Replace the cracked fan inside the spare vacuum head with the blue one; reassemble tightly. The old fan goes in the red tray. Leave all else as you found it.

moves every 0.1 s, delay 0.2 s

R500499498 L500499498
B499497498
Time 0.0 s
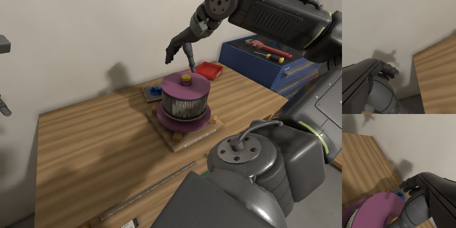C544 R506554363500600500421500561080t513490603i518589604m503590605r489590602l476588586e588531315 L401554315500600500579500439081t513510603i518411604m503410605r489410602l476412586e413506225 E448544

B497491494
B494482488
B491472482
B488462476
B486455471
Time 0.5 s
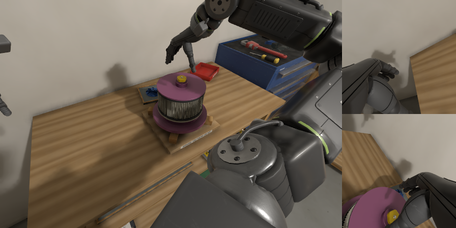C543 R506554363500600500421500561080t513490603i518589604m503590605r489590602l476588586e590531316 L401554316500600500579500439081t513510603i518411604m503410605r489410602l476412586e415506226 E448544

B483449466
B481445463
B480441461
B479439460
B479438459
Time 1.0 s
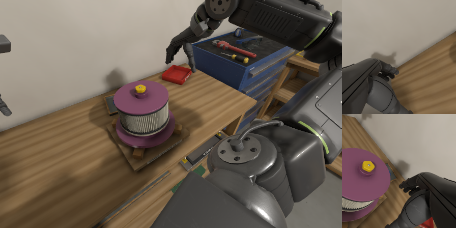C544 R506554363500600500421500561080t513490603i518589604m503590605r489590602l476588586e585531314 L401554315500600500579500439081t513510603i518411604m503410605r489410602l476412586e411506221 E448544

B479440460
B481442462
L499500497 B482447465
B484452468
B487459473
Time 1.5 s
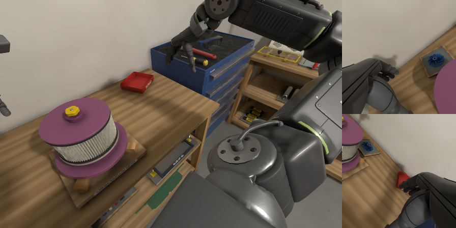C544 R506554363500600500420500561080t513490603i518589604m503590605r489590602l476588586e588531315 L400554315500600500579500439081t513510603i518411604m503410605r489410602l476412586e413506224 E448544

B490467478
B493476484
B495486490
hold
hold
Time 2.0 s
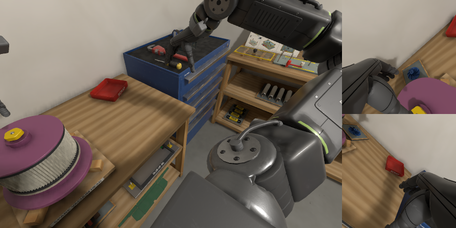C544 R505554363500600500420500561080t513490603i518589604m503590605r489590602l476588586e587531315 L400554315500600500579500439081t513510603i518411604m503410605r489410602l476412586e412506223 E448544

hold
hold
hold
hold
hold
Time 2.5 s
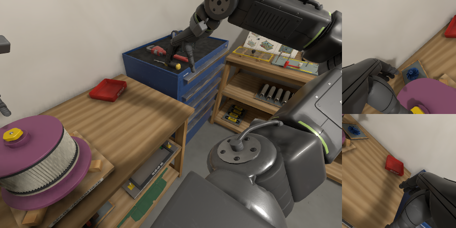C544 R506554363500600500421500561080t513490603i518589604m503590605r489590602l476588586e588531315 L401555316500600500579500439081t513510603i518411604m503410605r489410602l476412586e414506225 E448544

hold
hold
hold
hold
hold
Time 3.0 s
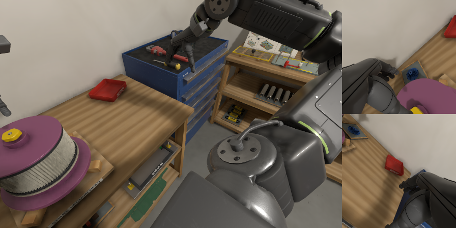C544 R506554363500600500420500561080t513490603i518589604m503590605r489590602l476588586e588531315 L401554315500600500579500439081t513510603i518411604m503410605r489410602l476412586e414506225 E448544

E511501
E536503
E570506
E604508
E628510
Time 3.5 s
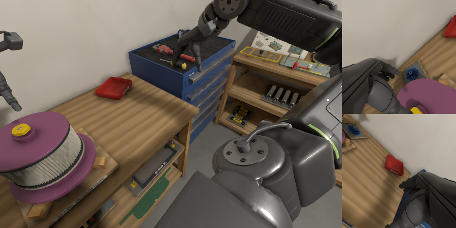C544 R521554362500600500428500569080t513490603i518589604m503590605r489590602l476588586e597530305 L411554326500600500572500430081t513510603i518411604m503410605r489410602l476412586e413506234 E454544

E638511
E632511
E610509
E576506
hold
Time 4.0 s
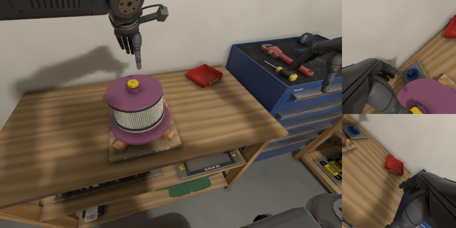C547 R597553322500600500485500599080t513490603i518589604m503590605r489590602l476588586e623529230 L488553361500600500514500401081t513510603i518411604m503410605r489410602l476412586e434505287 E492547

hold
hold
hold
hold
hold
hold
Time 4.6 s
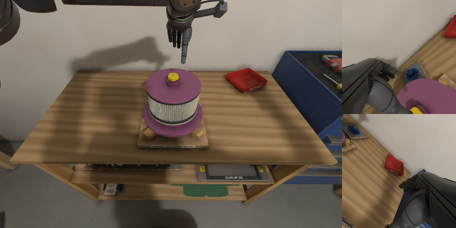C548 R609553307500600500500500600080t513490603i518589604m503590605r489590602l476588586e621529212 L507553361500600500500500400081t513510603i518411604m503410605r489410602l476412586e443505296 E500548

R499500499
R498502500500500502500e503506503
R497507502501500504500e505512505
R494512505501501507500e509523509
R490518510501500509500e511529515
R484520515500499510500e513535523
R475521521500497510500e513536532
R466518527500495509500e512534542
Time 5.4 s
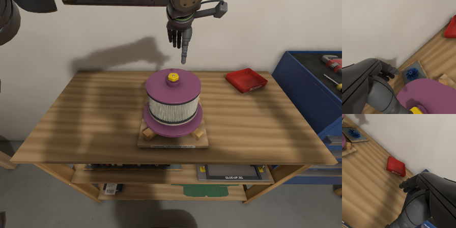C548 R607558309491600501500499600080t513490603i518589604m503590605r489590602l476588586e625538217 L507553361500600500500500400081t513510603i518411604m503410605r489410602l476412586e443505296 E500548

R458514530500494506500e510528549
R453508531499493503500e506518553
R451502530499492499500
R452496527500492495500e498498554
R456491523501494492500e495488548 Le501499501
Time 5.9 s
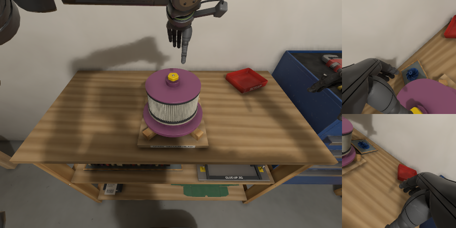C548 R591564321481598498492500600080t513490603i518589604m503590605r489590602l476588586e628549236 L507553361500600500500500400081t513510603i518411604m503410605r489410602l476412586e443505295 E500548

R463488518502496490500e492480540
R470487513502497489500e492475531
R478487510502499489500e492474524
R486490506502500491500
R492493503
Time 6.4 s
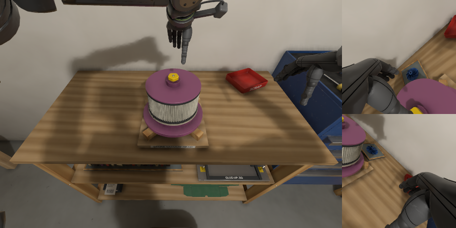C548 R576561330493600498484501599080t513490603i518589604m503590605r489590602l476588586e626542253 L507553361500600500500500400081t513510603i518411604m503410605r489410602l476412586e443505295 E500548

hold
R498498499
hold
hold
hold
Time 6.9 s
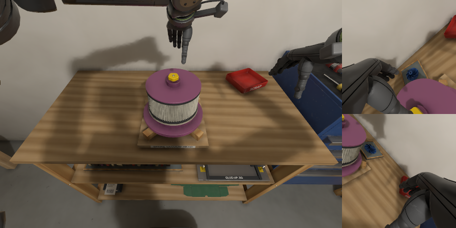C548 R574559332500600500485500599080t513490603i518589604m503590605r489590602l476588586e625539255 L507553361500600500500500400081t513510603i518411604m503410605r489410602l476412586e443505295 E500548

hold
hold
R498498498
hold
hold
R498499498
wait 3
Lr500502500
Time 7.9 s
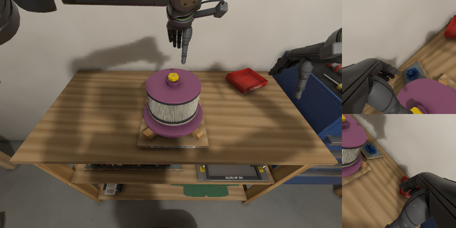C548 R573559331499600500485500599080t513490603i518589604m503590605r489590602l476588586e625539255 L507553361500600500500500400081t513510603i518411604m503410605r489410602l476412586e443505295 E500548

Li501500500m501500500r500521501l501508504
Li502500500r501546487l503534504
Lm502500500r502550465l506552486
Lr502532455l505543464
Ll503520464
hold
Lr500500496
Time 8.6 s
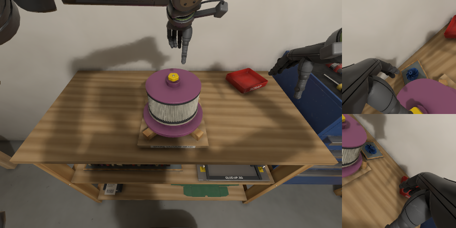C548 R573559331499600500485500599080t513490603i518589604m503590605r489590602l476588586e625539255 L507553361500600500500500400081t513510603i520411604m505410605r491466563l482468564e443505295 E500548

hold
Rr500498500 Ll501500498
Ri501500500m501500500r500479500l501492504
Ri502500500r501454487l503466504
Rm502500500r502451465l506448486 Ll500500499
Rr502468455l505457464
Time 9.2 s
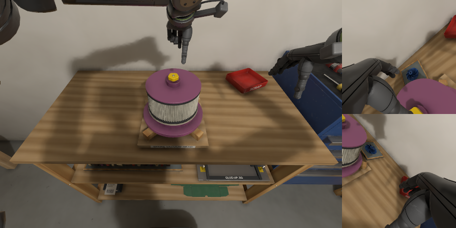C548 R573559331499600500485500599080t513490603i518589604m504590605r489583603l477586587e625539255 L507553361500600500500500400081t513511603i520411604m505410605r492466556l483468552e443505295 E500548

Rr501491470l503480464
Rr500499487
Rr500500496
Rr500500498 L499498499t500497501i500506501m500503500l500499499
Rr500500499l501500498 L499492499500501500500t500491501i500512501m500509500
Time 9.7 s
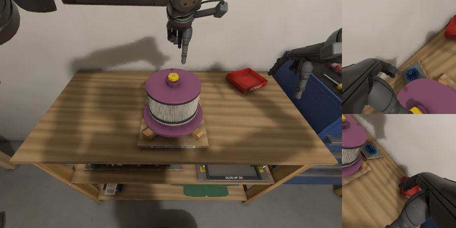C548 R573559331499600500485500599080t513489603i520589604m505590605r491534557l482532554e625539255 L507553361500600500500500400081t513511603i520411604m505410605r492466556l482468551e443505295 E500548

L498485498500503500500t500488501i500513501m500512500
R499499499 L497481497500508500500t500489500i500505500m500511500
Rl500500499 L495483496500512500500t500496500i500503500m500505500
L492490492500517500500t500499500i500501500m500501500
L488498489500520499500t500491500i500506500m500505500r500500499l500500499
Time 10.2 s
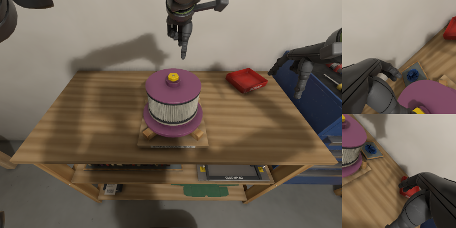C548 R573559331499600500485500599080t513489603i520589604m505590605r491534556l483532552e625539255 L507549361499600500494500400062t513498605i520424606m505423605r492466556l482467550e441504295 E500548

L487506487500522499500t500499500i500499500m500501500r500500499l500501500
L487512487500523499500t500490500i500504500m500505500l500500499e469511501
L489517489500522500500t500503500i500498500m500499500r500500501l500500501
L492519492500522500500
L495520494499519500500
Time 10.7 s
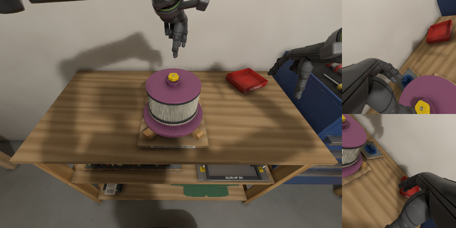C548 R573559331499600500485500599080t513489603i520589604m505590605r491534556l482532551e625539255 L503549356500600500465500406051t513491605i520427606m505427605r492466555l482467549e429507295 E500548

Rl500501499 L496519496499516500500
L497519498500510500500
L498519498500505500500
L499513498
hold
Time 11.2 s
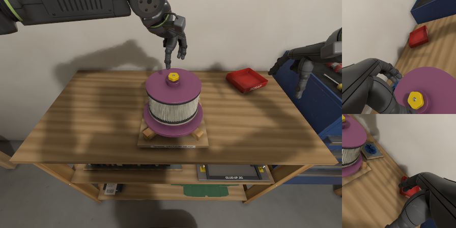C548 R573559331499600500485500599080t513489603i520589604m505590605r491534556l482533550e625539255 L501558355500600500444500417058t513496605i520425606m505426605r492466556l482467551e423514297 E500548

L499501499
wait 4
L498499498
hold
L498498498
hold
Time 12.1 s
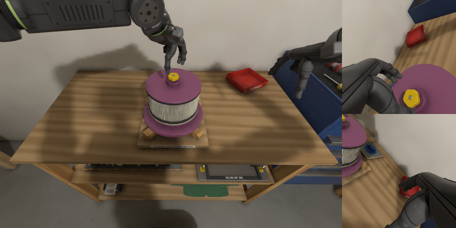C548 R573559331499600500485500599080t513489603i520589604m505590605r491534556l482533550e625539255 L501561355500600500443500418058t513496605i520425606m505426605r492466556l482467551e423515297 E500548

hold
hold
L498508500
L497518501e500505503
L497526501
L498528501
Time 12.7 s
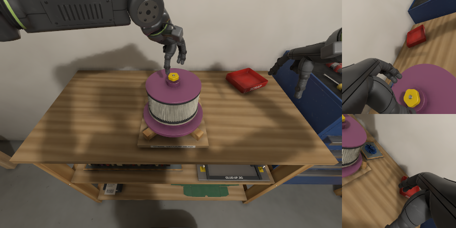C548 R573559331499600500485500599080t513489603i520589604m505590605r491534556l482533550e625539255 L501562355500600500443500418058t513496605i520425606m505426605r492466556l482467551e422515298 E500548

L499525500
L499520499
L499512498
hold
hold
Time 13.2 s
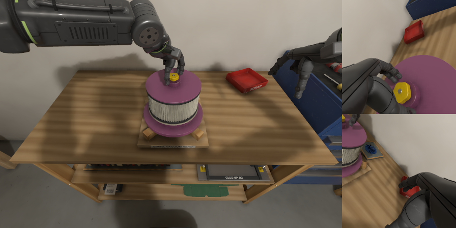C548 R573559331499600500485500599080t513489603i520589604m505590605r491534556l482533550e625539255 L501572355500600500443500418058t513496605i520425606m505426605r492466556l482467551e422518299 E500548

hold
hold
L499501499
L499502499
L499503499
L499504499
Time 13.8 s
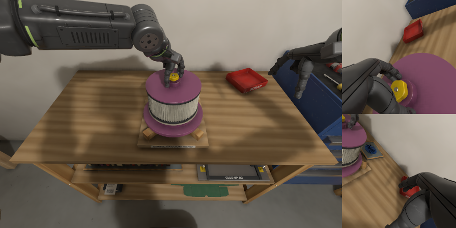C548 R573559331499600500485500599080t513489603i520589604m505590605r491534556l482533550e625539255 L501574355500600500443500418058t513496605i520425606m505426605r492466556l482467551e422519300 E500548

L499504499
L499504499
L499503499
L499504499
L499499499
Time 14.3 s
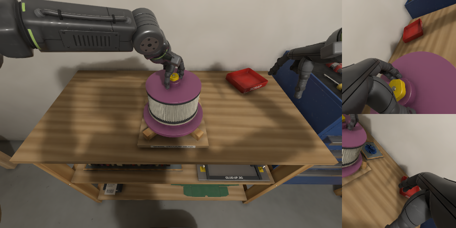C548 R573559331499600500485500599080t513489603i520589604m505590605r491534556l482533550e625539255 L501575355500600500443500418058t513496605i520425606m505426605r492466556l482467551e422520300 E500548

hold
hold
hold
hold
Lm500499501
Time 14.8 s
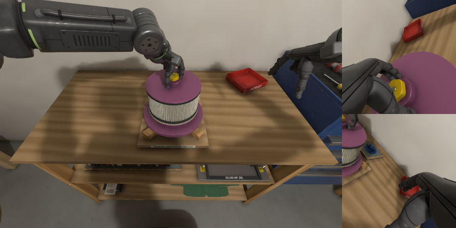C548 R573559331499600500485500599080t513489603i520589604m505590605r491534556l482533550e625539255 L501575355500600500443500418058t513496605i520425606m505426605r492466556l482467551e422520300 E500548

L499497499t500496500i500504500m500505500
L499492499t500490500i500509500
L499488499i500509500m500505500
L498486499t500496500i500504500m500505500
L496489504500500499500t500501500m500501500
L490493516t500490499i500506499m500505499r500500499l500500499
L496497515t501478495i499512498m500510497r500500497l501500498
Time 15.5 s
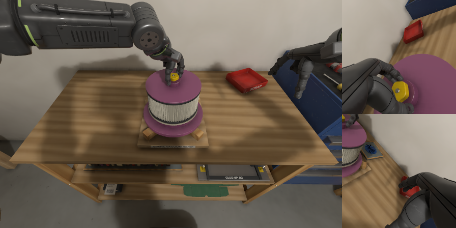C548 R573559331499600500485500599080t513489603i520589604m505590605r491534556l482533550e625539255 L501572355500600500443500418043t513488605i520433606m505432605r492466556l482467551e422519299 E500548

L517499498t500501500i500501500m500501500r500500499l501500500
L528499479t500502500m500498501r500500501e518489501
L519499468l500500501
L495499475t508496500
L467500498
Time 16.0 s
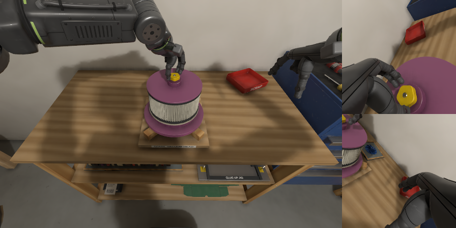C548 R573559331500600500485500599080t513489603i520589604m505590605r491534556l482533550e626539255 L505570355501600500443500418041t508490604i520437605m505436605r492466555l483467550e426517300 E500548

L461500520t501499500
L476501532t499500500
L503501522m499506499e518505509
L532499498m500502500e531494508
L539499476
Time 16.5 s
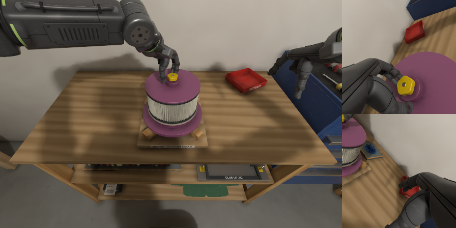C548 R573559331499600500485500599080t513489603i520589604m505590605r491534556l482533550e625539255 L496570357501600500443500418040t513486604i520433606m505434605r492466556l482467550e418520299 E500548

L521498465
L493499475t506494501
L464499500t502497500
L460500522
L476501533e498511505
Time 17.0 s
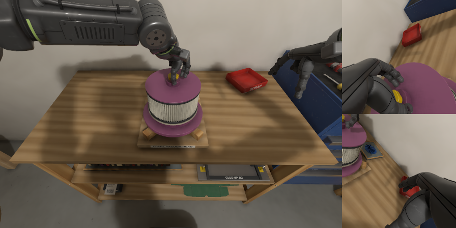C548 R573559331499600500485500599080t513489603i520589604m505590605r491534556l482533550e624539255 L503570351500600500443500418038t513486605i520435605m506436605r492466556l482467550e420517298 E500548

L504501522m498506499
L532499498
L538499476t500501500m500500499
L520498465m501499500
L493499475t506494500
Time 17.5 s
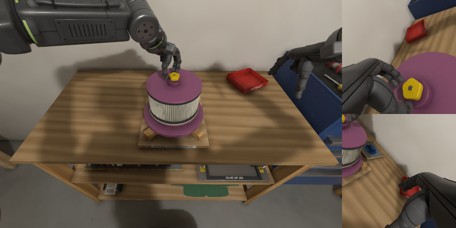C548 R573558331500600500485500599080t513489603i520589604m505590605r491534556l482533550e625539255 L502570358500600499443500418042t508490604i520435605m505436605r492466556l482467550e425518300 E500548

L465499500t502497500e473502491
L460500521t500499500e479509497
L477500532m498504499e498511505
L504501522m498507499e517507510
L532499499i499504500m499502500e530497509
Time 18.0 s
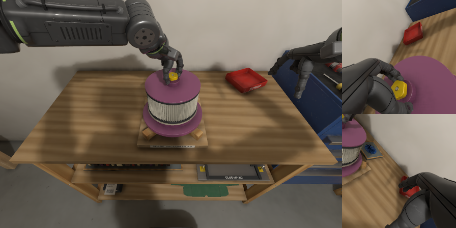C548 R573559331499600500485500599080t513489603i520589604m505590605r491534556l482533550e624539255 L497570356501600500443500418042t513486604i521431606m506433606r492466556l482467550e418519298 E500548

L538499477i500501500
L520498466
L493499475t506493501m501499500
L465499499t502497500
L460500521
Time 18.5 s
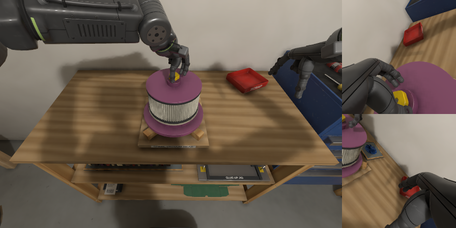C548 R573558331499600500485500599080t513489603i520589604m505590605r491534556l482533550e624539255 L505570352500600500443500418039t512487604i520436606m505436605r492466556l482467550e423516299 E500548

L477500532e498511505
L504501522t500501500m498507499e518504510
L532500498m499502500e530495509
L538499476e525489503
L520499466
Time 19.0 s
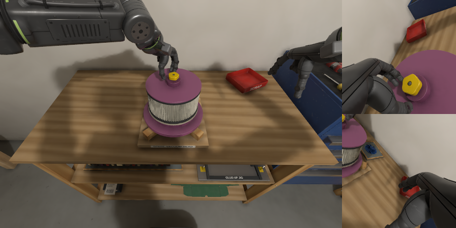C548 R573558331500600500485500599080t513489603i520589604m505590605r491534556l482533550e626539255 L499570359501600499443500418038t513486604i520435606m505436605r492466556l482467550e424518300 E500548

L492499476t506494500
L465499500t502497500
L460499521t500499500
L477500532
L504501522m499506499e517506510
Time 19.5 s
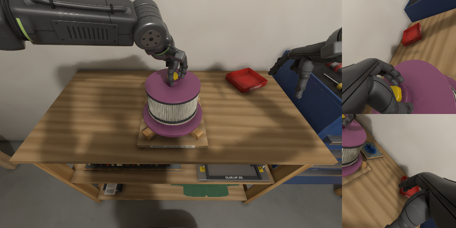C548 R573559331499600500485500599080t513489603i520589604m505590605r491534556l482533550e624539256 L500570353501600500443501418042t513486604i520434606m506429606r492466556l482467550e418517298 E500548

L532499498m500501500e530495509
L538499476e525487502
L520498465
L492499475t506494500
L465500500t502497500
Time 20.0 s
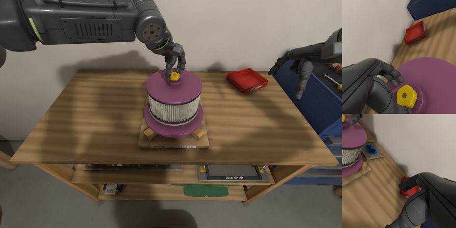C548 R573559331500600500485500599080t513489603i520589604m505590605r491534556l482533550e625539255 L505570355500600500443500418042t510490604i520436606m505436605r492466556l482467550e426516299 E500548

L460500522t500499500
L477501533m499504499
L504501522m499506498e517506510
L532499498m500502499e531494508
L538499476m500500501
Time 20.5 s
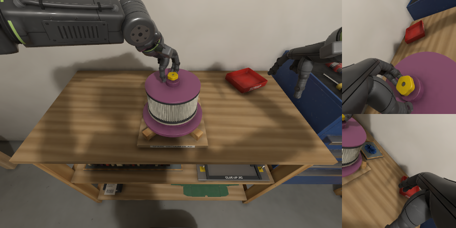C548 R573559331500600500485500599080t513489603i520589604m505590605r491534556l482533550e625539255 L496570358501600500443500418039t513486604i520434606m505435605r492466556l482467550e420519299 E500548

L520498465m500499501
L492499475t507494500
L465499500t503497500
L460500522t501499500
L477500533m499504499e498512506
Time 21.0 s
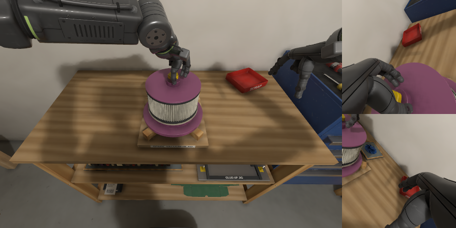C548 R573559331499600500485500599080t513489603i520589604m505590605r491534556l482533550e624539255 L503570351500600500443500418039t513486604i520436606m505435606r492466556l482467550e421516298 E500548

L504501522m499506498e518505510
L532499498t499500500m500502499e530494508
L538499476
L520499465m500500501
L492499475t506494501
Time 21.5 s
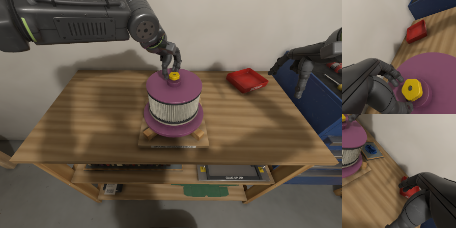C548 R573559331500600500485500599080t513489603i520589604m505590605r491534556l482533550e625539255 L502570358500600499443500418042t508490604i520436606m505436605r492466556l482467550e426517299 E500548

L465500500
L460499522t501499500
L477500533m499504499e498512506
L504501522m499506499e518505510
L532499498t500501500e530495508
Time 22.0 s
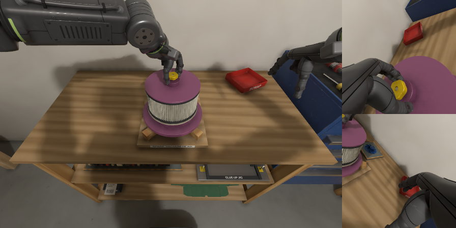C548 R573559331499600500485500599080t513489603i520589604m505590605r491534556l482533550e624539255 L497570356501600500443500418041t513485605i521431606m506433606r492466556l482467550e418518298 E500548

L538499476m500501500e525489503
L520499465m500499500e506487495
L492499476t503494500m500499500
L464500500t501498500
L462499516t500499500
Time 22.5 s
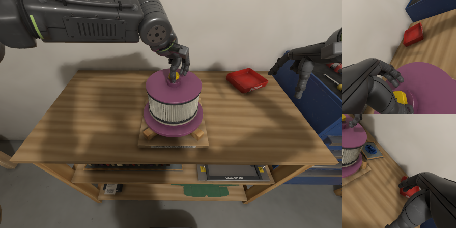C548 R573559331499600500485500599080t513489603i520589604m505590605r491534556l482533550e624539255 L505570352500600500443500418039t512487605i520436606m505436605r492466556l482467550e424514298 E500548

L485500515
L508500505m500506499
L515499498i499506500m500502500
L510499497i500504499
Li500501500
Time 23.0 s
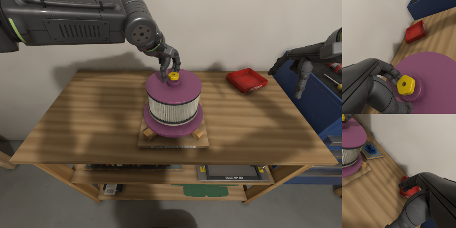C548 R573559331500600500485500599080t513489603i520589604m505590605r491534556l482533550e625539255 L499570355501600500443500418039t513486605i520433606m505435605r492466556l482467550e421517297 E500548

Li500499500
hold
hold
Lt500498500i500502500m500503500
L500498498t500492500i500508500m500508500
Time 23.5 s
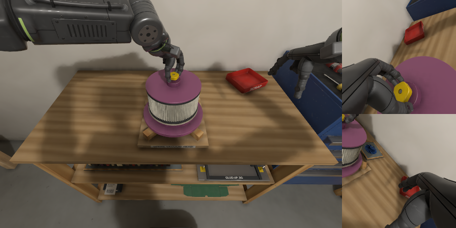C548 R573559331499600500485500599080t513489603i520589604m505590605r491534556l482533550e625539255 L501570355501600500443500418038t513486605i520436605m505436605r492466556l482467550e422517299 E500548

L499498499t500498500i500502500m500501500
Lt500492498i500503499m500503498r500500499l500500499
Lt501486496i499506498m500506497r500500497l500500498
Lt502481495i499509498m500509497
Ll501500498
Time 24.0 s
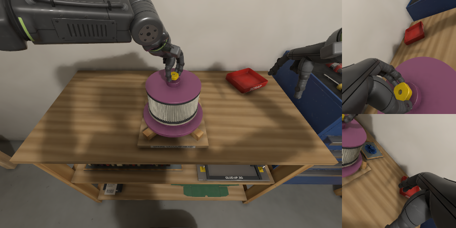C548 R573559331499600500485500599080t513489603i520589604m505590605r491534556l482533550e625539255 L501569355500600500443500418030t513481604i520439605m505439605r492466555l482467550e422517298 E500548

Li499509498m500510497r500500498l501499498
L499499499500497500500t501483495r500500498
L499498499500494500500r500500498l500500498e506492498
L499497499500491500500r500500498l500500498
L499496499501490500500
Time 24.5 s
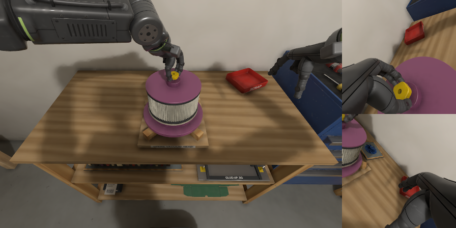C548 R573559331499600500485500599080t513489603i520589604m505590605r491534556l482533550e625539255 L501569355500600500445500417028t514480604i520440605m506440605r492466551l483466547e423516298 E500548

L499496498501491500500t500483495r500500498l500500498
L499496498500493500500
L499495499
L499493499r500499499l500499499
hold
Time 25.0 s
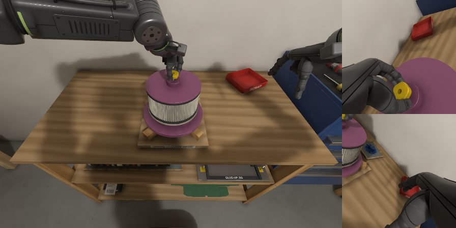C548 R573559331499600500485500599080t513489603i520589604m505590605r491534556l482533550e625539255 L501568355500600500455500411028t513480604i520440605m506440605r492467549l482467544e425513297 E500548

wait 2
Lr499499499l500499499
hold
R498498499t500503501i500495501m500497500 L499498499
R496490500t500508501i500489501m500492500 L497491498
R492483501t500512501i500487501m500488500 L494484496
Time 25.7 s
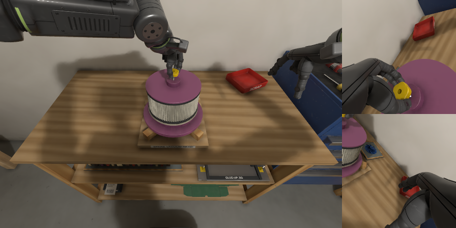C548 R573559331499600500485500599080t513489603i520589604m505590605r491534556l482533550e625539255 L501567355500600500456500410028t513480604i520440605m506440605r491465547l482465543e425512297 E500548

R479480505500499500500t500511500i500495500m500489500e491481516 L482485490500499500500
R465483510500498500500t500504500i500496500m500495500e485471523 L470492483
R449489515500497500500t500501500i501500500m500499500e477460529 L456503476500498500500
R440493519500497499500t500509500i500494500m500495500r500500499l500500499e470456534 L448513472500497500500
R435498520501497499500t500502500i500499500m500498500l501500500e465461538 L444520470500496501500
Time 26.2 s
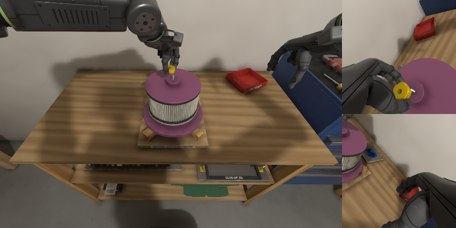C548 R565553334499600499483500599061t513502605i520576606m505577605r491534556l482533550e620530262 L494563352500600500457500410028t513480604i520440605m506440605r491465547l482465542e416511292 E500548

R434502521501496500500t500509500i500496500m500495500l500500499e461468541 L444525469500495501500
R434505521501496500500t500497500i500502500m500501500l500500501e458475542 L446530470500495501500
R433507521501496501500e455480542 L449535471499495500500
R433508521501496501500e452485541 L453542473499496500500
R433510521501495501500e449489540 L457547475499496500500e462538479
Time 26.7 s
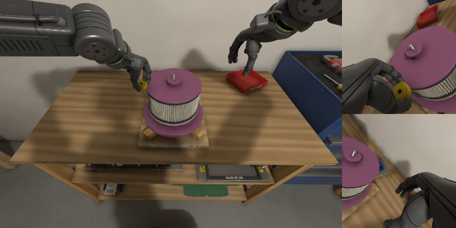C548 R539553343501600499478501598053t513507605i520573606m505573605r491534555l482533550e604516279 L472572340500600501462501407028t513480604i520440605m506440605r491465547l482465542e396516280 E500548

R434512521501495500500e448494538 L463553479499496501500e468543484
R437515520501496500500 L469557482500496501500e473548488
R444519518501497501500 L476562486500495501500e480546493
R455522514e462512527 L482563489500495500500e487546497
R471524509e476514520 L488562492500496500500e494540502
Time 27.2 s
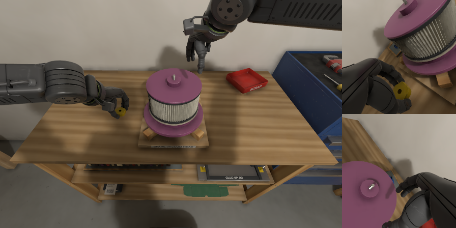C548 R514557351501600500473501596058t513504605i520575606m505575605r491534555l482533551e587513292 L457591331500600500467500405028t513480604i520440605m506440605r491465547l482465542e384530274 E500548

R486523504 L493558494500497500500
R496517501 L497549496
L499540497
R501502498500499500500 L500530498
L500522498
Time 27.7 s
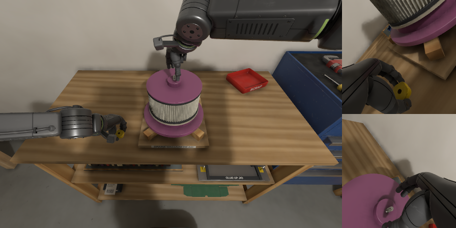C548 R501567355500600500471500596058t513504605i520575606m505575605r491534555l482533551e576517299 L451619328500600500473500404028t513480604i520440605m506440605r491465547l482465542e381548274 E500548

hold
R501499499 L501505499
hold
hold
hold
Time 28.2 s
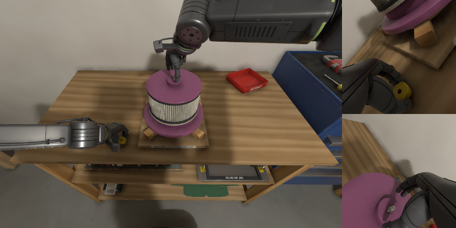C548 R501567355500600500470500595058t513504605i520575606m505575605r491534555l482533551e576517299 L451627328500600500473500404028t513480604i520440605m506440605r491465547l482465542e382551276 E500548

hold
hold
R502499499 L502499499
R503500499
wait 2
L501499499
hold
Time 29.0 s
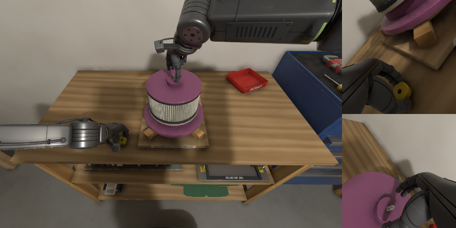C548 R502567355500600500470500595058t513504605i520575606m505575605r491534555l482533551e577517299 L451627328500600500473500404028t513480604i520440605m506440605r491465547l482465542e382551276 E500548

Lt500483495m499509498r500499500
R501503499 Lt500491498i500504499m500505499
R501511499 L501498500t501500500i500501500m500501500r500501500
R500517499 Lt500501500i500499500m500499500r500501500
R500518499 L501497500t500501500i500498500m500498500
R501514499 L501494499t500501500i500497500m500498500
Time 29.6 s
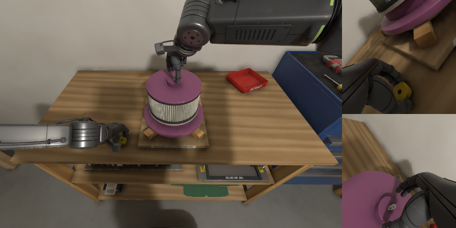C548 R502570356500600500470500595058t513504605i520575606m505575605r491534555l482533551e577519300 L451626328500600500473500404030t513482604i520440605m505439605r491465547l482465542e382551276 E500548

L501487498t500502500i500497500m500497500
R501503498 L501481498t500506500i500495500m500495500r500500502l500501503e500490498
L500476499r500501505l500501502e498486496
L500476499r500501504l501502505
R501499499 L500478499l500501502
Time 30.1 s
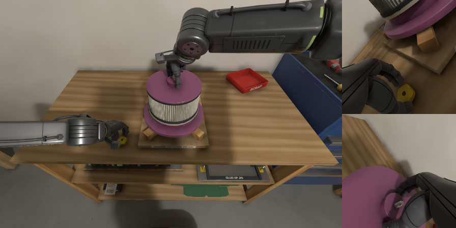C548 R501574355500600500470500595058t513504605i520575606m505575605r491534555l482533551e577520301 L451621328500600500473500404041t513487604i520434605m505433605r491466549l481466544e382548275 E500548

L501483498r500500502l501502503
L501490499l501501502
Lr500500502
Lr500500502l500500501
Ll500500501
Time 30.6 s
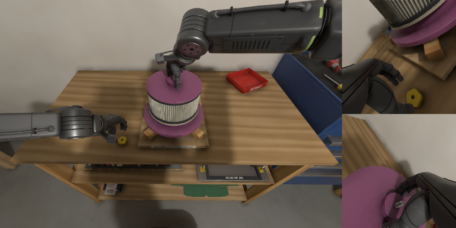C548 R501574355500600500470500595058t513504605i520575606m505575605r491534555l482533551e577520301 L451615328500600500473500404043t513488604i520433605m505433605r492466553l482468548e381546273 E500548

Lr500500502
R501500499
R501501499 Ll500499501
R501503499
R501504499
R501504499
R501504499
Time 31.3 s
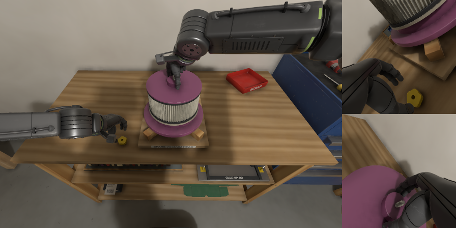C548 R502575356500600500470500595058t513504605i520575606m505575605r491534555l482533551e577521301 L451615328500600500473500404043t513488604i520433605m505433605r492466556l482467550e381546273 E500548

R501499499
R501499499
hold
hold
hold
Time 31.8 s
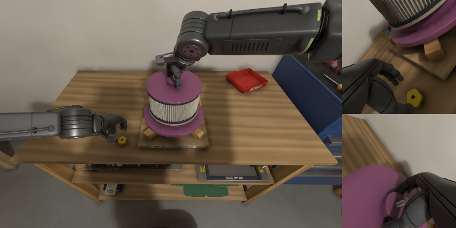C548 R502575356500600500470500595058t513504605i520575606m505574605r491534555l482533551e577521301 L451615328500600500473500404043t513488604i520433605m505433605r492466556l482467550e381546273 E500548

hold
R501499498t500502500i500499500m500498500
R501498498t500507500i500493500m500492500
Rt500511500i500489500m500488500
Rt500511500i500489500m500488500
Rt500510500i500490500m500498500
Rt500504500i500499500m500497499l500500499
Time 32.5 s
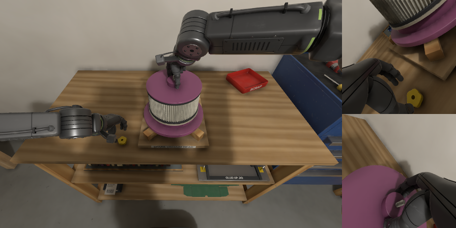C548 R502575355500600500470500595041t513512605i520566606m505566606r491534555l482533551e577521301 L451615328500600500473500404043t513488604i520433605m505433605r492466556l482467550e381545273 E500548

Rt501512498i499496499m500493498r500500498l501500498
R501498499t501519496i499493498m500490497 L501498499t500503500i500497500m500497500
R501492499t501518496i499492498r500500498l501500498 L501490499t500509500i500491500m500492500
R500483499t501520496i499489498m499487497r500500498l501500498 L501480499t500511500i500489500m500489500
R500476498r500500498 L503468499503502499500m500492500
R501473498r500500498l500500498 L507459499507504497500
R502472498r500500498l500500498 L514450500510505496500
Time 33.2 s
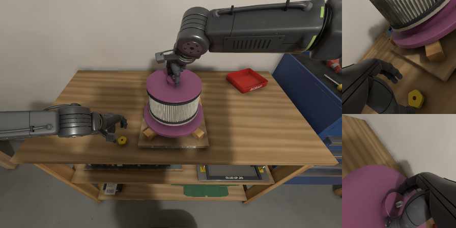C548 R502572355500600500470500595039t513513605i520565605m505566605r492534552l483533547e577519300 L451611328500600500473500404061t513497604i520423605m505423605r492466556l482467550e380544272 E500548

R505472497 L521445502512506495500e501483496
R516476494500501500500r500500498l500500498 L531444504513507495500
R531482491e525494485 L539447505514508494500
R548491486500502500500e539499479 L546452507514508494500
R558498483r500501498l500501499e549505474 L551458508515508494500
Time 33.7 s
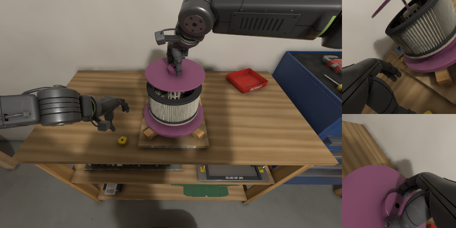C548 R503562355500600500470500596039t513513605i520565605m505565605r492534550l482533545e578516298 L458592329506599513466515407066t513500604i520422605m505421605r492466556l482467550e380539270 E500548

R564505481500502500500e552511471 L554463508514508494500
R566509480500502500500e552516468 L555468509514507494500
R565514480499503500500e551521465 L551479508511506495500
R564520480499503500500e547525464 L545491507508504496500
R560528481499503500500e543529464 L530505504
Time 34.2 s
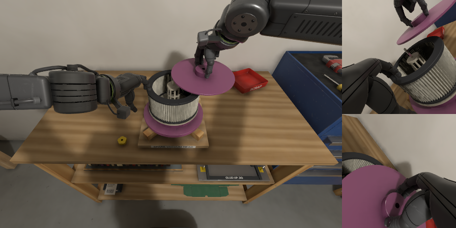C548 R529562348500600501473499596039t513513605i520565605m505565605r492535547l482534543e602520284 L481573335517593534458538418066t513500604i520422605m505421605r492466556l482467550e392530284 E500548

R555536483e538531465 L515513502503501498500
R547545485500503500500 L504512500
R539552487500503499500 L499507499
R531558489500503499500 L498502499500500500500
R525562491
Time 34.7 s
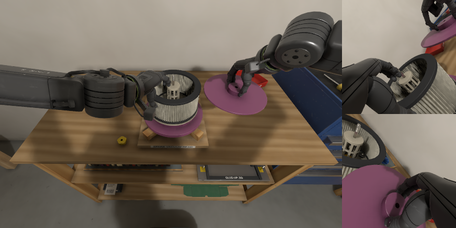C548 R551574342499600500477500597039t513513605i520564605m505565605r492535547l482534543e616531272 L491575337521590538457544421066t513500604i520422605m505421605r492466556l482467550e397532290 E500548

R520565493499502500500
R514565494500503500500e504520498
R509562495500503500500t500521496r500501499l500501499e500516504
R505558496
R503550497
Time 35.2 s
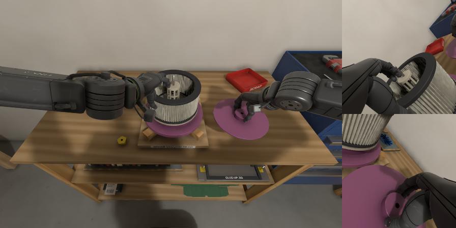C548 R562604338500600500481500598039t513513605i520564605m505565605r492535547l482534543e622545266 L491575337521590538457544421066t513500604i520422605m505421605r492466556l482467550e397532290 E500548

R501542498
R500531499
R500522499
R500511499
hold
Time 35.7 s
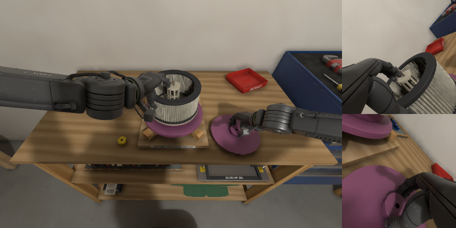C548 R564623338500600500482500598039t512513605i520564605m505565605r492536547l481535542e621550269 L491575337521590538457543421066t513500604i520422605m505421605r492466556l482467550e397532290 E500548

hold
hold
R499500499
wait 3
L499500499
hold
hold
Rt500511499i500495500m500494499 L499507499t500492500i500507500m500506500
R500499499t500501500i500499500m500499500 L500515500t500487500i500513500m500511500
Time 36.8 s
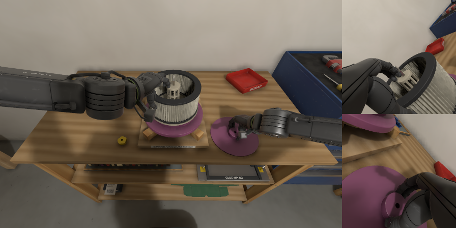C548 R564625338500600500482500598039t512513605i520564605m505565605r492536547l481535542e621551269 L491575337521590538457544421066t513500604i520422605m505421605r492466556l482467550e397532290 E500548

R500498499t500499500i500501500m500501500 L500520500t500487500i500513500m500512500
R500497500t500499500i500502500m500502500 L500519500t500488500i500513500m500512500
R499490500t500499500i500502500m500502500 L499514499t500490500i500512500m500512500
R499483499t500498500i500503500m500503500 L499509499t500491500i500512500m500512500
R499476498t500492500i500508500m500508500r500500501l500499503 Lt500491500i500505500m500511500
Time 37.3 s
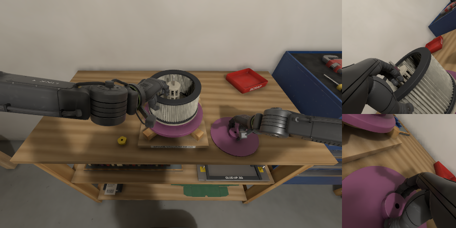C548 R564625338500600500482500598044t512510605i520566605m505567606r492536547l481535542e621551269 L491582337521590538457543421034t513484604i520438605m505436605r492466556l482467550e398537292 E500548

R500474499m500507500r500499505 Lt500504500i499505500m500506500
R500474499t501496500r500499504l501498505e500489497 Lt500498499i499503499m500502499
R499478500r500499506l500500503 L500501499t501486495i498509497m499506496r500500498l500500498
R499485499l500500502 Lt502473491i498512496m499510495
Rr500499504l500500501 Lt503472489i498513495m499511494r500500497l501500498
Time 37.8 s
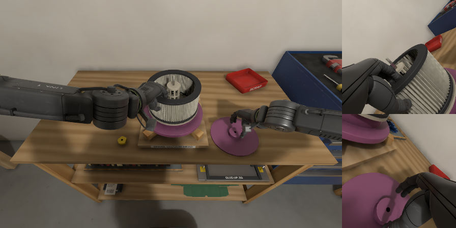C548 R564615338500600500482500598058t512503605i520574605m505575606r492534551l482533547e622547267 L491584337521590538457543421021t513480604i520447605m506447605r492466556l482467550e397538292 E500548

Rr500500502l501499502 Li499514495m500512494l501499498
Rl501499502 Lt503473490m500513494r500500498
Lt502474490i498515495r500500498l500500498
Lr500500498l500500498
hold
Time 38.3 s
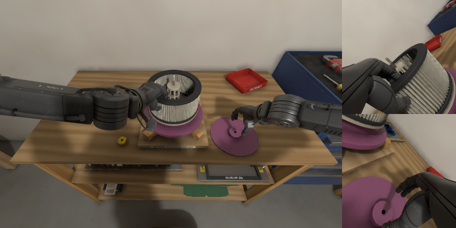C548 R564613338500600500482500598058t513504605i520574605m505575606r492534555l482533550e622546266 L491584337521590538457543421017t514477604i520447605m507447605r492466551l482466546e398538292 E500548

R499499499 Lr500500498l500500498
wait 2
L499492499r500499498l500499499
L499483499
R499499499 L499474499e499482494
R499499499 L499468499
L499461499
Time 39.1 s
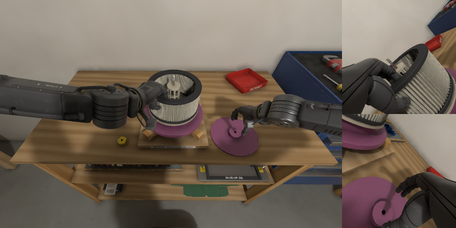C548 R564613338500600500482500598058t513504605i520574605m505575606r492534555l482533550e622546266 L491581337521590538457543421017t512477604i520447605m507447605r492466548l482465543e397536291 E500548

L498454499501498500500
L495446501501497499500e499470485
L491441502501496499500t506473490m498515493r500499499l500500499
L485439506501495499500
L477442509501495500500
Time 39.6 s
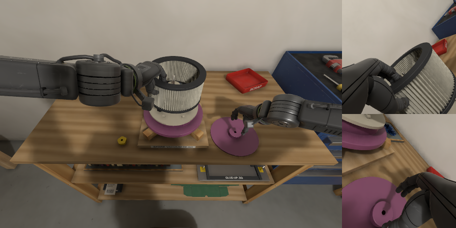C548 R563613338500600500482500598058t513504605i520574605m505575606r492534555l482533550e622546266 L490563337520590538458543420017t510477604i520448605m507446605r492466548l482465543e397523286 E500548

L465455515501495500500
L454472520501495499500
L447495524501495499500e475516479
L446514525501495499500e475522481
L449529524501495500500
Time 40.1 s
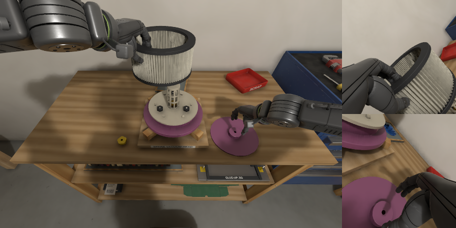C548 R563613338500600500482500598058t513504605i520574605m505575606r492534555l482533550e622546266 L477544344517590540464543417017t511477604i520448605m506447605r492465547l482465542e390521277 E500548

L452536522501494500500t506473490r499499500
L455541520501494500500
L457543519501494500500
L459546518501495500500
L462548517501495500500
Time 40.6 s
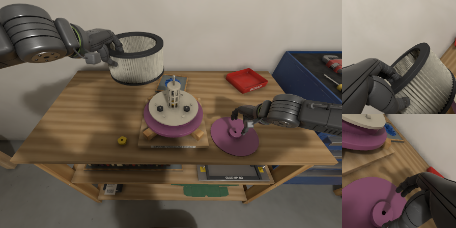C548 R564613338500600500482500598058t513504605i520574605m505575606r492534555l482533550e622546266 L456558354514590541471543415017t513477604i520448605m506447605r491464547l481465542e381533270 E500548

L465552515501495500500e493523495
L469554514501495500500e495520497
L474556511501495500500
L478557509501495500500
L483556506501496500500
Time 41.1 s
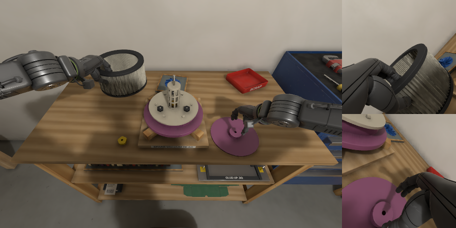C548 R564612338500600500482500598058t513504605i520574605m505575606r492534555l482533550e622546266 L440580362511590542477543413017t514478604i520448605m506448605r491464547l481465542e378543268 E500548

L488552504501497500500
L493544502
L497536500
L499527499
L501518498e503508505
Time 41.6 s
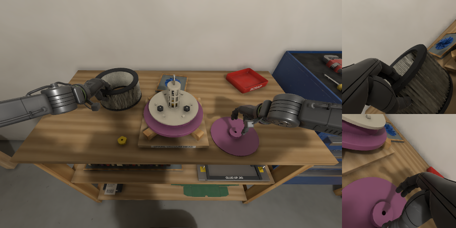C548 R564612338500600500482500598058t513504605i520574605m505575606r492534555l482533550e622546266 L435601364509590542481543412017t514478604i520448605m506448605r491464547l481465542e379551270 E500548

L501510498t502473489m498513493
hold
hold
hold
hold
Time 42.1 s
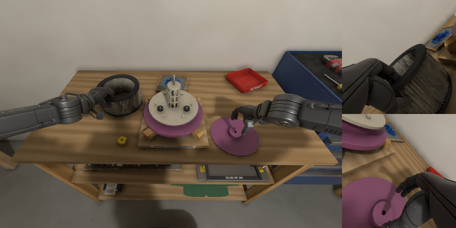C548 R564612338500600500482500598058t513504605i520574605m505575606r492534555l482533550e622546266 L434609364509590542481543412017t514477604i519447605m505448605r491464547l481465542e379554271 E500548

R498491499t500503500i500495500m500494500 Lt501486496i500508498m500507497
R496483500500501500500t500508500i500489500m500489500 L499500499t500501500i500501500m500501500
R489474501500504501500t500509500i500489500m500488500 L499499499i500499500m500499500
R479470503500507502500t500509500i500495500m500494500 L499498499t500501500i499499500m500499500
R467468507500511504500t500501499i500498499m500498499 L499491499t500501500i500498500m500498500
R457468509501514505500t500510498i499493499m500493498r500500499l500500499e478480535 L499483499t500502500i500498500m500498500
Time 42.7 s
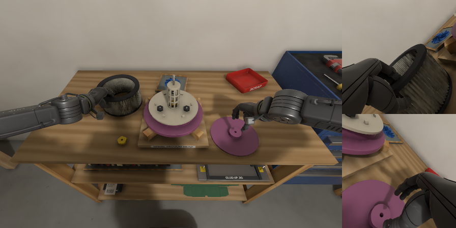C548 R562608338499600500484500599042t513510605i520565606m505565606r492534555l482533550e622545267 L434609364509590543481543412021t514479604i520446606m505446606r491464547l481465542e379554271 E500548

R450470510501516506500t500502500i500499500m500499500r499500500l500500501e470477542 L500476499t500508500i500491499m500491499r500501503l501501502
R446471510501516506500t500507499i500497500m500497499l500501500e464476544 L500472499t499511500i500488499m500488499l501501504
R445473511501516506500t500499501i500503501m500503501l500500501e459478544 L500471499t499508501m500490500r500502506l500501503
R444476511501516507500t500499500i500502500e454479542 L500471499t499503500r500500503l500501505
R443479511500516507500r501500500e448472538 L500473499r500500503
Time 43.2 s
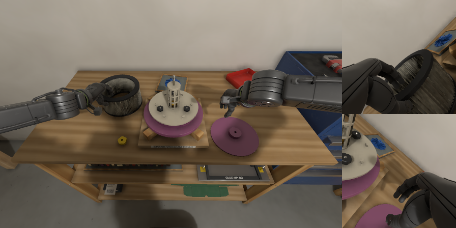C548 R542594342492600501506499600028t513519604i520560605m505560604r491534555l482533550e609535284 L434601364509590543481544412040t513488604i519435605m505435605r491465550l482466545e378551270 E500548

R444483511500516506500e444465532 L500477499
R451491509501513505500e445473527 L501485499r500500502
R460501507501509503500e456487522 L501492498l501500501
R475511504e472501516
R488515502e485507511 Lr500501501
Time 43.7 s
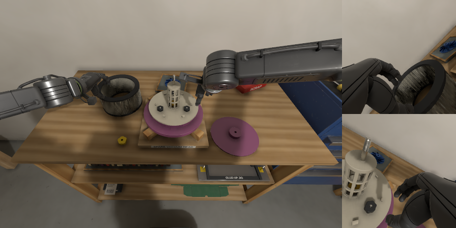C548 R521587347484599504526500596033t513517604i520562605m505562605r492534556l482533550e591525296 L434592364509590543481544412044t513489604i520432605m505432605r491465554l482467549e378547269 E500548

R497513500
hold
L501499499
hold
hold
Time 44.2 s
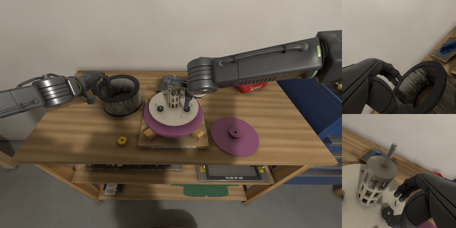C548 R514592348483598505530500595033t513517604i520562605m505562605r492534556l482533550e583526300 L434592364509590543481544412044t513489604i520432605m505432605r491466555l482467550e378547268 E500548

hold
hold
R502499499 L502499499
R503499499
L502499499
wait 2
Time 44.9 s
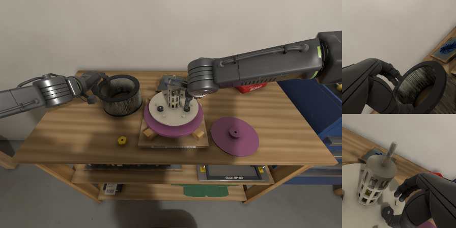C548 R514592348483598505530500595033t513517604i520562605m505562605r492534556l482533550e584526300 L435592364509590543481544412044t513489604i520432605m505432605r491466555l482467550e378547269 E500548

hold
R501508499t500503500i500496500m500496500
R501517499t500508499i500497500m500496499l500500499
R501523499t500502500i500499500m500498500
R500521500t500504499i500498500m500497499
R492514508t501513497i499493499m500492498r500500498l500500499
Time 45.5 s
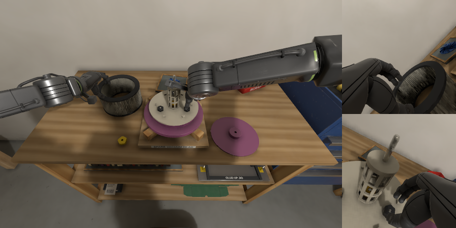C548 R514595348483598505530500595025t513521604i520559605m505559605r492534555l482533550e584527301 L435592364509590543481544412044t513489604i520432605m505432605r491466555l482467550e378547269 E500548

R488506514t500502500i500499500m500499500r499500500l500500501e484504508
R506502508t501498501m500502501e503501499
R529502497r500500501e524499488
R532500481e532498484
R516499472t496506499e516497491
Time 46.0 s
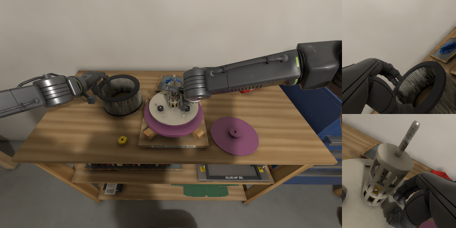C548 R514600352483598505530500596028t514517605i520558605m505557605r491534555l482533550e581531304 L435591365509590543481544412044t513489604i520432605m505432605r491466555l482467550e379547269 E500548

R485499481t496507499e486498506
R460499499t499502500e462500518
R463499519500500500500e465502517
R482499526i501494500
R517498515i501497500
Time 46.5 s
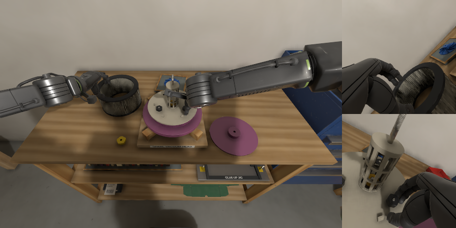C548 R512599347483598506531500595029t513521604i519563606m504561606r492534555l482533550e581530302 L434591364509590543481544412044t513489604i520432605m505432605r491466555l482467550e377547269 E500548

R542498497
R538498478e533498483
R517499471
R482500483t495506499
R458500501t499502499
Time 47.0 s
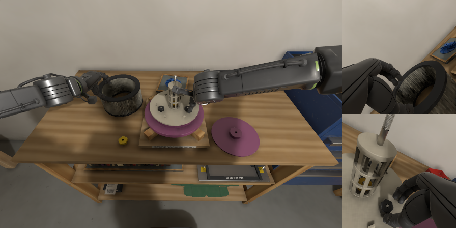C548 R519599347482598506530500595026t514519605i520558605m505558605r492534555l482533550e588530300 L435591364509590543481544412044t513489604i520432605m505432605r491466555l482467550e378547269 E500548

R463500519e464502517
R484500525t500499500i500493499
R518499514m501495499
R543499497
R538499479i500501500m501500500e534498483
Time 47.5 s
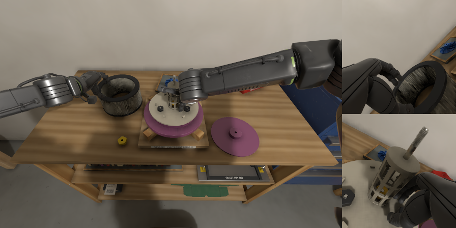C548 R512599351483598505530500595025t512520604i520557605m505558605r492534555l482533550e581531303 L435592364509590543481544412044t513489604i520432605m505432605r491466555l482467550e379547268 E500548

R517500472t494504499m500501500
R481500483t496505499
R458500500t499502500
R463500519e464502517
R484500525t501500500i500493499m500499500
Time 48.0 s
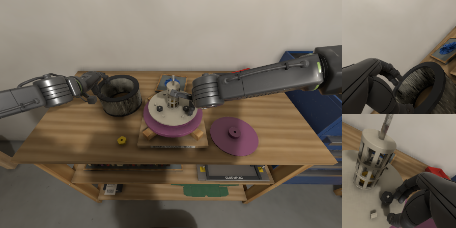C548 R514599346483598506530500595029t512520604i519565606m505559605r492534555l482533550e582530302 L434591364509590543481544412044t513489604i520432605m505432605r491466555l482467550e377547269 E500548

R518499514m501495499
R542498497
R538499479e534498483
R517499472t494503499
R482500483t495505499
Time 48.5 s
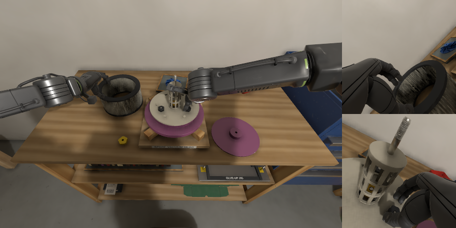C548 R517599350483598505530500595031t519515605i520558605m506558605r492534555l482533550e584531302 L435592364509590543481544412044t513489604i520432605m505432605r491466555l482467550e379547269 E500548

R458500501t499502500
R463500519
R483500525t501500500e481503509
R518499514e514501494
R542498497e535498483
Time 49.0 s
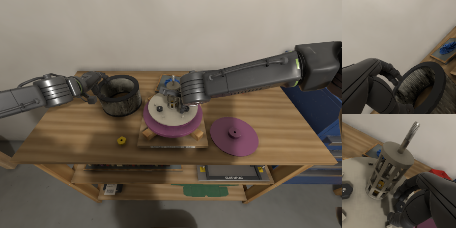C548 R509600350483598505530500595025t513521604i519558605m506559605r492534555l482533550e579531304 L435592364509590543481544412044t513489604i520432605m505432605r491466555l482467550e379547268 E500548

R538499478
R517500471i500500501
R482500483t495505499
R458500501t498501500e462499518
R463500519
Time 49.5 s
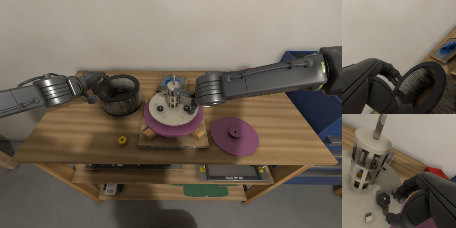C548 R517599345482598506530500595025t513520604i519558606m506558605r492534555l482533550e586530300 L434591365509590543481544412044t513489604i520432605m505432605r491466555l482467550e377547269 E500548

R483500525i501493499
R518499514
R542499497i500500499e535501484
R538499479t501500500e534498483
R516500472t495504499i500501500e515496491
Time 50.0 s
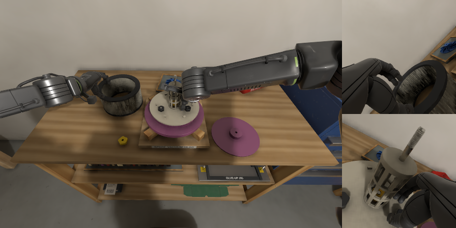C548 R515599351483598505530500595029t518516605i520558605m506558605r492534555l482533550e585531302 L435592364509590543481544412044t513489604i520432605m505432605r491466555l482467550e379547268 E500548

R481500483t497505499e485497507
R458500501t499502500e462500518
R464499519e465503517
R484500525i501493499m500499500e483505509
R518499514e514503495
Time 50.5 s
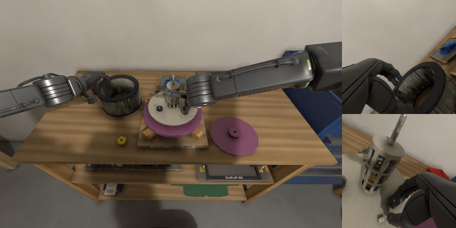C548 R510599347483598505530500595028t512520604i520561606m505562606r492534555l482533550e579530303 L434591364509590543481544412044t513489604i520432605m505432605r491466555l482467550e378547269 E500548

R542499497i500499500e535501484
R537499479
R517499471
R482499483t496505499
R458500501t499501500e459493517
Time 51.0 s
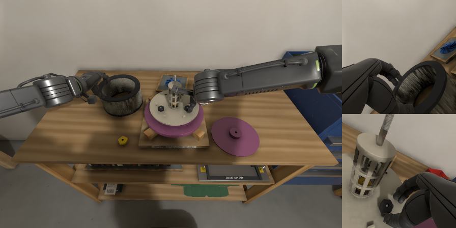C548 R519599348483598506530500595027t514518605i520558605m506558605r492534555l482533550e587531300 L435591364509590543481544412044t513489604i520432605m505432605r491466555l482467550e378547269 E500548

R463500519e458490515
R483500525e476492507
R518499514m500495499e511496494
R543498497m500499500e535499484
R539499479e533499484
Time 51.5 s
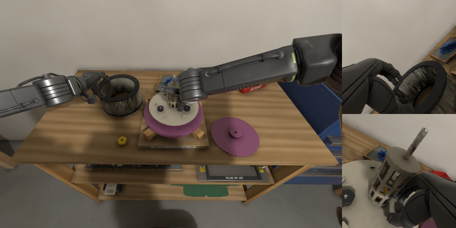C548 R511599351483598505530500595025t512520605i520558605m505558605r492534555l482533550e579527303 L435591364509590543481544412044t513489604i520432605m505432605r491466555l482467550e379547268 E500548

R516499472e516497491
R481500483t496505499e484498507
R458500501t499502500e461501518
R463500519t500501500e465503517
R484500525t501500500
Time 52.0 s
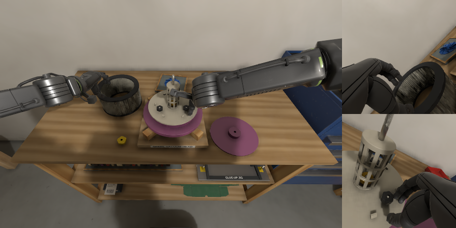C548 R516599345483598506530500595027t512520605i519562606m505558606r492534555l482533550e584527300 L434591364509590543481544412044t513489604i520432605m505432605r491466555l482467550e377547269 E500548

R518499514m500495499
R543499497m500499499
R538499478e534498483
R516499471
R481499483t496505499
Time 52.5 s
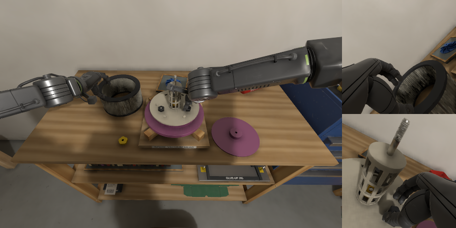C548 R519599349483598506530500595029t516516605i520558605m505558605r492534555l482533550e587528300 L435592364509590543481544412044t513489604i520432605m505432605r491466555l482467550e379547269 E500548

R459499500
R473500510t500501500
R498502509m500499500e497502502
R514501505t500499500m500494499
Rm500496500
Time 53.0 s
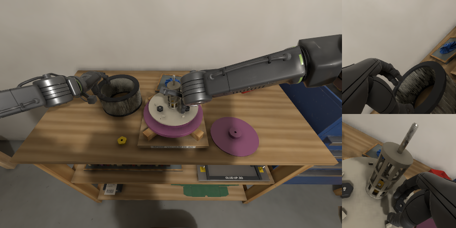C548 R512599347483598505530500595026t512521605i520559605m505561605r492534555l482533550e580527302 L435592364509590543481544412044t513489604i520432605m505432605r491466555l482467550e379547268 E500548

R507500500m500498500
Rm500500501
Rm500501500
hold
hold
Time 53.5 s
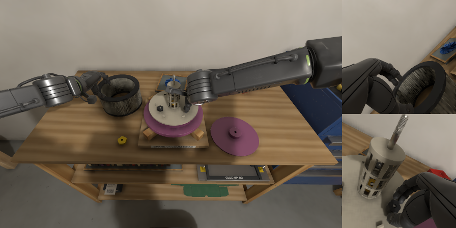C548 R514599348483598505530500595025t512520604i520558605m505558606r492534555l482533550e582527301 L435591364509590543481544412044t513489604i520432605m505432605r491466555l482467550e378547269 E500548

hold
R501500499t500505500i500495500m500495500
R500502499
Rt500505500i500495500m500495500
Rt501504499i500499499m500499499
Rt502511497i499496498m500496498r500500498l501500498
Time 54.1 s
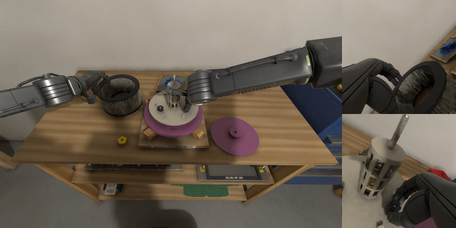C548 R514600348483598505530500595020t512522605i520555606m505554605r492534555l482533550e582528302 L435591364509590543481544412044t513489604i520432605m505432605r491466555l482467550e378547269 E500548

Rt502518494i499492497m500493496
Rt502519494r500500497
Ri499491498m499492497l501500498
R501499500500497500500t503518494r500500498
R501498500500493500500r500500498l500500498
R501497500500491500500r500500498l500500498
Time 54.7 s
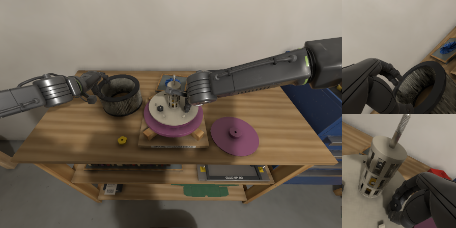C548 R514600348483598505529500596016t512524604i520554605m505553604r492534552l483533547e582528302 L435591364509590543481544412044t513489604i520432605m505432605r491466555l482467550e378547269 E500548

R501497500500490500500
R501496500500492500500m500494498r500500498l500500498
R501495500501493500500
R500493499
R500492499i498491497r500501498l500501499
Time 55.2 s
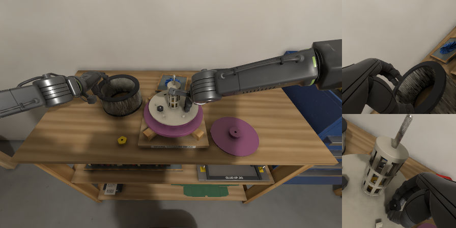C548 R514599348483598503517500599016t513524604i520554605m505552605r492534549l482533545e585528300 L435591364509590543481544412044t513489604i520432605m505432605r491466555l482467550e378547269 E500548

hold
hold
R501499499
Rt501518494i499490497r499501499l500501499
hold
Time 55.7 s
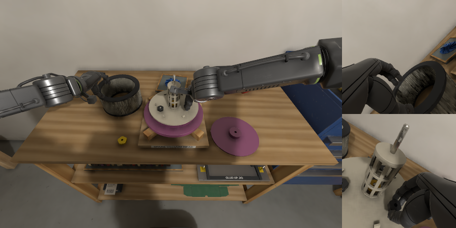C548 R514597348483598503515500599016t513524604i519554605m505552605r492535548l482534544e586527300 L435591364509590543481544412044t513489604i520432605m505432605r491466555l482467550e378547269 E500548

R501498499 L501498499t500497501i500503501m500503500
R502491499 L502491498t500495501i500505501m500505500
R504483501500499500500e503491495 L506483497499499500500t500495500i500505500m500505500
R514481508500497500500e511491490 L516478494497496499500t500496499i500502499m500502499
R525485516500493501500e519496487 L529477491494493497500t501487497i500506499m500507498r500500498l500500499
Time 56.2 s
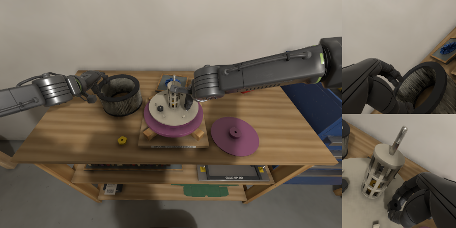C548 R515595348483598503515500599016t513524604i519554605m505553605r491535547l482535543e586526299 L435589364509590543481544412036t513485605i520436606m505437605r491466555l482467550e378546268 E500548

R539497525500489501500 L543482488490490496500t500499500i500501500m500501500r501500500l500500501
R548507531500486501500 L553486486487487495500t500503501m500499501r500500501l500500501
R552519533500485500500t500518494r500501500 L559491484485485494500r500500501e534478542
R552527533500484500500 L561495482485485494500e540478543
R546536530500483500500 L561497481485485493500t500501500l500500499e546479543
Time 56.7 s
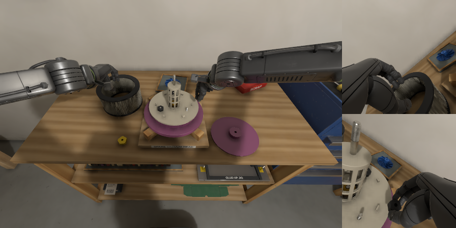C548 R529594359482598499500500600016t512524604i519554605m505553605r491536547l482535543e597529293 L452582359509595531498531405032t513483605i520438605m505438605r492466556l482467551e386539280 E500548

R540544526501483500500e511537501 L561500481485485493500e550478540
R530550519501484500500e506540505 L560503482485485493500e556470535
R521552513501486500500e501539507 L557507483486485494500e560465529
R512547506501491500500 L550513485489488495500e557466521
R505539502501495500500 L539518487492491497500e549475515
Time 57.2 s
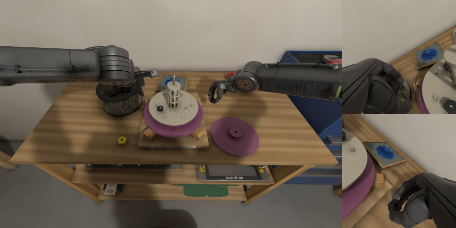C548 R545613369482598495476501597016t511525604i519554605m505553605r491536547l482535543e601543293 L478583351515598512522508403033t513483605i520438605m505438605r492466555l482467550e407528296 E500548

R501530499 L523521491e533488510
R499521499 L510520495
R498512499 L502514498499500499500
R498505499
hold
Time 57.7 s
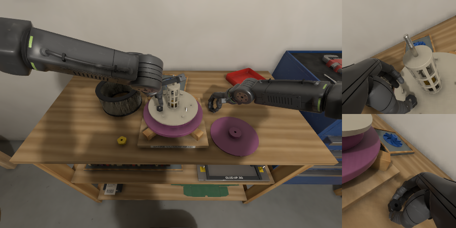C548 R547626370482598495472500596016t511525604i519554605m505553605r491536547l482535543e600550295 L489591348517598506530500405033t513483605i520438605m505438605r492466555l482467550e420522300 E500548

Rt503517495m500493497
hold
hold
hold
L498500499
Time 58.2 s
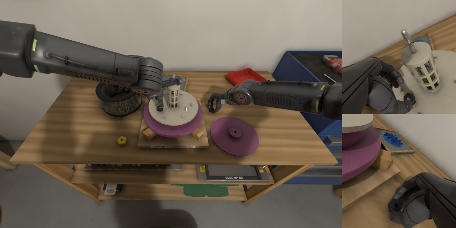C548 R547626371482598495472500596016t511524604i519554605m505553605r491536547l482535543e600550295 L489592348517598505529500404033t513483605i520438605m505438605r492466555l482467550e420523301 E500548

hold
L498500499
hold
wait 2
R499500498t501509498i500495499m500497499 L499508499t500498500m500501500
R499499498t499500500i500499500m500499500 L499516499t500491499i500503500m500504499r500500499
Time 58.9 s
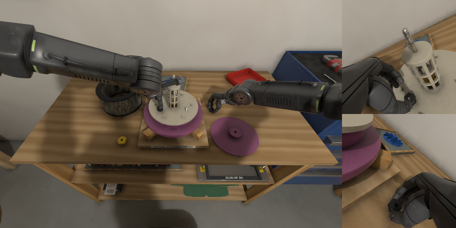C548 R547626371482598495472500596016t511524604i519554605m505553605r491536547l482535543e600550295 L488592348517598505529500404033t513483605i520438605m505438605r492466555l482467550e420523300 E500548

Rt500499500i500501500m500501500 L499522499t500497500i500502500m500503500r500499500
R499497499t500499500i499502500m500502500 L497520500t500494499i500503500m500503499r500499500
R499491499t500499500i500503500m500502500 L486514501t501485496i500508499m500508498r500500498l500500498e494507500
R499484499t500498500i500503500m500503500 L480507504t500502500i500501500m500501500r500501500l501500500
R499478498t501494500i500506500m500506500r500499503l500500502 L498503510m500498501
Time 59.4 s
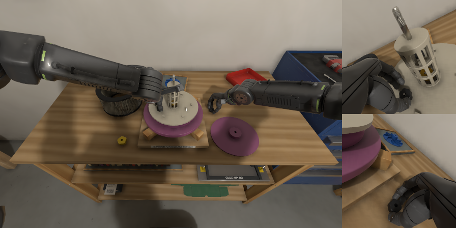C548 R547625370482598495472500596021t511522604i519556606m505555605r491536547l482535543e600549295 L487599348517598505529500404022t514477604i520443605m505443604r492466555l482467549e419527302 E500548

R498476500l500499502 L523503514t494503500l500500501
R498477500i500503500m500504500r500498506l500498505 L533503501t493499500
R500481500t501499500r500500503l500499503 L525503484t498494500e523499507
R501487499r500500503 L494501474t501494500e492494495
Rr500500502l501500501 L466497476501500500500t502498500e468493486
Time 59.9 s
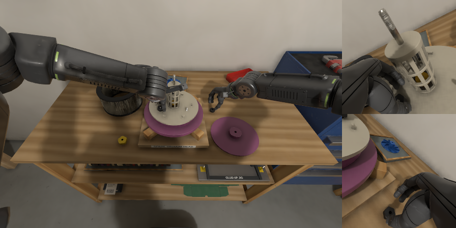C548 R547616370482598495472500596032t512517604i519562606m505562605r492534552l481533547e601546293 L493600349517598505529499404028t511482605i520442605m505441605r492467555l482467550e425528304 E500548

R498495497l501500501 L458497494
Rr500500502l501500501 L470498512i500501500m499508498
Rl500500501 L504498522i499506499
Rr500500501l500500502 L535499522i500502500m500501500e536503515
Rr500499501 L542500503
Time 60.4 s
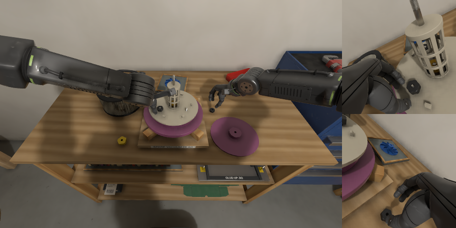C548 R547614371483598495472500596033t512517604i519562606m505562605r492534555l482533548e603545293 L484599349517598505529500404026t513480605i520441605m505442605r492467555l482467550e418527301 E500548

L529499484
L494500475t507493500
L464499477t502498500e466496486
L457499495
L470499512t499500500i500501500
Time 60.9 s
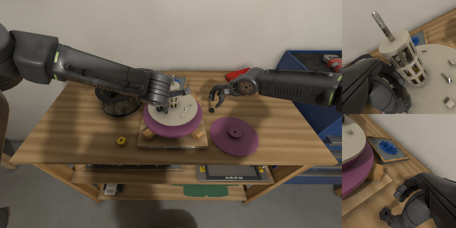C548 R546615370482598495472500596033t512517605i519562606m505562605r492534556l482533550e601545292 L489599345517598506529501404029t513479605i520441606m507435607r492467555l482467550e420526302 E500548

L505499522
L535499521e537505516
L541500503e538501514
L528500484t508497500e522496506
L494501475t508494500
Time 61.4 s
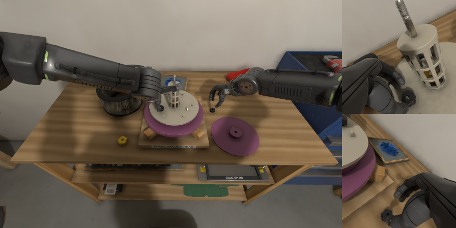C548 R547614371483598495472500596033t512517604i519562606m505562605r492534556l482533550e603545293 L489599351517598505529500404031t504486604i520442606m505442605r492467555l482467550e421527303 E500548

L464499476t502498500
L457498495
L470499512t499500500
L505499522i498506499e514504507
L535500521e537502515
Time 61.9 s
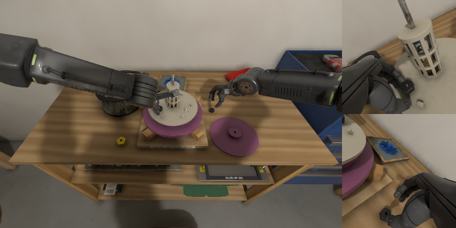C548 R547614370482598495472500596033t512517605i519562606m505562605r492534556l482533550e602545293 L483599346517598506529500404026t513479605i521441606m505441605r492467555l482467550e416526300 E500548

L542500503i500500499
L529500484
L494500475t507494500i500499500
L464499477t502498500
L457498495e465499486
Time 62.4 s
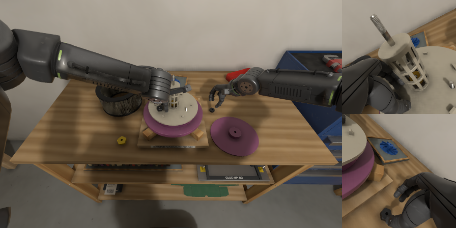C548 R546615370482598495472500596033t512517605i519562606m505562605r492534556l482533550e601545292 L493599347517598505529500404027t513480605i520441605m505441606r492467555l482467550e424526303 E500548

L470500512t499500500e481501493
L505499522i499506499e514501506
L535499521i500502500
L542500503
L528500484t508497500
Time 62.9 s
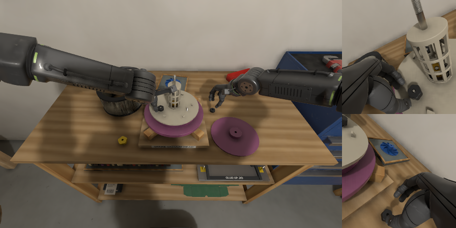C548 R547614371483598495472500596033t512517605i519562606m505562605r492534556l482533550e603545293 L486599350517598505529500404026t511480605i520442605m505442605r492467555l482467550e418526301 E500548

L493500475t507494500
L464499476t502498500e466495486
L457499495
L471500512m499508498
L505499522i498506499m500502499
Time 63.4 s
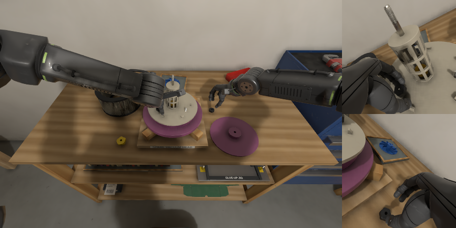C548 R546615370482598495472500596033t512517605i519562606m505562605r492534556l482533550e601545292 L485599345517598506529500404029t513480605i521437606m506440606r492467555l482467550e417525300 E500548

L535499521i499501500e537503515
L542500503
L528500484
L494500475t506494500
L464499477t501498500
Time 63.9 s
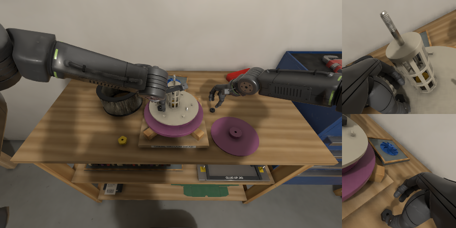C548 R547615371482598495472500596033t512517605i519562606m505562605r492534556l482533550e601545293 L493599349517598505529500404027t512481605i519442606m505442605r492467555l482467550e426526304 E500548

L457499495i501500500
L470500512m498508499e481502493
L505499522i499506499e514501506
L535499521m500501500
L542499503i500501500
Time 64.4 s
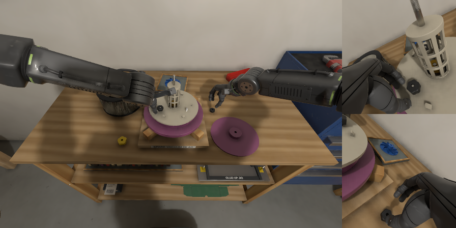C548 R547614370483598495472500596033t512517605i519562606m505562605r492534556l482533550e603545293 L484599349517598505529500404025t513479605i520441606m505442605r492467555l482467550e418526301 E500548

L528500484t508497500
L493500475t507494499i500499500m500499500
L464499476t502498500e467495486
L457498495
L471500512t499500500m498508498
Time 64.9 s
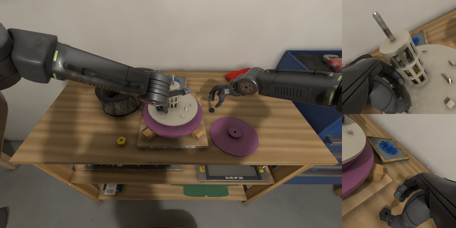C548 R546615370482598495472500596033t512517605i519562606m505562605r492534556l482533550e601545292 L491599346517598506529500404028t513479604i520442605m507437607r492467555l482467550e424526303 E500548

L506499522i498506499
L535500521m500501500e537505516
L542500503i500501500e538501514
L528500484t508497500e522497506
L493500475t507494500e490496495
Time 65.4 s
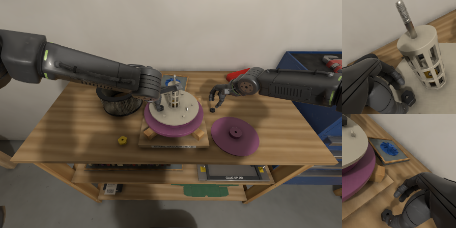C548 R547614371482598495472500596033t512517605i519562606m505562605r492534556l482533550e602545293 L491599351517598505529500404030t507485605i519442605m505442605r492467555l482467550e425526304 E500548

L464499477t502498500e466496486
L457499495e464500487
L471500512t499500500i500501500e481503494
L505499522i498506499e512505507
L535500521i500501500e536505515
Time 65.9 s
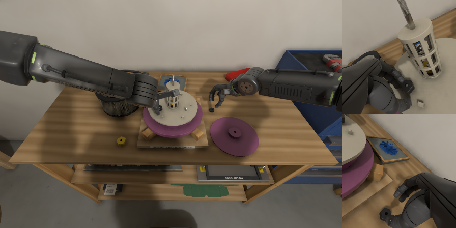C548 R547614370482598495472500596033t512517604i519562606m505562605r492534556l482533550e602545293 L483599346517598506529500404026t513479604i520441606m505441605r492467555l482467550e417525300 E500548

L541499503
L528499484t508497500
L493499475t507493500
L466498476t502498500e468495487
L470499492
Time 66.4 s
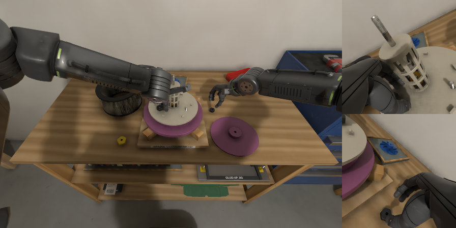C548 R546615370482598495472500596033t512517605i519562606m505562605r492534556l482533550e601545292 L492599347517598505529500404026t513480604i520441606m505441606r492467555l482467550e424525303 E500548

L491501507m499507498
L507502512i498506499
Li499504499
L504500503t499500500
Li501500500
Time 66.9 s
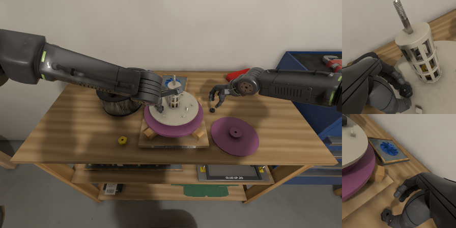C548 R547615370482598495472500596033t512517605i519562606m505562605r492534556l482533550e602545293 L488599348517598505529500404025t513479604i520442605m505442605r492467555l482467550e421525302 E500548

Li500499500
hold
hold
R499499499
R498499499
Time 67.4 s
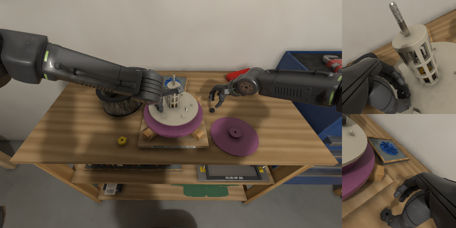C548 R547614370482598495472500596033t512517605i519562606m505562605r492534556l482533550e602545293 L488599348517598505529500404025t512479604i520442605m505442605r492467555l482467550e422525302 E500548

hold
hold
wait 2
L499501499t500495500i500504500m500504500
L499502499
Lt500497500i500504500m500504500
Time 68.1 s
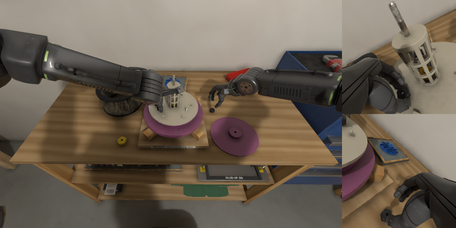C548 R546614370482598495472500596033t512517605i519562606m505562605r492534556l482533550e602545293 L488599348517598505529500404025t512479604i520442605m505442605r492467555l482467550e421525302 E500548

L499501499i500501500m500499500
Lt501491498i500503499m500503499
Lt501484495i499506498m500506497r500500498l501500498
Lt502480493i499508497m500509496
Lm500508497r500500497
L499499499500497500500i499509498l501500498
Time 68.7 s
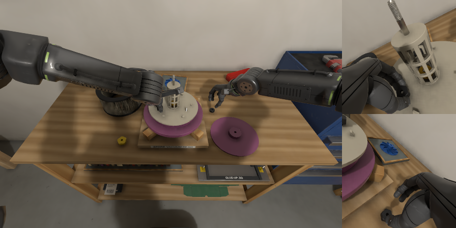C548 R546614371482598495472500596033t512517605i519562606m505562605r492534556l482533550e602545293 L488600348517598505529500404017t513476604i520446605m505446604r492467553l482467548e421526302 E500548

L499498499500493500500r500500498
L499497499500490500500r500500498l500500498
L500497499501490500500m499509497r500500498l500500498
L499496499501492500500
L499496499500494500500r500500498l500499498
L499495500500496500500
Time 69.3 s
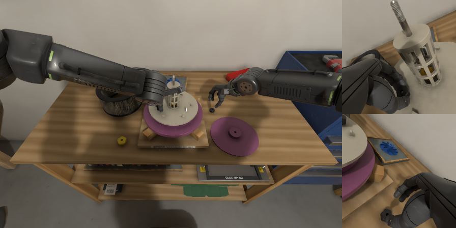C548 R546614371482598495472500596033t512517605i519562606m505562605r492534556l482533550e601545293 L488599348516598507539500408017t513475604i521446605m505446605r492467550l482467545e424525303 E500548

L499494500
hold
L499496499i498508497m500508497r500499499l500499499
L499498499
hold
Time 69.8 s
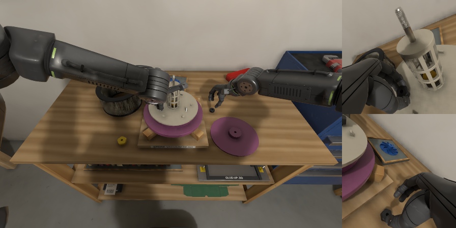C548 R546614371482598495472500596033t512517604i519562606m505562605r492534556l482533550e602545293 L488598348516598508544500410017t513475604i520446605m504446605r492467549l482466544e424525303 E500548

hold
R498491499 L499491499r499499499l500499500e503488496
R496482499500499500500 L496484499500501500500e500484493
R491475499500494500500 L488483498500505500500e488485489
R486475498500489499500 L478489497500509500500e473494487
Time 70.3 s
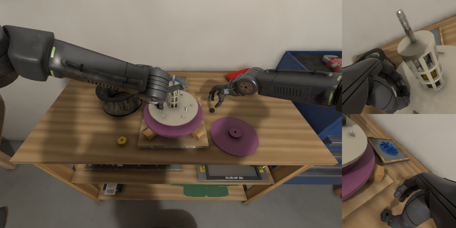C548 R546613370482598495472500596033t512517605i519562606m505562605r492534556l482533550e602544293 L488596348516598508544500410017t513475604i520446605m504446605r492465547l482465543e425522302 E500548

R478474499500484499500 L469501497500515500500t501482494r500499500e461503485
R472474499500480500500 L463511498500519500500e454511483
R468475499500478500500 L460519497500522500500e451520482
R466477499500477500500 L460524496499522500500e450527480
R465478499500477500500 L462527496499523500500e451535479
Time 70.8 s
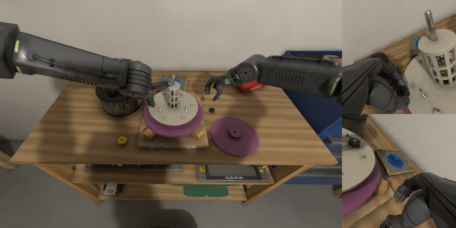C548 R540603371484598492456500590033t512517605i519562606m505562605r492534556l482533550e600542294 L479594348517598506530501404017t513475604i520446605m504446605r491465547l482465543e414521297 E500548

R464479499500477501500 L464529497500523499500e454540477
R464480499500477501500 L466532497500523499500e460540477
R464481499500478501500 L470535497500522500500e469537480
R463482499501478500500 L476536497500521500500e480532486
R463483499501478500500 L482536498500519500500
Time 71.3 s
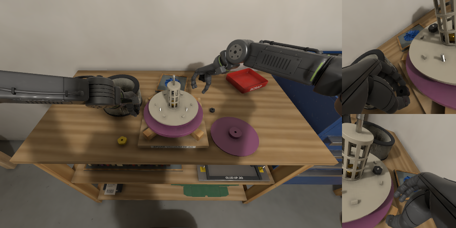C548 R524594370488598486426500568033t512517605i519562606m505562605r492534556l482533550e589544302 L462607346518598498493500400017t513475604i520446605m504446605r491464547l482464543e391538285 E500548

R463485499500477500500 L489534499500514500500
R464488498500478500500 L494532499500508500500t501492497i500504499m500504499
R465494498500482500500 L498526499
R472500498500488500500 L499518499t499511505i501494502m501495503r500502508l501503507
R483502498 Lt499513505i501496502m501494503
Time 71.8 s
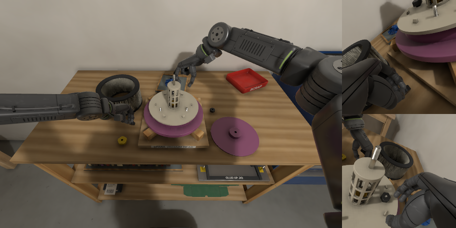C548 R509587370493598483408500540033t512517605i519562606m505562605r492534556l482533550e573545308 L456622346517598494471500404000t513460600i519453603m504454602r491464547l482464543e388547284 E500548

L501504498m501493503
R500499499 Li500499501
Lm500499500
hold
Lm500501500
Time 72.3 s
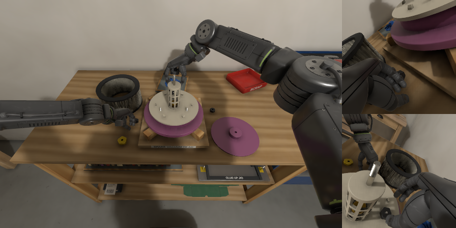C548 R503588370495598483406501533033t512517605i519562606m505562605r492534556l482533550e568546310 L456626345517598494471500404012t512473605i520448605m505448605r491466555l482468550e388548284 E500548

L500497499t500504500i500497500m500497500
L501488499t500509500i500491500m500491500
L501478500t500513500i500487500m500487500
L503467502
L506464507
L511473515
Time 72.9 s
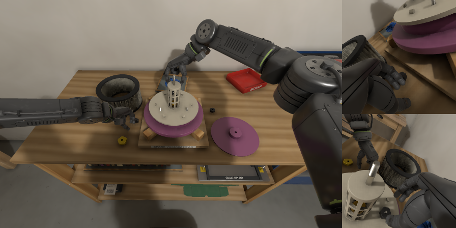C548 R503588370495598483406501533033t512517605i519562606m505562605r492534556l482533550e568546310 L456623346517598494471500404028t512481605i520440606m505440605r491466555l482468550e388547283 E500548

L513487520e517490517
L511503516t500501500e516498517
L506511509
L503511502
hold
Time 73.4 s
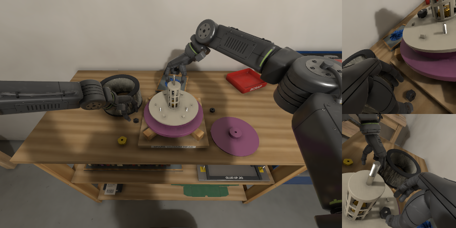C548 R503588370495598483406501533033t512517605i519562606m505562605r492534556l482533550e568546310 L460615352517598494471499404040t512487605i520435605m505435605r491466555l482468550e392542287 E500548

hold
hold
hold
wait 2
L502499498
hold
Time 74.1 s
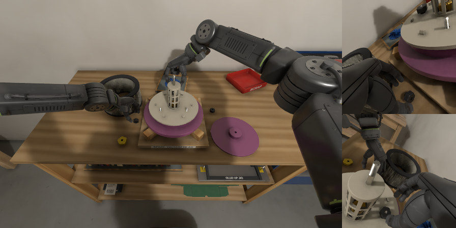C548 R503588370495598483406501533033t512517605i519562606m505562605r492534556l482533550e568546310 L460617353517598494471500404040t512487605i520435605m505435605r491466555l482468550e393543288 E500548

hold
hold
L501500499500498501500t500498500i500502500m500501500
L501500500500495502500t500494500i500505500m500505500
L501501500500493503500i500505500
L501500500501492504500t500498500i500502500m500502500
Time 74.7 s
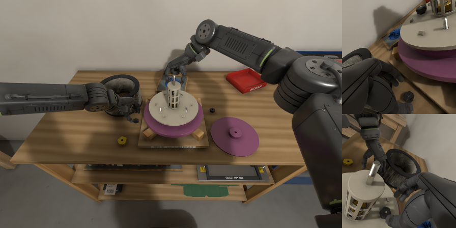C548 R503588370495598483406501533033t512517605i519562606m505562605r492534556l482533550e568546310 L460617352517598494471500404039t512487605i520435606m505435605r491466555l482468550e393543288 E500548

L501501500501491504500t501494499i500504499m500503499
L501500500501491504500t500498500i500501500m500502500
L501501500500491503500t500494499i500503499m500503499
L501500500501491504500t500501500i500499500m500501500
L502501500501491504500
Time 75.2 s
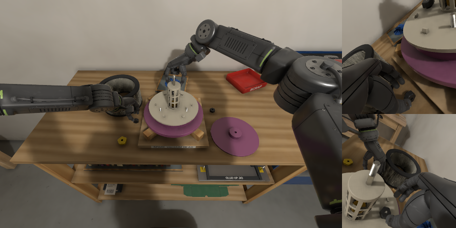C548 R503588370495598483406501533033t512517605i519562606m505562605r492534556l482533550e568546310 L460618353513599497483499402026t513479604i520441605m505440605r491466555l482468550e394544290 E500548

L502500500501491504500i500499501m500499501
L501501500501491504500
L501501500500491504500
L501501500500491504500
L502501500500491503500e512498509
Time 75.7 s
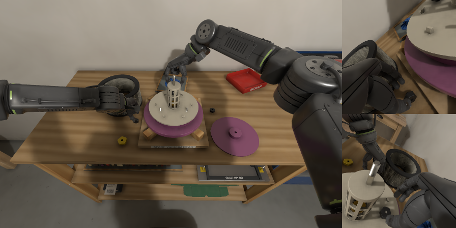C548 R503588370495598483406501533033t512517605i519562606m505562605r492534556l482533550e568546310 L460618353507600499497499400027t513480604i520441606m505440605r491466555l482468550e398545293 E500548

L502502500501492503500
L501503500501492504500
L501507499501492504500
L501511499500494503500
L501515499500496502500
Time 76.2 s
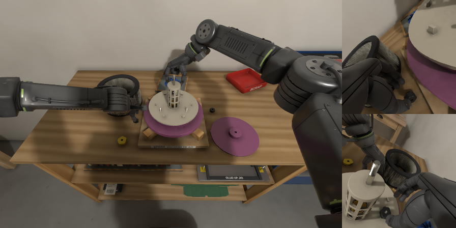C548 R503587370495598483406501533033t512517605i519562606m505562605r492534556l482533550e568546310 L461619354502600500510500401027t513480604i520441606m505440605r491466555l482468550e402544296 E500548

L500516499
L500511499
hold
hold
hold
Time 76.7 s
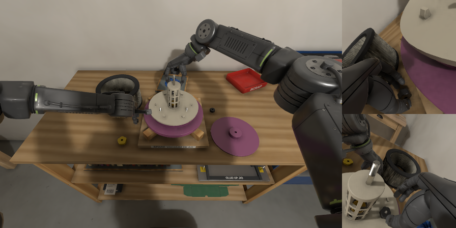C548 R503587370495598483406501533033t512517605i519562606m505562605r492534556l482533550e568546310 L461625354500600500515500401027t513480604i520441606m505440605r491466555l482468550e404548298 E500548

L500500499t500498501i500504500m500503500
Lt500496501i500506500m500506500
Lt500495500i500507500
Lt500494500i500507500m500506500
L501500499t500494500i500507500m500506500
Lt500494500m500506500
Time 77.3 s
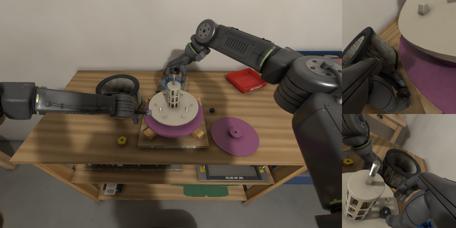C548 R503587370495598483406501533033t512517605i519562606m505562605r492534556l482533550e568546310 L461625354500600500515500401017t513476605i520447606m505446606r491466555l482468550e404548298 E500548

Lt500497499i500503499m500501499
Lt501492497i499504498m500502498r500500499l500500499
Lt501488495i499506497m499504497r500500497l500500498
L500499499t501488496m499505498l501500498
Li498507498m500506498l501500498
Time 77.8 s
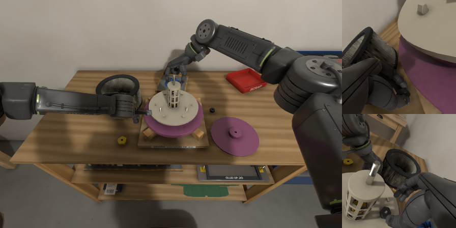C548 R503587370495598483406501533033t512517605i519562606m505562605r492534556l482533550e568546310 L461626354500600500515500401010t513473605i520451606m506449605r491466555l482468550e404548298 E500548

Lr500500498l501499498
Lt501491497i499506498m500505498r500500498
Lr500500498l500500498
Lr500500498l500500498
L500498498t501490497r500500498
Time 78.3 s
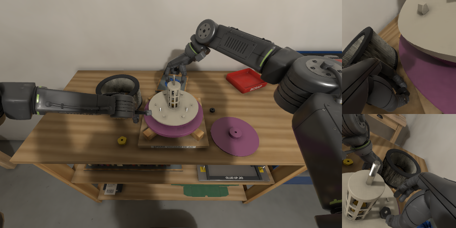C548 R503587370495598483406501533033t512517605i519562606m505562605r492534556l482533550e568546310 L461626354500600500515500401009t513472604i520452605m505450605r492466551l483467546e404548298 E500548

L499494496
L498489492t501492498i499504499m500503499r500499498l500499499
L496489483r500499499
L493493474r500499499e487495490
L492499469r500499499l500499499e485496489
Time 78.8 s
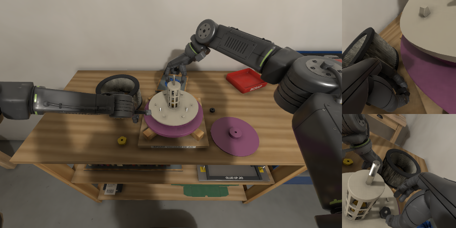C548 R503588370495598483406501533033t512517605i519562606m505562605r492534556l482533550e568546310 L460624353500600500515500401009t513472604i521452605m505450605r492466549l482467544e403547297 E500548

L492502470
L495506479t501490497i498506498m500505498r500499499
L497510487
L499508495
hold
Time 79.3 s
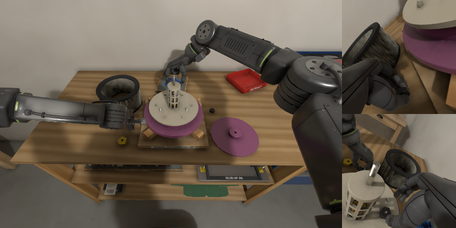C548 R503588370495598483406501533033t512517605i519562606m505562605r492534556l482533550e568546310 L457624342500600500515500401009t513472604i520452606m506450605r492465547l482465543e397547293 E500548

hold
hold
Lt500492498i499504499m500503499
L500498499t500497499i500501499m500501499
Lt500501500i500499500m500499500
L500497499t500501500i500499500m500499500
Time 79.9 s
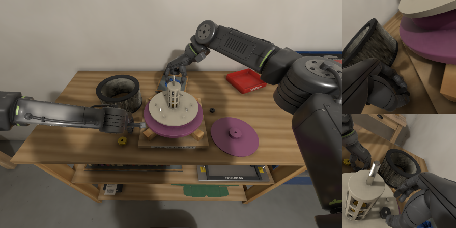C548 R503588370495598483406501533033t512517605i519562606m505562605r492534556l482533550e568546310 L457626341500600500515500401009t513472604i520452606m506450605r492464547l482465543e397548293 E500548

L500497500t500502500i500498500m500498500
L500497501t500502500i500498500m500497500
L500497502t500506500i500493500m500494500r500500501l500500501
L500497503t500511500i500488500m500490500r500502503l501502502
L500497503t500513500i500485500m500488500r500501505l500502504
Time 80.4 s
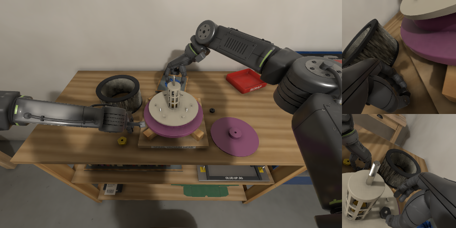C548 R503588370495598483406501533033t512517605i519562606m505562605r492534556l482533550e568546310 L457625342500600500515500401015t513475604i520449606m506447605r492464547l482465543e397547293 E500548

L500497503t500508500i500490500r500501503l500501503
Lr500500502
Lr500500502l500500501
Ll500500501
Lr500500502l500500501
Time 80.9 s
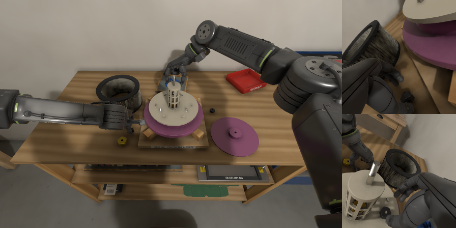C548 R503588370495598483406501533033t512517605i519562606m505562605r492534556l482533550e568546310 L457624343500600500515500401041t513488604i520434606m506434605r492466552l482467547e397547293 E500548

Lr500500502l501500501
Lr500500502l501500502
L500499502
L500499505
L500499506l500500501
L500500505
L500499504
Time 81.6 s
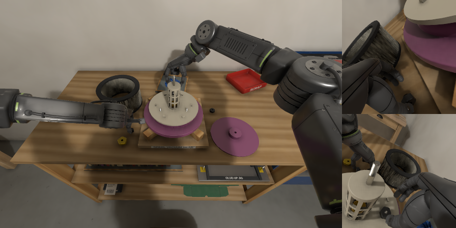C548 R503588370495598483406501533033t512517605i519562606m505562605r492534556l482533550e568546310 L457624345500600500515500401042t513488604i520434606m506434605r492466555l482467550e398547293 E500548

L500499504
L500499504
L500499504
L500498503
L500497502
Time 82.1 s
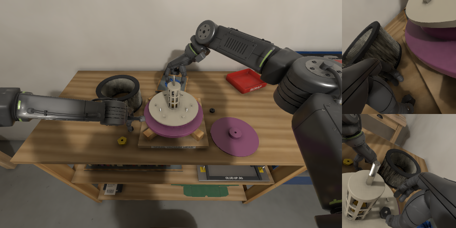C548 R503588370495598483406501533033t512517605i519562606m505562605r492534556l482533550e568546310 L456624347500600500515500401042t513488604i520434606m506434605r492466555l482467550e398547293 E500548

L500494500
L501492498
L501489496
L501488494
L501491495
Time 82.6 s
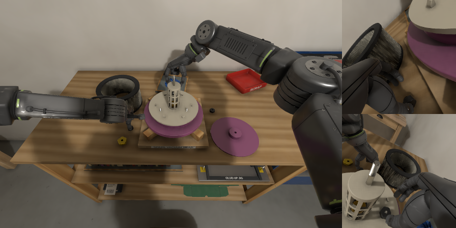C548 R503588370495598483406501533033t512517605i519562606m505562605r492534556l482533550e568546310 L456622347500600500515500401042t513488604i520434606m506434605r492466555l482467550e398546293 E500548

hold
hold
L500499499
Le502497501
hold
hold
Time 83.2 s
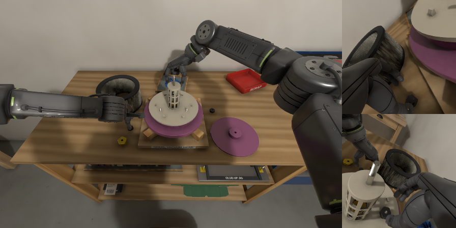C548 R503588370495598483406501533033t512517605i519562606m505562605r492534556l482533550e568546310 L457620346500600500515500401042t513488604i520434606m506434605r492466555l482467550e397545293 E500548

hold
L502503500
L504507501
L504511501
L502512501
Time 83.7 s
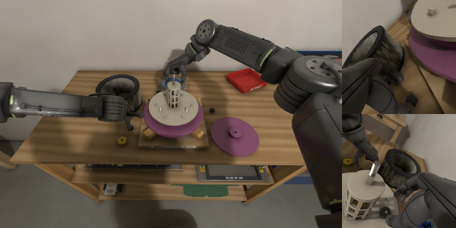C548 R503588370495598483406501533033t512517605i519562606m505562605r492534556l482533550e568546310 L457620346500600500515500401042t513488604i520434606m506434605r492466555l482467550e398544293 E500548

L501511500
L500508500
L499504501
L499500502
L498498503
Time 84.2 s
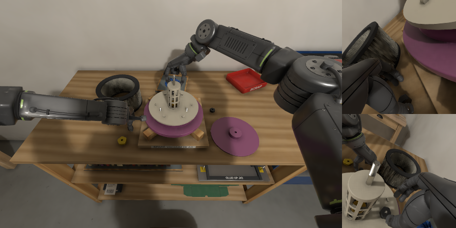C548 R503588370495598483406501533033t512517605i519562606m505562605r492534556l482533550e568546310 L457625347500600500515500401042t513488604i520434606m506434605r492466555l482467550e399547294 E500548

L498497503
L498497503
L499496503
L499496503
L498496504
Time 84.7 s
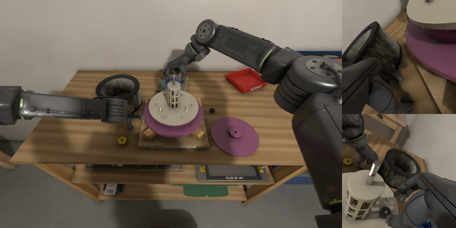C548 R503588370495598483406501533033t512517605i519562606m505562605r492534556l482533550e568546310 L456624349500600500515500401042t513488604i520434606m506434605r492466555l482467550e399547294 E500548

L498496504
L498496504
L498496503
L499496501
L500494499
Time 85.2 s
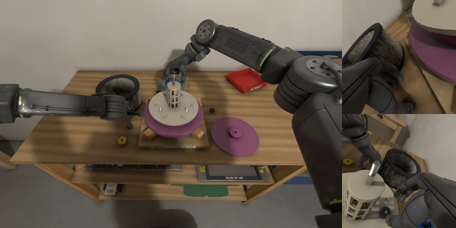C548 R503588370495598483406501533033t512517605i519562606m505562605r492534556l482533550e568546310 L455623351500600500515500401042t513488604i520434606m506434605r492466555l482467550e399546294 E500548

L502491497
L503489494e500491499
L504488492
L503491493
hold
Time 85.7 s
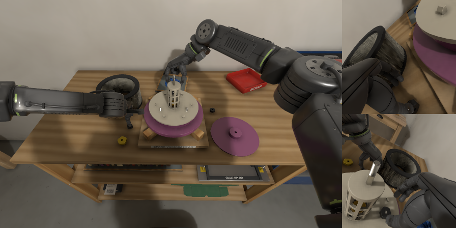C548 R503587370495598483406501533033t512517605i519562606m505562605r492534556l482533550e568546310 L456619350500600500515500401042t513488604i520434606m506434605r492466555l482467550e398543293 E500548

hold
L500499499
hold
L500499499500501500500
L501498499501504502500
L501498498503509505500
L502497497504514507500
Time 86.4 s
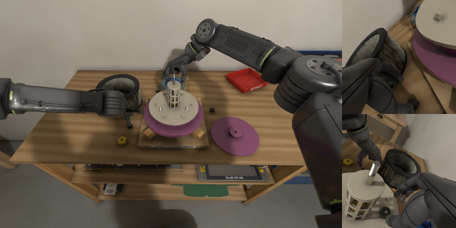C548 R503587370495598483406501533033t512517605i519562606m505562605r492534556l482533550e568546310 L456618349500600500514500401042t513488604i520434606m506434605r492466555l482467550e398542293 E500548

L501497496505517509500
L501496496505518510500
L501496496505519510500
L502497495505520510500
L501498495505520510500e495504496
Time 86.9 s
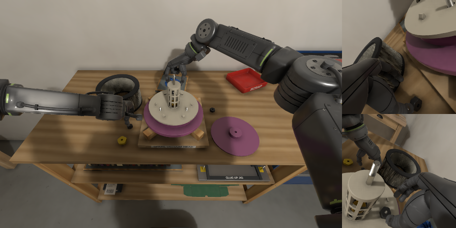C548 R503587370495598483406501533033t512517605i519562606m505562605r492534556l482533550e568546310 L456617348490599506495506400042t513488604i520434606m506434605r492466555l482467550e397542292 E500548

L501498495505520510500e495505496
L501499496505520510500e495504496
L501499496505520510500e494505495
L501500495505520510500e493508494
L501500495505519510500e493507494
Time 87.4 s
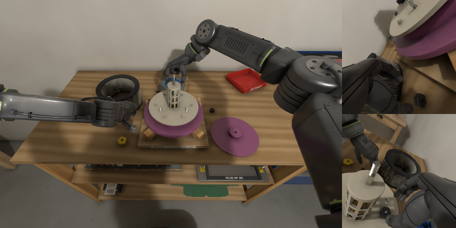C548 R503588370495598483406501533033t512517605i519562606m505562605r492534556l482533550e568546310 L456616347478596519462510408042t513488604i520434606m506434605r492466555l482467550e394543290 E500548

L500501495505519510500
L500502496505520510500e495504495
L501502496506520510500e492507493
L501503495506520510500e492507493
L501503495505519510500e492508493
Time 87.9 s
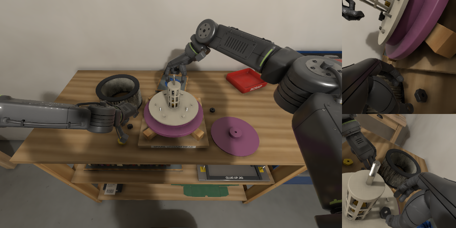C548 R503587370495598483406501533033t512517605i519562606m505562605r492534556l482533550e568546310 L456617346472590534436509424042t513488604i520434606m506434605r492466555l482467550e391545287 E500548

L500503496505518510500e494508494
L500503496504517509500e494506494
L500503496504515508500e496501496
L500502496503513507500
hold
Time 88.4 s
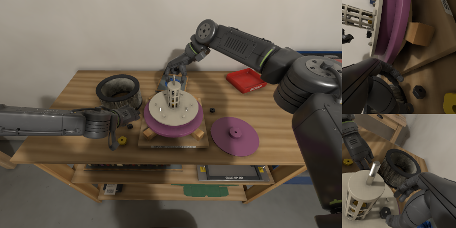C548 R503587370495598483406501533033t512517605i519562606m505562605r492534556l482533550e568546310 L456618345471582548417503445042t513488604i520434606m506434605r492466555l482467550e388548284 E500548

L501500499501504502500
hold
hold
L500499499
L500500498t500497500i500504500m499503500
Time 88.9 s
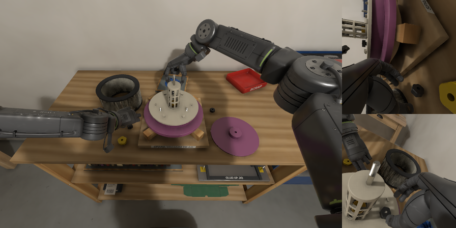C548 R503587370495598483406501533033t512517605i519562606m505562605r492534556l482533550e568546310 L456618345471580553412500453042t513488604i520434606m506434605r492466555l482467550e388547283 E500548

L501507498500499500500i500503500m499502500
L502515497501497500500t500492499i500505499m500504499r500500499l500500499
L502520498t500499500i500502500m500501500r500500501l500501500
L501518498t500496500i500503500m500503500r499500500l500500499
L500511499t500501500i500499500m500501500r500500501l500500501
L500505498i500499500
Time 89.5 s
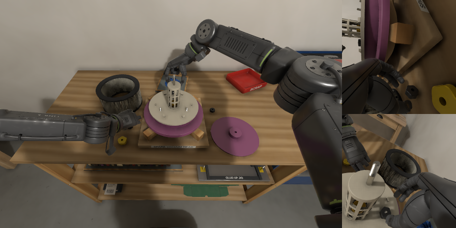C548 R503587370495598483406501533033t512517605i519562606m505562605r492534556l482533550e568546310 L456623345470579553413500451033t513483604i520438605m505437605r492466555l482467550e389552285 E500548

hold
hold
hold
Lt500498500i500504499m500502500
L501500500t500492500i500509499m500508500
Lt500493500i500507500m500506500
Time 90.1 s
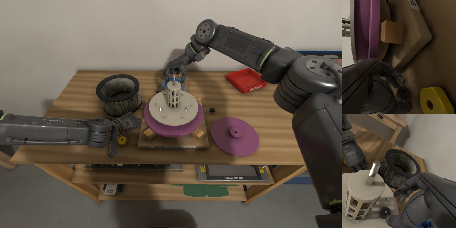C548 R503587370495598483406501533033t512517605i519562606m505562605r492534556l482533550e568546310 L456626344470579553413500451033t513483604i520438606m505438605r492466556l482467550e389553285 E500548

Li500502500m500501500r500500499l500500499
Lt501491498i499503499m500503499r500500497l500500498
Lt501488496i499505498m500505498l501500498
Lt501489497l501500498
L500498499i499507498m500506498r500500498l501499498
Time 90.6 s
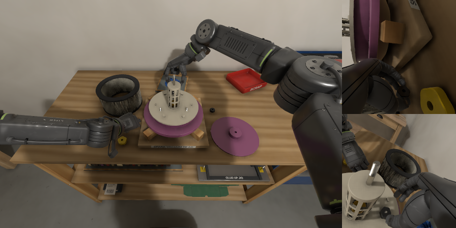C548 R503587370495598483406501533033t512517605i519562606m505562605r492534556l482533550e568546310 L456626345470579553413500451019t513476604i520444605m505444605r492466554l482467549e389553285 E500548

L500493499498499498500r500500498
L500487499495498495500r500500498l500500498
L500486499492496491500t501489497r500500498l500500498
L500488499489495488500
L500491500487494486500i499506499r500500498l500500498
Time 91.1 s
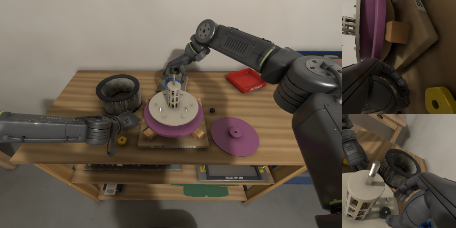C548 R503587370495598483406501533033t512517605i519562606m505562605r492534556l482533550e568546310 L456623344473583549414502449019t513476604i520445605m506444605r492466551l482467546e388550284 E500548

L500492500486493484500
L500494501486492484500
L500495500485492483500r499499498l500499499
L500496501485492484500e500495499
L499498500485492483500e498499497
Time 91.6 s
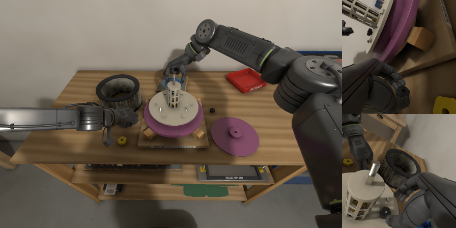C548 R503587370495598483406501533033t512517605i519562606m505562605r492534556l482533550e568546310 L456621344487594531421509440019t513476604i520445605m506444605r492466549l482467544e387547282 E500548

L499499500485493484500e497505497
L499500500485493483500e497506497
L500501500485493483500e497512497
L500502499486492483500
L500501499486492483500
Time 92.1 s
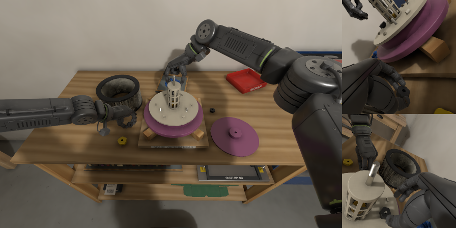C548 R503588370495598483406501533033t512517605i519562606m505562605r492534556l482533550e568546310 L456621344509599508430513429019t513476604i520445605m506444605r491465547l482466543e385548280 E500548

L500501499485492483500
L500502499485493483500
L500503499485493483500
L500504499485493483500
L500504499485492483500t500489497r500499499l500499499
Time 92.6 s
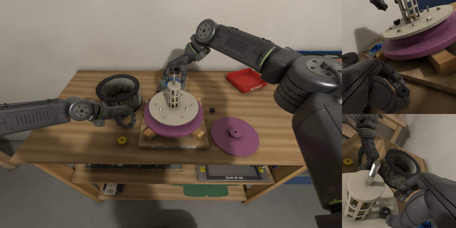C548 R503587370495598483406501533033t512517605i519562606m505562605r492534556l482533550e568546310 L457621344536593488443512418019t513476604i520445605m506444605r491465547l482466543e384555278 E500548

L500504499485492483500
L500504499485492484500
L500504499486493484500
L500504499488494486500
L500503499490495488500
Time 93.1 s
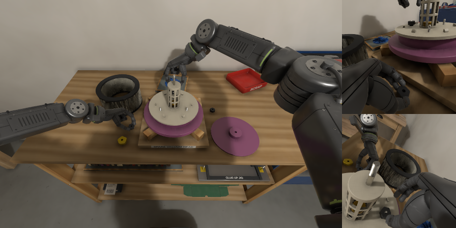C548 R503587370495598483406501533033t512517605i519562606m505562605r492534556l482533550e568546310 L457623343557578476454506411019t512476604i520445605m506444605r491464547l482465542e383562276 E500548

L500503499492495491500
L501502499495497494500
hold
hold
hold
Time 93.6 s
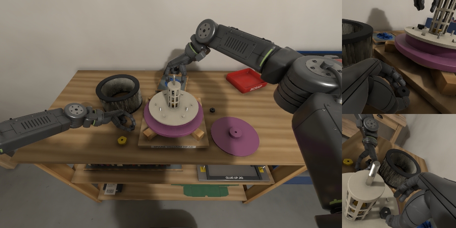C548 R503587370495598483406501533033t512517605i519562606m505562605r492534556l482533550e568546310 L457624343570565471461501408019t512476604i520445605m506444605r491464547l482465542e384568275 E500548

L501501498
L501504498e502506500
L501505498e502508499
L500504499e503509501
L500502499e502506501
L501501499e502505501
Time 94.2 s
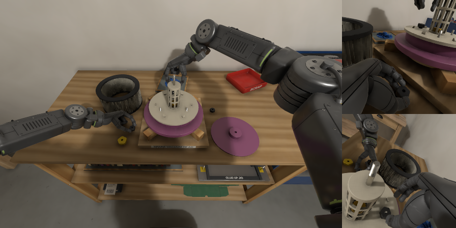C548 R503588370495598483406501533033t512517605i519562606m505562605r492534556l482533550e568546310 L457626343570565471461501408019t512476604i520445605m506444605r491464547l482465542e384570274 E500548

L501500499
L501500499
hold
Lt501494499i500505499m499503499r500499500
L501500499499500500500
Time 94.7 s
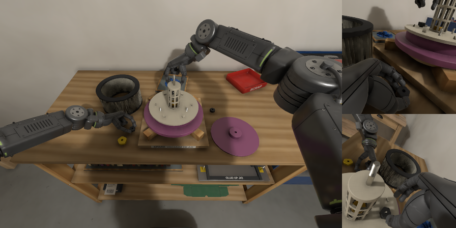C548 R503588370495598483406501533033t512517605i519562606m505562605r492534556l482533550e568546310 L457626343570565471461501408019t512476604i520445605m506444605r491464547l482465542e384571274 E500548

Lt501493498
Lt501490498m499504499
Lt501492498i499504499m500503499
Lt500498500i500501500m500501500
L500499499t500501500i500499500m500499500
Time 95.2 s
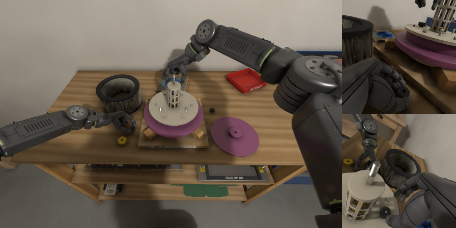C548 R503588370495598483406501533033t512517605i519562606m505562605r492534556l482533550e568546310 L457626343570565470461500408019t512476604i520445605m505444605r491464547l482465542e384571274 E500548

L501498499t500502500i500499500m500498500
L501497499t500502500i500498500m500497500
L501492499t500502500i500497500m500497500
L501487499501500501500t500505500i500494500m500495500r500500501l500500501
L500484499501499502500r500501504l500501503
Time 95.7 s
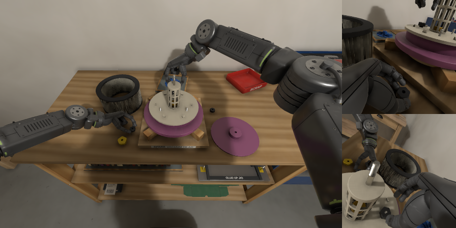C548 R503588370495598483406501533033t512517605i519562606m505562605r492534556l482533550e568546310 L457625343570565470461500408025t512479604i520443605m505442605r491464547l482465542e384571274 E500548

L500486498502499505500r500503504l501502505
L500489498503499509500r500501504l500501503
L501491497504499513500i500499500r500500502l501502503
L501491497506498517500m500500501r500500502l501501503
L501491497507497520500e500464508
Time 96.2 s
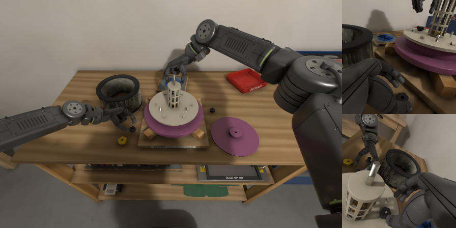C548 R503588370495598483406501533033t512517605i519562606m505562605r492534556l482533550e568546310 L457621343566570473462500408033t512483604i520438605m505438605r492466551l482466547e383567274 E500548

L501490497508497522500r500500502e501462508
L500490496508497522500t501500500l500500501e504465509
L500490496509497522500r500500502e505472508
L500490497509497522500
L501490497509497522500
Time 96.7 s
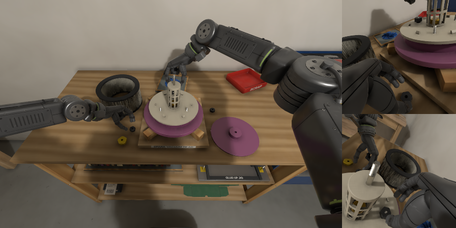C548 R503588370495598483406501533033t512517605i519562606m505562605r492534556l482533550e568546310 L456618342541590484466499406034t513484604i520437605m505438606r492466554l482467550e382551276 E500548

L501491498508497521500
L501492498507497518500
L501493499506498515500
hold
L500497499502499505500
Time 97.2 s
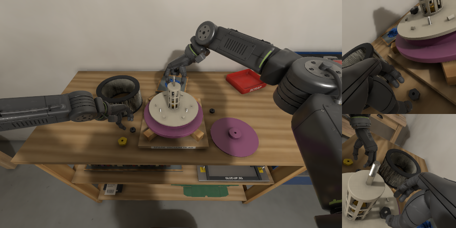C548 R503589370495598483406501533033t512517605i519562606m505562605r492534556l482533550e568547310 L455615342514599496470500405034t513484604i520437605m505438606r492466555l482467550e384548279 E500548

hold
hold
hold
R501492498
R500485498 L501500499
R499482498500499500500
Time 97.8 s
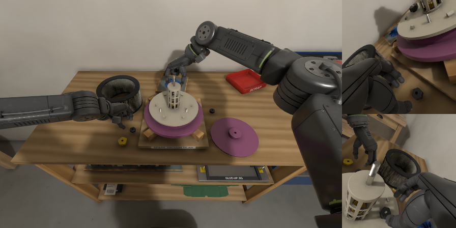C548 R503589370495598483406501533033t512517605i519562606m505562605r492534556l482533550e568547310 L455615342509600497471500404034t513484604i520437605m505438606r492466555l482467550e385547279 E500548

R497487499
R498504499500499501500
R498519499
R500526498
R501523499
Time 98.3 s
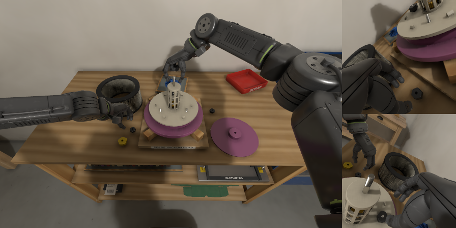C548 R502585370494598483405500532033t512517605i519562606m505562605r492534556l482533550e567546310 L455615342510600497471500404034t513484604i520437605m505438606r492466555l482467550e385547280 E500548

R501514498
hold
hold
R501500498
hold
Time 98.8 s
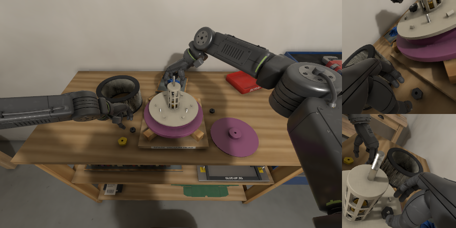C548 R501593370494598483405500532033t512517605i519562606m505562605r492534556l482533550e567550310 L455615342509600497471500404034t513484604i520437605m505438606r492466555l482467550e385547279 E500548

R501501499t500503500i500496500m500497500
R501508499i500498500m500499500
R501516499501499500500t501510498i500495499m500496499r500500498l500500499
R501521498t500502500i500498500m500499500r500500499l501500500
R499521497t500507498i500495499m500496499r500500499l500500499e497508501
R492514490500500500500t500497501i500501500m501500501r500500501l500500501
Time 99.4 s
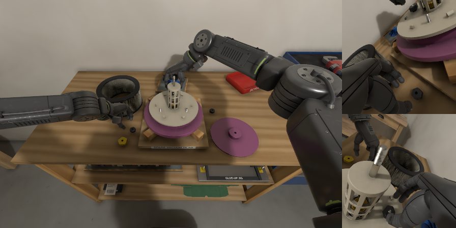C548 R502596370494598483405500532023t513523604i519558605m505559605r492534555l482533550e567552310 L455615342509600497471500404034t513484604i520437605m505438606r492466555l482467550e385547280 E500548

R486506487t500497501
R491502505t500497501
R504500527
R520500526m500502500
R528500509t494506499
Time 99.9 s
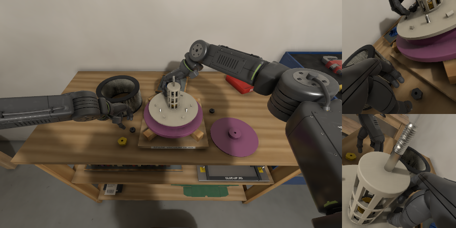C548 R498601370494598483405500531028t516517605i519558605m506558605r492533556l482533550e563554311 L455615342509600497471500404034t513484604i520437605m505438606r492466555l482467550e385548280 E500548

R518500479t496506499
R501498459t499502500e545492491
R483497464
R475497483t502497501i501493500m500498500
R485497517t501499500i501497500m500494499
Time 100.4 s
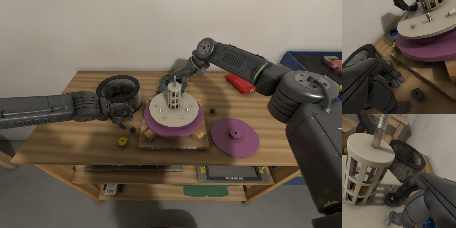C548 R504601367494599484405500532029t511522604i519563606m505564606r492534556l482533550e573553308 L455616341510600497471500404034t513484604i520437605m505438606r492466555l482467550e385547278 E500548

R501499539i500499500 L500500500
R519501531
R528501509
R518500479t495505499e539495494
R501498460t499502500m500501500
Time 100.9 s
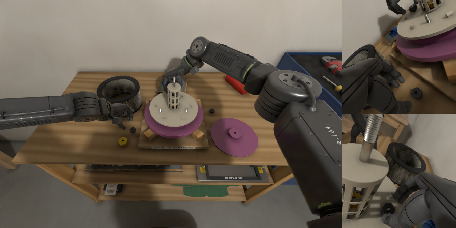C548 R502601375494598483405500531027t514518605i520558605m505558605r492534556l482533550e562555311 L455616342510600497471500404034t513484604i520437605m505438606r492466555l482467550e385548280 E500548

R482498464
R474499483t501499500i501492499
R485499516m501494499
R501500538
R520501531m500499500
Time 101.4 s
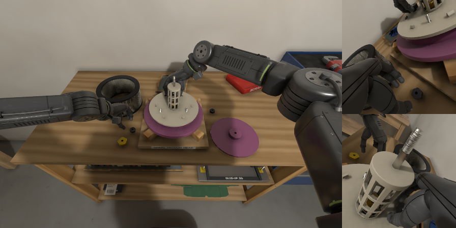C548 R499600366494599484405500532026t513521604i520558605m505560605r492534556l482533550e568553310 L455615342509600498471500404034t513484604i520437605m505438606r492466555l482467550e385547280 E500548

R528501510
R518501479t495506499e539495494
R501498459t499502500e544491491
R482498464i500499500
R474499483i500492499
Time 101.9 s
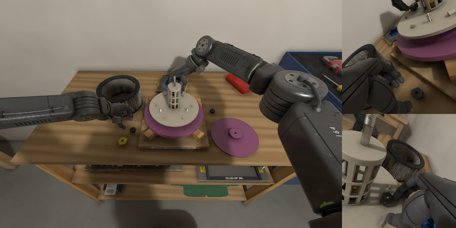C548 R505600371494598484405500532027t512521604i520564606m505558605r492534556l482533550e570552309 L455615341510600497471500404034t513484604i520437605m505438606r492466555l482467550e385547279 E500548

R485499516m501494498
R501500538i500499500m500498500
R520501531
R528500510t494504499i500501500
R518501479t495505499e539496494
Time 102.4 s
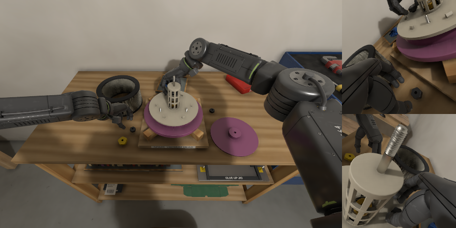C548 R499600371495598483405500531029t519516605i520558605m506558605r492534556l482533550e563554311 L455615342509600497471500404034t513484604i520437605m505438606r492466555l482467550e385547280 E500548

R501498460t499501500m500501500
R482498464
R474499483i500491499
R484498516i500497500m501493498
R501500538m500498499
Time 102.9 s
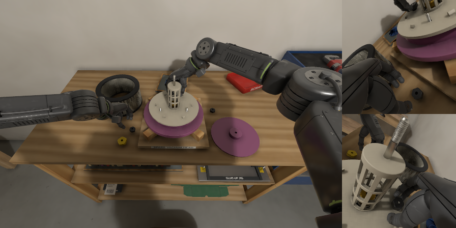C548 R502599365494598484405500532028t512520605i520560605m505562606r492534556l482533550e572551309 L455614341509600497471500404034t513484604i520437605m505438606r492466555l482467550e385547279 E500548

R520501531
R529501510
R518501479t496506499e539495493
R500498459t499502500
R481498464
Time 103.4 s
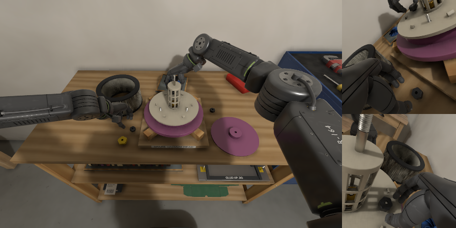C548 R505600374494598483405500531026t513519605i520558606m505558605r492534556l482533550e567553310 L455614342510599497471500404034t513484604i520437605m505438606r492466555l482467550e385547279 E500548

R474499483i501491499m501498500
R485499516i500497499m501494499
R502500538m500498500
R520501531i500501500
R528500510
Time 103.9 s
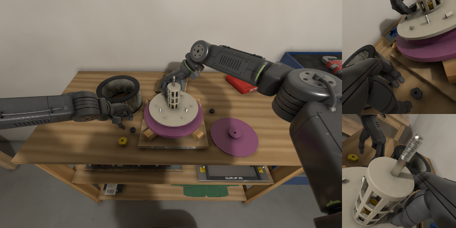C548 R499600369495598483405500531026t514519605i520557605m505558605r492534556l482533550e563554311 L455615342509600498471500404034t513484604i520437605m505438606r492466555l482467550e385548280 E500548

R517500479t496505499e538494494
R500498459t499501499e544492490
R482498464e520492496
R474499484i500492499
R485499517
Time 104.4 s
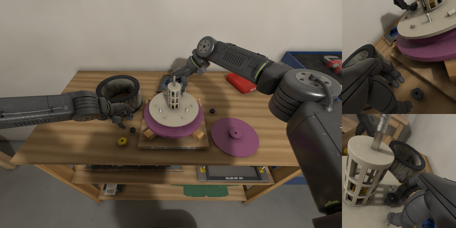C548 R504600367494599484405500532030t512521604i520563606m504564606r492534556l482533550e573552308 L455615341509600497471500404034t513484604i520437605m505438606r492466555l482467550e385547278 E500548

R501500538i500499500
R520501531
R529500510t494505500i500501500
R518500479t497506500
R501498459t499502500e545493491
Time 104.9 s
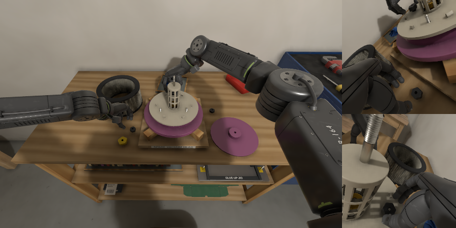C548 R501600375494598483405500531029t515516605i520558605m505558605r492534556l482533550e561554312 L455615342509600497471500404034t513484604i520437605m505438606r492466555l482467550e385547280 E500548

R482498464e520493496
R474499483t500499500i500491499
R484499516i500496500m501493499
R501500538i500499500m500498499
R520501531
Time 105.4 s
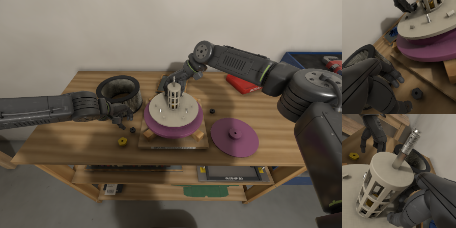C548 R499600366494599484405500532025t512520605i520558605m505559605r492534556l482533550e568553310 L455615342509600497471500404034t513484604i520437605m505438606r492466555l482467550e385547280 E500548

R529500510t494505499i500501500m500501500
R518500479t497505499e539497493
R500498459t499502500e544493491
R482498464e519492497
R475500485i500492499e489500502
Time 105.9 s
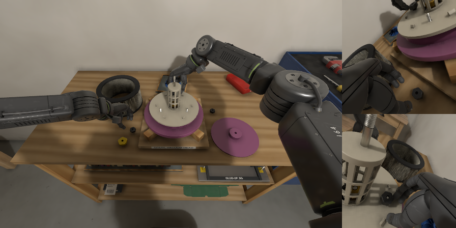C548 R505600371494598483405500532028t512520604i520564606m505558605r492534556l482533550e571553309 L455615341510600497471500404034t513484604i520437605m505438606r492466555l482467550e385547279 E500548

R485499519m500494499e461505508
R501500539i500499500m500498500e446508510
R519501530
R527500508t496506499
R518499478
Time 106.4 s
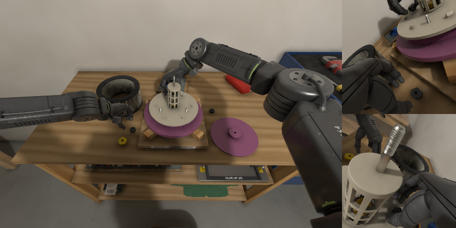C548 R500600373494598483405500531030t514515605i520558605m505558605r492534556l482533550e560554312 L455615342509600497471500404034t513484604i520437605m505438606r492466555l482467550e385547280 E500548

R503497461
R491498473m500501500
R490501497m501497499
R494501511m500492498
Rm500494498
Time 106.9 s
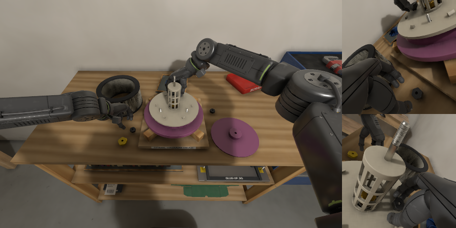C548 R503600367494598484405500531028t512521605i520559606m505563606r492534556l482533550e571553309 L455615341510600497471500404034t513484604i520437605m505438606r492466555l482467550e385547279 E500548

R499501503m500497499
Rm500501500
hold
Rt500503500i500497500m500498501
R501501499t500505500i500495500m500496501
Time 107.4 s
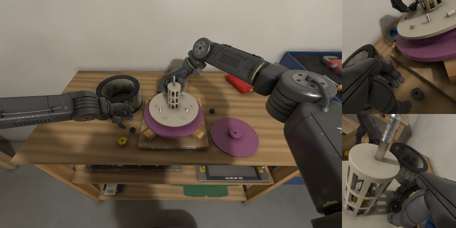C548 R502600370494598483405500531024t512521605i520558605m505557605r492534556l482533550e567554310 L455615342509600497471500404034t513484604i520437605m505438606r492466555l482467550e385547279 E500548

R501502499t500505500i500495500m500495500
Rt501503499i500499499m500499499
Rt501509497i499497499m500497498r500500498l500500498
Rt502516495i499494498m500494497
Rt502520494i499491498m499492497r500500497l501500498
Ri499491497l501501498
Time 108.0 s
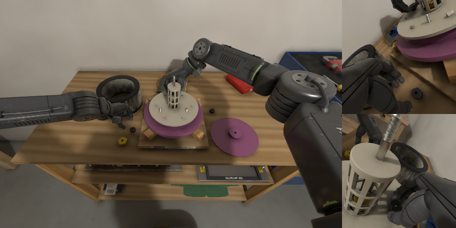C548 R502601370494598483405500531018t513524604i520555605m505555605r492534555l482533549e567554310 L455615342509600497471500404034t513484604i520437605m505438606r492466555l482467550e385547280 E500548

Rm499492497r500500498
R500499499500497500500t502518494i498491497m500492497r500500498l500500498
R500498499500494500500r500500498l500500498
R500498499500491500500r500500498
R500497499500490500500
R500496498500491500500r500500498l500500498
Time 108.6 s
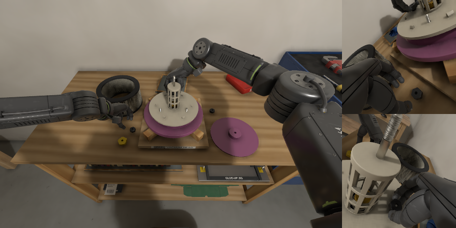C548 R502601370495598483404500527017t513525604i520554605m505554605r492533551l482534546e565555311 L455615342509600497471500404034t513484604i520437605m505438606r492466555l482467550e385547280 E500548

R500494498501493500500
R500492498
R500491498
R501501497500500500500t499518493m500493497r500501499l500501499
hold
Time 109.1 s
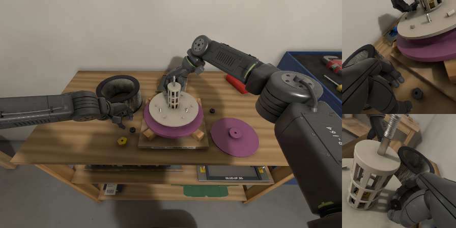C548 R502600370497598483402500517017t514524604i520555605m505554605r492533549l482534544e562555310 L455615341509600497471500404034t513484604i520437605m505438606r492466555l482467550e385547279 E500548

hold
hold
Rt502518494r500501499
hold
R500499499500499500500
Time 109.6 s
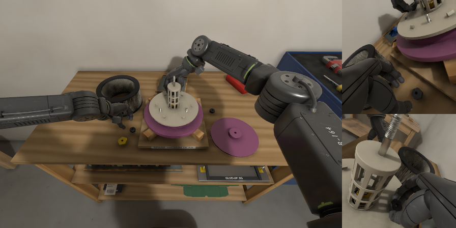C548 R502600370497598482402500517017t511525604i520554605m505554605r492534548l482535543e562555311 L455615342509600497471500404034t513484604i520437605m505438606r492466555l482467550e385547279 E500548

R500498499500496500500
R500497499500493500500
R500497499500490500500
R500497498500490500500
R500496498500492500500
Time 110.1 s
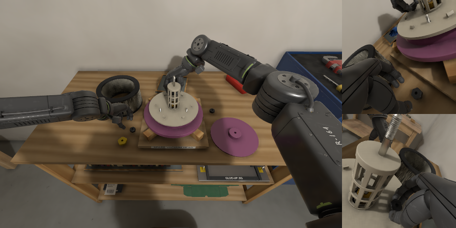C548 R502600370498598482401500512017t511525604i520554605m505554605r492535547l482535543e558555311 L455615342509600497471500404034t513484604i520437605m505438606r492466555l482467550e385547280 E500548

R500495498500494500500
R501494498
R501493498
hold
hold
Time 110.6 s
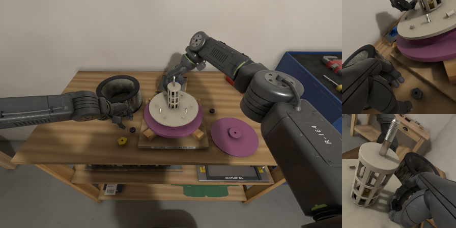C548 R501599370500598482400500503017t512525604i520554605m505554605r492535547l482535543e553555312 L455615342509600497471500404034t513484604i520437605m505438606r492466555l482467550e385547279 E500548

hold
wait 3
R502499497
hold
hold
hold
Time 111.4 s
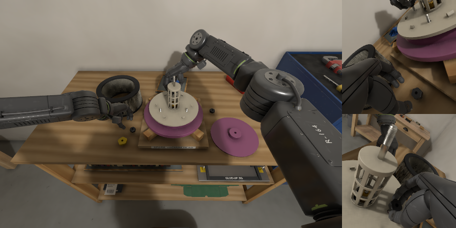C548 R502598370500598482400500502017t511525604i520554605m505554605r492535547l482535543e553554312 L455615342510600497471500404034t513484604i520437605m505438606r492466555l482467550e385547279 E500548

hold
R503491498 L501491499t500504500i500496500m500496500
R506484499e502488501 L502481499t500509500i500491500m500491500
R512483501501505501500 L506469500t500514500i500486500m500486500
R519489504501510501500 L512461502501501501500t500517500i500484500m500483500
R526497507500515500500 L521455504501502502500t500514500i500487500m500486500
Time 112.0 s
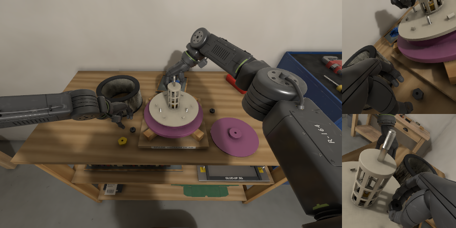C548 R503595370500598482400500503017t511525604i520554605m505554605r492535547l482535543e555551311 L455612342510600497471500404046t513489604i520431606m505431606r492466555l482467550e385545279 E500548

R530502509500519500500 L529451507501503503500
R531506510500521500500 L536450509501503503500m500497499
R532509510500522501500t503518494r499501500e534499493 L540450510501503503500e531470524
R532511509500523500500 L544452511501503503500e536470525
R531512509500523500500 L546454511501503503500e539470524
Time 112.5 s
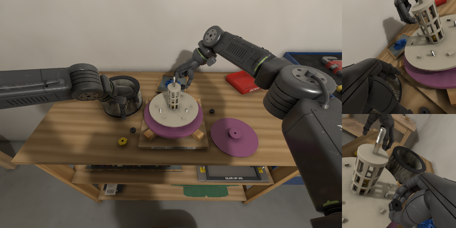C548 R513595374495598483404500527017t511525604i520554605m505554605r492535547l482535543e570552310 L465593345506600498468500405078t513506604i520415606m505415605r492466555l482467550e392536285 E500548

R531512509500523500500 L548456512501503502500e542474524
R530513510500522500500 L548457512501503502500e544476522
R530514510500522500500 L549460512501503502500e546478520
R529515509501523500500 L548464512501503502500
R528516509501523500500 L545473511501503502500
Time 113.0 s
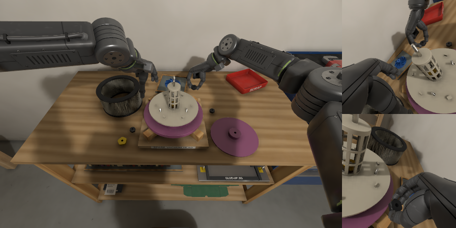C548 R526600379490598485418500557017t512525604i520554605m505554605r491536547l482535543e581551306 L484573350502600499464500407078t513506604i520415606m505415605r492466555l482467550e409523295 E500548

R527516508501523500500 L539484510
R526518508500522500500 L526499506
R525520508500522500500 L513510503
R522522507500522500500 L504511500
R520523506501522499500
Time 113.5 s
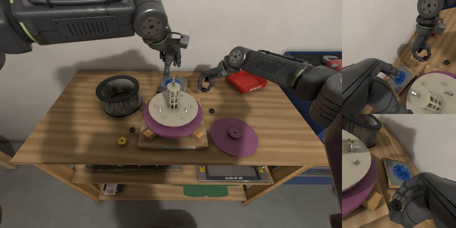C548 R538607384485598490442500581017t512525604i520554605m505554605r491536547l482535543e588551302 L501565355499600499461499408078t513506604i520415606m505415605r492466555l482467550e423521301 E500548

R517524505501521499500
R514525504501518499500e497501502
R510527502500512500500e493507505
R506528501
R502524500500502500500
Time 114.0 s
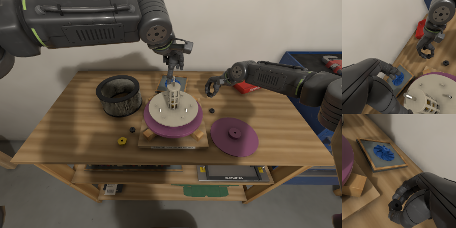C548 R545617387483598495467499594017t512525604i520554605m505554605r491536547l482535543e589552302 L502568355500600500461500408078t513506604i520415606m505415605r492466555l482467550e424521301 E500548

R500519499
R500510499
hold
R499500498
L499500499
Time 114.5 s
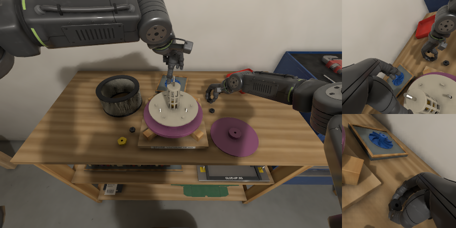C548 R547627387483598495472500596017t512525604i520554605m505554605r491536547l482535543e587556303 L502568355500600500461500408078t513506604i520415606m505415605r492466555l482467550e424521301 E500548

hold
hold
hold
L498499499
hold
hold
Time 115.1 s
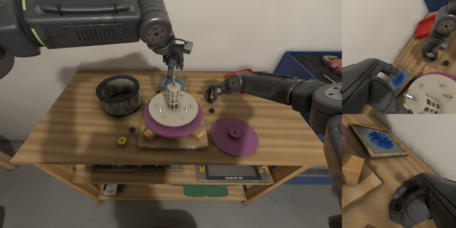C548 R547627387483598495472499596017t512525604i520554605m505554605r491536547l482535543e587556303 L501568355500600500461500408078t513506604i520415606m505415605r492466555l482467550e423521301 E500548

hold
L499500499
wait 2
Rt501509498i499495499m500496499 L500512499501500500500t500494500i500505500m500506500
R499499499t500501500i500499500m500499500 L500525498t500489500i500510500m500512500e501508504
R499498499t500499500i500501500m500501500 L500533498t500489500i500510500m500513501e501511505
R500497499t500499500i500502500m500502500 L500532498t500490499i500510499m500512500
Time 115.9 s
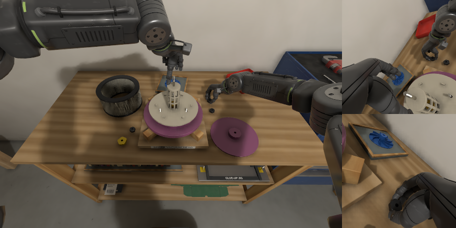C548 R547627387483598495472499596018t512524604i520555605m505555605r491536547l482535543e587556303 L501571356500600500461500408066t513500605i520421606m505421605r492466555l482467550e423523302 E500548

R500491498t500499500i500503500m500503500 L500524499t500489500i500510500m500512500
R500484498t500498500i500503500m500503500 L500516498t500488500i500511500m500512500
R499477498t500495500i500505500m500505500r500500502l500500502 Lt500493500i500511500m500505500
R499475499r500499503l500499503 Lt500501500i500503500m500500499
R499476499t501496500r500498506l501498505 L499503499t501494499i499503499m500505498
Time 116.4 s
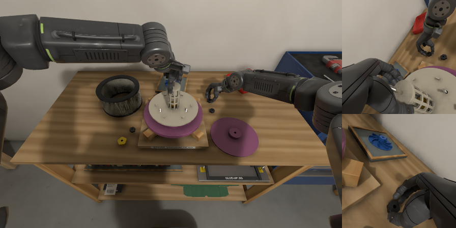C548 R547623387483598495472500596026t512520604i520559605m505559605r491536547l482535543e589554302 L501580355500600501461501408042t512489605i521435606m505435606r492466555l482467550e423526303 E500548

R499479499 Lt501486498i499507499m500509498r500500498l500500498
Rr500500503l500500502 Lt502479496i499510498m500511497l501500498
R499492498r500500502l500500501 Lm500510498r500500498
Rl500500501 Lt502479496i498510498m499512497r500500498l501500498
Rr500500502 Lr500500498
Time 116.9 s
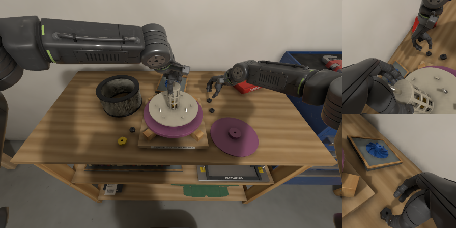C548 R547615387483598495472500596032t513517604i520562605m505562605r491534554l482533548e590550302 L501581355500600501461501408040t512489604i521436605m506435605r492466553l483467548e423526303 E500548

R500499499l501500501 Lr500500498l500500498
L499499499
L499492499r500500498l500500498
L499484499
L499477499
R499499498 L497473498r500499498l500499499
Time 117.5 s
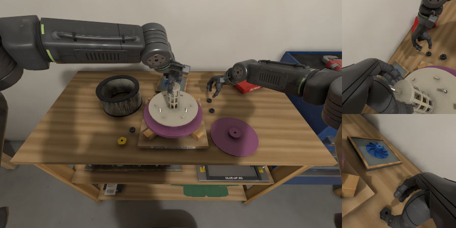C548 R547615387483598495472500596032t513517604i520562605m505562605r491534555l482533550e590550301 L501579355500600500461500408040t513489604i520436605m504436605r492466550l482467545e423526302 E500548

L490470496
L479469494500499500500e484488489
L465468492500498500500e474488484
L454468490500496500500t500479496r499499499l500499499e466489479
L446469489500495500500e460493475
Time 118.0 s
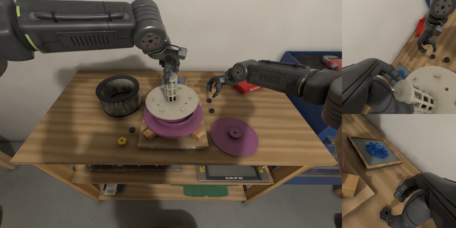C548 R547615387483598495471500596032t513517604i520562605m505562605r491534555l482533550e590550301 L496568354500600501462501408040t513489604i520436605m504436605r492465548l482466544e418521298 E500548

L441471488500494500500e459496472
L439472487499494500500r500499499e459499470
L438474487499494500500e461501469
L438474487499494501500
L437476487500493501500e466501465
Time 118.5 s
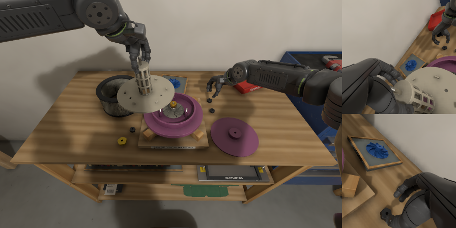C548 R547615387483598495471500596032t513517604i520562605m505562605r491534555l482533550e590550301 L472556349501600501470501405040t512489604i520436605m504436605r491464547l482465543e400519286 E500548

L437479487500493501500e468501463
L436483486500493500500e470505463
L436491486499494500500m501511497e471508462
L435500486499494500500e472516464
L438514488499494501500e474522467
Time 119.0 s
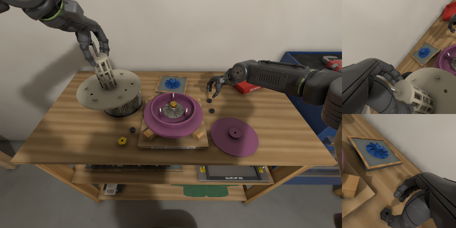C548 R547615387483598495471500596032t513517604i520562605m505562605r491534555l482533550e590550302 L445548344501600501479501402040t512489604i520436605m505436605r491464547l482465543e386521270 E500548

L443527489500494501500e476530471
L452541490500493501500e479533474
L461550491500493501500
L471557493500493501500
L478560494500494501500
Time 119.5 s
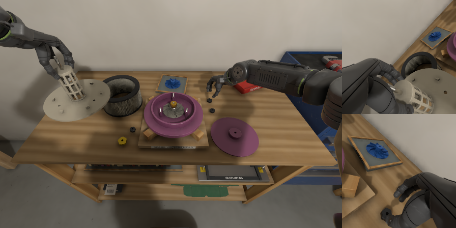C548 R547615387483598495471500596032t513517604i520562605m505562605r491534555l482533550e590550302 L423558340500600501487501401040t512489604i520436605m505436605r491464547l482465543e377530259 E500548

L484563495500494500500
L488563496500494500500
L493559497
L496554498500497500500
L499546498
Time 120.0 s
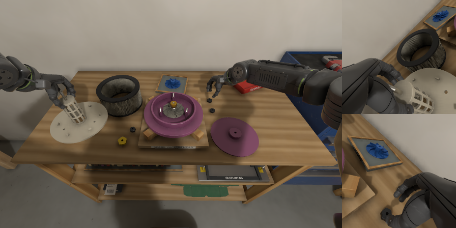C548 R547615388483598495472500596032t513517604i520562605m505562605r491534555l482533550e590550302 L414587339500600500497500400040t512489604i520436605m505436605r491464547l482465543e372545251 E500548

L500539498500499500500
L500529498
L500521498
L501511499
hold
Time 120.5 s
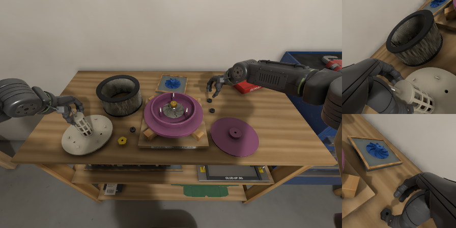C548 R547615387483598495472500596032t513517604i520562605m505562605r491534555l482533550e590550302 L414603338500600500498500400040t512489604i520436605m505436605r491464547l482465543e372548252 E500548

L501501499
hold
hold
R499491498i500501500m500501500e498491501 Lt500489499i500505499m500505499
R497482497e500487499 L500500499t499500500i500500501m500500501
R491474493501496499500e502483497 L500499499t500501500i500499500m500499500
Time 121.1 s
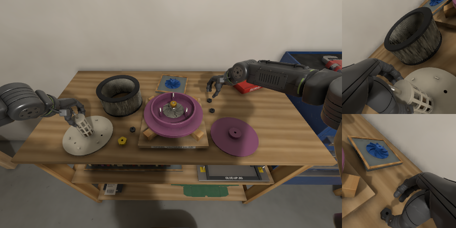C548 R547615388483598495472500596032t513517604i520562605m505562605r491534555l482533550e590550302 L413605338500600500498500400040t512489604i520436605m505436605r491464547l482465543e372548252 E500548

R484472487501491498500 L500497498t500501500i500498500m500498500
R474470481502485497500 L501489498t500502500i500498500m500498500
R467469476503481496500 L501479498t500502500i500497500m500497500
R462471472503479496500 L501471499t500506500i499492500m500492500r500501503l500500502
R459473470503478496500 L500467499t501504500l500501503
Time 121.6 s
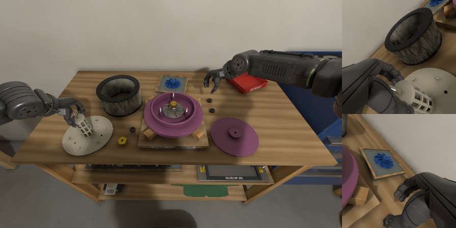C548 R539603382487599496458498591033t513517604i520563605m505563605r491534555l482533550e592542300 L414602338500600500498500400047t512492604i520433606m505433605r491464547l482465543e372548252 E500548

R458475469503478496500e494485501 L500466499r500502506l501502503
R457476469503478496500 L500466499i500498500r500500503l501501504
R457477469503478496500 L501469499r500499503l500500503
R457479468502478496500 L501473499r500500502l500500503
R457482468502478497500 L501481499
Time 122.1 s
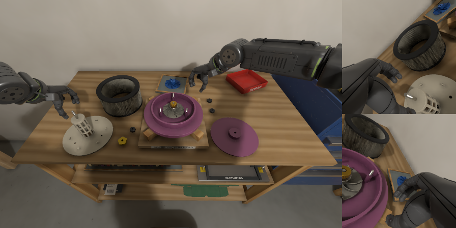C548 R522593370495600498432498573033t513517604i520563605m505563605r491534555l482533550e590536300 L413589338500600500498500400058t513496604i520426606m505426605r492465553l482467548e372546251 E500548

R457486469502480497500e484492506 L501490499
R461493472502484498500e484493506 Lr500501501
R467502475502489498500e484494506
R479511483501494499500
R490516490 Lr500500501
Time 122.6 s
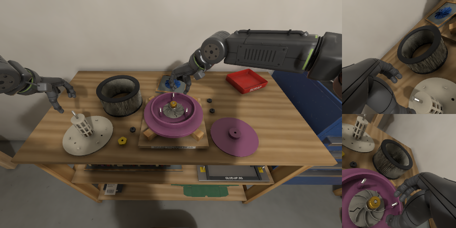C548 R506588359500600500415500553033t513517604i520563605m505563605r491534555l482533550e585533302 L413584338500600500498500400058t513496604i520426606m505426605r492466555l482467550e372545251 E500548

R498513496
hold
hold
hold
hold
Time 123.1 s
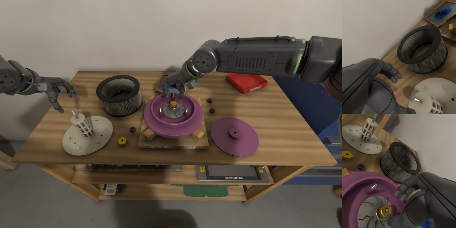C548 R502593355500600500413500550033t513517604i520563605m505563605r491534555l482533550e582533303 L414584338500600500498500400058t513496604i520426606m505426605r492466556l482467550e372545251 E500548

hold
L502499499
R501499500
hold
L502499499
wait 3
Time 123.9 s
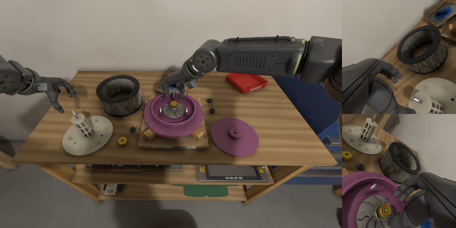C548 R502592356500600500413500550033t513517604i520563605m505563605r491534555l482533550e582534303 L414584338500600500498500400058t513496604i520426606m505426605r492466556l482467550e372545251 E500548

R501509499t500501500i500499500
R501518499t500506499i500497499m500497499r500500499
R501525499t500502500i500498500m500498500r500499500
R500524498t500504500i500498500m500498500
R491516493t501510498i500495499m500496499r500500498l500500499e492503504
R484508490t500500501i500499500m500499500r500501500l500500501e487498505
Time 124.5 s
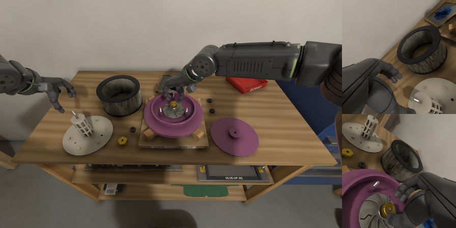C548 R501598356500600500413500550028t513520604i520561605m505561605r491534555l482533550e582537304 L414584338500600500498500400058t513496604i520426606m505426605r492466556l482467550e372545251 E500548

R492501506t501507499i500497500m500497500r500500499l500500499e489503505
R508500524t502500500i500502501m500501501r500500501l500500501e496514504
R524499523e509513499
R529500506t494503499e519505493
R514500480t494506499e517491491
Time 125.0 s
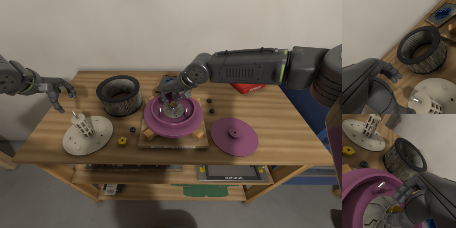C548 R500601359500600500413500550032t520514605i520558605m505558605r492534555l482533550e580540307 L414584339500600500498500400058t513496604i520426606m505426605r492466556l482467550e373545252 E500548

R493499462t498502500
R475497470
R472498490i501493499
R489499519m501495499
R510500536i500499500
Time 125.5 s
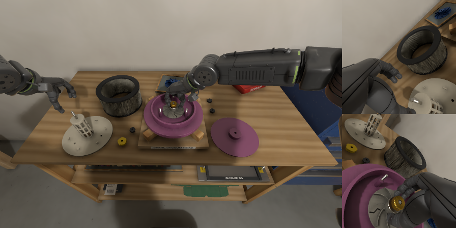C548 R500601351500600501413500550029t513520604i520561606m505562606r492534555l482533550e581535304 L414584338500600500498500400058t513496604i520426606m505426605r492466556l482467550e372545251 E500548

R527501527
R531500506t494503500e519504493
R513500479t494506499e517491491
R491498462t498502500e506483494
R475498470t499501500e489487502
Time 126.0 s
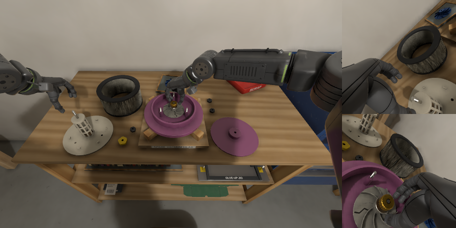C548 R505602359500600500413500550028t514518605i520559605m505559605r492534555l482533550e584539304 L414584338500600500498500400058t513496604i520426606m505426605r492466556l482467550e372545251 E500548

R472499490e479497508
R489499518e481510510
R510500536e492519507
R527500527e508515500
R531500507t494503499e520507493
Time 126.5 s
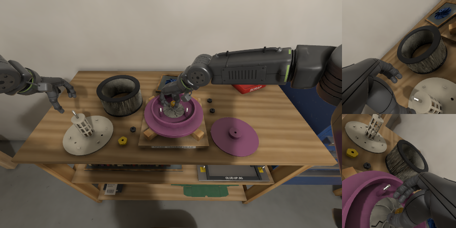C548 R498601355500600500413500550028t515518605i520559605m505559605r492534555l482533550e579538306 L414584339500600500498500400058t513496604i520426606m505426605r492466556l482467550e373545252 E500548

R513501479t494506499e518493491
R491499462t499502500e506483494
R475498470e489486502
R473499490e479496508
R489499518e482512510
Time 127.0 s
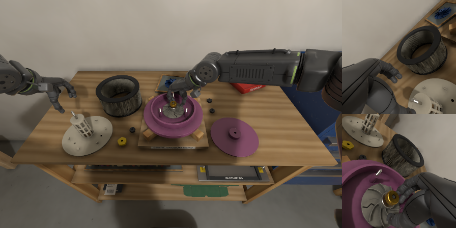C548 R503601353500600501414499550031t512519605i520563606m505563606r492534555l482533550e583536303 L414585338500600500498500400058t513496604i520426606m505426605r492466556l482467550e372545250 E500548

R510500536e492519507
R527500527e508515500
R531500507t494503499e519505493
R513501479t494506499e518494491
R491499462t498502499e507486494
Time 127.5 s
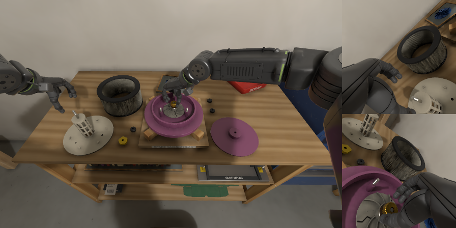C548 R503601360500600500413500550030t515516605i520559605m505559605r492534555l482533550e582540305 L414584339500600500498500400058t513496604i520426606m505426605r492466556l482467550e373545252 E500548

R475498470e489487502
R472498490e479496508
R489499518e483510509
R510500535e492519507
R527501526e508515500
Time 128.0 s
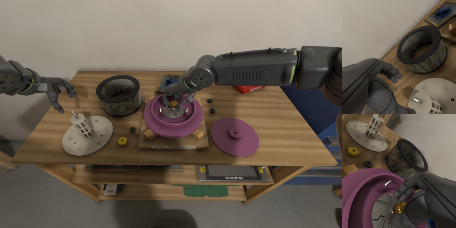C548 R498601353500600501413500550027t512520604i520559605m505560605r492534555l482533550e580536306 L414584338500600500498500400058t513496604i520426606m505426605r492466556l482467550e373545252 E500548

R531500507t494503500e519505493
R513501480t494506500e516493492
R492499462t498502500e505485495
R475498470t499501500e490488502
R473498490e479496508
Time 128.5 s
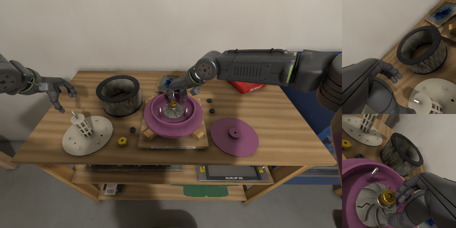C548 R505601356500600501414499550029t512519605i519563606m505559605r492534555l482533550e584537303 L414584338500600500498500400058t513496604i520426606m505426605r492466556l482467550e372545251 E500548

R489499518
R510500536
R527501527t501499500
R531500507t494503500
R513501479t494506499e518493491
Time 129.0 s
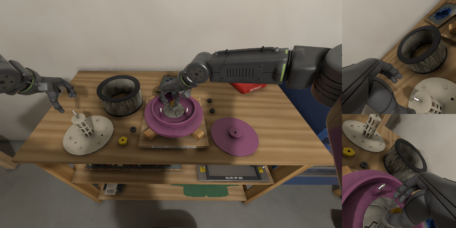C548 R500601359500600500413500550033t521513605i520559605m505559605r492534555l482533550e580540306 L414584339500600500498500400058t513496604i520426606m505426605r492466556l482467550e373545252 E500548

R491499462t498502500e506483494
R475498470500499500500e489486502
R472498490
R489499518
R510500536
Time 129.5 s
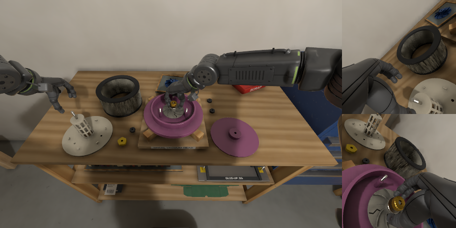C548 R500601351500600501413500550029t512519605i520560606m505561606r492534555l482533550e581536304 L414584338500600500498500400058t513496604i520426606m505426605r492466556l482467550e372545251 E500548

R527501526
R531501506t494504499
R513500479t494506499e517491491
R492499462t499502500
R475498470i500499500
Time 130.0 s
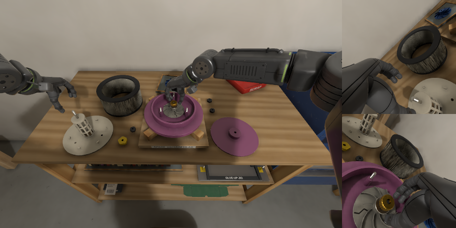C548 R504601360500600500413500549029t514518605i520559605m505559605r492534555l482533550e582540305 L414584339500600500498500400058t513496604i520426606m505426605r492466556l482467550e372545252 E500548

R473499490
R489499518
R510500536
R527501527
R531500507t494503499e518502493
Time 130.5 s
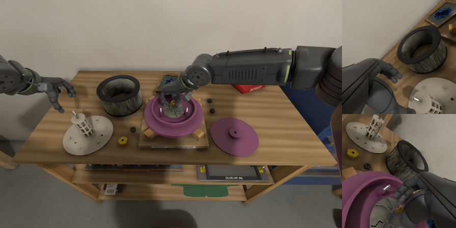C548 R498601355500600500413500549028t515518605i520559606m505559605r492534555l482533550e580539306 L414584339500600500498500400058t513496604i520426606m505426605r492466556l482467550e373545252 E500548

R513500479t494506499
R491498462t498502499
R475498470
R472499490i501493499
R489499518i500498499
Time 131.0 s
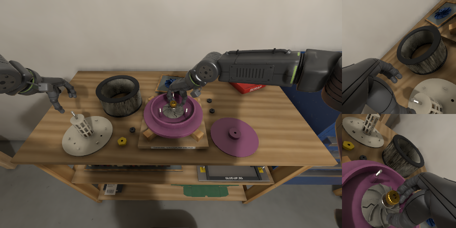C548 R504601355500600500413500550030t512520605i519565606m505560606r492534555l482533550e584538303 L414585338500600500498500400058t513496604i520426606m505426605r492466556l482467550e372545251 E500548

R510500536
R527500527t500499500
R531500507t494503500e518503493
R513501478t496506500
R493499462t499502500
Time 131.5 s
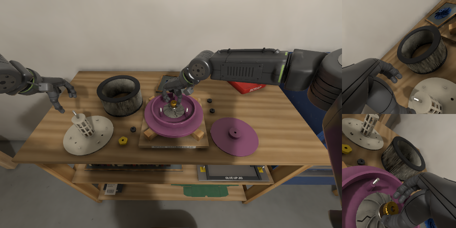C548 R503601360500600500413500550030t514516605i520559605m505559605r492534555l482533550e582541305 L414584339500600500498500400058t513496604i520426606m505426605r492466556l482467550e372545252 E500548

R486498476i500499500
R491499499i500494500
R499500512
Rm500496499
hold
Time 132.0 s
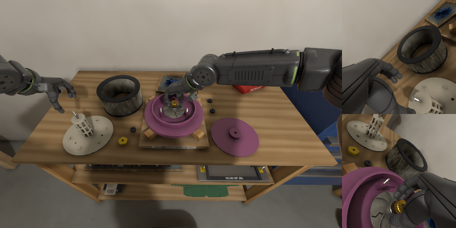C548 R502601354500600500413500550028t512520604i520559605m505561606r492534555l482533550e583538305 L414584338500600500498500400058t513496604i520426606m505426605r492466556l482467550e373545252 E500548

R500499499m500500499
Rm500501500
hold
hold
Rt500505500i500494500m500495500
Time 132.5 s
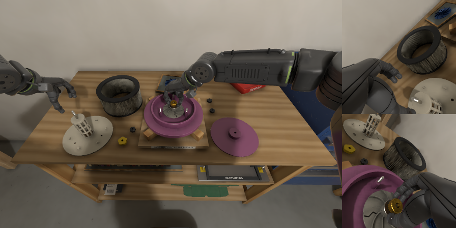C548 R502601356500600500413500549027t512520604i520559606m505559605r492534555l482533550e582538305 L414584338500600500498500400058t513496604i520426606m505426605r492466556l482467550e372545251 E500548

R501498499
R501498499t500505500i500494500m500495500
Rt501501500i500498499m499500500
Rt501509498i499495498m500497499r500500499l500500499
Rt502516495i499492497m500494497r500500497l501500498
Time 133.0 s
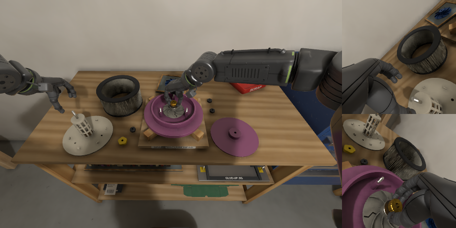C548 R502601356500600500413500549020t512522605i520555606m505555605r492534555l482533550e582538305 L414584338500600500498500400058t513496604i520426606m505426605r492466556l482467550e372545251 E500548

Rt502520493i498490497m500492497
Ri498489497l501500498
R501498499500497500500t502519494i498488497m499492497r500500498l501500498
R501497499500494500500r500500498
R501497499500491500500m500492497r500500498l500500498
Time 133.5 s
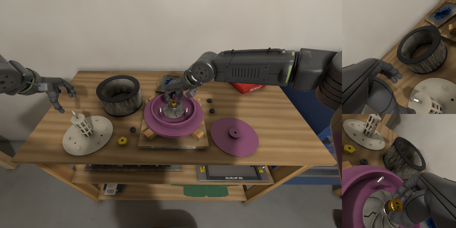C548 R502601356500600500413500549017t512524604i520555606m505554605r492534552l483533547e582539305 L414584338500600500498500400058t513496604i520426606m505426605r492466556l482467550e372545251 E500548

R501497499500490501500
R501496499500492501500t503519494r500500498l500500498
R501496499500494500500
R501494499500496500500
R500494498r500501498l500501499
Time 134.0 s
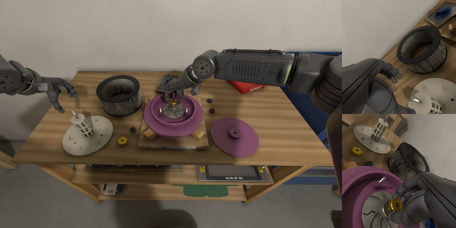C548 R502600356500600500408500538017t512524604i520554606m505554605r492533549l482533545e583542305 L414584338500600500498500400058t513496604i520426606m505426605r492466556l482467550e372545251 E500548

R501495498
hold
R501498499
hold
hold
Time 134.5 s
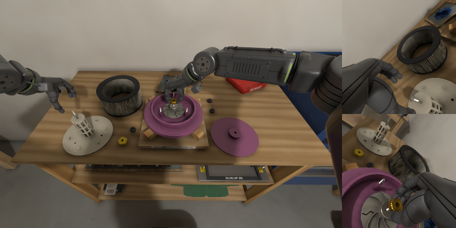C548 R502598356500600500407500536017t512524604i520554606m505554605r492534548l482534544e583542305 L414584338500600500498500400058t513496604i520426606m505426605r492466556l482467550e372545251 E500548

R503491500e500494499 L503491499t500494500i500504500m500505500
R507485501500501500500 L507484500i500509500
R518484504500505500500t504519494i498488496r500501499l500501499 L519481502500503500500i500504500m500505500
R529492507500510500500 L532484505500506500500t500495500i500504500m500505500
R539501511500515500500 L546491507500510500500t500497500i500501500m500502500
R545508513500519500500e522496487 L556496509500514500500t500491499i500505499m500504499r500500499l500500499e516480535
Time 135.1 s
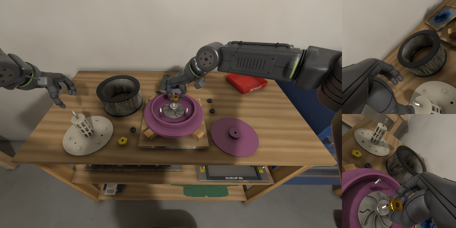C548 R506594357500600500409500541017t512524604i520554606m505554605r492535547l482535543e586539303 L419580339500600500495500400046t513490604i520432606m505432605r492466556l482467550e374542255 E500548

R547513514500522500500 L561501510500516500500t500501500i500501500m500501500r500501500l501500500e519480538
R548516513500523499500 L563504511500518500500t500493499i500504499m500505499r500500499e523481541
R548517513500523499500 L563506511500518500500t500502500i500499500m500500501r500500501l500500501e526484542
R548518513500523499500 L563507511500518499500m500499500e529487542
R547519514501523500500 L563508511501517499500e531490541
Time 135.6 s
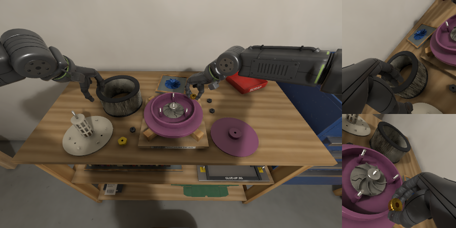C548 R525600363500600499425500567017t513524604i520554606m505553605r492535547l482535543e594538298 L443580344499600499473499404035t513484604i520436605m505436605r492466555l482467550e381534271 E500548

R546520513501523500500 L564509510501518499500e534493541
R546521513501523500500 L563510510501518499500e538496541
R545522513500523499500 L563511510500518499500
R545523513500523499500e508514496 L562513511500518499500
R543524512500523499500e508520497 L562513511500517499500
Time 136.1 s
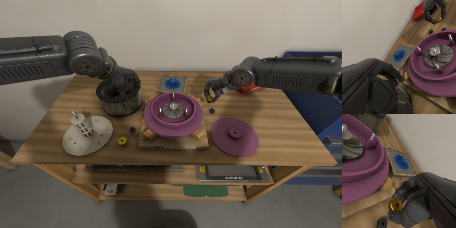C548 R545608370500600500452500588017t513524604i520554606m505553605r492535547l482535543e600539294 L470584349499600500449499414040t513487604i520434605m505434605r492466556l482467550e396530288 E500548

R540525511500521500500e506519498 L560515511501517499500
R536527510500518500500 L558517510501516499500
R527527507501512500500 L549521508501512499500
R518527504501506499500m500494498r499501500 L539523506
R509523501 L524523504501503500500
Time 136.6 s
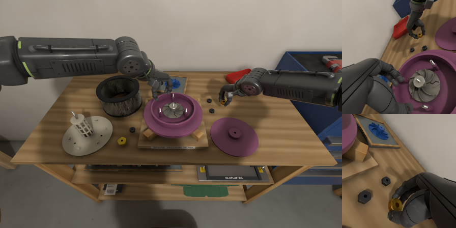C548 R560619374499600499478501597017t513524604i520554606m505553605r492535547l482535543e602545292 L493590354500600499431499428040t513487604i520434605m505434605r492466556l482467550e410533299 E500548

R503518500 L512520501
R500511499 L503514500
hold
hold
hold
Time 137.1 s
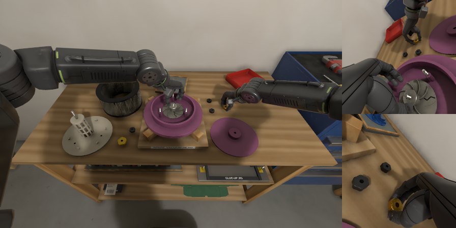C548 R564627375500600500481500598017t513524604i520554606m506554605r491536547l482535543e601550293 L502599355499600500428499430040t513487604i520434605m505434605r492466556l482467550e420538305 E500548

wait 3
R497499498 L498499499
L497499499
hold
hold
R499499499
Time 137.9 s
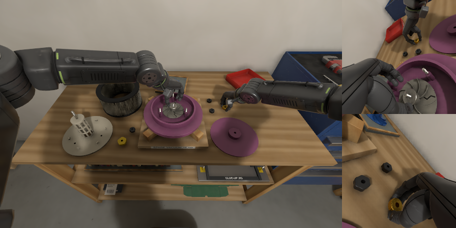C548 R563627375500600500481500598017t513524604i520554606m506554605r491536547l482535543e601550293 L501599355500600500428500430040t513487604i520434605m505434605r492466556l482467550e419538305 E500548

hold
Rt502515496i499491497m499495498 L500501498
Rt501505499i499497499m500498499 L500507498e502502501
R499498499t500499500i500501500m500501500 L499513498500500499500e503505502
Rt500499500i500501500 L499515499
R499496499t500499500i500502500m500502500 L499513499
R499490499t500498500i500502500m500503500 L499509499
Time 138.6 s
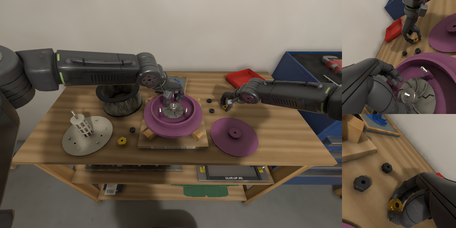C548 R563627376500600500481500598020t513522605i520556606m505555605r491536547l482535543e601550294 L501601355500600500428500430040t513487604i520434605m505434605r492466556l482467550e420539305 E500548

R500483498t500495500i500507500m500506500r500499501l500500501
R500478498t500494500m500506500
R499475498t500496500i499504499r500499505l501498504e502487497
R499476499r500499504l500499503e500487499
R499479499l501499504
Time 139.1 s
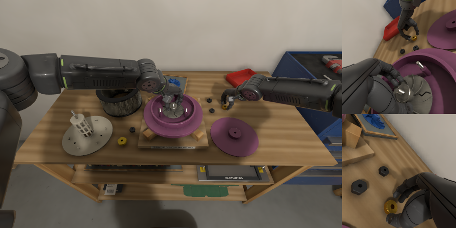C548 R564622375500600500481500598032t512517605i521562606m505561605r491535548l481535544e603547292 L501604355500600500428500430040t513487604i520434605m505434605r492466556l482467550e420540305 E500548

R499487499r500499503l500499503
Rl501499502
Rr500499502
Rr500500502l500500501
Rl500500501
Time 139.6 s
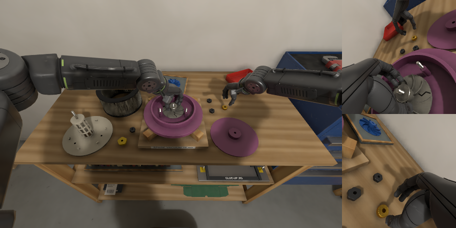C548 R563616375500600500481500598034t512516605i520563605m505562605r491533553l482533549e603544292 L501605355500600500428500430040t513487604i520434605m505434605r492466556l482467550e420541305 E500548

Lt500497500i500503500m500503500
Lt500492500i500508500m500508500
Lt500489500i500512500m500512500
L500500499t500489500i500511500m500511500
Lt500499500i500499500m500499500r500500499l500500499
Lt501494498i500499499m500499498r500500498l500500498
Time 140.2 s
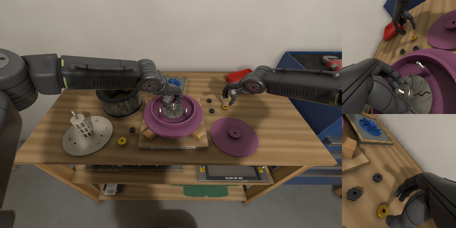C548 R563616376500600500481500598034t512516605i520563605m505562605r491533555l482533550e603544292 L501605355500600500428500430025t513481605i520444606m505443606r492466556l482467550e420541305 E500548

Lt501492498m500500498r500500497l501500498
Lt501492498i500504499m500504499l501500498
R500497499t500497500i500503500m500503500 L499498499t500491498i499505499m500505499r500500498l501500498
R499491498t500492500i500508500m500509500 L500493499r500500498
R496483497t500488500i500512500m500512500 L499488499t500494500i499502500m500503500r500500498l500500498
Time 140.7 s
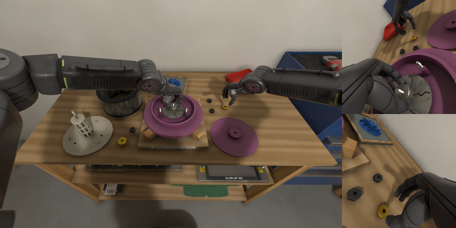C548 R563616376500600500481500598035t512515605i520563605m505563605r491533555l482533550e603544292 L501605355500600500428500430024t513480604i520443605m505442605r492466553l482467548e420541306 E500548

R486476494500498500500 L499483498t500494499i500502500r500500498l500500498
R475473491500495500500 L499481498t501493499r500500498
R461473487500492500500 L496480498500499500500r500499498l500499499
R452475485500490500500e488485507 L491479497500498500500t500494499
R445477482500489500500 L478484493500494500500
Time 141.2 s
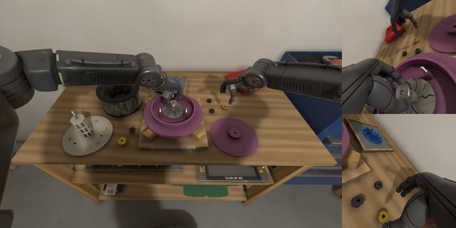C548 R556607373500600500476500597058t512504605i520575605m505575605r491533555l482533550e603540291 L501598355500600500428500430025t513480604i520443605m506442606r492466550l482467545e419538305 E500548

R442479481500488500500 L464490489500490500500r500499500e473490485
R440481480500488500500 L451499485500486500500
R440483480500488500500 L443506483500483500500
R440485480500488500500e475490515 L439514481500481500500t501493498i499503499m500504498r499499499
R440487479499488501500e473490515 L439519481500480501500t501492498i499504499l500499499
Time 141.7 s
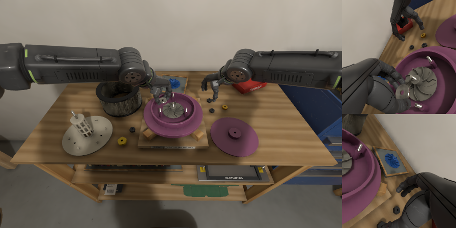C548 R533598366500600500460500592059t512503605i520575605m505575605r491533555l482533550e596534295 L486595351501600500440501420025t512480604i520443605m506442606r492465549l482466545e407534298 E500548

R441490480499488501500e471491515 L442526482500480501500m500505498r500499498
R443494480499489501500e469493515 L448532484500481501500l500499499
R449501483500492500500e469498515 L459537487500484500500l500500499
R458508486500495500500 L471539490499487500500t501493499i500503500m499504499
R474515490 L484534494t501495499i500502499m499503499
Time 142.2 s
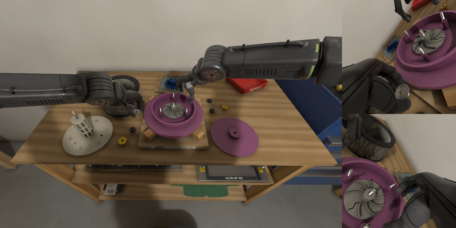C548 R508595358500600500446500584059t512503605i520575605m505575605r491533555l482533550e584530302 L463606344500600501464501407024t513480604i520443605m506442605r492464548l482465543e391541286 E500548

R488517494500499501500 L493527497500496501500r500500501l501500501
R497513497 L498516499t500494499m500503499
Lr500501501
R501501499 L501502498
hold
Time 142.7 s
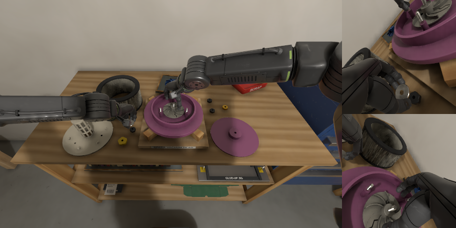C548 R501600355500600500444500583059t512503605i520575605m505575605r491533555l482533550e579533304 L458617343500600500471500404025t513480604i520443605m505442605r492464548l482465544e389547285 E500548

hold
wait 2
R502500499 L501499500
R503500499 L502499500
hold
L502499499
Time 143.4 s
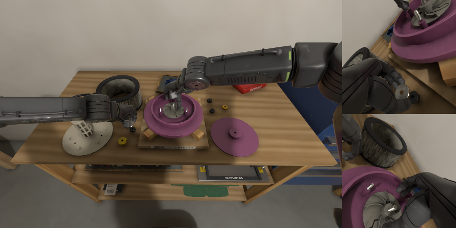C548 R501600355500600500444500583059t512503605i520575605m505575605r491533555l482533550e579533304 L458617343500600500471500404025t513480604i520443605m505442605r492465549l482465544e390547285 E500548

hold
hold
R500504499t500505500i500493500m500494500 L501505498
R500509499t500510500i500488500m500489500 L501512497
R500513499t500511500i500487500m500488500 L501517497
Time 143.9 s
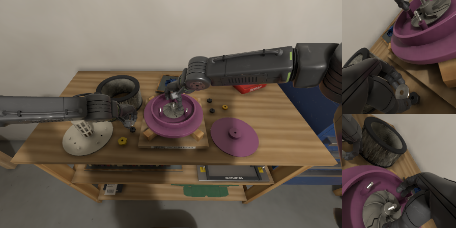C548 R502601356500600500444500583056t512504605i520574605m505574605r491533555l482533550e580534304 L459618343500600500471500404025t513480604i520443605m505442605r492465549l482465544e390547286 E500548

R501513499501499500500t500511500i500488500m500488500 L500518498e503506504
R501510499t500510500i500489500m500488500 L500515499e503504504
R501506499t500510500i500489500m500488500 L500511499e504504504
R500502498500500500500t500511500i500495500m500495500
R500501498t500505500i500501500m500495500
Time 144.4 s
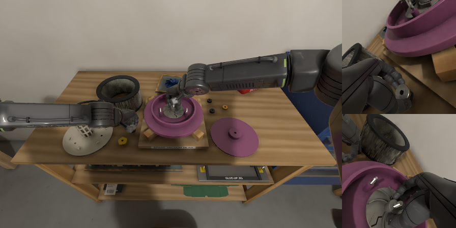C548 R502606356500600500443500582021t512521605i520554605m505554605r491533555l482533550e579537305 L459625342500600500471500404025t513480604i520443605m505442605r492465549l482465544e391550287 E500548

Rt501504499i500497499m500497499
Rt501511496i499492498m499493497r500501498l501501498
Rt502518494i498489497m499490495r500500497
R501499499t502518494 Lt500496499i500502500m500502499
R501493499t502519494i499489497m500489496r500500498l500500498 Lt500498500i500501500m500501500
R501487499r500500498 L501498499t500501500i500499500m500499500
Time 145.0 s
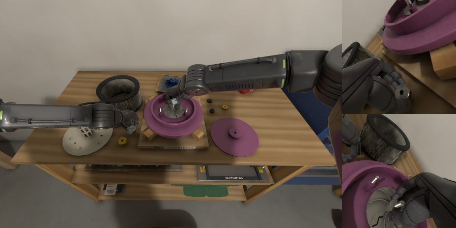C548 R501606356500600500443500582016t513523604i520552605m505552605r491534553l482533548e579537305 L459625342500600500471500404025t513480604i520443605m505442605r492465549l482465544e391550287 E500548

R501482499r500500498l500500498 Lt500501500m500499500
R501481498r500500498e500488497 L501496499t500502500i500498500m500498500
R501481498 L501490498t500502500i500497500m500497500
R501481498t502520493r500501498l500501498 L500482498t500505500i500494500m500494500r500500501l500500501
R501480498 L500475498r500501504
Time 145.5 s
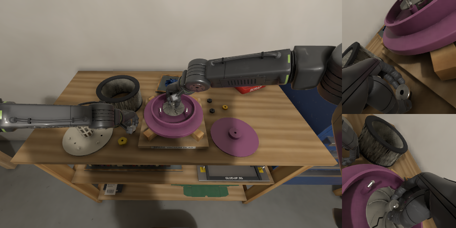C548 R502600355500600500443500582016t513523605i521552606m506552606r492534550l482533546e580533304 L459625342500600500471500404029t513482604i520441605m505440605r492465549l482465544e391550287 E500548

R502480499 L501471499i500496500l501502503
R508481502t502519494i497490496r500501498l500501499 L501472499t500502500r500500503
R517482507500501500500 L501475499r500500502l500501502
R530487513500504500500 L501484499l500500501
R541492518500507500500e520500490 Lr500500502l500500501
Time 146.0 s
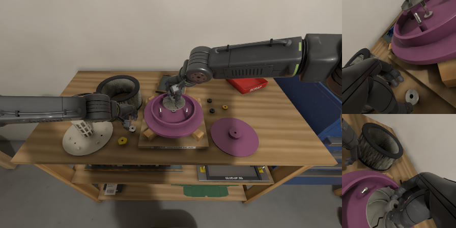C548 R502593356500600500443500582016t513523604i521552606m506552606r492535548l482535544e581530303 L459615342500600500471500404039t512486604i520435605m505435605r492466553l483467547e390546285 E500548

R551498522500509500500e523503489 Ll500500501
R557501525500510500500e523506489 Ll500500501
R561504527500511500500e523511490 Ll500500502
R562507527500511500500e520511491
R562508527500511499500 L500499499
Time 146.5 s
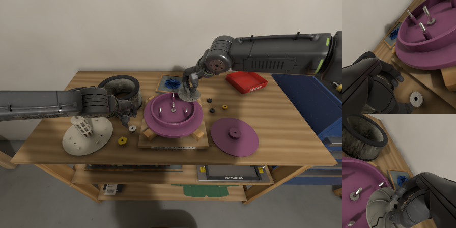C548 R522590365500600500453500588016t513523605i520552605m506552606r492535547l481535543e591531298 L459612342500600500471500404040t512487604i520435605m505435605r492466555l482467549e389544284 E500548

R561509527500511499500
R560510527501512499500
R560511527501512500500
R560512527501512500500e504514501
R560512527500511500500e501515502
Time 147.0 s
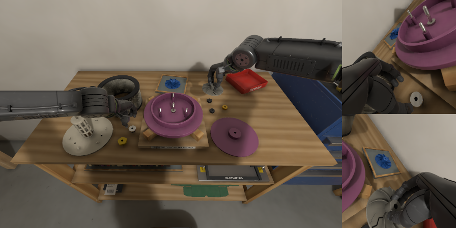C548 R548595377500600500468500595016t513523605i520552605m506552606r492535547l481535543e598537295 L459612342500600500471500404040t512487604i520435605m505435605r492466555l482467550e389544284 E500548

R559514527500511499500e497516504
R558516526501511499500e494519508
R553518524501510499500
R546519520501508499500
R534520515
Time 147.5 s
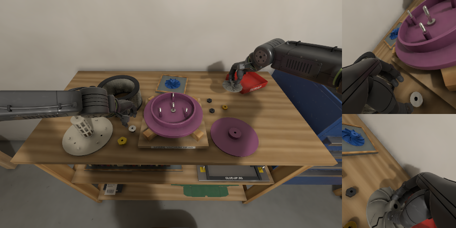C548 R573601389500600499484500599016t513523605i520552605m506552606r492535547l481535543e598544296 L459611342500600500471500404040t512487604i520435605m505435605r492466555l482467550e389544284 E500548

R523520510
R512514505
hold
hold
hold
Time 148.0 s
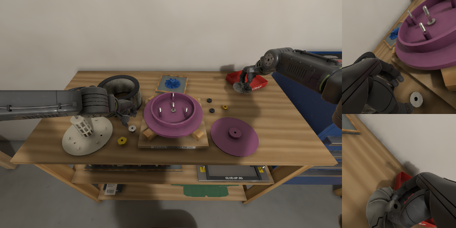C548 R585608395500600500489500599016t513523605i520552605m506552606r492535547l481535543e594551299 L459611342500600500471500404040t512487604i520435605m505435605r492466555l482467550e389544284 E500548

hold
hold
R498498498
R497498498 L499500499
hold
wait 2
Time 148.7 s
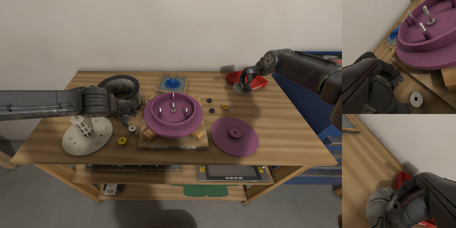C548 R585608395501600500489500599016t513523605i520552605m506552606r492535547l481535543e594550299 L459611342500600500471500404040t512487604i520435605m505435605r492466555l482467550e389544284 E500548

hold
L502491504t500505500i500494500m500494500
L505484510500501500500t500509500i500490500m500490500e508488507
L511479522
L516481533500502500500
L521485545500503500500
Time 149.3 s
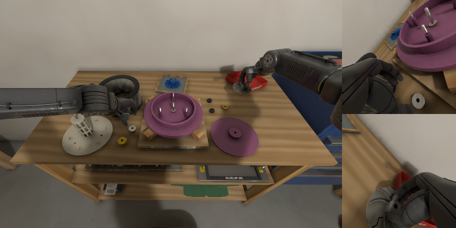C548 R585608395501600500489500599016t513523605i520552605m506552606r492535547l481535543e594550299 L459609344500600500471500404049t512491605i520430605m505430605r492466555l482467550e389543285 E500548

L525489553500504500500t500501500
R500499499500500501500 L527492557500504500500e544499533
L528495558500503499500e548502532
L527497559501503499500
L527501558501503499500
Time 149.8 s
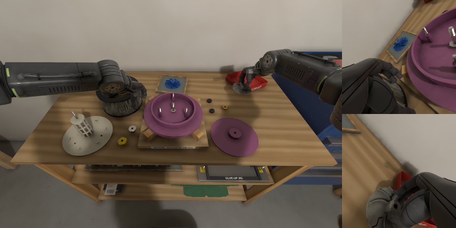C548 R585609395500600500489500599016t513523605i520552605m506552606r492535547l481535543e594551299 L469604365499600499466499406059t512496604i520425605m505425605r492466555l482467550e406539298 E500548

L525505553501503500500
L522510546501503500500
L516515533
L510518522
L504514510
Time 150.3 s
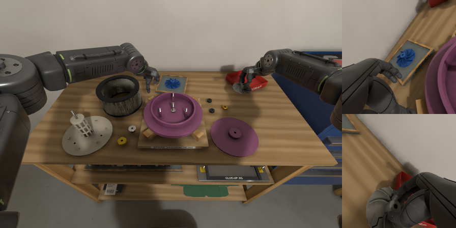C548 R585609395500600500489500599016t513523605i520552605m506552606r492535547l481535543e594551298 L479605388500600498462498408059t512496604i520425605m505425605r492466555l482467550e427547308 E500548

L501508503
hold
hold
hold
hold
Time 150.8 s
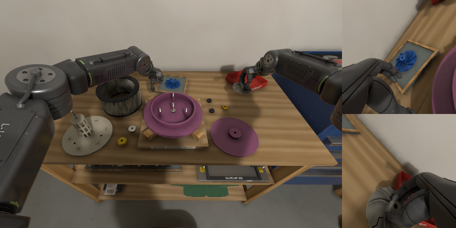C548 R585609395500600500489500599016t513523605i520552605m506552606r492535547l481535543e594551298 L481609393500600499461499408059t512496604i520425605m505425605r492466555l482467550e432551309 E500548

hold
L498499498
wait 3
B501499500
B507495500
B517488500
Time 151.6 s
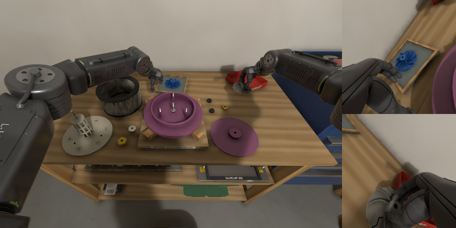C548 R585609395500600500489500599016t513523605i520552605m506552606r492535547l481535543e594551299 L481609393500600500461500408059t512496604i520425605m505425605r492466555l482467550e431551309 E500548

Rt501519494m499489495r500501500 B529479500
B539472499
B544468499
B544468499
B539472500
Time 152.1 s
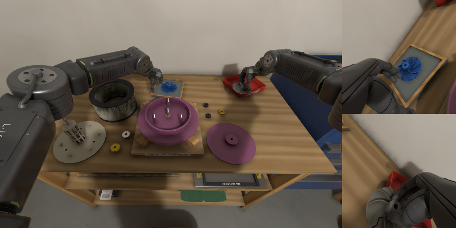C548 R585609396500600500489500599016t512523605i520551605m505551605r492536547l481535543e596551302 L481610393500600500461500408059t512496604i520425605m505425605r492466555l482467550e434552313 E500548

B530479500
B517488500
hold
hold
hold
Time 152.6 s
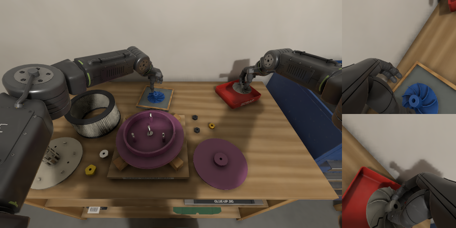C548 R584609394499600500489500599016t512523605i520551605m505551605r492536547l481535543e594550296 L480610392500600499461499408059t512496604i520425605m505425605r492466555l482467550e429550308 E500548

hold
hold
hold
hold
hold
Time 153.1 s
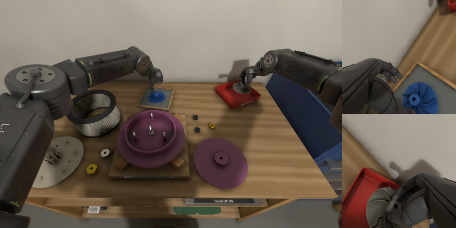C548 R585609395500600500489500599016t512523605i520551605m505551605r492536547l481535543e594551298 L481610393500600499461499408059t512496604i520425605m505425605r492466555l482467550e431551309 E500548

hold
hold
hold
R498510498 L497509500t500498500i500504500m500502500
R497520498 L495518501t500492500i500509500m500508500
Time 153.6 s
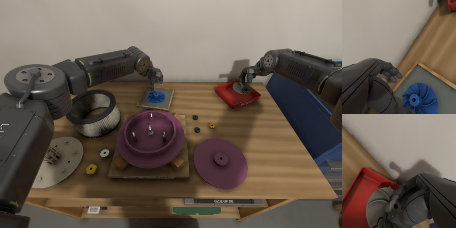C548 R585609395500600500489500599016t512523605i520551605m505551605r492536547l481535543e594551299 L481609393500600500461500408059t512496604i520425605m505425605r492466555l482467550e431551309 E500548

R497530498 L495527500t500496500i500502500m500506500
R498533498 L497529500t501494500i499503500m500503500l500500499
R498529498 L498526499t500499500i500503500m500502500l500501500
R498522498 L499520498t500496500i500505500m500505500
R499512498 L499511498t500496500i500505500
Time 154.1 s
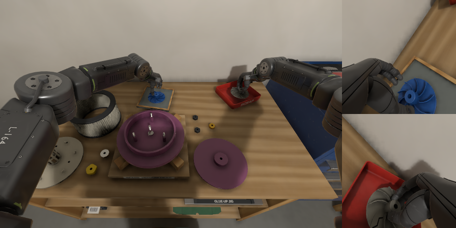C548 R584619395500600500489500599016t512523605i520551605m505551605r492536547l481535543e592557299 L480618393500600499461499408047t513490605i520431605m505431605r492466555l482467550e433557309 E500548

Lt500496500m500504500
R499500498 Li500501500m500501500l500499500
Lt500493499i500503500m500503499r500500499l500499499
Lt500499500i500500501m500501500r500501500l500499500
Rt501515496i499493498m500492496 Lt500495500i500503500m500503500
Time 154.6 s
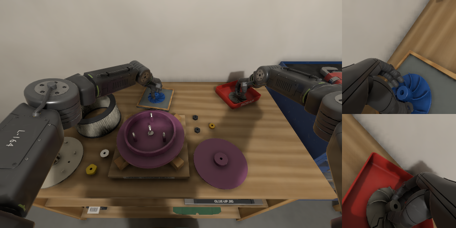C548 R584624395500600500489500599016t512523605i520551605m505551605r492536547l481535543e591559300 L480623393500600500461500408037t513486605i520436605m505436605r492466555l482468550e434559309 E500548

Rt500505499i500498499m500497499 Li500504500m500504500
R499498498t500499500i500501500m500501500 L500500498t500492500i500510500m500509500
R499497498t500499500i500501500m500501500 Lt500490500i500512500m500511500
R499496498t500499500i500502500m500502500 Lt500494499i500502500m500502500
R499489498t500498500i500502500m500502500 Lt501487496i499504498m500503498r500500498l500500498
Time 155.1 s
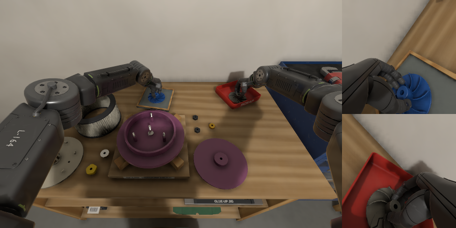C548 R584623395500600500489500599019t512521605i520553605m505553606r492536547l481535543e591559300 L480623393500600500461500408021t513478604i520444606m505444605r492467555l482467550e434559310 E500548

R499481498t500495500i500506500m500507500r500499501l500499501 Lt502480493i498507497m500506497
R498472497t501491500i500511500m500512500r500499504 Lt501489497i499506498m500505498r500500497l501500498
R495468494500499500500t501487500i500515500m500515500r500499503l500499502e507480497 Lt501489497i499508498m500506498l501500498
R485467487500498500500t500487500i500516500m500515500r500499505l501499505 Lr500500498
R474471477500496499500r500499504 Lr500500498l500500498
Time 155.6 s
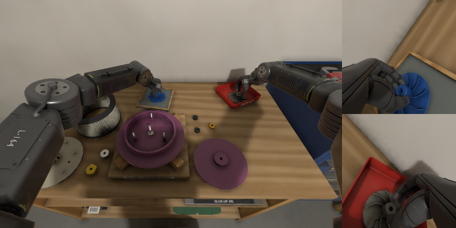C548 R584617395500600500489500599035t512514605i520562605m505563606r492535550l481534544e594555299 L480623393500600500461500408017t512474604i520445605m505445605r492467552l482467548e434559309 E500548

R463478467500495499500r500499504
R456487461499495500500l500499502 Li499507498r500500498l500500498
R456497461499495500500l500500501
R460506465499496501500l500500501e507492493
R471515475e502499498 Lt502488496r499499499l500499498
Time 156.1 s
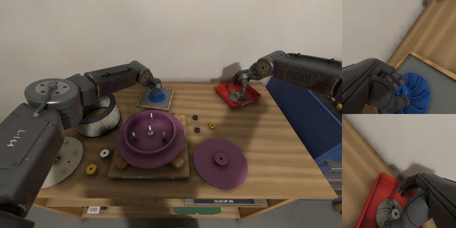C548 R572608384501600500484500599059t512503605i520575605m505575606r492534555l482533549e602544292 L480623393500600500461500408017t512475604i520445605m505446605r492467550l482467545e434559310 E500548

R481518484500498501500e498501502 L499499499
R490515491e498504502
Lr500499499l500499499
R498502498
hold
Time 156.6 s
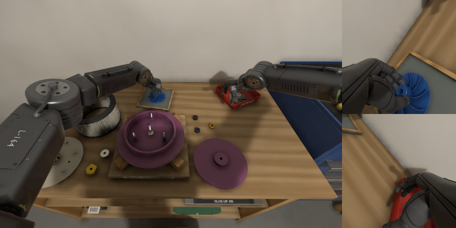C548 R562613376500600500480500598059t512503605i520575605m505575606r492534555l482533550e603544292 L480623394500600500461500408017t513475604i520445605m505446605r491466548l482466543e434559310 E500548

hold
L499492498r500499499
L500485496
L503475491501501500500
L506468484501503500500e486477499
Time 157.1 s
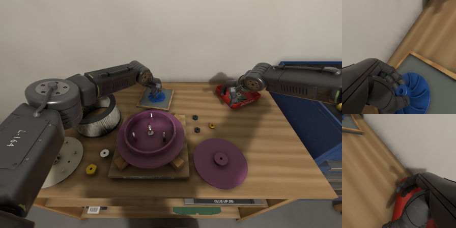C548 R562614376500600500480500598059t512503605i520575605m505575606r492534555l482533550e603544292 L480622393500600500461500408016t513475604i520445605m505446605r492465547l482465542e433558309 E500548

L511461474501505500500e480471496
L515457465500506500500t502486496i499508498m500506498e479466494
L520455457499507500500t502484495i499509497m500507497e479467492
L522456452499508500500t502483494i499510497m500508497e482466491
L524457449499508500500
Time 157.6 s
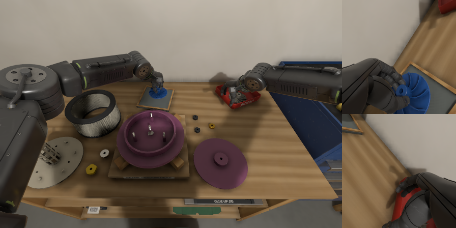C548 R562614376500600500480500598059t512503605i520575605m505575606r492534555l482533550e603544292 L484609387500600501457501410016t513474604i520445605m505446605r492464547l482465542e427549308 E500548

L524460448499508500500
L524465449499508499500
L522473452499507499500
L518487461
L513498472500503500500
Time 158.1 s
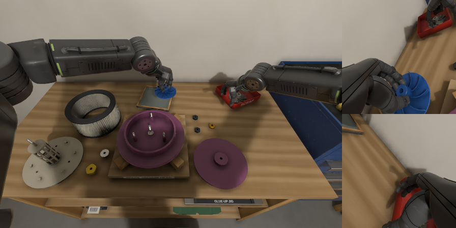C548 R562614376500600500480500598059t512503605i520575605m505575606r492534555l482533550e603544292 L494592366500600501447501415016t513474604i521445605m505446605r492464547l482465542e419535304 E500548

L507504484
L503503492
Lt502489497i498507498m499505498r500499500
hold
hold
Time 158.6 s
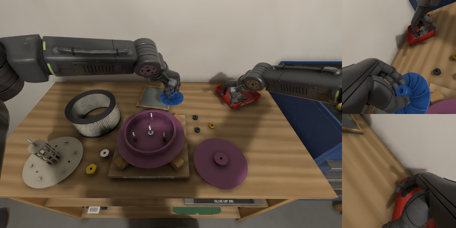C548 R562614376500600500480500598059t512503605i520575605m505575606r492534555l482533550e602544292 L499590355500600501444501417016t513474604i521445605m505446605r492464547l482465542e419533303 E500548

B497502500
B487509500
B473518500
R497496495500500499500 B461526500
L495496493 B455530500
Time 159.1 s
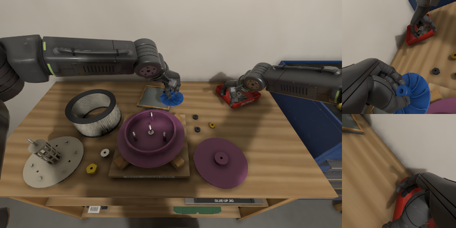C548 R561615375499600500480500598059t512503605i520575605m505575606r492534555l482533550e600543288 L499590354500600500443500418017t513475604i520445605m505446604r492464547l482465542e416533299 E500548

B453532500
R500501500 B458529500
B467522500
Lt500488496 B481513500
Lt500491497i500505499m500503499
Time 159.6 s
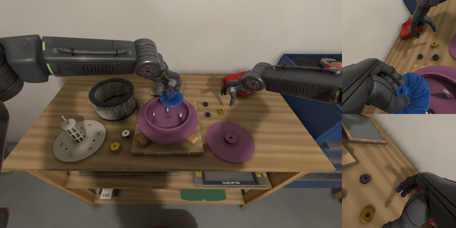C548 R562613377501600500480500598059t512503605i520575605m505575606r492534555l482533550e602544292 L500589356500600501443501418015t513474604i520445605m505448604r492464547l482465542e419533304 E500548

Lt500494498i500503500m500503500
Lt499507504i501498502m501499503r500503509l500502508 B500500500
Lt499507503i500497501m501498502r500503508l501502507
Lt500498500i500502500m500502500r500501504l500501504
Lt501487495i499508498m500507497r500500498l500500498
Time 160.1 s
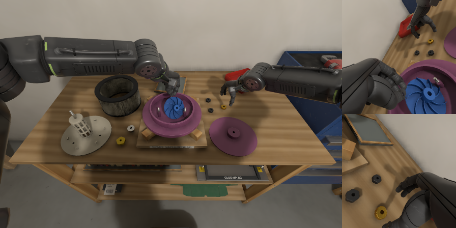C548 R562614376500600499480501598059t512503605i520575605m505575606r492534555l482533550e602544291 L499590355500600500443500418001t513465603i519452605m505451604r492466551l482466546e418533302 E500548

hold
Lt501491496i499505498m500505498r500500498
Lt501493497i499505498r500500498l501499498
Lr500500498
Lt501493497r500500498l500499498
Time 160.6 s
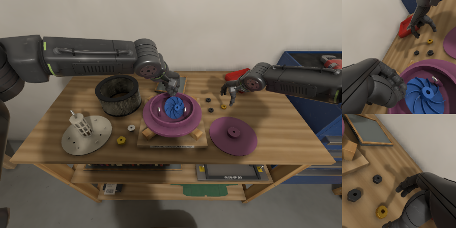C548 R562614376500600500480500598059t512503605i520575605m505575606r492534555l482533550e602544292 L499590355500600501443500418000t513461601i519455604m505456603r492466551l482467546e419533303 E500548

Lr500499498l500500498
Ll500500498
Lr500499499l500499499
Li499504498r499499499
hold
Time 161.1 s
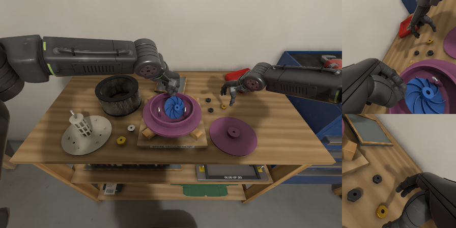C548 R562614376500600500480500598059t512503605i520575605m505575606r492534555l482533550e602544292 L499590355500600501443501418000t513461601i519455604m505456603r492466548l482466543e419533303 E500548

Lt501494497
L500499498501500501500i500504499m499502499r500499499
L502499496504500503500t500503500i501497501m500496501r500500501l500500501
L505500492507501506500t499517503i501487502m500486502r500501503l500501503
L508500488511501508500t499525503i502482501m500481502r500502507l500502504
L509500486513501511500t499522502i500484500m500484501l501502505
L510501486515501512500i500492500
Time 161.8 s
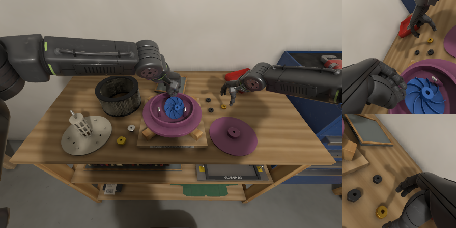C548 R562614376500600500480500598059t512503605i520575605m505575606r492534555l482533550e603544292 L500590354497600504443502418002t513465602i520450605m505451604r491465549l482465544e420532303 E500548

L510502486516501513500t500505500m500497500r500500502l501501502
L510504487517501513500t501501501l500500502
L509505487517501514500i499500500l500500501
L508506488517501514500
L507507489517501514500e532495504
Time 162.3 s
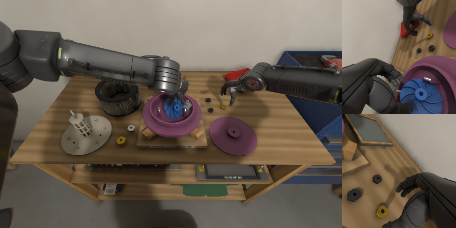C548 R562614376500600500480500598059t512503605i520575605m505575606r492534555l482533550e602544292 L504591349478594528441510420039t512487604i520435606m505435605r492466555l482467550e430528305 E500548

L507508491516502513500e533497503
L506509492516502513500e534497502
L505509493515501512500e535495500
L503509493514501511500e536492498
L502508495511501509500e532493497
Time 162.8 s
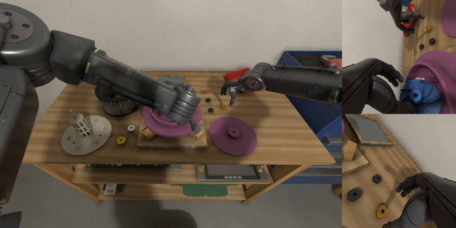C548 R562614376500600500480500598059t512503605i520575605m505575606r492534555l482533550e602544292 L507594346462578549436516425039t513486605i520435606m505435605r492466555l482467550e443525307 E500548

L501506496509501507500e525496497
hold
L499501498503500502500
hold
hold
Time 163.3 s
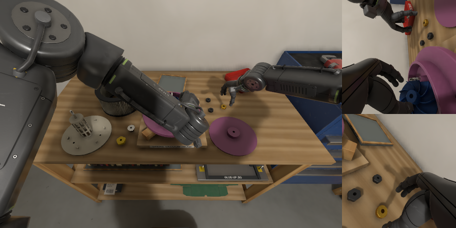C548 R562613376500600500480500598059t512503605i520575605m505575606r492534555l482533550e602544292 L507596345454566560433519428039t513486605i520435606m505435605r492466555l482467550e453523306 E500548

L499500499t500499500i500501500
L498503501t500496499i500502499m500501499
L496506503t500490498i500505499m500504499r500500499l500500499
L494509505t500497500i500502500m500501500r500499500l501500500
L493510506t500493499i500504500m500503500r500500499l500500499
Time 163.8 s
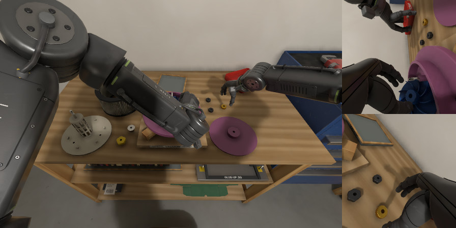C548 R562613376500600500480500598059t512503605i520575605m505575606r492534555l482533550e602544292 L507597346454565560433519428032t513482604i519438605m505437604r492466555l482467550e453524306 E500548

L493509506t500504501i500499501m500500501r500500501l500500501
L494507505i500498500
L496504503
hold
hold
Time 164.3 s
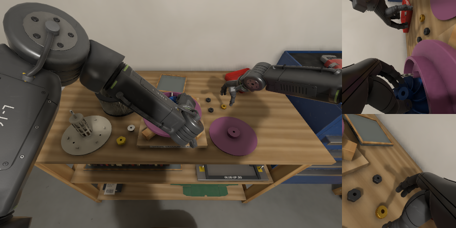C548 R562613376500600500480500598059t512503605i520575605m505575606r492534555l482533550e602544292 L505601348454565560433519428033t513483605i520438605m505438605r492466556l482467550e452527307 E500548

hold
L498499499t500496500i500503500m500503500
L498500500t500490500i500508500m500509500
Lt500488500i500512500m500512500
Lt500495500i500511500m500506500
Li500501499m500501499
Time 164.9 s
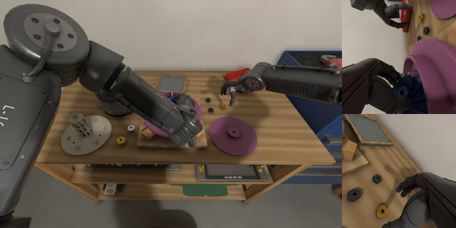C548 R562613376500600500480500598059t512503605i520575605m505575606r492534555l482533550e602544292 L505601349454565560433519428019t513476605i520444606m505445606r492466556l482467550e451527307 E500548

Lt501490497i500502499m500503498r500500499l500500499
Lt502482494i499504498m500506497r500500497l501500498
L499498499i499506498
L498494499i499508498m500508497l501499498
L497490500m500509497r500500498l501500498
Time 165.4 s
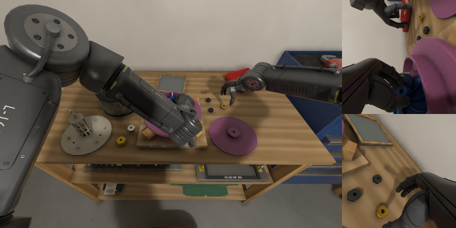C548 R562613376500600500480500598059t512503605i520575605m505575606r492534555l482533550e602544292 L505601349454565560433519428016t513474604i520445605m505445605r492466554l482467549e451527307 E500548

L496488501499500499500i499509498r500500498
L496490501498500498500t501485495i498509497r500500498l500500498
L497492501496499497500r500500498l500500498
L497495500496499497500r500500498
L498496501495499496500r500500498l500500498e493496499
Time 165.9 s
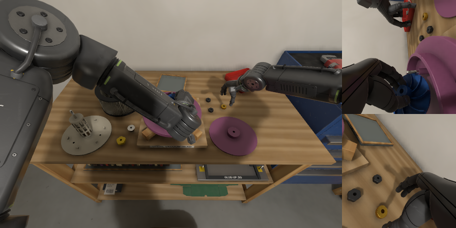C548 R562613376500600500480500598059t512503605i520575605m505575606r492534555l482533550e602544292 L504598349455567559434519427016t513474604i520445605m505446605r492466551l482467546e448525306 E500548

L498496500495500496500
L498495501495500495500
L497495501494500495500t501483495r500499499l500499499
L496494502491499493500
L495492503488499491500t501483494r500499499
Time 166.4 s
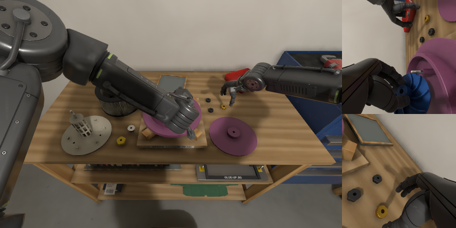C548 R562614376500600500480500598059t512503605i520575605m505575606r492534555l482533550e602544292 L503597350459574553435517426016t513474605i520445605m505446605r492466549l482467544e444523306 E500548

L494491505485498488500t501482494l500499499
L494490506484498486500i499509497m500509496r500499499
L493490507483498485500
L493490507482499485500t501481493i499510497e473501495
L493490508482499485500m499509496r499499499e476502495
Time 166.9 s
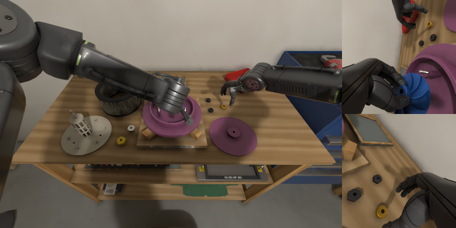C548 R562614376500600500480500598059t512503605i520575605m505575606r492534555l482533550e602544292 L502594352472589535440511421016t513474605i520446605m506446605r492465547l482465543e433523304 E500548

L493491508482499485500t502480493e479504496
L493494508483498485500i498510497m499510496
L494497508484498486500
L495501506487499489500
L497503504490499491500t501483495i498509498m500508497
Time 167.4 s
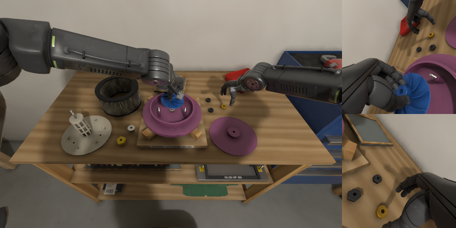C548 R562613376500600500480500598059t512503605i520575605m505575606r492534555l482533550e602544292 L500591355492599509443503418015t513474605i521446605m505446605r491464547l482465542e424525303 E500548

L498507502494500495500t501486495i498507498m500507497
L499510500497500497500
L499509499
hold
hold
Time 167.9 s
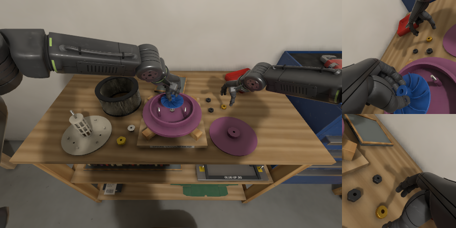C548 R562614376500600500480500598059t512503605i520575605m505575606r492534555l482533550e602544292 L500594356500600500444500417016t513475604i520445605m505447605r491464547l482465542e422529303 E500548

hold
hold
L499500498502500499500
L499500498504500498500
L498501498
L498502498
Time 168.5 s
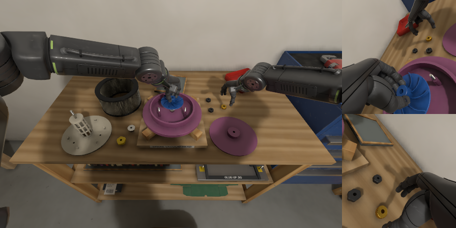C548 R562614376500600500480500598059t512503605i520575605m505575606r492534555l482533550e602544292 L500595356501600501444501417016t513475604i520445605m505447605r491464547l482465542e421529303 E500548

L499504498
L499504499
hold
hold
hold
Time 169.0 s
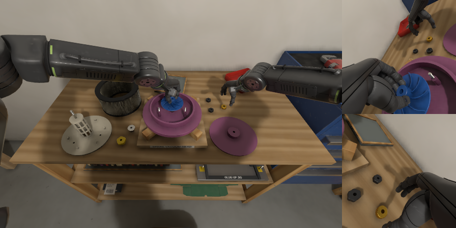C548 R562614376500600500480500598059t512503605i520575605m505575606r492534555l482533550e602544292 L500596356502600503444504418016t513475604i520445605m505447605r491464547l482465542e420530303 E500548

hold
L500500498
L500501498501500500500e502498500
L500503498
L499504499
L499506499
L499506499
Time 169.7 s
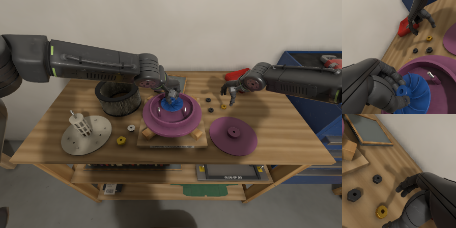C548 R562613376500600500480500598059t512503605i520575605m505575606r492534555l482533550e602544292 L500597356502600504444504418016t513475604i520445605m505447605r491464547l482465542e421530303 E500548

L499506499
L499506499
L499507499
L499507499
L499507499
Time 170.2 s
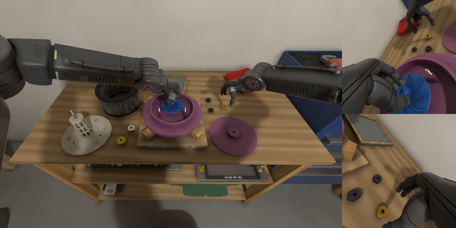C548 R562613376500600500480500598059t512503605i520575605m505575606r492534555l482533550e602544292 L500600356502600504444504418016t513475604i520445605m505447605r491464547l482465542e421532304 E500548

L500506498
L500506498i499508498m500506498
L500506499
L499506499
L499506499
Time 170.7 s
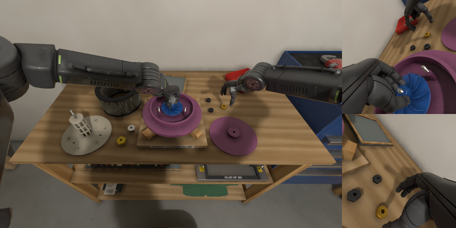C548 R562613376500600500480500598059t512503605i520575605m505575606r492534555l482533550e602544292 L500603356502600504444504418016t513474604i520445605m505446605r491464547l482465542e421534305 E500548

L499506499
L499505499
hold
hold
hold
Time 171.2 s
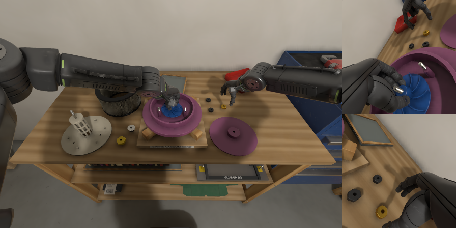C548 R562613376500600500480500598059t512503605i520575605m505575606r492534555l482533550e602544292 L500606356502600504444504418016t513474604i520446605m505446605r491464547l482465542e421535305 E500548

R499509500t501503500i499495500m500494500 Lt500493498i499504499m500503499
R499518500t501508500i499489500m500489500 L500499499t500500501i500501500m500501500
R499527500t500509500i500489500m500489500 Lt500501500i500499500m500499500
R500529500t500509500i500495500m500494500 L499497499t500501500i500498500m500498500
R499526499t500499500 L499490498t500501499i500497500m500497500
R499519499t500506499i500495500m500495499r500500499l500500499 L499481498t500502500i500497500m500497500e499488497
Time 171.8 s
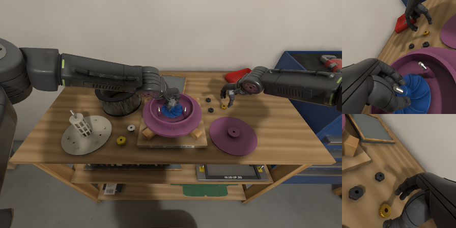C548 R562620376500600500480501598041t513510605i520565605m505564606r492534555l482533550e601547293 L500606356502600504444504418019t513477605i520444606m505445606r491464547l482465542e422535305 E500548

R499511498t500503500i500498500m500499500r500500501l500499500 L496473497t500508500i500492500m500492500r500501503l500501503e498483495
Rt500504500 L491471496500499500500t500509500i500492500m500491500
Rt500501500r500500501l500500501 L476477492500496500500r500502506l501501505
L461486488499493500500t500504500r500501503l501501503
L447498484498490500500l500500501
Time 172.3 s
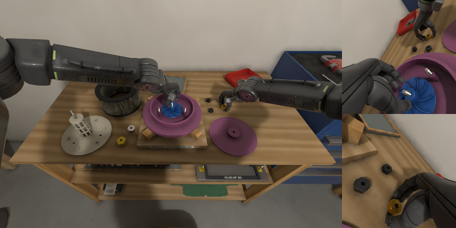C548 R562627376500600500480501598034t513515605i520562605m505562605r492533556l482532550e600550294 L499598355502600504444504417034t513483605i520437606m505437606r491465549l481466545e420531303 E500548

L440507482498489500500r500500502l500500501e457503476
L438515481498488501500e457507474
L439521482498488501500e459511473
R500499499 L443529483498488501500r500500502l500500501e464518476
L449535484498489501500l500500501e469521479
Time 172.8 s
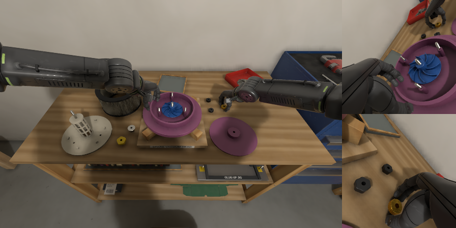C548 R562627376500600500480500598034t513516605i520562605m505562606r492533556l482533551e601550294 L479597349502600503455503411040t513487605i520434606m505434606r491466553l482467548e404530294 E500548

L461540487498491501500
L474540491499493501500l501500501
L487536495e494529500
L495528498e497525502
L499517499
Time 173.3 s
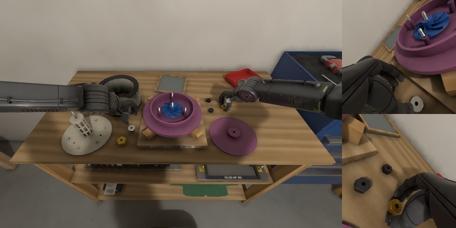C548 R562627376500600500480500598034t513516605i520562605m505562606r492533556l482533551e601551295 L458614343500600500470500405040t513487605i520434606m505434606r491466555l482467549e391541286 E500548

hold
hold
hold
hold
hold
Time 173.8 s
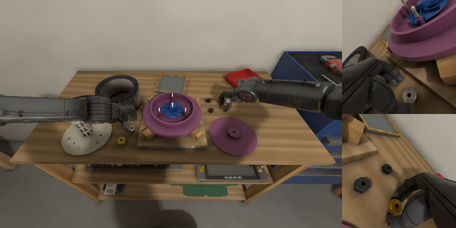C548 R562627376500600500480500598034t513516605i520562605m505562606r492533556l482533551e600551294 L457620343500600500471500404040t513487605i520434606m505434606r491466555l482467550e390545286 E500548

hold
R501499499
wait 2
R500500499
L500499500
hold
Rt500506500i500494500m500494500
Rt500511500i500489500
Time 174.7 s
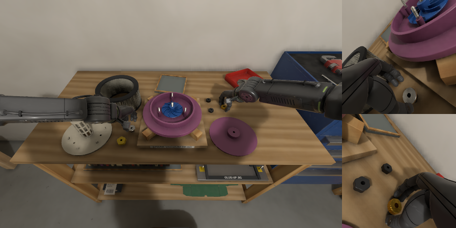C548 R562627377500600500480500598034t513516605i520562605m505562606r492533556l482533551e600551294 L458620343500600500471500404040t513487605i520434606m505434606r491466555l482467550e390545286 E500548

R500500499t500505500i500494500m500494500
Rt500505500i500494500m500494500
Rt501506498i499496498m500497498r500500499l501500499
Rt502518494i499491497m500493496r500500498l501500498
Rt503527489i498487495m500489495r500500497
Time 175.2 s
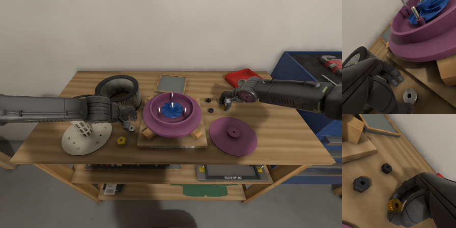C548 R562627377500600500480500598020t512522605i520555606m505554606r492533556l482533550e600551295 L458620343500600500471500404040t513487605i520434606m505434606r491466555l482467550e390545286 E500548

Rt503528488i498485495m500489495l500500498
Rt502518494i498489497m500493498r500500497l500500498 L500503499
Rm499493497 L500510500500499500500
Ri498488496r500500498l501500498 L500515500
Rt503518494r500500498 L500515500
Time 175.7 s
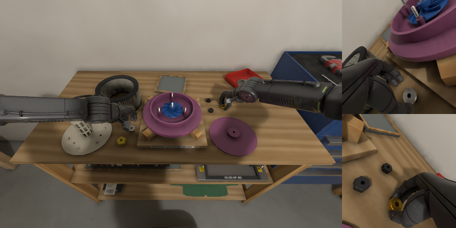C548 R562627377500600500480500598017t512525604i520555606m505554605r492533552l482533547e600551295 L458621343500600500471500404040t513487605i520434606m505434606r491466555l482467550e390546286 E500548

L500511499
Rr500500498l500500498
hold
hold
hold
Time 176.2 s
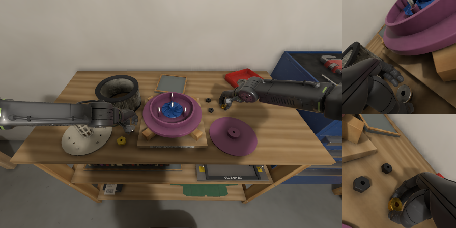C548 R562627377500600500480500598017t512525604i520555605m504553604r492533549l483533545e600551294 L458625343500600500471500404040t513487605i520434606m505434606r491466555l482467550e391548287 E500548

Rr499501499l500501499 L500500499t500494500i500506500m501506500
Lt500488500i500512500m501512500
Lt500488500i500513500m500513500
Lt500495500i500507500m500506500
Rt504518493r500501499l500501499 L500500499t500496499i499502499m500502499
Lt501490497i499502498m500503497r500500498l500500499
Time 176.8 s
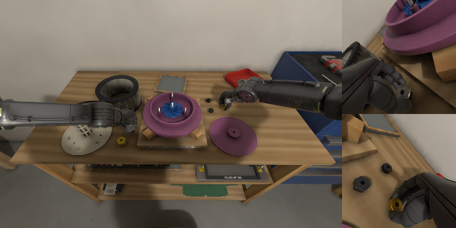C548 R562627377500600500480500598017t512525604i520555605m504553604r491534548l482534543e600551295 L458625344500600500471500404024t512481605i521444606m505443607r491466555l482467550e391549287 E500548

Lt501488497i499503499l500500498
Rm500494498r500501500 L500498499t501488497i499506499m500506498r500500497
L500491499t501490498l501500498
L500482499r500500498l501499498
L502472500500503500500e499482497
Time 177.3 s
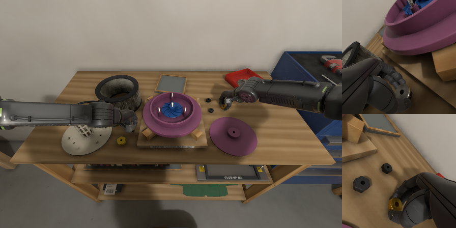C548 R562627377500600500480500598017t513525604i520555605m504553604r492535547l482535543e600551294 L458625343500600500471500404023t513479604i520444606m506443605r491466553l482467548e391549287 E500548

L505465500500506500500r500500498l500500498
L512457502500510500500
L519452504500513500500r500500498l500500498
L530452508500515500500
L539456510500516500500r500499498l500499498e525472516
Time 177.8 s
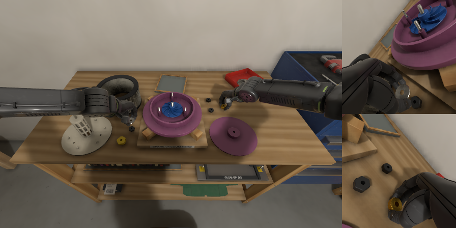C548 R562627377500600500480500598017t513525604i520555605m504553604r492535547l482535543e600551294 L461610344500600500462500407024t513480605i520444606m506443606r492466550l482466545e391539286 E500548

L548463513500517500500e534477523
L553470514500517500500e540481526
L557478515500517500500e542489527
L557483515500516499500r500499499e544495527
Rt502518494i498487496 L554490514500515499500e542502525
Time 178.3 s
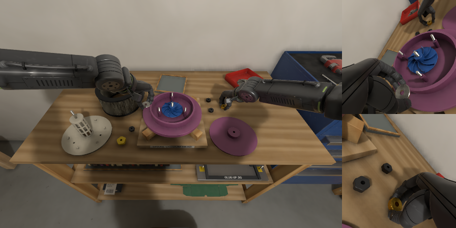C548 R562627377500600500480500598017t513525604i520555605m504553604r492535547l482535543e600551294 L480595350499600500441499419024t513480605i520444606m506443606r492465548l482465543e404530295 E500548

L548497512500513499500e539507522
L535507508
L523514505501504499500
L510518502
L503516500
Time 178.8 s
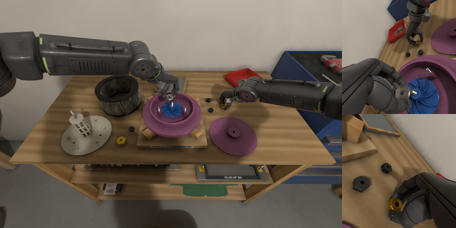C548 R562627376500600500480500598017t513525604i521555605m504553605r492535547l482535543e600551294 L499594356500600499428499430023t513480605i520445606m506443606r492465547l482465543e419531303 E500548

L500510499
L499504499
hold
L499500499
hold
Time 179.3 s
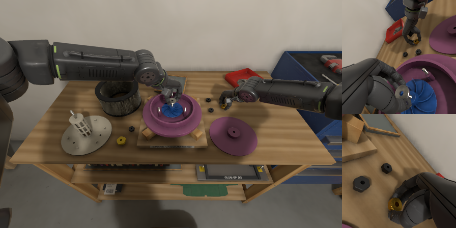C548 R562627376500600500480500598017t513525604i521555605m504553605r492535547l482535543e600551294 L500598356500600500428500430023t513480605i520445606m506443606r492465547l482465543e420534304 E500548

hold
hold
hold
Ri497487495m501495498 L498499498
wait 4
L500500498
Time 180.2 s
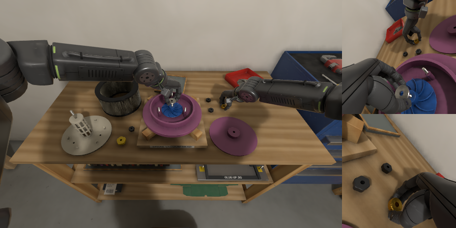C548 R562627376500600500480500598017t513524604i519555605m505554605r492535547l482535543e600551294 L500598356500600500428500430023t513480605i520445606m506443606r492465547l482465543e420534304 E500548

L500501497
L500502497
L500503498
hold
L500502499
hold
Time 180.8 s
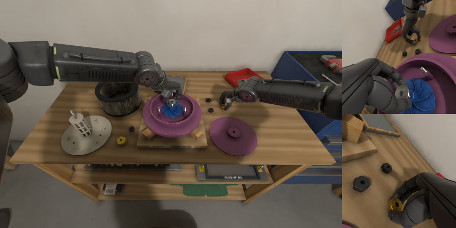C548 R562627376500600500480500598017t513524604i519555605m505554605r492535547l482535543e600551294 L500600356500600500428500430023t513480605i520445606m506443606r492465547l482465543e420534304 E500548

Lt500489498i500503499r500499499
hold
hold
L499501498
L499502498
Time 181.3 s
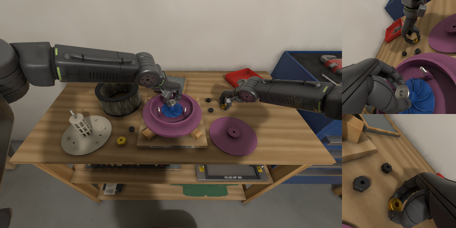C548 R562627376500600500480500598017t513524604i519555605m505554605r492535547l482535543e600551294 L500600356500600500428500430023t513479605i521445606m506443606r492464547l482465543e420534304 E500548

hold
hold
hold
L499504499
L499508499
L499510499
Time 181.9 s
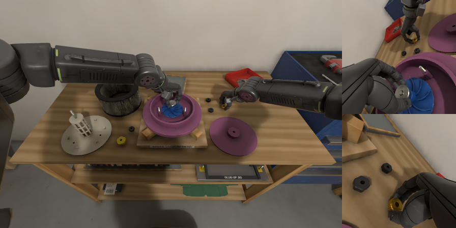C548 R562627376500600500480500598017t513524604i519555605m505554605r492535547l482535543e600551294 L500601355500600500428500430023t513479605i521445606m506443606r492464547l482465543e420535304 E500548

L499508499
L499505499
hold
hold
hold
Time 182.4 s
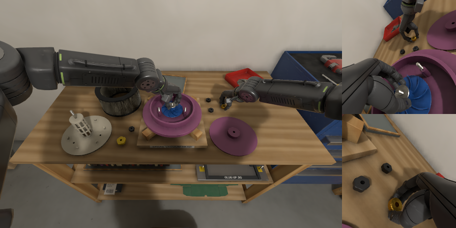C548 R562627376500600500480500598017t513524604i519555605m505554605r492535547l482535543e600551294 L500604356500600500428500430023t513479605i521445606m506443606r492464547l482465543e420537305 E500548

R498490498 Lt500492498i499503499m499505498
R496482498501499500500 Lt500497500i500501500m500502500
R488473495501496500500e501484498 L500498498t500501500i500499500m500499500
R479470492500492500500 L500496498t500501500i500499500
R467466489500486500500 L499489498t500502500i500498500m500498500
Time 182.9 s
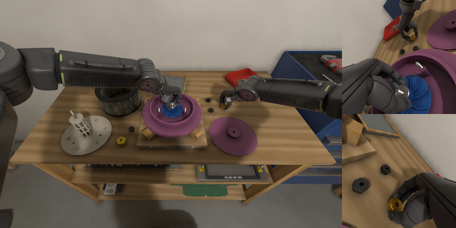C548 R562624376500600500479500598017t513524604i519555605m505554605r492535547l482535543e601548293 L500604356500600500428500430024t513480605i521444606m505443606r492464547l482465543e420537305 E500548

R459466486500482500500 L498481499t500502500i500497500m500497500e499490497
R452466483500479500500t503521492i499486495m499494498 L494473498t500505500i500493500m500495500r500501501l500500501e496486495
R449468482500477500500t503524491i499484495m499493498 L487470496500499500500t500509499i500489499m500491499l501502502
R446468481500477501500t504526489i498483494m499491497 L472472493500495500500t500513499i500486499m500487499r500502505l500501504
R445471481499476500500 L457476491500489500500t500516500i499484500m500484500r500501503l500501503
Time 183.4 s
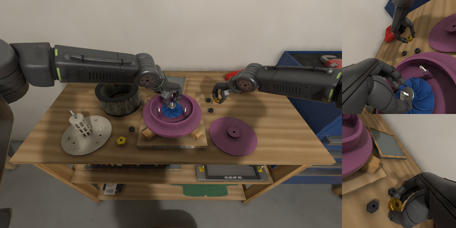C548 R547610371500600501458500591017t512524604i520555605m505553605r492535547l482535543e600541294 L499598355500600500428500430034t513484605i521439606m506438606r492464547l482465543e419532303 E500548

R444471481499477501500t505527489i496481493m500489496e482492512 L444481488500485500500t500516500i499486501m500483500r500501506e459487473
R444473481500477500500e479492513 L437484487500482500500i499490501m500489500l500500503e457489469
R444474481500477501500e477494514 L434488486499481501500i500494500r500500504e455493465
R445477481500477500500e475497515 L433489486499481501500e457499464
R447480482500479501500m500494497e473499515 L433492486499481501500e458503462
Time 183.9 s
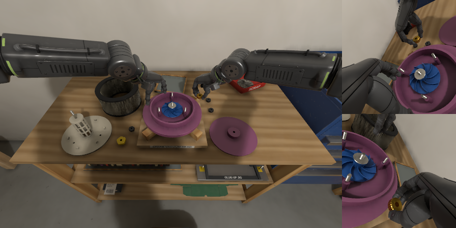C548 R526599365500600500432500574016t512525604i519555605m504552605r492535547l482535543e595538297 L482589352501600501440501420075t513505605i520418606m506417606r492466554l482467547e406527294 E500548

R451486483500482501500t504526490m500494498e473500514 L433493486500481500500l501501501e460507460
R460497485500488501500 L433494486500481501500e463510459
R471506489t503524491i499481493m500495498 L433494486500481501500e466512458
R484513493t503520492i499484494m500496498r500501499 L433495486499481501500
R494514497t502517494i498486495m500498499 L433497486499481501500
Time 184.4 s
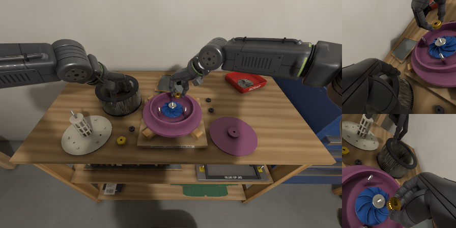C548 R503592357500600500414500550015t513525604i519555606m505551605r492535547l482535543e583537304 L451585346500600501467501406078t513506605i520415606m506415606r492466556l482468550e385530274 E500548

R499510498t503516495 L434499486499482501500
L436502487499482501500
Rt504518494i498485495m500496499 L442507488500486501500
Rt504520493i498484494 L451512490500491501500
Rt504521492m500495498 L468517493
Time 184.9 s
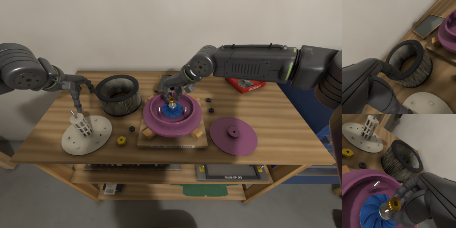C548 R500597356500600500413500550016t511525604i520555606m505552605r492536547l482535542e582538305 L426585341501600500490500400078t513506605i520415606m506415606r492466556l482468550e375538259 E500548

L483519496
L495514498
Rt505521492i498483494
Rt505522492
hold
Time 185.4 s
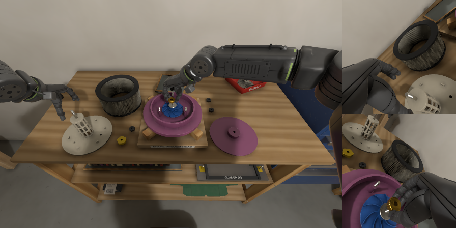C548 R500597356500600500413500550015t512525604i520555605m505552605r492536547l482535542e582538305 L412592338500600500498500400078t513506605i520415606m506415606r492466556l482468550e372545251 E500548

Rt504521492
hold
Rt504520493i497484494m500497499
R502500499 L502499499
Rt505519493 L503499499
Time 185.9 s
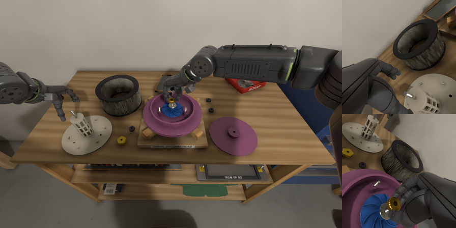C548 R500597356500600500413500550015t512525604i521555605m505552605r492536547l482535542e582538305 L412592338500600500498500400078t513506605i520415606m506415606r492466556l482468550e372545251 E500548

Rt505519494
R502499499t505518494
hold
hold
hold
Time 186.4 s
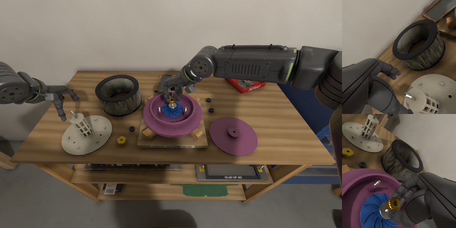C548 R501597356500600500413500550015t512525604i522554605m505552605r492536547l482535542e582538305 L413592339500600500498500400078t513506605i520415606m506415606r492466556l482468550e372545251 E500548

L501512499t500495500i500503500m500504500
L500524499t500489500i500509500m500510500
L500533499t500489500i500510500m500511500
L500531499t500490500i500509500m500511500
Rt505520493i496484494 L501523499t500489500i500509500m500512500
L501515498t500489500i500509500m500512500
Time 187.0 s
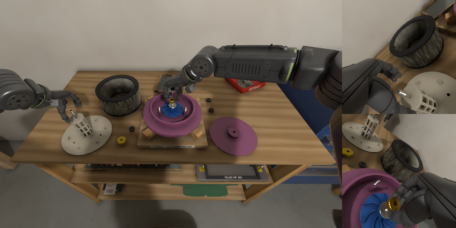C548 R501597356500600500413500550015t512525604i522554605m505552605r492536547l482535542e582538305 L413600339500600500498500400058t513495605i520425606m506426606r492466556l482468550e372547252 E500548

Lt500490500i500509500m500511500
Rt506521492i496482493m500496498 Lt500501499i500504499m500501499
Rt505522492 L501502499t501494499i500501499m499505498r500500499
Lt501485498i499504499m499508498r500500497l500500498
Rt504524491i497481493 Lt502479497i499506499m500510498
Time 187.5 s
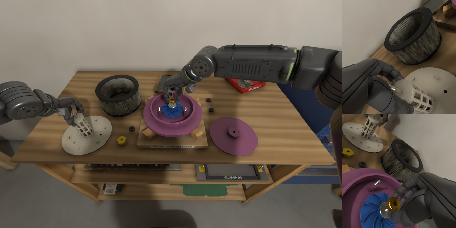C548 R501597356500600500413499550015t514525604i520555605m505551605r492536547l482535542e582538305 L413605339500600500498500400043t512490605i520434606m506434606r492466556l482468550e372547252 E500548

Rt504525490i497480492m500496499 Li499506499l501500498
R501500500 Lt502479496i499508499m500512497r500500498l501499498
R502500501 Lr500500498
R503500501i498480492 Lr500500498l500500498
R503500501t504523491i498481493 Lr500500498l500500498
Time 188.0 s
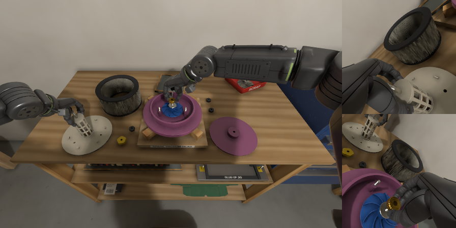C548 R501597357500600500413499550015t514525604i519555606m505551605r492536547l482535542e582539305 L413605339500600500498500400041t512488604i520435605m505435605r492466552l483467547e372547252 E500548

R502501501
R501502500t503522492m501497499 Li499509499r500500498l500499498
R501503499t503521492i497482493m501498499
R501504499t503520493i498482493
R501505499i498483493m500498499 Lr499499499l500499499
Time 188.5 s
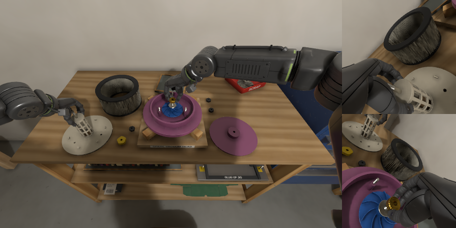C548 R501597357500600500413499550015t514525604i520555606m505551605r492536547l482535542e582539305 L413605339500600500498500400040t513488604i520435605m505435605r492466550l483467544e372547252 E500548

R501506499
R501505499
R501504499t503521492i498482493m500497499
Rt503523491i498481493m500496498 Lt501480496r500499499
Rt503524490
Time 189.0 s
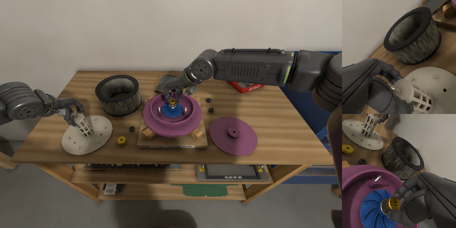C548 R501600357500600500413499550016t514525604i520555605m505551605r492536547l482535542e582541305 L413605339500600500498500400040t513488604i520435605m505435605r491465548l482465543e372547252 E500548

hold
Rt504523491
Ri495481492
Rt503518494i496485495m500496499
R500500498t501506499i499495499m500499500
R500500497t500499500i502500500m500501500
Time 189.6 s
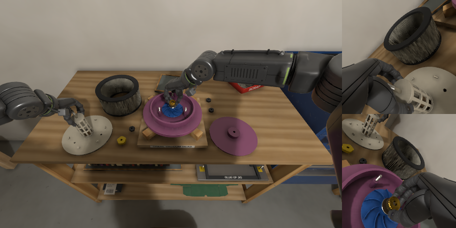C548 R501601357499600500413499550015t513525604i520555605m506552605r492536547l482535542e582541305 L413605339500600500498500400040t513488604i520435605m505435605r491464547l482465543e372547252 E500548

R499500496i502501500m500501500
R499501497t500499500i501502500m500502500
R499500508t501498500i500502500m500503500
R497500515t501496500i500504500m500506500r500499501l500500501
R489500501i499502500r500497503l501498502 Lt500480496
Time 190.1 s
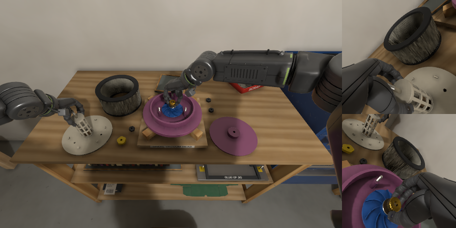C548 R501601357500600500413499550020t512523604i522557606m506554605r492536547l482535542e581541305 L413605339500600500498500400040t513488604i520435605m505435605r491464547l482465543e372547252 E500548

R483500478500500500500t499499500r500499504l500499503e493489501
R493499466i498499500r500499503l501498504
R509499472t505505500r500500505l500499505
R525499499
R528500525r500500504
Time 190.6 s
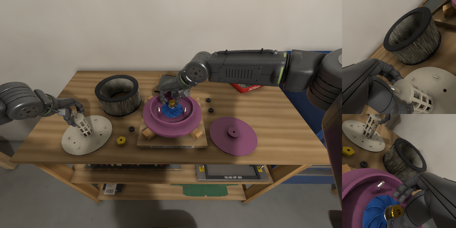C548 R497601354500600500413500550032t510515605i521560606m506560605r492534550l482533546e579539305 L412605338500600500498500400040t512488604i520435605m505435605r491464547l482465543e372547252 E500548

R513500534r500500502
R494501527m498493499l500500501
R478501499i499495499m499497499e480497508
R473499473m500499500e487485503
R489498463
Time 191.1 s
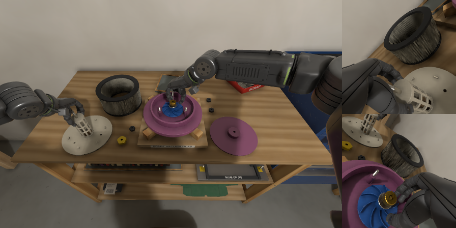C548 R502601361500600500413500550028t513519605i520560606m505559605r492534555l482532550e579542306 L413605339500600500498500400040t512488604i520435605m505435605r491464547l482465543e372547252 E500548

R509498470t505504500
R525499500t504505500i500501500
R529500525t501502500
R513501535
R494502527m499493498 Lt500481497i500507499m500511498
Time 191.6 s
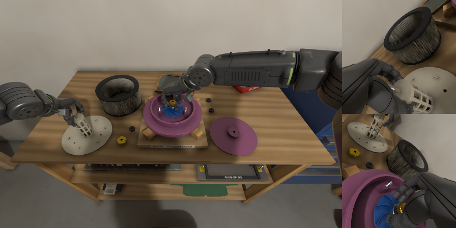C548 R501601353500600501413499550030t513519605i520559605m506564607r492534555l482532550e584540304 L413605339500600500498500400040t512488604i520435605m505435605r491464547l482465543e373547253 E500548

R478501499i499494499e479496508 Lt500480496m500511497
R473499473i500498500m500500499e488484502 Lt501479496
R490498463m500501500
R509498470 Li499507499
R525499500t504505500
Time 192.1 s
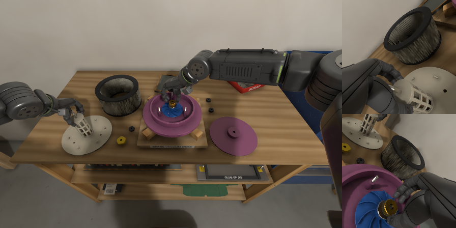C548 R497601356500600500413500550032t507514605i520559605m505559605r492534555l482532550e579538305 L412605338500600500498500400040t512488604i520436605m505435605r491464547l482465543e372547252 E500548

R528500525t501501500
R512501535 Lt501482497i499506499m500510498
R494501527m499493499 Lt501486498i499505499m500509498
R478501499i498495499e479496508 Lt501483497i499506499m500510498
R474499473m500499500e488484502 Lt501481497i499507499m500511497
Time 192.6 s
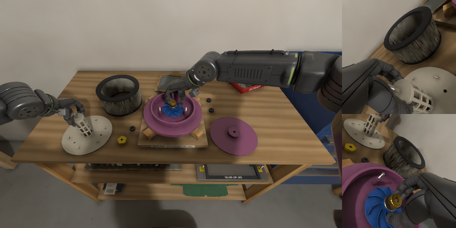C548 R504601360500600500413500550029t513519605i521562606m506561605r492534555l482532550e582542306 L413605339500600500498500400041t512488604i520435605m505435605r491464547l482465543e373547253 E500548

R490499463 Lt502479496i499508499m500512497
R509499471
R525499500t504505499
R528500525t501502499 Lt501485498i499505499m500509498
R513500535
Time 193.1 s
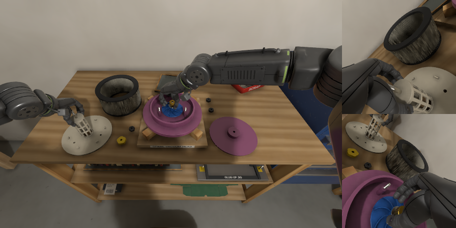C548 R500601352500600501413500550028t512518605i520559605m505559605r492534555l482532550e583537304 L413605339500600500498500400041t512488604i520435605m506435605r491464547l482465543e373547252 E500548

R495501527t499499500i500499500
R478500499i499495500e479495508 Lt501483498i499506500m500510498
R473499473 Lt501481496i499507499m500511497
R489498463 Lt501479496i499508499
R509499470t506504500
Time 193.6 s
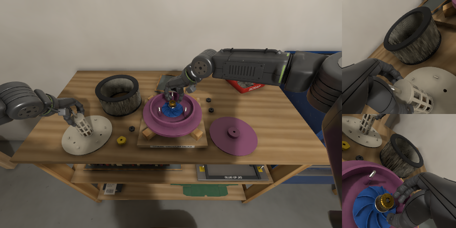C548 R499601359500600500413500550028t511518604i520559606m506559605r492534555l482532550e578539306 L412605338500600500498500400041t512489604i519435605m506435605r491464547l482465543e372547252 E500548

R525499499t505505500 Lt501485498i500505499m500509498
R529500525t501502500i500501500
R513501535
R495502527e480509510 Lt500485498
R478501499i499494499e480495507 Lt500484498
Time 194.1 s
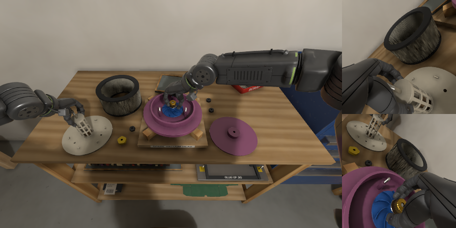C548 R504601356500600500413500549031t513519604i521564606m506563606r492534555l482532550e584540305 L413605339500600500498500400041t513488604i520435605m506435605r491464547l482465543e373547253 E500548

R473499473i500498499e487484502 Lt500482497i499506499m500510497
R489498464 Lt501480496i499507499m499511497
R509498471t506504500 Lt501479496
R525499500 Lt501485498i499505500m500509498
R529500525t501501500
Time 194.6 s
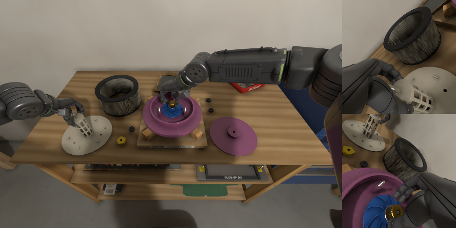C548 R497601354500600500413500550031t509516605i520559605m506559605r492534555l482532550e579537305 L412605338500600500498500400041t512488604i520435605m506435605r491464547l482465543e372547252 E500548

R513501535
R494501527
R478501499e480495507 Lt500484498
R473499473 Lt500482497i499506499m500510497
R490499463 Lt501480496i499507499m500511497
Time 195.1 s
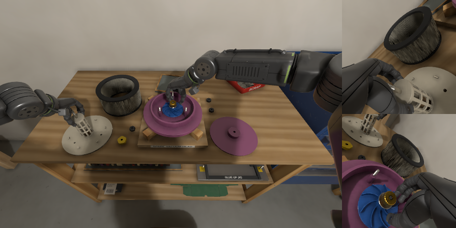C548 R503601360500600500413500550028t513519604i520560605m506560605r492534555l482532550e581541305 L413605339500600500498500400041t513489604i520435605m506435605r491464547l482465543e372547252 E500548

R509499470 Lt501479496i499508499
R525499499t504505500 Lt500485498i499505499m500509498
R528499526t501502500
R513500536
R494501527e480509510
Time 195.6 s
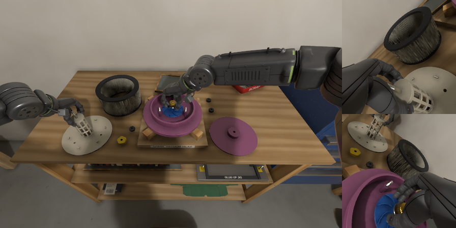C548 R501601352500600500413500550028t513519605i520559605m506561606r492534555l482532550e583536304 L413605339500600500498500400041t513488604i520435605m506435605r491464547l482465543e373547253 E500548

R478501498 Lt500484498
R473499473 Lt501482497i500506499m499510497
R490498464 Lt501485498i500505500m499509498
R509499471 Lt501483498m500510498
R525499499t504505499 Lt501485498m500509498
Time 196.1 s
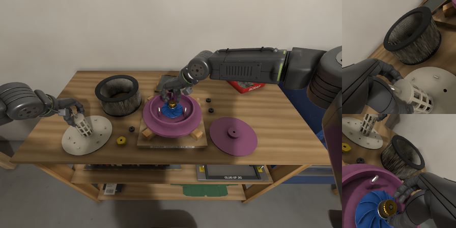C548 R497602356500600500413500550032t507514605i520559605m506559605r492534555l482532550e578536305 L412605338500600500498500400041t512489604i520435605m505435605r491464547l482465543e372547252 E500548

R528500525t501501500e509513499 Li499505499
R513500535
R494502527
R478500499i498494500 Lt501484497i499506499
R473499473i500499500 Lt501482497i499507499m500511497
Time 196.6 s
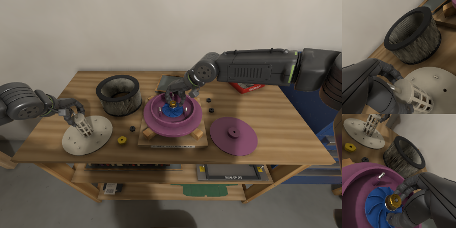C548 R504601358500600500413500550030t513520604i521564605m506561606r492534555l482532550e583539305 L413605339500600500498500400041t512488604i520435605m505435605r491464547l482465543e373547253 E500548

R490498463e503481495 Lt501484498i499505500m500510498
R509499470 Lt501482497i499506499m500510497
R525499499t505505499 Lt501485498i499505500m500509498
R528500523t501502500
R513501523
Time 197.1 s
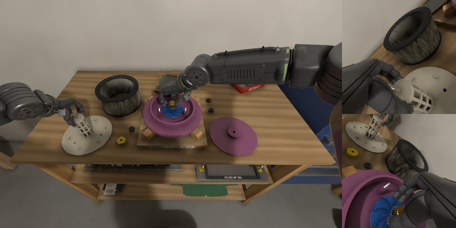C548 R500601351500600501413500550028t512519605i520559605m506559605r492534555l482532550e582535304 L413605339500600500498500400041t512488604i520435605m505435605r491464547l482465543e373547252 E500548

R497501509m498492498
R490501497i497494500
Rt500499500i498495500m500499500 Lt501483497i500506499m500510497
Ri499498500 Lt501481497i500507499m500511497
Ri500501500m500501501 Lt501483497m500510497
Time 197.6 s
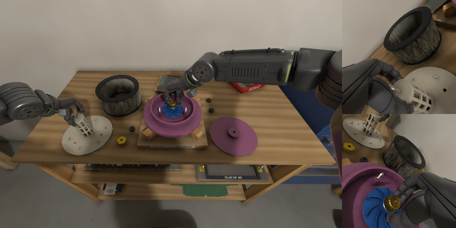C548 R502602357500600500413500550027t513520605i520560605m505559605r492534555l482532550e581538305 L413605339500600500498500400041t513488604i519435606m505435605r491464547l482465543e372547252 E500548

Ri501501500m500501500 Lt500486498i499505499m500509498
hold
Rt500504500i500497500m500497500
Rt500506500i500494500m500495500
R500500499m500495500
Rt500505500i500499500m500499500
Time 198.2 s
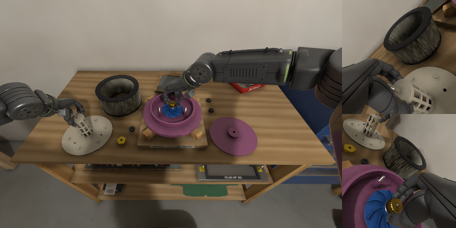C548 R501602356500600500413500550022t513522605i520557606m505557605r492534555l482532550e581538305 L413605339500600500498500400041t513488604i520435605m506435605r491464547l482465543e372547252 E500548

Rt501510497i499494498m500495498r500500499l501501499
R501500499t502521492i498489496m500491496r500500497l501500498
Rt503529487i498485495m499486494l501500498
Rl500500498
R501499499500502500500i498485495r500500498l500500498
R501499500500512500500t504528488r500500498e493484499
R501499500500523500500r500500498l501501498
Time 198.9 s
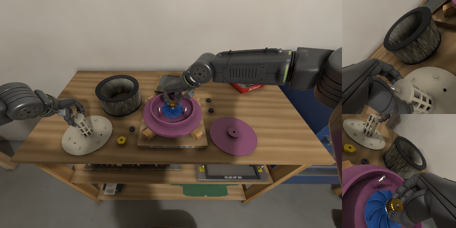C548 R501602356500600500413500550016t512525604i521554605m504554605r492534553l482533547e581538305 L413605339500600500498500400041t513488604i520435605m506435605r491464547l482465543e372547252 E500548

R500499500500532500500
R500499500500534500500r500500498l500500498
R501499500501525500500
R501499500t509527488r500500498l500500498
Rt511526489i497488496r500501498l500501499
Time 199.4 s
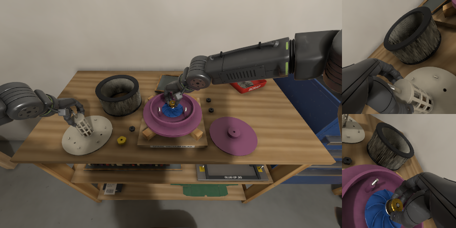C548 R500602356500600500439500579015t507525604i521553605m505554605r492534549l482533545e575526304 L413605339500600500498500400041t513488604i520435605m506435605r491464547l482465543e372547253 E500548

Rt512525490i497489496m500488495
Rt513525490m500489495
Rt510519494i497492497m500492497 L501498499
Rt503507498i499497499m500497499 L501490499
R501498500t499500500i501500500m499500500 L501479499
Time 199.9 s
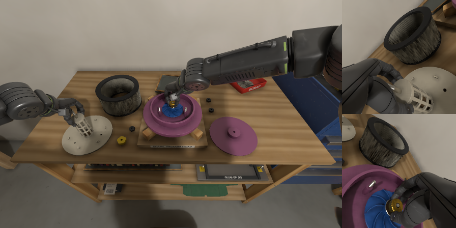C548 R500602356500600500441500581016t508525604i521553605m505554605r492535548l482534543e574526304 L413605339500600500498500400041t513488604i520435605m506435605r491464547l482465543e372547253 E500548

Rt499499500i500501500m499501500 L502468499t500484497m500510497
R502496499t500499500i500502500m500502500 L503459499500501499500t500482497i499507499m500511497
R502488498t500499499i500503500m500503500 L504450499500503499500t500480497i499508499m500512497
R503480499t501495499i500505500m500506500r500500501l500499501 L506442500500504500500t501479496
R511478506499502501500t503490500i499510500m500511500l500499503 L509437500500505500500
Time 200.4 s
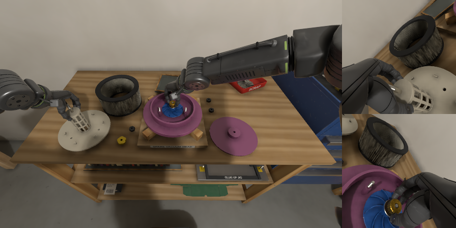C548 R501601356500600500442500581021t507522604i521555605m505556605r492535548l482534543e574525304 L413595338500600500498500400041t512488604i520435605m506435605r491464547l482465543e372546251 E500548

R523483514499504502500t504486501i499515500m501515500r500499505 L513434501500506500500m499512496
R538495525498507503500t504486501i499515500m501515500r500499504l500500504e519508496 L518434502500506500500
R548507532498509504500m500508500e522516497 L523436503500506500500
R554517536497511505500m500503500r500500502l500500503e521523499 L530440504500506501500
R556522536497512506500t501498500e521529500 L537446506500506500500
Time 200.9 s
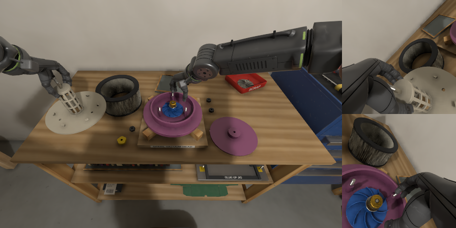C548 R509595362498600499446500584054t511507605i521572605m505574605r492534552l482533547e579524302 L417568340500600500490500401040t512488605i519435605m505435605r491464547l482465543e374540254 E500548

R555525536498512506500r500500502e517531501 L547455508500506500500
R554527536498512506500 L554465509500506500500e526461528
R553531535498512505500r499500502 L560478510500506500500e530463529
R551533533498512505500 L563490510501506500500e532468530
R543535528499510504500 L565502510501506500500e533477533
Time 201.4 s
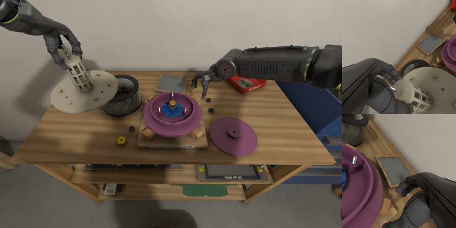C548 R533606379488599495463500593059t513503605i520575605m505575605r492534555l482533550e588539301 L437548344500600499480499402040t512488605i519435605m505435605r491464547l482465543e384523266 E500548

R534534522499507503500 L564510511501506500500e534483534
R521532513 L563516511500506499500e535488535
R511526506 L562519511500506499500
R503517501 L561521510500506499500
L561522510501506499500
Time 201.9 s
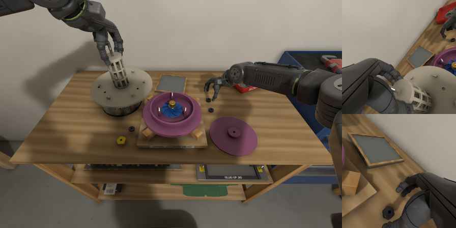C548 R546620388483598494472501596059t513503605i520575605m505575605r491534556l482533550e587552303 L464552349500600499471499404040t512488605i519435605m505435605r491464547l482465543e398514280 E500548

L561524510501506499500
L559525510501506499500
L555527509
L548527508501503500500
L536527506
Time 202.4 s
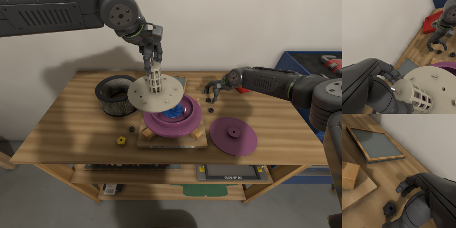C548 R546623389483598495472500596059t513503605i520575605m505575605r491534556l482533550e586554303 L490562354500600499463499407040t512488605i519435605m505435605r491464547l482465543e415515294 E500548

L524525504e522510514
L512522502e512509509
L504517500500500499500e505507505
L500510498
L499504498
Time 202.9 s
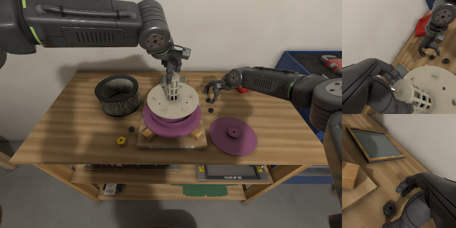C548 R546623389483598495472500596059t513503605i520575605m505575605r491534556l482533550e586554303 L501573356499600500462500407040t512488605i519435605m505435605r491464547l482465543e424519300 E500548

Lt500480496m501512497
hold
hold
hold
R499499498
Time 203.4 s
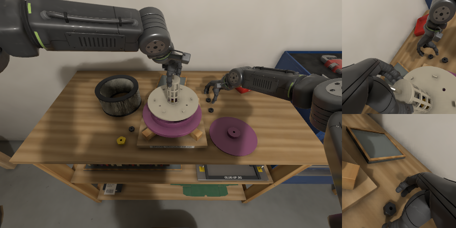C548 R546623389483598495472500596059t513503605i520575605m505575605r491534556l482533550e586554303 L501574356500600500462500407040t512488604i520435605m506435605r491464547l482465543e424519300 E500548

R498498497 L497499499
R497498497
R498498498
hold
hold
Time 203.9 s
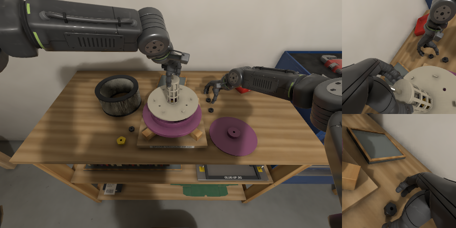C548 R546622388483598495472500596059t513503605i520575605m505575605r491534556l482533550e587553303 L500574356500600500462500407040t512488604i520435605m506435605r491464547l482465543e424519300 E500548

hold
R499503498t500505500i500494500m500494500
R499508498500501500500t500511500i500488500m500489500
R499510498t500512500i500488500m500488500
R499510498t500511500i500488500m500488500
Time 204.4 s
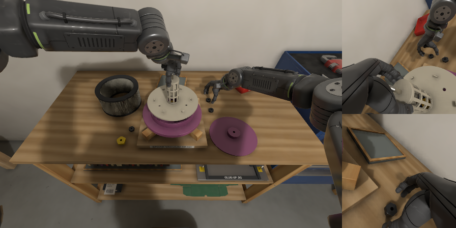C548 R546624388483598495472500596048t513508605i520569605m505569605r491534556l482533550e586554303 L500574356500600500462500407040t512488604i520435605m506435605r491464547l482465543e424519300 E500548

R499507498t500510500i500488500m500488500
R499504498t500510500i500492500m500490500
Rt500509500i499495500m500495500
Rt500502500i499497500m500497500 Lt502479496
R500500498t501509497i499494498m500495498r500500499
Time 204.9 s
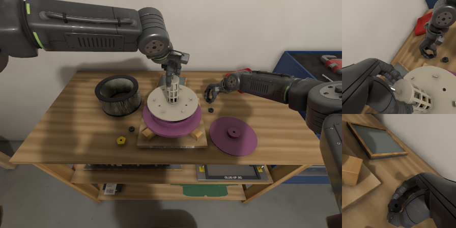C548 R546627388483598495473501596019t513522605i520554606m505554606r491534556l482533550e586556303 L500574356500600500462500407040t512488604i520435605m506435605r491464547l482465543e424519300 E500548

Rt502520492i498489496m500490495r500500497l501500498
Rt503528488i498486494m499488493
hold
Rt503528489i498484495m499487495r500500498l501500498
Rm500488495r500500498 L499498498500501500500
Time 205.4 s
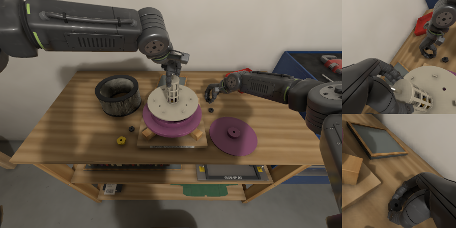C548 R546627388483598495473501596015t513524604i520553605m504552604r491533553l482533548e586556303 L500574356500600500462500407040t512488605i520435605m506435605r491464547l482465543e424519300 E500548

Ri497484494r500500498l500500498 L500499498498502501500
Rt503526489i497485494r500500498l500500498 L500500499497502502500
Rt502524491i497486495m500490496r500500498 L500501499
Rt502522492i498487495m500491496r500501498l500501498 L500502499
Rr500501498 L499503498
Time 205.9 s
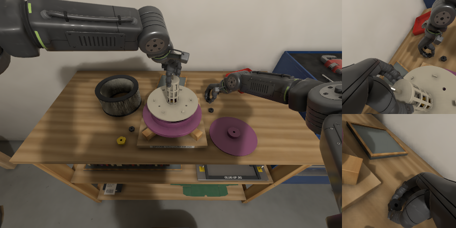C548 R546627388483598495473500596015t513524604i520553605m505551605r492533550l482533545e586556303 L500575356499600497461497408040t513488605i520435605m506435605r491464547l482465543e424520300 E500548

Rt502521493i498488496 L499504499
Rt502520493r500501499l500501499 L499505499
Rm500492497r500501499 L499505499
L500506498
L500506498
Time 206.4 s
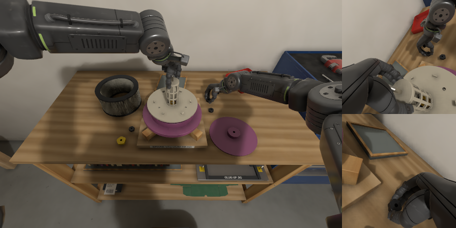C548 R546627388483598495473500596016t513524604i520553605m505552605r492535548l482535543e586556303 L500577356498600497460496408040t513488605i520435605m506435605r491464547l482465543e425521301 E500548

L500506499
L499505499
L499505499
L499504498
hold
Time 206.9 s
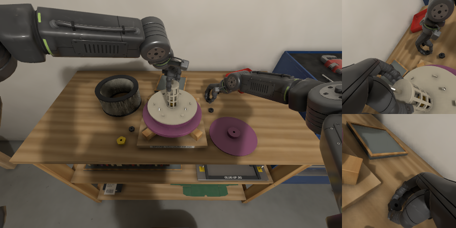C548 R546627388483598495473500596016t513524604i520553606m505552605r492535547l482535543e586556303 L500580356498600497460496408040t513488605i520435605m506435605r491464547l482465543e425522302 E500548

hold
L500499499
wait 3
R498490498 Lt501484497i500506499m499510497
R497482498500499500500 Lt500495500i500502500m500503500
R494476497501495501500 L499498499t500501500i500499500m500499500
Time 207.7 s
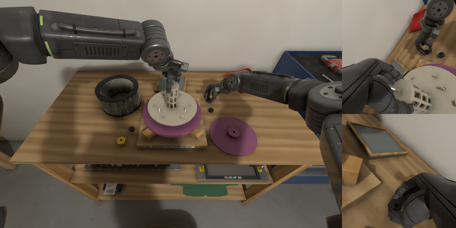C548 R546627388483598495473500596016t513524604i520553606m505552605r492535547l482535543e586556303 L500581356498600497460496408040t513488605i520435605m506435605r491464547l482465543e425523302 E500548

R491476495501490501500 L499496498t500501500i500498500
R486477494500484500500 L499489498t500501500i500498500m500498500
R483477493500480500500t501519494m499491496r500501499 L499481498t500502500i499498500m500498500
R480478492500477500500 L499474499t500505500i499495500m500494500r500501501l500500501e502489495
R479479491500476500500 L499470499t500507500i500492500m500492500r500501504l500502502
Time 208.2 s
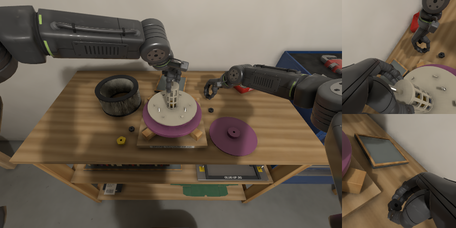C548 R543618387483598493461500592016t513524604i520553606m505552605r492535547l482535543e587554303 L500579356498600497461496408045t513490605i520433605m506433606r491464547l482465543e424522301 E500548

R477480491500476500500i499489496 L499468499t500505500r500501503l500501504
R477480491500476500500e481500509 L496470497r500501506l500501503
R477481490500476501500t503521493i498488496e480500509 L484485494500500499500i500499500
R476481490500476501500e476500511 L471503491500499498500l500500501
R476482490500476500500e474500509 L459522488500498496500r500500502l500500501
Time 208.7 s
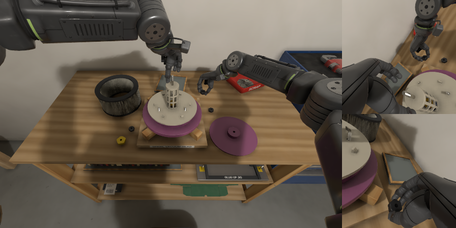C548 R534609384487598488431500573016t511523604i520552605m504552605r492536547l482535543e582554305 L499567356498600497461496408059t513497605i520425605m506425606r492466553l482467547e423516298 E500548

R475482490500476500500e470499510 L454534486499497495500l500500501
R475483490500476500500 L453543486499497495500l500500501
R474482489500477500500 L454546486498497495500l501500501
R467478486500482500500 L456548486499497495500l501500501
R459474482500489500500 L457549486499496495500l500500501e463529482
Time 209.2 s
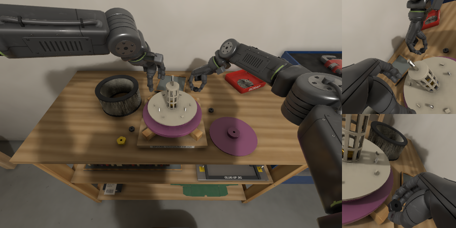C548 R524602380492598484410500544016t512523604i520552605m504552605r492536547l482535543e571554309 L483578351504600497463498407060t512497605i520425605m506425606r492466555l482467548e405524293 E500548

R453473480500495500500 L459550487499496495500l500500501e466530481
R453477479 L461551487499497495500l500500501e472529482
R460489482 L465553489498497495500
R470502486 L470554490499497495500
R483511492 L477551493499497496500
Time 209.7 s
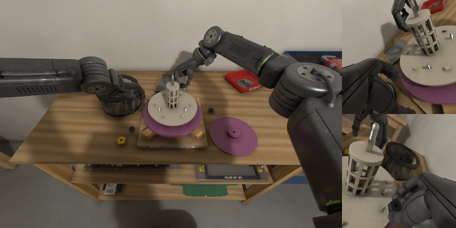C548 R506592373494598483405500532016t512523604i520552605m504552605r492536547l482535543e566549310 L465600346512599496468500405060t512497605i520425605m506425606r492466556l482467549e390537284 E500548

R493513496 L485546494
R499510498 L492536496
R501505498 L497527497
L500516498
hold
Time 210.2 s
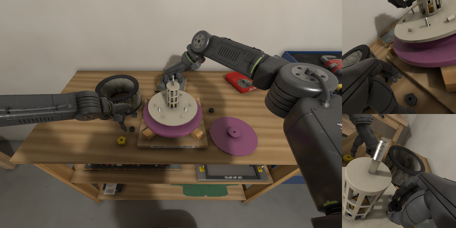C548 R500596371494598483405500532016t512523604i520552605m504552605r492536547l482535543e565551310 L457619343517598495471500404060t512497605i520425605m506425606r492466556l482467550e387548282 E500548

hold
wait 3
R502499499
R503499499 L502499500
hold
hold
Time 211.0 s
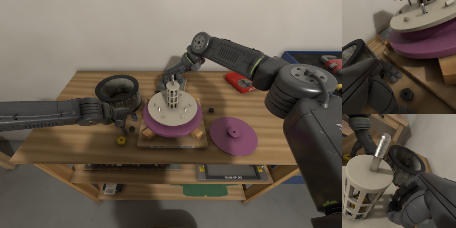C548 R500596371494598483405500532016t512523604i520552605m504552605r492536547l482535543e565551310 L457622343517598495471500404060t512497605i520425605m506425606r492466556l482467550e387549282 E500548

hold
hold
L501504499t500495500i500505500m499506500
L502508499t500490500i500510500m499511500
L502511499t500489500i500511500m500512500
L501510500t500490500i500512500m500512500e503503504
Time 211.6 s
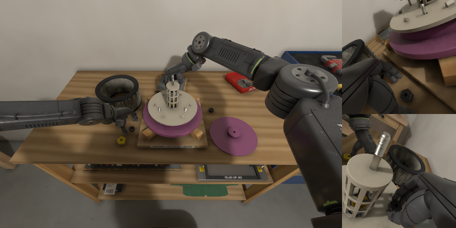C548 R501596371494598483405500532016t512523604i520552605m504552605r492536547l482535543e565551310 L458623343517598495471500404055t513495605i520427606m505428606r492466556l482467550e387550283 E500548

L501508499t500490500i500512500m500513500e503502504
L501505499t500490500i500512500m500506500
L501502499t500490500i500506500m500506500
Lt500497499i500503499m500504499
Lt501488496i499507497m500510497r500500498l500500499
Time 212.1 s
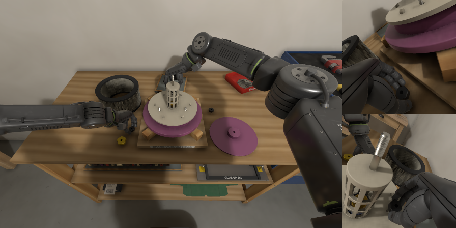C548 R501597371494598483405500532016t512523604i520552605m504552605r492536547l482535543e565551310 L458627343517598495471500404021t513479605i520446606m505445606r492466556l482467550e388551284 E500548

Lt502478491i498513495m499514494l500500498
Lt502479493i498510497m499511495r500500497l501500498
Li498510497l501499498
R500500498 Lt502481494m500510496r500500498l501499498
Li499511497r500500498l500500498
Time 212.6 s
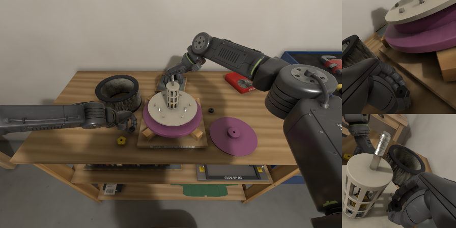C548 R501597371494598483405500532016t512523604i520552605m504552605r492536547l482535543e565551310 L458627343517598495471500404017t513477604i520447605m504448605r492466553l482467548e388551284 E500548

R501502498 Lr500500498l500500498
R501503498
R501504499 Lr500500498l500500498
R501504499i498487495
R501505499
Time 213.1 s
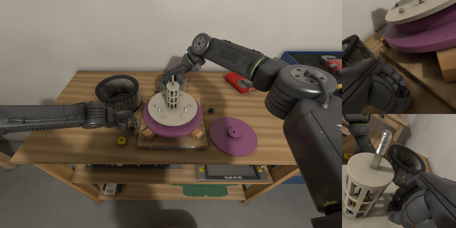C548 R500598371494598483405500532016t512523604i520552605m504552605r492536547l482535543e565552310 L458627343517598495471500404017t513477604i520448605m505448605r492466550l482466545e388551284 E500548

R501506498 Lr500499498l500499499
R501506498
R501506498t503522492
R501504499
hold
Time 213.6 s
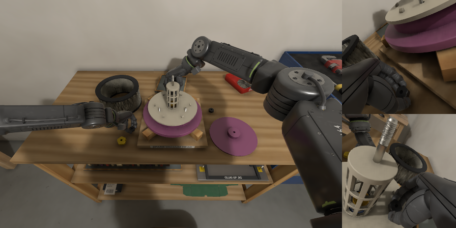C548 R500600371494598483405500532016t512523604i519552605m504552605r492536547l482535543e565553310 L458627343517598495471500404017t513477604i520448605m505448605r492466548l482465543e388551284 E500548

R501500499 Lt501481493r500499499
Rt503523492i498486494m500491496
hold
Rt503520494i499488496m500492497
Rt501508498i500495499m500497499
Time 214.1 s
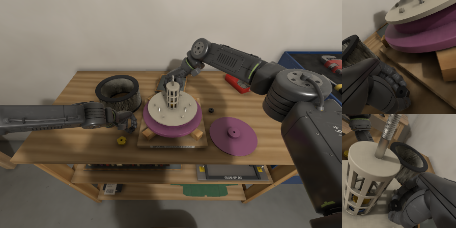C548 R500601371494598483405500532016t512523604i519553605m504552605r492536547l482535543e565553311 L458627343517598495471500404017t513477604i520448605m505448605r492465547l482465543e388551284 E500548

R502499498t500499500i500501500m500501500
Ri499501500m500501500
R502498499t500499500i499502500m500502500
R500497508t500498500i499502500m500502500
R497496518t500497500i500503500m500503500
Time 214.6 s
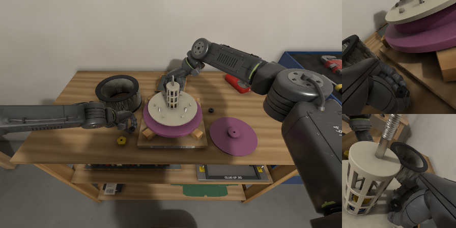C548 R501601371494598483405500532020t512522604i520555606m504554605r492536547l482535543e565553310 L458627343517598495471500404017t513477604i520448605m505448605r492465547l482465543e388551284 E500548

R491497505e480498503
R486498480t500499500m500502500r500500502l500499502e511492499
R495499464m501502500r500499503l501498503
R512499465t505503500l501498503
R523499490500500500500t508507500
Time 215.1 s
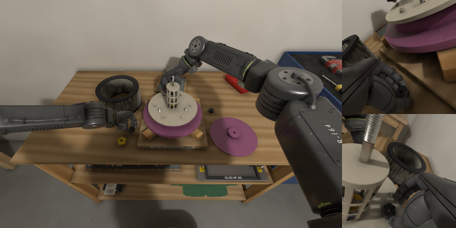C548 R498600369495598483405500532031t506514604i520558606m504557605r492535549l482534545e565552310 L458628343517598495471500404017t513478604i520448605m505448605r492465547l482465543e388551283 E500548

R526499523t503503500r500500502l500500501
R512500537t501501500l500500501
R494502533m498491498l500500501
R481501507i498493499r500500502l500500501
R476499476m500499500l500500501e510494499 L502499498500500500500t502479493i498511496r499499500
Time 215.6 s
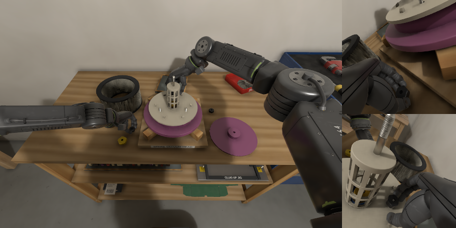C548 R504601375494598483405500531027t513520604i520561606m505559605r492535551l482533547e561554311 L458628344517598495471500404017t513478604i520448605m505449605r492465547l482465543e389552284 E500548

R488498460i500499500l500500501 L501499497t502474491i498513495m500512495
R509498463t502501500r500500502l500500501 Lt502476492i498512495m500511495
R522499486t507506500i500501500l500500501 Lt501480494i498510496m500509496
R526499520t502503500l501500501 Lt502481494
R514500536t500501500r500499501l501500501 Lt502481494
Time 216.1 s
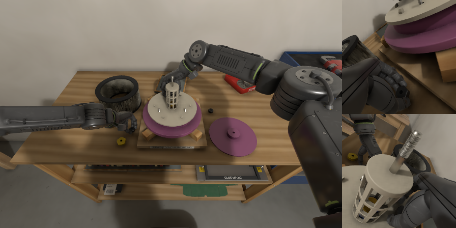C548 R501601366495599484405500532026t512519604i520558606m505559606r492535554l482533548e571552310 L458628343517598495471500404017t512478604i521449605m505448605r491464547l482465543e388552284 E500548

R496502535m498492498 Li498509497
R483502511i499494499m499494498l500500501
R476500480i500496499m500499499e505494500 Lt503479493i498510496
R486498461i500499500e535489495 Lt503474490i497513495m500511495
R507498462 Lt503475491i497512495
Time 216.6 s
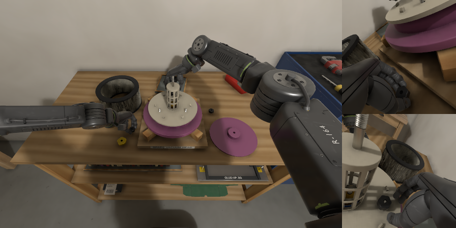C548 R499601374495598483405500532025t511520604i520558605m505557605r492534555l482533550e560554311 L458628343517598495471500404017t512478604i520449605m505449605r491464547l482465543e388551283 E500548

R521499483t508506500 Lt502478493i498511496m499510496
R526499517t503503500m500500501 Lt502480494i499510497m499509497
R516501536t501501500
R497502535
R484502514m499493498 Lt502482495i498510497m499509496
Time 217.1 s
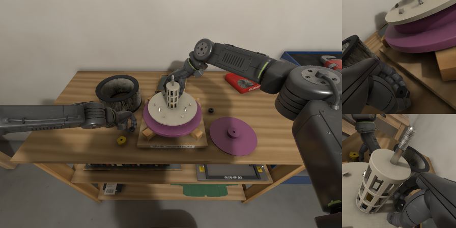C548 R504599372494598483405500531030t513521604i521563606m506564607r492534555l482533550e567552311 L458627344517598495471500404017t512478604i520448605m505448606r491464547l482465543e388551285 E500548

R477500483i499496499m500499499e502495500 Lt502482495
R485498463e532490495 Lt502479493i498509496e501500500
R505498462t501500500e544490492 Lt502480494
R519499480t508505500i500501500e530497494 Lt501483495i499507497m500506497
R526499514t503503500 Lt502480494i499509497m500508497
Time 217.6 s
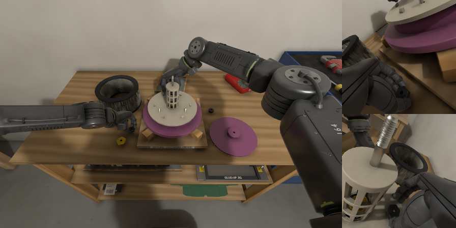C548 R498600367495598483405500531027t510518605i520558605m505558605r492534555l482533550e567551310 L458627343517598495471500404017t513478604i519448605m505449605r491464547l482465543e388551283 E500548

R518500535 Lt502479493
R500501536 Lm500509496
R485502518t499500500i499495500m499492499 Li499511496
R477501486i499495500m500498500 Lt502479493m500510496
R483499464i500499500e530491496 Lt502475491i498513495m500511495e500500501
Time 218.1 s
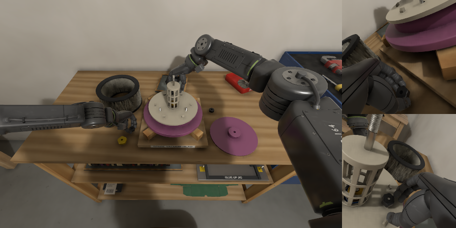C548 R502600376494598482405500531026t513521605i520560605m506558605r492534555l482533550e559553311 L458627343517598495471500404017t513478604i520448605m505449605r491464547l482465543e388551284 E500548

R503498461m500501500e544489492 Lt502472489i497514494m500512494
R518499476t508504500
R526499510t505504500 Lt501480493i499510496m500509496
R520499534t501501500 Li500510497
R501500537 Lt501481494m500508497
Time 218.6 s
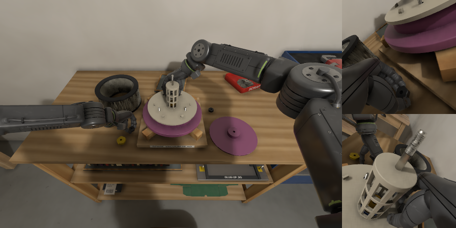C548 R502599367495598483405500531028t513520605i520558605m507563606r492534555l482533550e571550310 L458626344517598495471500404017t512478604i519448605m505449605r491464547l482465543e388551284 E500548

R486502521m498491498
R477501489i498494499m499497499
R481499465i500498500m500499500e527491495
R501498461m500501500e544488492 Lt502478493m499510496
R517499474t507504500i500501500 Lt503476492i497511496m499511495
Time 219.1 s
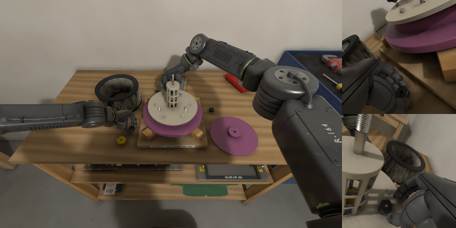C548 R498599371495598483405501532028t506516604i520558605m505557605r492534555l482533550e563551310 L458626343517598495471500404017t512478604i521449605m506449605r491464547l482465543e388551283 E500548

R526500507t505504500 Lt502484495i498508497m500508496
R521500532t501501500
R503501537 Lm500508497
R487502523m499491498 Lt502482495
R478501492i499494500m500497500 Lt503480494i498509497m499509496
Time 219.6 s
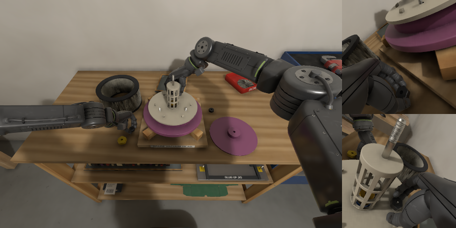C548 R504600374494598483405500531029t513520605i521563606m505560605r492534555l482533550e564552311 L458627344517598495471500404017t512478604i520448605m506448605r491464547l482465543e389551284 E500548

R480499467i500498500m500499500e524491497 Lt503475491i498512496m499511495e500500501
R499498461m500501500 Lt503472489i498513495m499512494
R516499471 Lt502479493i498510496m500509496
R526499504t505505499
R523499531t501502500
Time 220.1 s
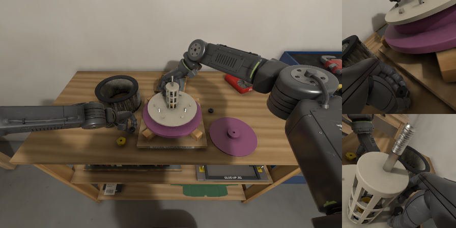C548 R499601366495598484405500532027t512519605i520558605m505558605r492534555l482533550e570551310 L458628343517598495471500404017t513478604i520448605m505449605r491464547l482465543e388552284 E500548

R505501538 Lt502480494i499510497
R488502526m499491498
R478502495
R479499468m500499500 Lt502478492i498510496
R497498460 Lt503476492i498511496m499510496
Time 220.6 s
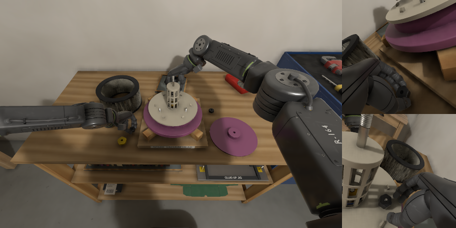C548 R500601375494598482405500531025t513521605i520558605m505558605r492534555l482533550e558554311 L458628343517598495471500404017t513478604i520449605m506449605r491464547l482465543e388552283 E500548

R515499469e539491492 Lt503478492i498510496m499509496e500500502
R525499500t506505499e513496497 Lt502481494i498509497m499508497
R524500530t502501499
R506500538 Lt502481494m499509496
R489501529t499500500m498490498
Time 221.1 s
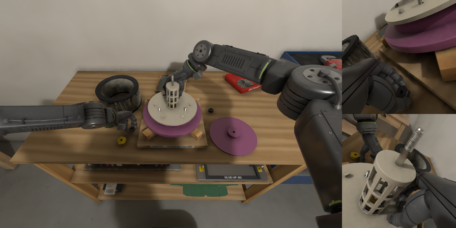C548 R503600369495598483405500531029t513521604i520559606m507567607r492534555l482533550e569551311 L458627344517598495471500404017t513478604i520448605m506448605r491464547l482465543e388551284 E500548

R479502499i498494499m500497499
R478500470 Lt502479493i499511496m500509496
R495498460m500501500 Lt502474490i498513495m500511495
R514498466e542493492
R524498496t510505500i500501500e516499497 Lt501480494i498510497m499509497
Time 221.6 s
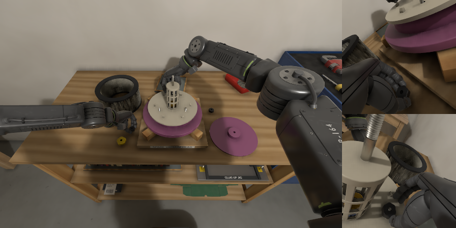C548 R498600369495598483405501532029t505516604i520558605m505558605r492534555l482533550e565551310 L458627343517598495471500404017t513478604i520448605m505449605r491464547l482465543e388551283 E500548

R525498526t503502500e483504504
R510500528e471507507 Lt502481494
R495502513t499500500m498490498 Lt502483495i499510497m500508496
R490505497i498498500m499493498 Lt502485496i499509497
R493505494i499500501m500499500 Lt501485496i499508497m500506497
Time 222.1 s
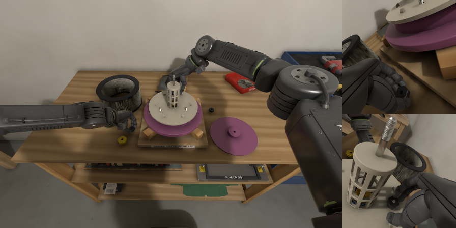C548 R503599373494598483405500531025t513521604i521558605m505559605r492534555l482533550e566551311 L458627344517598495471500404017t513478604i520448605m505449605r491464547l482465543e389551284 E500548

hold
Ri501504502 Lt501484495
Ri501506502 Lt501481494i498509497m500508497
R500505497t500501500i501504502m500498500 Lt502480493i498510496m500509496
R500507497t500504500i501500501m500495500
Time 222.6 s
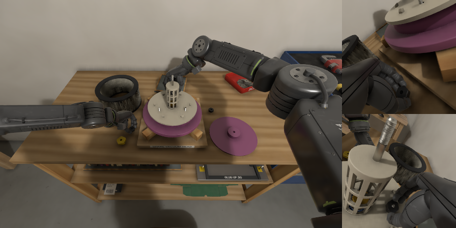C548 R501599371494598483405499532023t513520604i519553604m505558605r492534555l482533550e566551311 L458627343517598495471500404017t513478604i520448605m505449605r491464547l482465543e388551284 E500548

R500509497i501499501m500495500
Rt500504500i501499501m500496500
Rt500501500i501503501m500499500
Rt501507498i501501500m500497498r500500499l500500499
Rt501508498i501500500m500496498
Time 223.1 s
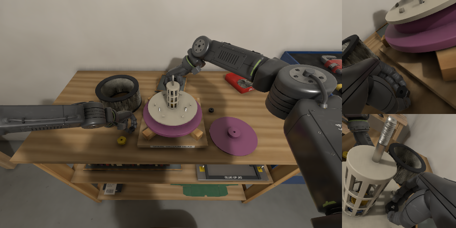C548 R501599372493598484405499532016t513524604i519552603m505553605r492534555l482533549e565551311 L458627343517598495471500404017t513478604i520448605m505449605r491464547l482465543e388551284 E500548

Rr500500498l500500498
hold
R501508496499506499500i500499501
R501508496499513499500
R502508496499520499500
R502508497500523499500
R502508497500524499500
R502509497499524499500e510483496
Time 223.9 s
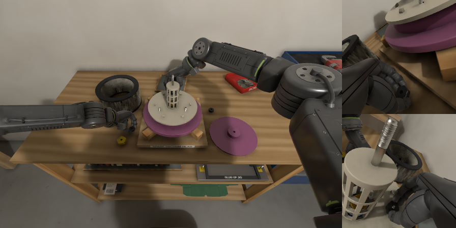C548 R501599371491598484410499544015t512524604i519551603m506553605r492534553l482533548e569550310 L458627344517598495471500404017t513478604i520448605m505449605r491464547l482465543e388551284 E500548

R502508498499518499500e504486498
Re500491499
hold
hold
hold
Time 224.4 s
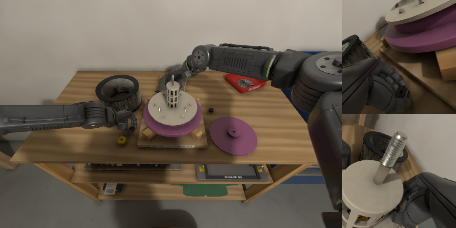C548 R501599371487598487427499568014t508525603i520550603m506554605r492534553l482533548e574543309 L458627344517598495471500404017t513478604i520448605m505449605r491464547l482465543e388551285 E500548

Rt503503500m500497500 L501491500
Rt501501500i500500501m500499500 L502482500500499500500
R502507499t500499500i500501500m500501500 L504472500500495500500e500485499
R502505499t501498500i500502500m500501499 L507466500500491500500
R502498499t501498500i500503500m500502499 L514459502500485500500
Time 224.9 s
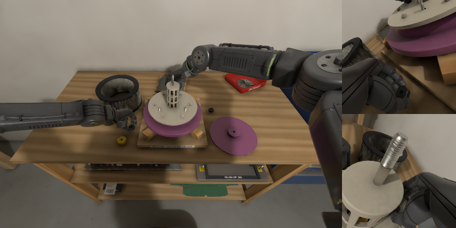C548 R501599371487598487427499568015t507524603i520550603m506555606r492534553l482533548e574542309 L458622344517598495472500404017t513478604i520448605m505449605r491464547l482465543e388549284 E500548

R504489499t501497500i500504501m500503500 L521455503500482500500
R511482500500502500500t502493500i500511502m500509500r500500501l500500501 L530453504500479500500t502477492i498512496m499511495
R522479499500505500500t503487501i500516502m500513500 L536455504500478500500t503475491i498513495m499512494e531477527
R538488499500510500500t503483501i500519501m500516500r500500502l500500501 L542457504500477500500t503472489i497515494m500513493e541475532
R551500499500515500500l500500501 L545461505500478500500e546474532
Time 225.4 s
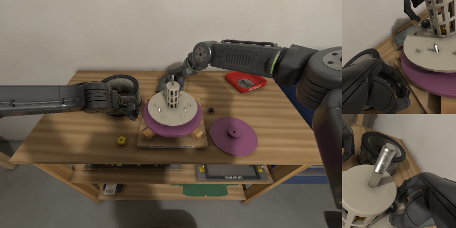C548 R502596371488598487428500569028t509519604i520558604m506562605r492534553l482533548e575541307 L466606345518598499495500400017t513477604i520448605m505449605r491464547l482465543e391543286 E500548

R559511499500518500500t502493500i500507500m499506500 L545468505501479500500m500513494e553472530
R561518500500519500500i500503500 L542476505501482501500i498514495e555466524
R560523499500519499500 L533490504501487501500t503473490i498513495m498512495e548471517
R558528499500519499500 L524504503500493500500t503475491m498511495e535484512
R553533498500519499500 L513513501500497500500t503477492i498512496e520500509
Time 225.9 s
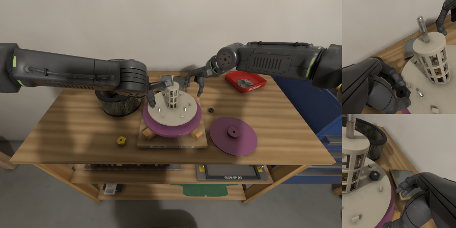C548 R526599371484598491448500585058t512504604i520575605m505575605r492534555l482533549e591537299 L484592348517598505527500404016t513478604i520448605m506449605r491464547l482465543e413528300 E500548

R546539499500518500500e519516490 L505515500t502484495i499508497m499507497e508506506
R534541499500514500500e514527495 L500510500t501486496
R522541499500510500500e509530498 Lm500506497
R511535499500506499500e502523501 L499501499t501484495m500507497
R504527498e497515504 Lt501481494i498510497m500508497
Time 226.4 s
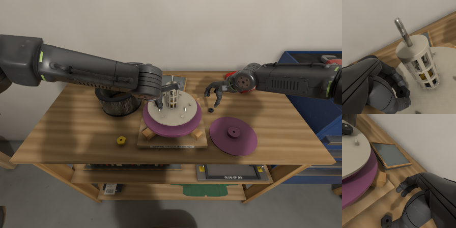C548 R544613371482598494468500595058t512504604i520575605m505575605r492534555l482533549e599541295 L488596349517598505530500405017t513478604i520448605m505449605r491464547l482465543e419528302 E500548

R500515499 Lt502480494
R499507499 Lm500509496
Lt502480494
R500500498
hold
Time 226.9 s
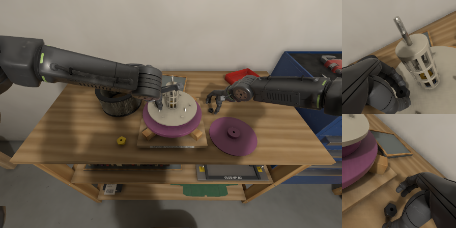C548 R546623372483598495472500596058t512504604i520575605m505575605r492534555l482533549e599548295 L488597349517598505530500404017t513478604i519448605m505449605r491464547l482465543e419529302 E500548

hold
hold
R498499499 L499500499
R497499499 L498500499
hold
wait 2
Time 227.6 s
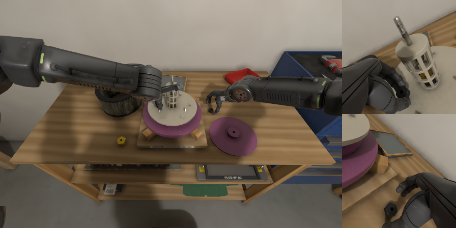C548 R546623371483598495471500596058t512504604i520575605m505575605r492534555l482533549e599548296 L488597349517598505530500404017t513478604i519448605m505449605r491464547l482465543e418529302 E500548

hold
Lt501481494
L498500499
L498501499
L498502499
L499503499
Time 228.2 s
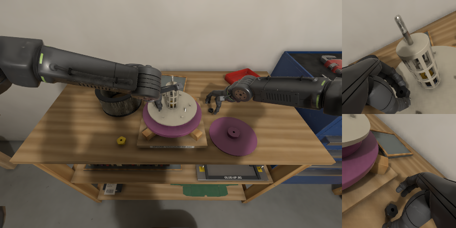C548 R546623371483598495471500596058t512504604i520575605m505575605r492534555l482533549e599548296 L487597349517598505530500404017t512478604i519448605m505449605r491464547l482465543e418529302 E500548

L499504499
L499505499
L499506499
L499506499
L500506499
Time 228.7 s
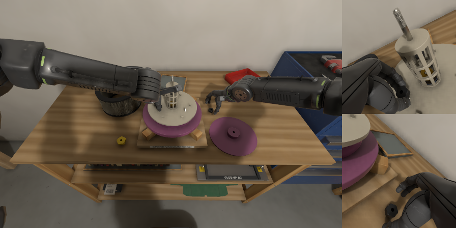C548 R546623371483598495471500596058t512504604i520575605m505575605r492534555l482533549e599548296 L487599349517598505529500404017t512478604i519448605m505449605r491464547l482465543e418530302 E500548

L500505499
hold
hold
hold
R500503498t500503500i500496500m500497500 L499499498t501486496i499508497m500507497
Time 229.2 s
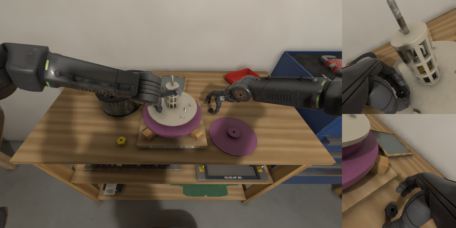C548 R546623371483598495471500596058t512504604i520575605m505575605r492534555l482533549e599548296 L487601349517598505530500404017t512478604i519448605m505449605r491464547l482465543e418531303 E500548

R500507498t500509500i500491500m500492500 L499498498t500495499i500503499m500502499
R501510498t500512500i500487500m500488500 L500498498t500501500i500499500m500499500
R500509498t500512500i500488500m500488500 L501497500t500501500m500499500
R500506498t500510500i500488500m500488500 L509496507t500502500i499499500m500499500
R499504498t500510500i500489500m500488500 L513496513t500502500i500498500m500498500
Rt500509500i500495500m500495500 L495497507t501502500i500497500m500497500
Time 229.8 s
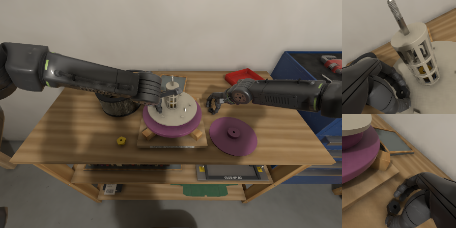C548 R546626371483598495471500596029t512518605i520559605m505560605r492534555l482533549e598549296 L488601349517598505530500404022t512481605i520446605m505446606r491464547l482465543e419531303 E500548

Rt500504500i500496500m500495500 L471499495m500498500e473499488
Rt501505498i499497499m500497499 L468500478t500500499i500497500m500497500r500500501l500500501e469496485
Rt501515494i498491497m500492496r500501498l501500499 L485500471t495496499i500498500e485496492
R498500498500500500500t503526489i498487495m500488494r500500497l501500498 L518500482r500500501e515498506
Rt503528489i498486495m500488494 L541500500500500500500t499497500r500500503l500500501e540494515
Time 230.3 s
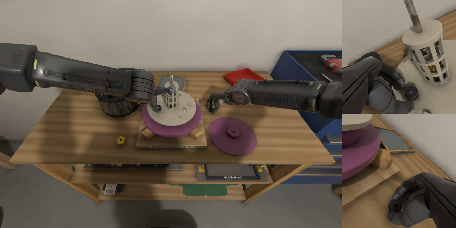C548 R546626371483598495471500596018t513523604i520553605m505553605r492534555l482533549e598550296 L482600347517598505530500404028t513483604i520442606m505442606r491464548l481465544e414530300 E500548

Rt502524491m499489495r500500498l501500498 L536500518r500502505l501502503e540492513
Rt502519494i498489497m499491497r500500498l500500498 L517500525i501507499e522494506
R502499498r500500498 L483499514l501501503e489497495
Rt503522492i498488496m500490496r500500498l500500498 L458498497i500501500r500500502e466499486
Rt503525491i498486495m500489495r499500498 L462499479e466497485
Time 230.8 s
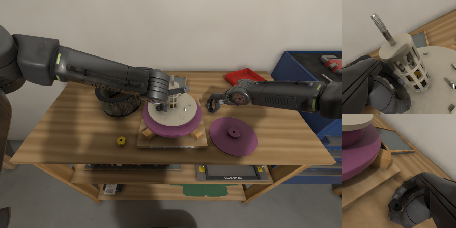C548 R546627371483598495471500596016t512524604i520553605m505553605r492534551l483533546e598550296 L491600351517598505530500405026t512480604i520442605m505441606r491466552l482467547e424528304 E500548

Rt502519494i498489496m500492497r499500498l500501498 L483500472l500500501e484497492
Rr500501498 L519500483t497495500r500500501l500500501e516498506
L542500500t500498500l500500501e539502516
Rr500501499l500501499 L537500518l500500501e535505515
L517500525i501507499r500500501e517506508
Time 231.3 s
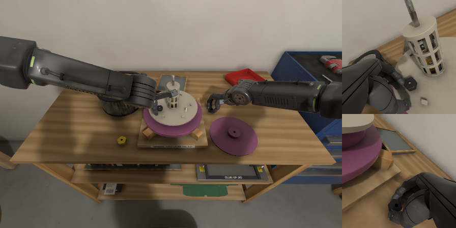C548 R546627371483598495471500596017t513523604i520553605m505553605r492534548l482534544e599550296 L488600346517598506530500405029t512479604i519436606m505441606r491466555l482467549e421527302 E500548

L483500514t500501500e486503496
Rt502522492i498488496m500490496r500501499 L458499498e463500486
Rt503525490i498486495m500489495 L463499479i500499500e466498486
Rt502519493i499489496m500492496 L484499472t494497500e483497492
Rl500501500 L519500483t496495499e515498506
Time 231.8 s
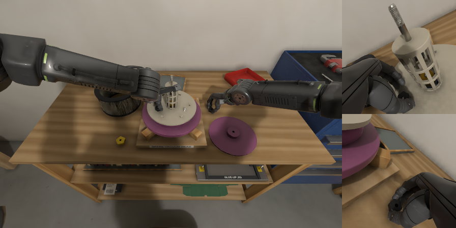C548 R546627371483598495471500596016t512523604i520553605m505553605r492535547l482535543e598550296 L484600350517598505529500404031t518485605i520442605m505442605r491466555l482467549e419528302 E500548

Rt502519494 L542500500t499498500e537501515
Rm499492497 L537500518e535505515
L517500524i500507499e517506508
L482500514e486503496
L458499498i500501500
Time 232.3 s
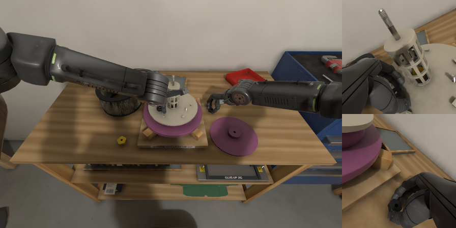C548 R546627371483598495471500596016t512523604i521552605m505552605r492536547l481535543e598550296 L492600350517598505530500405026t512480605i520441605m505440606r491466555l482467549e424528304 E500548

L463499480
L484499472
L518500483
L542500500e538502516
L537500519e536503515
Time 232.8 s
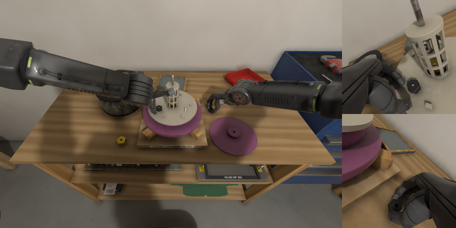C548 R546627371483598495471500596016t512523604i521552605m505552605r492536547l481536543e599550296 L484600345517598506530500405026t512480605i520441605m505442605r491466555l482467549e417527301 E500548

L517500525e519504508
L483499514e486503496
Rt503523492i497488496m500491496 L458499497e464500486
Rt503520494i497490497m500492497 L463499479e465497485
L484500472e484497492
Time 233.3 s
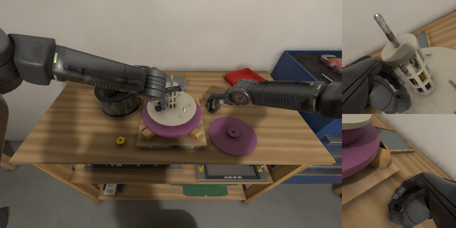C548 R546627371483598495471500596016t512523604i521552605m505552605r492536547l481536543e598550296 L486600351517598505529500404029t518483605i520442605m505442606r491466555l482467549e419528302 E500548

Ri498489496 L519500483e515498506
L542500500e538502516
L537500519e535505515
L517500525e517506508
Rt501519493m499493497 L483499514e486504496
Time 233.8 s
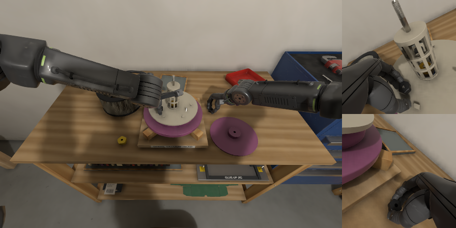C548 R546627371483598495471500596017t513523604i520553605m505552605r492536547l481536543e599550296 L491600347517598505530500405029t512480605i520440606m505437606r491466555l482467549e424528303 E500548

Rt501522492i498488496m499492496 L458499497e464500486
Rt501519493i499489496m500493497r499501500 L463499479
L484500472
L519500483
L542500501e538501516
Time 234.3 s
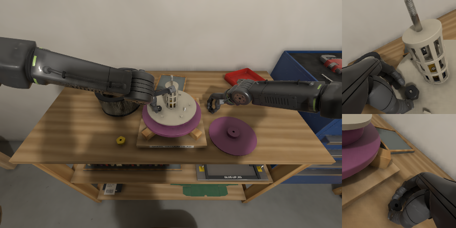C548 R546627371483598495471500596016t513523604i520553605m505553605r491536547l481536543e599550296 L482600347517598506530500404026t513481605i520442605m505442605r491466555l482467549e415528300 E500548

L537500519e535504515
L517500525e518504508
L483499514e486503496
Rt503522492i497488496m499491496 L458499497e464500486
Rt502519494i498489497m499492497 L463499479e466497485
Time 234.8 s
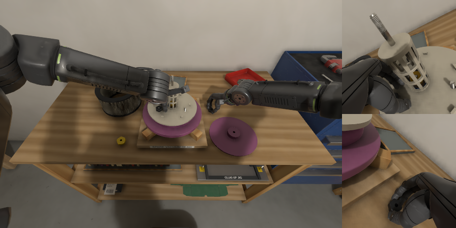C548 R546627371483598495471500596016t512523604i521553605m505553605r491536547l481536543e598550296 L491600351517598505530500404026t512480605i520442605m505441606r491466555l482467549e424528304 E500548

Ri498489496 L483500472
L518500483
L542500500
L537500519
L517501525e518505508
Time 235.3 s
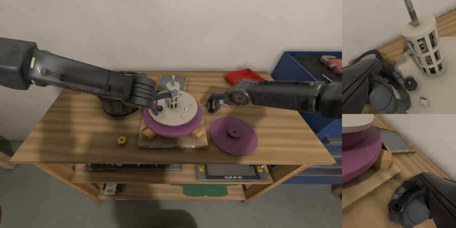C548 R546627371483598495471500596016t512523604i520553605m505552605r491536547l481536543e599550296 L488600346517598506530501405029t512480605i519436606m505441606r491466555l482467549e420528302 E500548

L483500514e487501496
Rt503521493i498489496 L458499497e465498486
Rt502520493 L463499479e465496485
L483500472
L518500483
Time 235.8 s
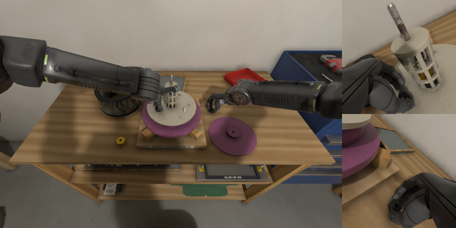C548 R546627371483598495471500596016t512523604i521553605m505552605r491536547l481536543e598550296 L483600349517598506530500404029t515484605i520442605m506442605r491466555l482467549e415528301 E500548

L542500500
L537499519
L517500525e518505508
L483499514e488502496
Rt503522492i497488495m500491496 L459499497e465498486
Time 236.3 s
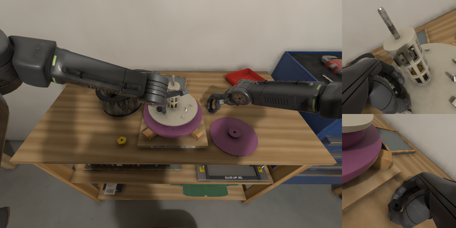C548 R546627371483598495471500596016t512523604i521553605m505552605r491536547l481536543e599550296 L492600349517598505530500405027t512480605i520441605m505439606r491466555l482467549e423529303 E500548

Rt503519494i498489496m500493497 L463499479e466497485
L483500472e484497492
L518500483e516499506
L540499499e536501515
L528499510e525503511
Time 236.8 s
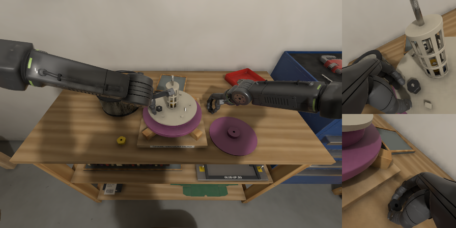C548 R546627371483598495471500596016t513523604i521553605m505552605r491536547l481536543e599550296 L484600345518598506530500404026t512480605i520442605m505442605r491466555l482467549e417528301 E500548

L505502510e503504503
L492502506m501505499e491504498
Rt502521493i497488496m500492497 Lm501504499
Rt502520493i497489496m500493497
Lm501500500
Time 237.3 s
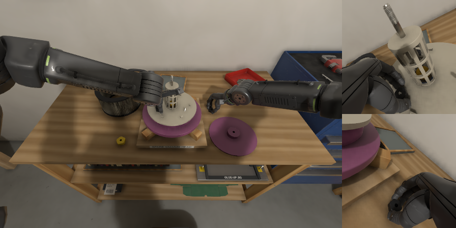C548 R546627371483598495471500596016t513523604i520553605m505552605r491536547l481536543e598550296 L487600348517598505530500404025t512480605i520442605m505442605r491466555l482467549e419528302 E500548

Lm500499500
L500500499t500497500i500503500m499503500
L500502499500497500500t500494500i500505500m499505500
L499504499500495500500i500505500m500505500
Rt501519494 L499504499500495500500t501495498i500502499m500502499
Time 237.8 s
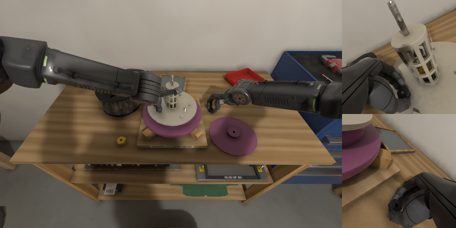C548 R546627371483598495471500596016t513523604i519553605m505552605r491536547l481536543e598550296 L487600349517598505530500404022t512478605i520443605m505443605r491466555l482467549e419528302 E500548

Lt502484495i499506498m500506497r500500498l501500499
Lt503474489i498511496m499511494l501500498
Lt503472488i498512496m499513494r500500498
Li498512496r500500498l500500498
L499500500500501500500r500500498l500500498
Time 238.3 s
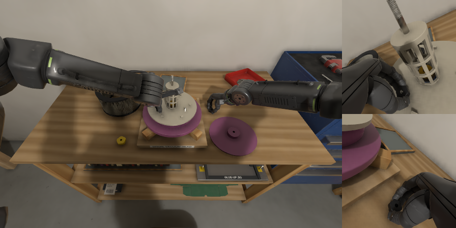C548 R546627371483598495471500596017t513523604i519553605m505552605r491536547l481536543e598550296 L487601349517598506534500406016t513475604i520447605m505446604r491466554l482467548e420529303 E500548

L499501500500508500500i498513495r500500498
L498501501500515500500r500500498l501499498
L498501501500521500500
L499501501500524500500i498512496r500500498l500500498e483501493
L499500501500525500500
L499500501500524500500t499472488m500511496r500499498l500500499
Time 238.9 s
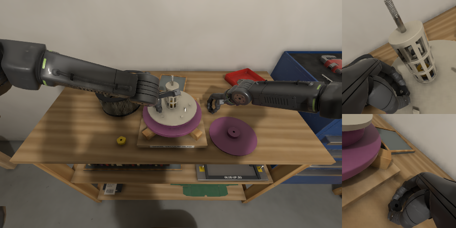C548 R546627371483598495471500596017t512523604i519553605m505552605r491536547l481536543e598550296 L487601349517598504521500402016t514475604i520447604m504447604r492466551l483466545e417530302 E500548

L499500500500517499500
hold
Lt495472488r500499499l500499499
hold
Lt493473488r500499499
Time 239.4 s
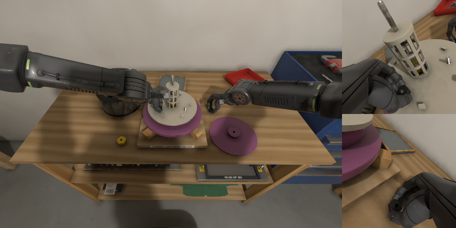C548 R546627371483598495471500596017t512523604i519553605m505552605r491536547l481536543e598550296 L487601349518598499493500400015t518475604i519447605m504448604r492465548l482466544e412530299 E500548

R499498499 Lt495479492i499510497m501507497
R499491499 L500500500t498493498i500503499m501502499
R499482499500501500500 Lt500501500i500499500m500499500r500501500
R496471496500504500500e502481497 L500499499t500501500i500499500
R491462493500509500500 L500497499t499501500i500498500m499498500
R482455487500514500500 L500489499t499501500i500497500m500497500
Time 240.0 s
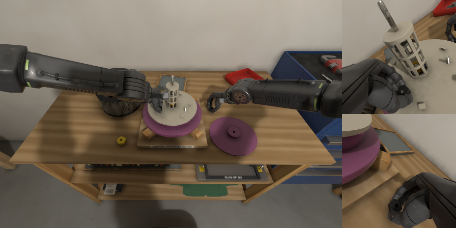C548 R546625371483598495472500596017t512523604i519553605m505552605r491536547l481536543e599549296 L487601349518598499492500400017t519477604i520446605m504448604r492464547l482465543e412530299 E500548

R473451481500519500500t501521493i499488496m500492497 L498481499501500500500t499506499i500494500m500494500r500500501l500500501
R465452475500521500500t501524491i499487495m500491496 L490475501503500501500t496512499i500488500m501488501r500501503l500501503e493486491
R459455471500522500500t502526490i498486495m500490496 L479473504505501501500t496516500i500484500m501483501e485485485
R455460469500522500500t503527489i498485495m500488495 L464478508509502502500t496517500i500482500m501481501r500501505l500501504
R453464468500522499500 L450485512512502503500i500489500
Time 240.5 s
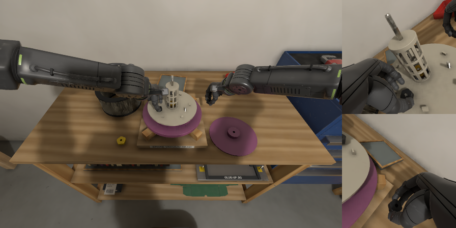C548 R538607366482598498492500600016t512523604i520553605m505553605r491536547l481536543e599537293 L486597349518598500492501400031t517483604i520439605m504440604r492465549l482466544e410527298 E500548

R453471468500521499500e464476515 L441492514515502504500t498506500r500500503l500500503
R455478469500519499500e462478515 L437497515516503504500i500499500m501498500r500500502l501501502
R464492475500513500500t505524491i496488495m498489495 L436501515517503504500l501501502e456528467
R475505481499507500500t505521493i496490496m498490496 L437504515517503504500r500500501e459532466
R487514490t506519494i497490496m499491496 L438508515517502505500l500500501
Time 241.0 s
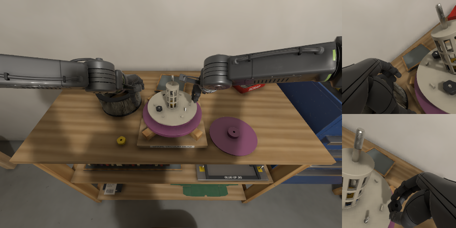C548 R520592353483598505523499597015t510524604i522551605m506553605r491536547l481536543e588527298 L466590355514598516489518402066t513500604i520422605m505422605r492466554l482467549e396528287 E500548

R495515495t504513496i499492497m500495497 L440511515516502505500
R499511498t503514496i499491497m500495498 L448516513513502504500
Rt502516496 L459521510510502502500
Rt502518494i498489496m500493497 L474523506506501501500
Rt502519494 L487522502
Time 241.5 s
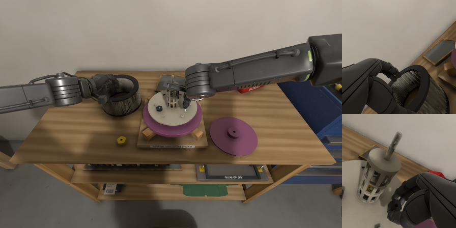C548 R513596349483598505530500596017t513523604i521553605m505553605r491536547l481536543e582528302 L438595363509591539482540410066t512500604i520422605m506422605r492466555l482467550e380543271 E500548

Rt502521493i497487496m500491497 L497514500
hold
L502501499
hold
Rt502520494
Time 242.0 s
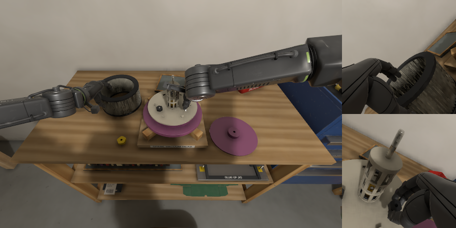C548 R513596349483598505529500596016t513523604i520553605m505552605r491536547l481536543e582528302 L433602364509590543482544412066t512500604i520422605m506422605r492466555l482467550e379547270 E500548

Rt502519494i499488496m500492497
Rt502518494i499489496m500493497
R502500499t502517495 L502499499
Ri498490497m500494498
R502500499t502516496i498491497 L502498499
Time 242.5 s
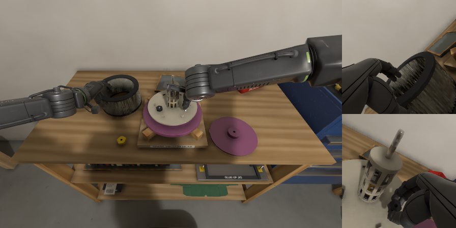C548 R513596349483598505529500596016t512523604i521552605m505552605r491536547l481536543e582528302 L433602364509590543482544412066t512500604i520422605m506422605r492466555l482467550e379547270 E500548

hold
Rt502515496
R501499499t502514496i498491497m500495498 L501499499
Rt502513496i498492497
Rt502512497
R502500499
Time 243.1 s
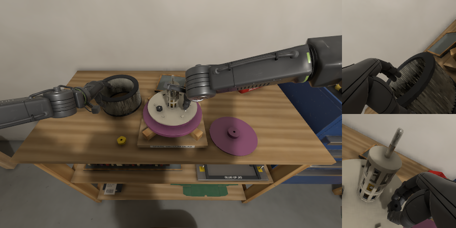C548 R513596349483598505529500596017t513523605i521552605m505552606r491536547l481536543e582528302 L434602364509590543482544412066t512500604i520422605m506422605r492466555l482467550e379547271 E500548

R502501499t502516495i498491497m499494497
R502503499t502518495i498490497
R501503499t502519494m500494497
R501504499t502520494i498489496m500493497
R501505499
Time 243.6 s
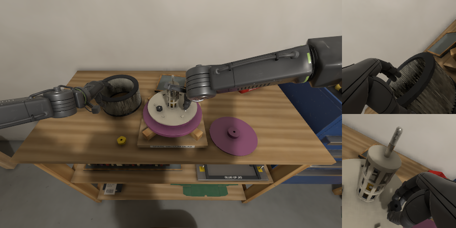C548 R514597349483598505529500596017t513523605i520553605m505552605r491536547l481536543e582528302 L434602364509590543482544412066t512500604i520422605m506422605r492466555l482467550e379547271 E500548

R501506499t501519494
R501506499
R501505499
R501504499
hold
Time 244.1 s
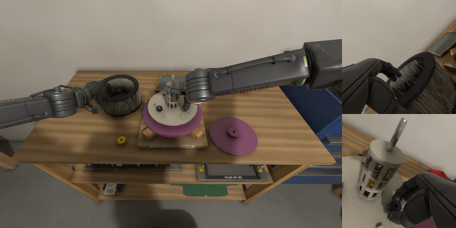C548 R514599349483598505529500596016t513523605i519553605m505552605r491536547l481536543e582530302 L434602364509590543482544412066t512500604i520422605m506422605r492466555l482467550e379547271 E500548

hold
hold
Rt501514496i499491497m500495498 L501507499t500496500i500504500m500503500
R501499499t500505499i500497499m500498499 L501515499t500491500i500510500m500509500
Rt500499500i500501500m500501500 L501520499500499501500t500487500i500513500m500512500
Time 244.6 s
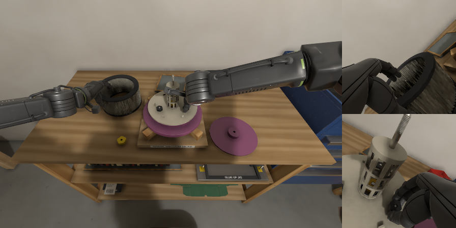C548 R513600349483598505529500596016t513523605i519553605m505552605r491536547l481536543e582530302 L434602364509590543482544412066t512500604i520422605m506422605r492466555l482467550e379547271 E500548

R503499499t500499500m500501500 L501518499t500487500i500513500m500512500e503506506
R513498501t500499500i499502500m500502500 L501513500t500489500i500512500m500512500
R520497504t500498500i500502500m500503500 L501508500t500490500i500511500m500512500
R501497510t500497500i500503500m500503500e498499501 L502504499t500491500i500511500m500512500
R474498512e472499512 Lt500490500i500504500m500505500
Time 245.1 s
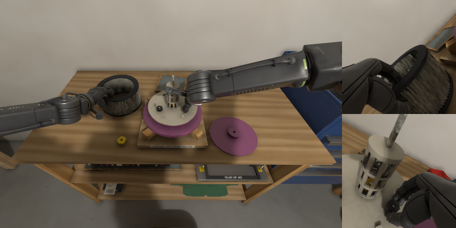C548 R516600350483598505529500596023t513519605i519555605m505554605r491536547l481536543e585530301 L434609364508590543482544412028t512482604i520442605m505441605r492466555l482467550e380550273 E500548

R463499499t500500499i500502500m500502500r500499501l500499501e466498514 Lt500499500i500499500m500505500
R472499483501500501500t506505500e480498507 Lt501491497i499505498m500504498r500500499l500500499
R506500474t504506500e511497494 Lt502481493i499512496m499510495r500500498l501500498
R535500476t501503500m500501500r500499503l500500502e534498484 Lt503473489i498516495m499514493r500500497
R543500495r500499503 Ll501500498
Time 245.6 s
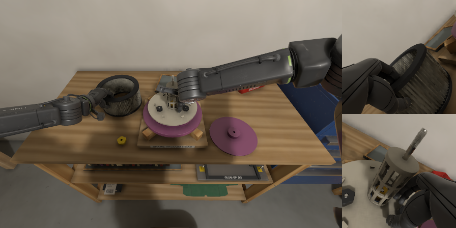C548 R508600349483598505529500596027t512518605i520558605m505557605r491535548l481535544e577530304 L434610364508590543482543412019t513477604i520445605m506446606r492466555l482467550e381551273 E500548

R530501512m499491498r500500503 Lt502474490i498516495m499515494r500500498l500500498
R495499522i498493499m500497499l501500501 Lm499515493r500500498l500500498
R465499521i500498500r500500502 Lm499514493r500500498l500500498
R459500503m500501500r500499503l501498503e462498516
R472499484i500501500e478496508 Lt503473489i497514495r500500498l500499498
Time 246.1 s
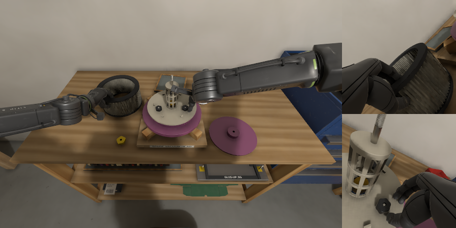C548 R514600352482598505529500596028t506517604i519557605m505557605r491535552l482535546e582530302 L433610364508590542482543412017t512477604i521447605m507447605r492466551l482467546e380550273 E500548

R507500474t506506500i500501500e509496495
R536499476t502502500r500500501l500500501e535498484
R543500495t500501500 Lt504473489r500499499l500499499
R529500512m499491498
R495499522i499493499m500497500
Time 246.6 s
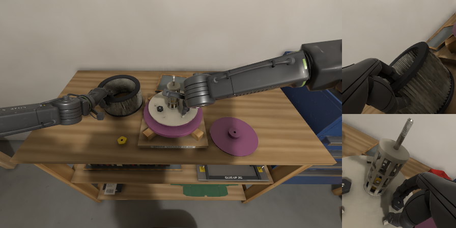C548 R516600345482598506529500596029t513520605i521564606m505561606r491534555l482533549e586529300 L434610364508590542482543411017t512476604i519447605m507447605r492466549l482466544e381550272 E500548

R465500521i500498499e462502518 Lr499499499l500499499
R459500503m500501500r500500501l501500501
R472499484i500501500m500501500
R507500475t506506500
R536499476t502502500 Lt505473489r500499499
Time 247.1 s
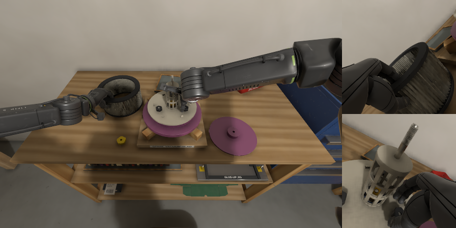C548 R508600350483598505529500596027t511519605i520558605m505558605r491534555l482533550e577530304 L434610364508590542482543412017t512476604i519447605m507447605r491465548l482465543e381551273 E500548

R543500495e534500484
R529500512m499491498
R495499523t499500500i498493499m500497499
R465499522i500498500
R459500503m500501500
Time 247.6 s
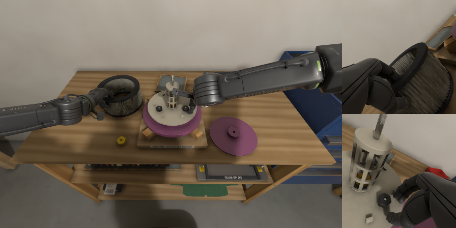C548 R518600348482598506529500596025t513521605i520559605m505558605r491534556l482533550e586529300 L434610364508590542482543411017t513476604i519447605m507447605r491464547l482465543e380550273 E500548

R472500484t508503500e478497508
R507501474t508507500
R536499476t502502500
R542499494
R529500512m499491499
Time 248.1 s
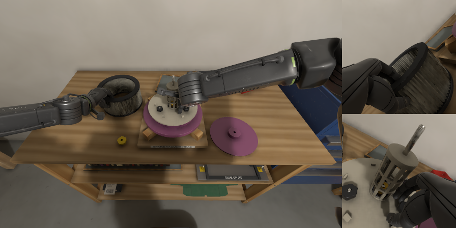C548 R512600346482598506529499596029t513521605i521560606m507566607r491534556l482533550e582529302 L434610364508590542482543411017t513476604i519447605m507447605r491464547l482465543e381550272 E500548

R495499522i498493499m500497500e486502507
R466500522i499498500e462501517
R459499503
R472499484i500501500m500502500
R507500475t506506500
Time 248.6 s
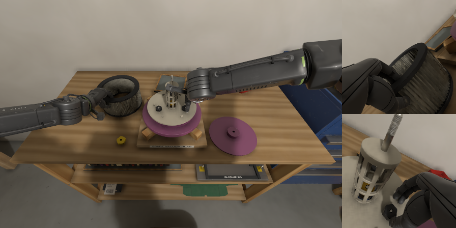C548 R510600352482598505529500596030t508515605i520558606m505557605r491534556l482533550e578529304 L434610364508590542482543412017t513476604i519447605m507447605r491464547l482465543e380550273 E500548

R536499476t501502500e533497485
R543499495
R529500512m498492499 Lt504474489m498515492
R495500522i498493499
R465500521i500498500m500499500e463503517
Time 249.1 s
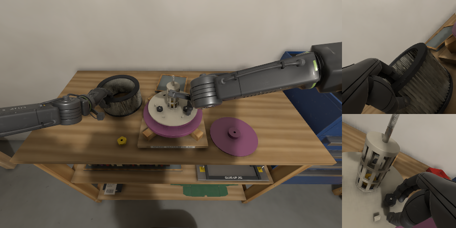C548 R518600347482598506529500596026t513521605i520560606m505559605r491534556l482533550e586529300 L434610364508590542482543411017t513476604i519447605m507447605r491464547l482465543e380551273 E500548

R459500503
R472500484t508503500
R506500475t507506499m500501500
R536499476t502502500e532497485
R543499495
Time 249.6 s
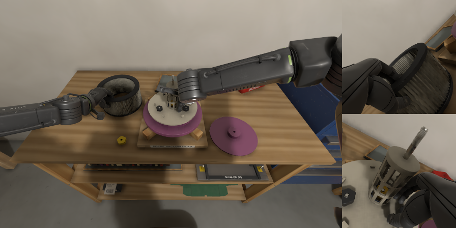C548 R509600348483598505529500596026t513520605i520558606m505559606r491534556l482533550e578529303 L434610364508590542482543411017t513476604i519447605m507447605r491464547l482465543e381550273 E500548

R530500512t499499500m499492498
R495499522i498494499
R466499521m500499500e463502517
R459500503
R472500484
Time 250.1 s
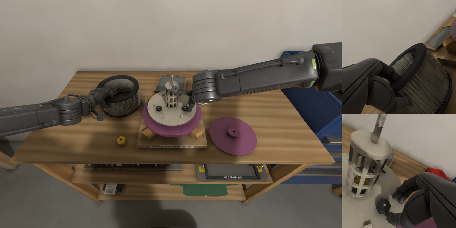C548 R514600352482598505529500596028t506516604i520558605m505557605r491534556l482533550e581529303 L433610364508590542482543411017t513477604i519447605m507447605r491464547l482465543e380551273 E500548

R506500474t506507500i500501500m500501500
R536499476t502502500
R543499495t500501500e535499484
R530500512m498491498
R495500522i499493499m500497499
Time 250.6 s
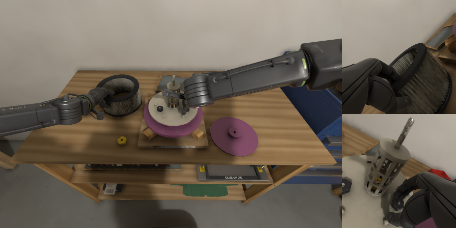C548 R514600345482598506529499596031t513521605i522564606m506564606r491534556l482533550e582529302 L434610364508590542482543411017t513476604i519447605m507447605r491464547l482465543e381550272 E500548

R465500521i500498500m500499500
R459500503
R472500484t508503500m500501501e478497508 Lt502474490
R507500475t507506500e507495495
R536499476t502502500e532495484
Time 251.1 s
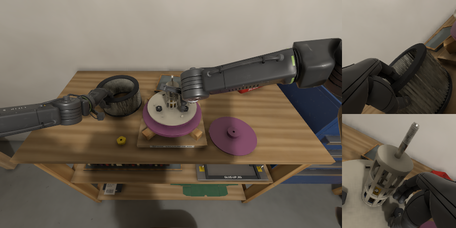C548 R508600350483598505529500596027t511519605i520558606m505558605r491534556l482533550e577530304 L434610364508590542482543411017t514477604i519447605m507447605r491464547l482465543e381550273 E500548

R542499495t500501500
R529500512m498492498
R495499522i498494499
R466500521e464502517
R459500503
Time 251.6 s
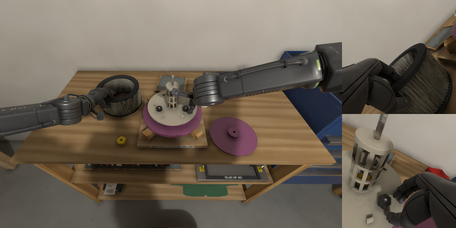C548 R517600350482598506529500596025t513521604i520558606m505558605r491534556l482533550e584529301 L433610364508590542482543411017t513477604i519447605m507447605r491464547l482465543e380551273 E500548

R472500484m501502501
R506500475t509507500
R533498476t502502500
R530499492
R512501507m497490497e502501499
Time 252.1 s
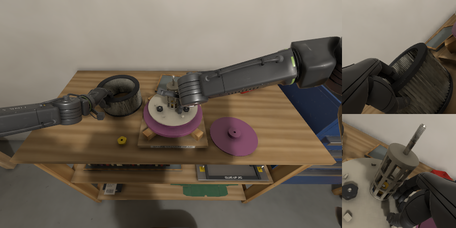C548 R512600346482598506529499596029t513521604i520558605m508567608r491534556l482533550e582528302 L434610364508590542482543411017t513477604i519447605m507447605r491464547l482465543e381550272 E500548

R498505511499501499500m498493498
Rm499498499
Ri500504501m500501500
Ri501507502
R499504500i501509503
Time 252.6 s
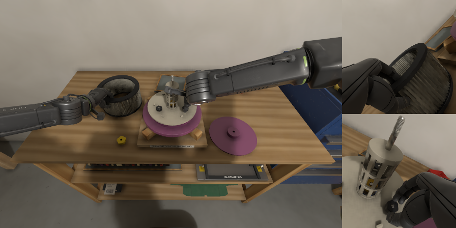C548 R513599349483598506530499595021t513521605i519552603m505557605r491534556l482533550e581528302 L434610365508590542482543411017t513477604i519447605m507447605r491464547l482465543e380551274 E500548

Ri501510503
Ri502511503
Ri501501500 L499499499
Rt499500500i500498499
Ri500496499
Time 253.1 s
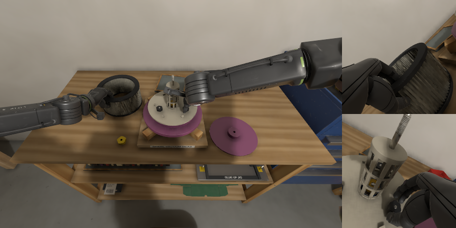C548 R513600349483598506530500596027t513520605i520562606m505559605r491534556l482533550e581528302 L434610364508590542482543411017t513477604i519447605m507447605r491464547l482465543e380550273 E500548

hold
Ri500499500
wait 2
R501501499t500505500i500495500m500496500
R501503499
Rt500501500i500494500m500496500
R501502499t500502499i500499499m501500500
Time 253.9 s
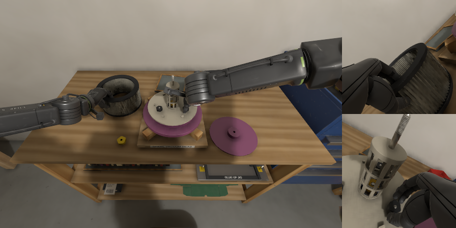C548 R513600349483598506530500596024t512521605i520557606m505558605r491534556l482533550e581528302 L433610364508590542482543411017t513477604i519447605m507447605r491464547l482465543e380550273 E500548

Rt501513496i499495498m500496498r500500499l500500499
Rt502524491i498490496m499491496r500500497l500500498
Rt503530487i498486495m499487494
R501500499500501500500t503528488l501500498
R502500499500508500500m500488495r500500498l501500498
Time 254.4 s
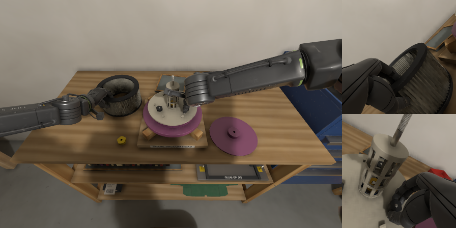C548 R513601349483598506530500596016t513524604i520553605m505554604r491534554l482533549e581529303 L434610364508590542482543411017t513477604i519447605m507447605r491464547l482465543e380550273 E500548

R501500499500516500500r500500498e483494505
R501500499500522500500r500500498l500500498e473485505
R501500499500524500500r500500498l500500498e466477503
R501500499500524500500e463476501
R501500499500523500500t506527489r500501498l500500498e466482501
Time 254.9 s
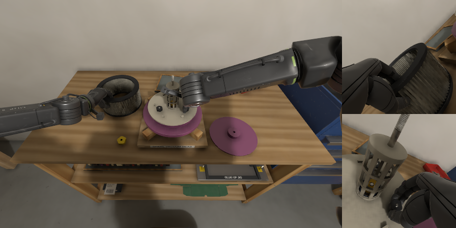C548 R513602349484598508546500589015t511525604i521552605m505554604r492534551l482533546e574525304 L433610364508590542482543411017t513477604i519447605m507447605r491464547l482465543e380551273 E500548

R502500499500516500500t507524491i497489496m499488495r500501498l500501498
R502500499500509500500t509526489i496488496m499486494
Rt511527489r500501498
Rl500501499
Rt512527489i497487495r500501499
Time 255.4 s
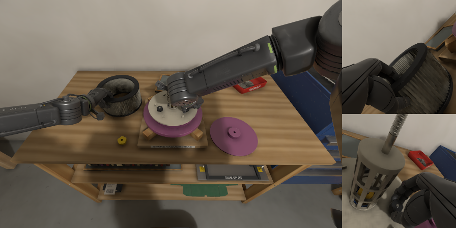C548 R513602349486598512567500575015t507526603i521552605m505555605r492535548l482534543e565520304 L434610364508590542482543411017t513477604i519447605m507447605r491464547l482465543e381551273 E500548

Rt509521493i498490497m500489496 L501497499
Rt503507499i499497499m500496499 L501490499
R503499499t499500500i500501500m500501500r500499500l500499501 L502481499
R502498498t500499500i500502500 L504469498i499513495m498515492
R502497498t500499500i500502500m500502500 L506460497
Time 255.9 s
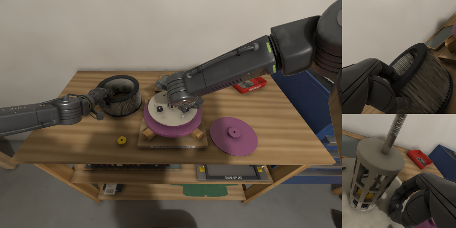C548 R513602349486598512567500574016t507524604i521552605m506555605r492536547l482535542e565520304 L434609364508590542482543411017t513477604i519447605m507447605r491464547l482465543e381550272 E500548

R502489498t501499500i499502500m500503500e496489495 L512450494
R503482498500499500500t501495500i499506500m500506500r500500501l501500501e496481491 L517444491e501474495
R509478497500497499500t504488500i499512500m500511500l501499503e504478487 L523441487e503472497
R518480495500493499500t504484500i500516500m500515500r500499505e517483487 L527442485e505472499
R530489493500488498500t503483500i500517500m500517500r500499504l500499505e534493487 L532443483e507473502
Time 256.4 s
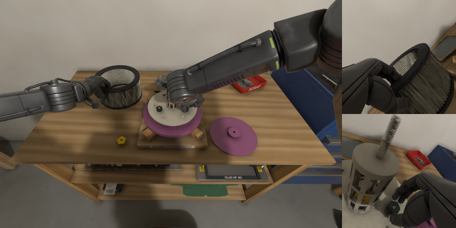C548 R514599349487598512567500574024t508521604i520556605m505559605r492535548l482534543e564517302 L437593363508590542482543411017t512477604i520448605m507447605r491464547l482465543e380543270 E500548

R537499492499483497500t502483500i500517500m500518500e545501487 L536445483e510472504
R542508491499480496500t501487500i500513500r500500502e551511487 L538447481501502500500e512472505
R543512490498478496500m500505500r500500502e557520485 L539448481501503500500e513471506
R542515489499477496500m500501500l500500501e561530483 L539450479501505500500e515472505
R542517489499477495500r500500502e562537479 L540451479501506500500e516471505
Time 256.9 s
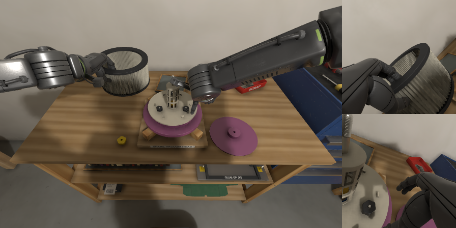C548 R527596346488599508549498587076t512495604i520584606m506585605r492534553l482532549e583515295 L451568356508590542481543412017t512477604i520448605m507447605r491464547l482465543e384528271 E500548

R542518490499477495500e559541474 L543453478501508500500e518471505
R542518490499478495500e554542470 L545456477501509499500t505474490i498512496m497516492e520471505
R541519491499478496500e549541466 L549465475500509499500e522473508
R540521490499478496500e543540463 L551478474501508499500e525476511
R538522491499478496500e535538464 L548502475501508499500t505473490m501513494
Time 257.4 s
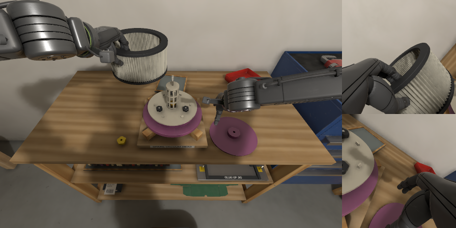C548 R544603342493600503517498598078t512494604i520585606m506585605r492533555l482532550e608532284 L469548347513590541473543414017t512477604i520447605m504447605r491464547l482465543e391515273 E500548

R536524491499478496500e529535465 L541525479501508499500t503473490i498513495m501510495
R531526493499482496500e522529471 L529545484501509500500
R526528494499487497500e514524479 L518555490501509499500t501473490m500512494
R516527496500492498500e506514491 L509556493501508499500
R508524497e501510499 L504552495500506499500
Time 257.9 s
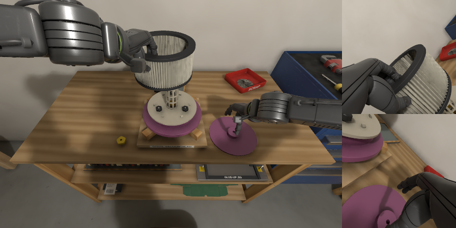C548 R560613339498600500487499599078t512494604i520585606m506585605r492533555l482532550e620546270 L487554339517590540462543418017t513477604i520447605m504447605r491464547l482465543e398515282 E500548

R502515498 L502544496500504499500
R500507498 L501536497m499514493
L500527498
L499519499
L499510499501500500500
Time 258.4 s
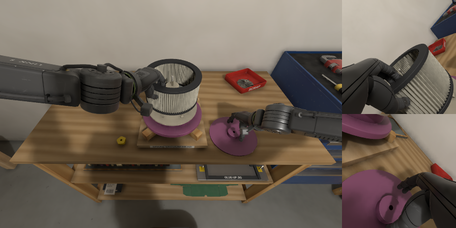C548 R563621338500600500482500598078t512494604i520585606m506585605r492533555l482532550e621548269 L489575337521590538457543421017t512477604i520447605m504447605r491464547l482465543e398526288 E500548

hold
L499499498502500500500
hold
hold
L499499499501500499500
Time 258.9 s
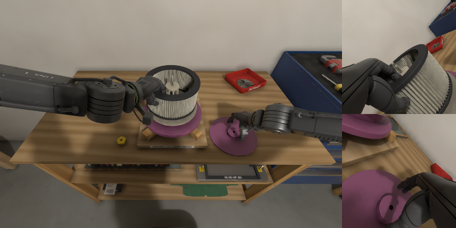C548 R563621338500600500482500598078t512494604i520585606m506585605r492533555l482532550e621548269 L489579337520590538457543421017t512477604i520447605m504447605r491464547l482465543e398528289 E500548

hold
hold
hold
hold
R499499498
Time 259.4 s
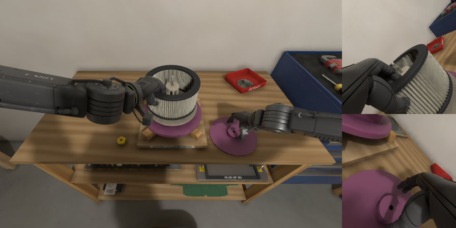C548 R563621338500600500482500598078t512494604i520585606m506585605r492533555l482532550e621548269 L489579337521590538457544421017t512477604i520447605m504447605r491464547l482465543e398529289 E500548

R498499498
hold
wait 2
R499504500t500504500i499498500m500497500
R499508500t500510500i499492500m500492500
R499511500t500513500i500489500m500488500
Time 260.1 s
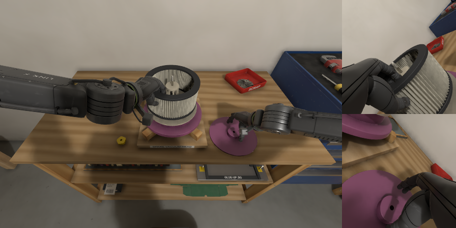C548 R563621338500600500482500598078t512494604i520585606m506585605r492533555l482532550e620549269 L489579337521590538457544421017t512477604i520447605m504447605r491464547l482465543e398529289 E500548

R499510500500500499500t500512500i500490500m500488500
R499508499t500513500i500490500m500488500e500509503
Rt500513500i500490500m500488500
R500502498t500507500i500490500m500489500
Rt501501500i500500499m500499500
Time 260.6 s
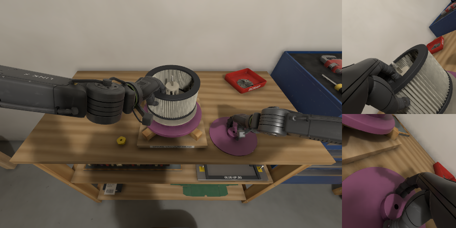C548 R563626338500600500482500598044t512511604i520569606m506568605r492533555l482532550e620551271 L489579337521590538457544421017t512477604i520447605m504447605r491464547l482465543e398529289 E500548

R500500499t501509498i500499499m499496498r500501499l501501499
Rt501519497i499496499m499493497r500500497l501500498
Rt501520496i499492499m500491497l501500498
Rt501520496i499490499m500488497r500500498l501500498
Rr500500498l501500498 L500499498501500499500
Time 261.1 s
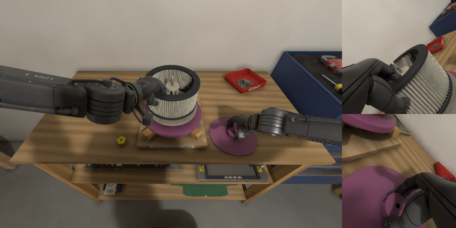C548 R563626338500600500482500598040t512513604i520566605m505567605r492534554l482533549e620552271 L489579338521590538457544421017t512477604i520447605m504447605r491464547l482465543e398529290 E500548

Rr500500498l500500498 L501499498500500498500
Rr500500498l500500498 L501500498
L501501498
Rr500500498l500500498 L500503498i498514495
L500504499
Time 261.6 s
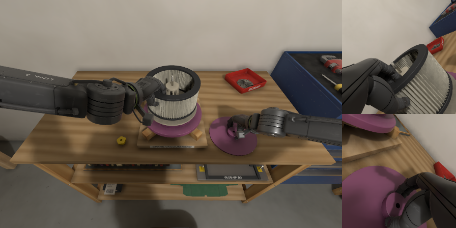C548 R563626338500600500482500598039t512514604i519565605m505566605r492534551l483533546e620552271 L490580337522590538457544421017t512477604i520447605m504447605r491464547l482465543e398529290 E500548

L499504499
Rm500489498r499501499l500501499 L499505499
L499505498
L499505498
L500505499
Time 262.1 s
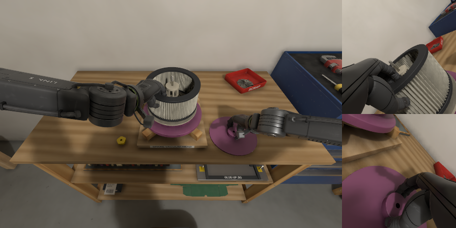C548 R563626338500600500482500598039t512514604i520565605m505566605r492534548l482533544e620552271 L490582337522590538457544421017t512477604i520447605m504447605r491464547l482465543e398531290 E500548

Rr500501499l500501499 L500504499
hold
L499500499
hold
hold
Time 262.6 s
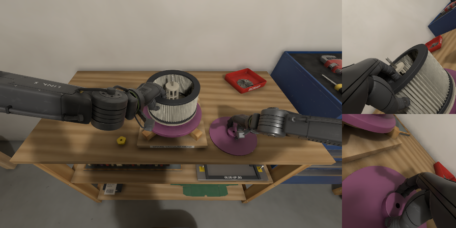C548 R563626339500600500482500598039t512514604i520565605m506566605r491535547l482535543e620552271 L490584337522590538458544421017t512477604i520448605m504447605r491464547l482465543e398533291 E500548

hold
R499490499 L500499499500500500500t502480493i499511496m500511495
R499479499 L500498499t501493499i500504499m500504499e501496500
R499465499 Lt500501500i500499500m500499500e501497500
R498456499 L499496498t500501500i500498500
R496447500500499500500 L499489498t500501500i500498500m500498500
R493439501500498500500 L499481498t500501500i500498500m500498500
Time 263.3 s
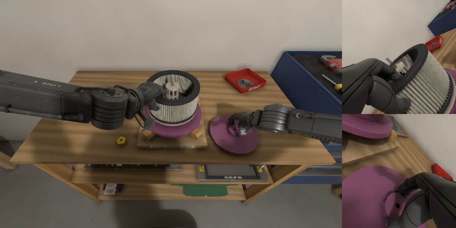C548 R563619338500600500482500598039t512514604i520565605m506566606r491535547l482535543e621549268 L490584337522590537457543420021t512480605i520446605m504446606r491464547l482465543e398532291 E500548

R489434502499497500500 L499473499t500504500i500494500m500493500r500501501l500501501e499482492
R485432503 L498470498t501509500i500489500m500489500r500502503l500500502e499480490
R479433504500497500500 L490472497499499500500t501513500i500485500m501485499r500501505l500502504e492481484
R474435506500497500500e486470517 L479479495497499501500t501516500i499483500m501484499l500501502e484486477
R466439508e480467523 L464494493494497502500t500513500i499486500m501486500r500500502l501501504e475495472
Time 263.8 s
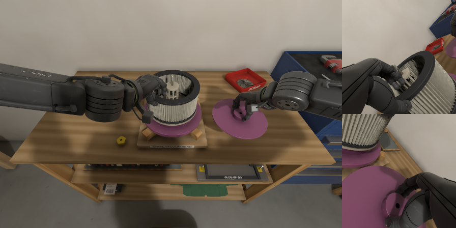C548 R560595339500600500479500598039t512514604i520565605m506566606r491535547l482535543e621542267 L490576337522590538457543421032t512484605i520439606m504439606r492465548l482465544e398527289 E500548

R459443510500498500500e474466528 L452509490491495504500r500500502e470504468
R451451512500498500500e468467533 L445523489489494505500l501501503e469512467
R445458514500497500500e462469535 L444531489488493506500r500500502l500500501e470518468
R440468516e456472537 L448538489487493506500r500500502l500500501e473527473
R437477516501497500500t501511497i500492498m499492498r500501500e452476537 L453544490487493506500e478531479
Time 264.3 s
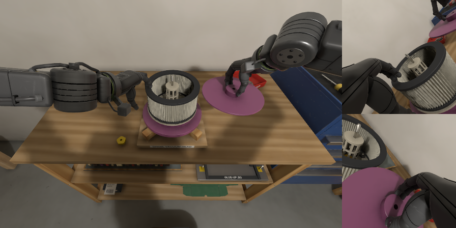C548 R543569344500600499476501597028t512521604i519562605m506561605r491535547l482535543e609526280 L472576334516594529461533414068t512501605i520421606m505421606r492466553l482467549e385527274 E500548

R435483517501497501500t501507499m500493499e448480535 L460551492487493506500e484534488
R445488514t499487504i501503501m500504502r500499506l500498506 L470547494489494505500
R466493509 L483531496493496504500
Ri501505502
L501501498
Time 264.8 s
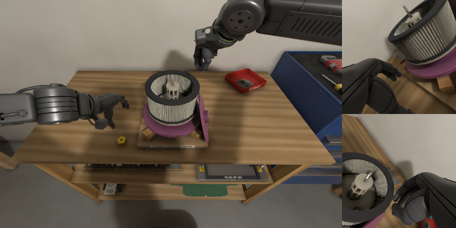C548 R518559351500600499472501596012t513530603i519555604m505554604r492535550l482533546e590518292 L455596330507599512468514406068t512501605i519421606m505420606r492466555l482467550e379539268 E500548

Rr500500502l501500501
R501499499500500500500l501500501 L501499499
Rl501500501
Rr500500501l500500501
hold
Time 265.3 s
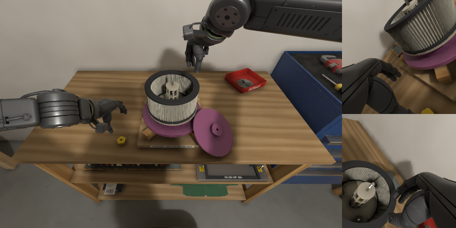C548 R516559352500600500472500596025t512521604i520558605m505558605r492534554l482533549e589518293 L454597330505599511468512406068t512501605i519421606m505420606r492466555l482467550e379539268 E500548

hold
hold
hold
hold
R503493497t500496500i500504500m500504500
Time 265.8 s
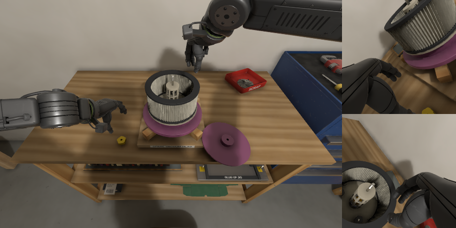C548 R516559352500600500472500596025t512520604i520558605m505558605r492534555l482533550e589518293 L454597330505599511468512406068t512501605i519421606m505420606r492466555l482467550e379539268 E500548

R507488494t500491500i500510500m500510500
R517496488500500501500t500486500i500514500m500514500
R527512482500500502500t500485500i500514500m500514500
R535529478500501503500
R539540475501501503500i500505500
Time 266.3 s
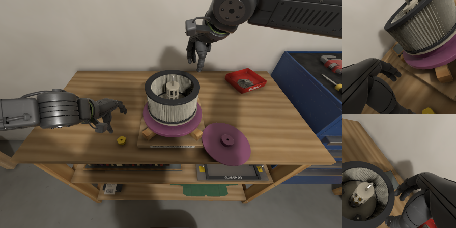C548 R519557350500600500472500596047t512510604i520570605m505570605r492534555l482533550e595518290 L454597330506599511468512406068t512501605i519421606m505420606r492466555l482467550e379539268 E500548

R540547474501501503500e542529473
R540549474500500504500e540531470
R538551474500500504500e537532468
R537552475500501504500
R536554476500501503500
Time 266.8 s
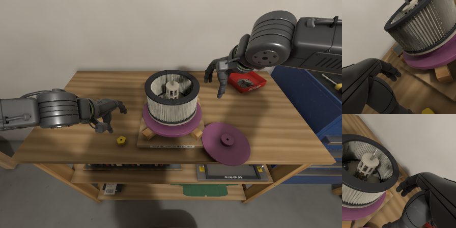C548 R535575340494600501473498596061t512502604i520577605m505576605r492534555l482533550e612531278 L454597330505599511468512406068t512501605i519421606m505420606r492466555l482467550e379539268 E500548

R534555477500501503500
R531556479500501503500
R527556482500501504500
R521553486
R514547490500500502500
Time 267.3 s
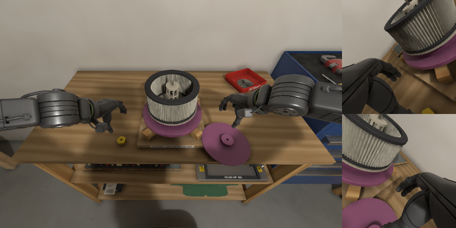C548 R549599331489599502474496597062t512502604i520577605m505576605r492534555l482533550e623546264 L454597330505599511468512406068t512501605i519421606m505420606r492466555l482467550e379539268 E500548

R508538494
R503528497
R501516498e499503505
Re499500504
hold
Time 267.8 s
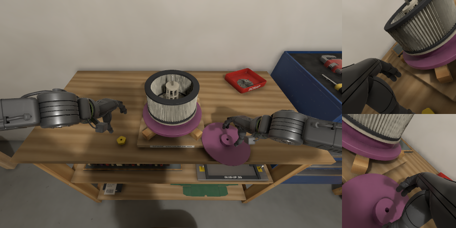C548 R554615328486599502475495597062t512502604i520577605m505576605r492534555l482533550e624551261 L454597330505599511468512406068t512501605i519421606m505420606r492466555l482467550e379539268 E500548

R500500499
hold
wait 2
R497505499500500499500
R495510500499500499500
R495514500
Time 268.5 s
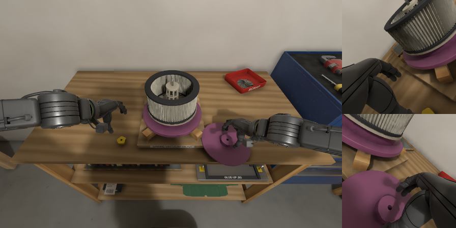C548 R554618327486599502475495597062t512502604i520577605m505576605r492534555l482533550e624552262 L454598330505599511468512406068t512501605i519421606m505420606r492466555l482467550e379539268 E500548

R497513500
R499509499
hold
hold
hold
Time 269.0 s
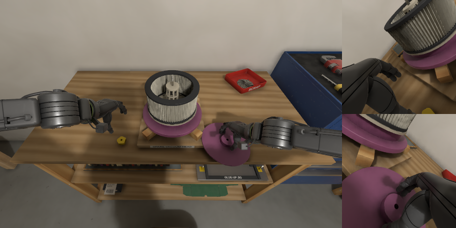C548 R553623328487599501475496597062t512502604i520577605m505576605r492534555l482533550e623553265 L454598330505599511468512406068t512501605i519421606m505420606r492466555l482467550e379539268 E500548

R500500499t500504500i500498500m500497500
Rt500509500i500492500m500491500
Rt500513500i500489500m500488500
R500500499t500512500i500489500m500488500
Rt500511500i500489500m500490500
Rt500503500i499500500m500500499
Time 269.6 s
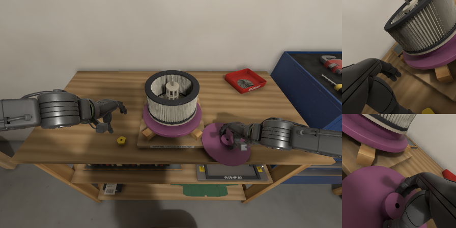C548 R553623328487599501475496597046t512510604i520569606m505568605r492534555l482533550e623553265 L454598330505599511468512406068t512501605i519421606m505420606r492466555l482467550e379539268 E500548

Rt501512498i499498499m500498498r500500498l501501498
R500499499t502520496i499494499m500494498
R500494499t502518496r500500498l501500498
R500488499t501519496i499488498m500488498r500500498l500500498
R500484499r500500498l500500498
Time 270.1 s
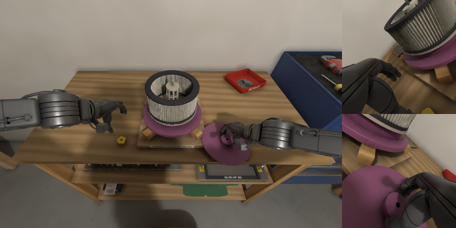C548 R553623328487599501475496597039t513514604i520567605m505566605r492534553l482533548e623553265 L454598330505599511468512406068t512501605i519421606m505420606r492466555l482467550e379539268 E500548

R500484499r500500498l500500498
R500488500r500500498l500500498
hold
Rt501520496r500500498l500501498
hold
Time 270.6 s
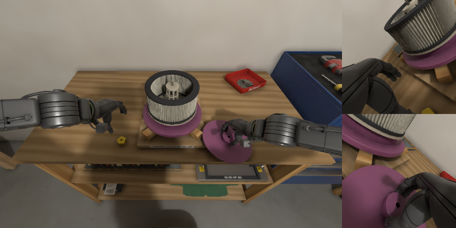C548 R553618328487599501475496597039t513514604i521566605m505565605r492534550l482533545e623552263 L454598330505599511468512406068t512501605i519421606m505420606r492466555l482467550e379539268 E500548

Rr500501498
R500497498 L500498499
R500489498 L500490499
R499479499e500490497 L499485498499500500500
R499469499r500501499l500501499 L496497497498499501500
R499462500 L492517497496498502500e500509502
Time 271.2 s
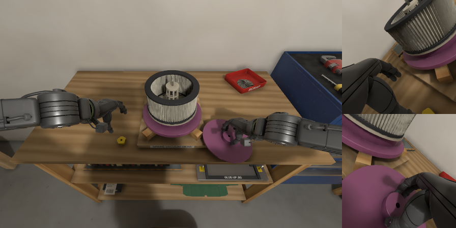C548 R553616328487599501475496597039t513514605i521566605m505565605r492535548l482534544e624551263 L454596330505599511468512406068t512501605i519421606m505420606r492466555l482467550e378538268 E500548

R498453500 L491540497494497503500e501519508
R497445501 L492552498493496503500e506522515
R495438502 L495554499494496503500e507519518
R494436502 L497550499495497503500e509516519
R491434503 L499540499e507513515
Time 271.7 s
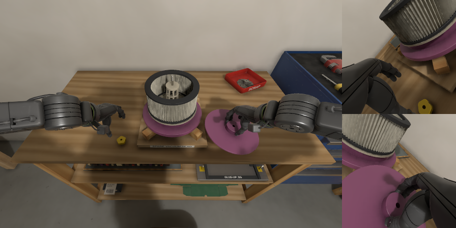C548 R552597328487599501475496597039t513514605i521566605m505565605r492536547l482535543e624545260 L451607329502600504471504404068t512501605i519421606m505420606r492466555l482467550e379544271 E500548

R489435505 L500530498
R484435507500499499500 L500517498
R480438510500499498500e481465523
R472442513500499497500e475460528 L499502499
R466447517500499496500e468458532
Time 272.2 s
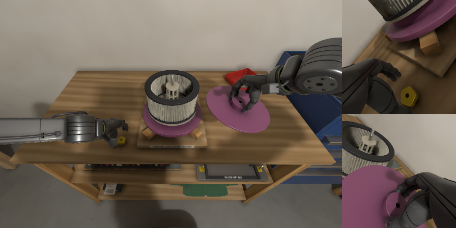C548 R548570330488599501474496597039t513514605i521566605m505565605r492536547l482535543e620534266 L450622329500600500473500404068t512501605i519421606m505420606r492466555l482467550e381548275 E500548

R457458521500499496500e461461537
R450471525500499496500e455466540
R445487528500499497500e450473542
R443498529501499497500e448481541
R443507530501499497500e446487539
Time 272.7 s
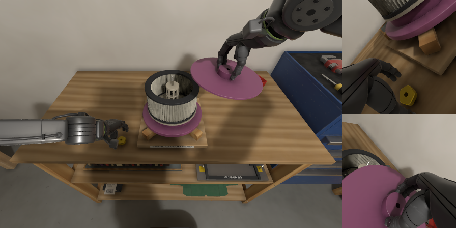C548 R531552339494600499473499596039t513514605i521566605m505565605r492536547l482535543e604518281 L450622329500600500473500404068t512501605i519421606m505420606r492466555l482467550e382548275 E500548

R444511529501499497500e444493537
R448516527501499497500e447498533
R455519524501499497500e453504528 L501499499
R467522517e465507521
R479523511e478509514
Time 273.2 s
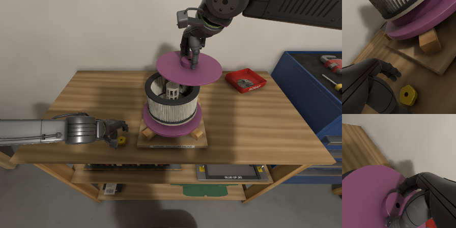C548 R510554350499600499471501596039t513514605i521566605m505565605r492536547l482535543e585514293 L450622329500600500473500404068t512501605i519421606m505420606r492466555l482467550e382548275 E500548

R491522505e490509509
R498518502e497509506
R501511500e500506503
Re500503501
hold
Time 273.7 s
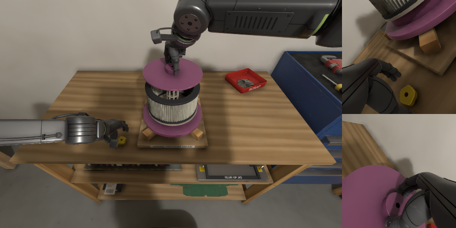C548 R500564356500600500471501596039t513514605i521566605m505565605r492536547l482535543e575517300 L450622329500600500473500404068t512501605i519421606m505420606r492466555l482467550e382548275 E500548

hold
R501499498
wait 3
L502500498
hold
hold
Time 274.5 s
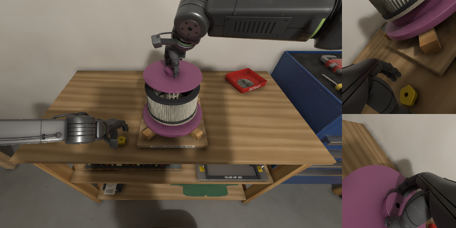C548 R500565356500600500471500596039t513514605i521566605m505565605r492536547l482535543e576517299 L450622329500600500473500404068t512501605i519421606m505420606r492466555l482467550e382548275 E500548

hold
L500503500t500498500i500501500m500502500
L500507500t500492500i500507500m500507500
L500510500t500489500i500511500m500511500
L500510500499500500500t500489500i500510500m500512500
L500507500t500490500i500510500m500512500
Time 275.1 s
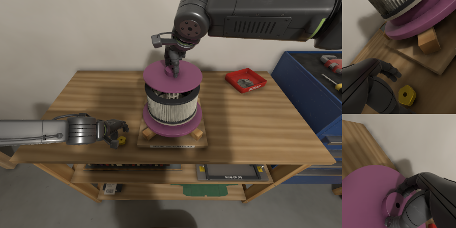C548 R500565356500600500471500596039t513514605i521566605m505565605r492536547l482535543e576517299 L451624329500600500473500404059t512497605i519425606m505425606r492466555l482467550e382549276 E500548

L500504500t500490500i500511500m500513500
L501502499t500490500i500512500m500512500
Lt500490500i500506500m500506500
Lt500500499m500502499
Lt501492498i500504498m500505497
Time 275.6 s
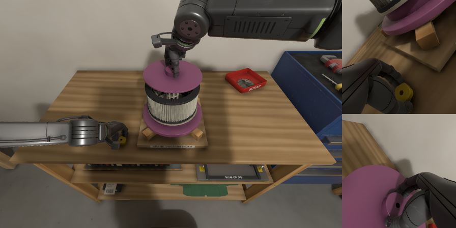C548 R500565356500600500471500596039t513514605i521566605m505565605r492536547l482535543e576517299 L450626329500600499473499404030t512484605i520441606m505442607r492466555l482467550e383550276 E500548

Lt501484496i499508498m500509496r500500498l500500498
Lt502479494i499509497m500510496l501500498
R501499498501500499500 Lr500500498
R501500498502500498500 Lt501479495i499509498m499511497r500500498l501500498
R500501498 Lt501480495m499511496r500500498
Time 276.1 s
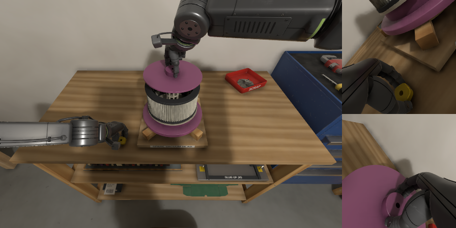C548 R500565356500600500471500596039t513514605i521566605m505565605r492536547l482535543e576517299 L450627329500600499473499404028t513483604i520443605m505443605r492466553l482467548e383550276 E500548

R500502498501500498500 Lr500500498l500500498
R501502499
R501502499 Lr500500498l500500498
hold
hold
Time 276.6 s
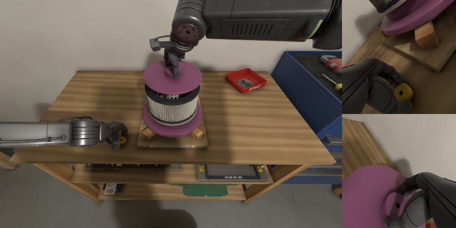C548 R500566356503600501471500596039t513514605i521566605m505565605r492536547l482535543e575517300 L451627329500600499473499404027t513483604i520443605m505443605r492466551l482467546e383550276 E500548

Lr500499498l500499499
hold
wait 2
Lt500480495r500499499l500499499
R503499499
hold
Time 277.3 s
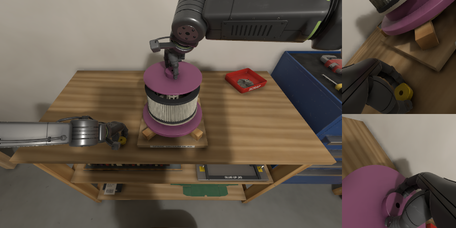C548 R500566356503600501471500596039t513514605i521566605m505565605r492536547l482535543e575517300 L450627329500600499473499404027t513483604i520443605m505443605r492465548l482466544e383550276 E500548

hold
hold
R501505498
R501511499
R501516499t502520495i498490499m500489496
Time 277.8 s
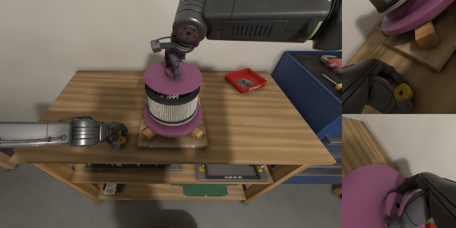C548 R501566356503600501471499596039t513514605i521566605m505565605r492536547l482535543e575517300 L451627329500600499473499404027t513483604i520443605m505443605r492464547l482465543e383550276 E500548

R501518499
R501516498
R501514498
R501508499
hold
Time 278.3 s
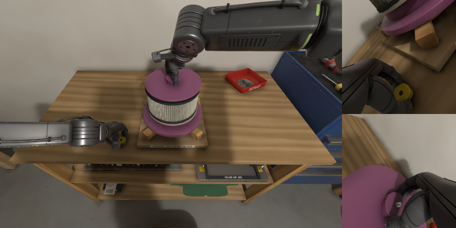C548 R501574356503600501471499596039t514514604i520566605m505565605r492536547l482535543e575520301 L450627329500600499473499404027t513483604i520443605m505443605r492464547l482465543e383550276 E500548

hold
hold
Rt500516497i499493499m500492498 L501490499
Rt500505500i500497500m500497500 L501479499
R501498498t500499500i500501500m500501500 L502466499501498500500
R501496498t500499500i500501500m500501500 L503458500500495500500
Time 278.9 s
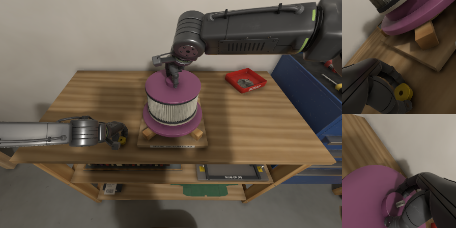C548 R501575356503600501471500596039t514513604i520566605m505565605r492536547l482535543e575521301 L451625329500600499473499404027t512483604i520443605m505443605r492464547l482465543e382549276 E500548

R501488498t500499500i500502500m500502500 L505448501500492500500
R502479499t500498500i500502500m500502500e499491496 L509440504500489500500
R505470498t500494500i500505500m500505500r500499501l500499501e502487493 L514435506500488500500
R511466496t500493500i500507500m500507500r500499504e507486490 L519435508500487500500
R526465490500502501500t499495500m500506500r500499503l500498504e521487485 L526437511500487500500e526461522
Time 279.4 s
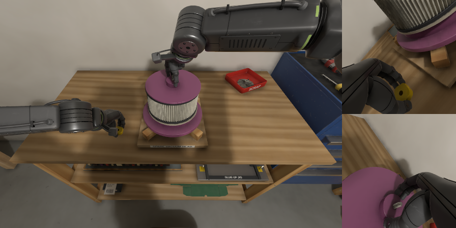C548 R501572356503600501471500596044t514511604i520568606m505567605r492536547l482535543e575520301 L452608330500600500481500402027t512483604i520443605m505443605r492464547l482465543e382543274 E500548

R541469485500504501500r500499505l500499503e534490479 L532440514500487500500e536451524
R555476481500505501500l501499505e545495473 L538444518500487500500e547440524
R562483479499506501500r500499504 L543449521500486501500e557437521
R566490477499506501500r500500502l501500503 L548455524501486501500e565441519
R566496477499506501500r500500502 L551461526501486501500e571450517
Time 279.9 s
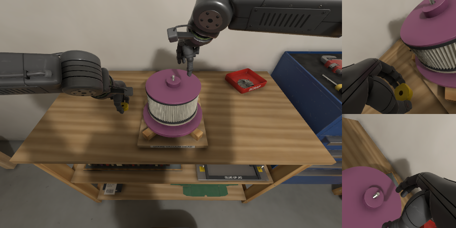C548 R515558351502600502475499597058t513504604i520575606m505574605r492534553l482533548e590515291 L464580336501600499502499400027t512483604i520443605m505443605r492464547l482465543e398519284 E500548

R567500477499506500500l500500501 L553466527501487500500e575458513
R566502477499506500500 L554470528501487500500e575469512
R566505476499506500500 L553474527501488499500e574477509
R564507477499505500500 L550481525501490499500i498510497m501511496e567490510
R560511478499505500500 L541492520e552500510
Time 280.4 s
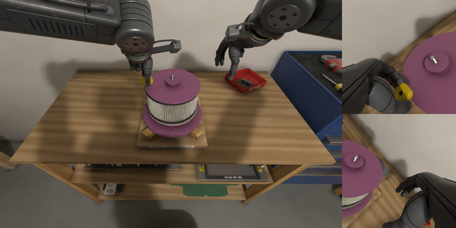C548 R540557343500600501482499598058t513504604i520575606m505574605r492534556l482533550e607519278 L483565347500600499521499402027t512483604i520443605m505443605r492464547l482465543e422503289 E500548

R553513481499504500500 L529504515
R540517485 L515513509
R526519489 L504516504501500500500
R513514494 L499511500
hold
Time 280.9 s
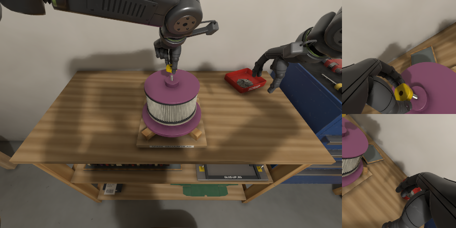C548 R565562334499600500489500599058t513504604i520575606m505574605r492534556l482533550e622534259 L500563356500600500530500404028t512483604i519443605m506443605r492464547l482465543e443503294 E500548

R501501498
L499500499
R499500499500501500500
hold
hold
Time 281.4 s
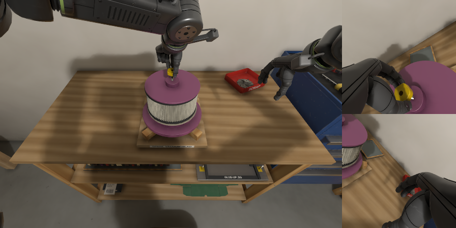C548 R568565333500600500489500599058t513504604i520575606m505574605r492534556l482533550e623536258 L500566356500600500530500404028t512483604i519443605m506443605r492464547l482465543e443503294 E500548

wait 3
R498499499 L498499499
R497499499 L497499499
hold
hold
Lt502480495m499510497
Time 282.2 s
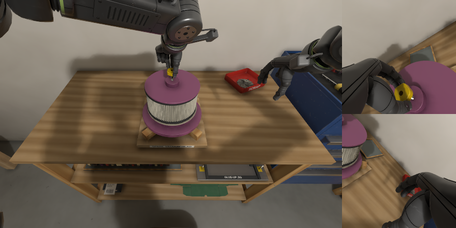C548 R567565334499600500490500599058t513504604i520575606m505574605r492534556l482533550e623535258 L500566356500600500529500404028t512483604i519443605m506443605r492464547l482465543e443503294 E500548

hold
hold
L499500498
hold
L499501498
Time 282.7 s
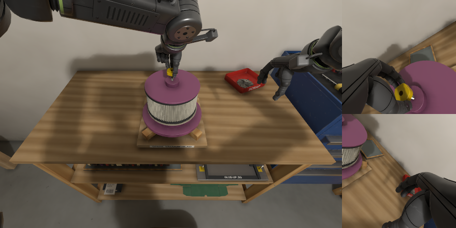C548 R567565334499600500490500599058t513504604i520575606m505574605r492534556l482533550e623535258 L500566356500600500530500404028t513483604i519443605m505443606r492464547l482465543e443503294 E500548

L499502498
L499503498
L499504498
L499504499
L499505499
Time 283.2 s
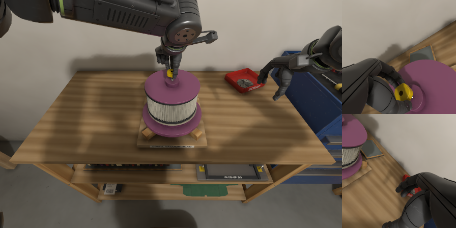C548 R567565334499600500490500599058t513504604i520575606m505574605r492534556l482533550e623535258 L500567356500600500529500404028t513483604i519443605m505443606r492464547l482465543e443504294 E500548

L499499499
hold
hold
hold
hold
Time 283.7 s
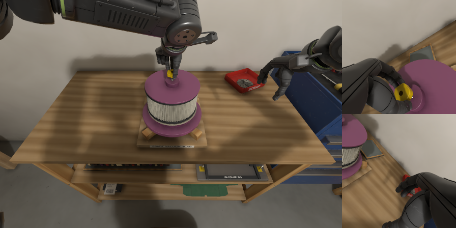C548 R567565334499600500490500599058t513504604i520575606m505574605r492534556l482533550e623535258 L500567356500600500529500404027t513483604i519443605m505443606r492464547l482465543e443504295 E500548

hold
hold
L498498499
hold
L498497499
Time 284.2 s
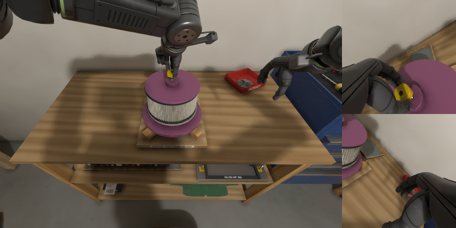C548 R567565334499600500490500599058t513504604i520575606m505574605r492534556l482533550e623535258 L500567356500600500529500404027t513483604i519443605m505443606r492464547l482465543e443504295 E500548

L499498499
hold
hold
Li500509498
hold
hold
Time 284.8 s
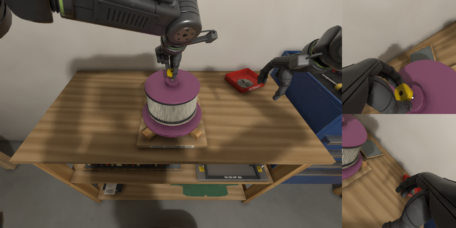C548 R567565334499600500490500599058t513504604i520575606m505574605r492534556l482533550e623535258 L500566356500600500530500404027t513483604i519443605m505443606r492464547l482465543e443504295 E500548

hold
L499500500
L499502500
L498503500
L498504499
L498504499
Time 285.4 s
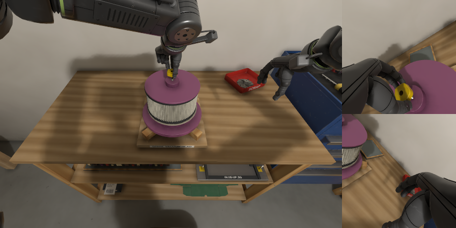C548 R567565334499600500490500599058t513504604i520575606m505574605r492534556l482533550e623535258 L500567356500600500529500404027t513483604i521443605m505443606r492464547l482465543e443504295 E500548

L499505499
L499505499
L499506498
L499506498
hold
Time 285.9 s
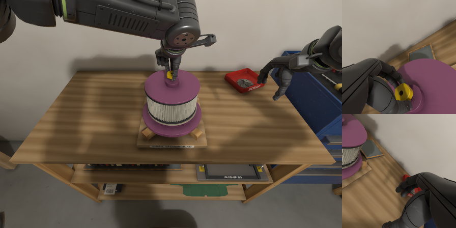C548 R567565334499600500490500599058t513504604i520575606m505574605r492534556l482533550e623535258 L499569357500600500530500404027t513483604i521443605m505443606r492464547l482465543e443505295 E500548

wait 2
Lt501485497i498507498m500508497
L499501498t500495499i499502499m500503499
L499501497t500501500i500499500m500499500
L501502499t500501500m500499500
L509501507t500502500i500499500m500499500
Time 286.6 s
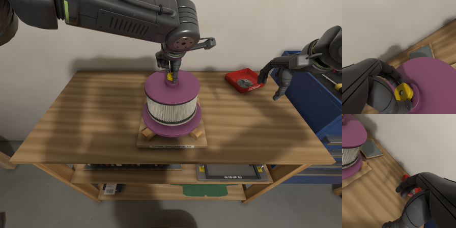C548 R567565334499600500490500599058t513504604i520575606m505574605r492534556l482533550e623535258 L500570356500600500529500404030t513484604i520441605m506441606r492464547l482465543e443505296 E500548

L513501514499500499500t500503500i500498500m500498500
L493499508t500505500i500494500m500494500r500501501l500501501
L469499495r500502503l500500502e474494494
L466499478501500500500t500501500m500497499r500501505l500501503e470486488
L484499471t495496500r500501504l501501505e485486488
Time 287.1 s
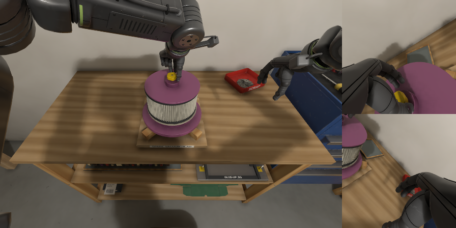C548 R567565334499600500490500599058t513504604i520575606m505574605r492534556l482533550e622535258 L501571359500600499529499404040t515489605i521437606m506437606r492465548l482465543e445508297 E500548

L518499481t496495500e516496498
L542499500t499496500i499500500r500500502l500501503e538507507
L537500519r500500502e537514512
L517501525i500507500m500502500l500500501
L480500514i500502500m500504500r500500502
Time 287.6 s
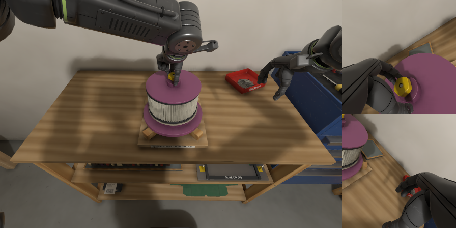C548 R568565334500600500490500599058t513504604i520575606m505574605r492534556l482533550e624535258 L504571355500600500530500405041t512486605i520434606m505432606r492466553l482467549e448505296 E500548

L455499497
L460499479
L483499472e484488490
L519500483t497496500e517496498
L543499500e540506506
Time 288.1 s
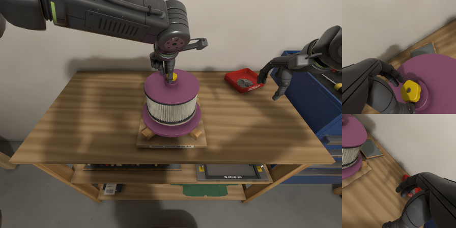C548 R567565334500600500490500599058t513504604i520575606m505574605r492534556l482533550e624535259 L495571354501600500530500404039t513487605i520436606m505436606r492466555l482467550e438504295 E500548

L538500519e537515512
L516500525e519515511
L480500514m501504499e487505504
L455499497e464494495
L461499479e465488489
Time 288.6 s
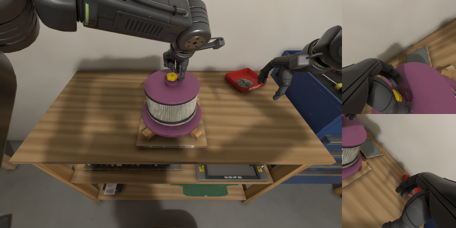C548 R567565334499600500490500599058t513504604i520575606m505574605r492534556l482533550e622535258 L503571359500600500530500404038t512486605i520435606m505435606r492466555l482467550e446507297 E500548

L483499472e484489490
L519500483e516497499
L543499500e538507508
L538500519e536515512
L516500525m500501500e519515511
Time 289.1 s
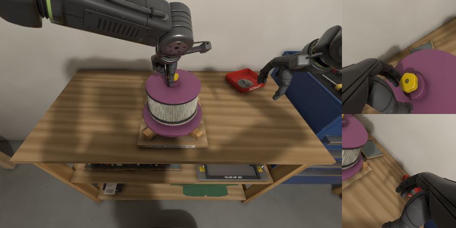C548 R568565334500600500490500599058t513504604i520575606m505574605r492534556l482533550e624535258 L498571353500600500530500405040t512486605i519432606m506436605r492466555l482467550e441504294 E500548

L480500514m500504500e487505503
L455499497m500501500e463494495
L460499478e465488489
L483499472
L519500483t497496499
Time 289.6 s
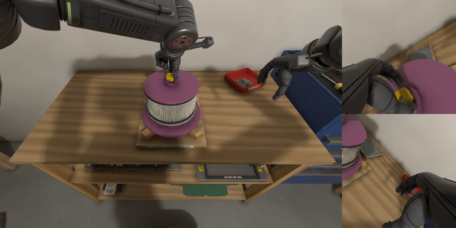C548 R567565334499600500490500599058t513504604i520575606m505574605r492534556l482533550e623535258 L495571357500600500530500404041t515490605i520435606m506436605r492466555l482467550e439505295 E500548

L544500501
L538500519
L516500525i501506499
L480500514t500501500m500504499e487503502
L455499497i501500500m500501500e465492493
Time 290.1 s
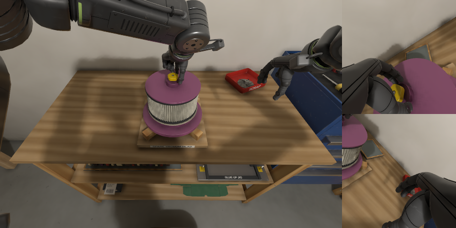C548 R567565334500600500490500599058t513504604i520575606m505574605r492534556l482533550e623535258 L505571356500600500530500405039t512485604i520435606m505434606r492466555l482467550e447506296 E500548

L460499479i500499500e466486488
L483499472t495496500e484488490
L519500483t497495500e516497499
L543500500t500498500e539507508
L538500519e536515512
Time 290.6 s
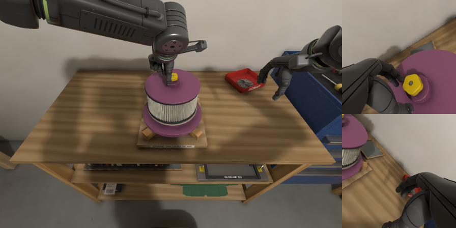C548 R567565334500600500490500599058t513504604i520575606m505574605r492534556l482533550e624535258 L497571353501600500529500404038t512486604i520435605m506436605r492466555l482467550e441503294 E500548

L516500525i501506500e519515511
L480500514i500502500m500504499e487505504
L455499497e463494495
L461499478e465488489
L483499472t494497500
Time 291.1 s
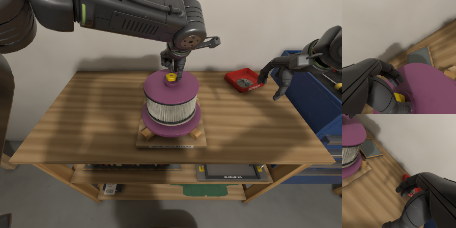C548 R567565333499600500490500599058t513504604i520575606m505574605r492534556l482533550e622535258 L499571359500600500529500404041t518489605i520436605m505436605r492466555l482467550e442506296 E500548

L519500483t496496500m500499500
L543500501t499499500
L538500519
L516500525i501506500m500501500
L480499514m501504500e488503502
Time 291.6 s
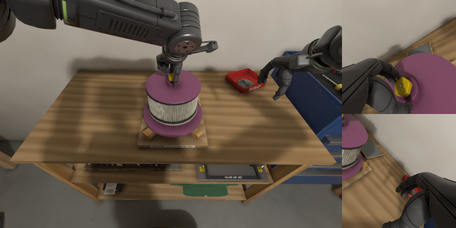C548 R567565334500600500490500599058t513504604i520575606m505574605r492534556l482533550e624535258 L504571355500600500530500405041t512486605i520434605m505432606r492466555l482467550e447506296 E500548

L455499497i501500500e465492493
L460499479i500499500e466486488
L483499472e484488490
L519500483t497495500e516497499
L543500500t499498500e539508508
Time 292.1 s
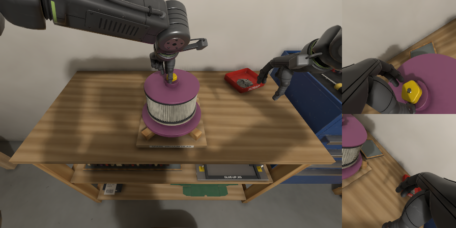C548 R567565334500600500490500599058t513504604i520575606m505574605r492534556l482533550e624535259 L495571354501600500530500404039t513487605i520435605m506436605r492466555l482467550e439504294 E500548

L538500519e536515512
L516500525i501506500e519515511
L480500514m500504499e487505504
L455499497t500501500i500501500e463494495
L460499478e465488489
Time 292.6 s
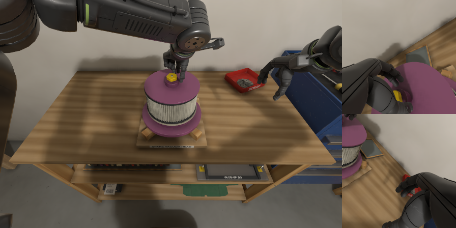C548 R567565334499600500490500599058t513504604i520575606m505574605r492534556l482533550e622535258 L503571359500600500530500404037t512485605i520436605m506435605r492466555l482467550e446507297 E500548

L483499472t495497499
L519500483t497495499m500499500
L544500501t499498500
L538500519
L516500525m500501500
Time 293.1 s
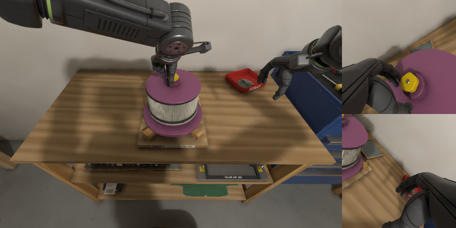C548 R568565334500600500490500599058t513504604i520575606m505574605r492534556l482533550e624535258 L501571354500600500530500405041t512486604i519430606m505434605r492466555l482467550e444505295 E500548

L480500514t501500500m500505500e487503502
L455499497m500501500e465492493
L460499478e466486488
L482499471t493498500e484488490
L518500482t492495500e516497499
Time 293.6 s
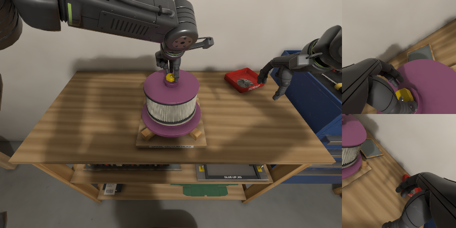C548 R567565333499600500490500599058t513504604i520575606m505574605r492534556l482533550e622535258 L495571357500600500530500404042t519490605i520436605m505435605r492466555l482467550e439505295 E500548

L541500499t498498500e537507507
L529500510e527509509
L505500510t501500500i501506500e504506505
L489499504i501503500m501505499
Li500501500m501504499
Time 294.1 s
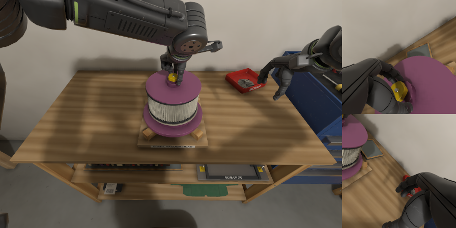C548 R567565334499600500490500599058t513504604i520575606m505574605r492534556l482533550e623535258 L503571355500600500530500405039t512486605i520435605m505432606r492466555l482467550e446505295 E500548

Lm500502500
Lm500500501
Lm500499500
hold
hold
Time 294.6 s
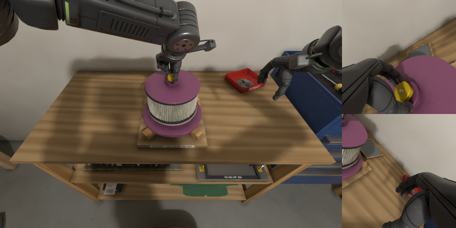C548 R567565334500600500490500599058t513504604i520575606m505574605r492534556l482533550e623535258 L500571356500600500529500404037t513486605i520436605m505436606r492466555l482467550e444505296 E500548

Lt500494500i500506500m500506500
L498500499t500489500i500511500m500511500
Lt500492498i500504499m500503499
Lt501483495i499507498m499506498r500500498l500500498
Lt502472490i498511496m499510495
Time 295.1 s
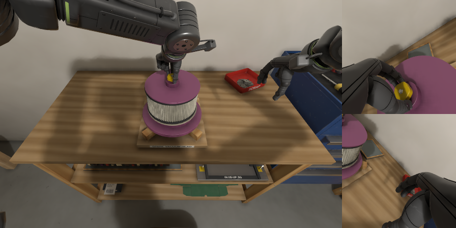C548 R567565334500600500490500599058t513504604i520575606m505574605r492534556l482533550e623535258 L500571356500600500529500404030t513483605i520441606m506440606r492466555l482467550e443505296 E500548

Lt503471490i498513497m500512496r500500497
Lt502471490i499515496m500513496l501500498
L498499500500502500500r500500498
L499500500500512500500r500500498l501499498
L499500499500523500500t502471489r500500498l500500498e474512506
L499500499500532500500
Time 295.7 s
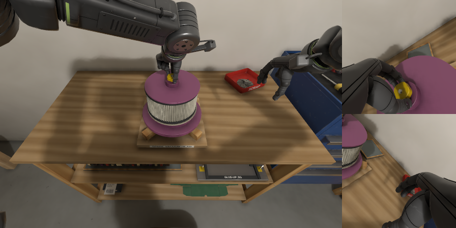C548 R567565334499600500490500599058t513504604i520575606m505574605r492534556l482533550e623535258 L500571356500600500528500404027t514481604i521442605m505441605r492466552l483467546e443505296 E500548

L499500499500534499500t500471489r500500498l500500498
L499500500500525499500
Lt496471489i498514496r499499498
L500500499500505500500
Lt493471489m501510496l500499499
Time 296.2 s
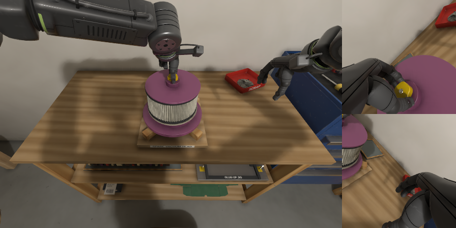C548 R567565334500600500490500599058t513504604i520575606m505574605r492534556l482533550e624535258 L500571356500600500489500401026t519481604i520441605m504442605r492466548l482466544e431511298 E500548

hold
Lt495478493i499511497m501508497r500499499
L500499499t498492498i500504499m500503499r500499500
Lt501500500i500499500m499500500r500500501l500501501
L500498499t500501500i500499500m499499500r500501501
L500496499t500501500i500498500m500498500
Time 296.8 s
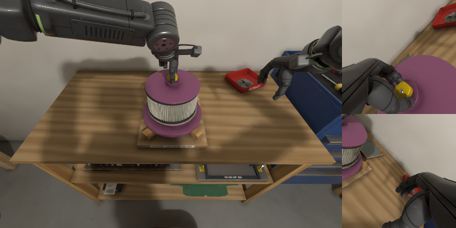C548 R567565334500600500490500599058t513504604i520575606m505574605r492534556l482533550e623535258 L500571356500600500488500401028t518482604i520441605m505442605r492465547l482465543e431511298 E500548

L500489498t500501500i500498500m500497500
L498481498t499505500i500494500m500494500r500500501l501500501
L491475496t496507500i500494500m501492500r500501502l500500501
L480473493t495505500m501495500r500500505l500501504
L465476488r500500504
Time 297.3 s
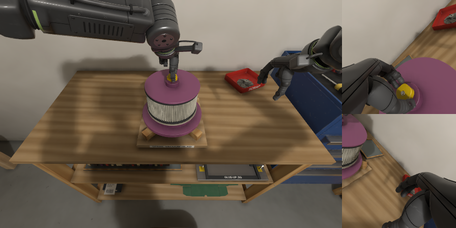C548 R567565334499600500490500599058t513504604i520575606m505574605r492534556l482533550e623535258 L500567356500600500487500401038t518486605i520436605m504436605r492466549l482466544e430509296 E500548

L452479484r500500503e458493478
L443484480t499500500r500500502l501500501e451496473
L439488479499499500500t499499500r500500502l501500501e448500470
L437491478l500500501e448506469
L437493479l500500501e448511467
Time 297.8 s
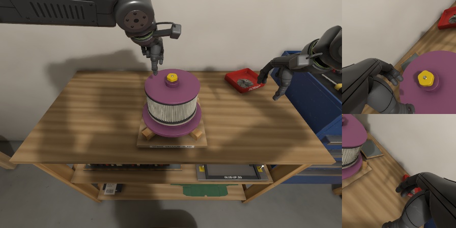C548 R567565334499600500490500599058t513504604i520575606m505574605r492534556l482533550e623535258 L483558350501600500487501401044t514490605i520433605m505433605r492467554l482467548e412507287 E500548

L436495479500499501500l500500501e450516465
L436497479e452521464
L436499478e455525462
L438500479499499500500e458528462
L442504480
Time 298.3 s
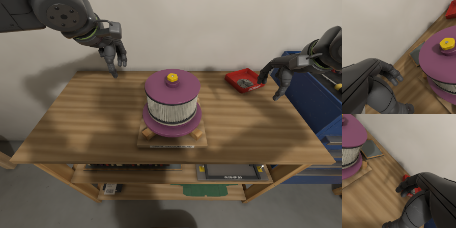C548 R567565334499600500490500599058t513504604i520575606m505574605r492534556l482533550e623536258 L457556342500600501488501401044t513489605i520433605m505433605r492466555l482467550e391514271 E500548

L449508483
L460513486
L473516490
L485513494
hold
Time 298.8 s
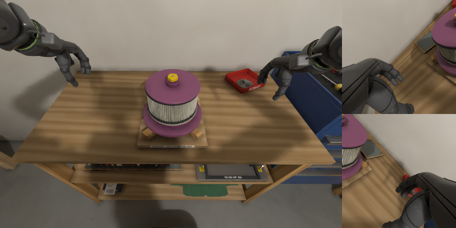C548 R567565334500600500490500599058t513504604i520575606m505574605r492534556l482533550e624536258 L435559335501600500489500401044t513489605i520433605m505433605r492466555l482467550e378527258 E500548

hold
hold
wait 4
L501499499
hold
hold
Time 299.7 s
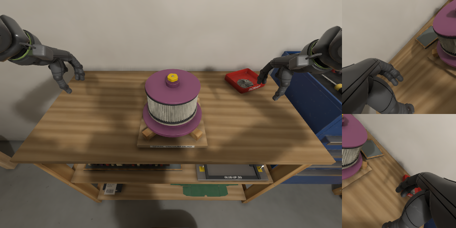C548 R567565334500600500490500599058t513504604i520575606m505574605r492534556l482533550e624536258 L433562334500600500489500401044t513489605i520433605m505433605r492466555l482467550e377528257 E500548

L500500499
hold
hold
hold
hold
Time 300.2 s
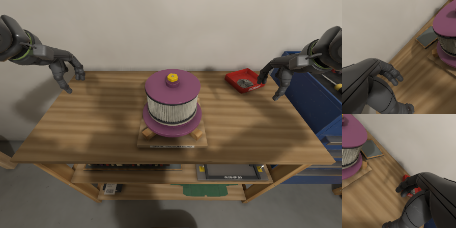C548 R567565334500600500490500599058t513504604i520575606m505574605r492534556l482533550e624536258 L433562334500600500489500401044t513489605i520433605m505433605r492466555l482467550e377528257 E500548

hold
hold
hold
hold
hold
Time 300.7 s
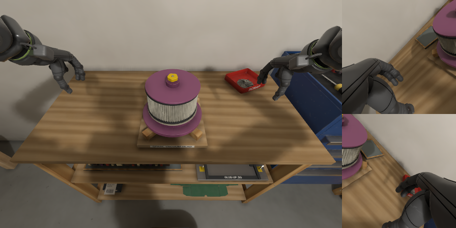C548 R567565334500600500490500599058t513504604i520575606m505574605r492534556l482533550e624536258 L433562334500600500489500401044t513489605i520433605m505433605r492466555l482467550e377528257 E500548

done
